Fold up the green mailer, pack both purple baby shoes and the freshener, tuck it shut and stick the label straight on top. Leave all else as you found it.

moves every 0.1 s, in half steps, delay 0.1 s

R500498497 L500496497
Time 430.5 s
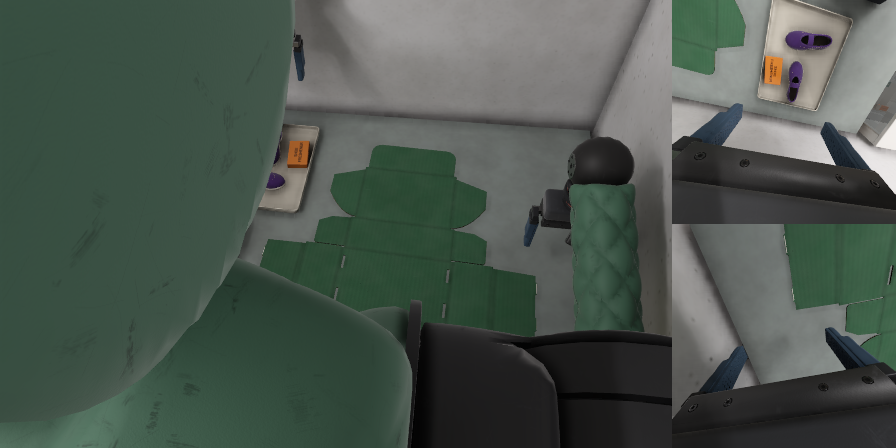C556 R589723387500600500401500515110e577703265 L457693472500600500401500515110e361633388

B500502499
B499509496
R499496499 B498518492
B496527488
B495536485
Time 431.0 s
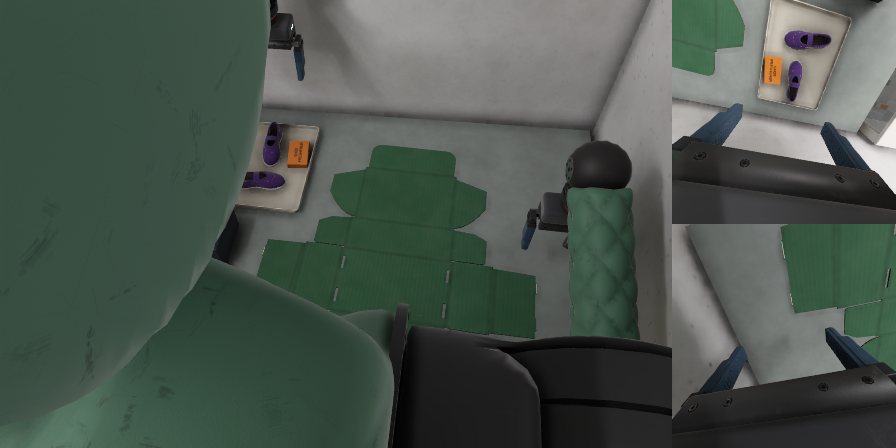C556 R586724384500600500401500517110e570703263 L456693472500600500401500517110e357633391

L491498497 B495543482
B495550478
B494554476
B494558475
B494560474
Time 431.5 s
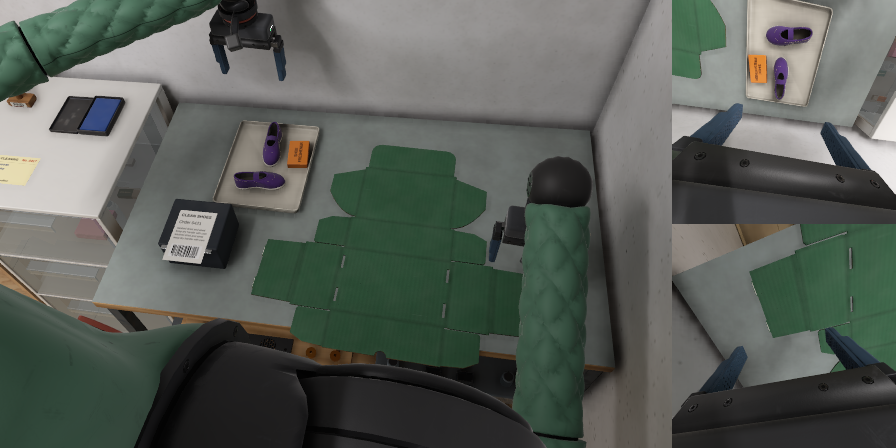C556 R569724376500600500403500525110e544703257 L446693474500600500403500525110e342633401

B493559474
B493559475
B494558476
B494553477
B494547480
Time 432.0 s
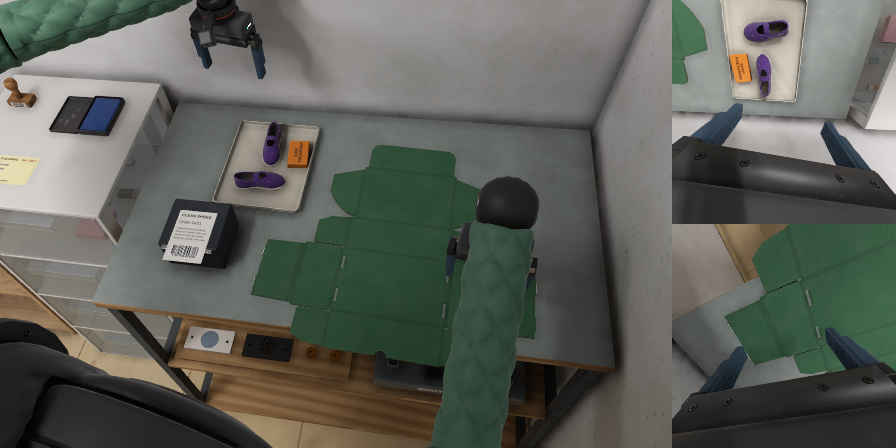C556 R551723369500600500405500533110e520703252 L437693477500600500405500533110e329633412

B495542482
B496533486
B497525489
B498515494
hold
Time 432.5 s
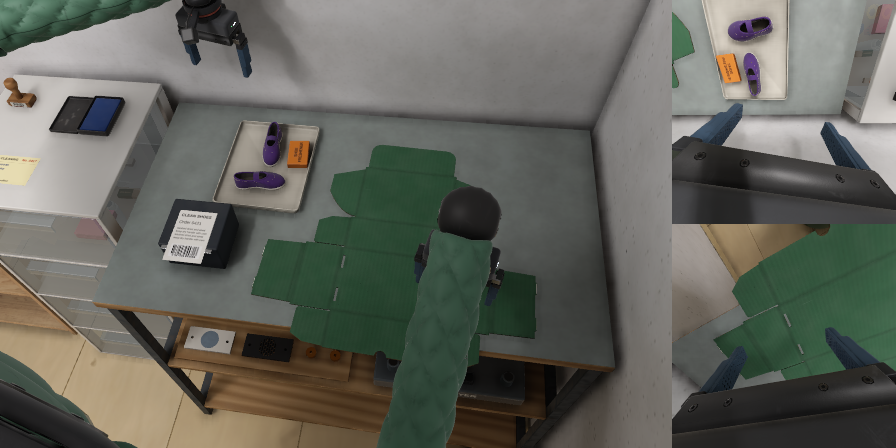C556 R539723366500600500407500538110e498703250 L430693479500600500407500538110e318633421

hold
R497498497500500500480 L506496494499500499470
R479496499501496499500 L524502490497496489500
R455496501504492499500 L548508485493492476500
R425496503507486498500 L580514475487488462500
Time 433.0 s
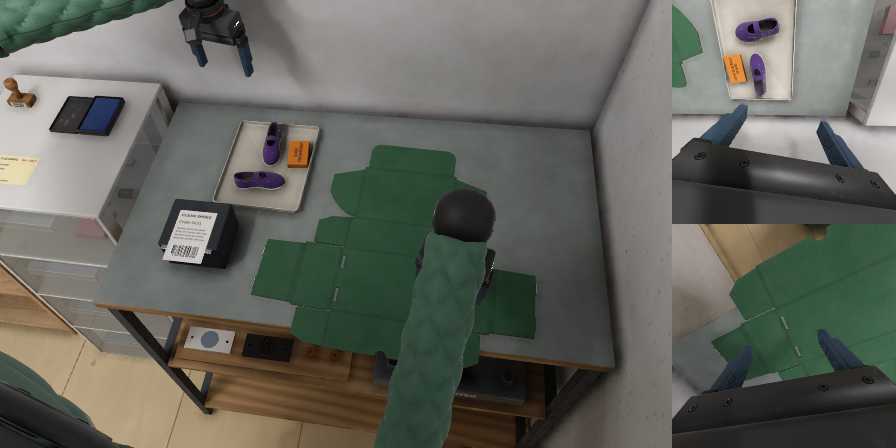C556 R536723365500600500407500536090e497703250 L434694478505600498407505536087e318634421

R401498504507482498500 L606518466482484452500
R393500505508480497500 L618522461479482447500e550568468
R398508507508480497500 L622520463481482445500
R427540513506486500500 L624520464481482445500
R458570518504492501500 L625522463481482445500
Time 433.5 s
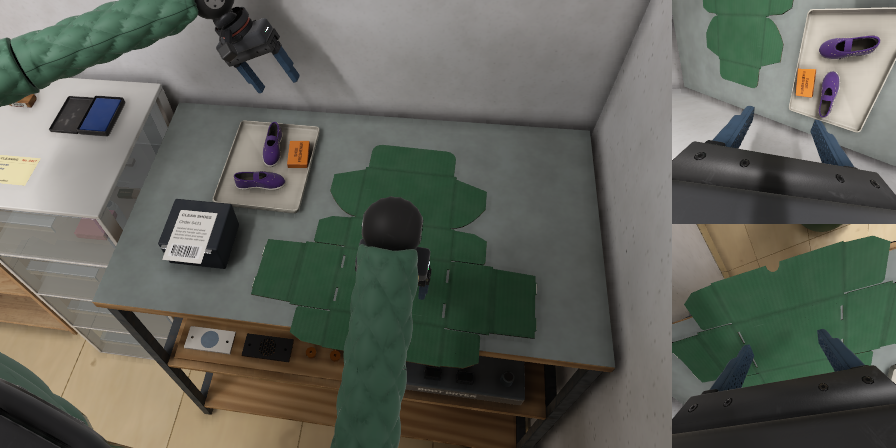C556 R511727368502600508402500520090e488705243 L466700469553584485418554516080e329653411

R480574517 L627522461481482442500
R496552513 L622520463482482444500
R501524504 L621526464479482444500e592580425
R501506499 L615536467481482445500e605574418
L590566476488486461500
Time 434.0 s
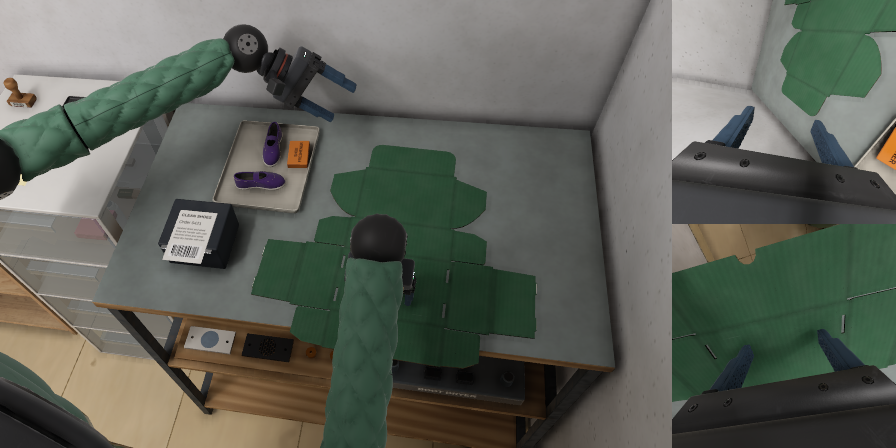C556 R508739371501600509402500518090e486706243 L499707461588545484454588492080e349675392

L556592488494492480500
L531590497
L514572500500498497500
L501536501
hold
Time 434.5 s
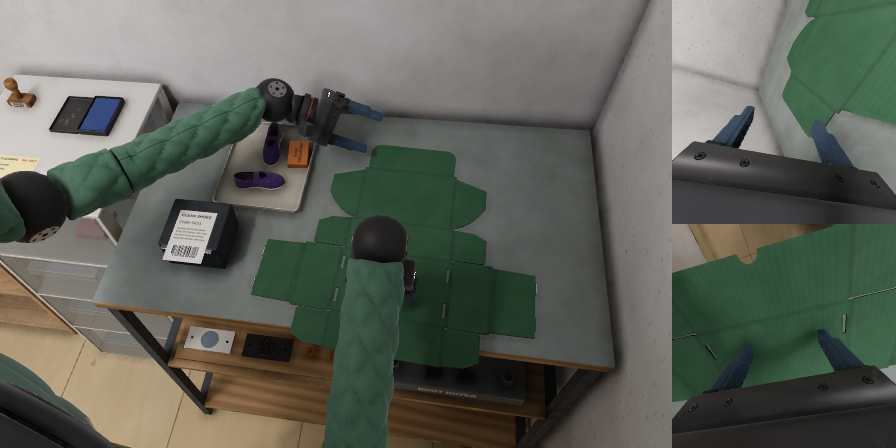C556 R509739371501600509402499518090e486706243 L507727460592536486462592488080e364680384

hold
hold
L499496499
hold
R497496500 L497496500
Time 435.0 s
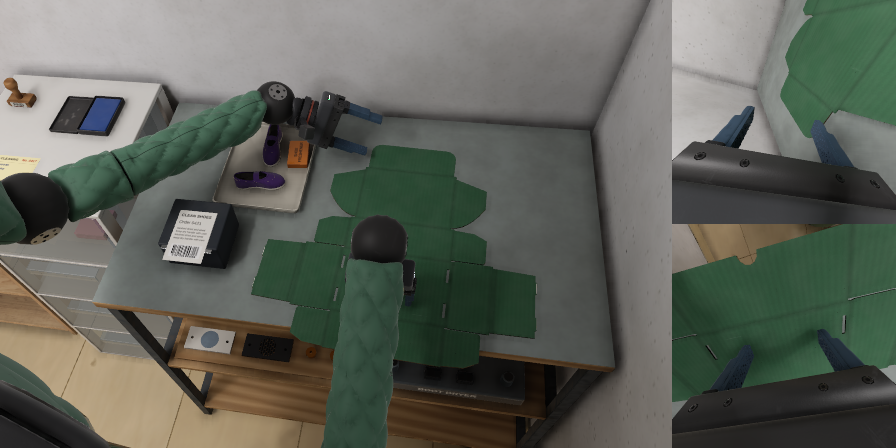C556 R509739371501600509402499518090e486706243 L507727460592536487462592488080e365680383

R496494499 L494494500
hold
R496496499
hold
hold
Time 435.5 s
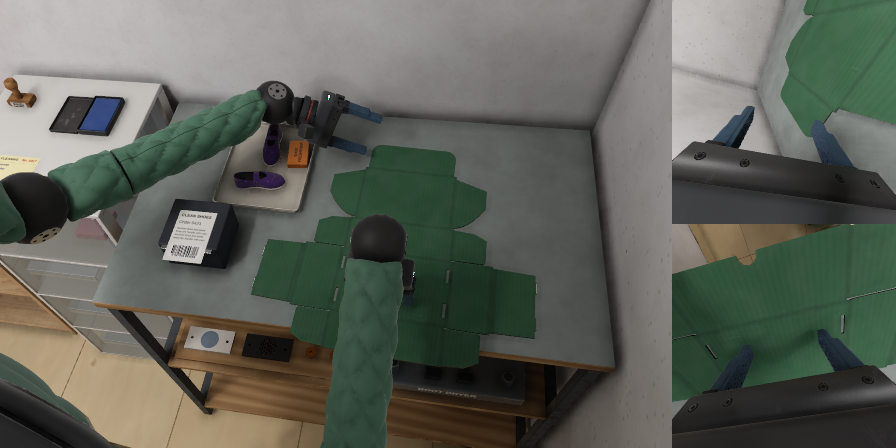C556 R508739371501600509402499518090e485706243 L507727460592536487462592488080e364680383

R497512500
R496526501
R494530500
R496524499
R496518499
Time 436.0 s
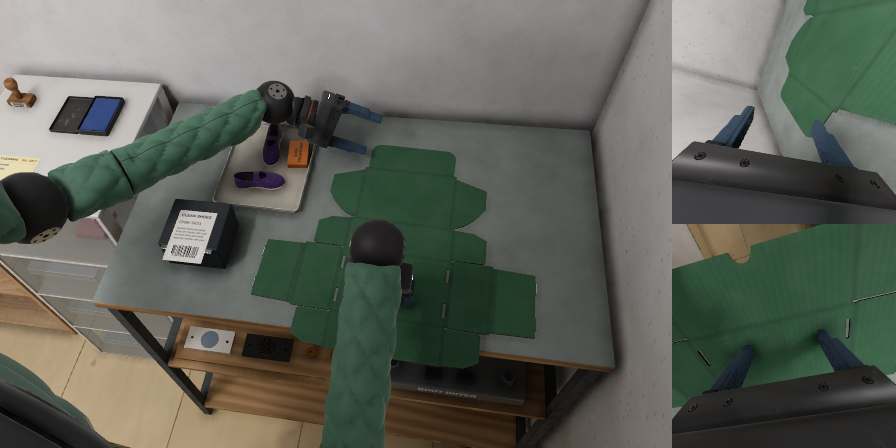C556 R508743371502600509402500518090e485706243 L507727460592536487462592488080e364680383

R499518499
R511518491500498500500 L500498500
R529518484
R546520475500496500500
R556520471499496501500e524492487
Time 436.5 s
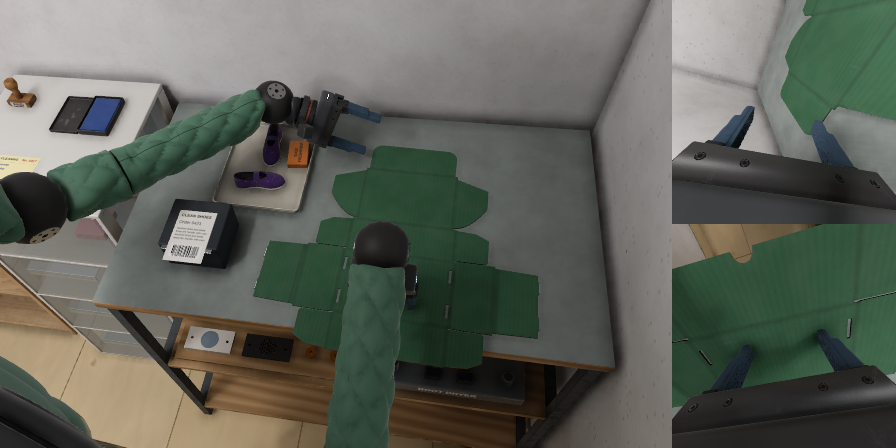C556 R512743370502600509401500517090e488705241 L506727460592536487463592488080e365680383

R553520471499494501500
R548520474
R532520481500498500500
hold
hold
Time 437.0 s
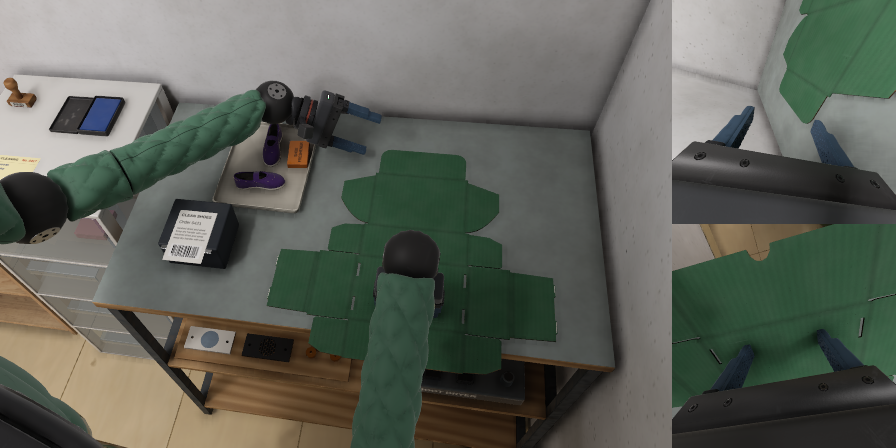C556 R521743366501600509401500515089e492704238 L507727460592536487462592488080e365680383

hold
R517518488
R531518483
R538520481
R538520481
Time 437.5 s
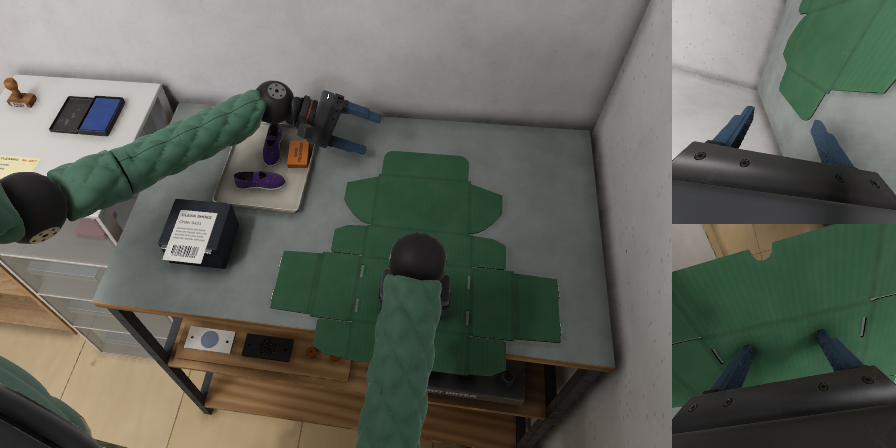C556 R525743364501600509401500514089e494703237 L507727460592536487463592488080e365680383

R527520487
R513516490
R504498487
R500480480504500499500
R491474469528500497500
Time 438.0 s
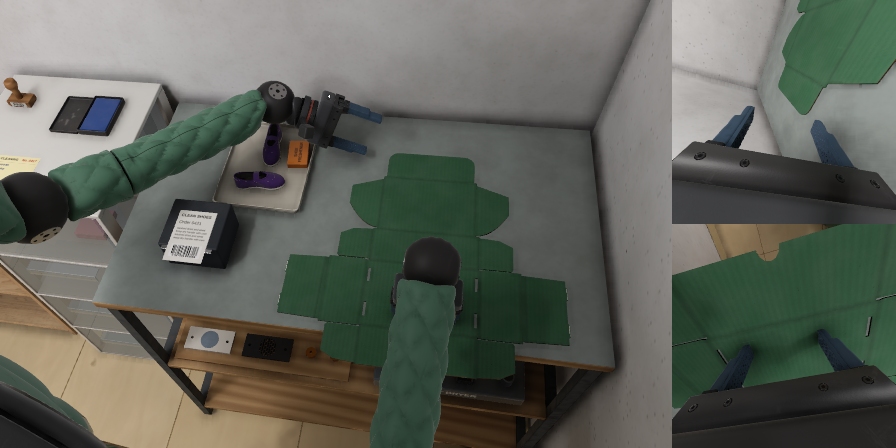C556 R528742361501600510401500514090e495702234 L508727460592536487462592488080e365680383

R484478456552500492500
R476488447565500490500e413484357
R475492445568500490500e404474360
R478496445568500490500e410462366
R484498451565500490500
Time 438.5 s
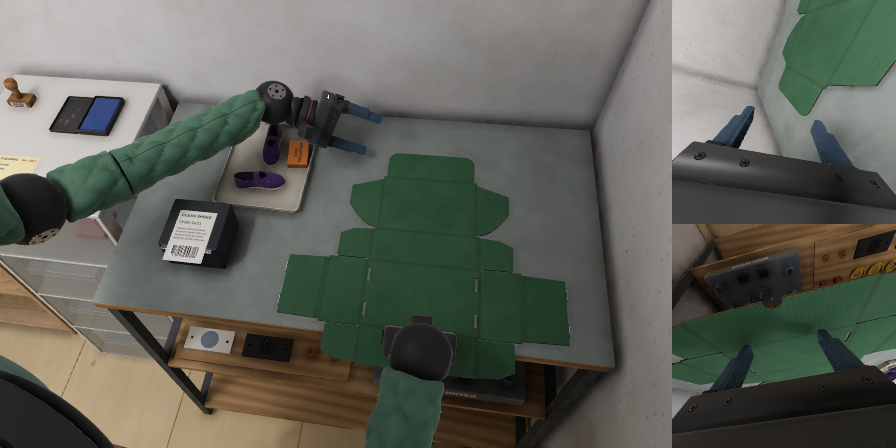C556 R523739349508580559401499514090e475696198 L507726459592536487462592488080e364680383

R487500459554500491500
R491498469540502494500
R494496483523502497500
hold
hold
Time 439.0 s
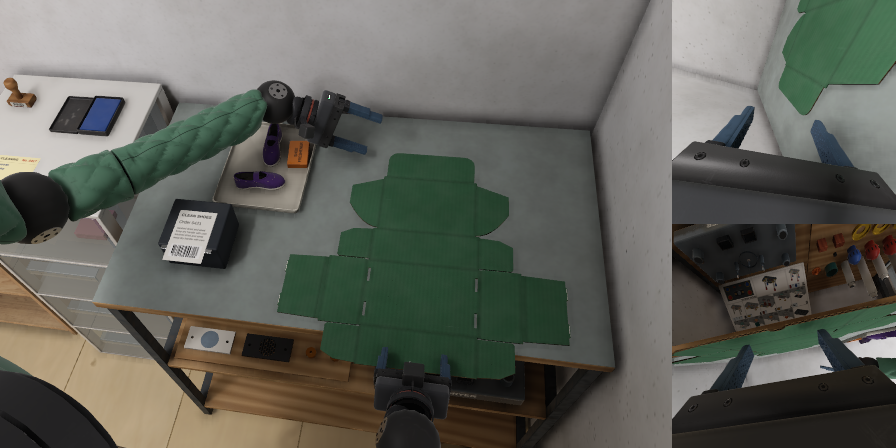C556 R522739342512559580401499515090e469687182 L507727460592536487462592488080e365680384

hold
hold
hold
R497498497
hold
hold
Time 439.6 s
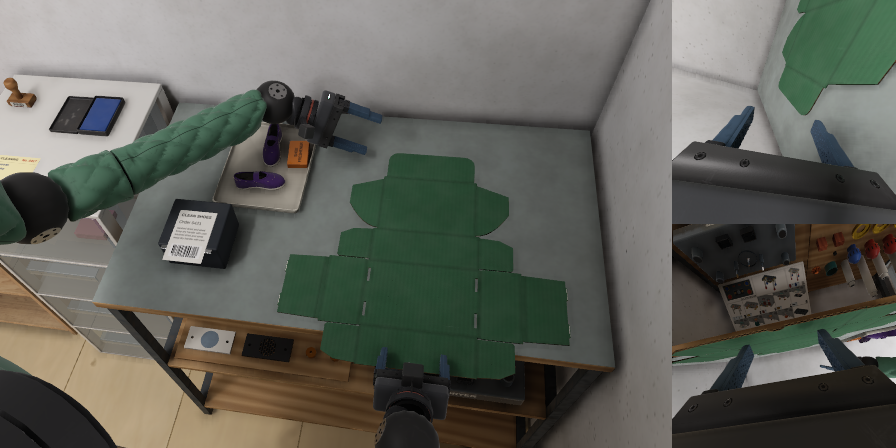C556 R521739342511559580401499515090e469687181 L507727460592536487462592488080e365680383

hold
R501506496501498499500
R506514491
R506518491
R500518494
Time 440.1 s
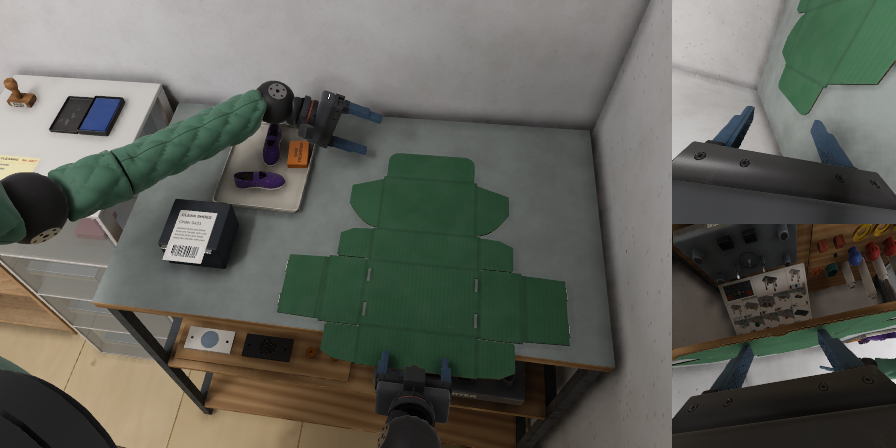C556 R523741341511558580401500514090e472686180 L507727460592536487462592488080e365680383

R497518497
R497520497
R499512499
R499504499499500501500
hold
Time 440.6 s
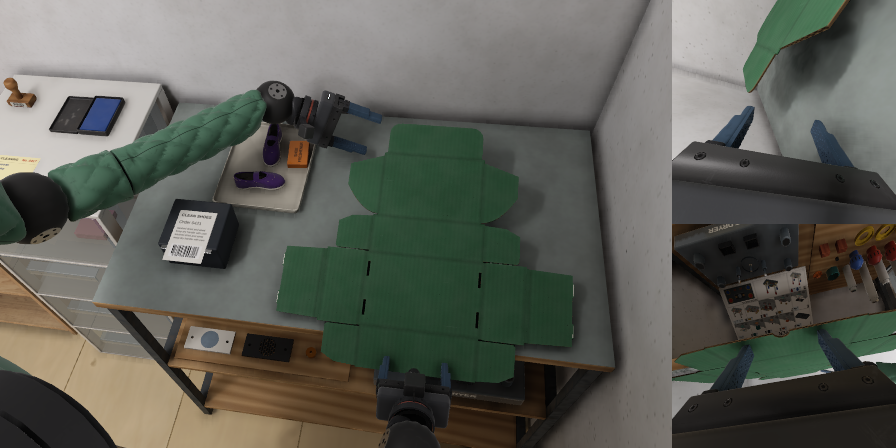C556 R522745341511558580401500514090e473686181 L507727460592536487462592488080e365680383

hold
L504478484
L514460471
L529450461e500496506
L546450461
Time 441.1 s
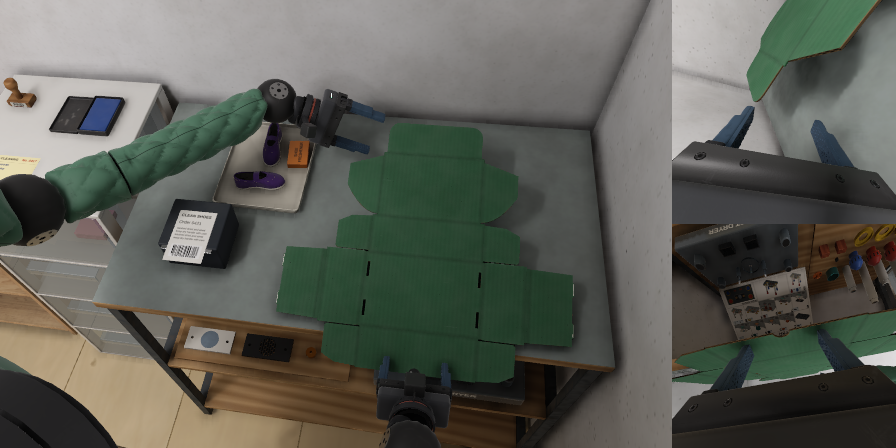C556 R522745341511559580401500514090e473686181 L510721455592536487462592488080e363680383

L566464469
L579478479
L569482486
R497496500 L555478489
R496478499 L532470492
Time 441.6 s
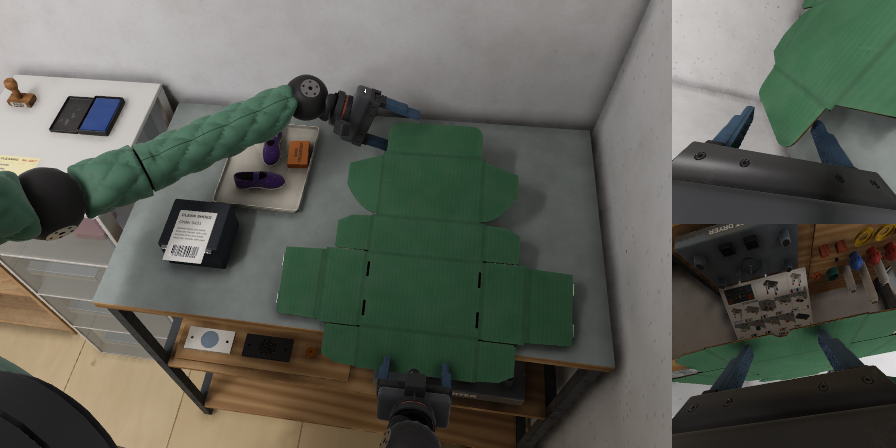C556 R523745341511559580401500514090e473686181 L528714450592536487462592488080e376677384

R496462501 L515472496
R499456518e499514521 L504492501
R504462542 L500518506
R510474579 L499538507
R514490606 L500546508
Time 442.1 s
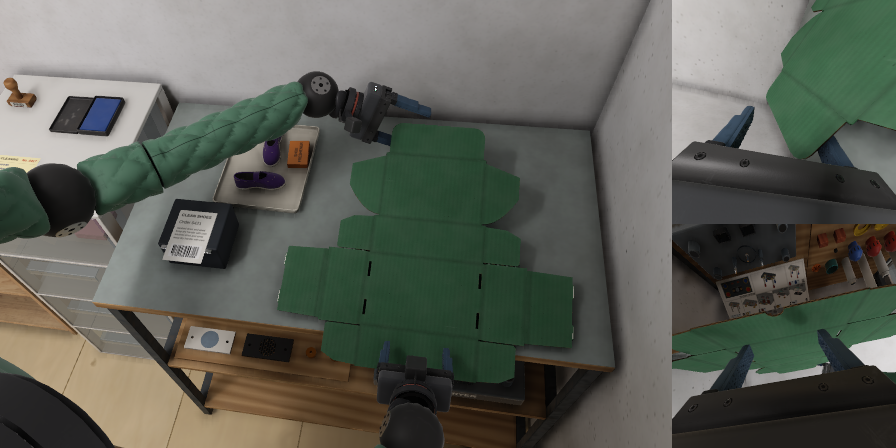C556 R523737349511559580401500514090e472691188 L531716450592536487463592488080e380675383

R513506602e514552606 L500548508
R510520571e508536580 L500544508
R502526535 L497540506
R497524509 L494532503
R496514496 L497514500
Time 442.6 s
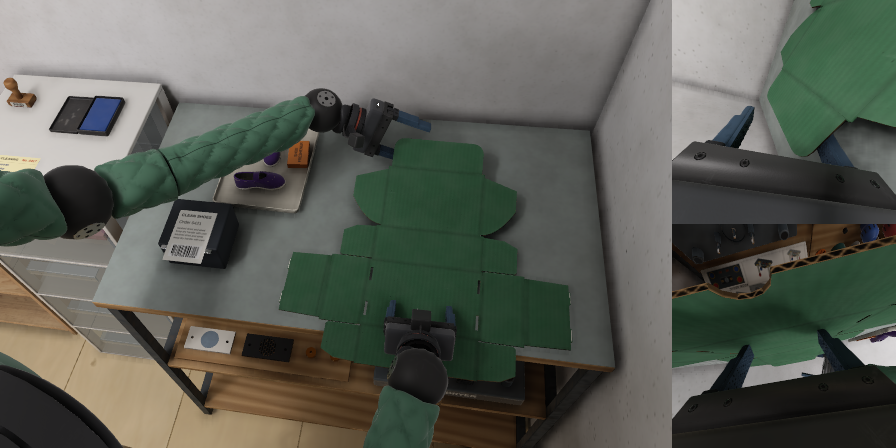C556 R526741366511558581401500514090e474698204 L531728453592536487463592488080e387674381

R497514494 L497504500
R499514499
hold
hold
hold
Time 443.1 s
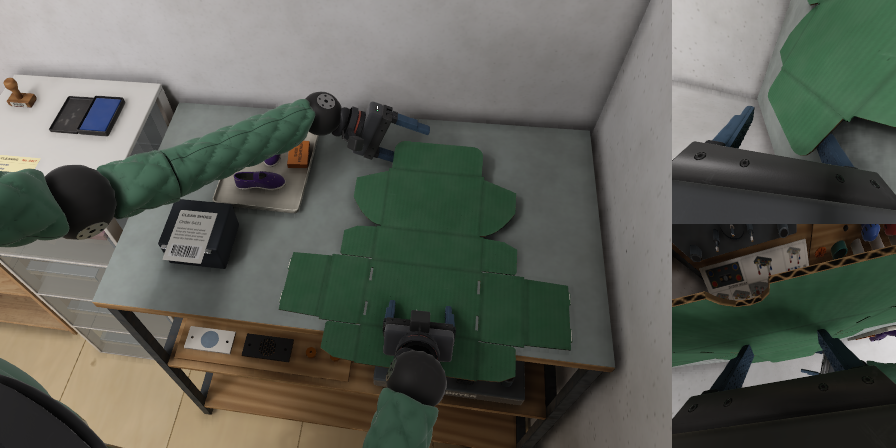C556 R526741366511557581401500514090e474698204 L531729453592536487462592488080e389674381

L497470494
L496440487500502500500e473500516
L494400477e451502525
L492374468500504500500e441500526
L489362445e434504525
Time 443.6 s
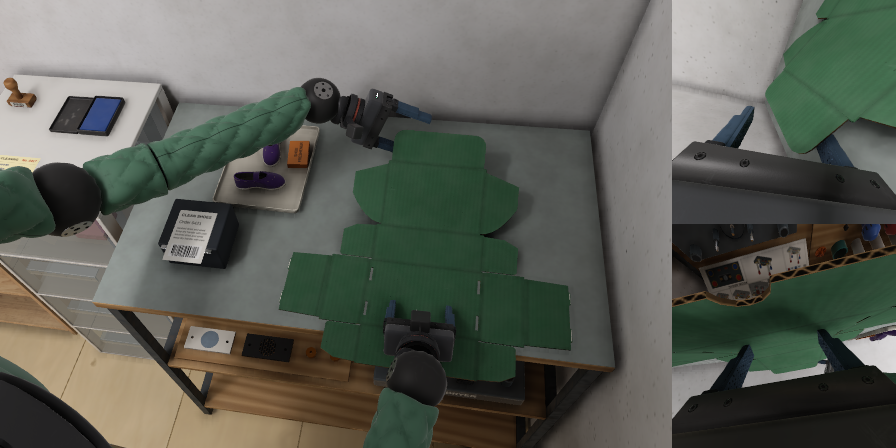C556 R526741366511557581401500514090e474698204 L531712449592537486462592489081e377675385

L487362427e432504521
L484372407e435506512
L483384394e445508505
L480404380e450514494
L477420372e457520484
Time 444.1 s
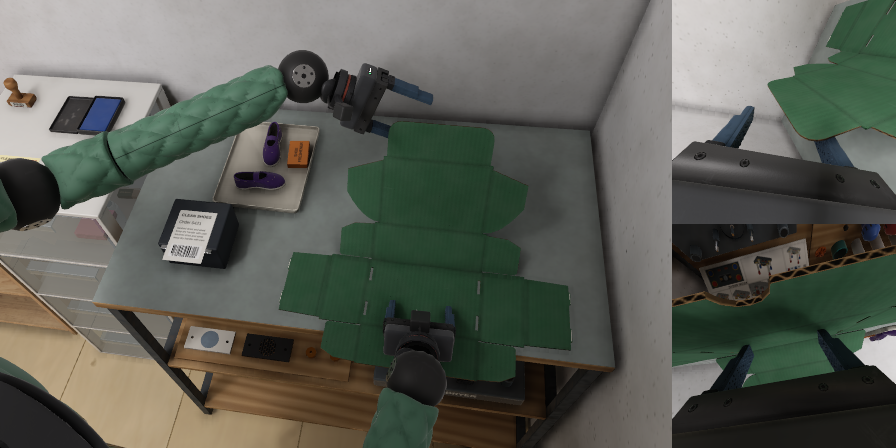C556 R526741366511557581401500514090e474698204 L527681424592537485462592489080e360678388

L474440360e464528471
L474456358e471536458
L475476348e475546442
L475494350e479550432
L474516352e479552421
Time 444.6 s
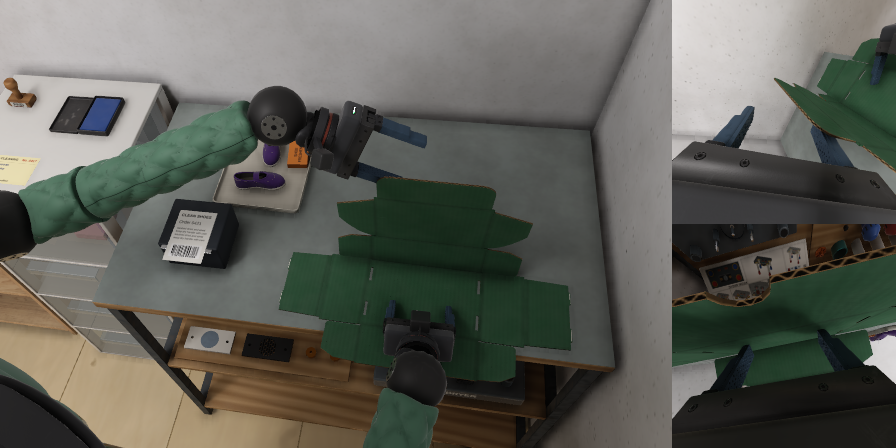C556 R526741366511557581401500514090e475699204 L521672387592537485462592489080e351688375

L474534352e476554410
L475552362e473552404
L477562377e473544410
L483556406e476532430
L489540439e484520454
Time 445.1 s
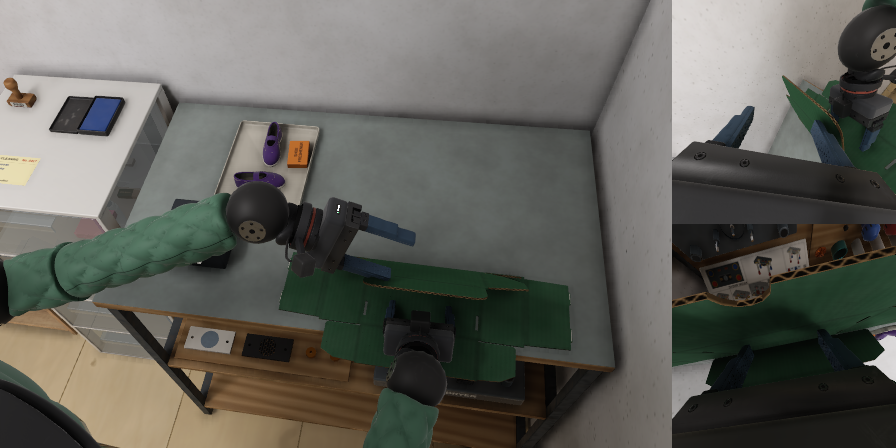C556 R526741366511557581401500514090e474699204 L515685354592536485462592489080e344701351

L492522470e493508479
Le496502496
hold
hold
hold
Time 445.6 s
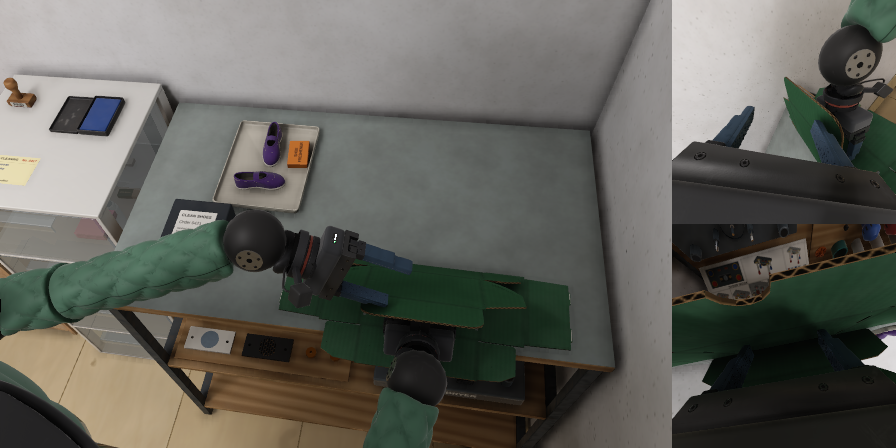C556 R526741366511557581401500514090e475699205 L514688350592536485462592489080e343702348

hold
hold
L497498497
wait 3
R496514496496500501460 L496486521500500500460
R496514496496500501460 L494472547500500500460
R497514497496500501460 L486462581500500500460
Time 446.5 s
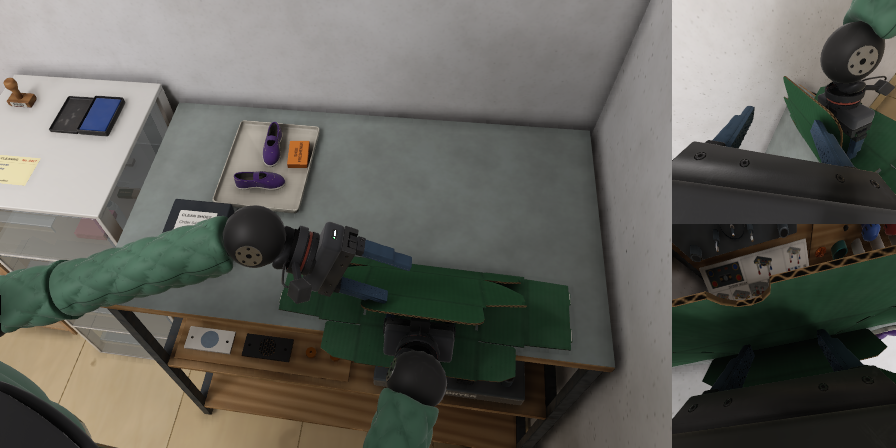C556 R526741366511557581401500514067e474699205 L514686354592536485462592489061e343700352

R497514497496500501460 L475460604499500499460e480462584
R497514497496500501460 L450470613500500500460e452458587
R496514496496500501472 L422490597503500500500e425462566
L400514548510496507500e407482524
L394534492520492514500
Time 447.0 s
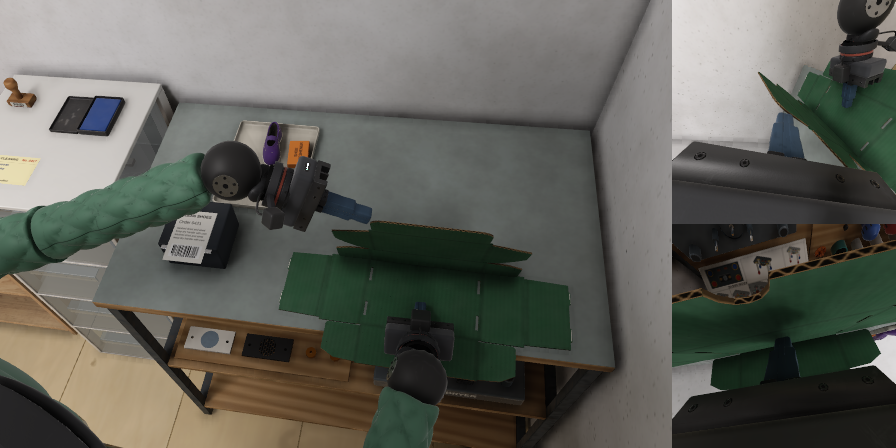C556 R526741366511557581401500514000e475699204 L499682378591539487460591491000e328692368

L408548436530490524500
R500512494496498499500 L422556408539486529500
R500506497491486497500 L447566396543484533500
R501498499487472493500e598474497 L469578397544484535500
R506484500480454489500e617470505 L497590405544484535500
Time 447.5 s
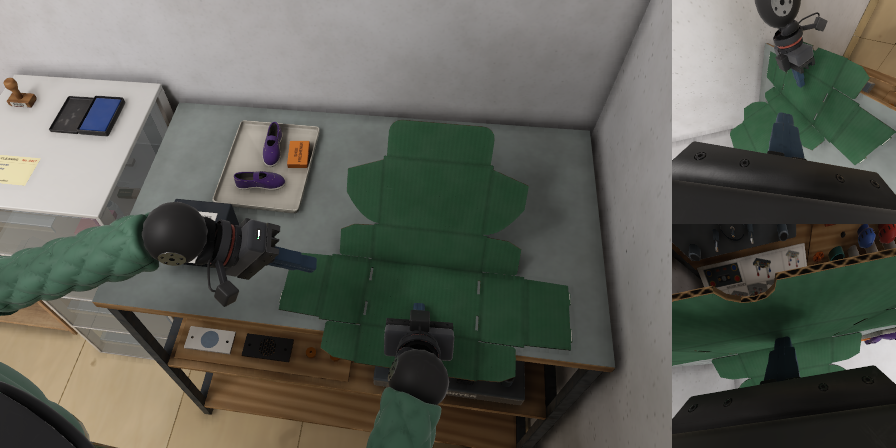C556 R526741366505561579400503504000e484696203 L481698357579560513438578513000e318701344

R504470501476440485500e616472521 L518596412543484533500
R503468508477434483500e638462536 L533598417542484532500e572534400
R506476514477432483500e659448548 L537594422540484530500e578524408
R512486520476432482500e661442570 L541596426540486530500e585518415
R515494525476432482500e643444588 L548596433537486528500e592512425
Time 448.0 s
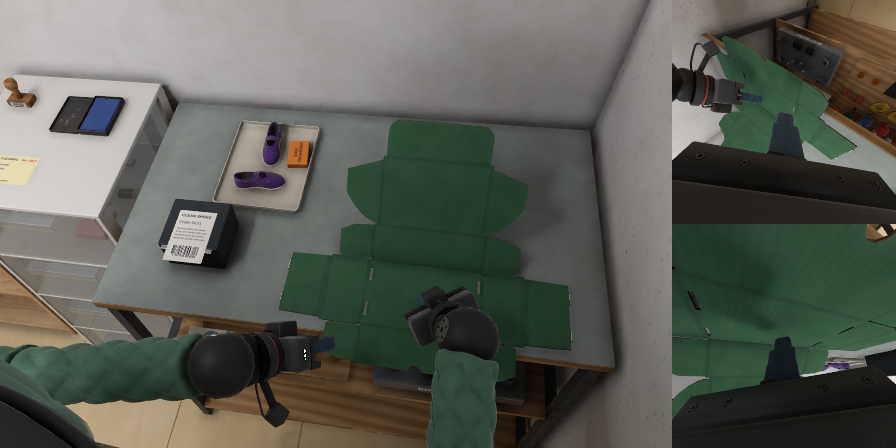C556 R528736369475577559415512448000e519686213 L490724337556568547417549527000e335709319

R517498528476432482500e622452601 L564596451526490519500e597506446
R519498529476432482500e601458612 L579594470513496510500e597500469
R517498528476434485500e580464613 L585584501e593494493
R517496528476434485500e563468616 L585570521e593490507
R513498524479442485500 L564542540e572488520
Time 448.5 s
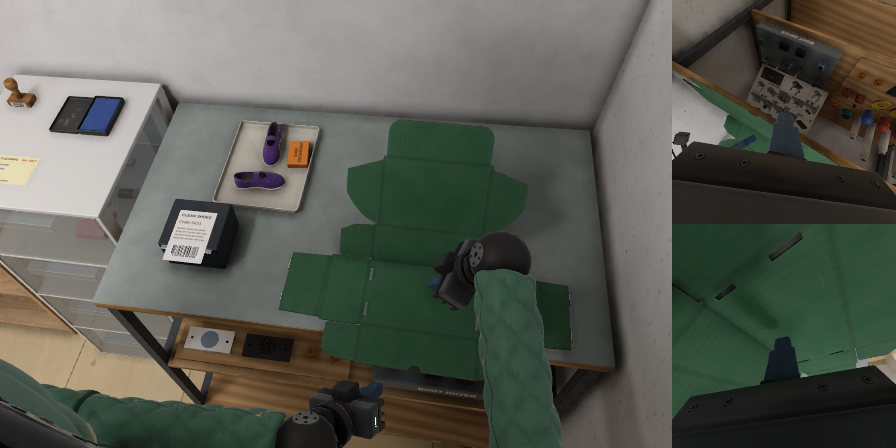C556 R534737377463591520462506407000e544675241 L511748332547566559412537529000e359709312

R509502517484454488500 L538516545e547490526
R504512510491472492500 L515500531
R500522503
R499526499
R499526499
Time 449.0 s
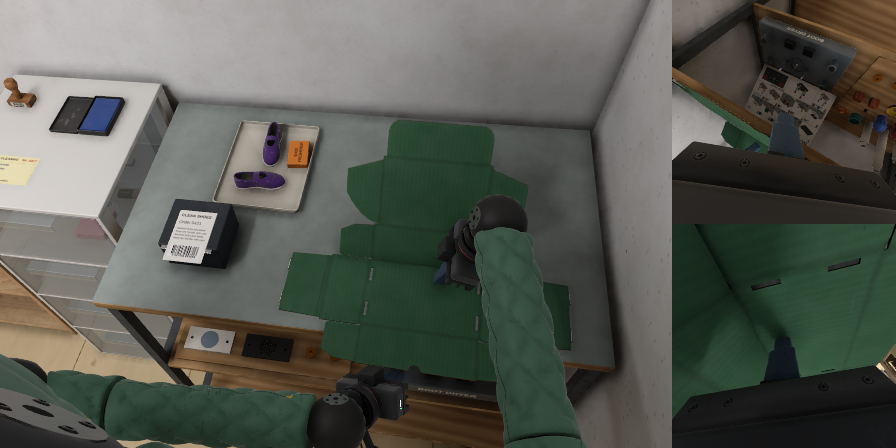C556 R535741380466594505484500401000e547673251 L516750338547567558412537529000e364708315

R499516499
R497512500
hold
hold
hold
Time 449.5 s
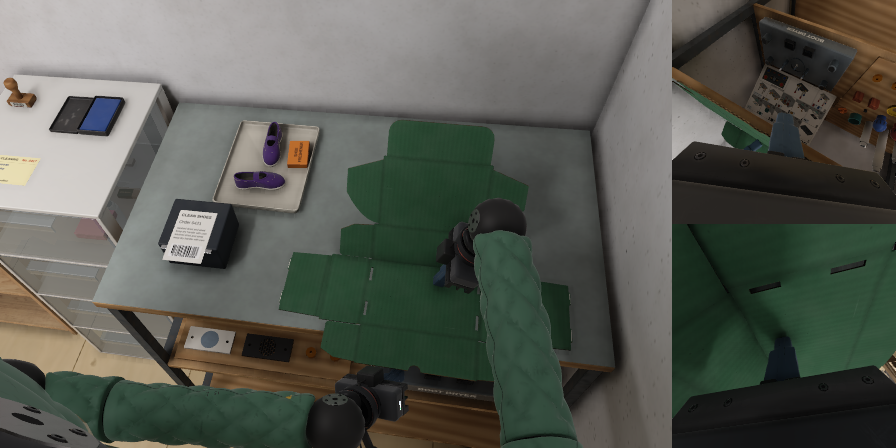C556 R535742380466594505484500401000e546674252 L516750338547567558412537529000e364708315

hold
L500478514
L503456525
L502436524e510496518
L503424525e513496521
L506426537e517494525
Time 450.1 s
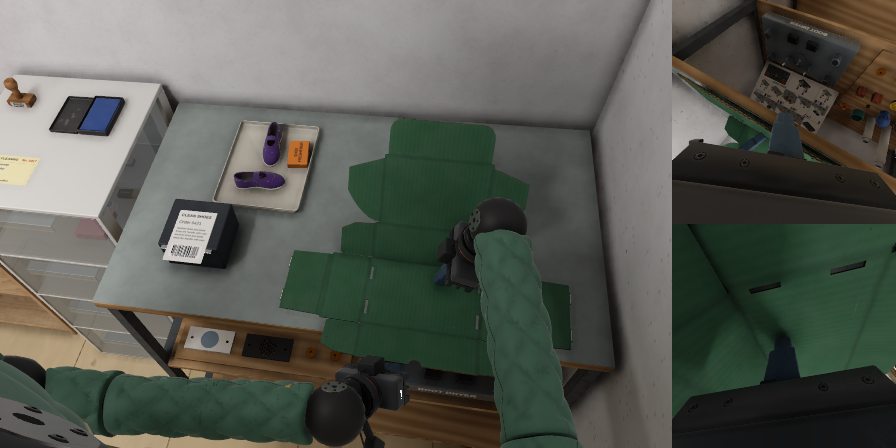C556 R536742380466594506484500401000e546674252 L516741342547567557412537529000e364707318

L508432549e520492534
L509446562e520490539
L511462575503498500500e523488545
L513486579509496503500
R496512496 L515510576516494507500
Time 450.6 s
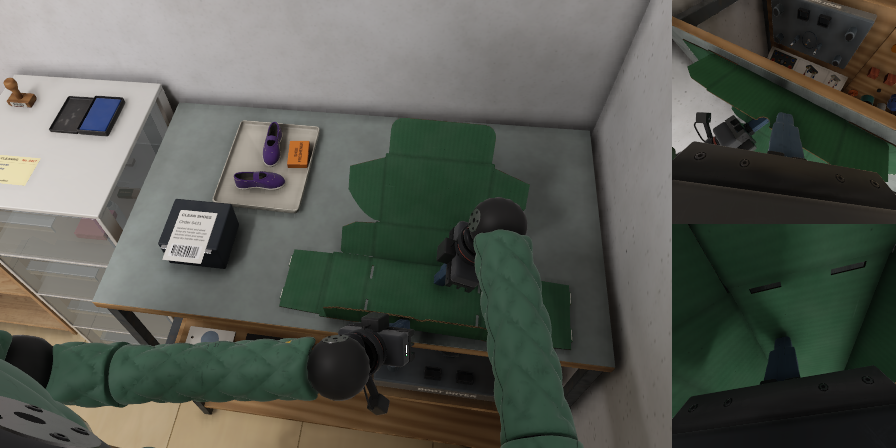C556 R536742380466594506484500401000e546674252 L518729354547567558412537529000e367706325

L515528559518492507500
L513536544520492505500
L509536525514494505500e527490512
L506536517
L504534515501500501500
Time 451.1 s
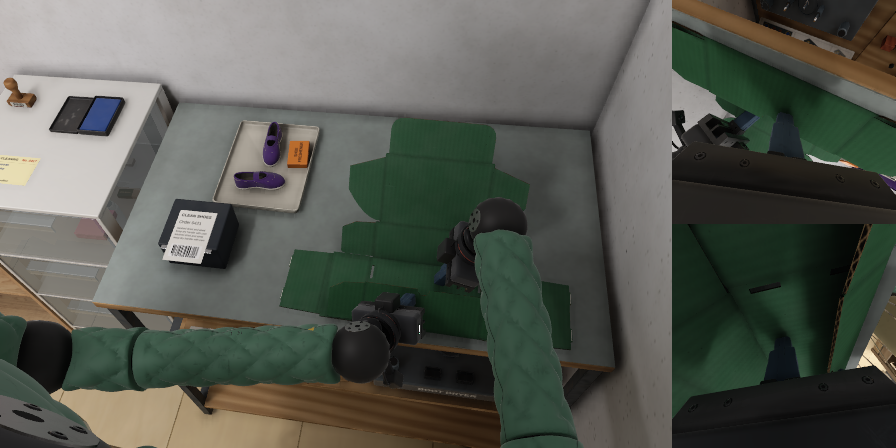C556 R536742380466594506484501401000e546674252 L522734367539560570408527528000e375703330

hold
hold
hold
hold
hold
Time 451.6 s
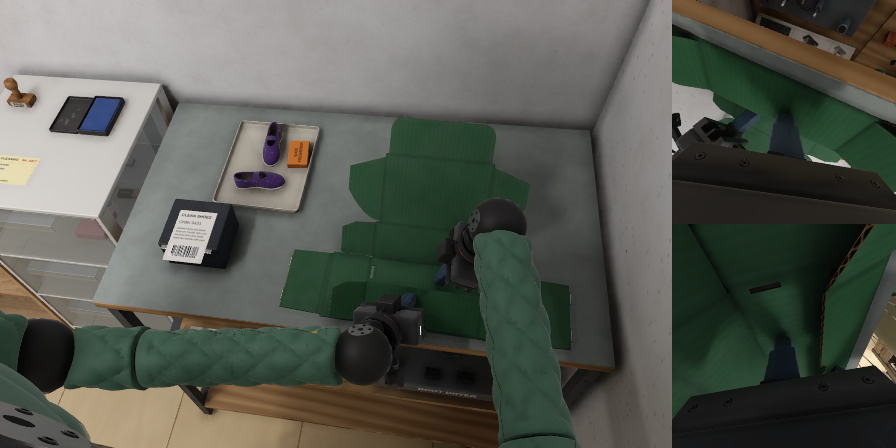C556 R536742380466594506484501401000e546674252 L522735368539559571408527528000e375703330

hold
hold
hold
hold
hold
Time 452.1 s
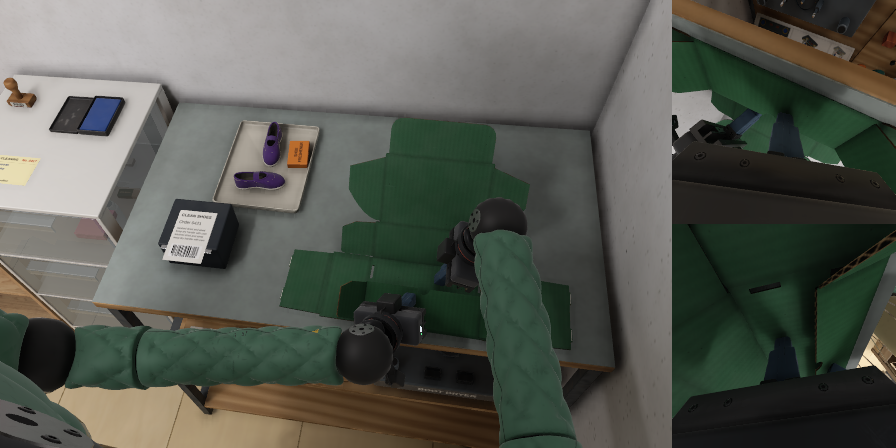C556 R536742380466594506484501401000e546674252 L522736369538559571408527528000e375703330

hold
hold
hold
hold
hold
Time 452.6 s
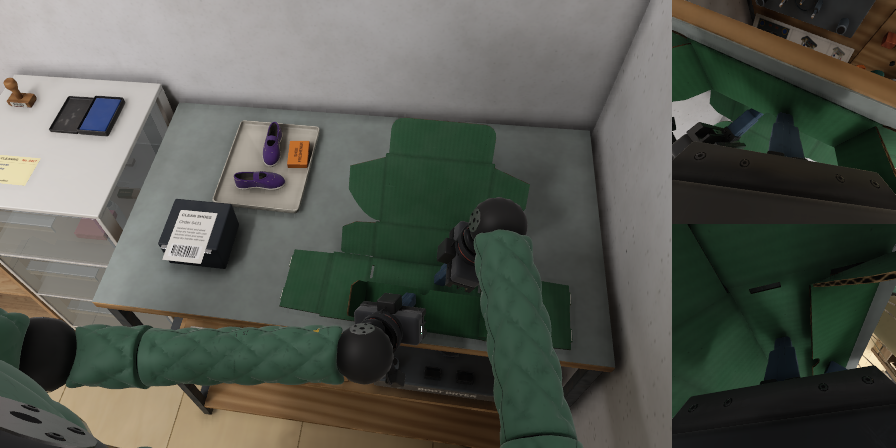C556 R536742380466594506484501401000e546674252 L522737369538560571408526528000e375703330

L504518507
L506526511499504499500
L506526511
hold
hold
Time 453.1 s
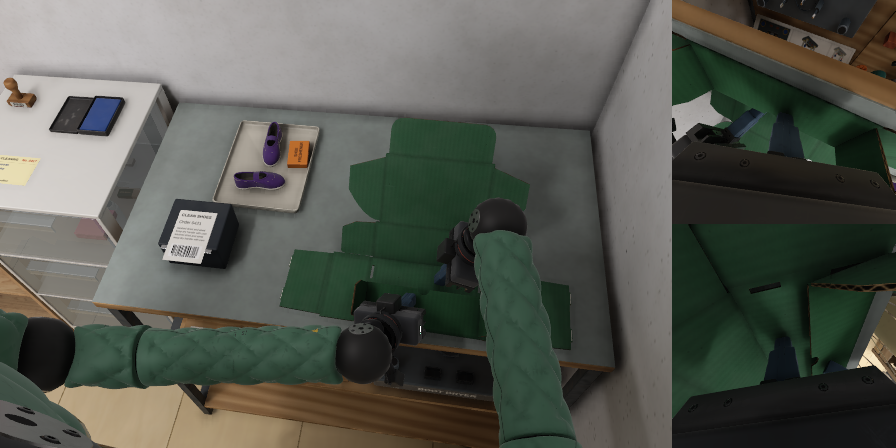C556 R536742380466594507484501401000e546674252 L522737369539559570408527529000e375703330

hold
L503502503494502500500
L498478490491504497500
L491454463483508492500e477506498
L481442437476512488500e464510491
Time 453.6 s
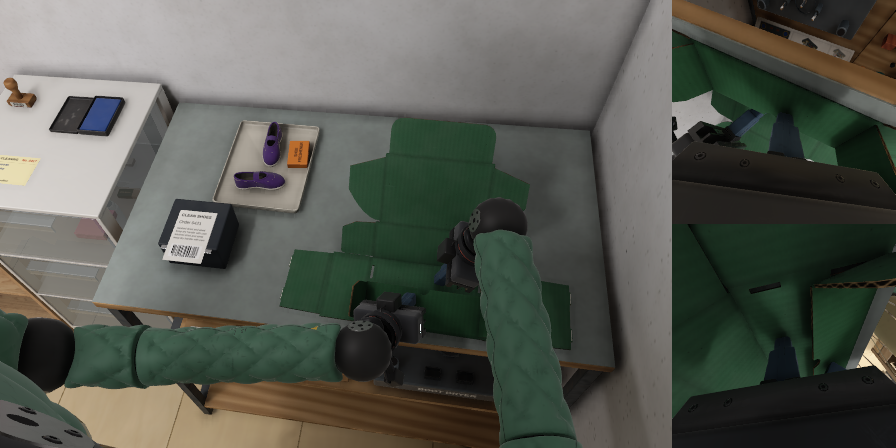C556 R536742380466594506484500401000e546674252 L522735368541561568409528529000e373704330

L468466416473512491500e459514474
L460498409470510496500e458514462
L442522427458512501500e446512475
L424530452445514502500e429510498
L409534479442516502500e415506518
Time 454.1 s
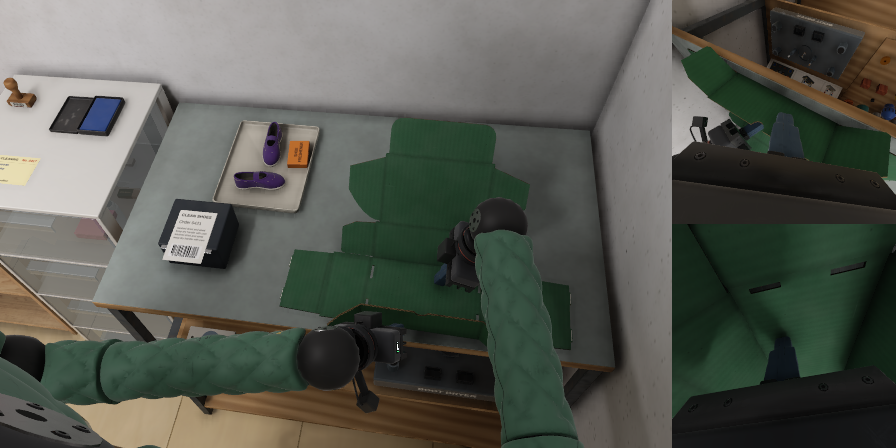C556 R536742380466594506484501401000e546674252 L512732348549577541413542527000e357707324

L404532502446514501500e414502531
L409526531462510502500e421496541
L423518556475506503500e439490549
L455510579480506503500
L483504589480506503500
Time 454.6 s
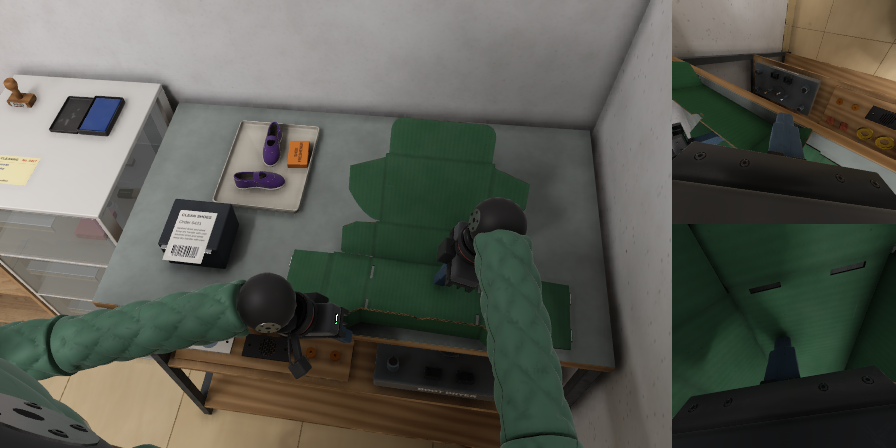C556 R536742380466594506484501401000e546673252 L490739354550586506414548519000e339706334

L524498584480506503500
L556498566480506506500
L581496528479506505500
L589496491480504503500
L572498463483504503500e583490503
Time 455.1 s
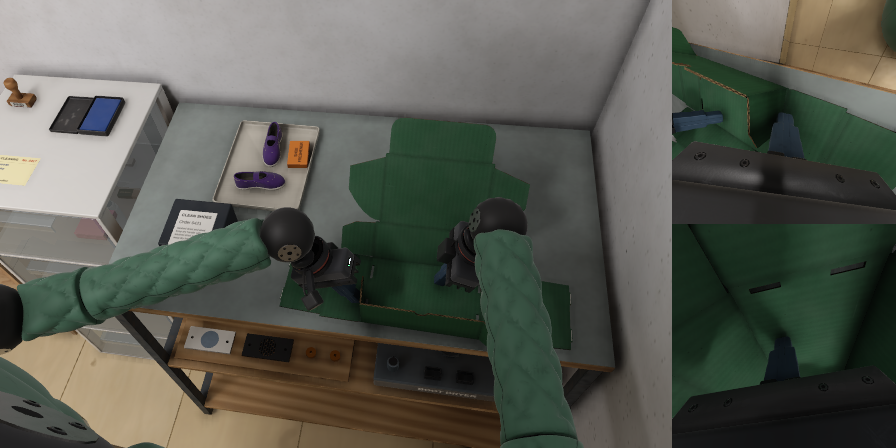C556 R536742380466594506484500401000e546673252 L502739370547587487414548514000e357702345

L543496461489504500500
L504498490497510494500
L473498522507520487500
L440498539515530479500
L419492538519536471500
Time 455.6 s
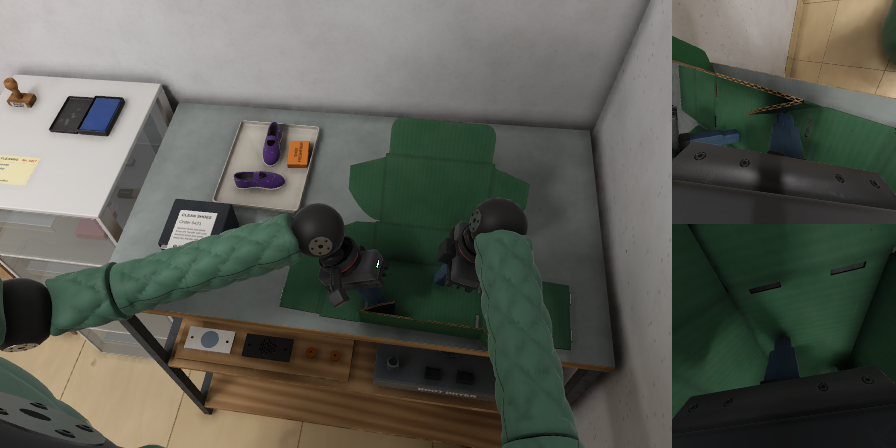C556 R536742380466594506484501401000e546674252 L507739368549585479418553522000e355701349

L416478544521540470500
L429460551521540470500
L440452565521542470500
L453456571519542469500
L470468585521544467500
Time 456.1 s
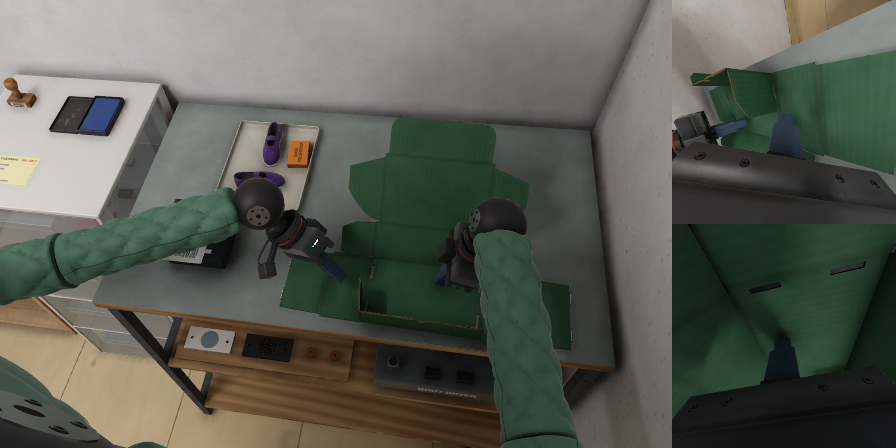C556 R536742380466594506484501401000e546674252 L488731382562574474449563558000e331695363

L486480592521540470500
L496488582518534476500
L497492561512526481500
L496494533507514490500
L497496511
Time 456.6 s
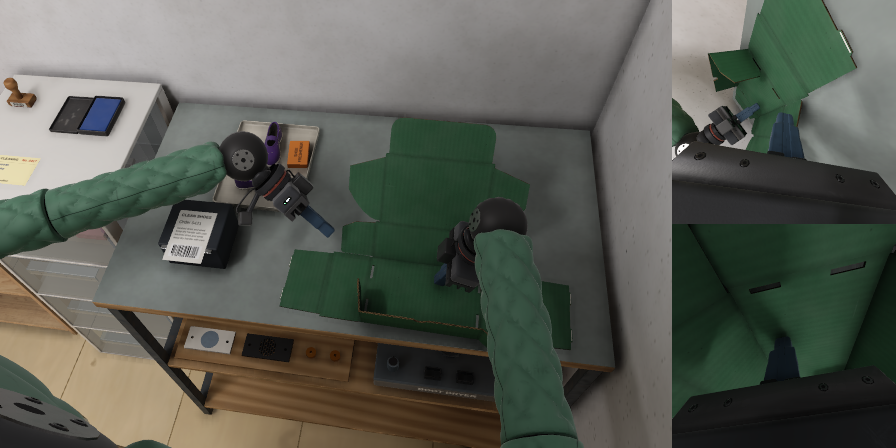C556 R536742380466594506484500401000e547673251 L485728402568564464484561578000e331688375

hold
hold
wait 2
L499500499
hold
hold
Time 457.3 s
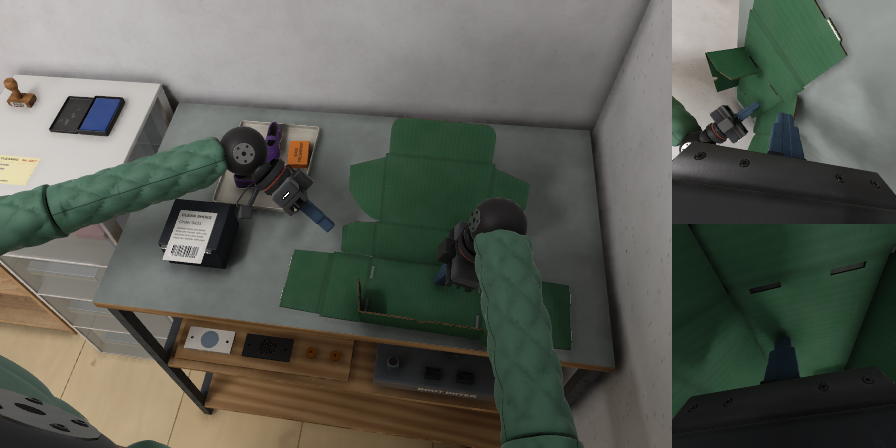C556 R536742380466594506484501401000e546673251 L485728402568564464484560578000e331688374

hold
L497514514
L502530530
L512542539
L527544535
L545532513
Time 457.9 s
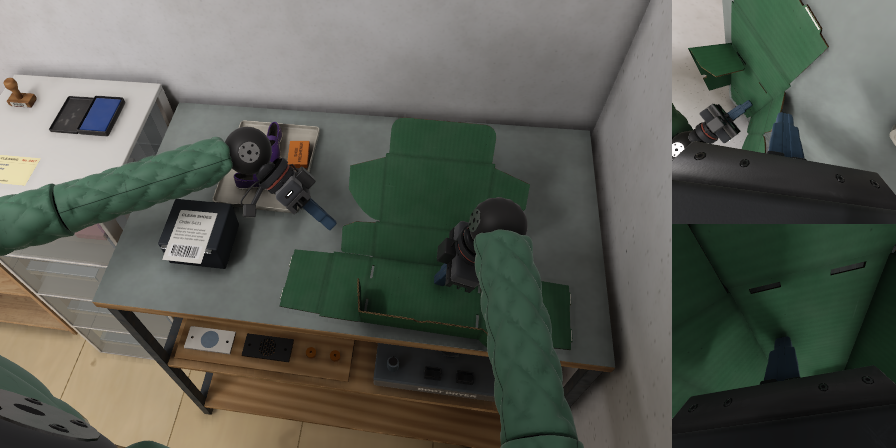C556 R536742380466594506484501401000e546673252 L487733407568564464484560578000e334688375

L552512489500500500500
L529480459
L496456438503496503500
L495450434503480511500
L515454439502462521500
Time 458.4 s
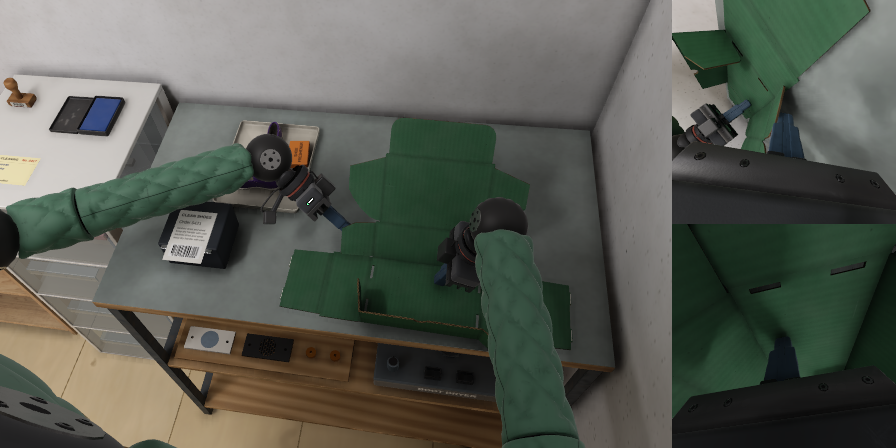C556 R536742380466594506484501401000e547673251 L494733401568566466481559578000e339690373

L536466451498450525500
L549476464493442527500
L556488476490438524500
L559496488489436523500
L557506502486438520500
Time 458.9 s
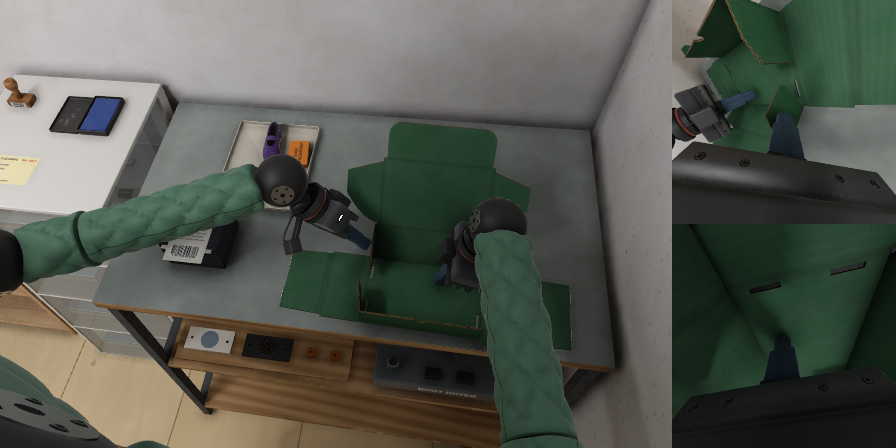C556 R536742380466594506484501401000e546673252 L506727391560580495435553554000e353696361

L550514512482442516500
L537518516479450513500
L524516515482464510500
L511510511489478506500
L500502503499494501500
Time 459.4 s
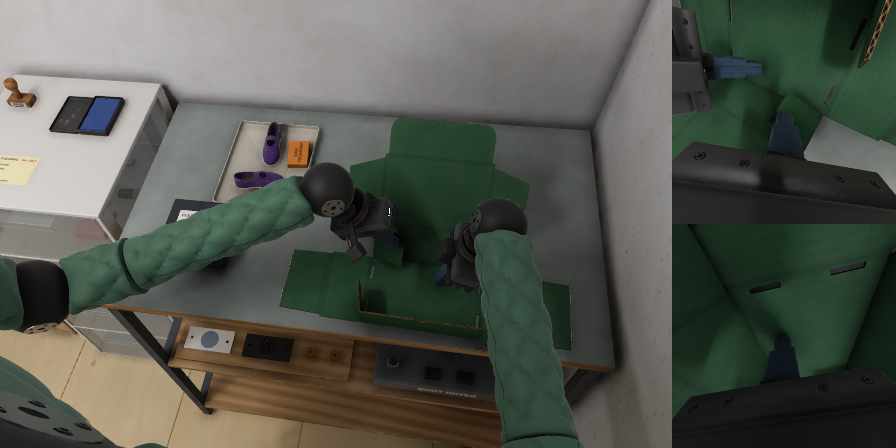C556 R536742380466594506484501401000e546674252 L516730394550587505414548515000e369697352

L489492495508510497500
L479486488514524494500
L466482484517542488500e444494541
L450482482518552487500e426488554
L428486491511542497500e424486552
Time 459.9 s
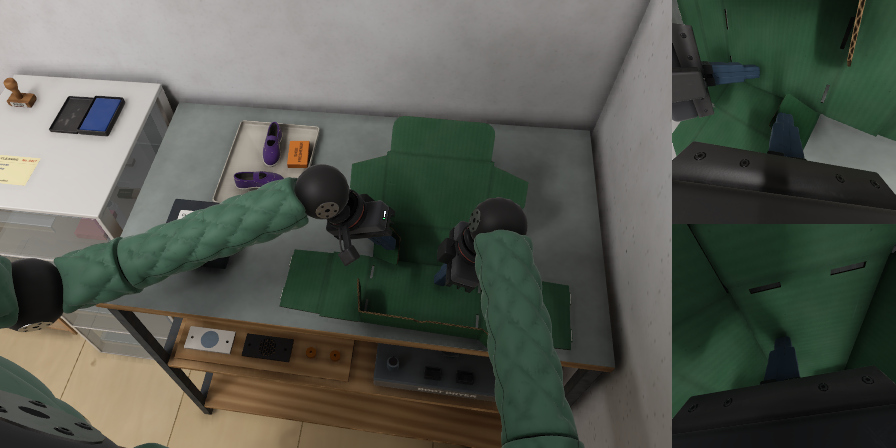C556 R536742380466594506484501401000e546674252 L513729392553585504418550529000e363698355

L411494497504522513500
L398504488498498528500
L388512472494480541500
L382516464494472547500
L378516468494472550500
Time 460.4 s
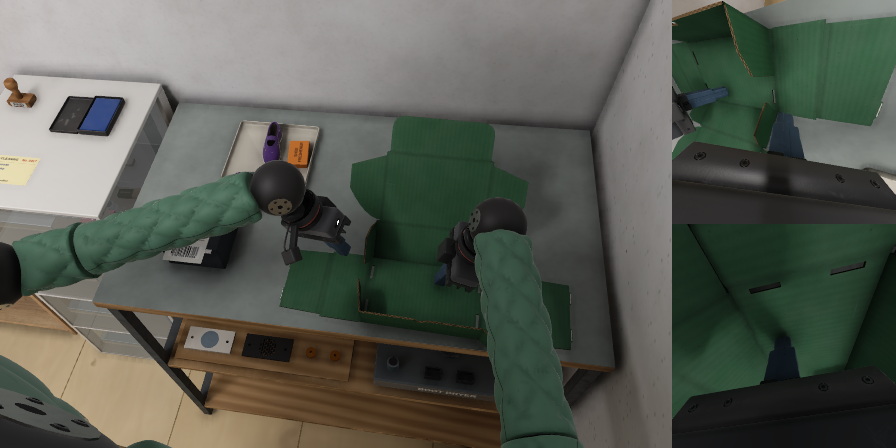C556 R536742380466594506484501401000e546673252 L487729388537593501414533539000e344697360

L375516482494470550500e477500500
L383514498494472547500
L418526501496480533500
L459538502497490517500
L486530500
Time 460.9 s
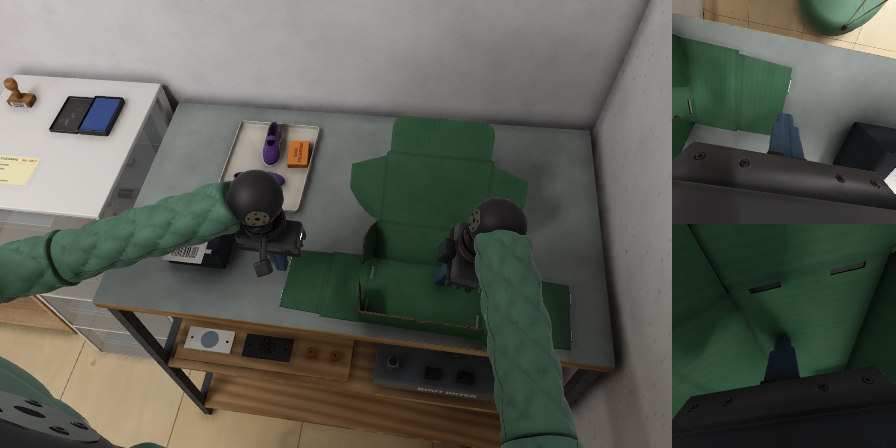C556 R536742380466594506484501401000e546673252 L460735384502600500402502518000e337698358

L496510499
hold
hold
L497498500
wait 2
L499496501
hold
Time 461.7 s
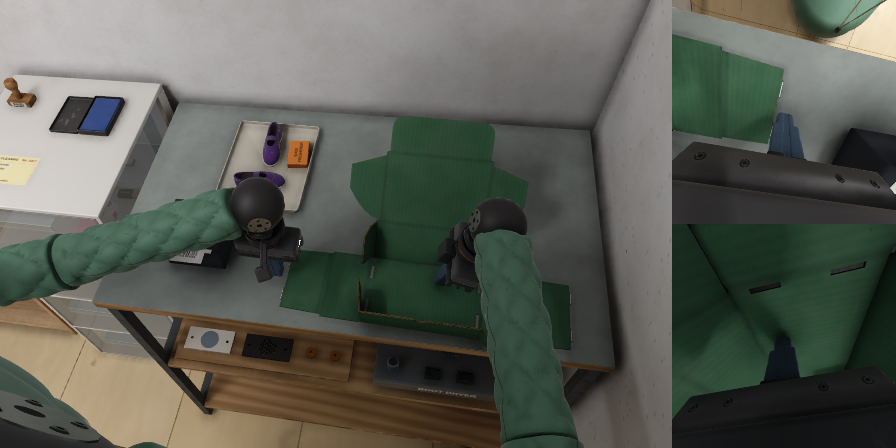C556 R536742380466594506484501401000e546673252 L460738385500600500402500517000e337698358

hold
hold
L499512499
L500526500
L500528500
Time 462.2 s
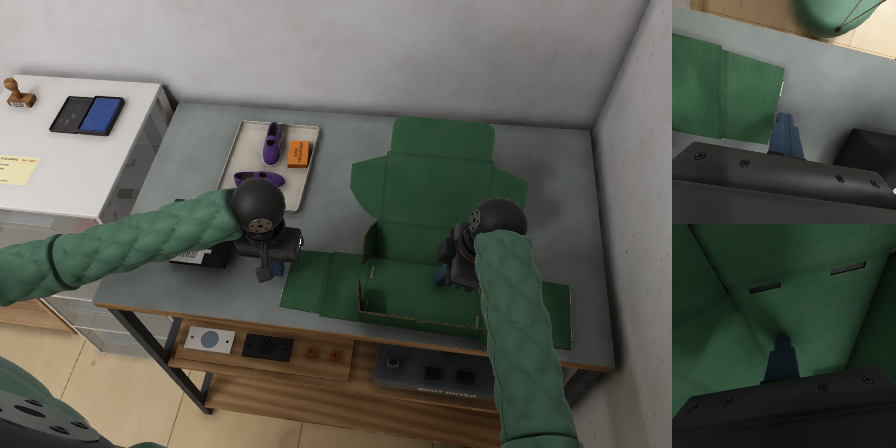C556 R536742380466594506484501401000e546673252 L460740385500600500402500517000e337698357

L503522500
L510512498
L515500496
L513492496
L513484496
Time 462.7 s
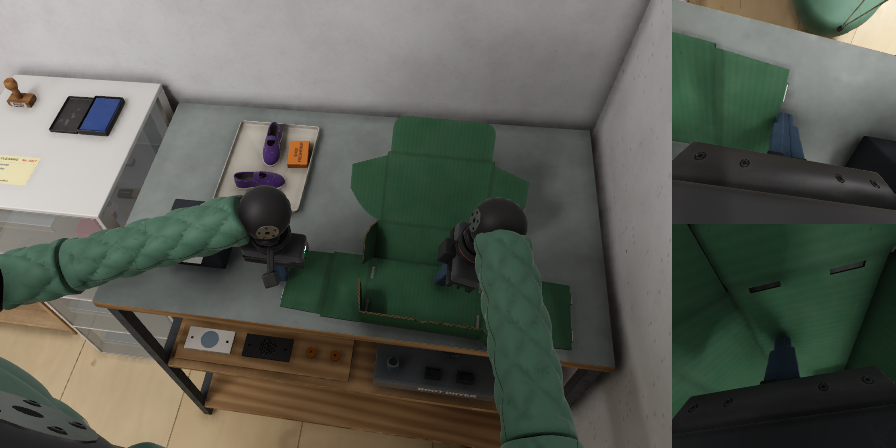C556 R536742380466594506484501401000e547673252 L462743385499600500402499517000e339698357

L511476497
L511472497
L511470497e516494512
L514466497500500497500
L518466495
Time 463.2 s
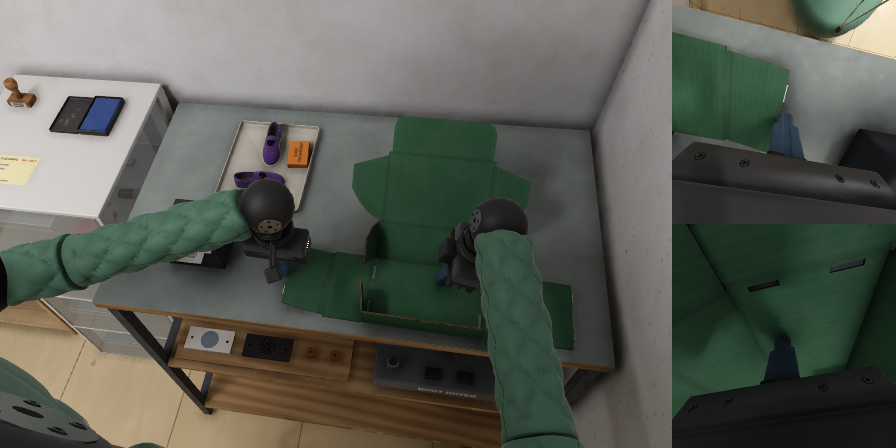C556 R536742380467594506484501401000e547673252 L463737384499600500402499517000e341697359

R491512497499500501500 L523468494
L528472494
L532478492
L538486492
L535494492
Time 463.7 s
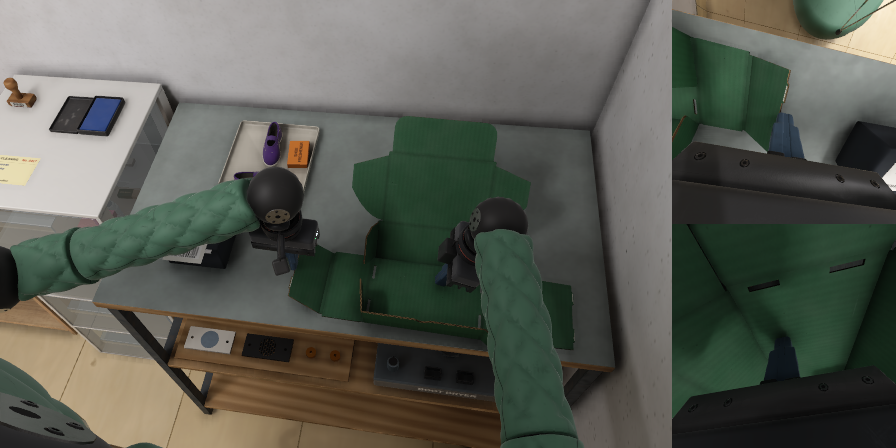C556 R536742380467594506484500401000e547673252 L469729383499600500402499517000e348697360

L500502497
L466492503
L482470496503500494500
L524454481505500489500
R491512497 L567470468508500483500e545500494
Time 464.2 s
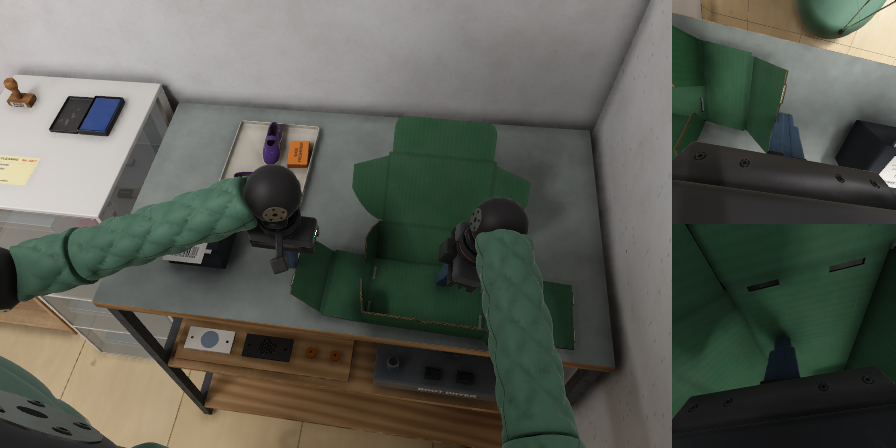C556 R536742380466594505484500401000e547673252 L470725382503600502402503518000e347697359

L590502462511500480500e551504485
L589534463512500479500e545508474
L576554468511500480500e533510468
L545568479507500487500e518508473
L515570493e507506482
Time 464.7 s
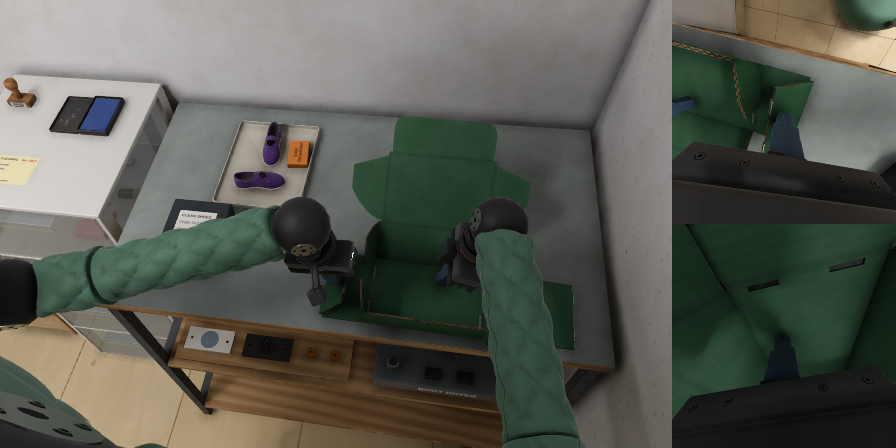C556 R536742380466594505484500401000e547673252 L490732374518598511403516518000e355699354

L499558499e500504489
L497540500
L494522500
hold
hold
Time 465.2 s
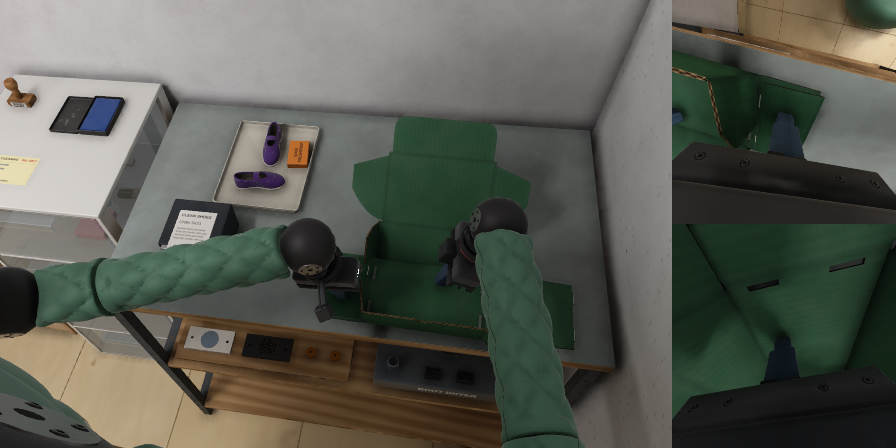C556 R536742380467594505484500401000e547673252 L491742374520597511403517518000e355700351

R496488493499500501540
R501458490500500500540
R510410490501502501540
R514374488501502501535
R517360488
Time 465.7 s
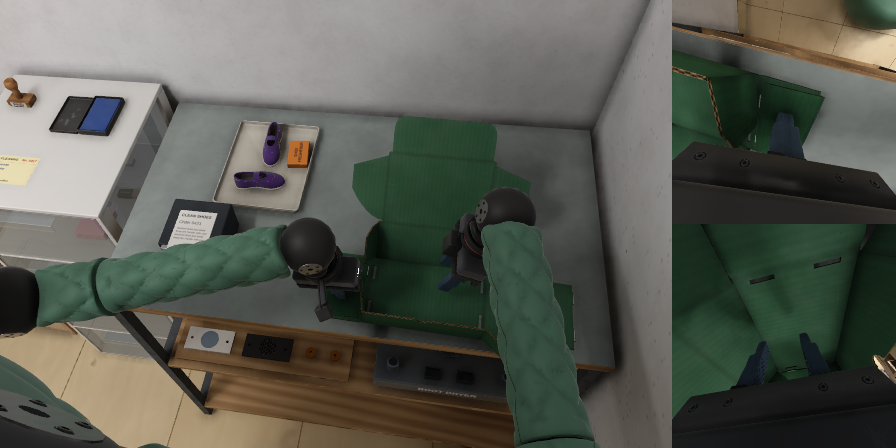C556 R538730378466594506483500401054e550670250 L491742374519597511403517518000e355700351

R515360490e535460498
R515360493501500501500e534462502
R517362500e533462512
R522380535501500499500e525474549
R525406575e511488592
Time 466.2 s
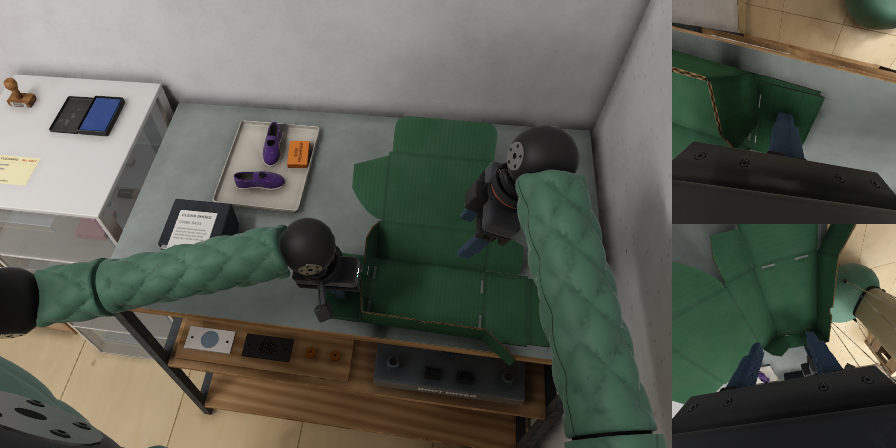C556 R544692379467594507483502401060e561657250 L491742374520597511403518518000e355700351

R526444608e495502623
R525472627501500501500
R525490635
R525494633
R523504626503500497500
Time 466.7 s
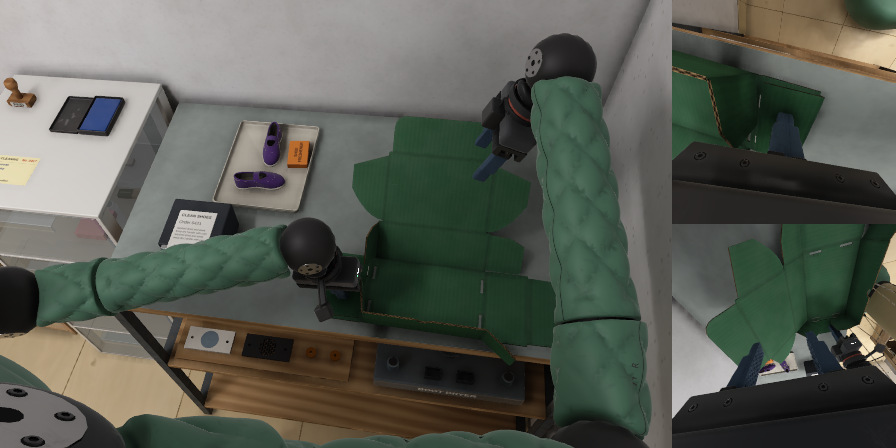C556 R551684408466594508483502401060e559657277 L491742374520597511403517518000e355700351

R520520611
R513550573
R505574535
R502580507
R497560494
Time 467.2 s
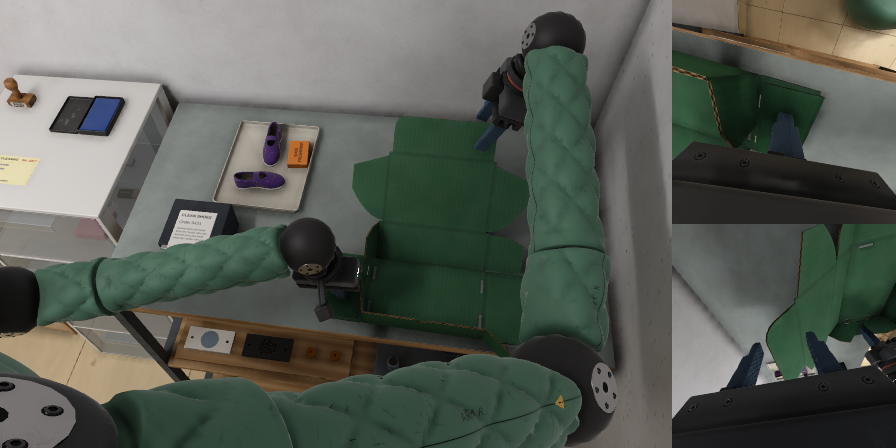C556 R555697429466594508484503401060e552657299 L491742374520597511403517518000e355700351

R495524473
R489488451 L494512500500500500500
R488458429
R482446418
R482444410
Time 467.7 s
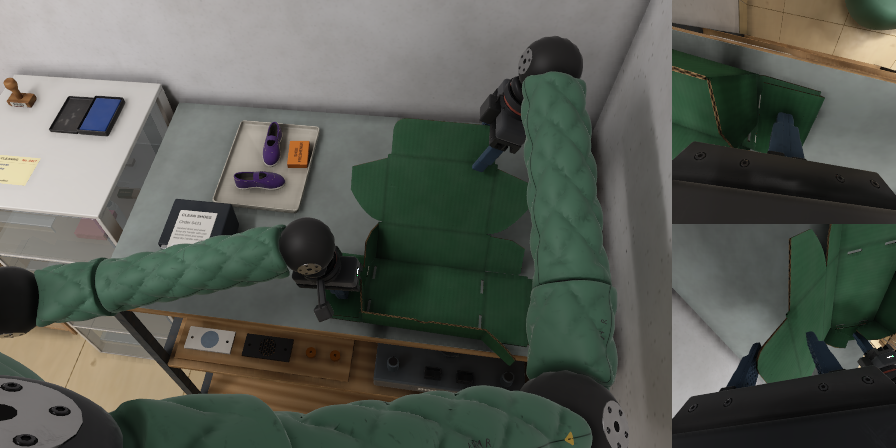C556 R552694415467594509483504401060e556659286 L491742374520597511403518518000e355700351

R482448407
R480454406e519496423
R481460404
R482468415
R486476434
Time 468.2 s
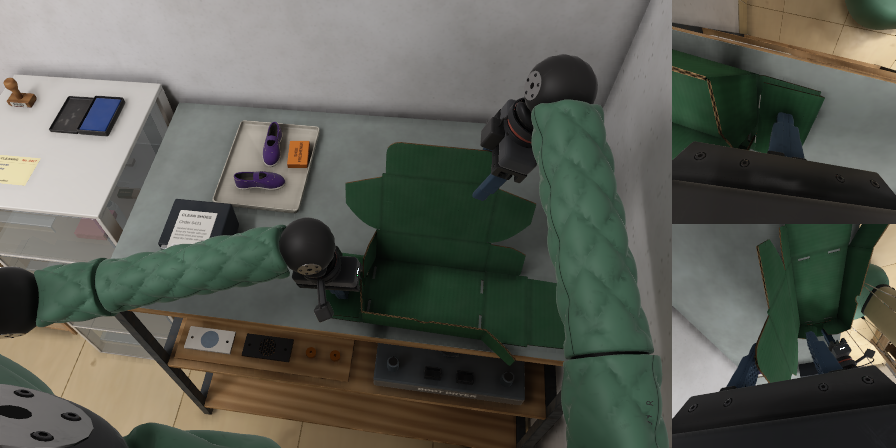C556 R548684392467594509483504401060e562656263 L491742374520597511403518518000e355700351

R489486462
R496494487
hold
hold
R497498500500500500460
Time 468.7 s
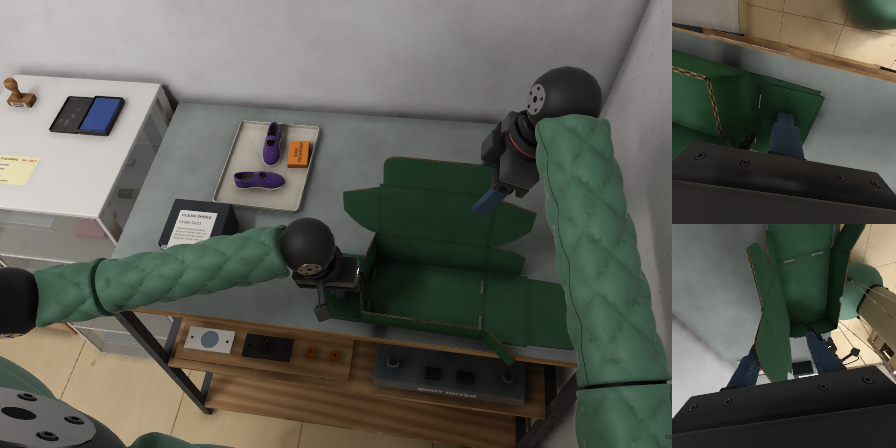C556 R547682387467594509483503401060e563655258 L491742374520597511403518518000e355700351

R497498497500500500460
R497496497500500500460
R499496499500500500460
R497496500500500500476
hold
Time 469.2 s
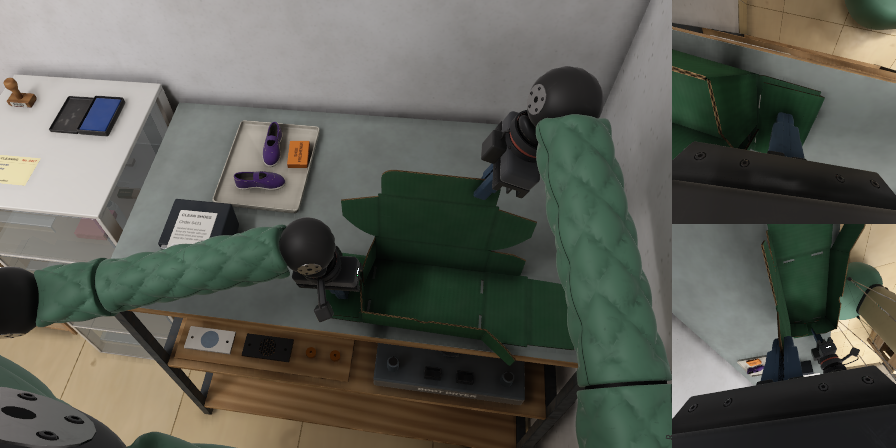C556 R548682387467594509483503401003e563655258 L491742374520597511403518518000e355700351

L493510502500500503500
R497500497 L490494504497500506500
R497504497 L485470507496500510500
L469438515493500516500
L455412521490500519500e516480541
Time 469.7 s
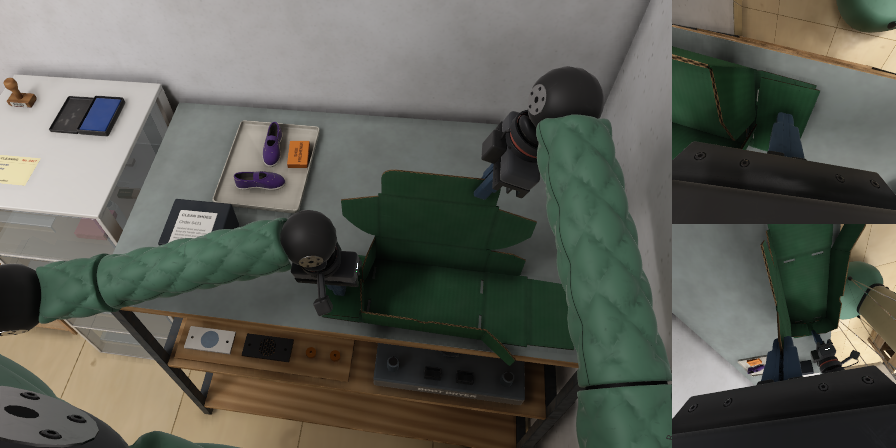C556 R547682387467594509483503401002e563655258 L488736375513599508402512518000e356699353

L444406526488500521500
L437416528488500521500
L431466525493500516500
L431516522
L452544512
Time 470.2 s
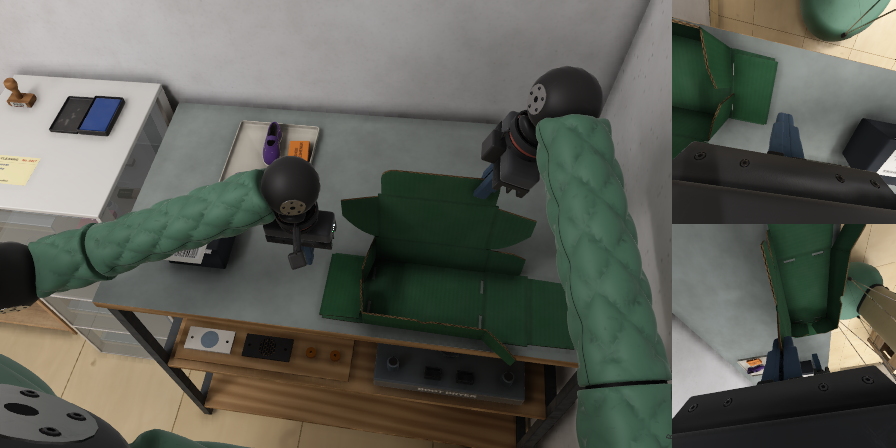C556 R548682387467594509483503401002e563655258 L474723382500600500402500517000e354696360

L480544506
L497526500
L499508499
hold
hold
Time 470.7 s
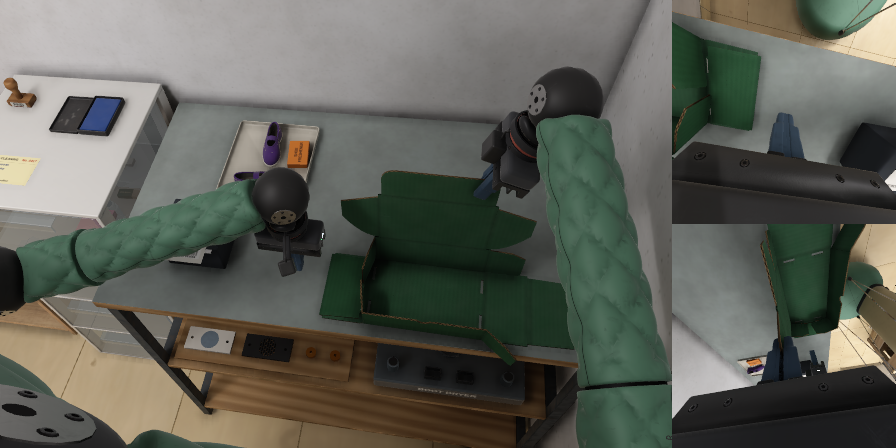C556 R548682387466594509483503401002e563655258 L470730383499600500402499517000e348697359

L503498497503514497536
L510498496507530496500e505484532
L520498494511550497500e506474551
L527498492515564496500e509468559
L531498491517572494500
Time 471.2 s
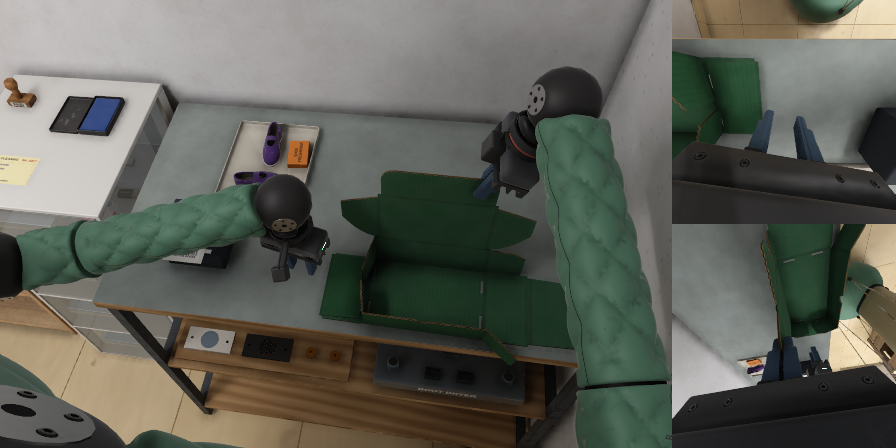C556 R547682387467594509483503401002e563655258 L473730382502600506409499542036e348695364

L530498490517574494500
L530498490517574494500
L530498490517574494500
L531498491517576494500
L528498491515572496500e511458555
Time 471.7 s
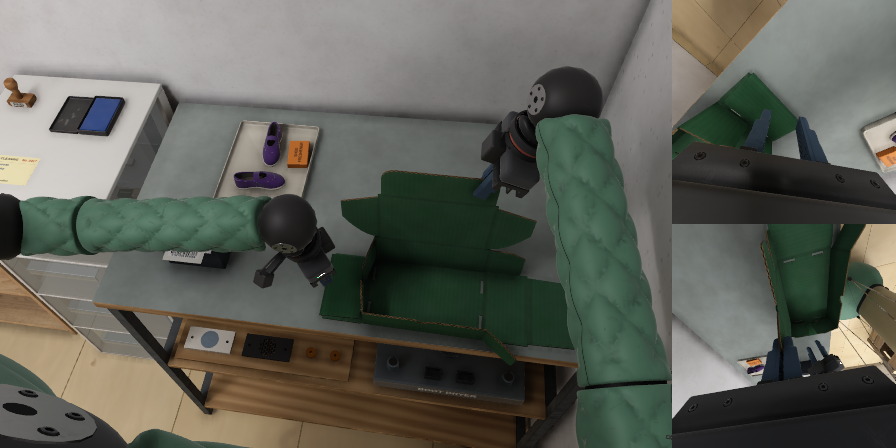C556 R547682387467594509483503401002e563655258 L483731379517597517462491592036e348684381

L531500491515572496500
L537500491514566494500
L547504489508542497500
L556506488
L551504488
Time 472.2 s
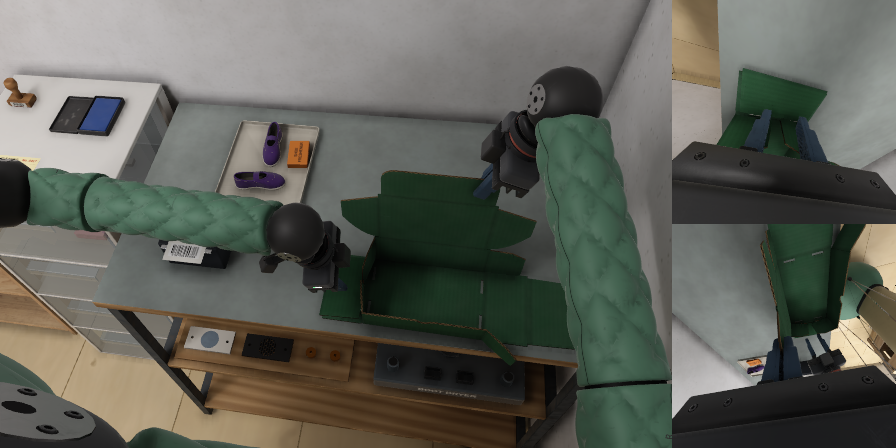C556 R547682387467594509483503401002e563655258 L494732377527595516506481598036e355677389

L538500492
L527498495
L524496495
L513496496
hold
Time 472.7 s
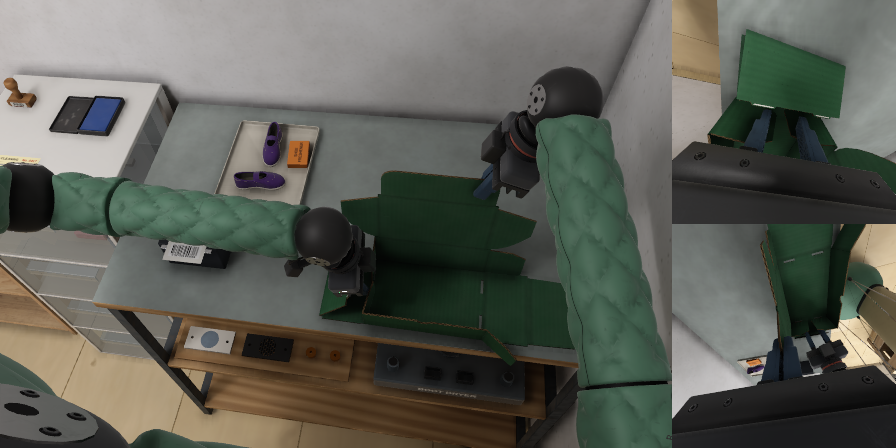C556 R547682387467594509483503401002e563655258 L502732376527595516505482598036e362677387

L499498499
hold
hold
hold
hold
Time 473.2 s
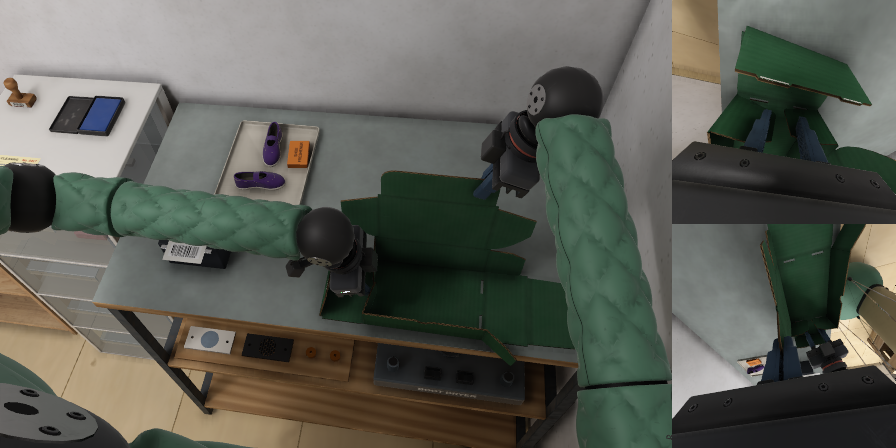C556 R547682387467594509483503401002e563655258 L502732376527595516505482598036e363678387

L497474497501500499503
L494452494501496499503e506488514
L486442495499480499503
L476448496496460499500
L473464499494442497500
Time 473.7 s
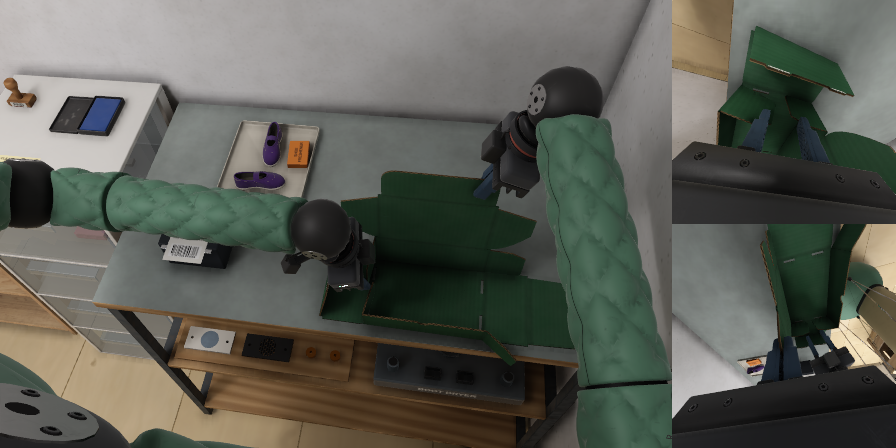C556 R547682387467594509484503401002e563655258 L500722375525595519491483598039e362678387

L472482500493430496500
L472492503491424497500
L472492503493422499500
L470492505494422497500e515534442
L469494503494424497500e513532443
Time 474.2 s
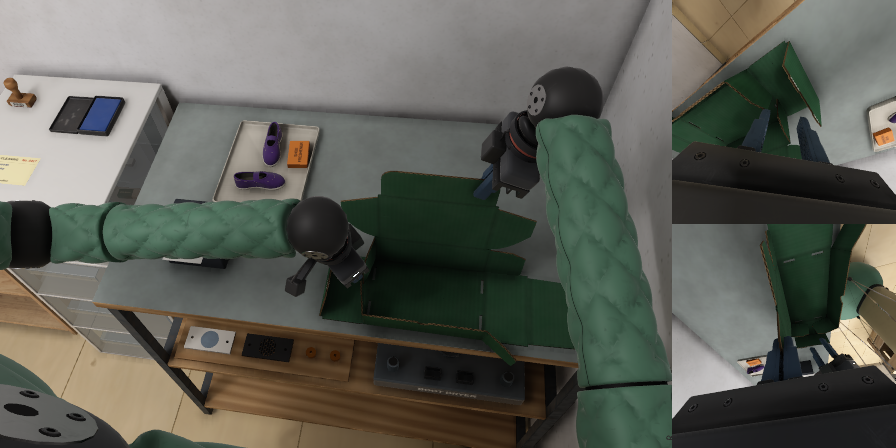C556 R547682387467594509483504401002e563655258 L494720376514596525436489576039e362687375

L469496503494422497500e519532437
L472500503494424497500e520530436
L476506505494436497500
L478518509496454499500
L482538510499474499500
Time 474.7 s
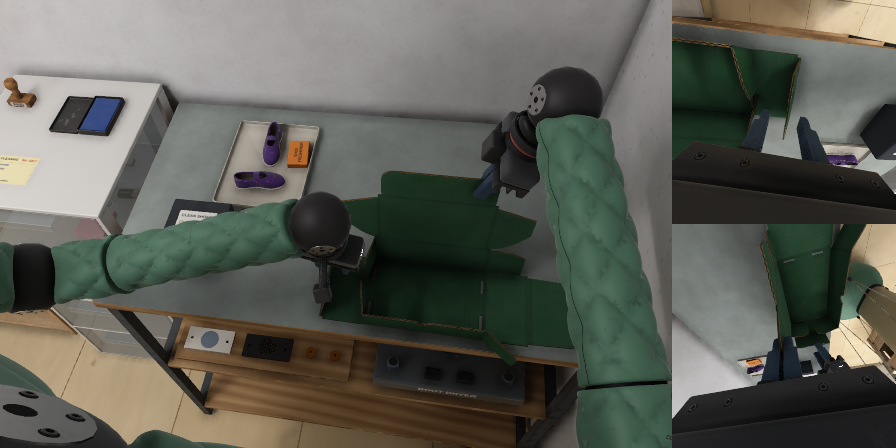C556 R547682387467594509483503401002e563655258 L487721377500597523403494523039e364695359

L487552513
L490554513
L492548511
L494526506
hold
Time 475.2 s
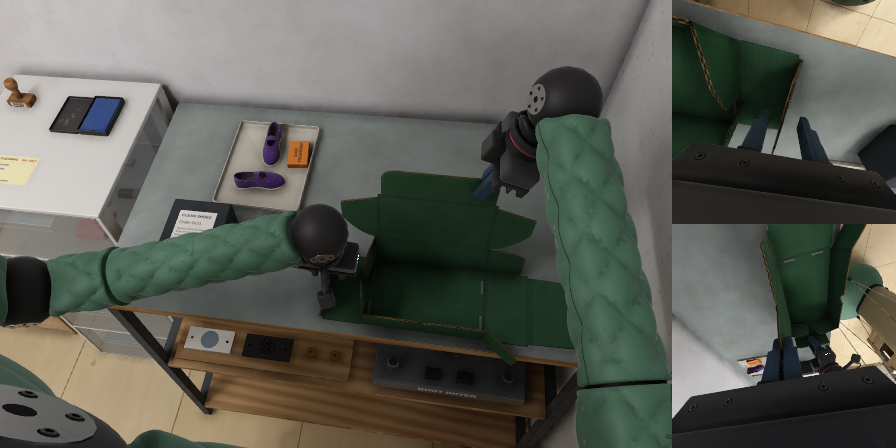C556 R547682387467594509483503401002e563655258 L484734381498597523401495516039e361698354

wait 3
L497498500
L497498500500500500461
L494498500
L493498499e504496510
L492498500
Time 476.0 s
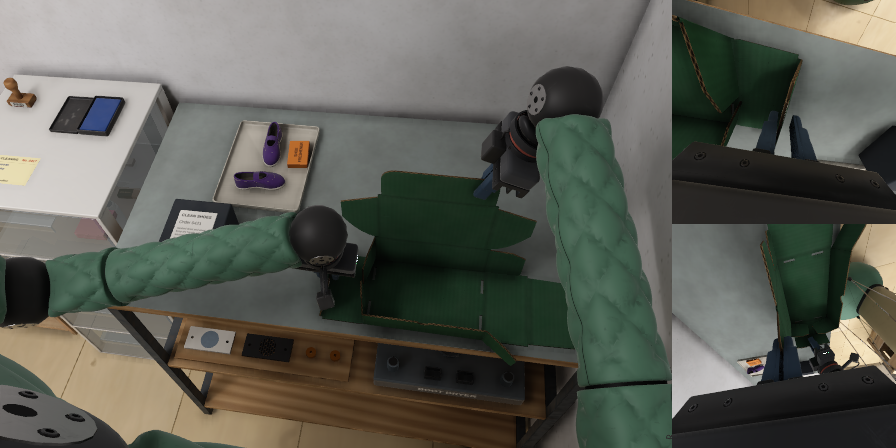C556 R548682387467594509483503401002e563655258 L484734381498597523401494516003e360698355

L496498499
hold
L499488499
L501470499
L508454497
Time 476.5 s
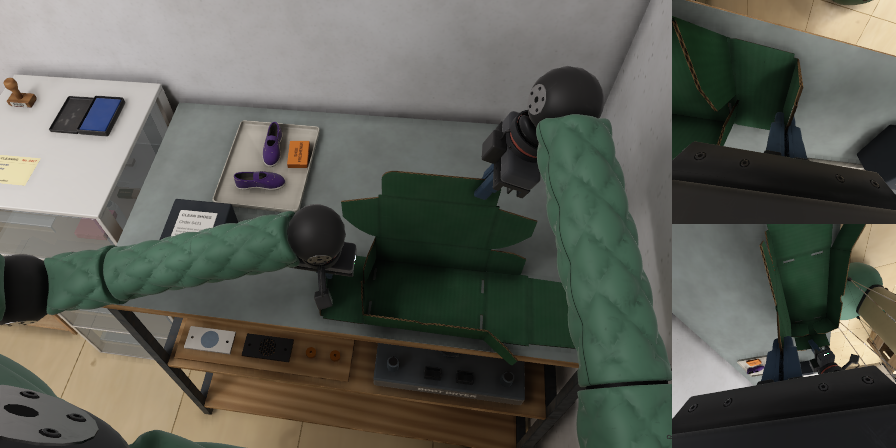C556 R548682387467594509484503401002e563655258 L483731381498597523401494516003e360698355

L517446497
L527442495
L535446492
L545452491
L551460491e561480509
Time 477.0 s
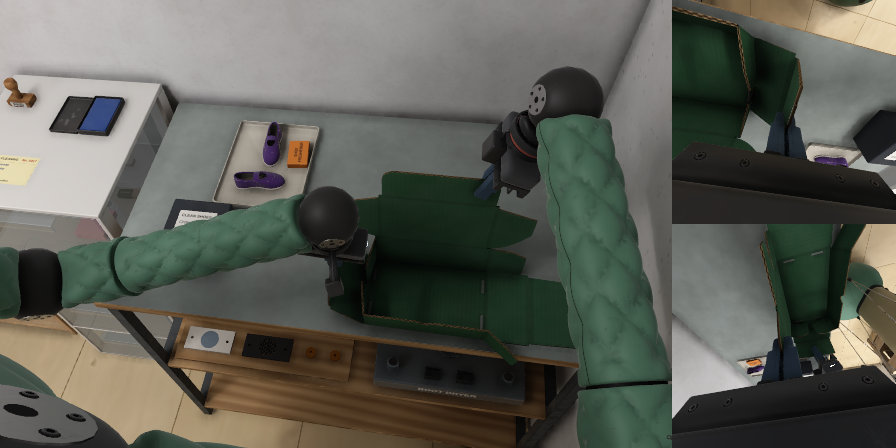C556 R548682387467594509484503401002e563655258 L490719380497597523401493516003e370695357

L554468491
L548482491
L537490494
L518496495
hold
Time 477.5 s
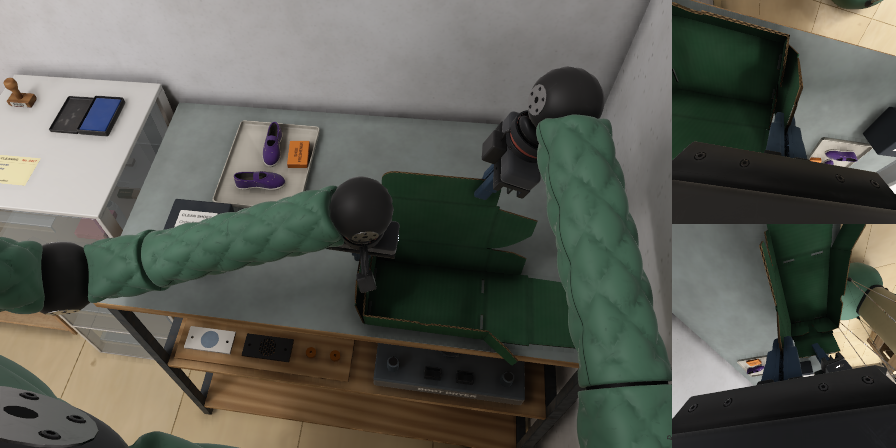C556 R548682387467594509484503401002e563655258 L501714378498597523401494516003e380692357

hold
hold
R496502499 L499496499500500500500
hold
hold
hold
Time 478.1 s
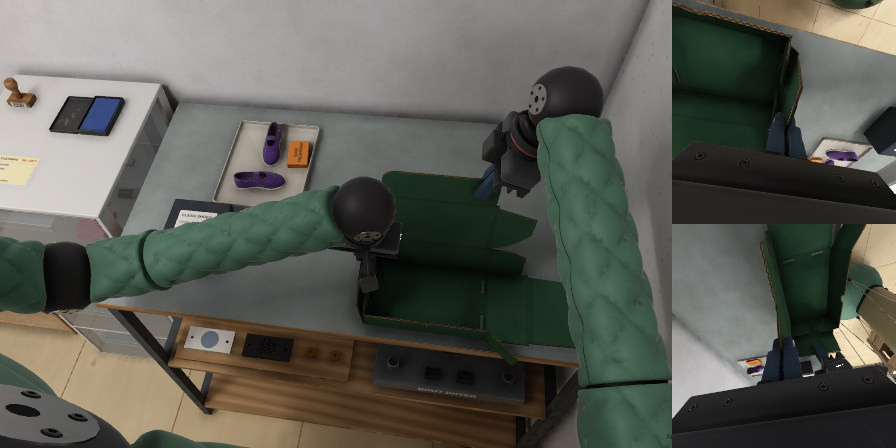C556 R548682387467594509484503401002e563655258 L501714378497597523401494516003e380692357

L496496499501500499540
hold
L499496499
L499498499
hold
L497484497499500499500
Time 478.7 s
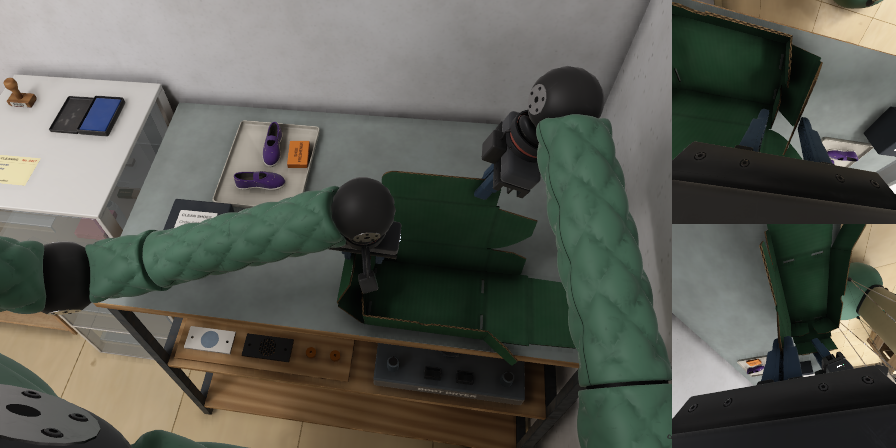C556 R548682387467594509484503401002e563655258 L501714378498597524401494516043e380692357

L494464494
L483448492496502490500
L467442493491502480500
L445462499485504466500
L432490507481504451500e379540472
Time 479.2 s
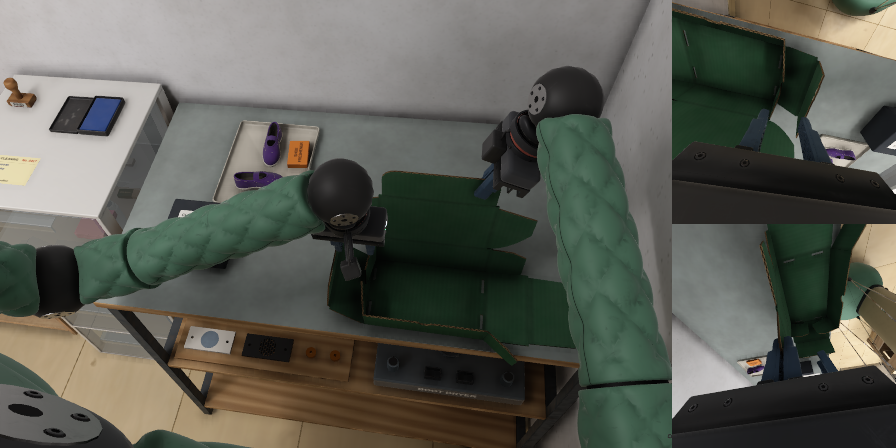C556 R548682387467594509484503401002e563655258 L495703377512598517402509518043e371695355

L420510511478504442500
L421512513478506442500
L432512510479504449500
L451508505485502463500
L472504503491502478500
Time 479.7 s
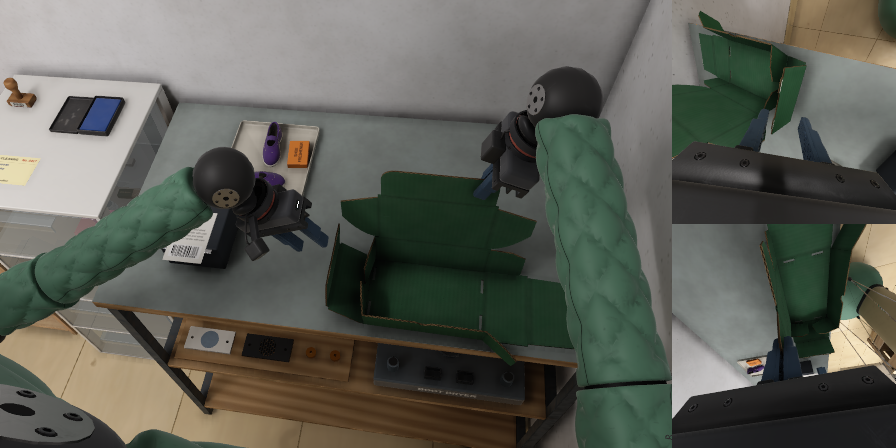C556 R547682387467594509483503401002e563655258 L478706379554584499417554515043e336704342

hold
R499502499 L497500500
hold
hold
hold
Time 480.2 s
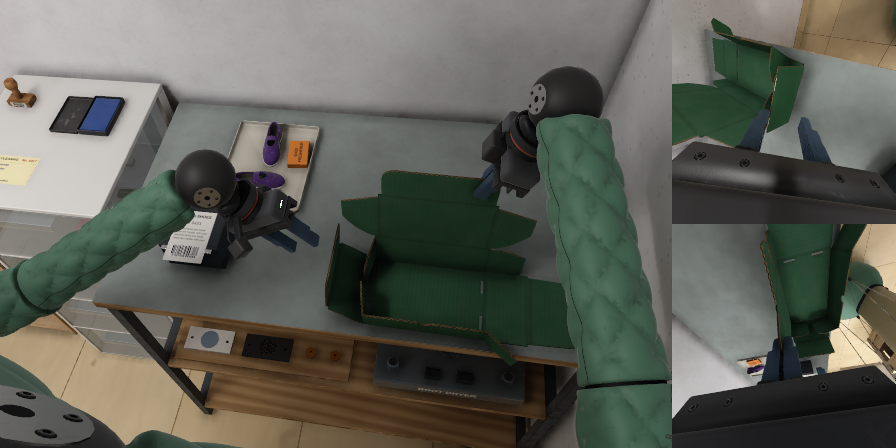C556 R548682387466594509483503401002e563655258 L477706380557582498419557515043e333704341

hold
hold
hold
L497522497498500487500
L500550497497502475500
L506582497494502466500
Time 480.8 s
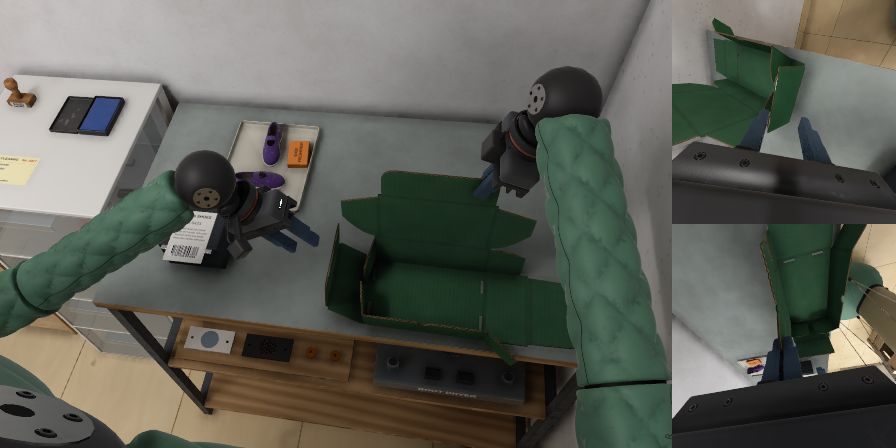C556 R548682387466594509483503401002e563655258 L477709379562579497423562514043e329705337

L517598497494502463500
L528592494495500468500
L540568494497500477500
L551534491498500487500
L554510491
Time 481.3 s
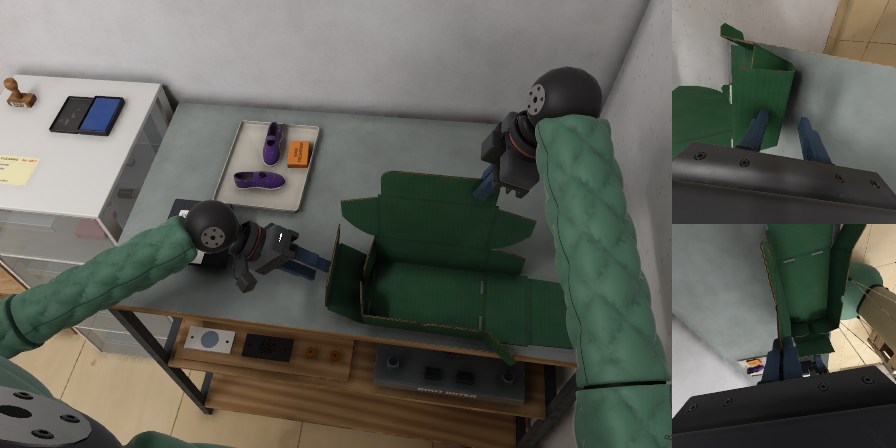C556 R547682387467594509483503401002e563655258 L484730378580560493441580512043e328707328

L549488489502500507500
L538476492503498517500
L538472492505498527500
L537474494505498535500
L535480492506500540500
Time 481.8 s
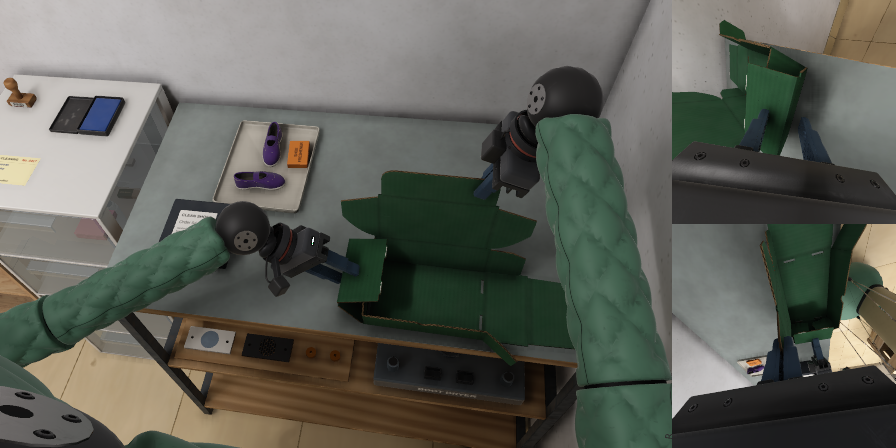C556 R548682387467594509483503401002e563655258 L496727376572570495431571514043e344707331

L537484494508500541500
L535492495511498544500
L531500499512496548500e603470549
L521506504516496552500
L513508510519496552500
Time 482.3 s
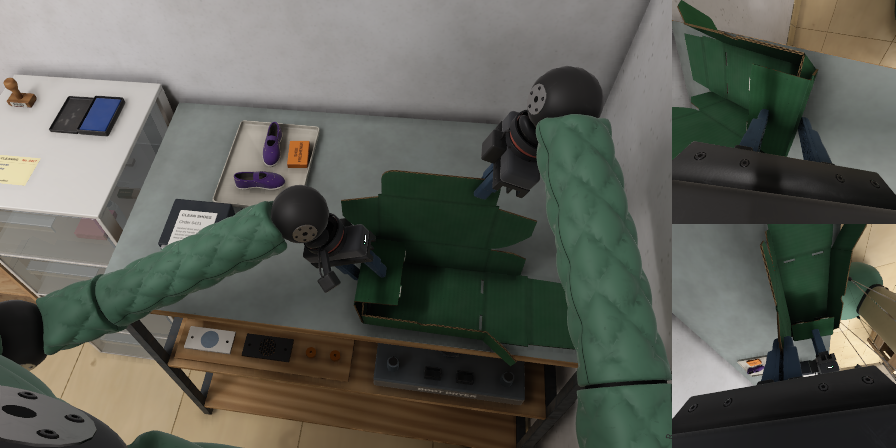C556 R548682387467594509483503401002e563655258 L506725375538592503409537517043e368701342

L504506507515496534500
hold
hold
hold
hold
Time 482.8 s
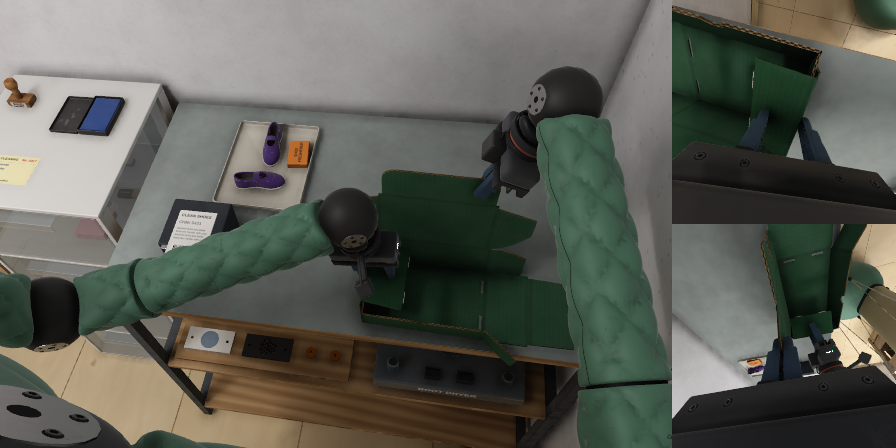C556 R548682387467594509483503402002e563655258 L507727377519597512403517517043e375698345

L499514513519498515500
L500530528536498529500
L499540535541496529500
L496544535537496522500
L491552533530496518500e524484521
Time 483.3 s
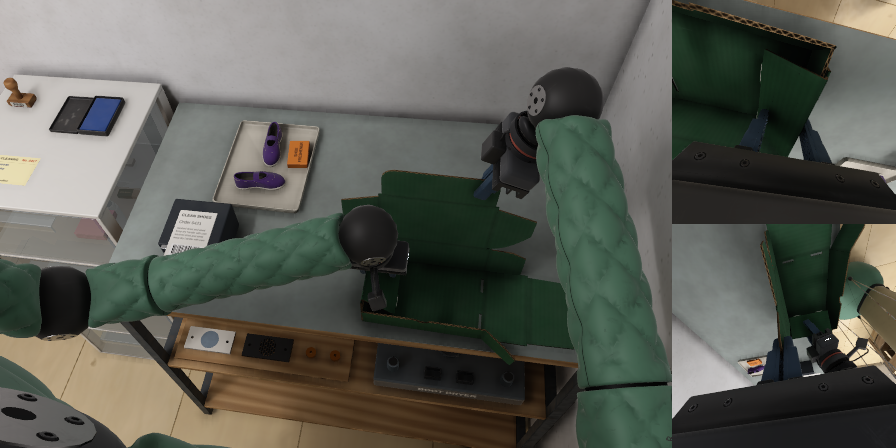C556 R548682387467594509483503402002e563655258 L508730381505595530401500517043e380695349

L488560533521496515495
L485560530513496513500
L485552524507496510490
L485548521504496510490
L485548521503496511490
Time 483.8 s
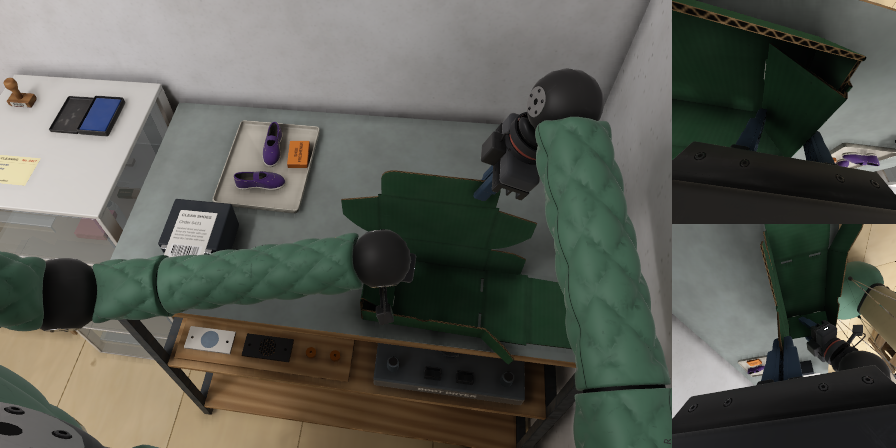C556 R547682386467594509483503402002e562655259 L509733383501590544402494516049e382694351

hold
hold
hold
hold
hold
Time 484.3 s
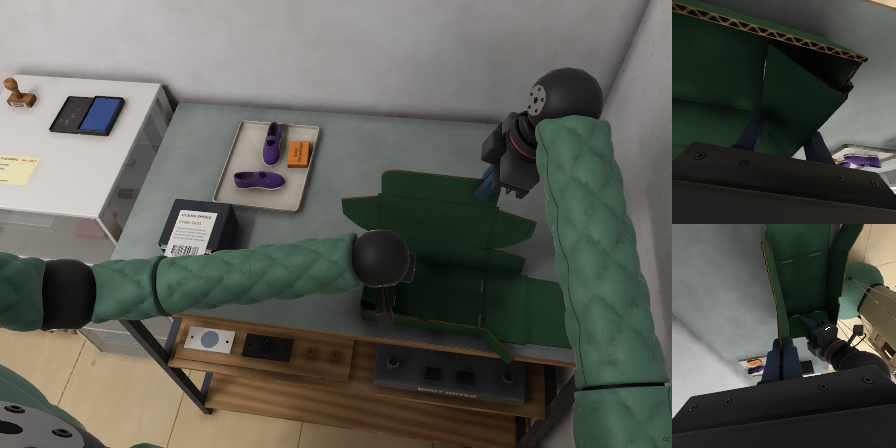C556 R548682387467594509482503402002e562655259 L509733383502590544402494517048e382694351

hold
hold
hold
hold
hold
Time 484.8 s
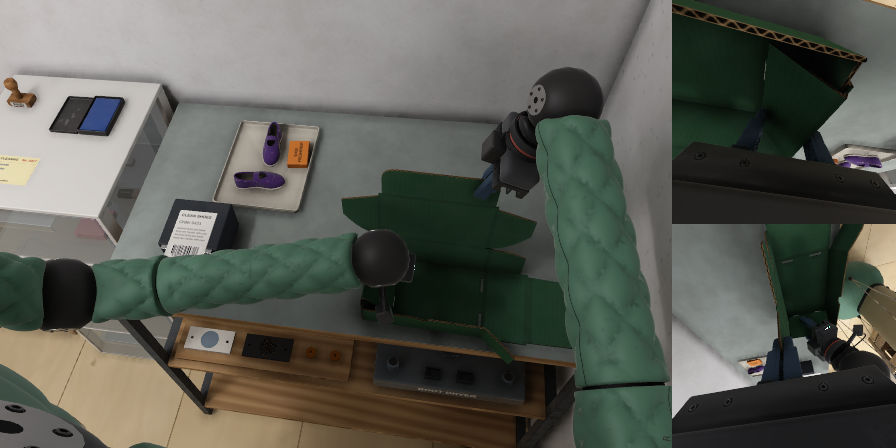C556 R548682387467594509483503402002e562655259 L509733383501590544402493517047e383694351

hold
hold
hold
hold
hold
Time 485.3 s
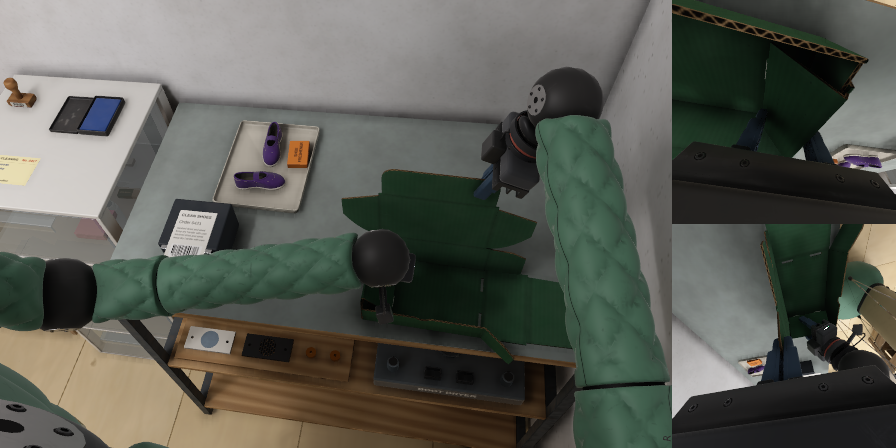C556 R548682387467594509483503402002e562655259 L509734383501590544402493517047e383694351

L493514513503498486510
L502490507505502463500
L503490511518500453500
L503500511529494459500e448514491
L499514507525494471500
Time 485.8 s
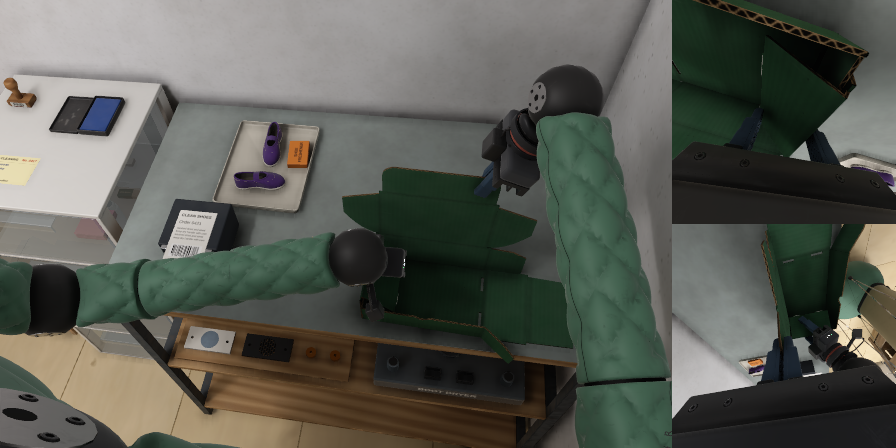C556 R548682388467594509483503402002e563655259 L510733386524583549403518517057e369698349

L500518506514496486500
L497524503
L497522503
L496524501500500500497
hold
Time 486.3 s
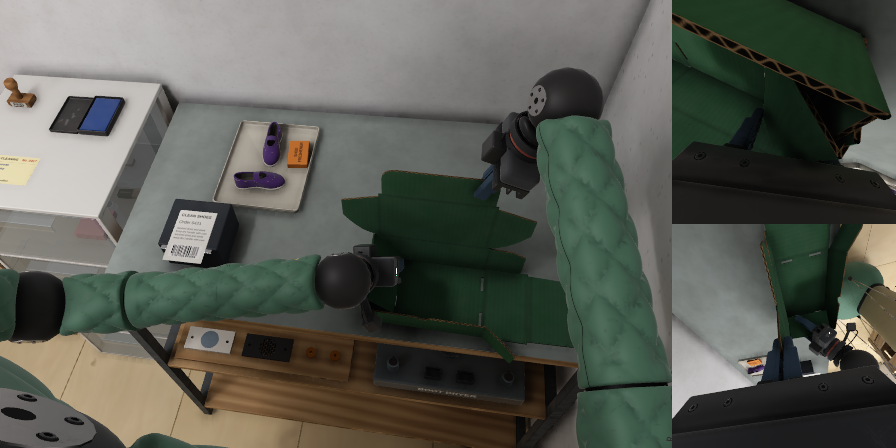C556 R548682387467594509483504402002e563655258 L510736386530577556405525517057e367699348

hold
hold
hold
hold
hold
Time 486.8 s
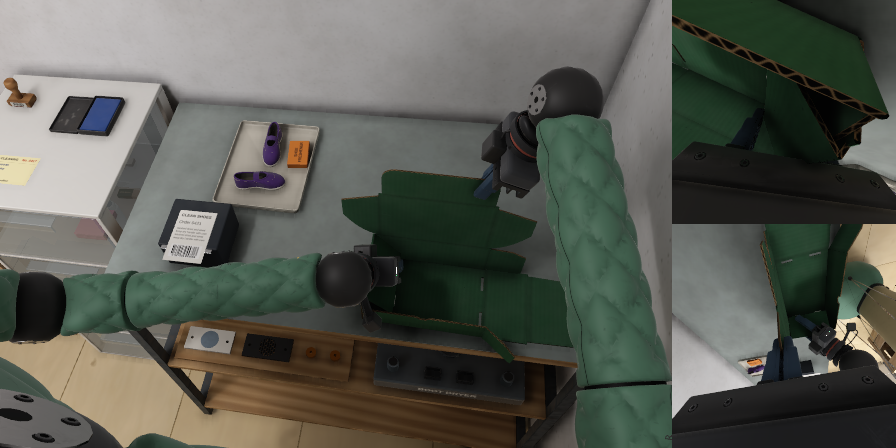C556 R548682387466594509483503402002e563655259 L510736386530578555405525516055e368699348

L497494500509500503500
L498474493513498507500e520494505
L498466476523496502500e516498498
L494468460531494497500e507504484
L489480445532494492500e501508473
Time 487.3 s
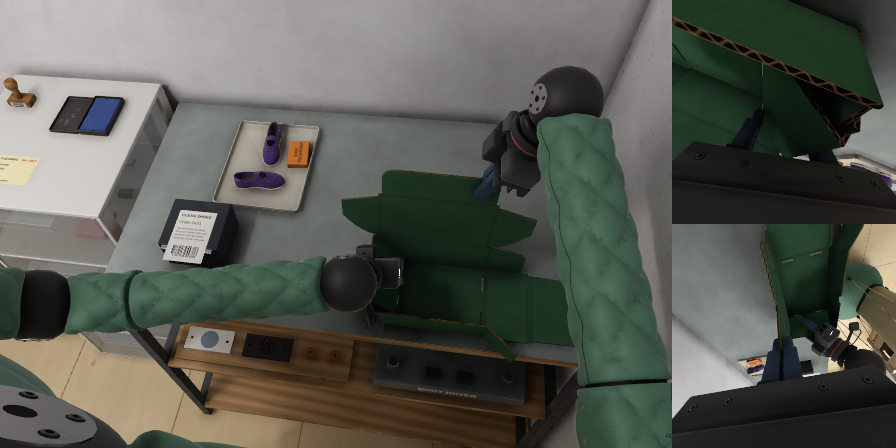C556 R548682387466594509484503401002e563655259 L510733385526575561403520517055e369699348

L488492441530494492503e502508472
L491510463518496495500
L497522489
L500518511
L500510517
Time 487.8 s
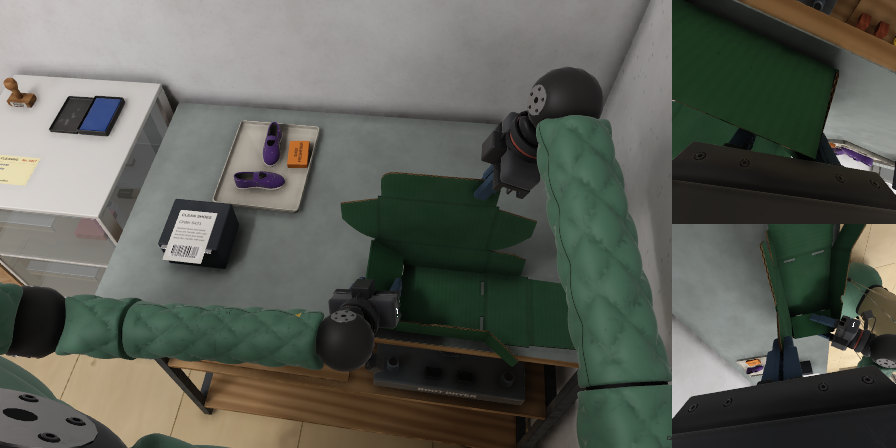C556 R548682387467594509484503401002e563655259 L509733375526560575404521517058e368701343

L500506520
L500506520
hold
hold
hold
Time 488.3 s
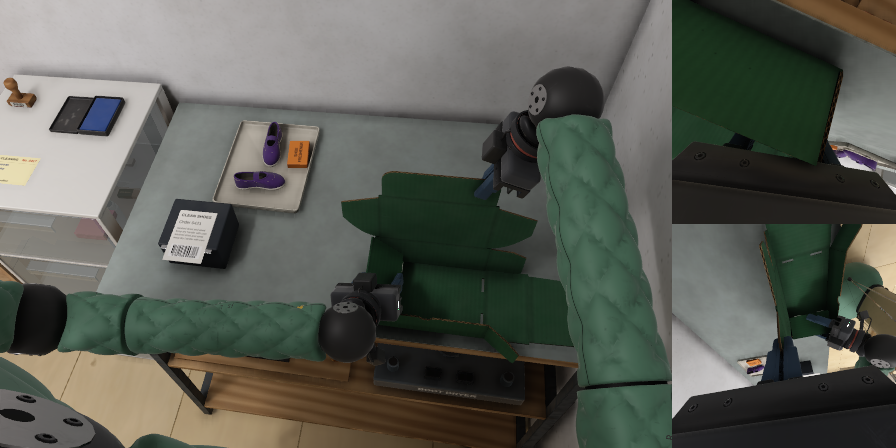C556 R548682387467594509484503401002e563655259 L509733378526561575404521517058e368700344

L497492489503496500500
L495482476503494500500e515500490
L497492469e513500490
L495506476501498499497
L496512490501500499500
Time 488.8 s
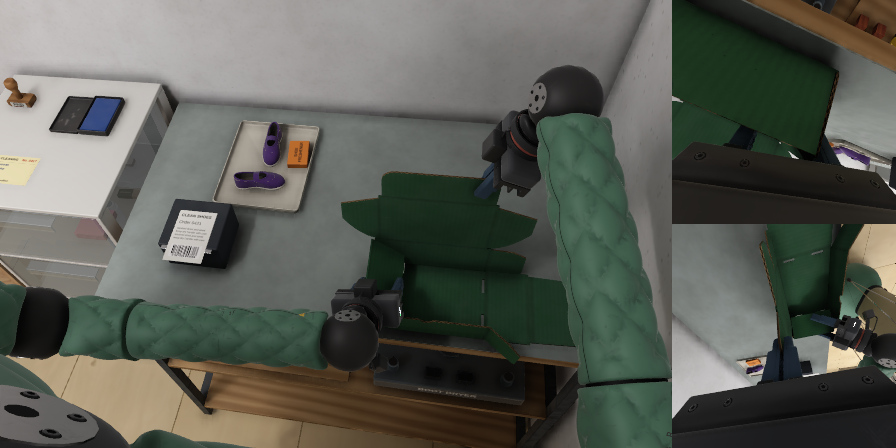C556 R548682387466594508484503401002e563655259 L509732374524561576403520514058e369701342

L499508504
L499504513
L500502517
L502500518
L502498516500500500500
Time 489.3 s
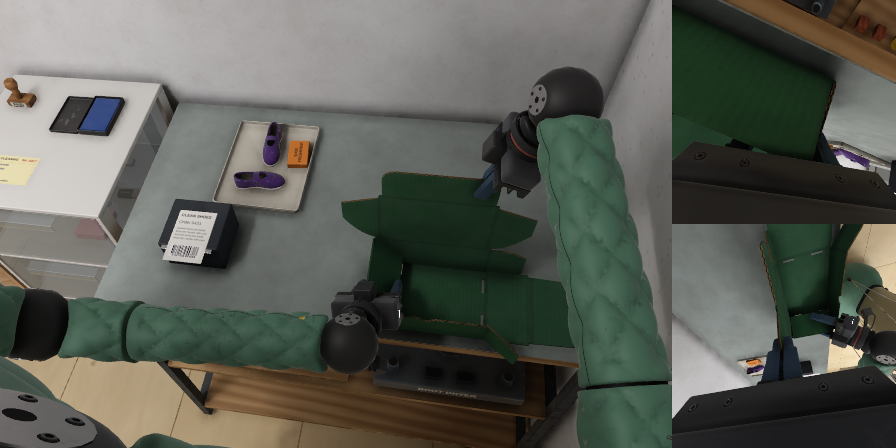C556 R548682387467594509484503401002e563655258 L509734375524560576403521515056e369701342

L500498511
hold
hold
hold
L496498504501502504490
L493498504502502507490
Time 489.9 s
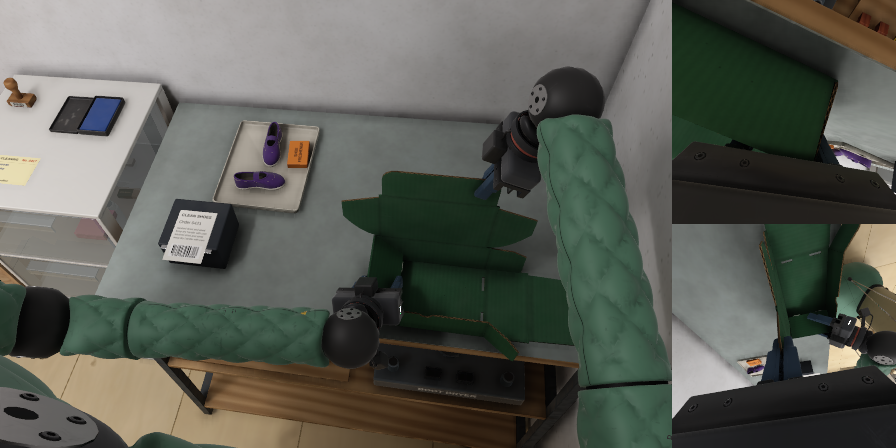C556 R548682387466594509484503401002e563655258 L509734377524560576403519515055e370701343

L492498506502500510490
L490500504502500510500
L490500504500500508500
L492498503502500507490
L490498504502500507460
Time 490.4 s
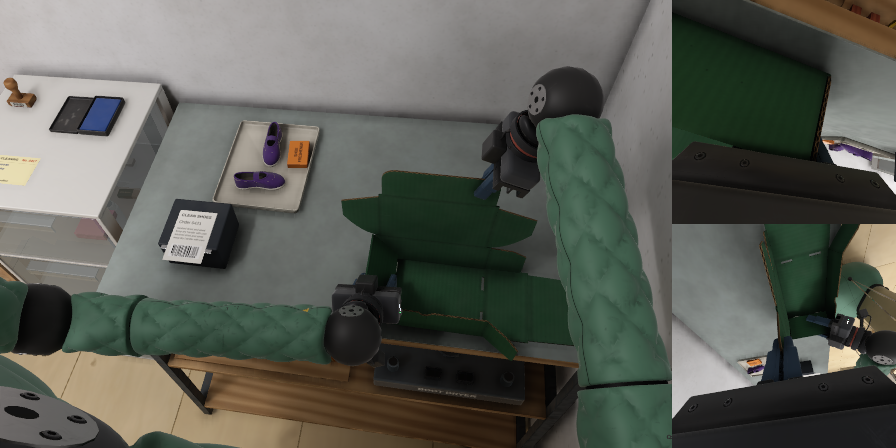C556 R548682387467594509484503401002e563655258 L507734378519561577402511515036e370700343

L493496502502500507490
L496494501502500507490
L497494500503502506493e514494511
L492498500503502506490e510494513
L494496500500500506492
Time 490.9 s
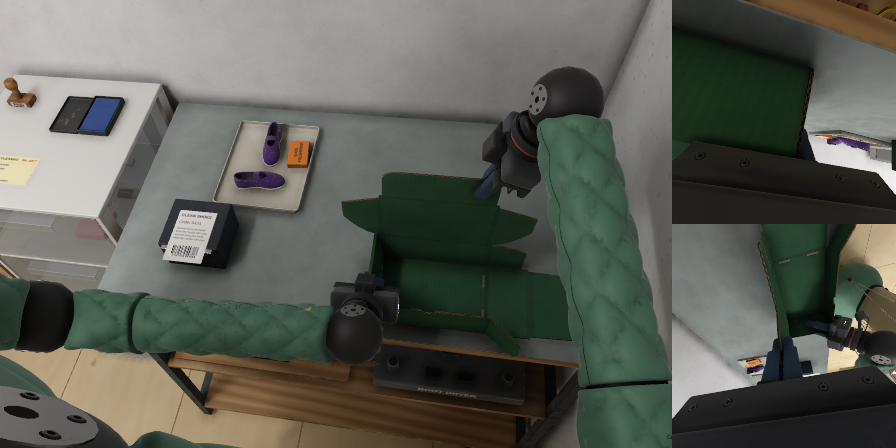C556 R548682387466594509484504401002e563655258 L505735379514561578401504515013e371700344

L494496500500500506494
L494496500501500504483
L496496499
hold
hold
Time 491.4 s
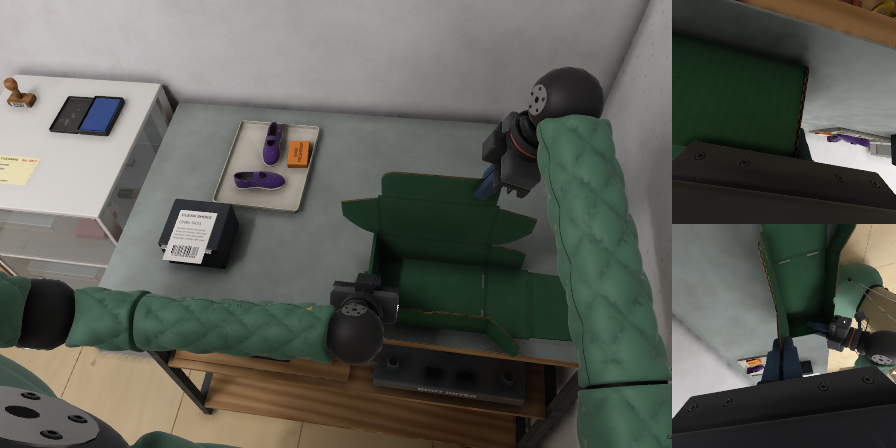C556 R548682387466594509484503401002e563655258 L504734379512562578401500515010e371699345

hold
hold
hold
hold
hold
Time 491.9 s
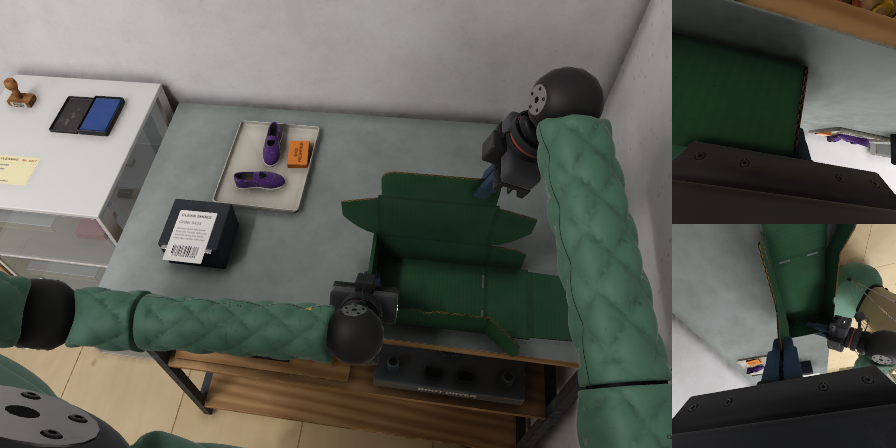C556 R548682387466594509484503401002e563655258 L504734379512562578401500515009e371699345

L499496499500500500500
hold
hold
L499496499500500500510
L499496499500500500507
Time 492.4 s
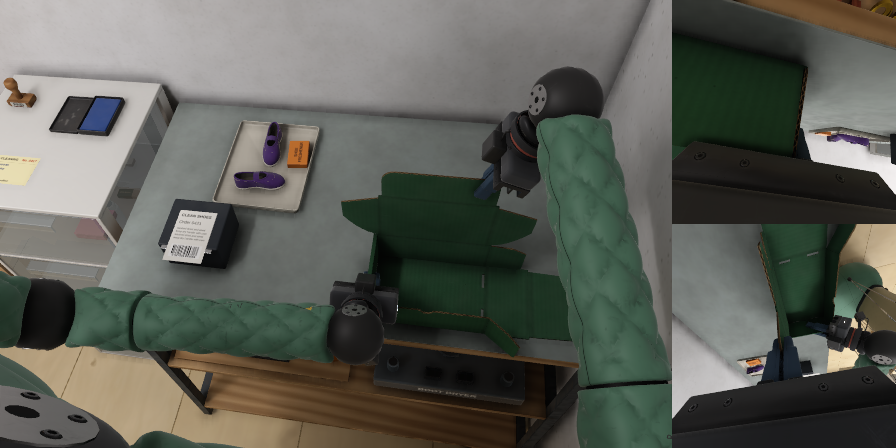C556 R548682387466594509484503401002e563655258 L504734379512562578401499515009e371699345

hold
L497498500
hold
L496492499497500500500
L496482496492498500500
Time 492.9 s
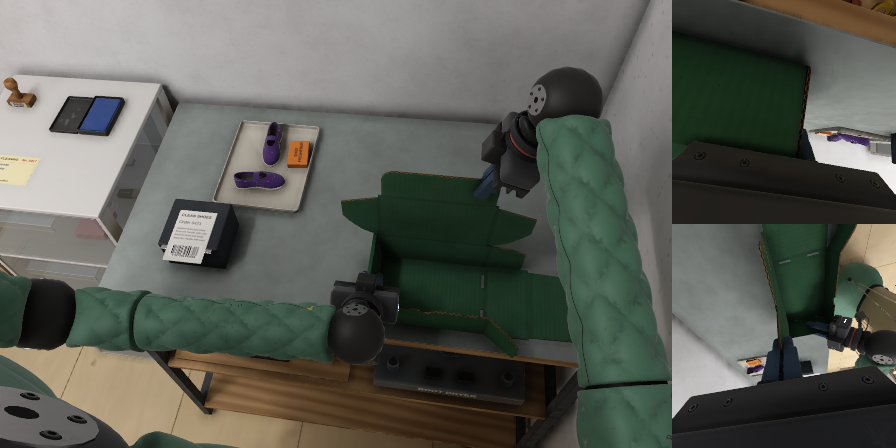C556 R548682387467594509484503401002e563655258 L504734379512562577401500515016e372699345

L499486507482498502500
L502504524470498505500
L502518535463500506497e526490511
L503524537462500508508e529488514
L502522532468500505500e528488511
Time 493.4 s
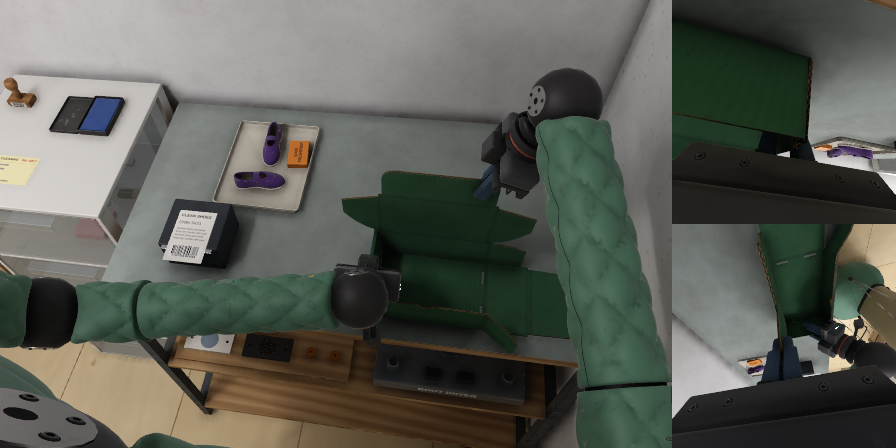C556 R548683387467594509483504402002e563655258 L505735384509580559401500515015e374698346

L502516521476498505500e526490505
L499508510487498502500
hold
hold
L497500500500500503490
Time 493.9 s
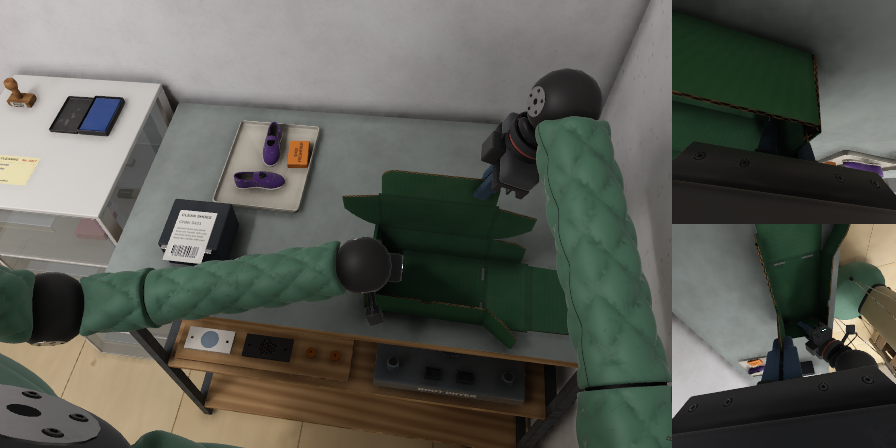C556 R548683387467594510483504402002e563655258 L506738387508586550401501514016e375698346

hold
hold
L497500500500498500505
hold
hold
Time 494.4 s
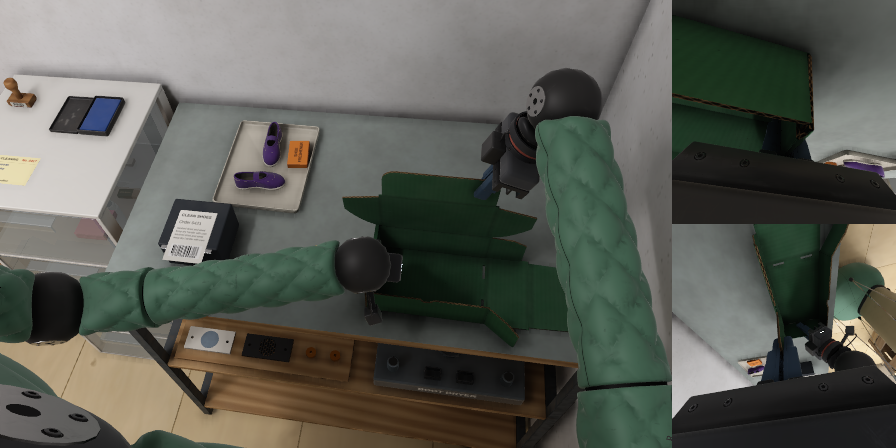C556 R548683387467594509483504401002e563655258 L506738387508587549401501515011e375698347

hold
hold
L499498501501498501492
L499500510501500501500
L499500518500502500500
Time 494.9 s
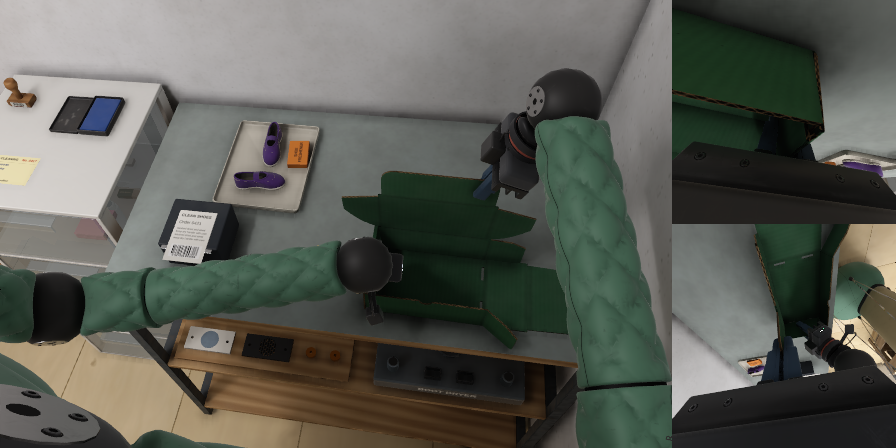C556 R548683387467594510483504402002e563655258 L506738388507586550401500515014e376697347

L499500524500502500500
L499500524
L497500517
hold
hold
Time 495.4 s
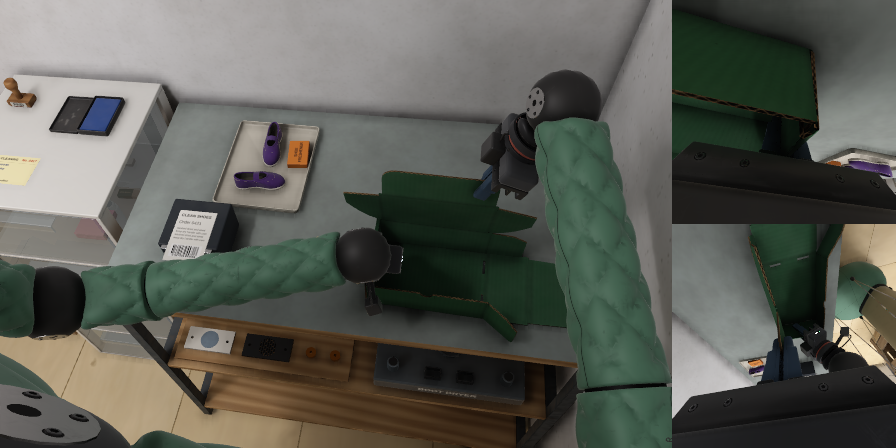C556 R548683387467594510482505402002e562655258 L506738391509587549401501517010e375697349

hold
hold
hold
hold
hold
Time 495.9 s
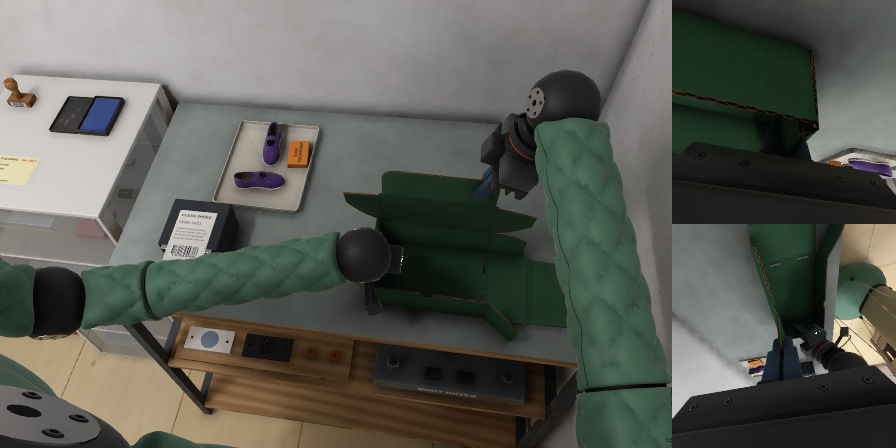C556 R548683387467594510482505402002e562655258 L506738391509587549401500517009e376697349

hold
L497510503
L497518503
L497526503
L497532503
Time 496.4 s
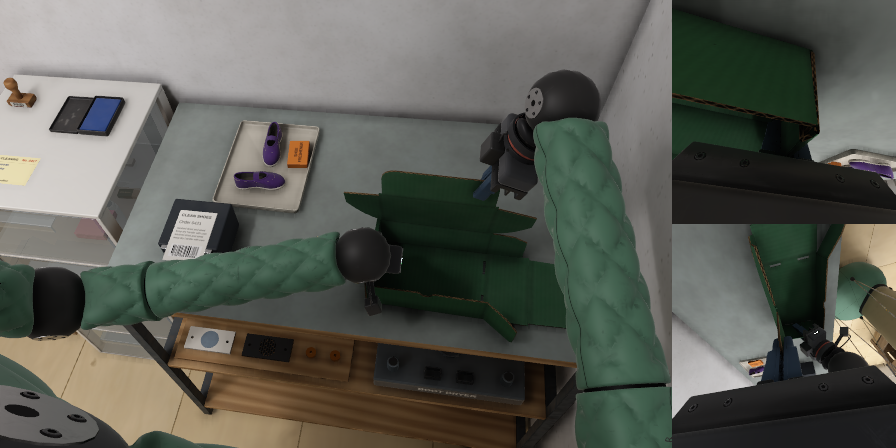C556 R547683387468594510482505402002e562655258 L506739392509587549401501517010e375697348

L497536503500498503500
L496542504
L496540504
hold
hold
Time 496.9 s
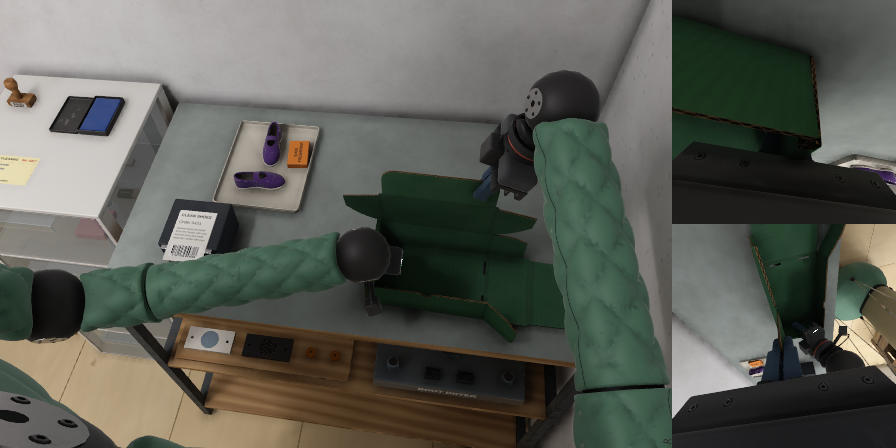C556 R548683387468594510482505402002e562655258 L506741391509588547401501517010e376697348

hold
hold
R497498500500500500500
hold
hold
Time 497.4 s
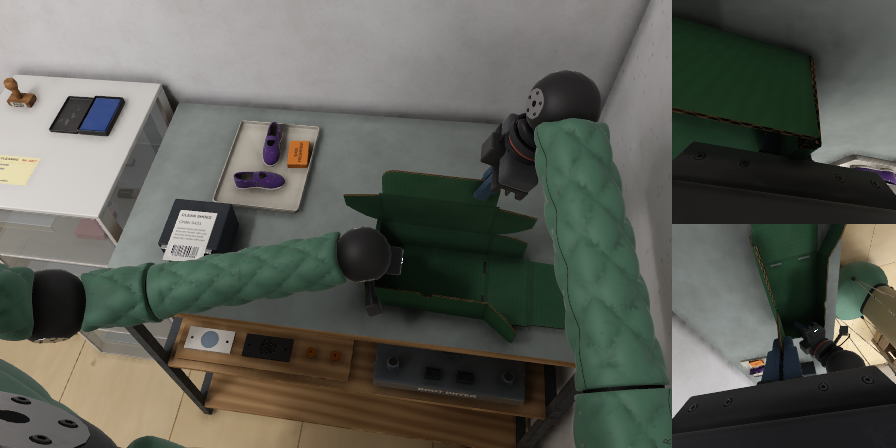C556 R548683387468594511481505402002e562655258 L506741391509588546401501517010e377697348

hold
R496498499497498500540 L496510507508498500497
R496492499497498500540 L496494507
R494464497497496500540 L496490507
R493432496497496500522 L493490504
R491418494 L475492503504498499500
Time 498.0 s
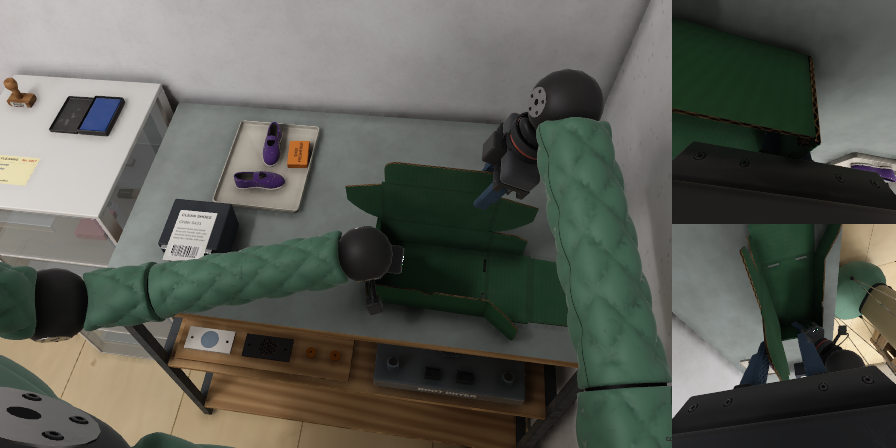C556 R548680388467594509483504402044e564654259 L507740392508587548401500517010e376697348

R493426490499502501500e523464511 L455494506503496500500
R492456473496514504500e528458483 L439496508
R488494452490528507500e518472456 L435498510503496500497
R476538438486544512500 L431498514
R465570433482556516500 L434498514500496500500e453504511
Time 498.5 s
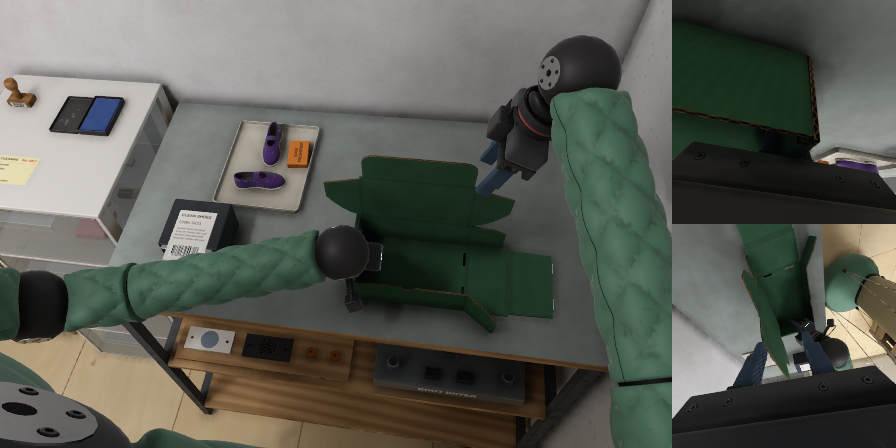C556 R546669381465593509470498405050e568646250 L494739394507586550401500514010e363700348

R459588430479564519500 L439500511e458502509
R458590434479564519500 L449498509500498500500e469502506
R459592438479564516500 L469498506e486500503
R459600441478566517500 Le501498504
R465600450479564519500
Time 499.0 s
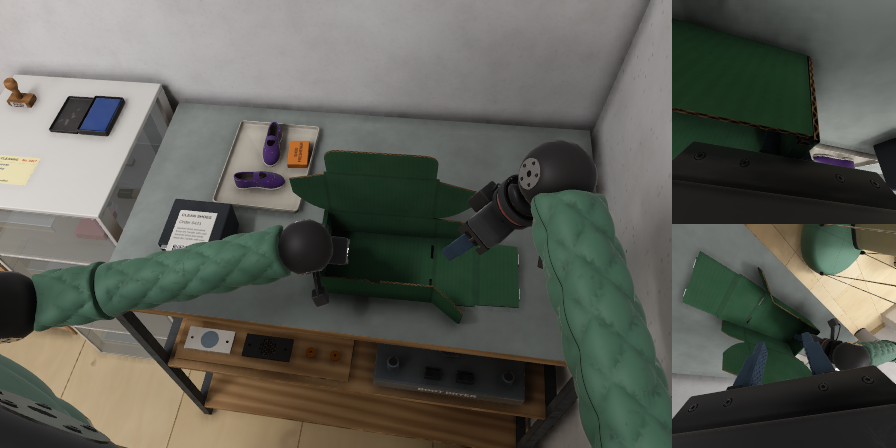C556 R537691365458589514429477434050e562652231 L482739397506587549401500512010e354701349

R468604458480564517500
R473608468479564516500e440556459
R477608475479560516500e436560469
R481590482483550514500
R486564486489538509500
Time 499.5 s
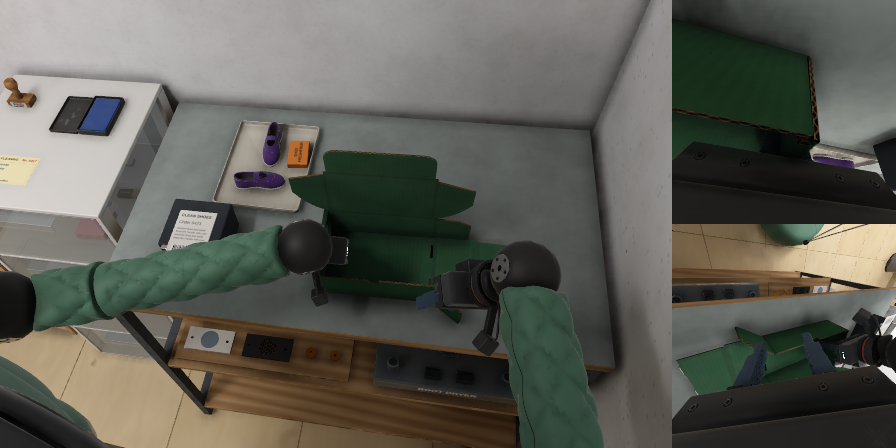C556 R530719355454586523411456489050e548663216 L482739397506587550401500512009e354701349

R493532493494520503500
hold
R499498499
hold
hold
hold
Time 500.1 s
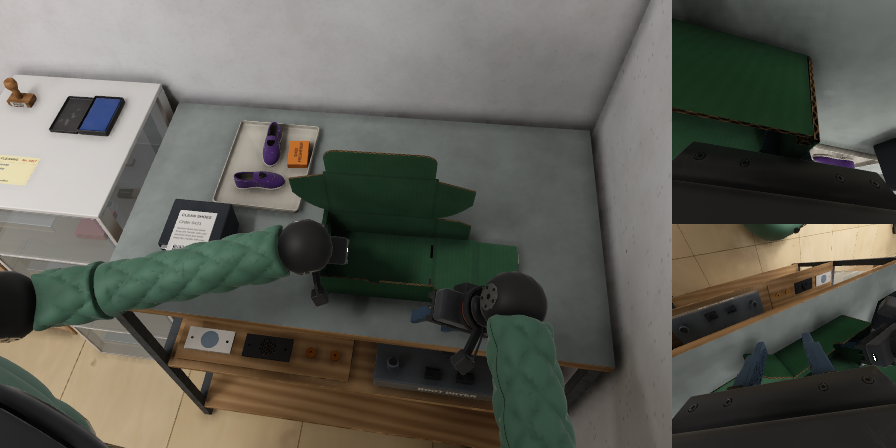C556 R528728353455585527413452507050e543668213 L482739397506587550401500512009e354701349

hold
R499498499
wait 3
R510520510500498500460
R526542519499496501460
R544552532496496501460
R559544543492496500500
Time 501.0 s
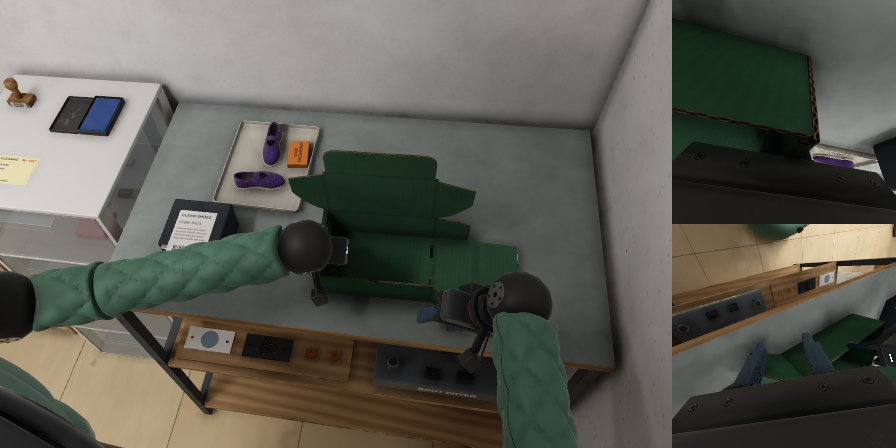C556 R534736357454585525413451506050e543670220 L482739397506587550401500512009e354701349

R556524563486494500500
R540502583480494500500
R499494593479494502460
R459490586477494500477
R422492552477494500500
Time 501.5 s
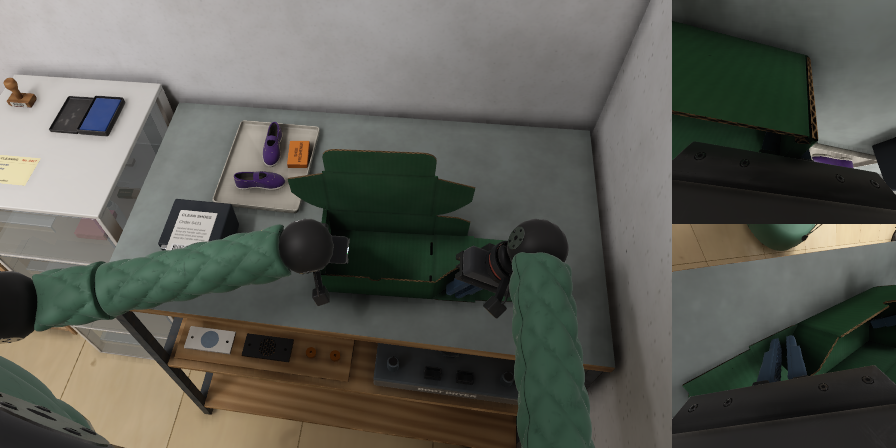C556 R540739375451587509414451510009e545673243 L482740397505587549401500511010e354701349

R405494514479494502500
R415498479482496502500
R437498461487496502500
R467498468493498502500
R493498490499498501500
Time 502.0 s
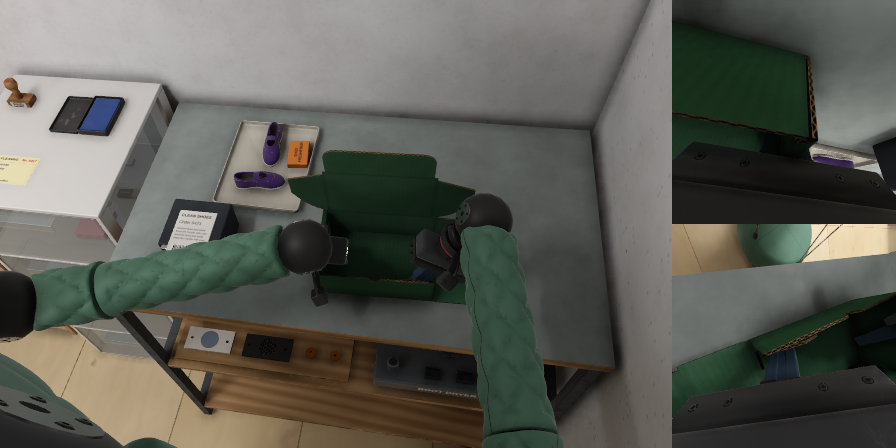C556 R521739375451587493413452513000e542677254 L482739397506587549401500512010e354701349

R516498515510488504500
R534496531523476508500
R561494529537464511500
R584490520545456513500
R589478517548454513500
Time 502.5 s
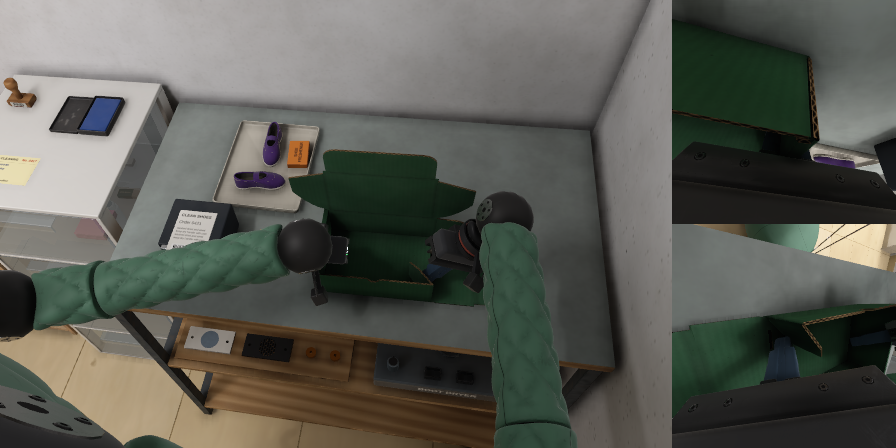C556 R534738380444583500419445480000e545675256 L482740397506587549401500512009e354701349

R582464524551452513500
R578456540551450513500
R567460551548452513500
R558468570550452515500
R542480580547454512500
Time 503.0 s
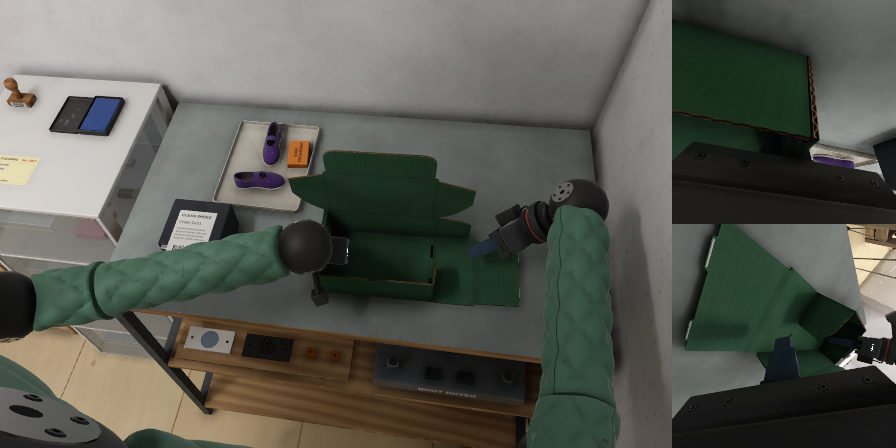C556 R554730392431572508446457427000e549670269 L482739397506587549401500512009e354701349

R521492585534468508500
R501504576517484503500
R471516556
R450520535
R459514513
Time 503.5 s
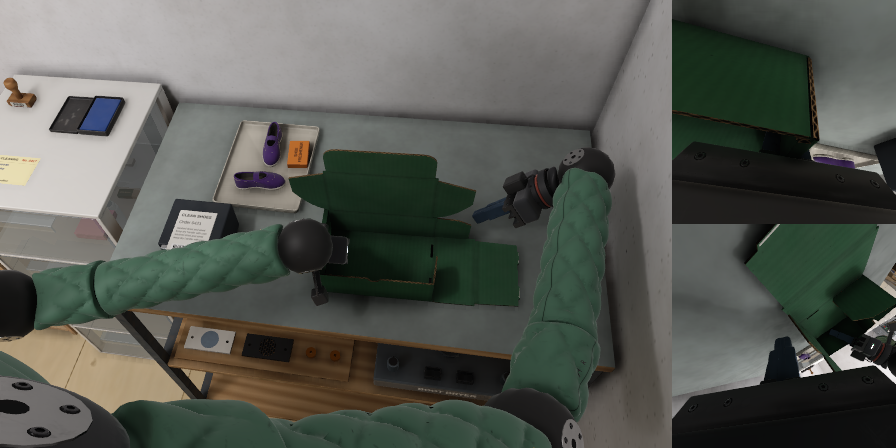C556 R552732409427568508461468414000e544670289 L482740397506587549401500512009e354701349

R483502503501500499500
hold
hold
R492502468
R486508434500504500500
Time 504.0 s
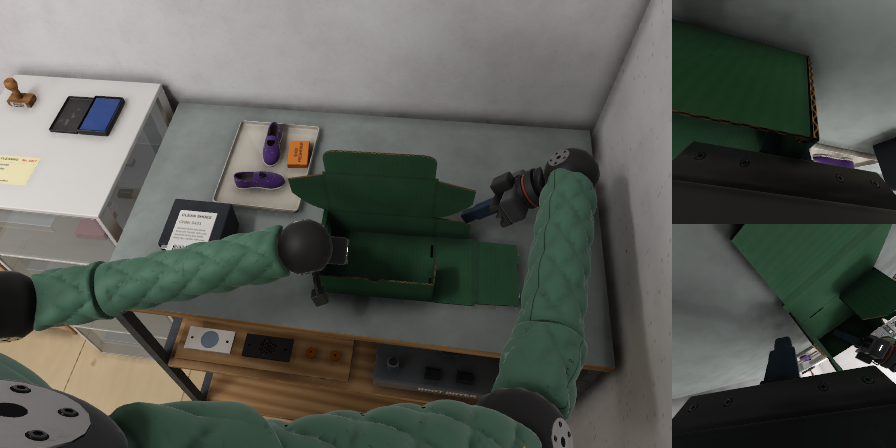C556 R550733408427568508461469413000e543671287 L482739397506587549401500512009e354701349

R475508417501518496500e511518391
R459500424501536493500e505518368
R445498441494554494500
R439496466487564499500
R433498488484568502500
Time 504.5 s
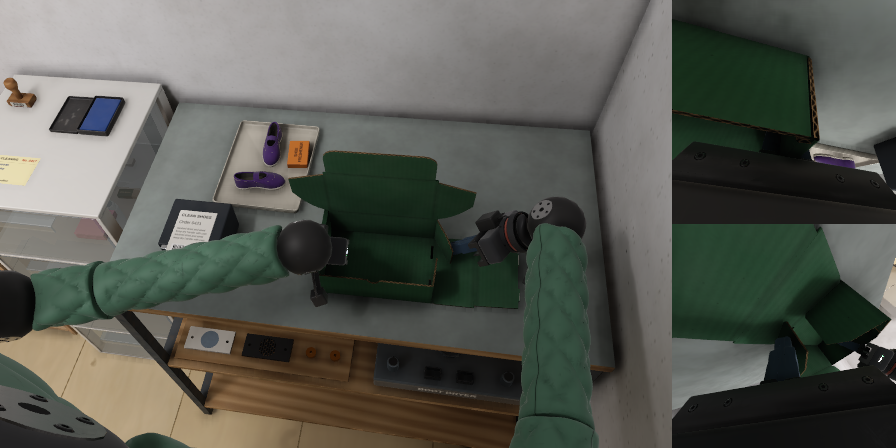C556 R539735392438572530432468434000e543677254 L482739397507587550401500513009e353701349

R434498508486568506500
R438498526483568509500
R445498536479566513500
R462496542478552512500
R474496539480540509500
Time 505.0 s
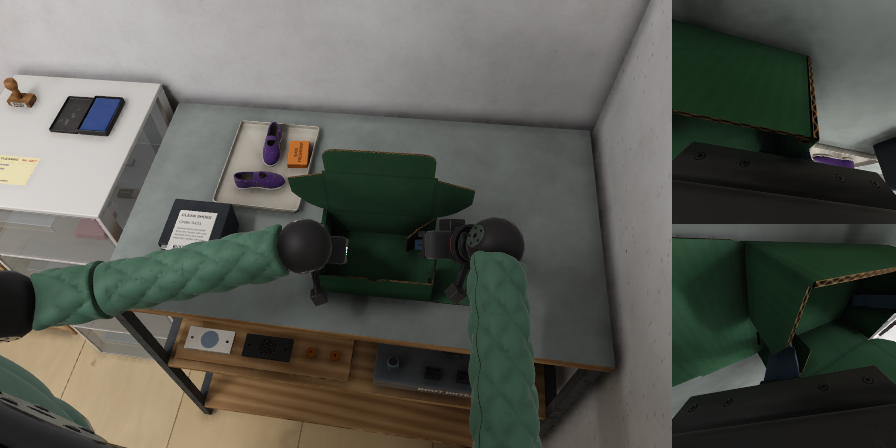C556 R525735398456575548411456488000e532684246 L482739397506587549401500512009e354700349

R488496524489522506500
R494498506497506503500
R503498486506490497500
R511498472514476494500
R525496460521458490500
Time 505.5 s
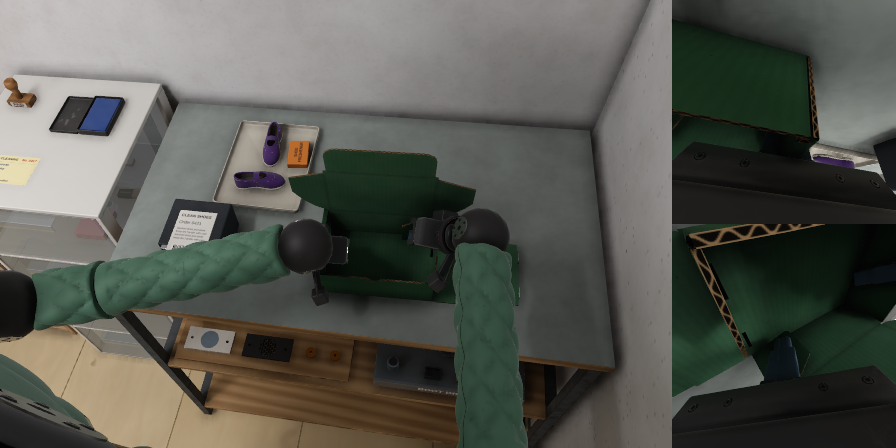C556 R525735399456575549411455490000e532684246 L482739397506587549401500512009e354700349

R539496457521448487500
R559496465507458484500
R577494475490478479500
R596488476471504472500e551458527
R607480473460526467500
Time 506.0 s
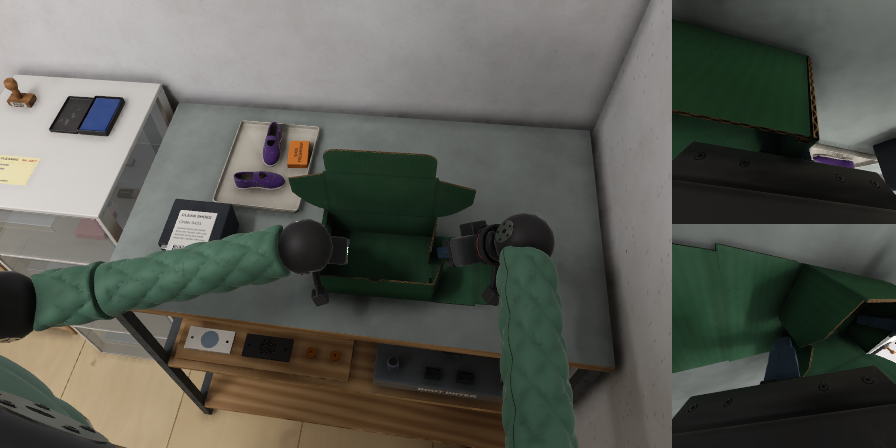C556 R540735391454580538413467463000e542677246 L482739397506587549401500512009e354701349

R611480471454536464500
R614482468454540464500
R613492470456540463500
R606504471457536464500
R568522482470524476500
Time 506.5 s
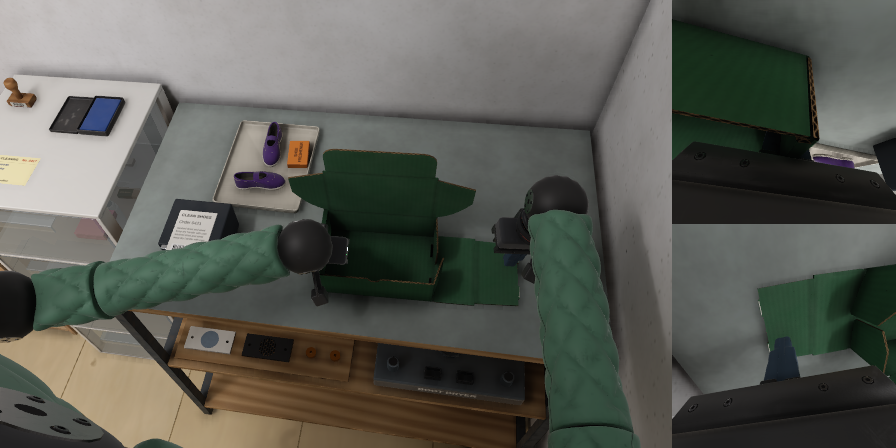C556 R573733383495600506400494507000e555664255 L482739397506587549401500512009e354701349

R531536491486510489500
R506528494496502496500
R500508497
hold
hold
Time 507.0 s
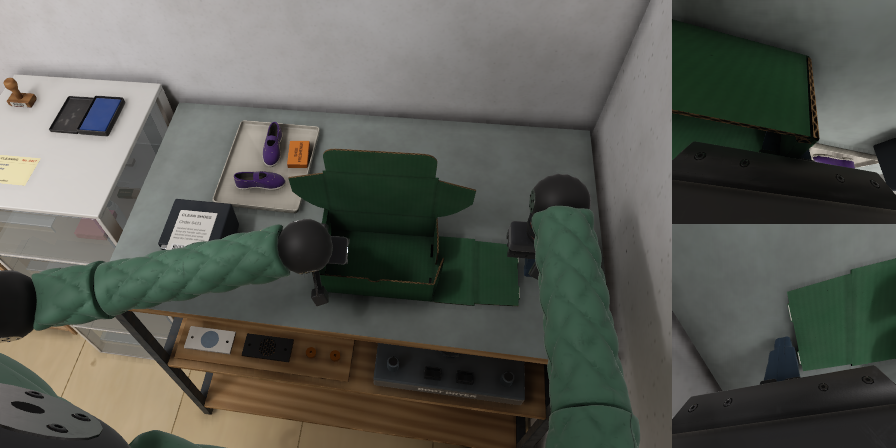C556 R577738382500600500401500512000e555664258 L482739397506587549401500512009e354701349

hold
R493508502
R490520504
R492526503
R493520502
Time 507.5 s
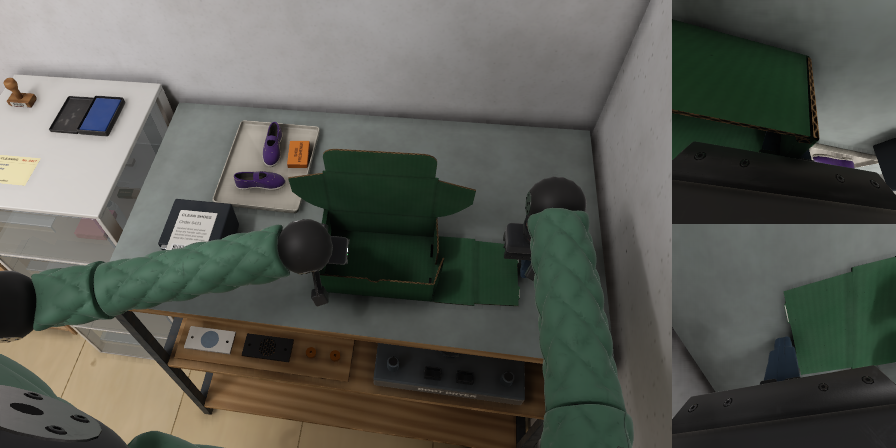C556 R576742383500600500401500512000e553666259 L482739397506587549401500512009e354701349

R487508499
R479498499
R480490500
R484482502
R487476502
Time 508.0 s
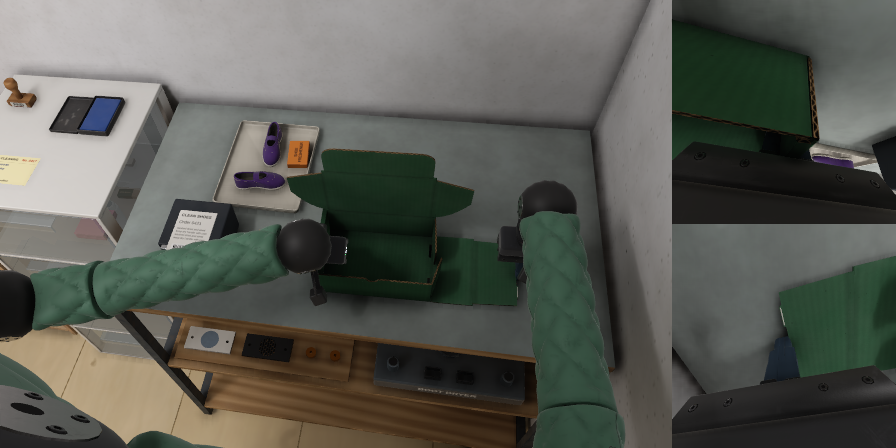C556 R574743383501600500401501512000e553667259 L481739397506587549401500512009e353701349

R486472500501500504500
R484470502503500511500
R482468502503500523500
R480466503503500534500
R477466503505500541500
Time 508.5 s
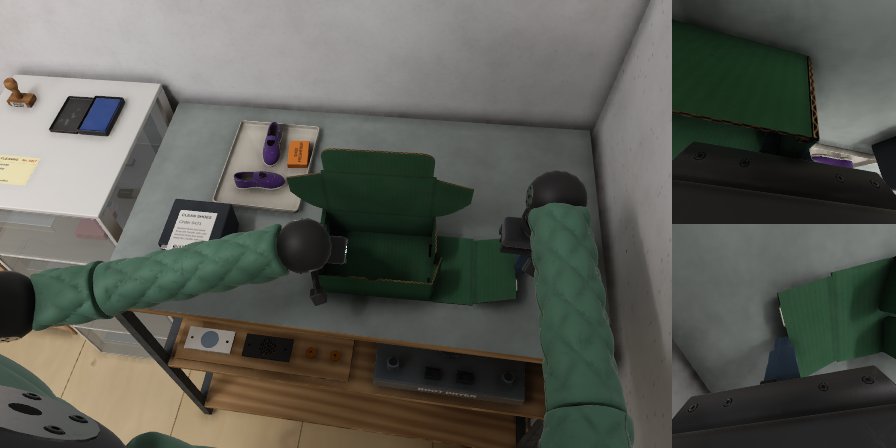C556 R572735383487599501402487512000e554665259 L481740397505587549401500512009e354701349

R466470503508500547500
R455476504506500551500
R448482505506500551500
R452486506506500545500
R466500503505500527500
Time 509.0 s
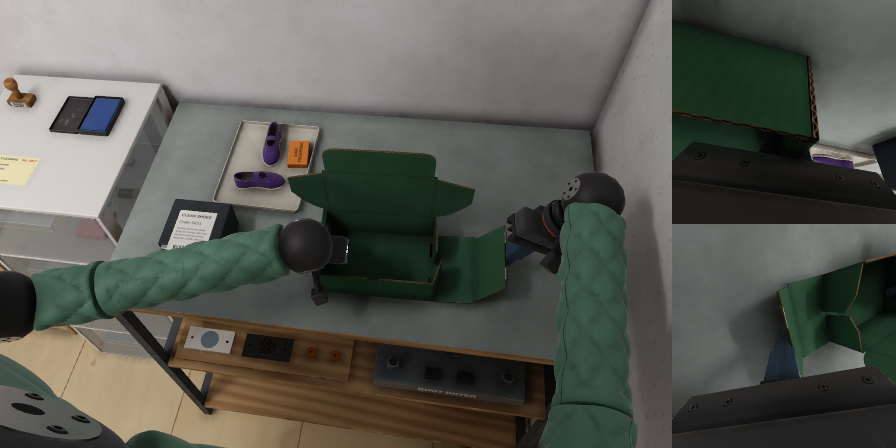C556 R562730384448585506415448510000e550670261 L482740397506587549401500512009e354701349

R477514500
R482522499500500503500
R482520499500500500500
R482498499500500494500
R475472498500500486500
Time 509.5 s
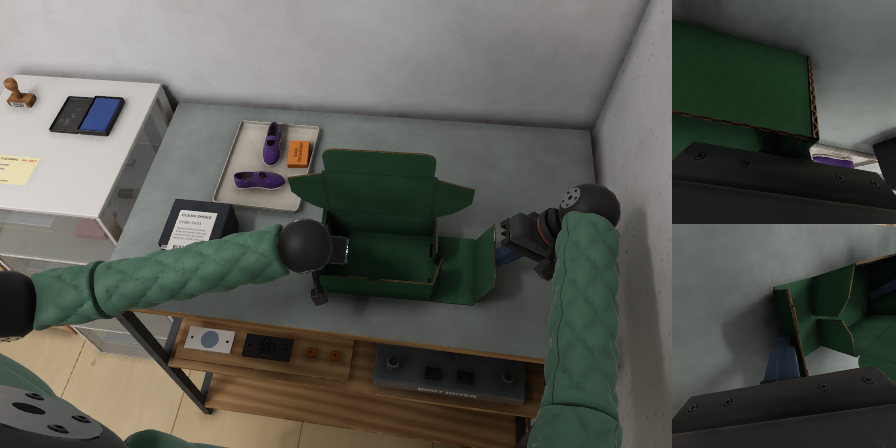C556 R558733384446584507417445509000e548672261 L482740397506587549401500512009e354701349

R466454498500502475500
R460450498499502466500
R450452499499502466500
R445460502499500469500
R438468504499500469500
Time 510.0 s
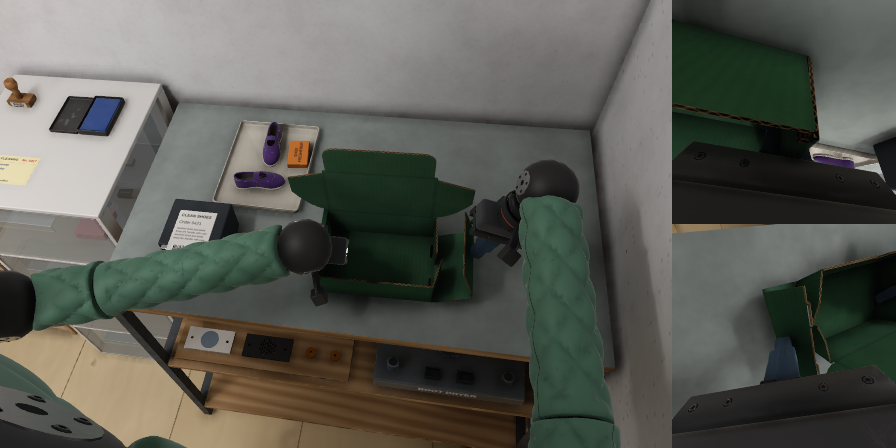C556 R548722384470595507405469511000e551669255 L482739397506587549401500513009e353701349

R436474505501500470500
R442484505500500475500
R452490504500500480500
R468494502
R487496499500500497500
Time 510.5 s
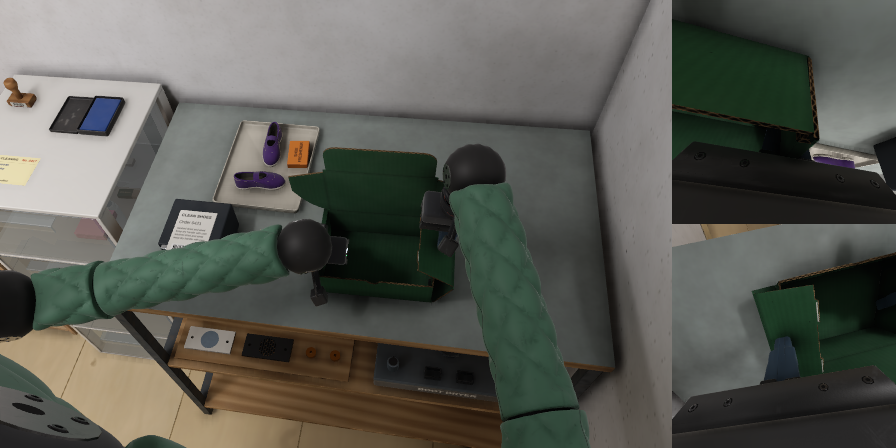C556 R535719386490599507401489511000e550670256 L482739397506587549401500513009e354700349

hold
hold
R499498499500500500540
R499498499500500500540
R499498499500500500540
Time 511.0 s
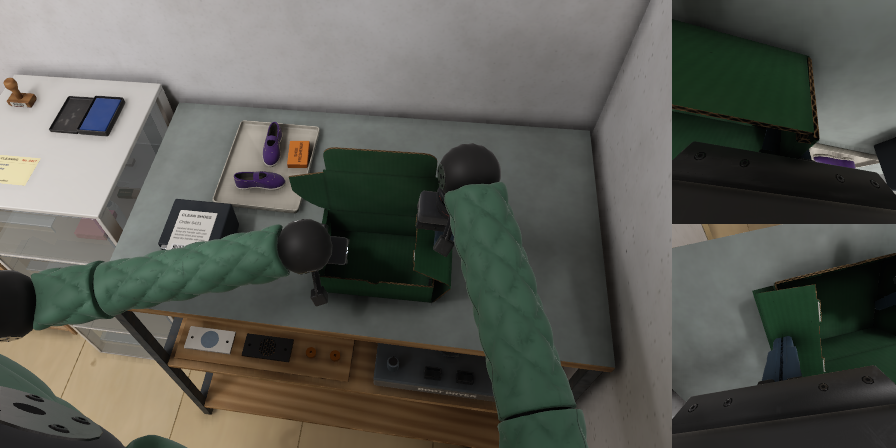C556 R535719386490599507401489511023e550670256 L482739397506587549401500513009e354700349

R496498499500500500519
hold
hold
R500498497500500503500
R504506496503500523500
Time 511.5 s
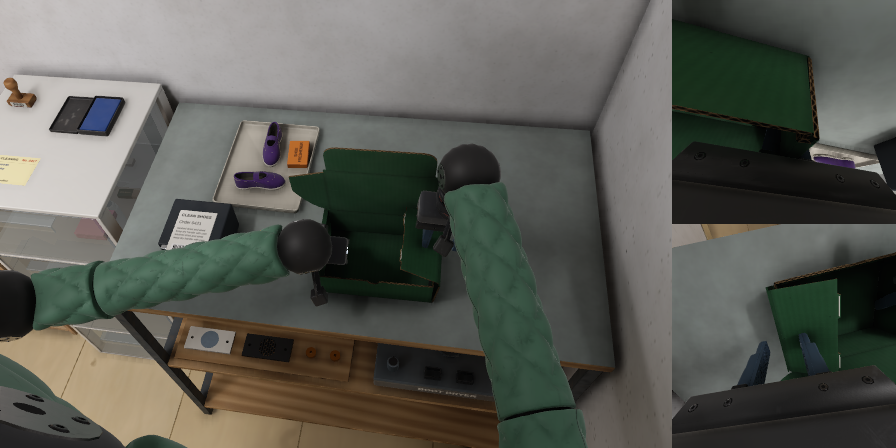C556 R535719386489599507401488511042e550670256 L482739397506587549401500513009e354700349

R507516493506500542500
R503526491506500545500
R493528496508500535500
R473522502
R460510506501500499500
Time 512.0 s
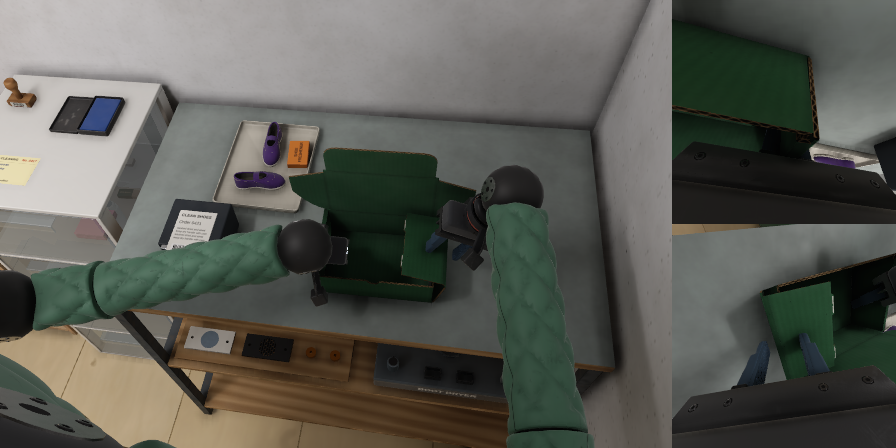C556 R535724385460591512410458510042e546674252 L482739397506587549401500513009e354700349

R466510512504502470500
R482516516509506445500e492508506
R496526524522508437500
R503534531532508444500
R509538531533506457500
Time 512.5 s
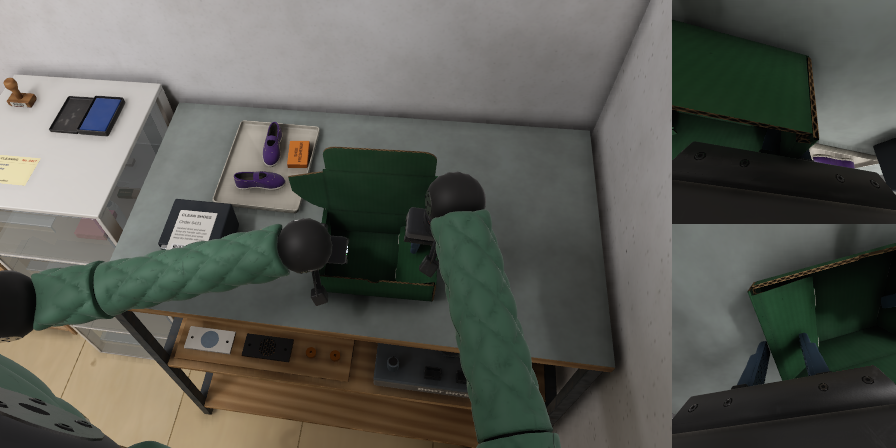C556 R531730390499596526401495512042e543677250 L482740397506587549401500512009e354701349

R509540528528504468500
R509536522521504478500
R505530518515502484500
R503518508
hold
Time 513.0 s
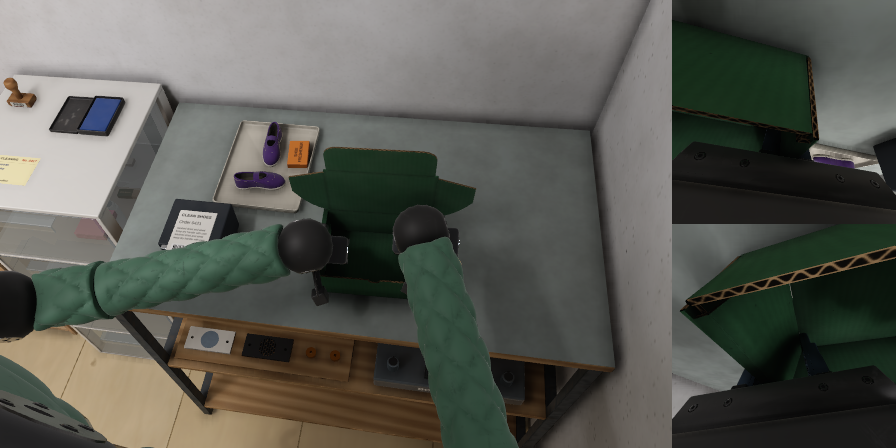C556 R533739396516589542402511515042e537681248 L482740397506587549401500512009e354701349

hold
hold
R500496500501500499460
R500498500501500499460
R503498500500500500461
R499502499
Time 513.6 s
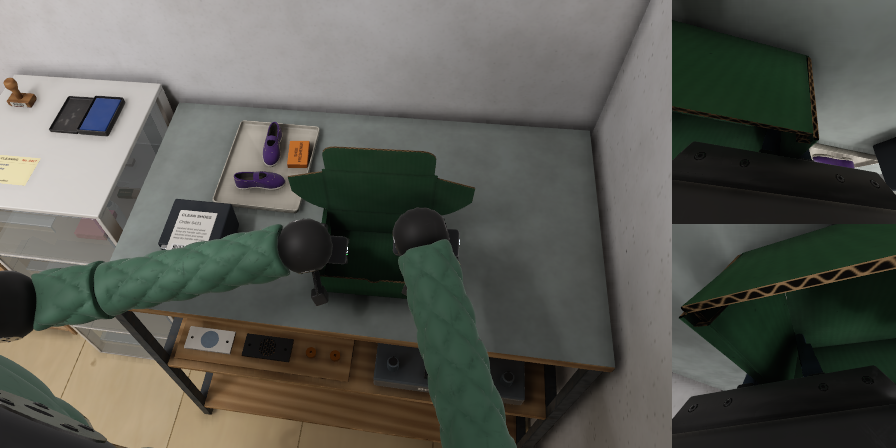C556 R534738396515589543401510514020e538680247 L481740397506587549401500512010e353701349

R496502499501502496500
R499502499
R501502499
R503502500501502490500
R506502500
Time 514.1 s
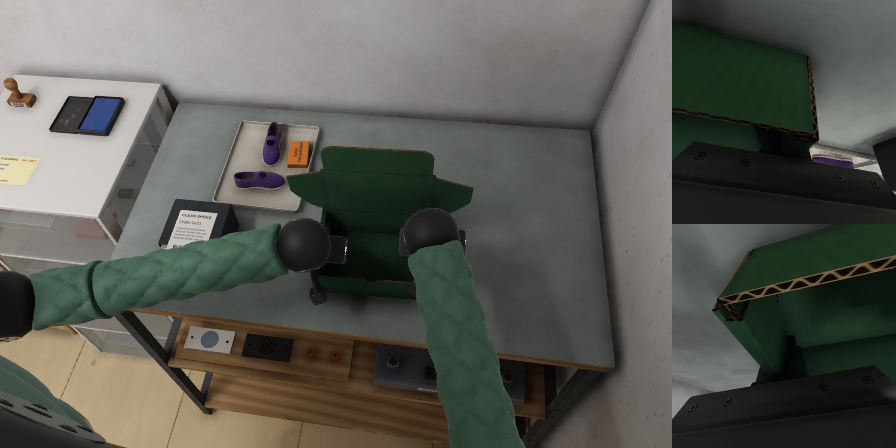C556 R534738396511590543401506513011e539679246 L481740397506587549401500512009e354701349

R506502500503504491500
R503500500506502494500
R501498501508500497500
R500498500510500501500
R500496500511500503500
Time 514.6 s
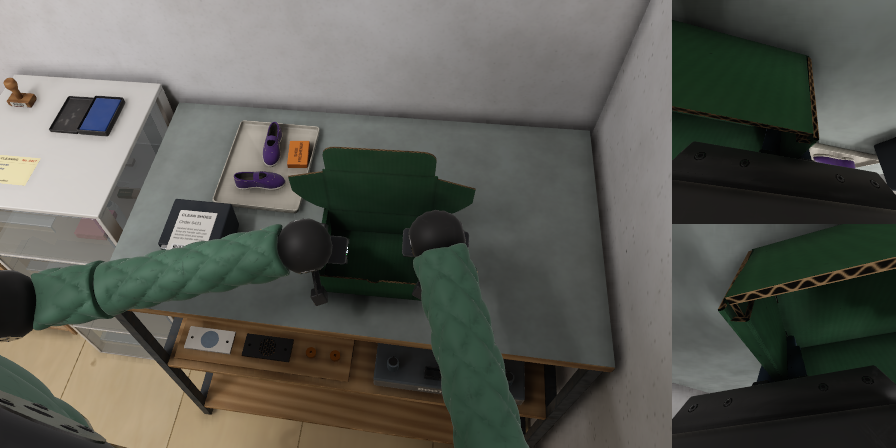C556 R535738395507589545401502512009e539679245 L482739397506587550401500513009e354700349

R499496501510500501500
R499496501
hold
hold
R499506501506500500508
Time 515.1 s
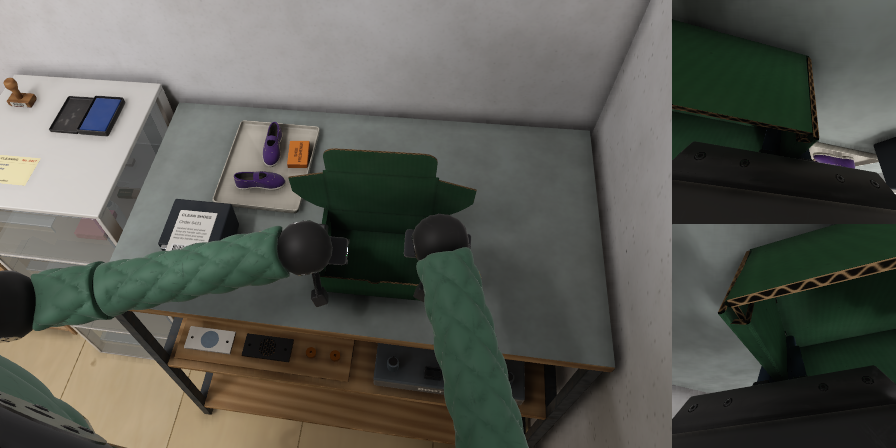C556 R535738395506588548401500512009e539679244 L482739397506586551401500512009e354701349

R499516501
R499524499
R500528497503498500506
R499534496
R499538496
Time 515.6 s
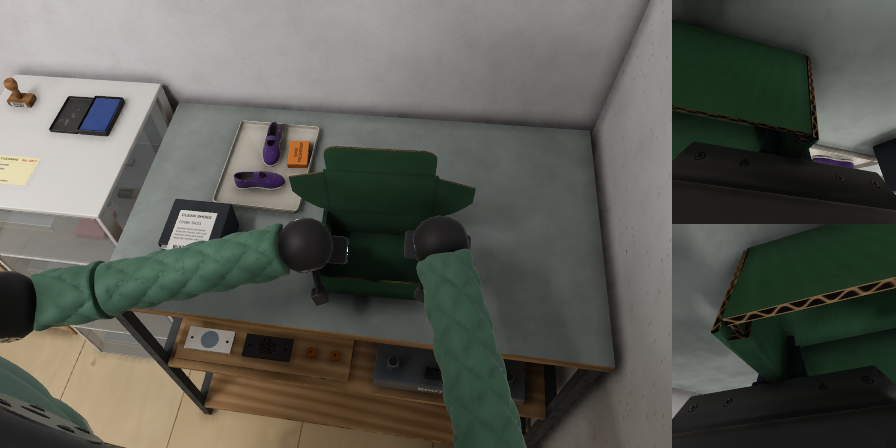C556 R535740396505588547401500512010e539679245 L482740397506588547401500512010e355700349

R499536496
hold
hold
hold
hold
R500510494511500497527 L499494501510500498531
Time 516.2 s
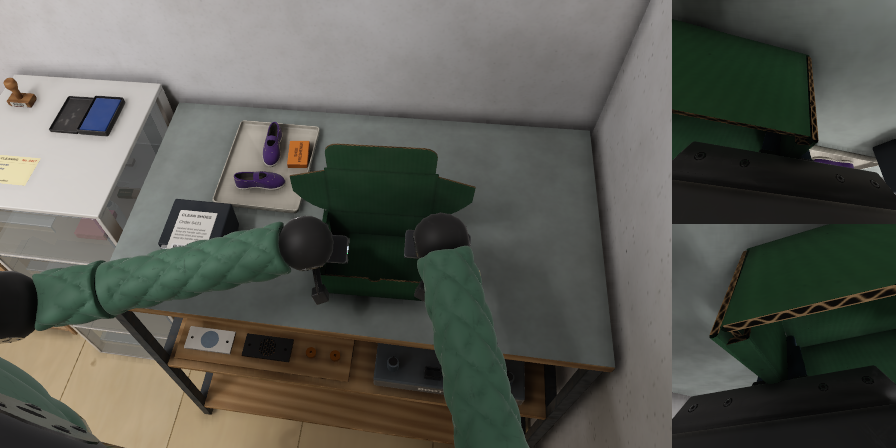C556 R535741396505589545401499511009e539679246 L482740397505588547401500512010e355700349

R500488494510500498500 L499490499507500498500
R497468486501500499500 L496470490494500500500
R494444475489500500500 L494448475479500502500
R491416458472500503500 L492416459463498503500
R492396451459498508500 L486402451452502506500e544494498
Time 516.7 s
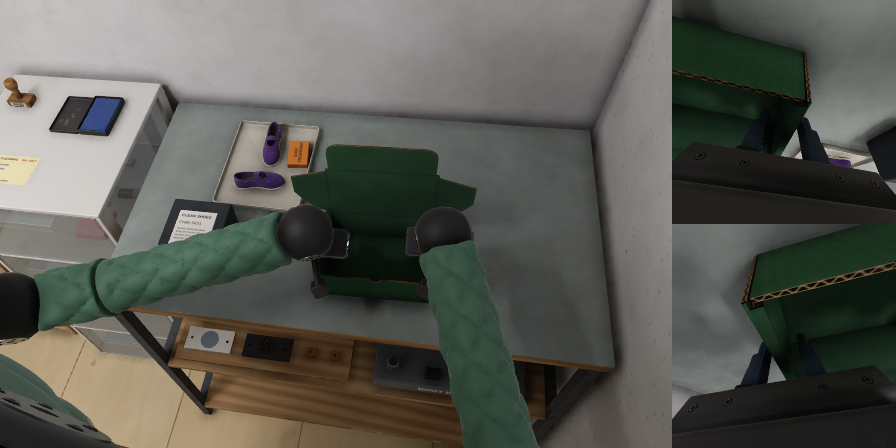C556 R535731390504593536401500512036e544675245 L482730392504594534401500511041e357701348

R508396452461494523500 L474418464458522509500e519488521
R526406459471492541500 L460452484472544509500
R543418464481492557500 L448478499486560509500
R549424467488494567500 L442492505493568507500
R553426468493494571500 L441496507494570506500
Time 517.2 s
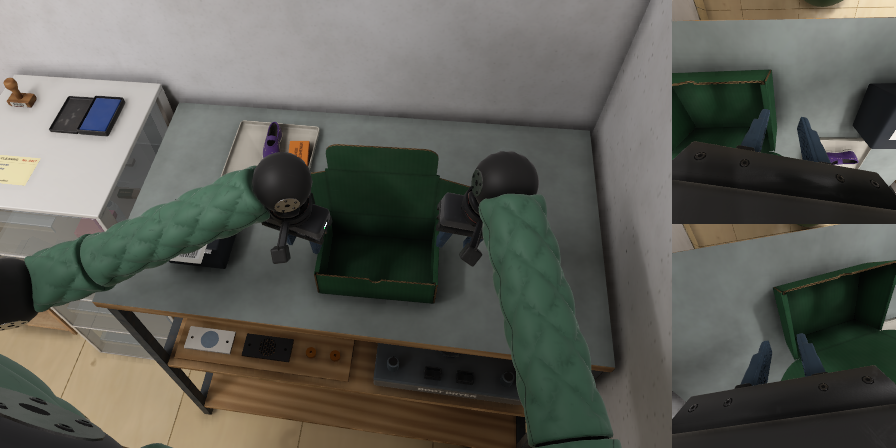C556 R542709380467593513407465509036e555664247 L472718388503599511413497549041e350697357

R553428468495494568500 L439496508493572507500
R543442475495494554500 L439498508493572507500
R529458484495496540500 L442496508494570506500
R511476491498498523500 L444498509494568506500
R503490494 L444496512494570506500
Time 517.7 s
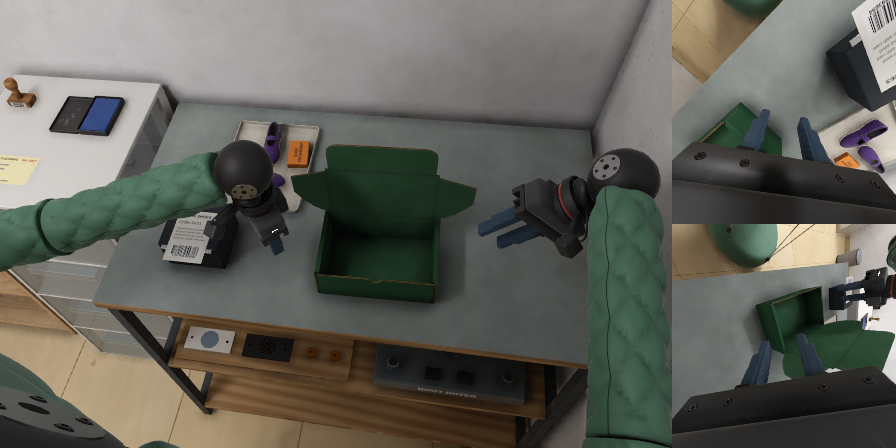C556 R553696375430571508429430508036e557662248 L458718390503600505454497589041e335691370

R497496497500500500500 L447498521494566506500
R497498497 L451502536494556503500
L466508573496534501500
L475514606499514501500
L485516622
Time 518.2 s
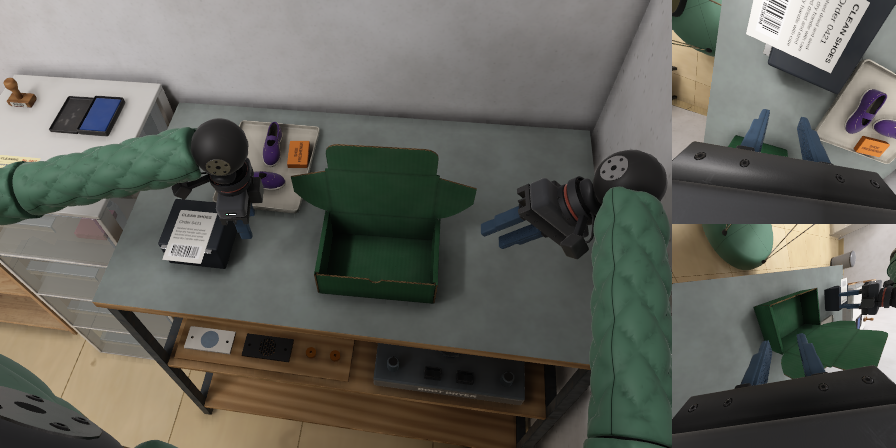C556 R553696375429570508430429508036e556662248 L447719402500600500499500600041e322680384

L485516628
L488516622
L488514622
L489510598
L491506567
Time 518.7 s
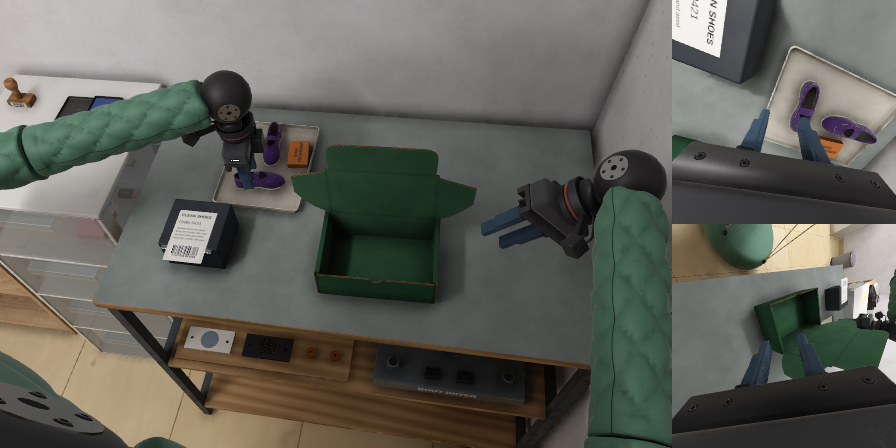C556 R553696375429570508430429508036e557662248 L444725437500600499500501600041e324671394

L495502534
hold
L499498499
hold
hold
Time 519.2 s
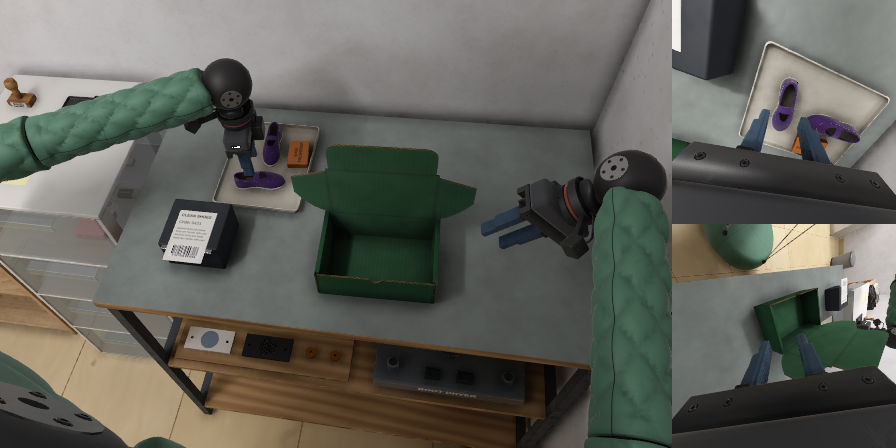C556 R553696375429570508430429508036e557662248 L443725441500600500500500600041e325670395

hold
hold
L499500499
hold
L499498499
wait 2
L504518499500506500512
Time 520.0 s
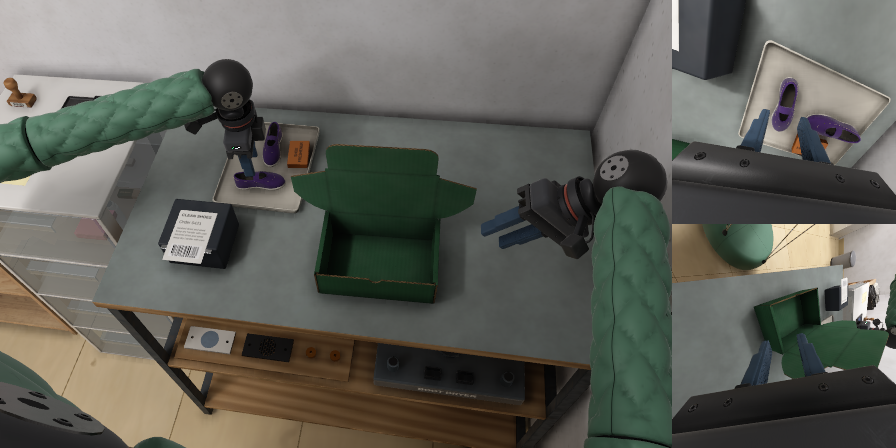C556 R553696375429570508430429508036e557662248 L443726441500600500500500600041e325671395

L510540498500510500500
L508554497500508500500
L501554499
L499552499
L499544499e517506497
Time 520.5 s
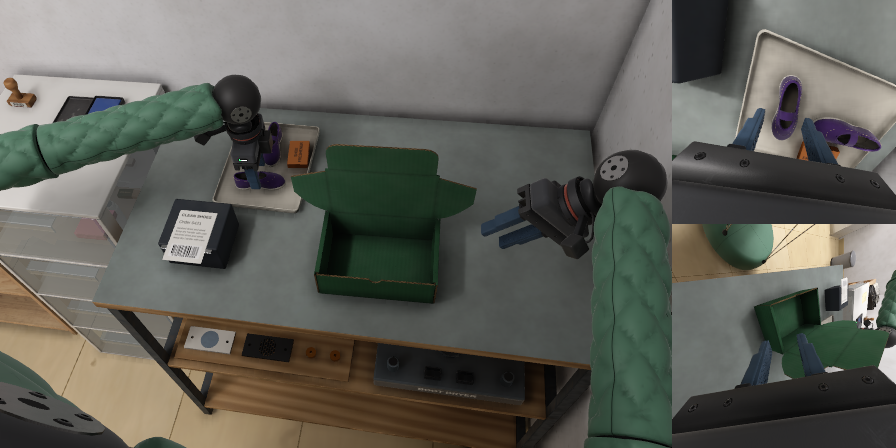C556 R553696375429570508430429508036e557662248 L445736441500600500505500600053e328672394

L497524497
hold
hold
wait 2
L497498500500502500493
hold
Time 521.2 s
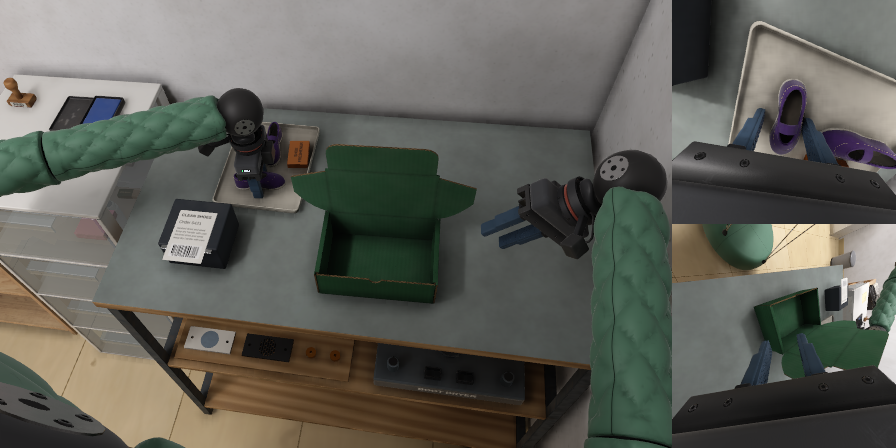C556 R553696375429570508430429508036e557662248 L445742441500600500505500600053e328673393

hold
L499496499501500499493
hold
L499498499500500500493
hold
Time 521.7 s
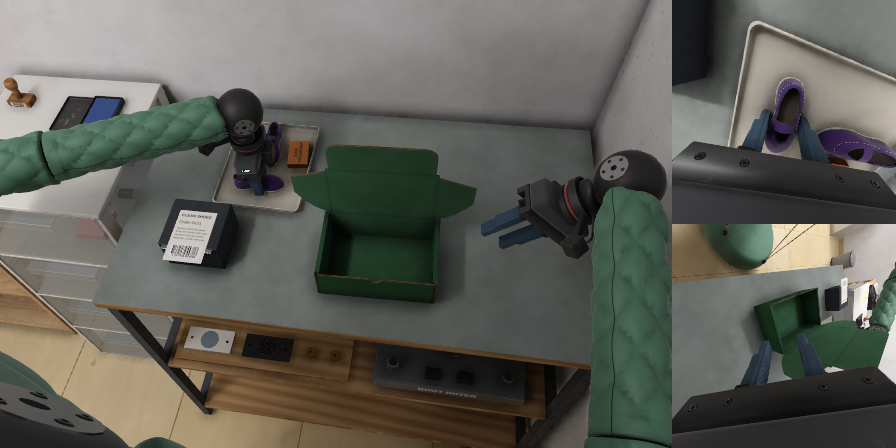C556 R553696375429570508430429508036e557662248 L445742441500600501506499600038e328673393

hold
L499494499500500500493
L497472497
L497446500500500500493
L497430500
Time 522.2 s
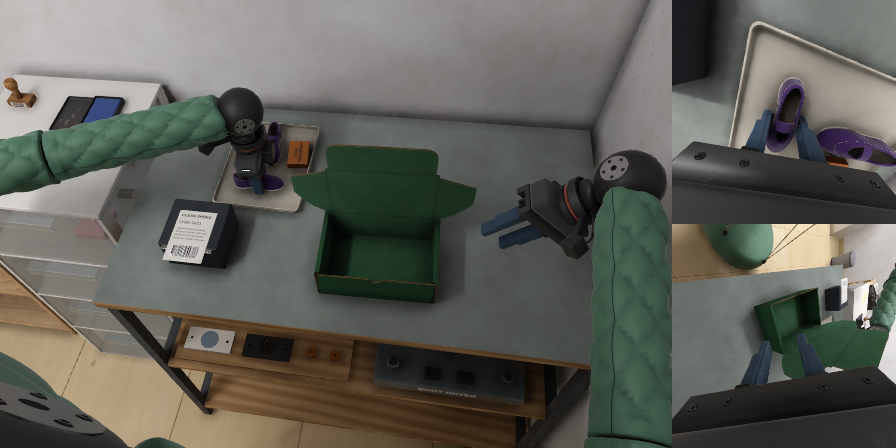C556 R553696375429570508430429508036e557662248 L445739441500600500506500600034e327672394

L496436499
L496458499
hold
hold
hold
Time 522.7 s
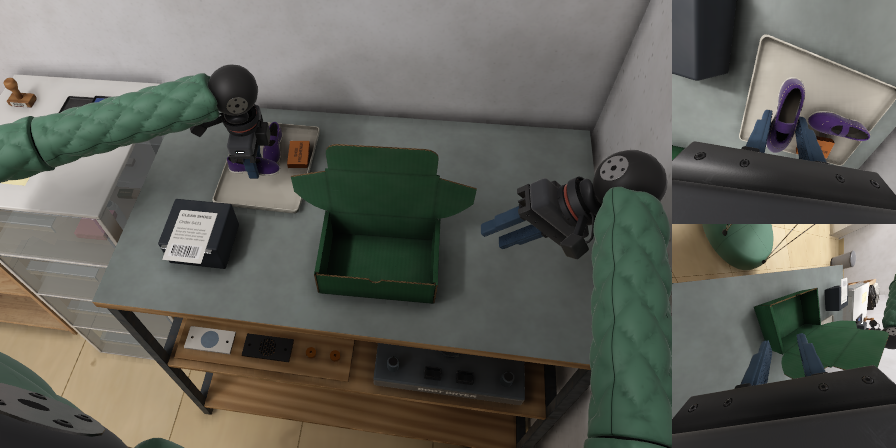C556 R553696375429570508430429508036e557662248 L445729441500600500506500600033e326670396

L499472499
L498448490
L501446453
L503466408
L505482380
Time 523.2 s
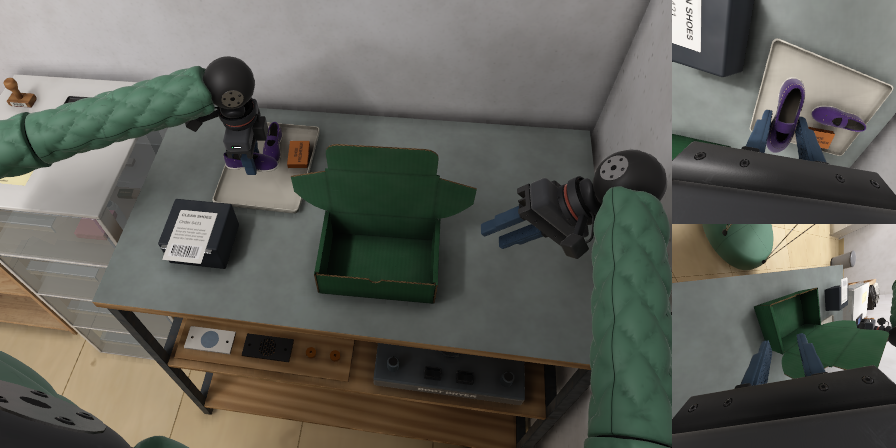C556 R553696375429570508430429508036e557662248 L446720432500600501506499600033e324671395

L505492374
L504498375
L506500375499498499500
L515500384499492499500
L525498402500482500500
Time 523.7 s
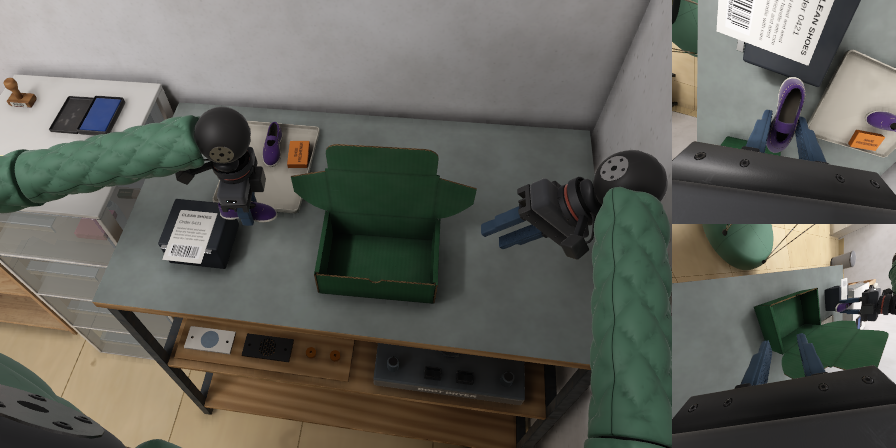C556 R553696375429570508430429508036e557662248 L449719400501600501503499600033e323679385

L531498436499462501500
L542498465499444499500
L548498485500434500500
L551498491500430500500
L552496492500430500500
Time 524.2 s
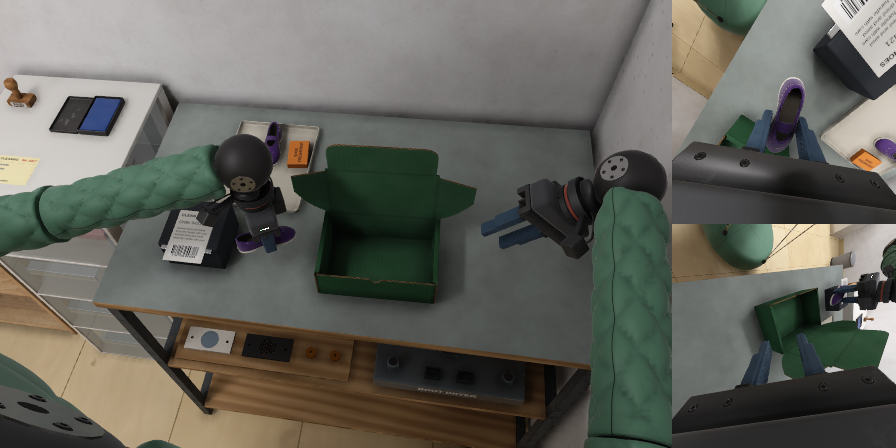C556 R553696375429570508430429508036e557663248 L461719390500600500455500589033e338690373

L551498491500432500500
L552496492501430499500
L551498491503430500500
L552496492503432500500
L554498491500434500500e583510452
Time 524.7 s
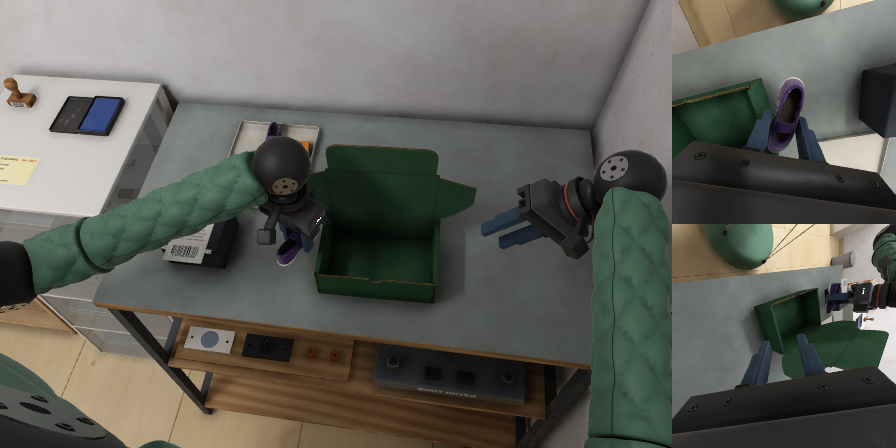C556 R553696375429570508430429508036e557663248 L475719388500600500411500545033e357697357

L562496493500442500500
L575496495501452499500
L593496496501472499500
L610496498
L622496498
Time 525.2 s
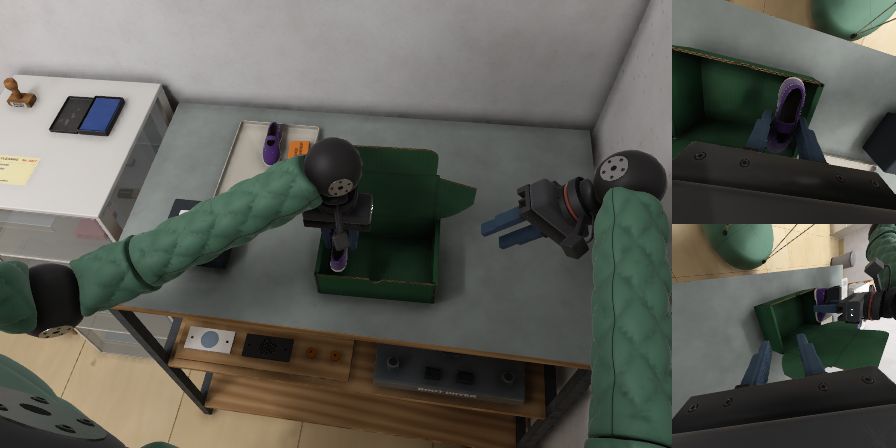C556 R553696375430570508430429508036e556662249 L494720387500600500401500512033e375697350

L619498498e613448518
L602512498e591444538
L578532500e567450537
L540558502e541472515
L510574498e516486510
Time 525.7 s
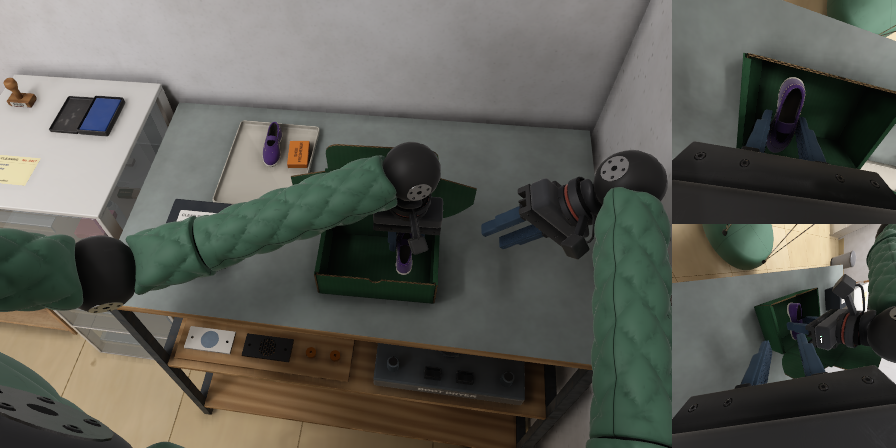C556 R553696375429570508430429508036e556662248 L522727388499600500401499512033e399685355

L496572499e502488521
L496556501e506488520
L497542500e513492507
L496534499
L496516499
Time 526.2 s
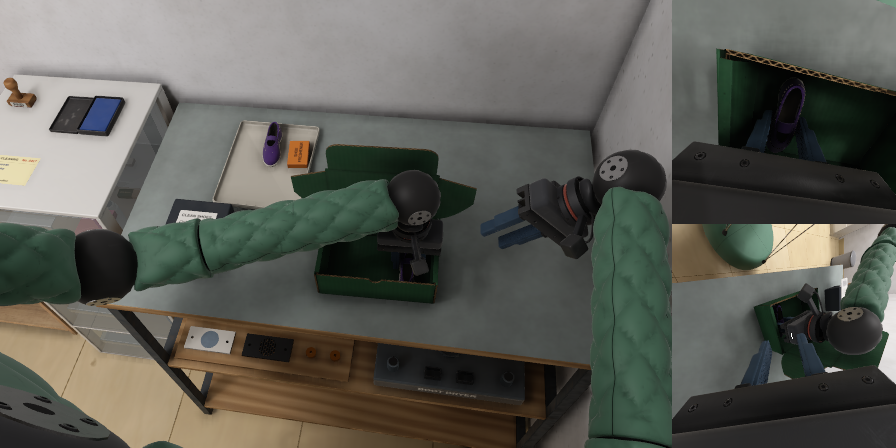C556 R553696375429570508430429508036e557663248 L522742387500600500401500512033e398684357

hold
hold
L497496500
hold
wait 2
L497494500
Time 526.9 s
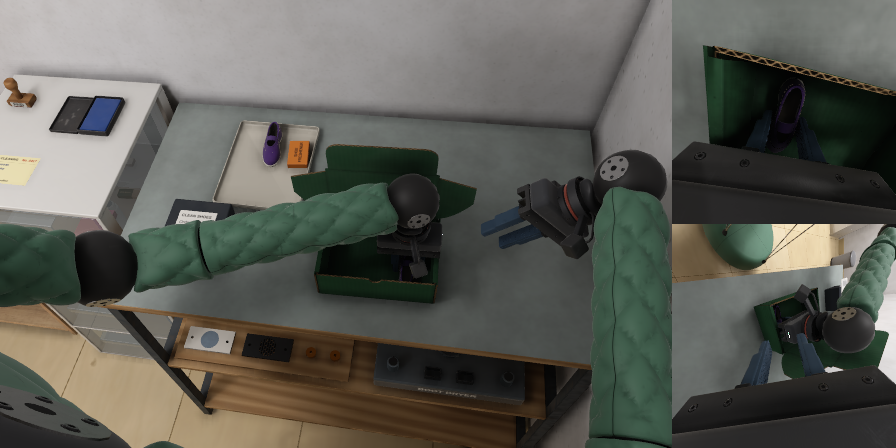C556 R553696375429570508430429508036e557663248 L521743388500600500401500512033e398685357

hold
hold
hold
L499498499500500500512
hold
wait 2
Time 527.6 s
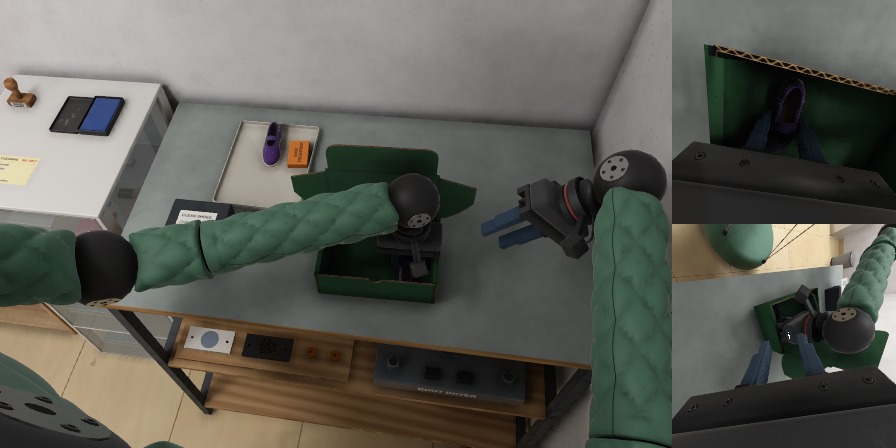C556 R553696375429570508430429508036e557663248 L522742388500600500401500512045e398684357

L496482499
L496460499
L497428500
L496400499
L473396499
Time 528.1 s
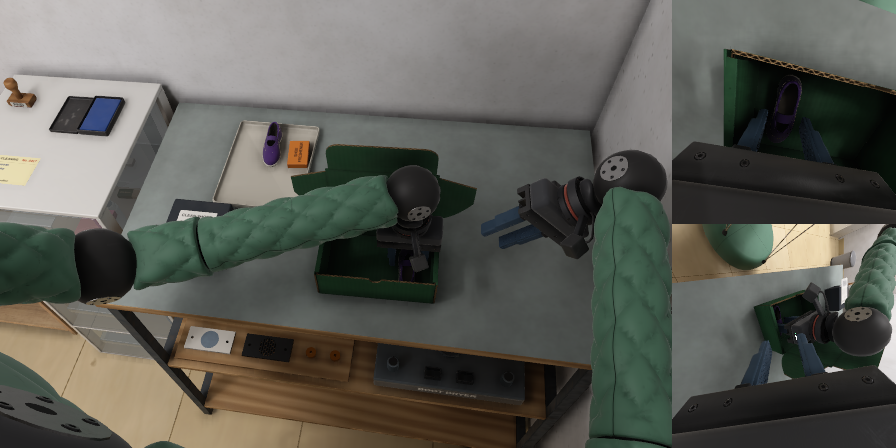C556 R553696375429570508430429508036e557663248 L521732388500600500401500512045e397684359

L432422501500498500500e458508520
L397456503500496500500e425524517
L378478502500494500500e410532507
L373492499499494501500e405534500
L373496499499496501500e401530499
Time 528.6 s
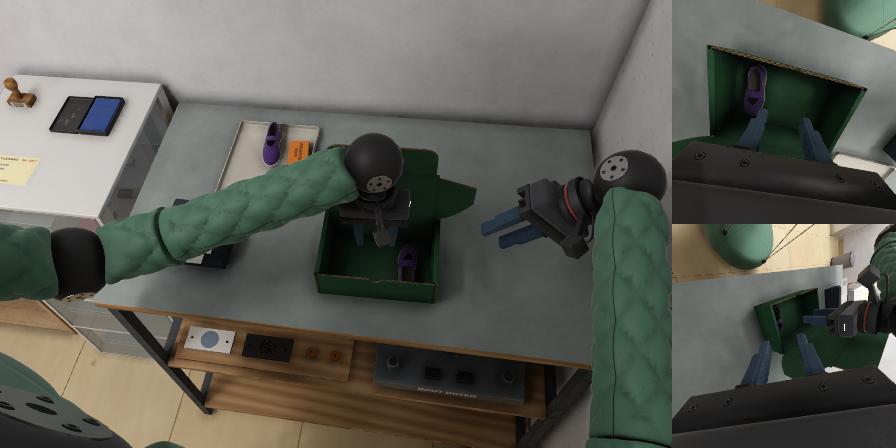C556 R552696375429570508430429508036e556662248 L500718388501600501400501509045e376691361

L376498502499496501500e402524497
L377500503500496503500e401520496
L376500508501494501500e401516496
L371500512500494500500e395512496
L379502525e402504500
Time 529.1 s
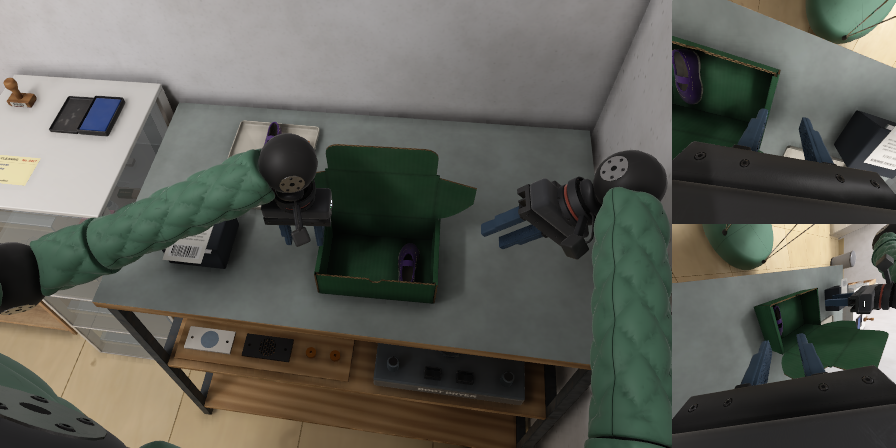C556 R553696375429570508430429508036e556662248 L471717389500600501400500505045e353696359

L393504541499496501500e418494510
L423506571
L462510600
L492510618
L503510623
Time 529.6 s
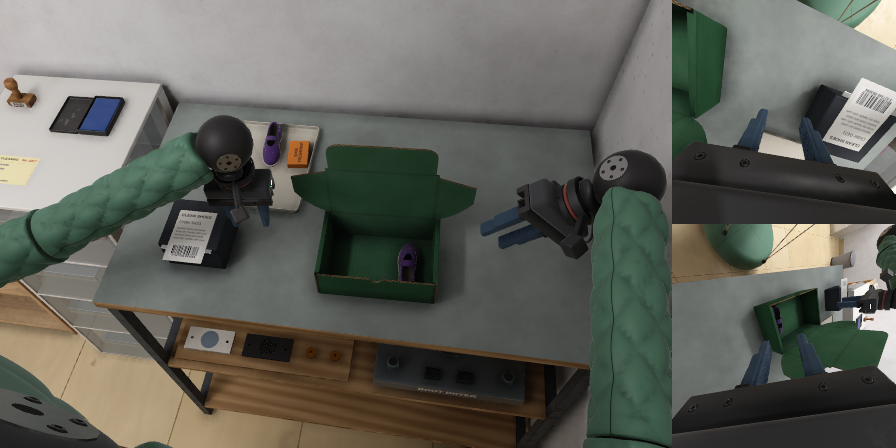C556 R552696375430571508430429508036e556662249 L449719403500600500400500503045e333695363

L505508622
L502508619
L501506620e535462562
L500506617e538458562
L501508620e543456559
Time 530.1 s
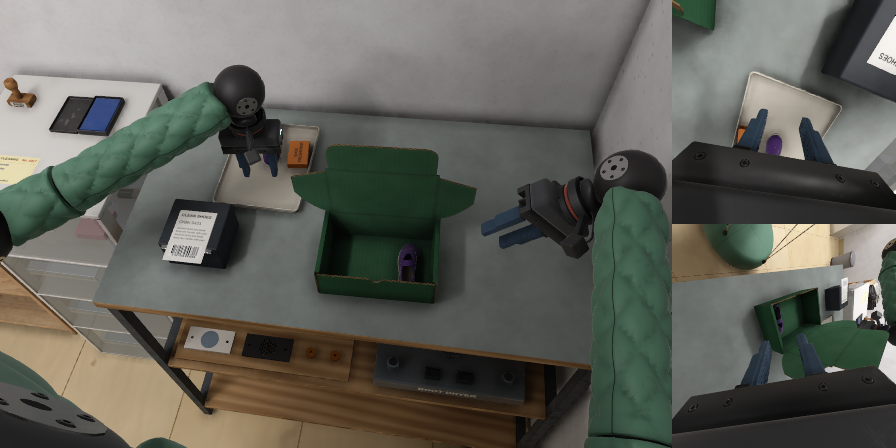C556 R553696375430570508430429508036e557662248 L450723439499600500400499503045e341685380

L502510619e549456556
L502508605
L503504581
L501500548
L499498518
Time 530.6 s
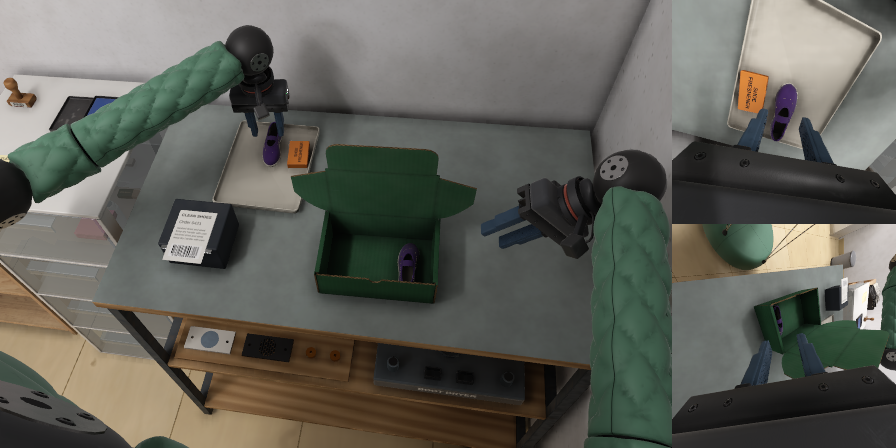C556 R553696375429570508430429508036e557662248 L451725465499600499400499502045e348677390

hold
hold
hold
L497498500
hold
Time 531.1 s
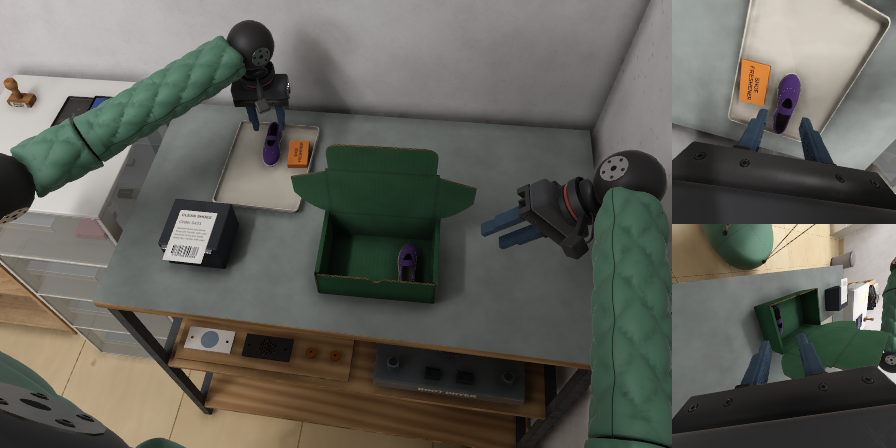C556 R553696375430570508430429508036e557662248 L451725467500600500400500502045e349676391

L499498499
L499498499
hold
hold
L493518490500500500503
L490540485
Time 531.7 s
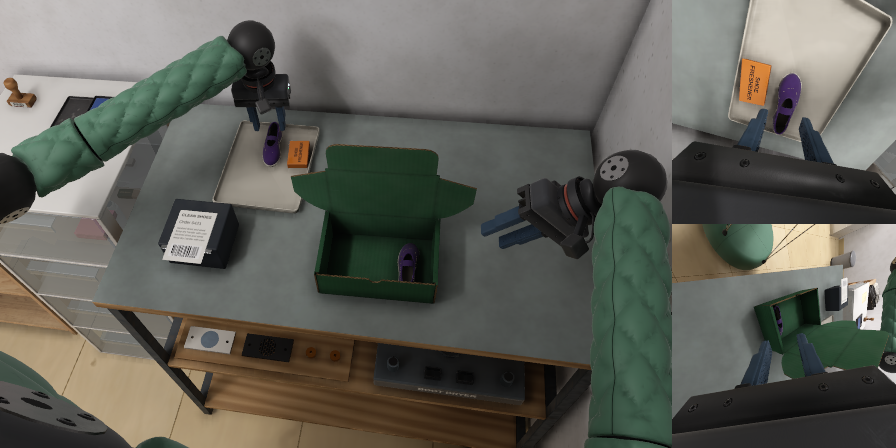C556 R553696375429570508430429508036e557662248 L451726467500600500400500502045e349676390

L490554485
L493554493
L497552497
L499542499
L499524499
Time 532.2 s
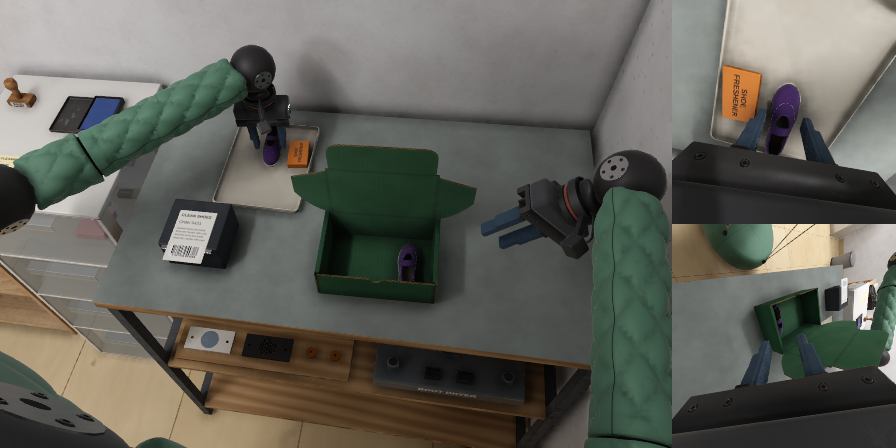C556 R553696375429570508430429508036e557662248 L450740465499600500400499502048e350679387

hold
L497498497
hold
hold
hold
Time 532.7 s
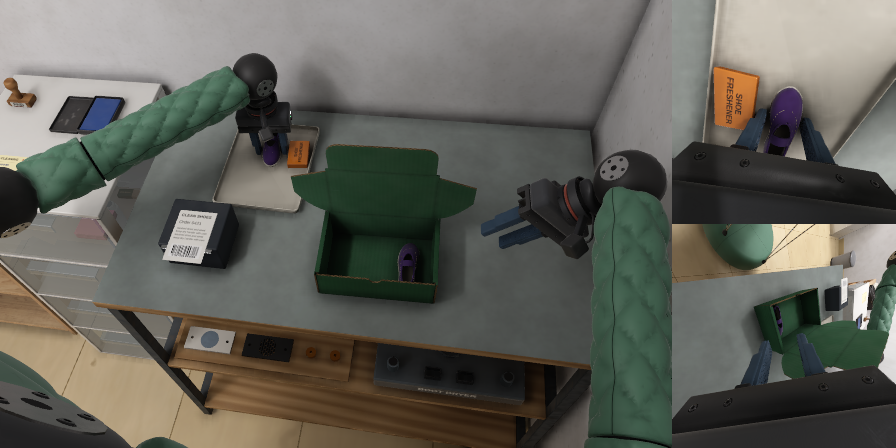C556 R553696375429570508430429508036e557662248 L450742465499600500400499502048e350680386

L499496499
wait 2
L497496497501502499493
hold
L499496499500500500500
L499496499500500500493
L499498499500500500493
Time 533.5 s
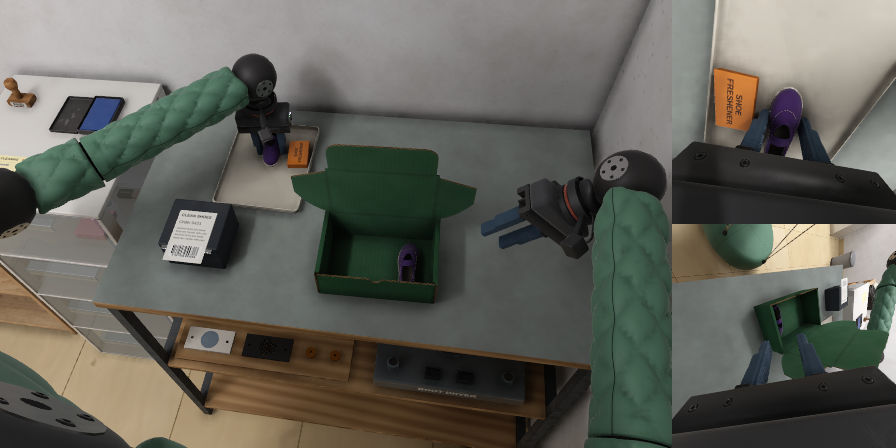C556 R553696375429570508430429508036e557662248 L450742465500600500400500503040e350680386

hold
L497482500500500500493
L497458500
L497438500e503482520
L499430499
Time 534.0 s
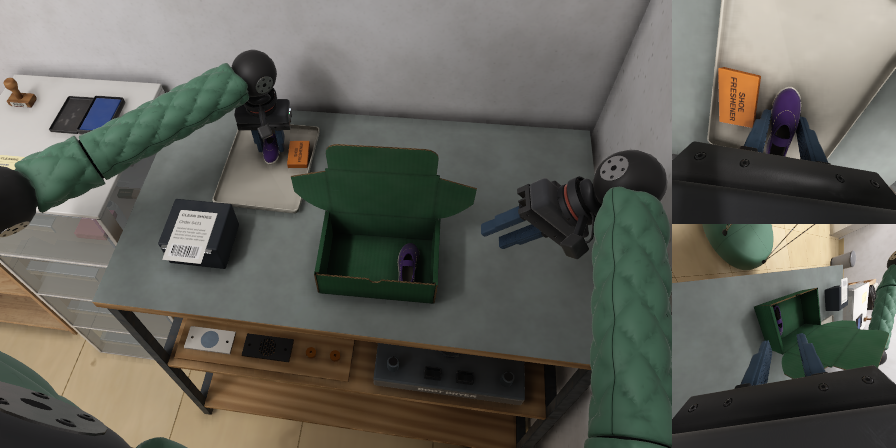C556 R553696375429570508430429508036e557662248 L450737465500600500400500503036e348679388

L497442500500498500493
L499470499500500500504
hold
hold
hold
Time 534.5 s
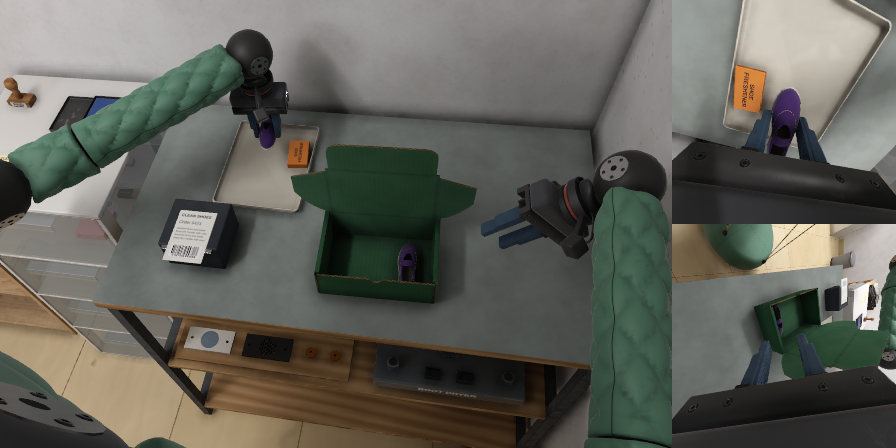C556 R553696375429570508430429508036e557662248 L450728465499600500400499503035e348677389

hold
L497470497
L496446487
L495446448
L494468403
L494484377
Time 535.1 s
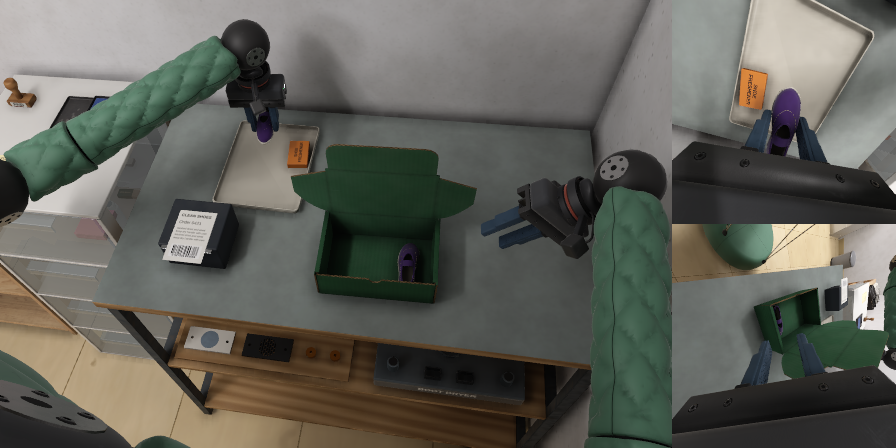C556 R553696375429570508430429508036e557662248 L450720458500600501400500503035e343680386

L494494371e477536452
L494500369e478536451
L495500370e482534447
L495500367e485536444
L494500369e488532444
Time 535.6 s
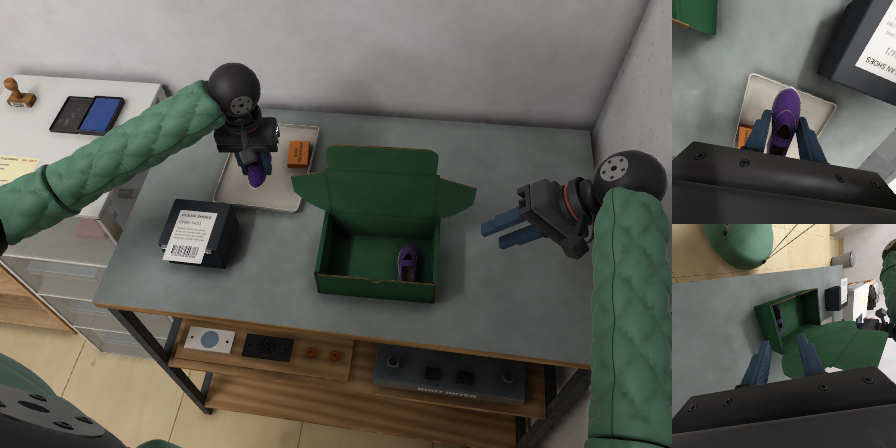C556 R553696375429570508430429508036e557662248 L449719425500600501400500503035e335690371

L494500369e489532445
L502498377e501528448
L535498395499502499500e533522463
L574498421499506499500e572512480
L602498452499508501500e603500500
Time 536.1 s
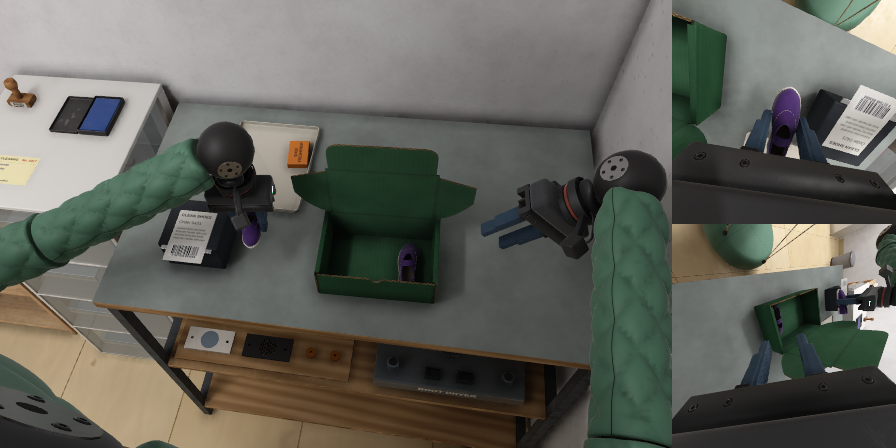C556 R553696375430570508430429508036e557663248 L453719394500600501400500504035e338697359

L620498471499508501500e619490509
L627496484500508500500
L623496488501508499500
L624494495
L624496501
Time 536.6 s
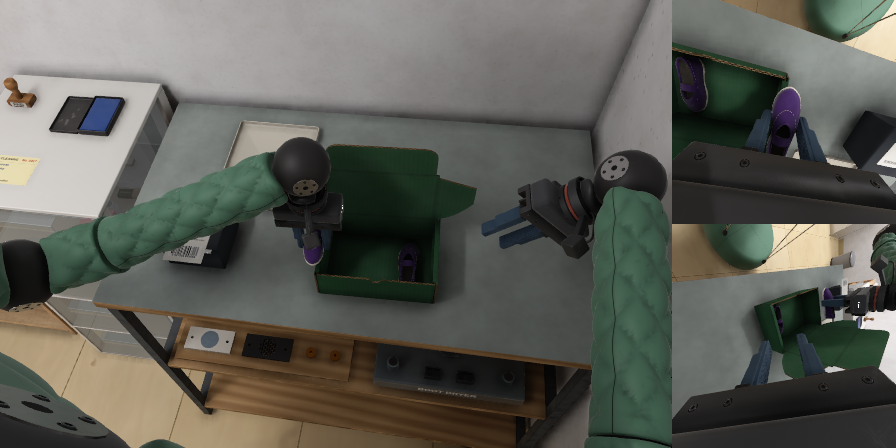C556 R553696375429570508430429508036e556662248 L485720388499600500401499512035e369693361

L612510505
L591528504e591468504
L550556503e550482501
L514576503
L494574503
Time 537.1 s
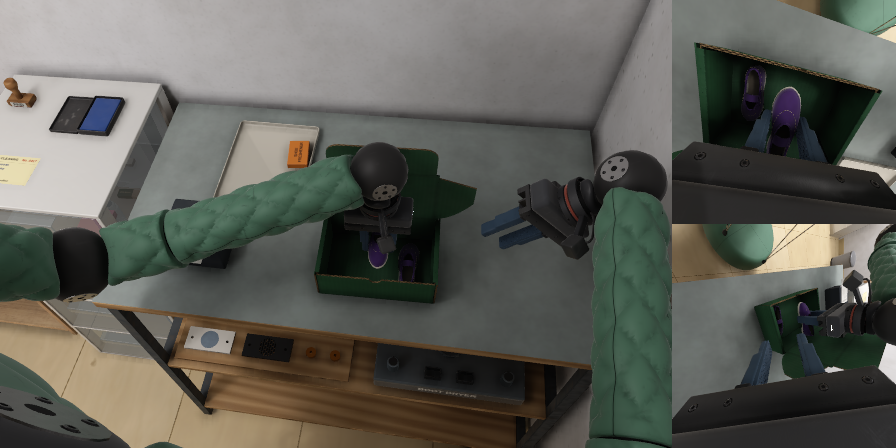C556 R553696375429570508430429508036e556663248 L508726388499600500401499512035e386688361

L493558499
L496544499
L497532500
L497518500
hold
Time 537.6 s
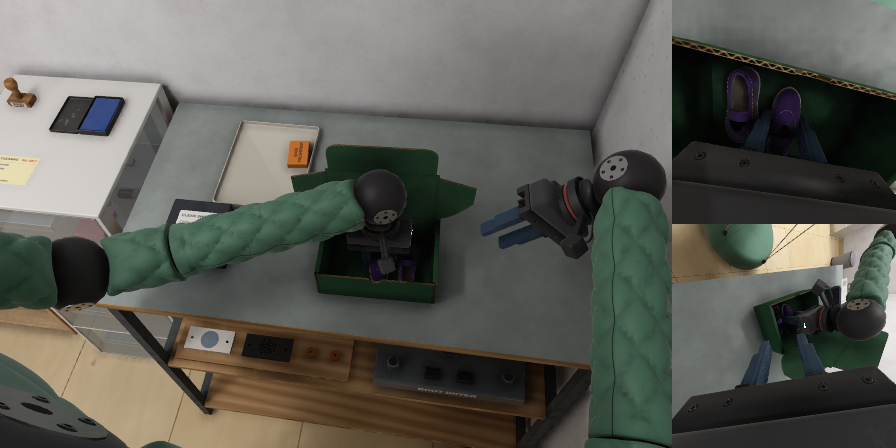C556 R553696375430570508430429508036e556662248 L508742389499600500401499512035e385690357

hold
hold
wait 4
L497496500500500500510
hold
hold
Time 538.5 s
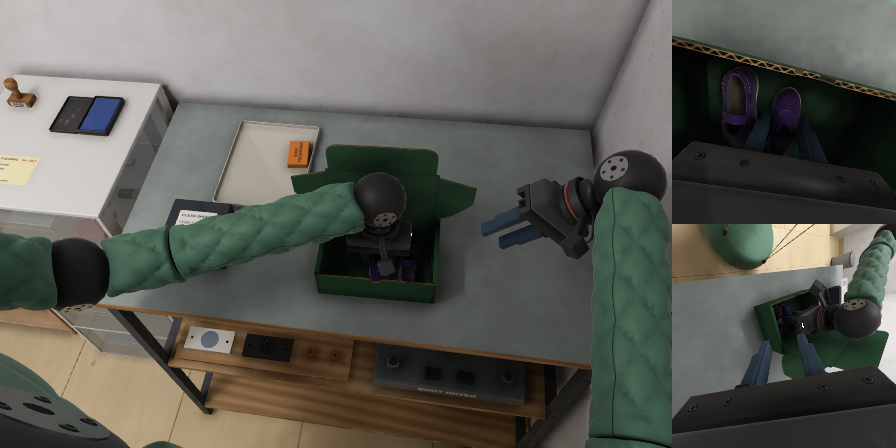C556 R553696375429570508430429508036e556662248 L508742389499600500401499512041e385690357

hold
L499484499
L499462499
L496430499
L494398500e513482524
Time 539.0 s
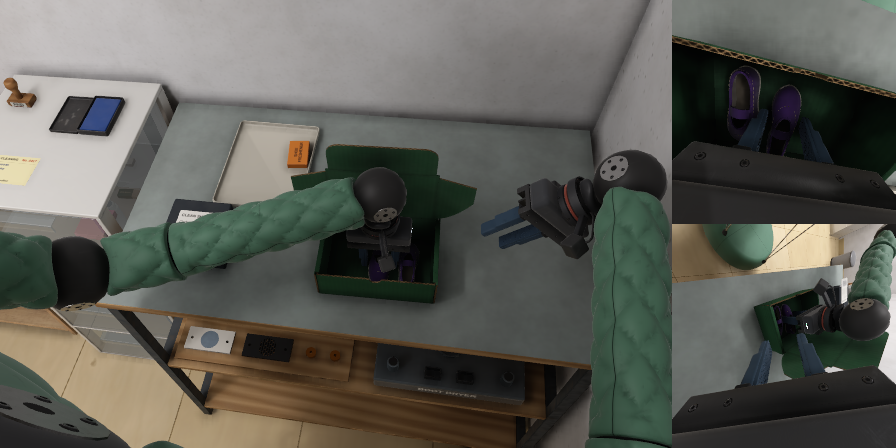C556 R553696375429570508430429508036e556662248 L508738389499600500401499512045e385690358

L482398499500512500500e501482534
L460422498500532500500
L438456498500550500500
L424478498500562500500
L417492497499568501500
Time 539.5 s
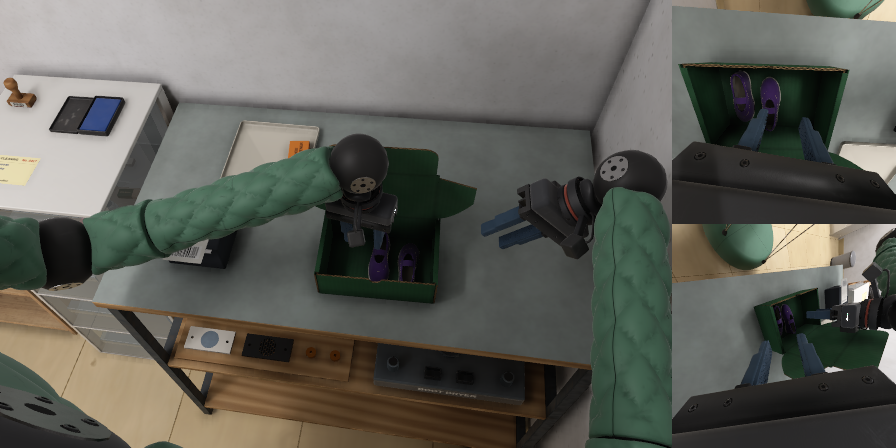C556 R553696375429570508430429508036e556663248 L497718389500600501409500542045e374688368

L414496497499570501500
L415496499499568501500
L415496499499568501500e422474558
L415496501499570501500
L415498504500570500500
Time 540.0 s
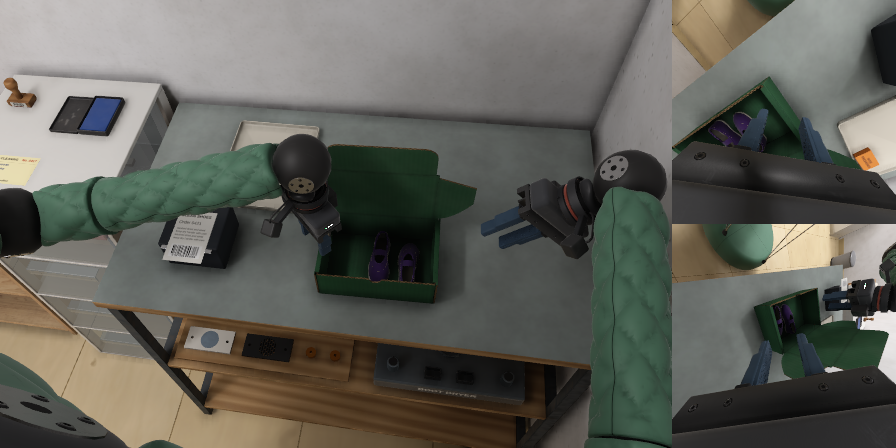C556 R553696375429570508430429508036e557663248 L476717388500600501451499587045e351683382

L420500511499568499500
L424502515499568501500
L440502539499556501500
L463506570499534501500
L485510599500514500500
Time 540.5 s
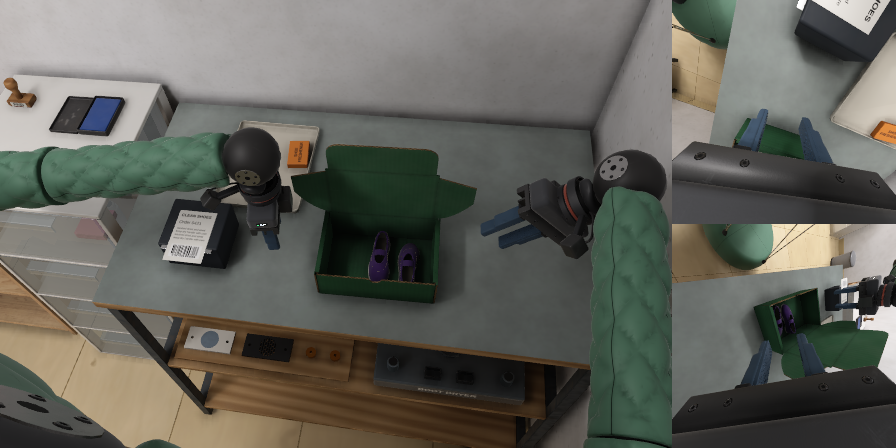C556 R553696375430570508430429508036e557663248 L459719397500600500501500600045e333673394

L502512613500504500500
L510510621
L513508621
L513512619
L513510619
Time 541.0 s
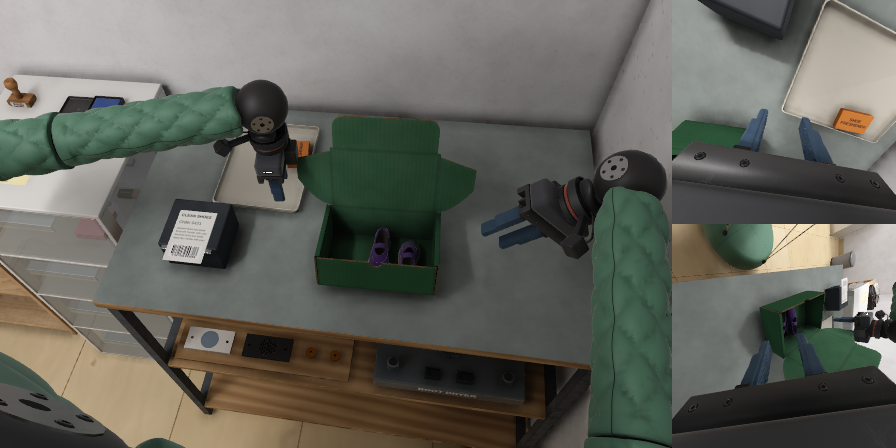C556 R553696375429570508430429508036e557662248 L462722429500600500503500600045e338666401

L513508619
L510508616e556464529
L510506602
L507504582
L504504548
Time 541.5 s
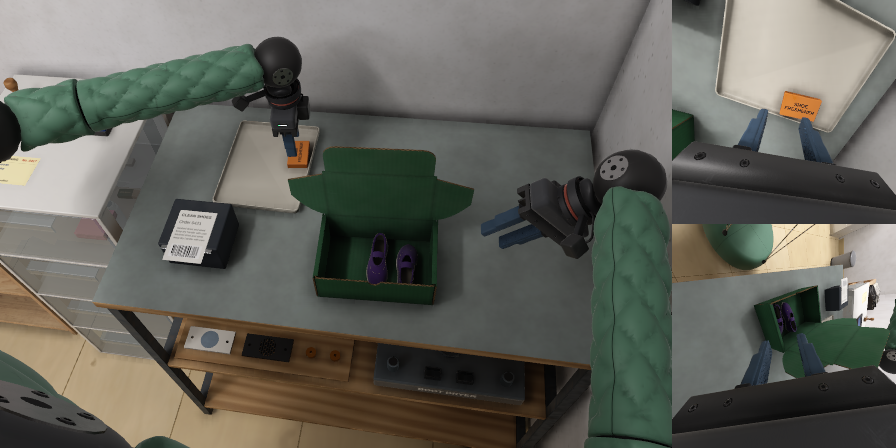C556 R553696375429570508430429508036e557662248 L465725457500600499503501600045e348658408

L500498520
hold
hold
hold
hold
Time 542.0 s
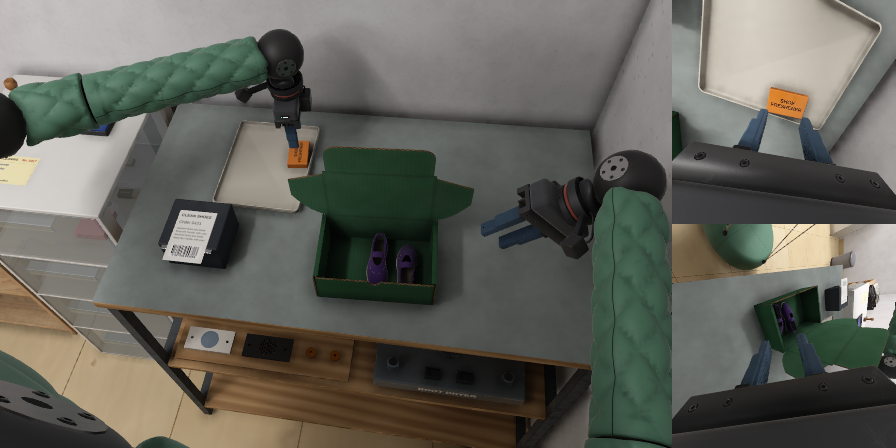C556 R553696375430570508430429508036e557662248 L465725460500600500503500600045e349658408

hold
L499498499
L499498499
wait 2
L499518499500498500539
L499540499
L499554499500498500500
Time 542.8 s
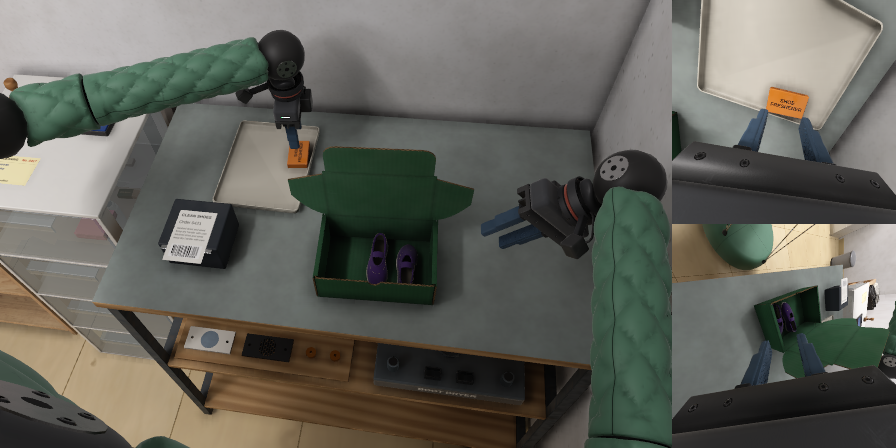C556 R553696375429570508430429508036e557662248 L466727460500600500502500600045e350658408

L499554501
L499552499
L499542499
L497524497
hold
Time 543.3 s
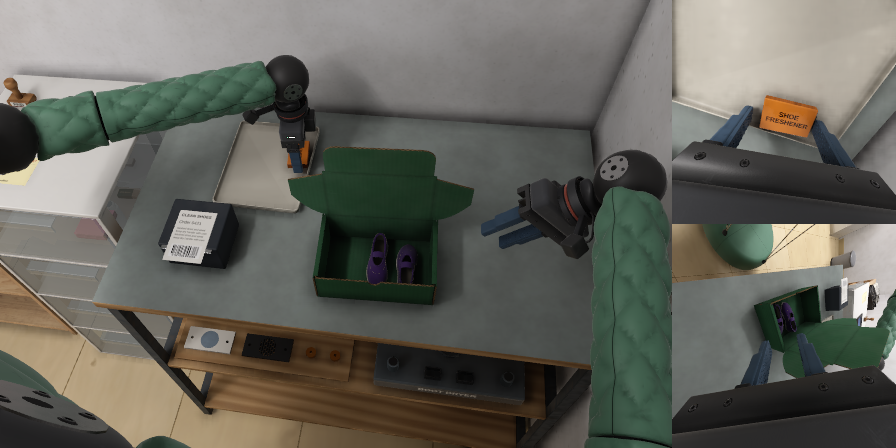C556 R553696375429570508430429508036e557662248 L466742460500600500501500600084e354662404

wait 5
L497496500
hold
hold
hold
L497496497500500500496
hold
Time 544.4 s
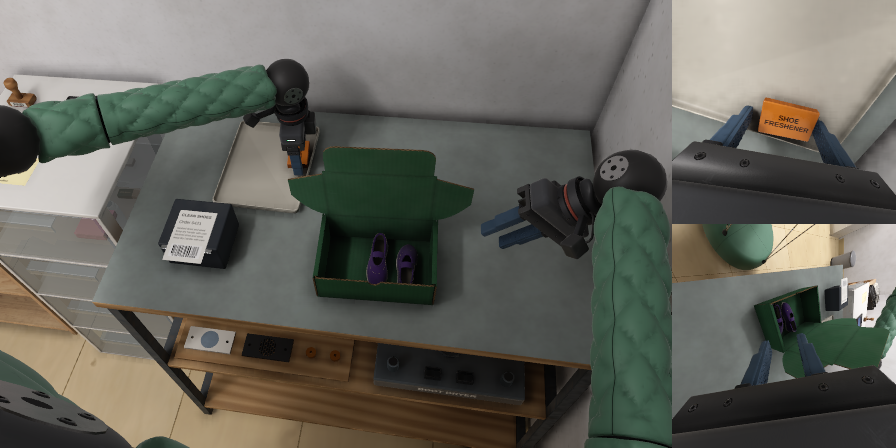C556 R553696375429570508430429508036e557662248 L466742460500600500501500600084e354662404

hold
L497498500501500499496
hold
L497496500500500500496
L499496499
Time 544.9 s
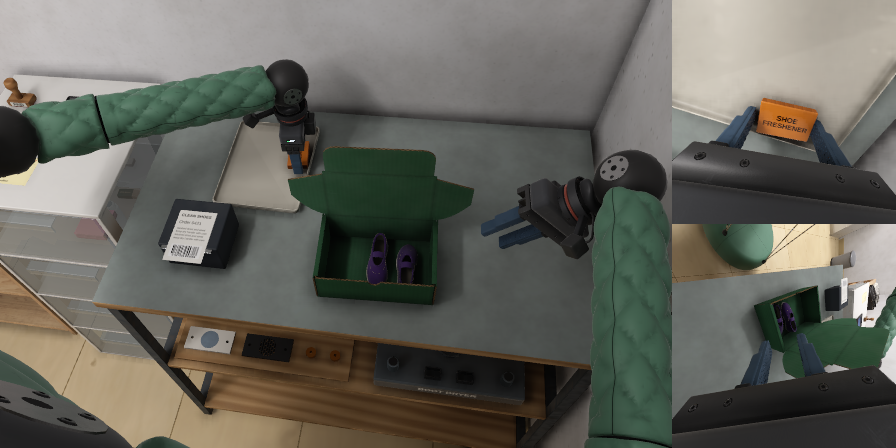C556 R553696375429570508430429508036e557662248 L466742460500600501501499600072e353663404

L499496499499500499496
L497498497
L497498497500500500496
hold
L499498499500500500496
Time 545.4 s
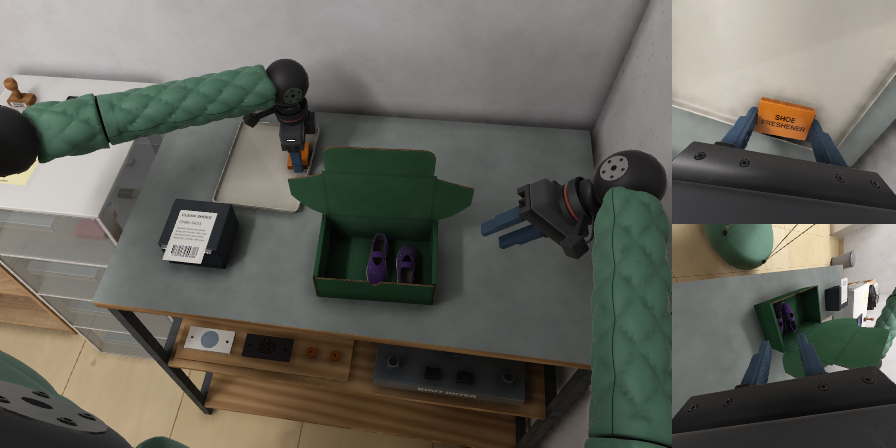C556 R553696375429570508430429508036e557662248 L466742460500600500502500600069e354662404

L497482500
L497458500
L497438500
L497432497e505476518
L497444497
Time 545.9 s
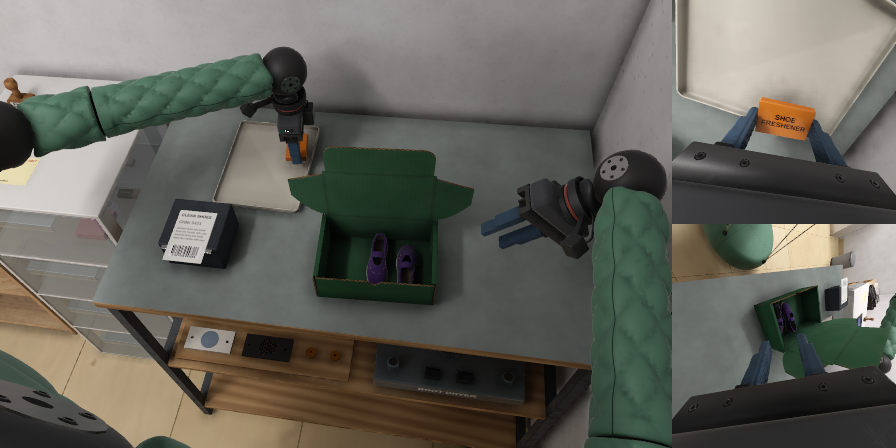C556 R553696375429570508430429508036e557662248 L466732460500600500501500600069e351660406

L499468499
hold
hold
hold
L487476487
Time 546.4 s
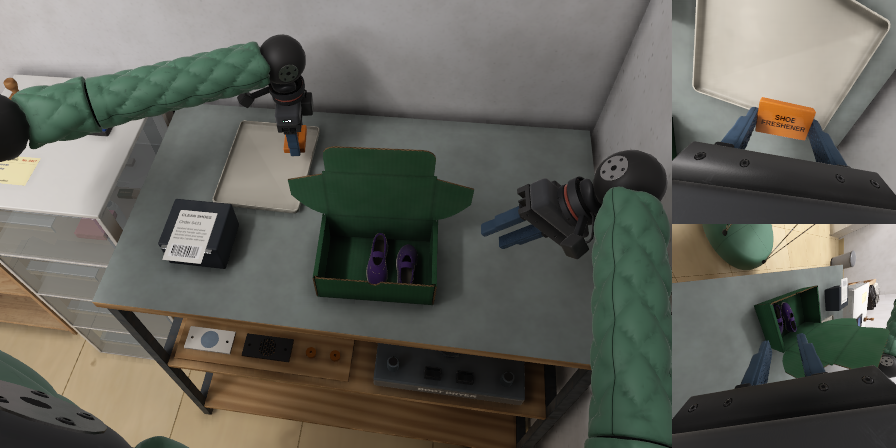C556 R553696375429570508430429508036e557662248 L466729460500600500502500600069e350658407

L474456469
L465450438
L463456409500502500500
L467472387503504500500
L471490377503504500500
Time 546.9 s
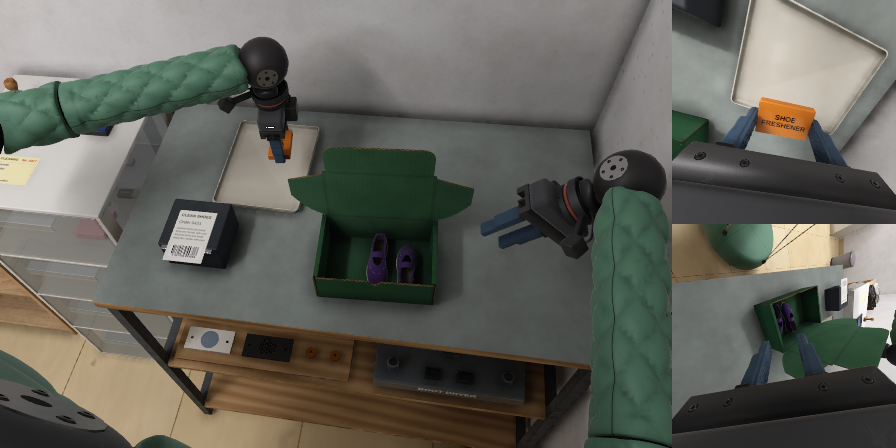C556 R552696375430570508430429508036e557662248 L458718442501600502503498600069e336661405

L475498373500504500500
L477500374500504500500e473524476
L475500373501506501500
L475500376503506500500
L481500370
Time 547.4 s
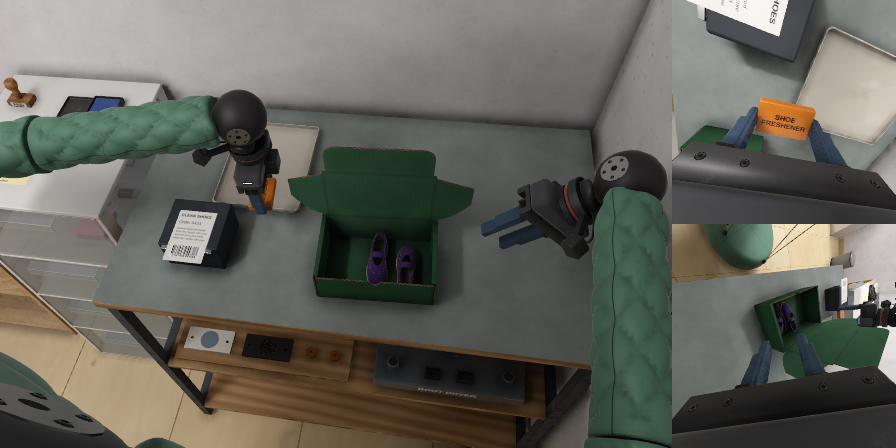C556 R553696375429570508430429508036e557662248 L453719409501600504507496600069e326668398

L494498374500504500500
L531498393501504501500
L569498422501504501500
L603498454
L619498481
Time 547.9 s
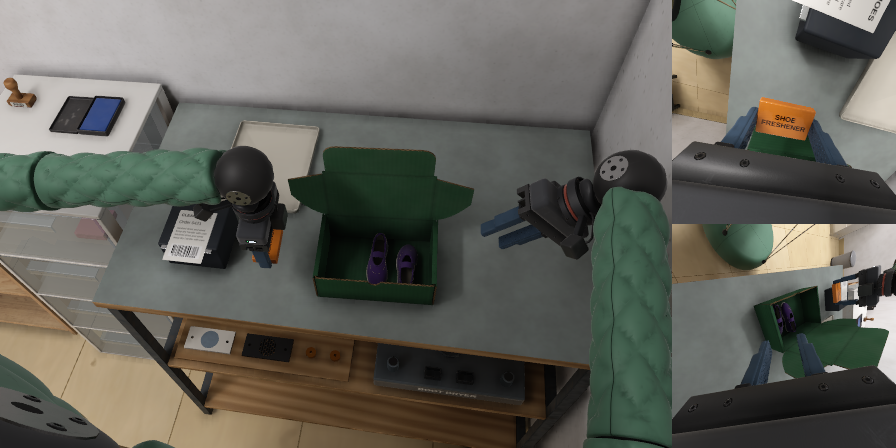C556 R553696375429570508430429508036e556662248 L464719385500600505510495599069e339675392

L624498498
L617504502
L591524507
L560548510
L527566515
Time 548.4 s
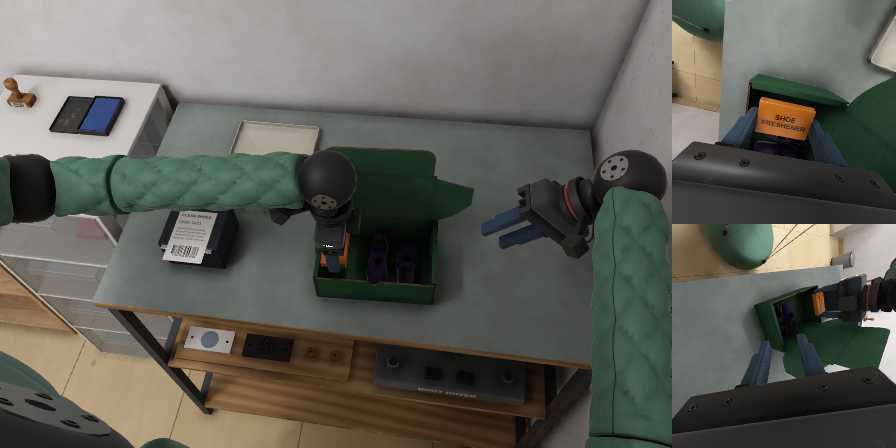C556 R553696375429570508430429508036e556662248 L492725386500600505510495599069e365675389

L506570514
L496560510
L497544506e510504493
L497534503e513500496
L499530501
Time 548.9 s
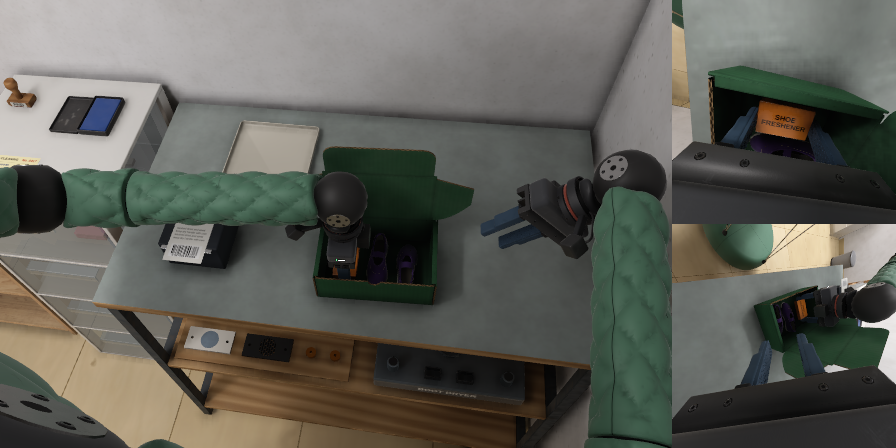C556 R553696375430570508430429508036e556662248 L493739389500600505510495599069e366677386

L497516500
hold
hold
L499496499
L499496499500500500510
L499496499500500500509
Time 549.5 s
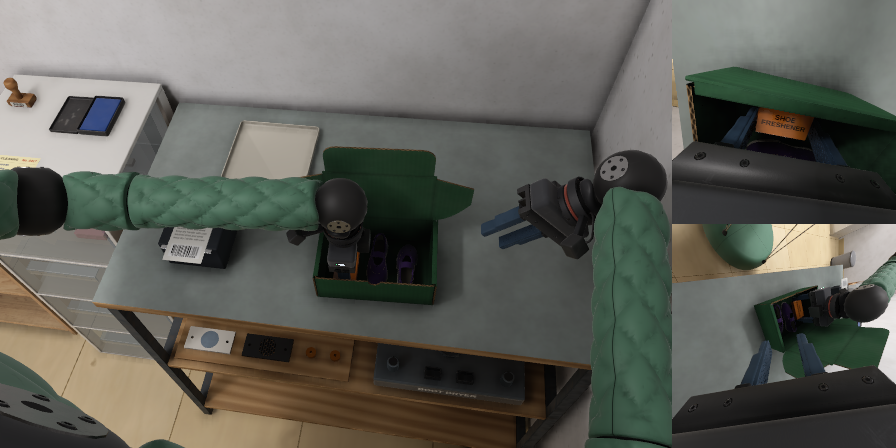C556 R553696375429570508430429508036e556662248 L493742389500600505510495599069e366678385

hold
hold
L497492500
L497470497
L497440494
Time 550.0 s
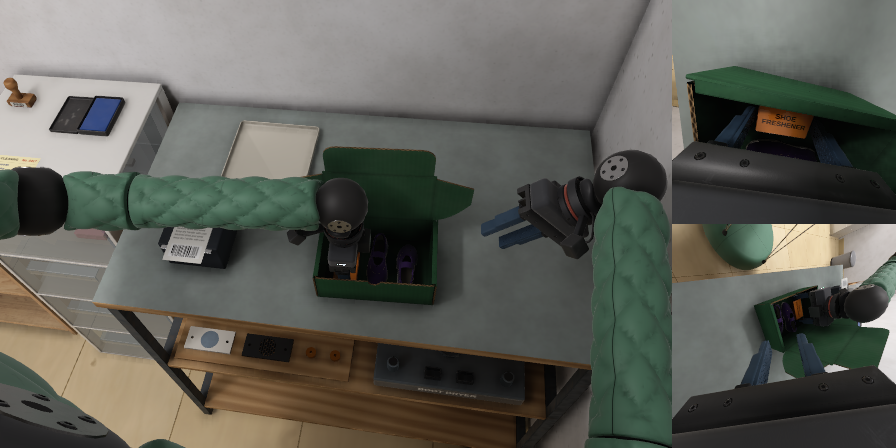C556 R553696375429570508430429508036e556662248 L493741389500600505510495599078e366677386

L494406486
L483388475
L450398465
L419424460499498496500
L406450468491488475500
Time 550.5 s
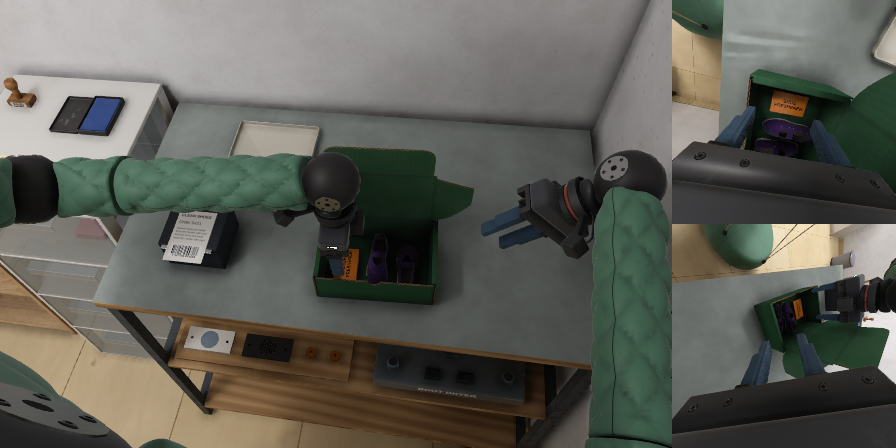C556 R553696375429570508430429508036e556662248 L487718383501600505510495599078e358676390

L412468479484478454500e347536471
L428482491482476452500
L450486497487482462500
L475494498493490479500
hold
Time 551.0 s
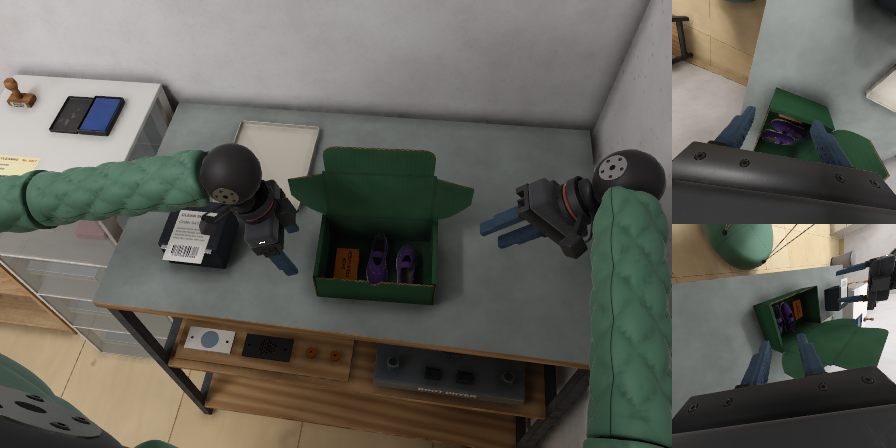C556 R552696375430571508430429508036e557662248 L469711380533594497494505600078e326682382

hold
hold
hold
hold
L493496499
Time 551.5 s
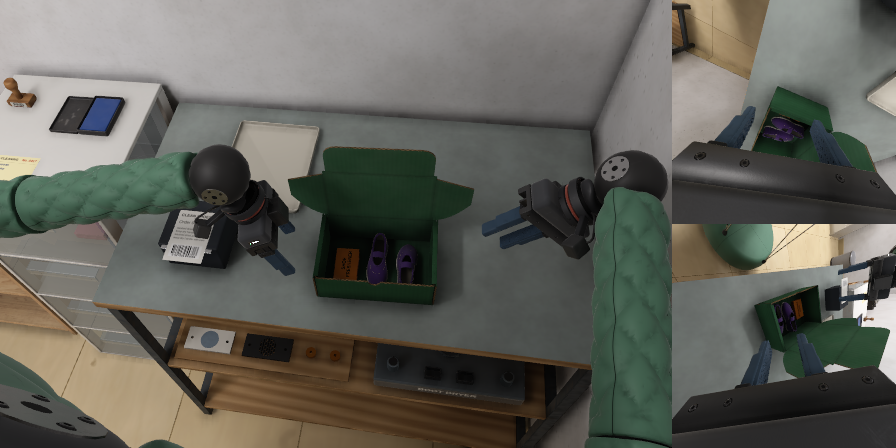C556 R553696375429570508430429508036e557662248 L469711380534594497493506600078e326683382

L493496499
hold
hold
hold
hold
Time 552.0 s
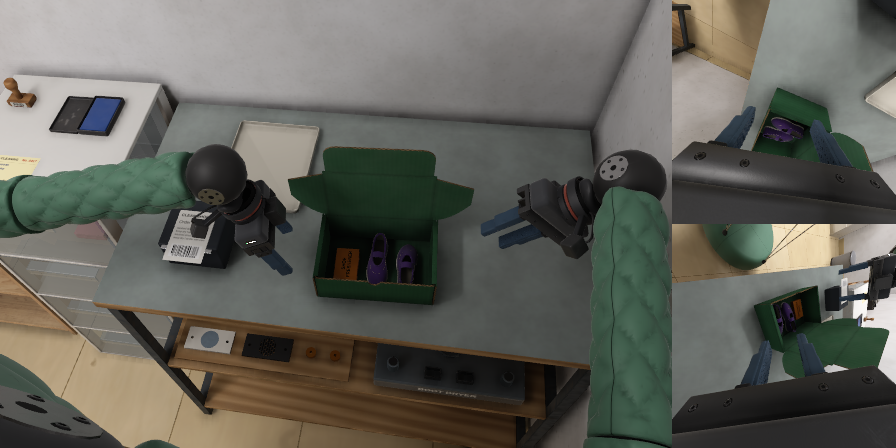C556 R553696375429570508430429508036e557662248 L468711380534594497493506600078e325683382

R490492504485506507508 L495482517504506484496
R483486509469512517500e508492547 L489464540506510465500
R475478517452520526500e524472556 L484444565509516445500
R472472520438526535500e529464562 L483432581512522433496
R471470522433530538500e526466562 L492444598510516446500
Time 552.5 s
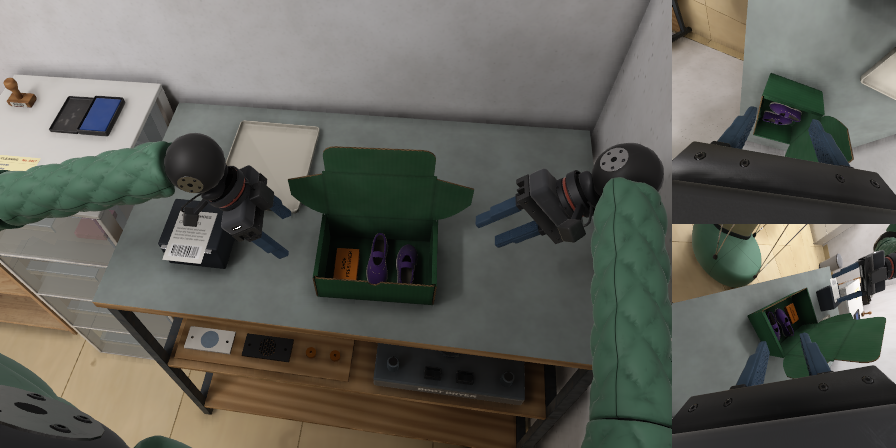C556 R549693378420561499443425534044e561658257 L467703389559581497503501600070e307678381

R471472522431530539500e512480556 L507466605505510466496
R473472522431530539500e494502550 L530498576503504486500
R473474522431530539500e482518541 L543524539501500496496
R471472522433530541500e481522529 L544536509
R468470522434530539500 L537532499501500499496
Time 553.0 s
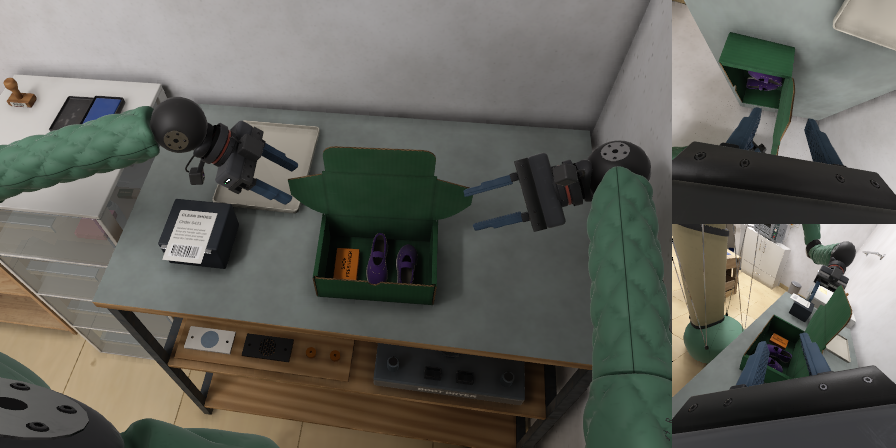C556 R543687384403526496483451586044e561657265 L473701408574567495510496599062e310676385

R468472527436528538500 L518518495
R471476539441526532500e471534522 L503504497500500500496
R474484564464516520500
R473492580 L497498500500500500496
R464494563
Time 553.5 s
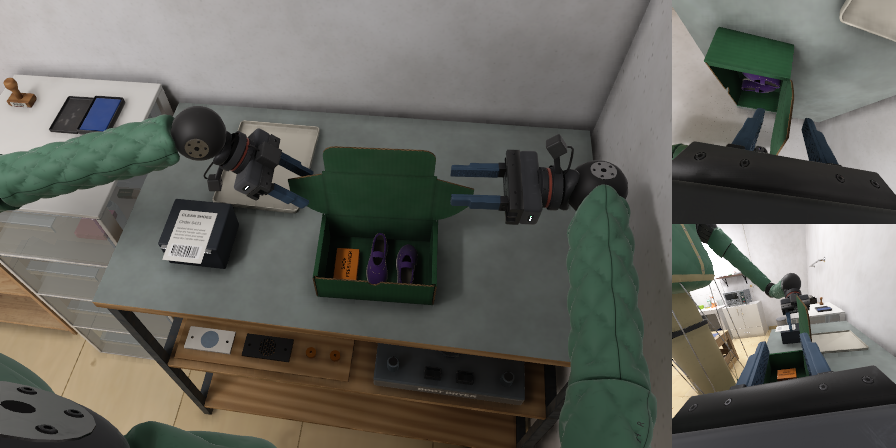C556 R536682393400501509509494599044e556662267 L477705408574567496510496599054e312677384

R455498526 L499498499500500500496
R466496501
hold
hold
R497496500
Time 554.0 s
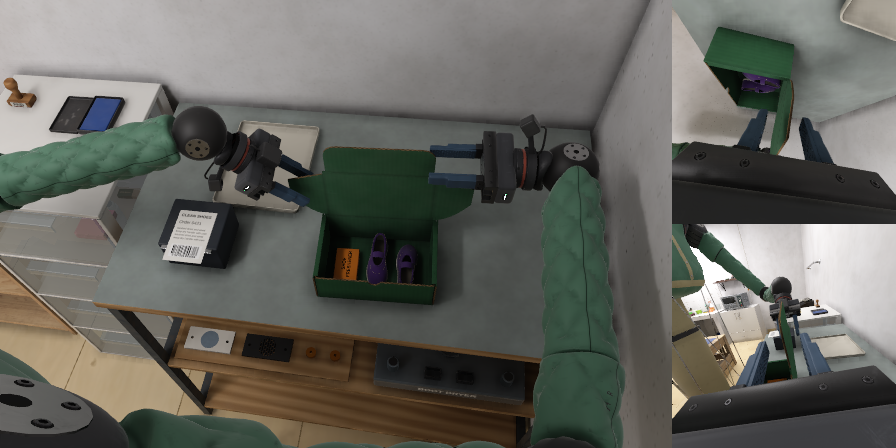C556 R529682401400500510510494599044e553665273 L477705408574567496510496599046e312678384

hold
hold
R497498500 L499498501
R497498500 L501498501
hold
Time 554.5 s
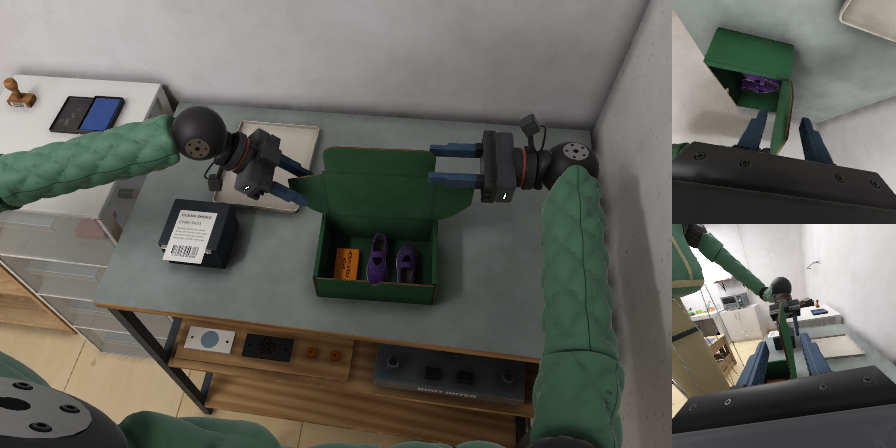C556 R529682402400500510510494599044e553665274 L477705408574567496510496599046e313677385

hold
hold
R496496499500500500460 L496498499500500500460
R496496499500500500460 L496498499500500500460
R496498499500500500460 L499498499499500499460
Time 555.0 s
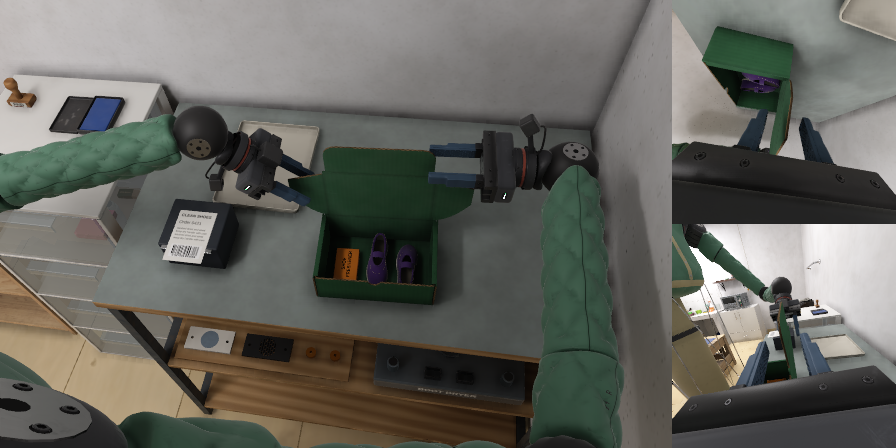C556 R529682402400500510510494599025e553665274 L477705408574567496510496599042e313677385

R497498497500500500474 L499496499500500497460
L499496499501500499480
R499496499
hold
hold
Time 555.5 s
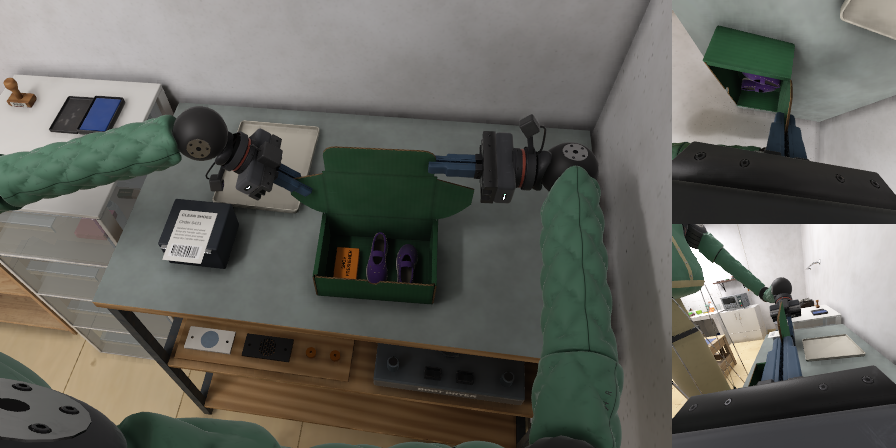C556 R529682402400500510510494599002e553665274 L477705408575567496510496599003e313678384

R497496497507500498500
R496498490523500497500
R495500482544500495500
R495504476568500493500
R495508473585500490500
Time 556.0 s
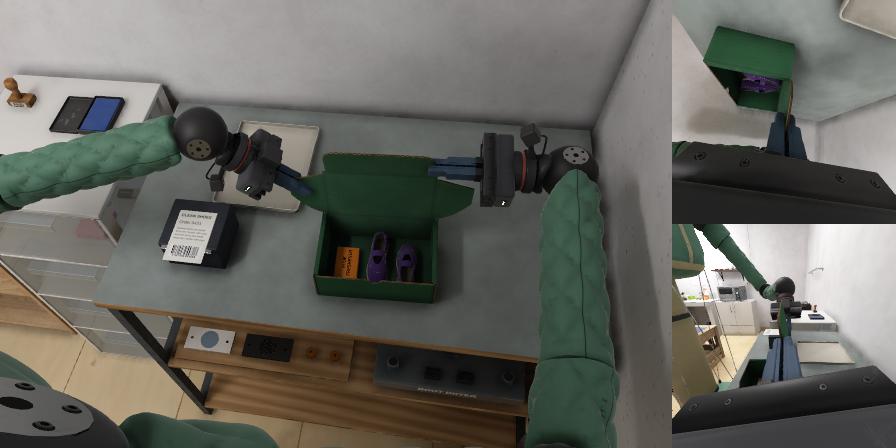C556 R529682400401500510510473596002e551667273 L477705408575566496510495599003e313678384

R495512473590500490500
R495516476590500490500e468530502
R495520482593500490500e466530509
R497522486593498490500
R497524489590498490500
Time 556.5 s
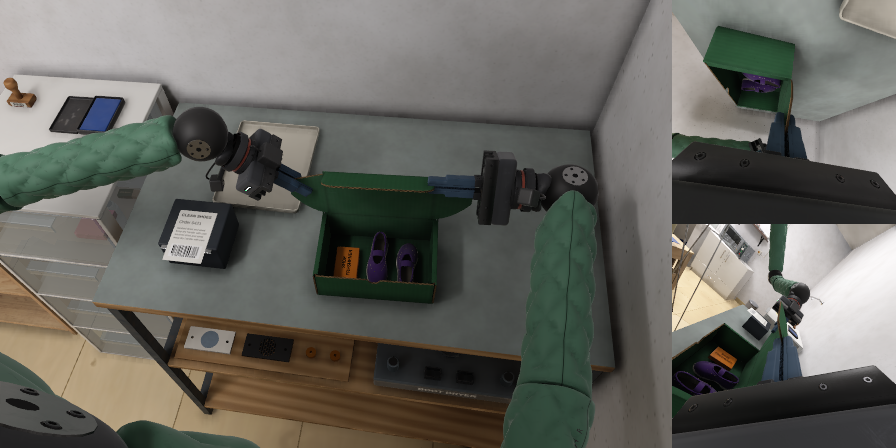C556 R528687394401500511505411545002e543675268 L477705408575567496510495599003e313678384

R497526494590498490500
R497526497593500490500e471520530
R499526501590500490500e492502526
R499524507592500489500e492502531
R500522511592500489500e499496535
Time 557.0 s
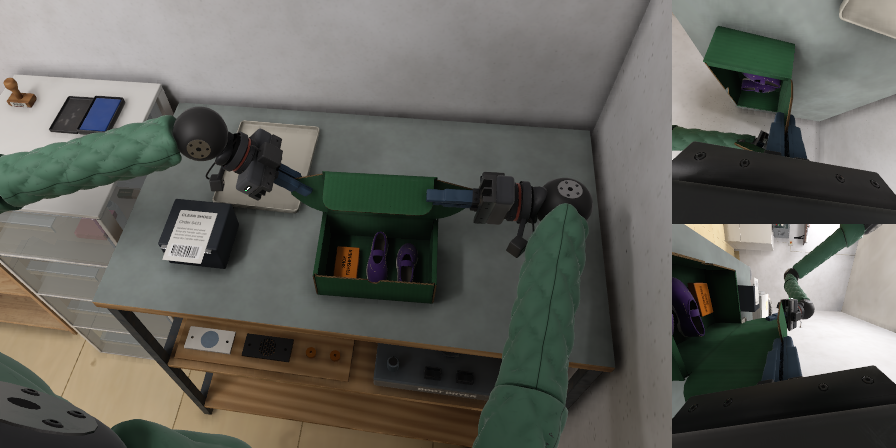C556 R528695394401499510496410457002e535682271 L478705408575566496510495599003e313678384

R499520516589500489500e496496538
R500516517582500490500e495496540
R500510514566500492500e506490534
R499506507538500495500e512486522
R499498496496500499500
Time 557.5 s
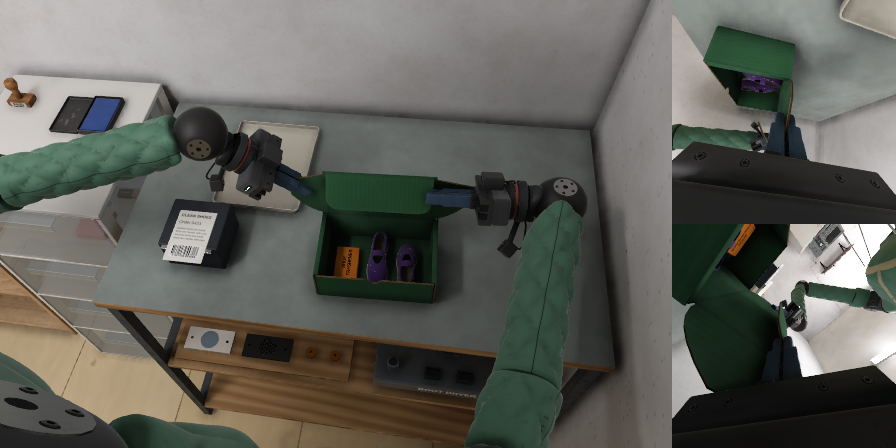C556 R528699398400499510492453412002e536680276 L478705409575566496510495599003e313678384

R497490489458500504500
R495484482429500507500
R497480480418498507500
R497480483429498507500
R497486489452498504500e523480502
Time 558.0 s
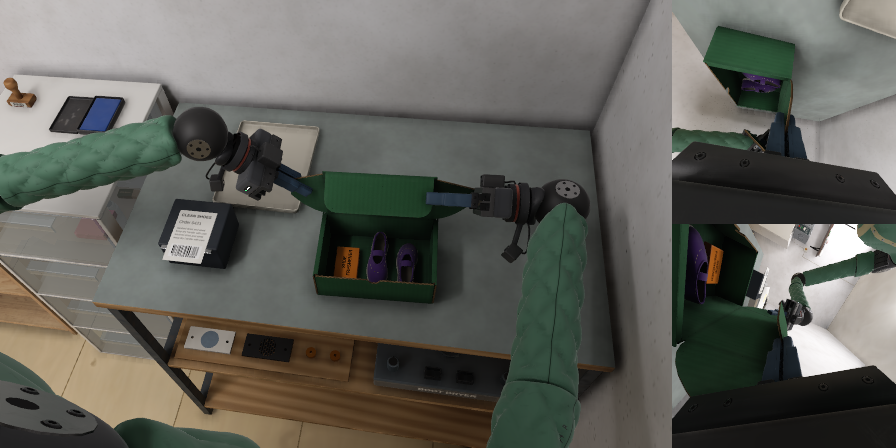C556 R528695395401499511495414449002e541677270 L477705408575566496510495599003e313678384

R497492494476498502500
R499496496492498500500
hold
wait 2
R497496497500500500500
hold
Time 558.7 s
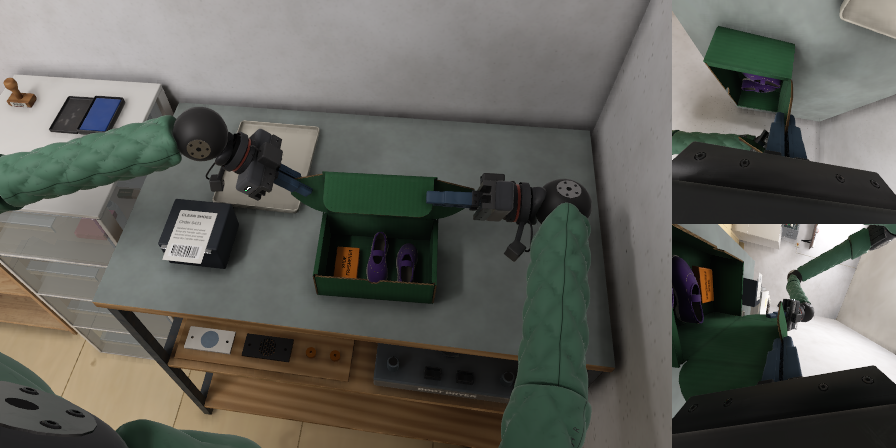C556 R528694394401499511496409458002e543675269 L477705408575566496510495599003e313678384

hold
hold
R499496499500500500540
R499496499500500500540
R499496499501500499540
R496498499501498499523
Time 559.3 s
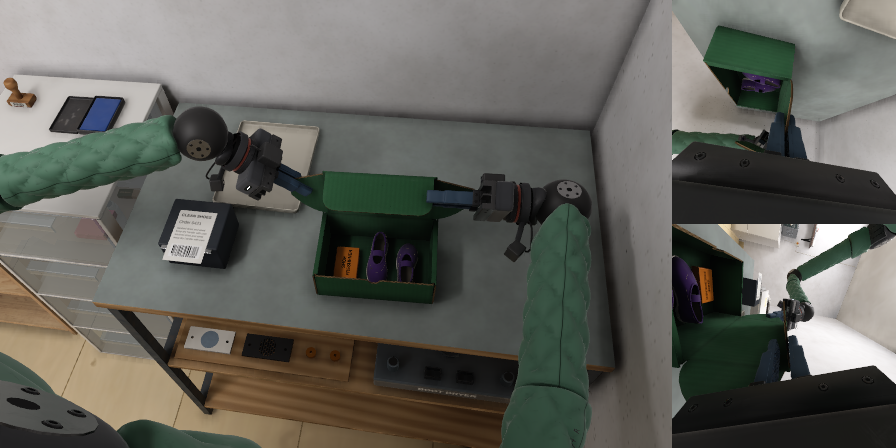C556 R528694394401499511496409459025e543675269 L477705408575566496510495599003e313678384

hold
R496496499500500500500
R503496497
R524496495499500499500
R547498495504496496500
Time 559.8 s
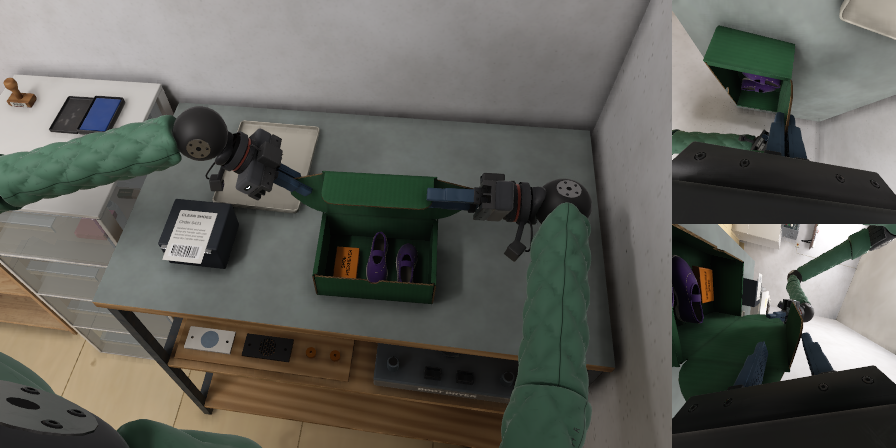C556 R529694394401499510496409458048e544675269 L477705408575567496510495599003e313678384

R557496499527490481500
R555496506548484465500
R548492511563478452500e550440546
R541492512570474448500e554434533
R540492511571474447500e541448521
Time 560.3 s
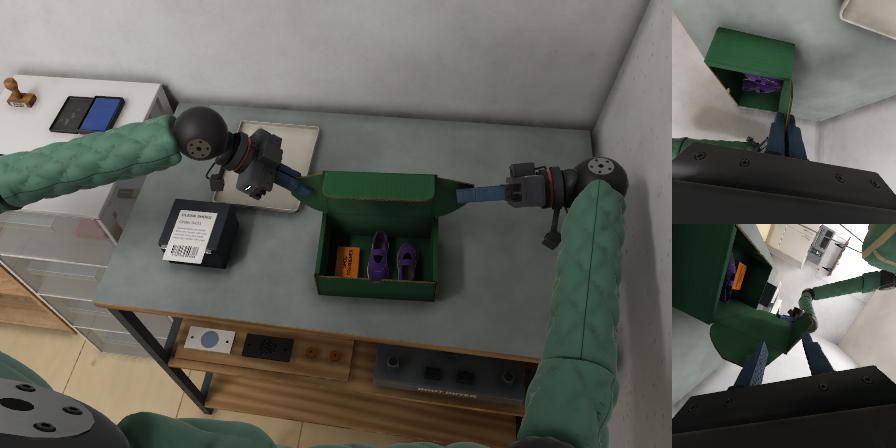C556 R543694395403524502483433428048e554663276 L477705409575567496510496599003e313678384

R537494511571476447500e526468508
R534494511571476447500e523476494 L497496497500500500500
R527500512568476449500
R507510513552482461500
R486522512532490475500
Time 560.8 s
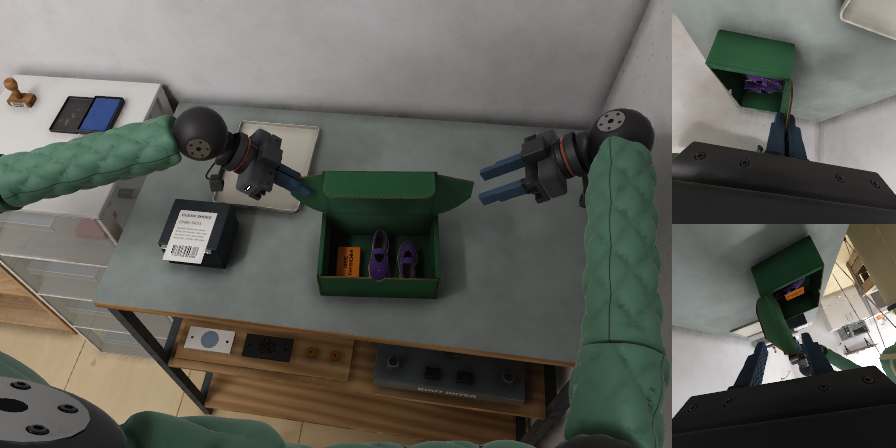C556 R552694399422562510486498401048e559658271 L477705408574567496510496599003e313678384

R463532512514496488500
R451538511 L496498499
R449536506500500500500
R459528505
R476514502
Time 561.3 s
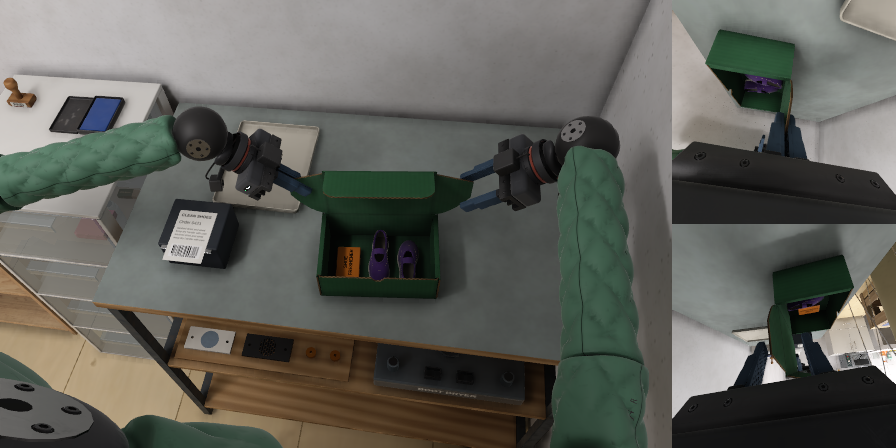C556 R544703402427567513489508401048e556662270 L477705408574567496510496599003e313678384

R490502499
hold
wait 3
R497496497
R499496496
hold
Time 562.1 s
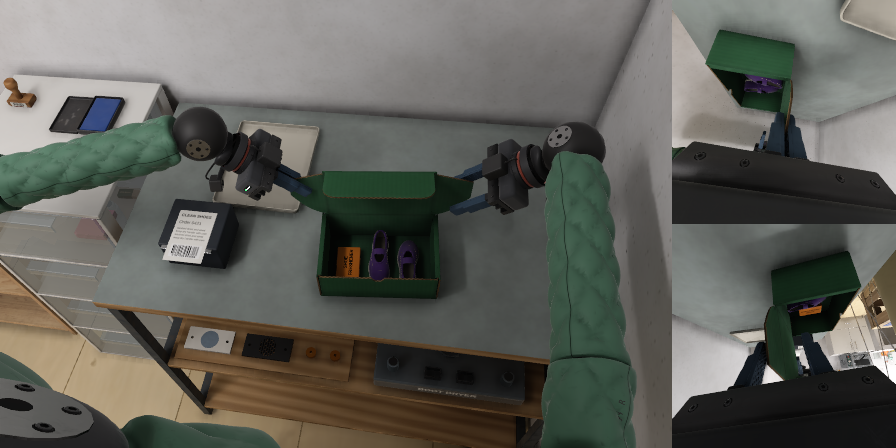C556 R541705402427567513489508401048e555664270 L477705408574567496510496599003e313678384

hold
R499494499
R513482496500498500500
R527470495499494501500
R537460505497492500500
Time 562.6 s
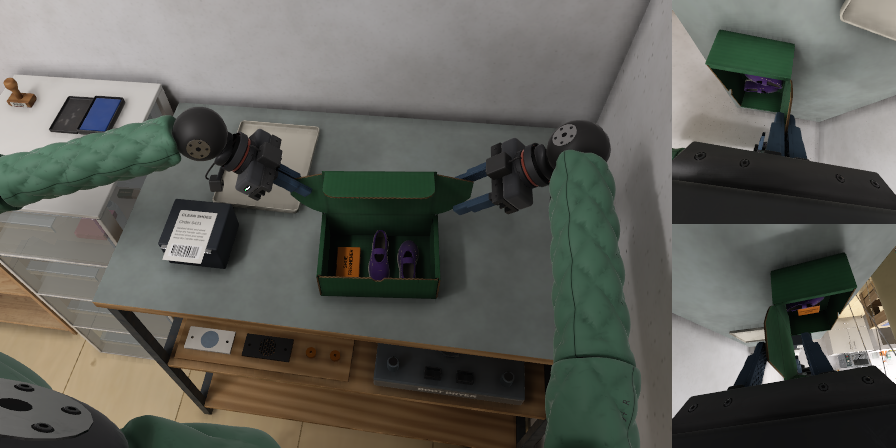C556 R544702401426566512491507401048e556662271 L477705408574567496510496599003e313678384

R534462516496490499500
R504490515
R470522508
R456534502
R463524501500500500500
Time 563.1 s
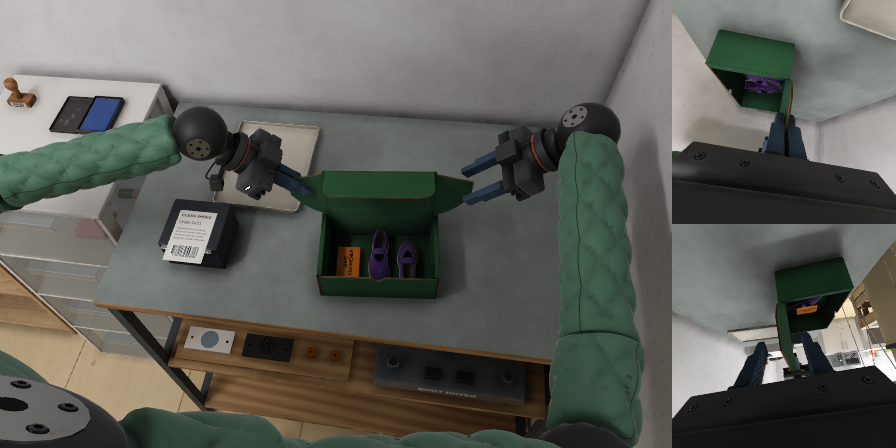C556 R545702404426567507495505400048e556660276 L477705408574567496510496599003e313678384

R476514499
hold
R497498500
hold
hold
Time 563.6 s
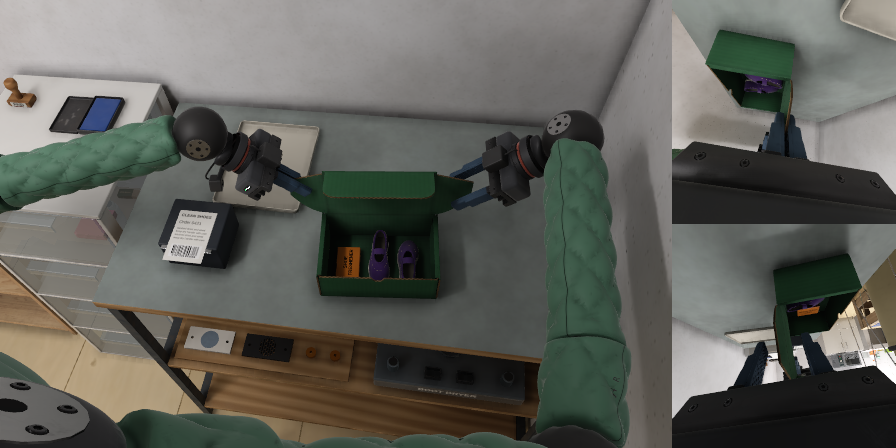C556 R541705405426567507495505400048e554663276 L477705408574567496510496599003e313678384

hold
R499496499500500500460
R499496499500500500460
R497496497500500500460
R496496499500500500479
hold
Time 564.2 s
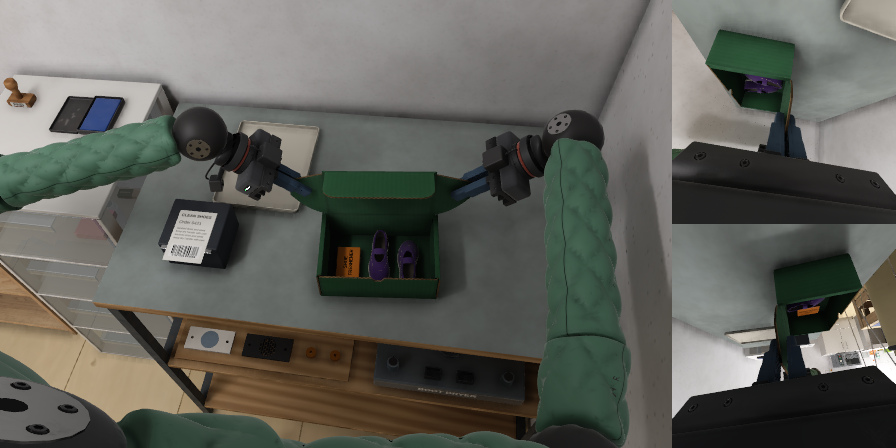C556 R541705404426567507495505400003e554663276 L477705408574567496510496599003e313678384

hold
L499496499e509490514
L499494499e505474532
Le504462545
Le501458548
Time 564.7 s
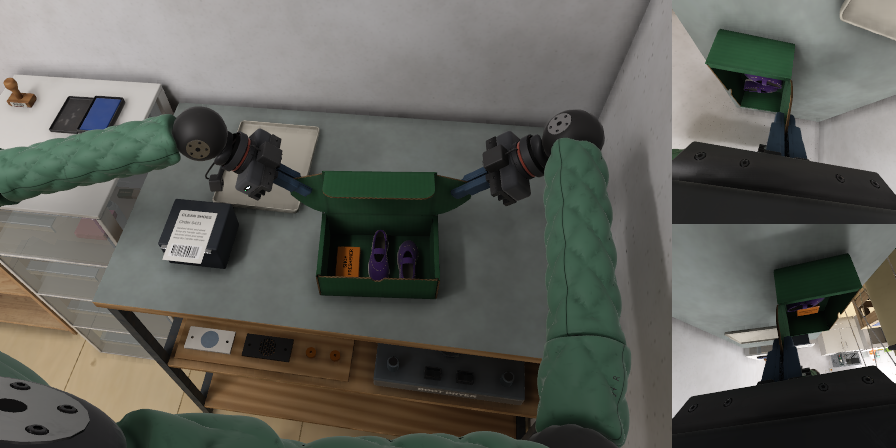C556 R542705404425566507495505400002e554663277 L477705408574567496510495599003e312673389

Le502456547
Le505456544
Le506458542
R496498496501510499500 L499498496500492500500e507484518
R496498490501526501500 L500500492501478499500e508520483
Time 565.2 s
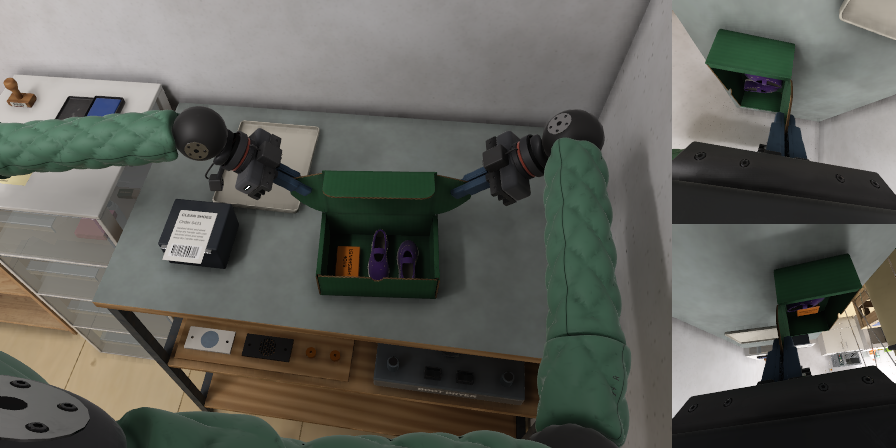C556 R541705405426566509493505400002e554663275 L477705409575567497508495600003e310664398

R493498485501546501500 L501500484501462499500
R488498480501562504500 L501500479503446497500
R487500479501572504500 L504500479503436497500
R486498480501574504500e481520401 L507500482501432496500
R483502483500576503500e477518406 L508502486500430494500
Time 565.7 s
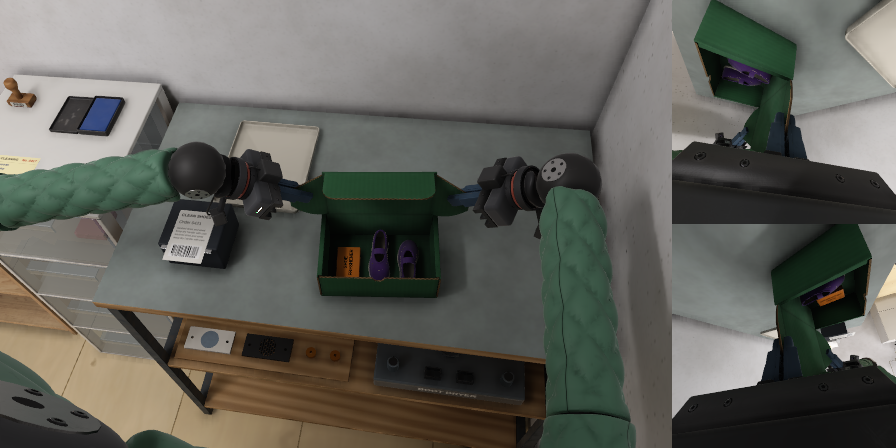C556 R540705400440564548441505419002e552668249 L478705404569565533461494592003e315686373

R481502488500572503500 L510502490500432494500
R479502490500572506500 L511500491501434496500
R477500492500572506500e441544446 L513500490501432496500
R476498493501568504500e412570467 L514500488500436494500e612542399
R474498495503568506500e385588483 L515500490499436496500e616528412
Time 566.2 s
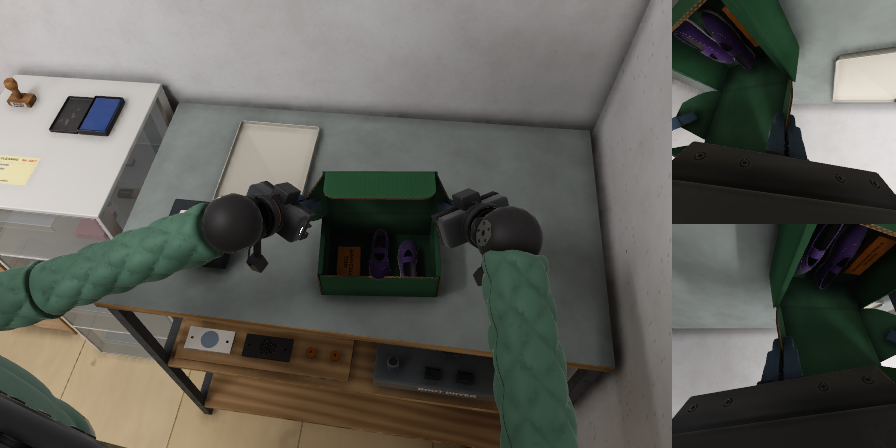C556 R536705398476563574406502467002e544673232 L480705401543562565418496557003e334702347

R477498498503560506500e400572497 L514500494499438496500e618516425
R480498500503546503500e417556508 L514500494499438496500e620506430
R487500496510528501500e438538498 L513500496499446496500e608498446
R494506489521512501500e453520474 L511500494497458497500e587494462
R495512482535500498500e461506445 L506502491501474496500
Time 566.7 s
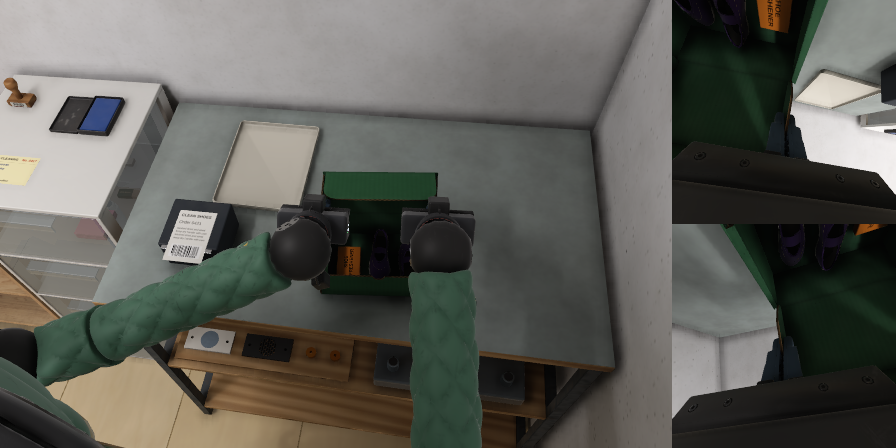C556 R533706396508558581401499510002e516691227 L485705400503560580400499504003e365706325

R494520472548498496500e461500429 L500506486511490497500
R492530468557500496500 L497512477527498495500
R492538468554500496500 L495518470542500496500
R495538473545500496500 L495524470549498495500e476502510
R497534480532500498500 L500528472551498496500e485498519
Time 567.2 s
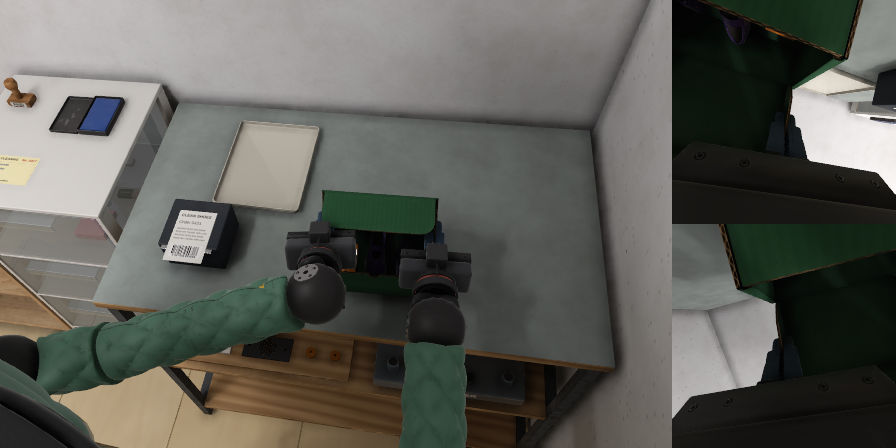C556 R532710390508517598400497509002e509690213 L485709395501536593400501500003e362707324

R500524489517500500500 L501526479545500496500
L500520483538500498500
L497510489525500500500
hold
hold
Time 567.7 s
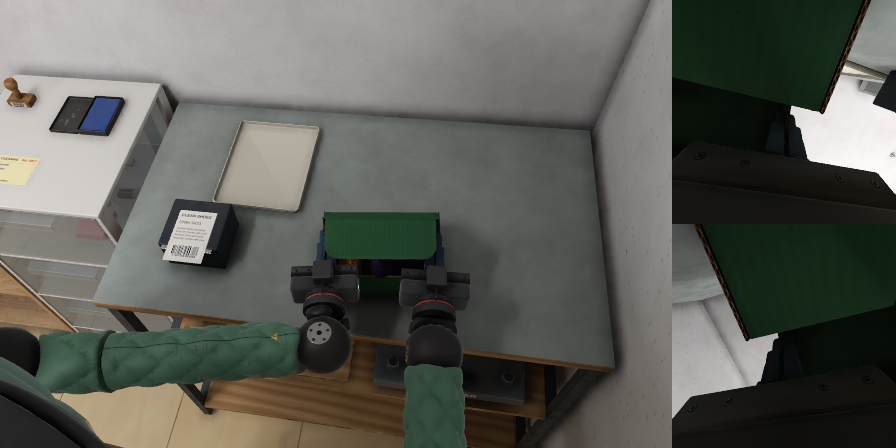C556 R532714388509504600400496509002e512688210 L485714391500507600400503500003e359706327

R496496499
R496498499497498500540
R497498500
hold
hold
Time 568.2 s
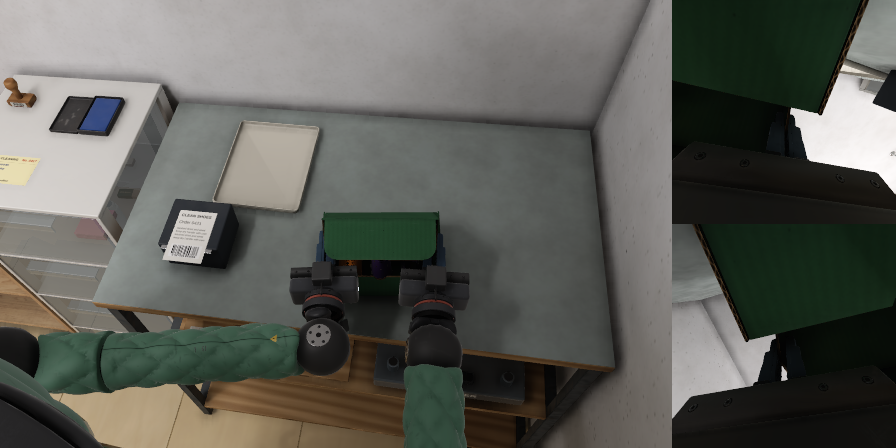C556 R532714388508504600400496509030e512688210 L485714390501506600400503500003e359706328

hold
hold
hold
R497500489493500496500
R498502470480498492500
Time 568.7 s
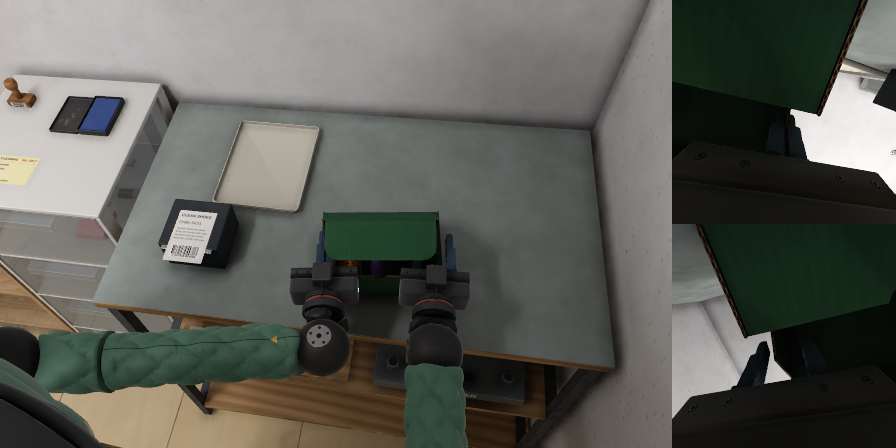C556 R532714387508507599400498508042e512688209 L485714390501505600400503500003e359706328

R498504453464494488500
R500502442450490482500
R500500442443488478500
R503494445440486476500
R501486453447484468500
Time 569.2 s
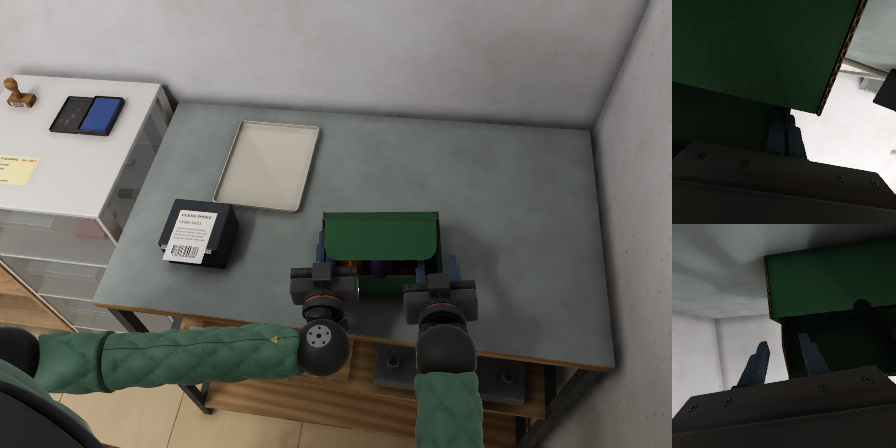C556 R533716373504547588401515497042e522677200 L485714390500505600400503500003e359706328

R501476459455482457500
R497468466461480448500
R492460473465480447500
R481452482467478445500
R472448492468474447500
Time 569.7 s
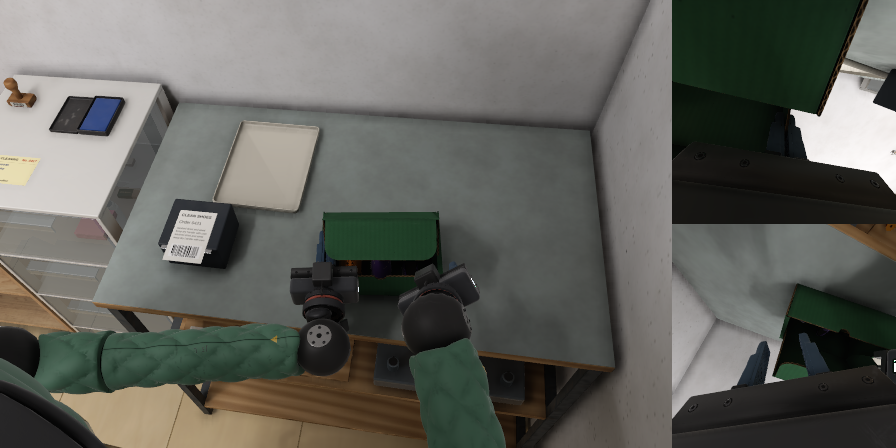C556 R532707365518570569419551469042e540665203 L485714390501505600400503500003e358706328

R463444503471470450500
R458448512472466457500
R451452522474456466500
R445458533476446479500e562462577
R441462538476440490500e556462580
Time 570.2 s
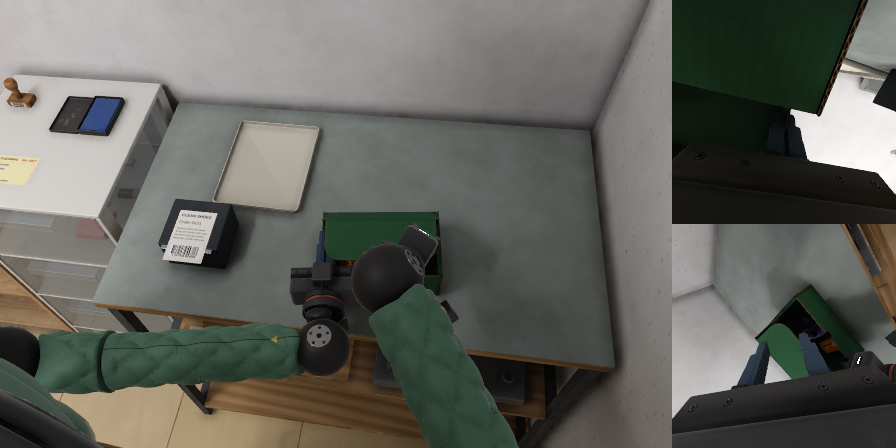C556 R521695370522578559459562433042e556657221 L485714390500505600400503500003e358706328

R438464541476438493500e547470584
R446474542479444493500
R455492540484456496500
R471518536490474499500
R485540530
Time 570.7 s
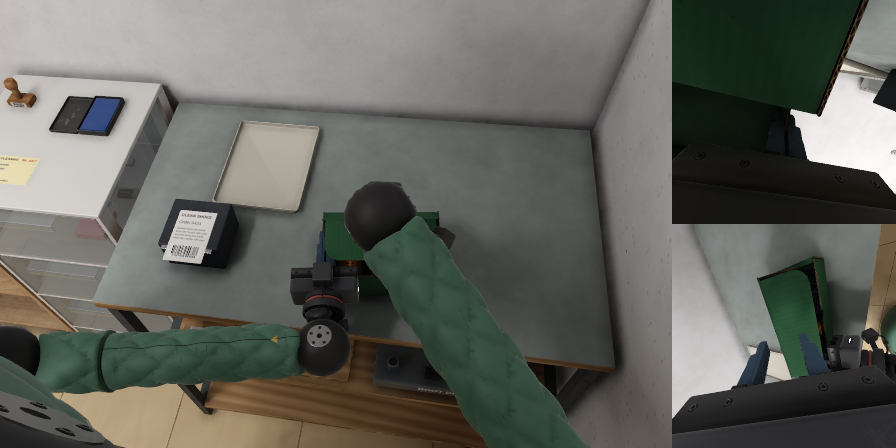C556 R510691379503586550494551414042e562653237 L485714390500505600400503500003e358706328

R495552520499496501500
R497550509
R499534501
hold
hold
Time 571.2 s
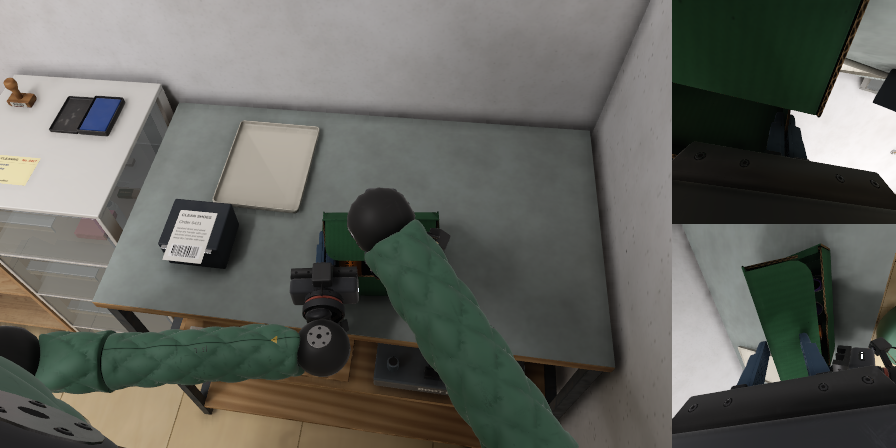C556 R509702383501587550497550413043e559658241 L485715390501505600400503500003e358706328

L497496500499500499522
hold
hold
hold
hold
L498496493496508504500
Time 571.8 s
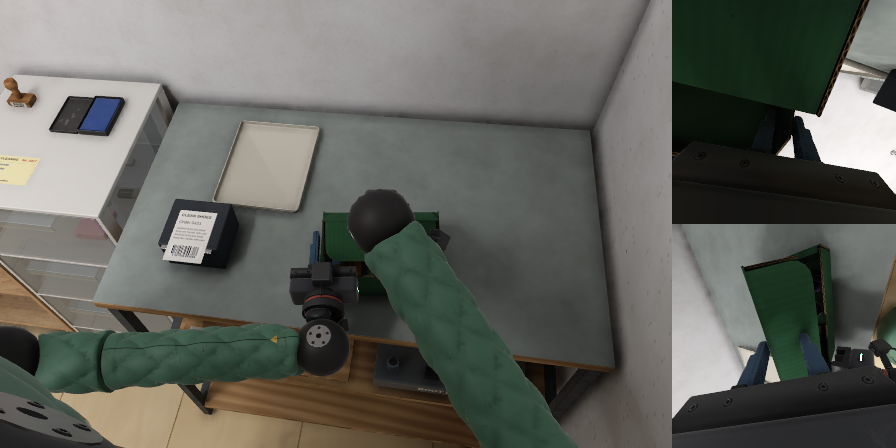C556 R509703383501587550497550413043e559658241 L485714390501505600400503500025e358706328

L498496482489520511500
L495496470481534520500
L494494458474546527500e424500524
L485494455471554530500e413494541
L477494464471556533500e410488555
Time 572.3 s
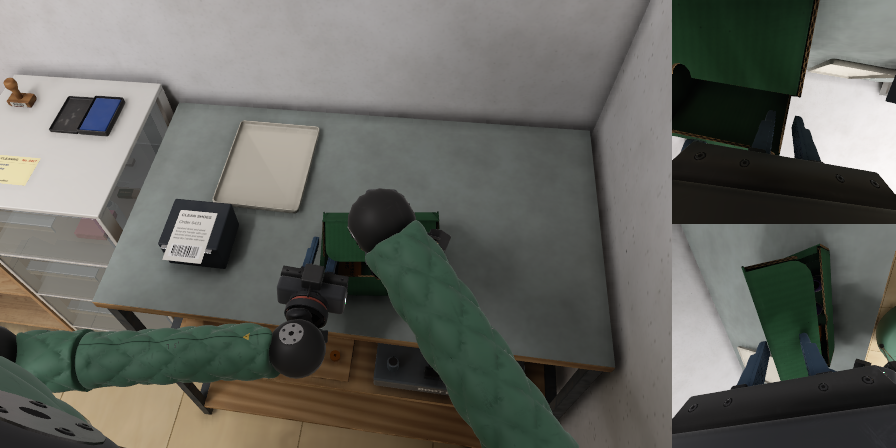C556 R509703383501587549497549413042e559658241 L484714384525523594405489528025e342706332

L467496474469558534500e409478574
L463498484468558533500e417466592
L466502495468558533500e431452614
L478504509469558534500e454440631
L492506523468558536500e481428643
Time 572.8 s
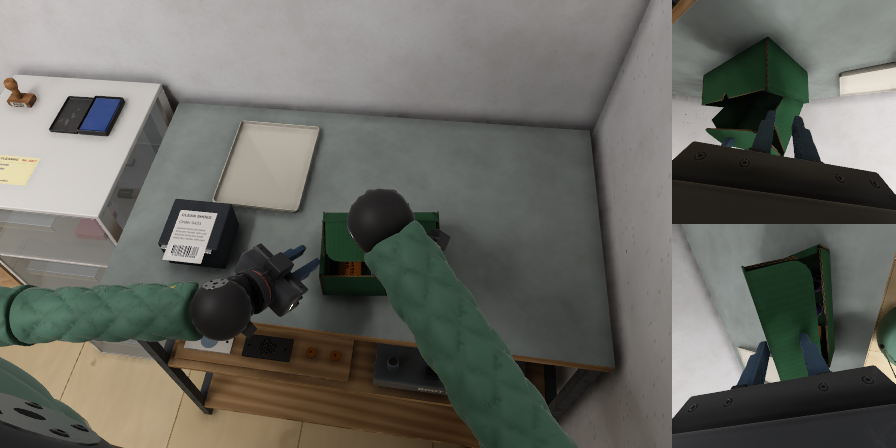C556 R509703383501587549497549413042e559658241 L476714379554558561438479575025e321697357

L503510534468556533500e507420646
L512510542468556533500
L513512544469554534500
L518514539471548530500
L519526532476538524500
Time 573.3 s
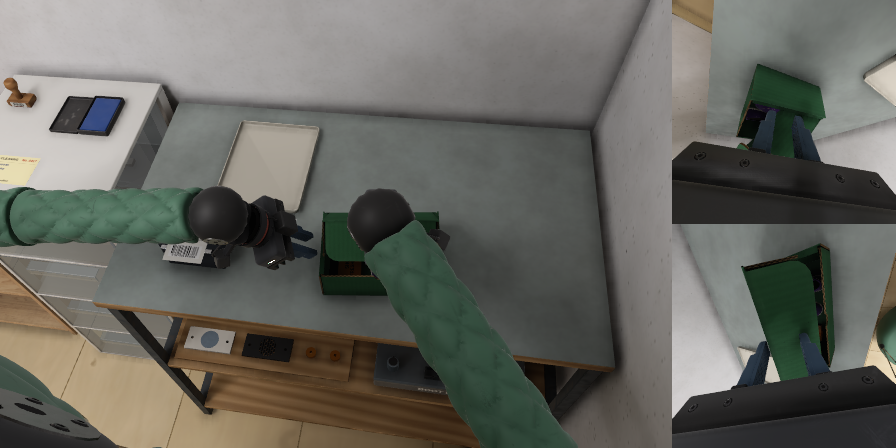C556 R509703383501587549497549413042e560658241 L479718388551585514487491599025e326676389

L514534520486526514500
L507534510493512507500
L500524500
L497512497500500500500
hold
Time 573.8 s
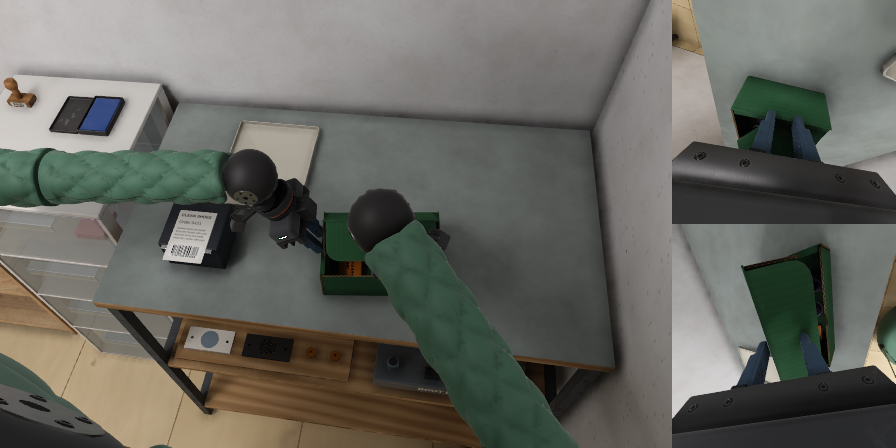C556 R509703383501587550497550413043e560658241 L482724392544590499503500600025e331673394

hold
R497516503
R499536504
R499546499
R498550490
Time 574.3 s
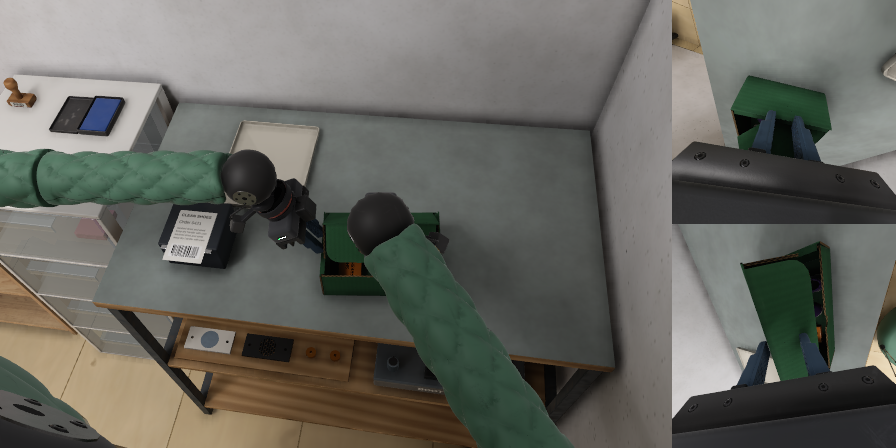C556 R509707383501587550497550413043e558660240 L482724392545589499503500600025e331673394

R498546484493498499500
R498544482483500500497
R498536482460500501500
R498528484441500501490e492520592
R498524487431500503500
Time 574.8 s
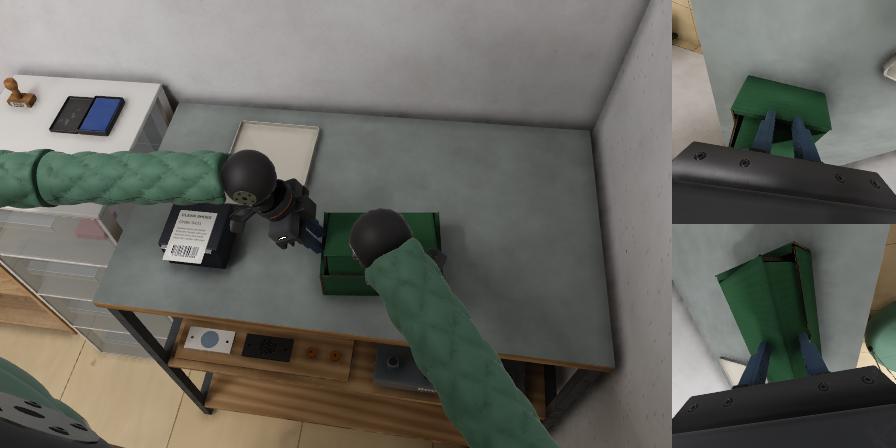C556 R509718379501595532497532405035e557662248 L482724392545589499503500600024e331673394

R496524490434500502508
R497522494451500502500
R497520494469500501500
R499512496
R500504497496500499500
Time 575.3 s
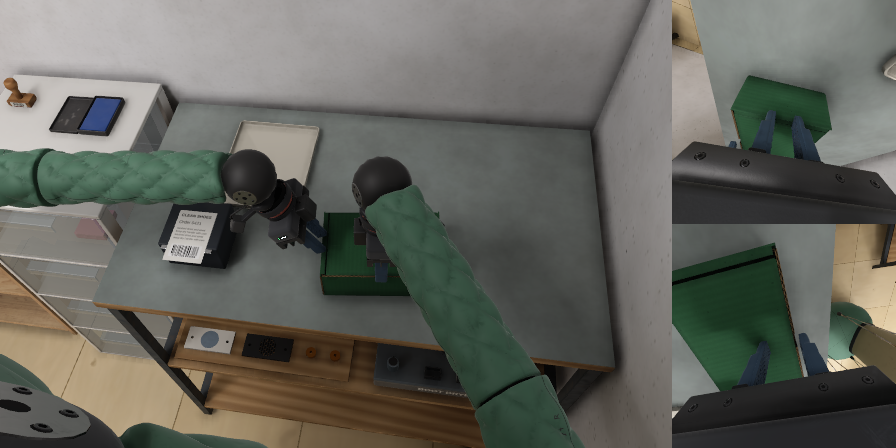C556 R509724378499600490497490401041e554665265 L482724392545589499503500600024e331673394

hold
hold
hold
hold
R499476499497500500460 L497486497500500503506
R499450501497502500500 L490462496503500503500
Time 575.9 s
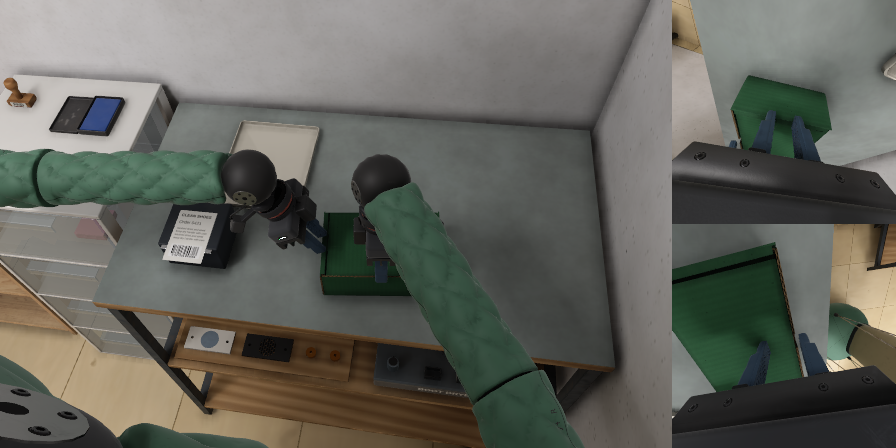C556 R509724377499599490497490401042e554665265 L482724392545589499503500600024e331673394

R506438511493520507500 L462444488520504503500
R509448520486542514500 L422448477537506502500
R512460528482558519500e498496542 L395464468550510503500
R513470532481564520500e502490544 L382482467558512503500
R519476535479566522500e511480538 L381492465559512505500
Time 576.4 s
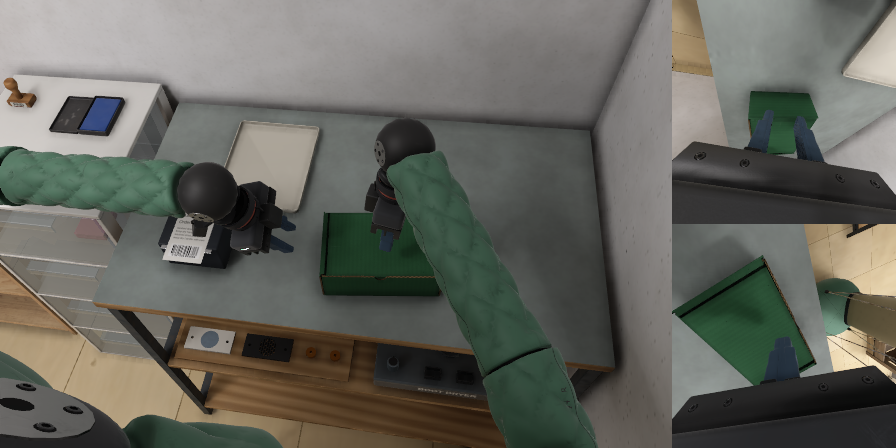C556 R512711383481596481462475411000e555663272 L462714386543586526510467594030e314669395

R519480535481564523500e499492533 L383496465558512503500
R522480535481564523500e489508526 L382496467558512503500
R516480535479566522500 L381496465559512505500
R516478535479566522500 L378496465559512505500
R516478535481564520500 L385494467558512503500e412476467
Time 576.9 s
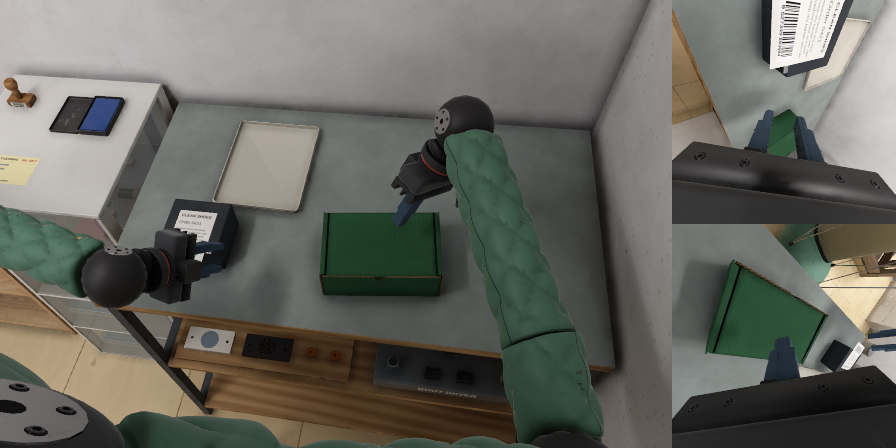C556 R517706393451586484428450452000e553665275 L431713377545564562521425563030e289666386

R518480534481564520500 L405496472548510502500
R518480534481562520500 L432498481534508502500
R515486528485552519500 L464500491518504501500
R512488522489540514500
R507492510494522506500 L500498500
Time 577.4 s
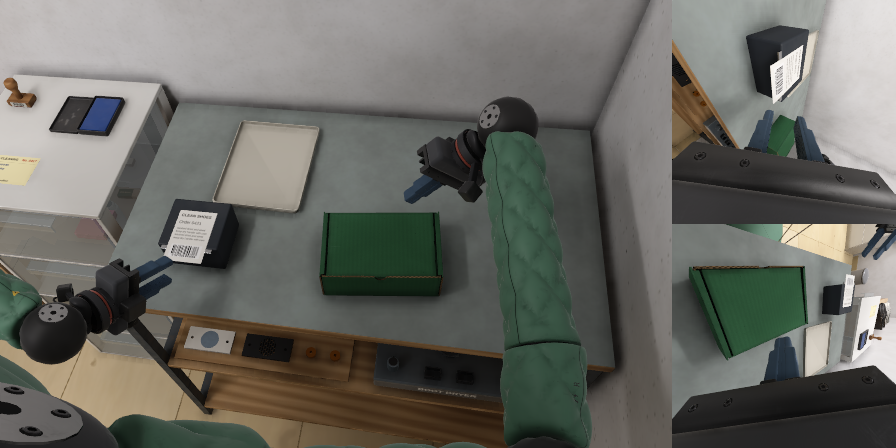C556 R522702401433574501426433500000e549669275 L416712373549547574526412539030e276663381

hold
R497496497500500500500
hold
hold
hold
hold
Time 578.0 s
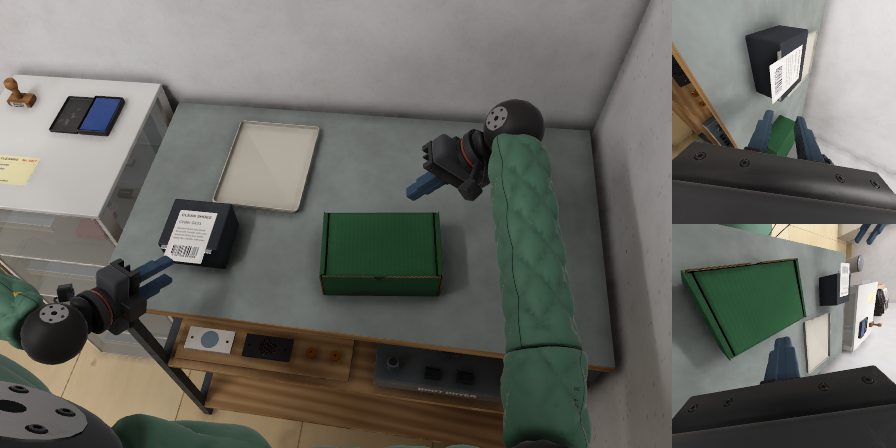C556 R522702402433574502426433502000e548669274 L416712373549547574526412539030e276663381

L499498496
hold
hold
hold
L497516506511500494500
L496534513522500485500
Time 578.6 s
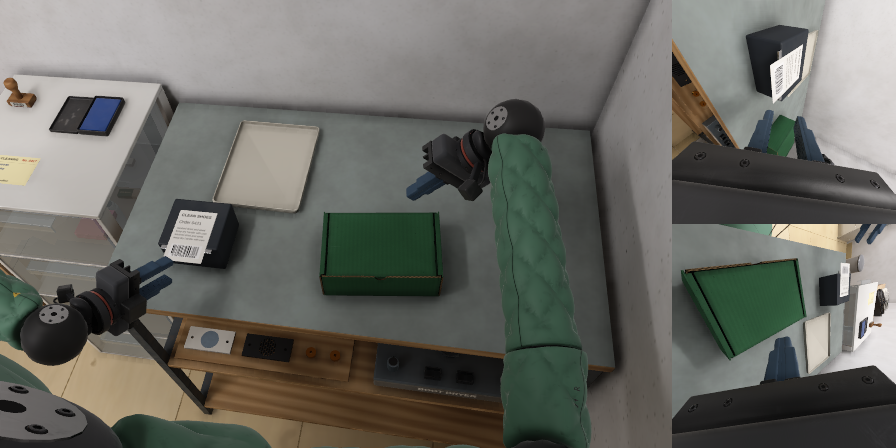C556 R522702402433574502426433502000e548669274 L416713373549544575524410537030e277663380

L495548520532502478500e503516486
L495548526535502475500e510516490
L499536535524502484500
L502522541
L504512545501500499500
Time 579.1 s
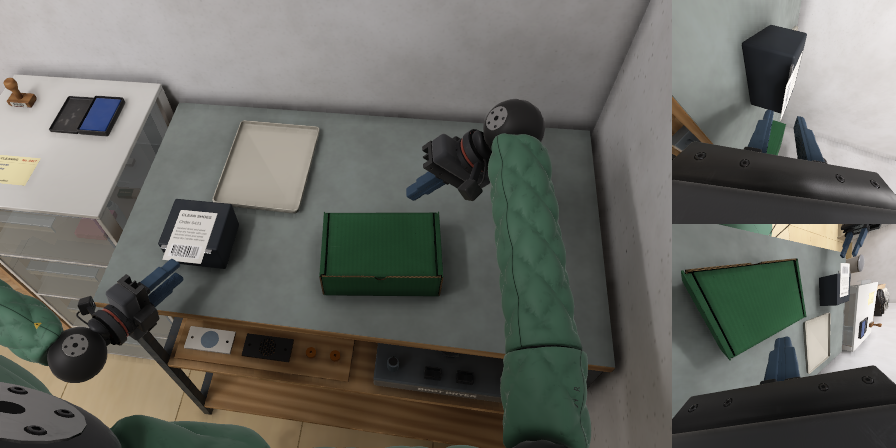C556 R522702402433574502426433502000e548669274 L416724381555519581511402516030e278666378

L503506540
L502502524
hold
hold
hold
hold
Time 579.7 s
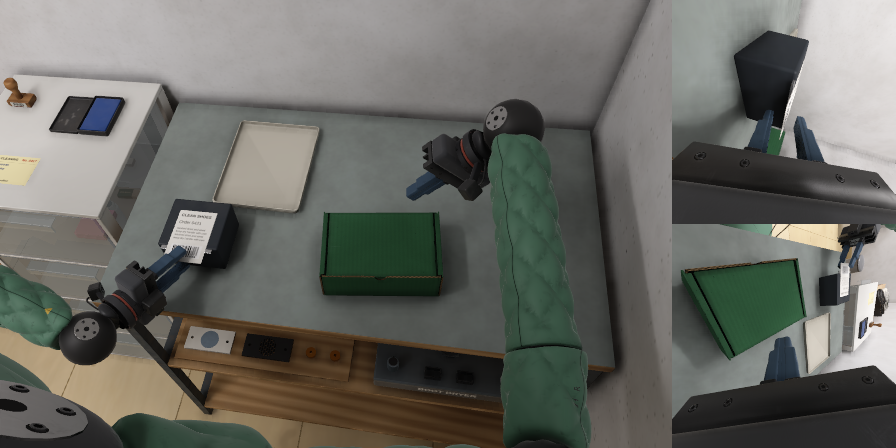C556 R522702402433574502426433502000e548669274 L417725387555519581510402516030e278665379

L499498499500500500470
hold
hold
hold
L497498497
L497492489
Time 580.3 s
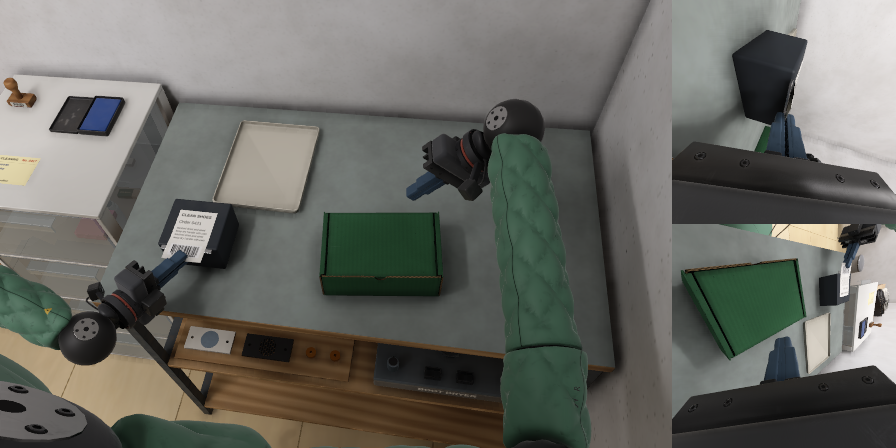C556 R522702402433574502426433502000e548669274 L417724387555518582509402515002e278665379

L495484479e502496507
L492472468
L492462465
L491452455501498501500
L496446449503498500500
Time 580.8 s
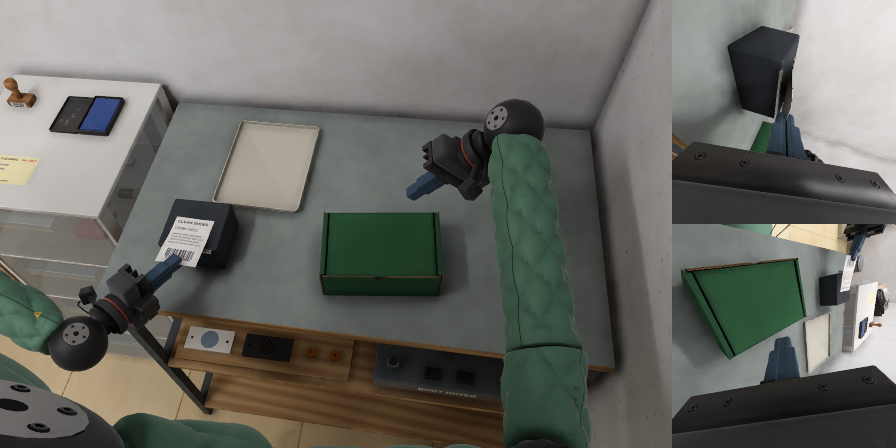C556 R522702402433574502426433502000e548669274 L416719382555519582510402516000e276665379

L512446450501496499500e518518495
L536452457501496499500e542530499
L575466478503496497500e576544504
L603484497e602550507
L622490507504496499500e619554507
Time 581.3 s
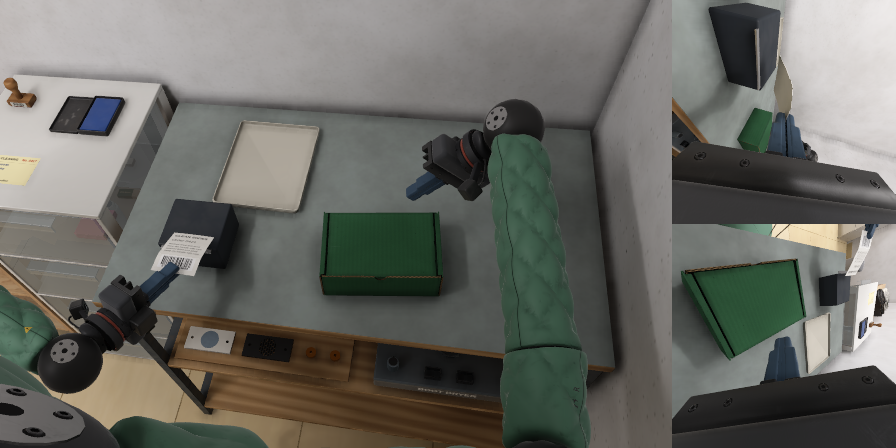C556 R522702402433574502426433502000e548669274 L427707371552517584509401515000e290674377

L622494507503496500500e620548505
L620492508501496499500e623542502
L618494508501496499500e619534501
L616494509e619528498
L618494508501498499500e619524495
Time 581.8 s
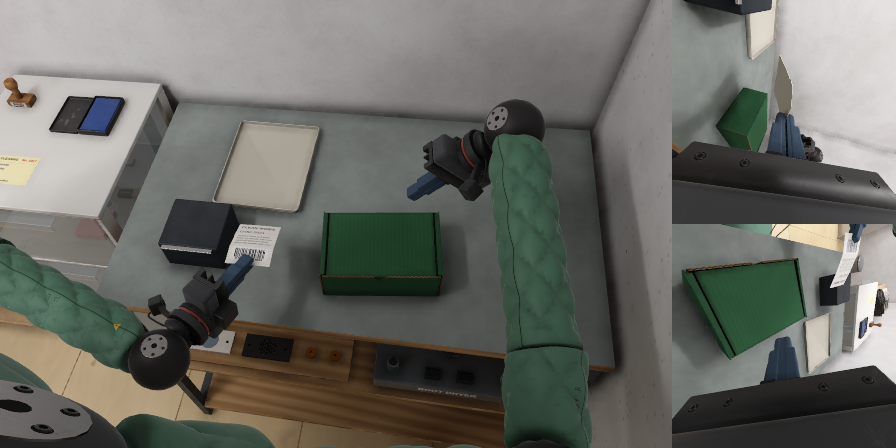C556 R522702402433574502426433502000e548669274 L456706374549515586508401513000e315684377

L616492509501496499500e619518492
L618492508501496499500e620514491
L618494508501498499500e620508488
L616496509501498499500e617504485
L615502511501496499500e617498483
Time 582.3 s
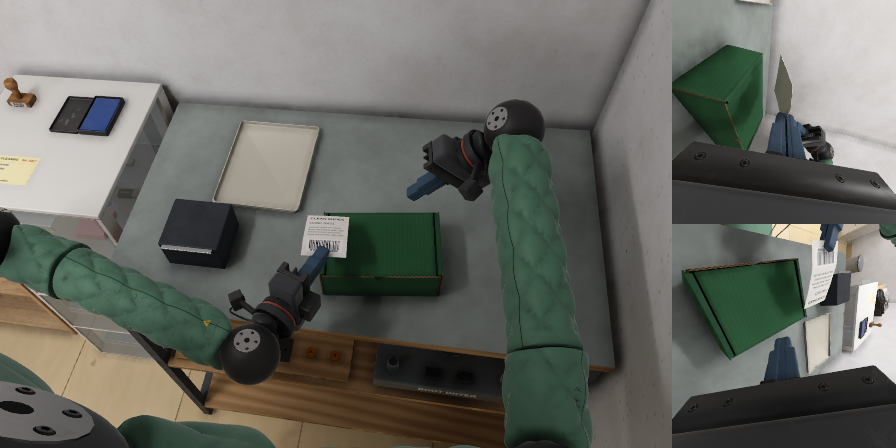C556 R522702402433574502426433502000e548670274 L488706376547513588506401511000e346689374

L602512512e606496480
L564528517e566496486
L522540518e527500492
L497530511e507500496
Le504500499
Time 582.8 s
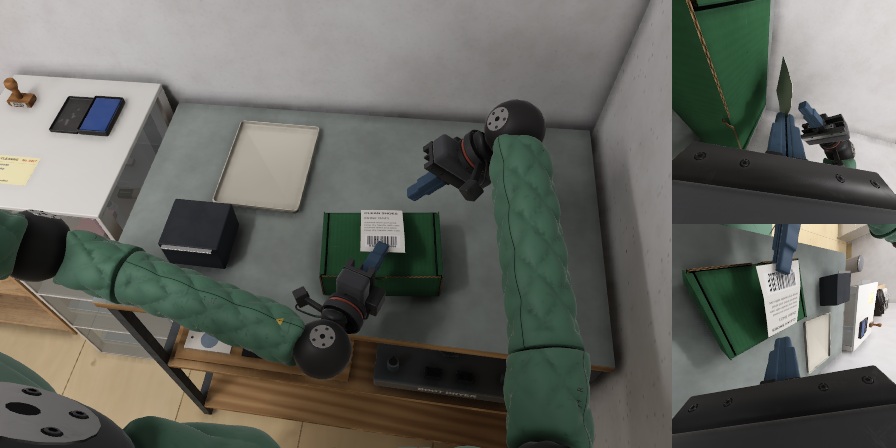C556 R522702402433574502426433502000e548669274 L510712381545512589506401511000e366689370

L496500499
L499500499500500500500
R497500497 L499500499
R482514499 L497510497494500503500
R462530499 L496520496490500504500
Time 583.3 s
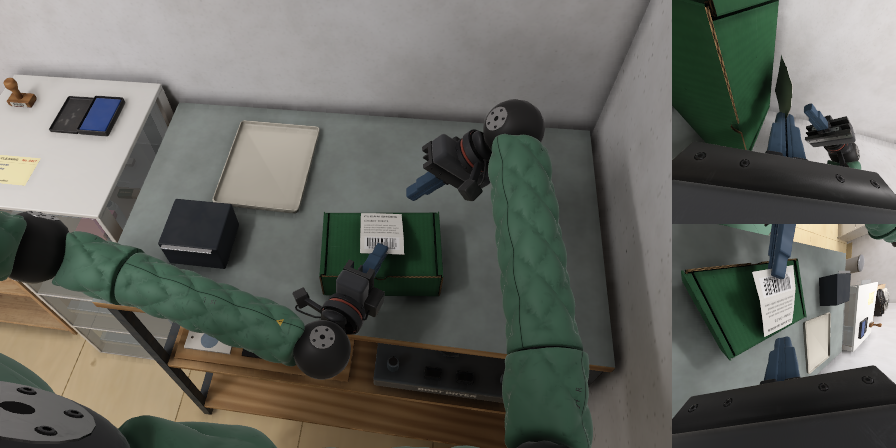C556 R522703401433574502426433502000e548670274 L510713381545513588506401511000e365689370

R445546502 L496526493489500506500
R439556502 L496526493489500506500
R456550499 L496514496492500503500
R477540498
R490534499 L499498499
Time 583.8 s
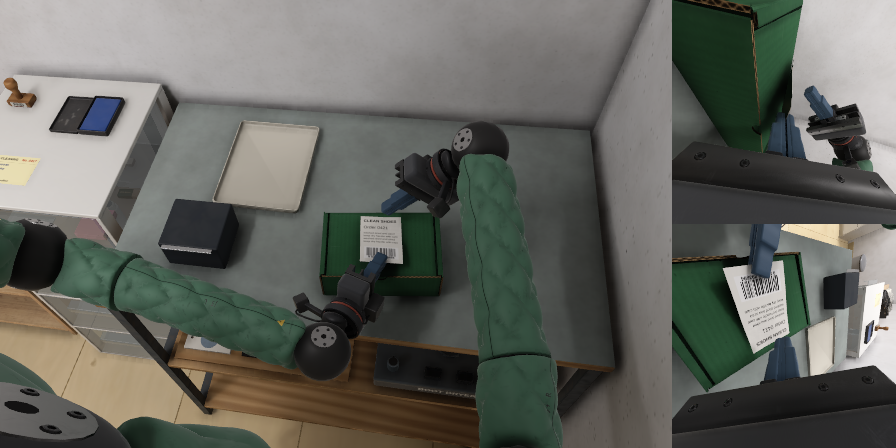C556 R510715402433574502426433502000e542676274 L509719380544522587510402520000e365690367

R496532499
R499530499
R497528497
R496516499
hold
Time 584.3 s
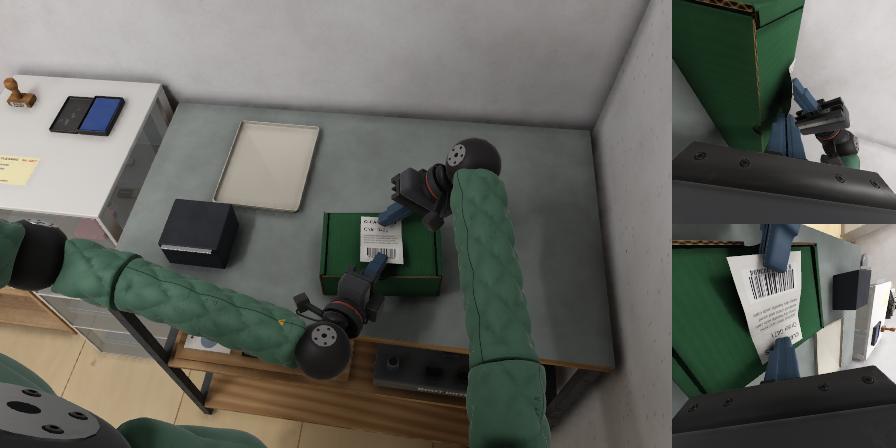C556 R510723402432574502426432502000e540677274 L509719380544522587510403520000e365690367

hold
L497498500
hold
hold
hold
L499496501500500500514
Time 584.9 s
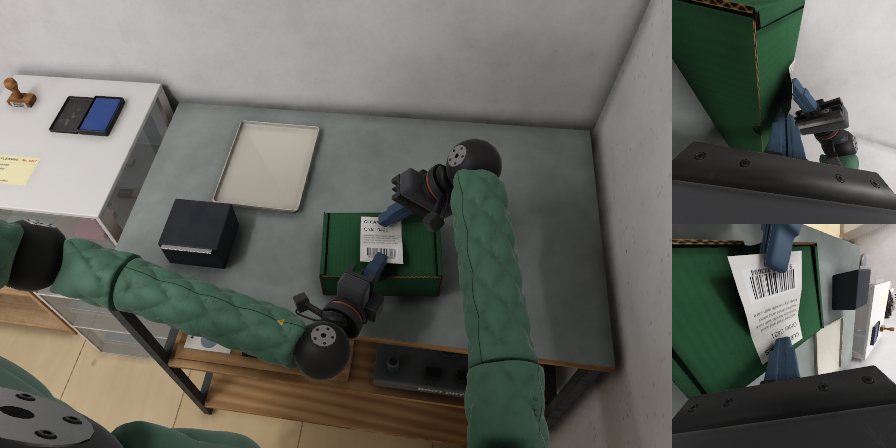C556 R510723402432573502427432502000e540677275 L509719380544522587510402520000e365690367

hold
hold
L499498499
L497494489
L495492465500498500500
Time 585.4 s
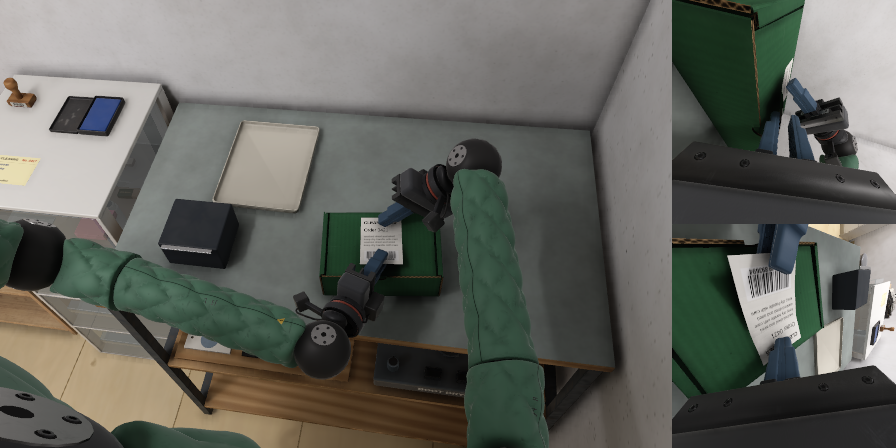C556 R510723402432573502427432502000e540677275 L509719381544522587510403520015e365690368

L498486462492496506500
L499474499472494515500e513498496
L499468547452492521500e513488515
L498484579444490524500e519484521
L499506582451490522500e524484518
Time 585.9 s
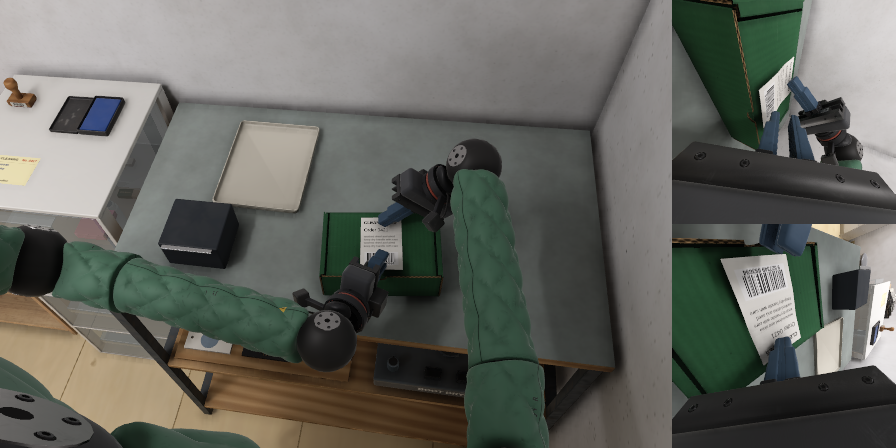C556 R510723402432573502427432502000e540677275 L509715382536547580519412543015e367690367

L500518561466494515500
L501526534482496507500
L499530516
L499528501499500501500
L497514480
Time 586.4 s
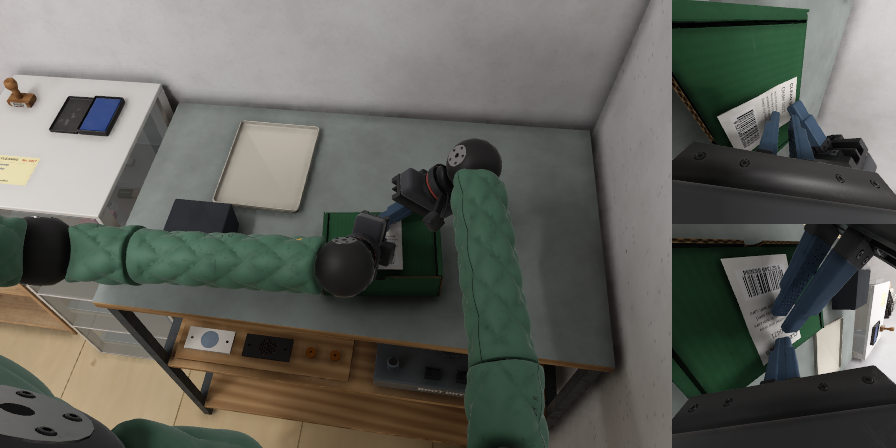C556 R510723402432573502427432502000e540677275 L510721394527567569524425562014e369689368

L497508463
L495508448
L496508443
L498508445
R496508493 L498508456
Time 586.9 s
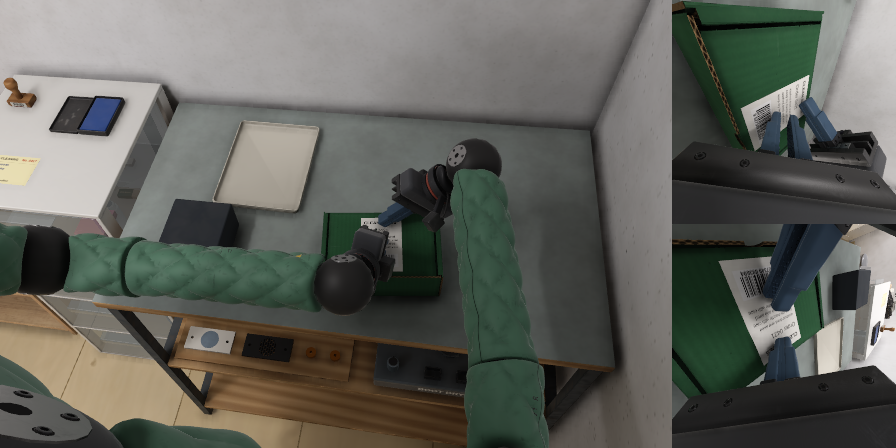C556 R510723402432573502427432502000e540677275 L509722385527566570525425561012e370691363

R495506482 L498510479
R495508470500500497500 L497510494
R495506462
R494502458 L496504504
R494488472 L496490501e504494510
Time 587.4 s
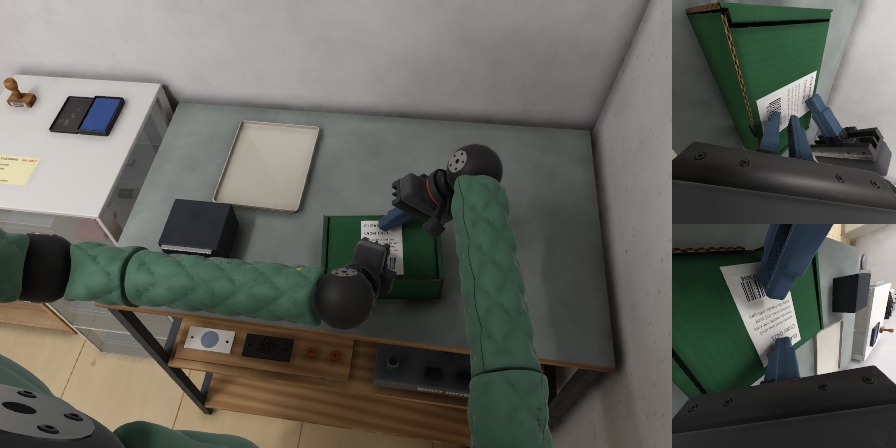C556 R510723398432574503426432501000e541677270 L510722382528566570524425562013e370692362

R496472487 L496476499e507492513
R497460500 L496464496
R496464499 L494464494
R494478497
hold
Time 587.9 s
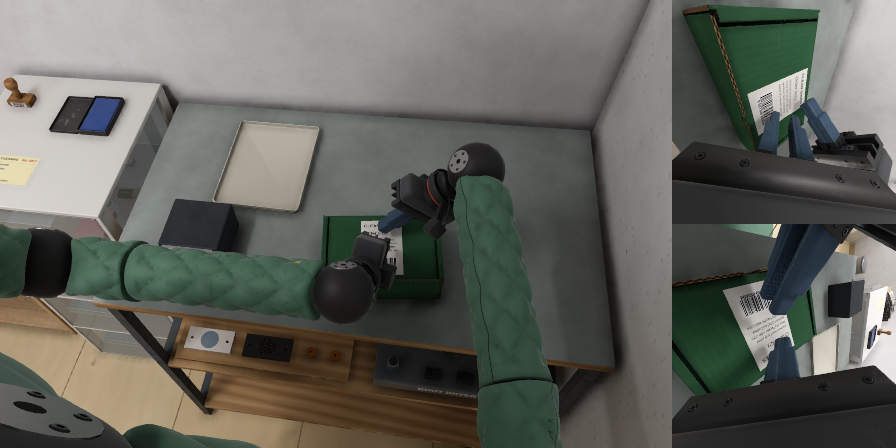C556 R509717395433574502426433502000e543676267 L509716381527567569525426562015e370691364

L499498499
hold
hold
hold
R499498499
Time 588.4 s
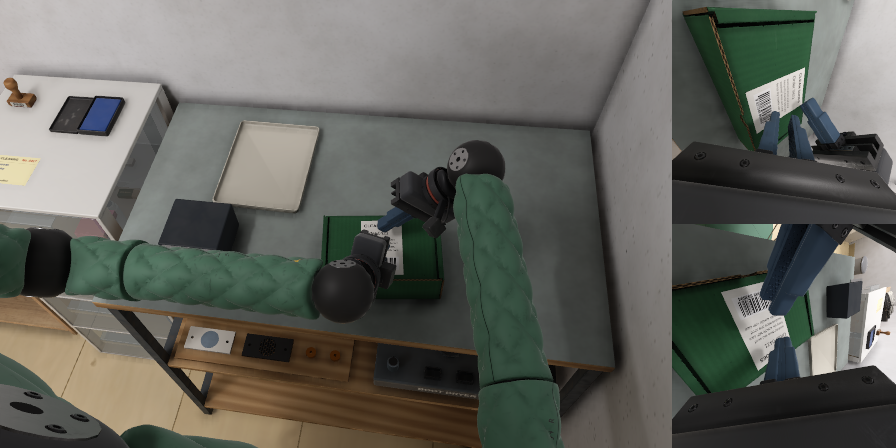C556 R509716395433574502426433502000e543676267 L509716381527567569525426562015e370691364

R499498499
hold
R497498500
hold
R499496499500500500540 L497496497500500500540
R504482499500500500540 L493482485500500500540
R514460497500500500540 L484466468500500500540
R532442481500500500540 L467450443500500500527
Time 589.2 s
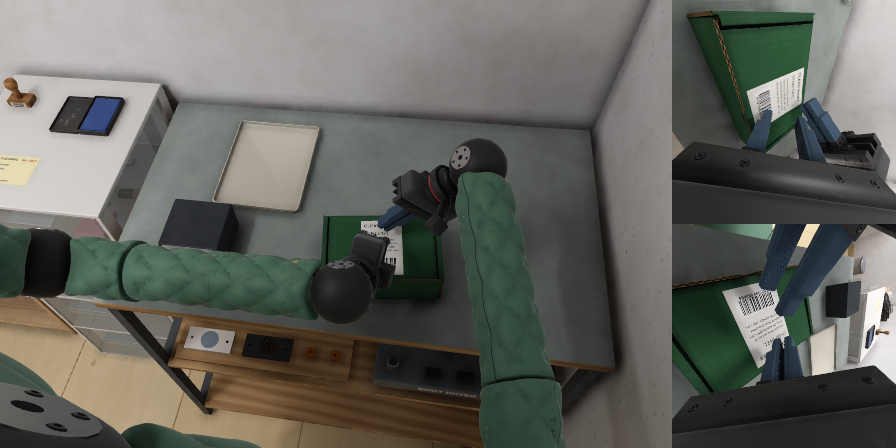C556 R511713395433574502426433502025e544674267 L508713378527567569525426562054e370691363

R552434458500500500535 L448440424
R568434441 L431436413e474514486
R572442434 L425442416e472512489
R574448429 L434454430
R574450429 L450464448
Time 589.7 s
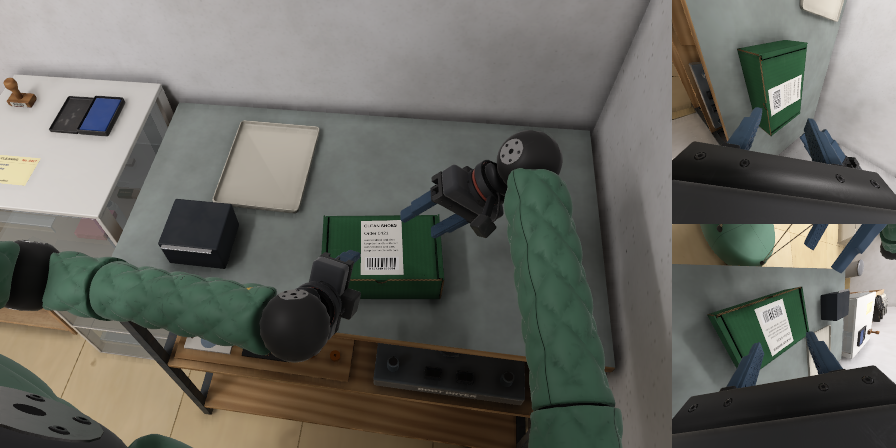C556 R528698380433574502426433502060e555664253 L493699358528567569525426562060e362695359

R561456442 L471478472
R543468458 L487490490
R524482476
R507492490
R497496497
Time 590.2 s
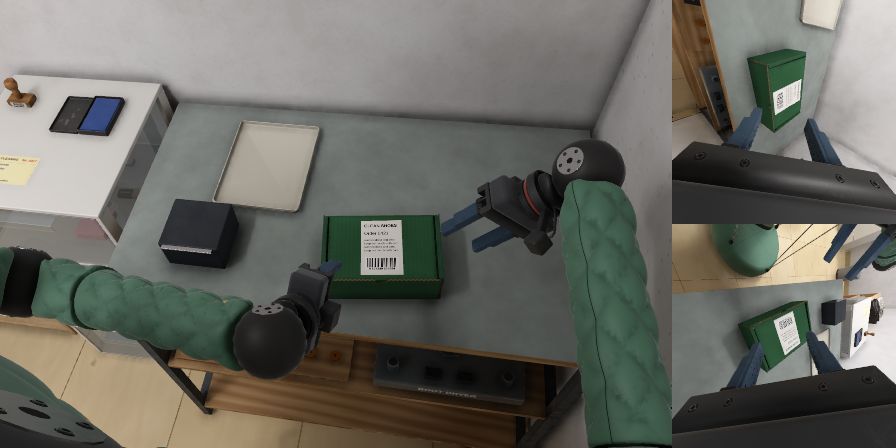C556 R539691371433574502426433502060e560657245 L489696355527567569525426562060e361696358

hold
L497498497
hold
L497498497
R497498497 L497498497
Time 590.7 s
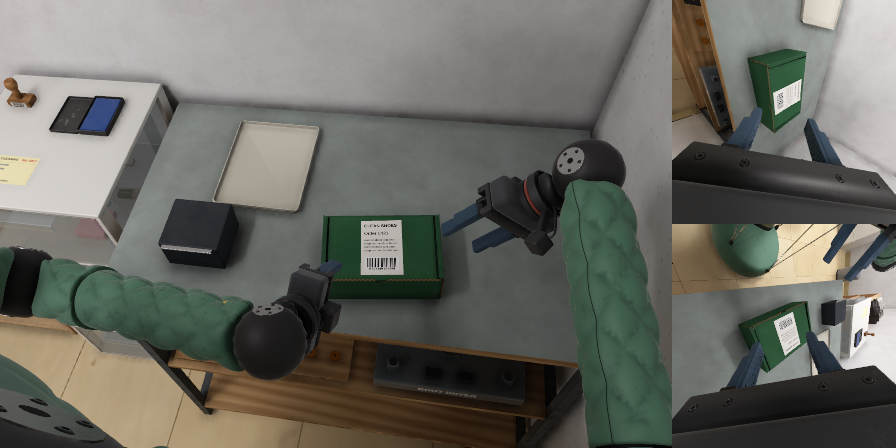C556 R539691371433574502426433502060e560657245 L489696355527567569525426562060e361696358

hold
hold
hold
hold
hold
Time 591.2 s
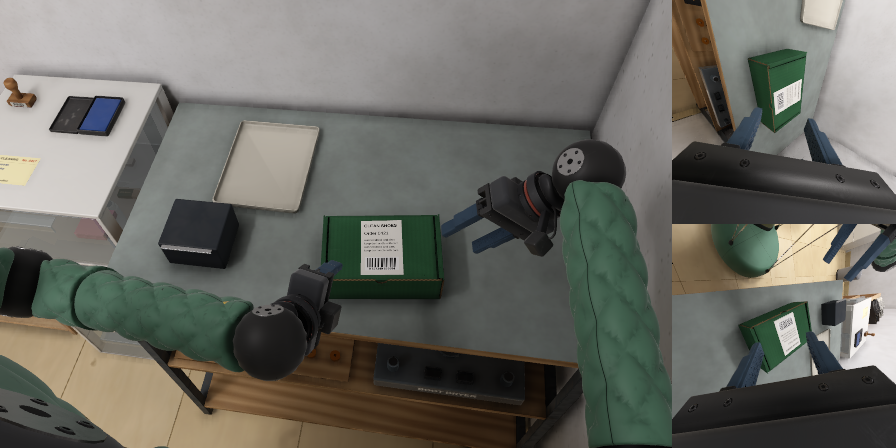C556 R539691371433574502426433502060e560657244 L489696355527567569525426562060e361696358

hold
hold
hold
hold
hold
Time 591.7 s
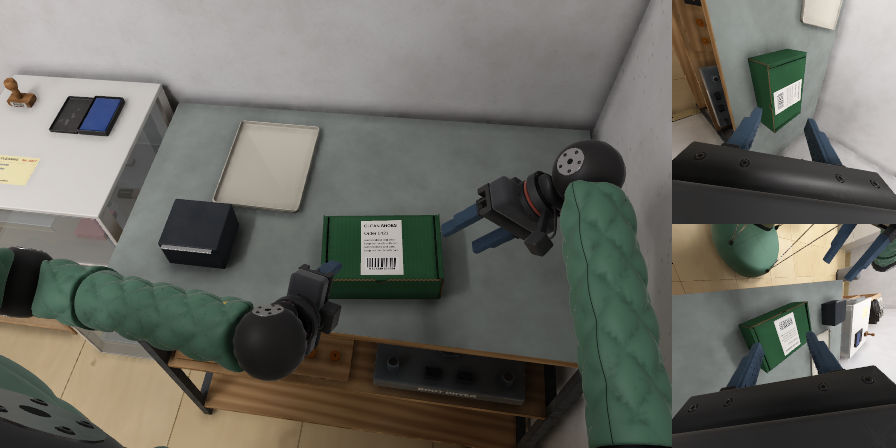C556 R539691371433574502426433502060e560657244 L489696355527567569525426562060e361696358

done
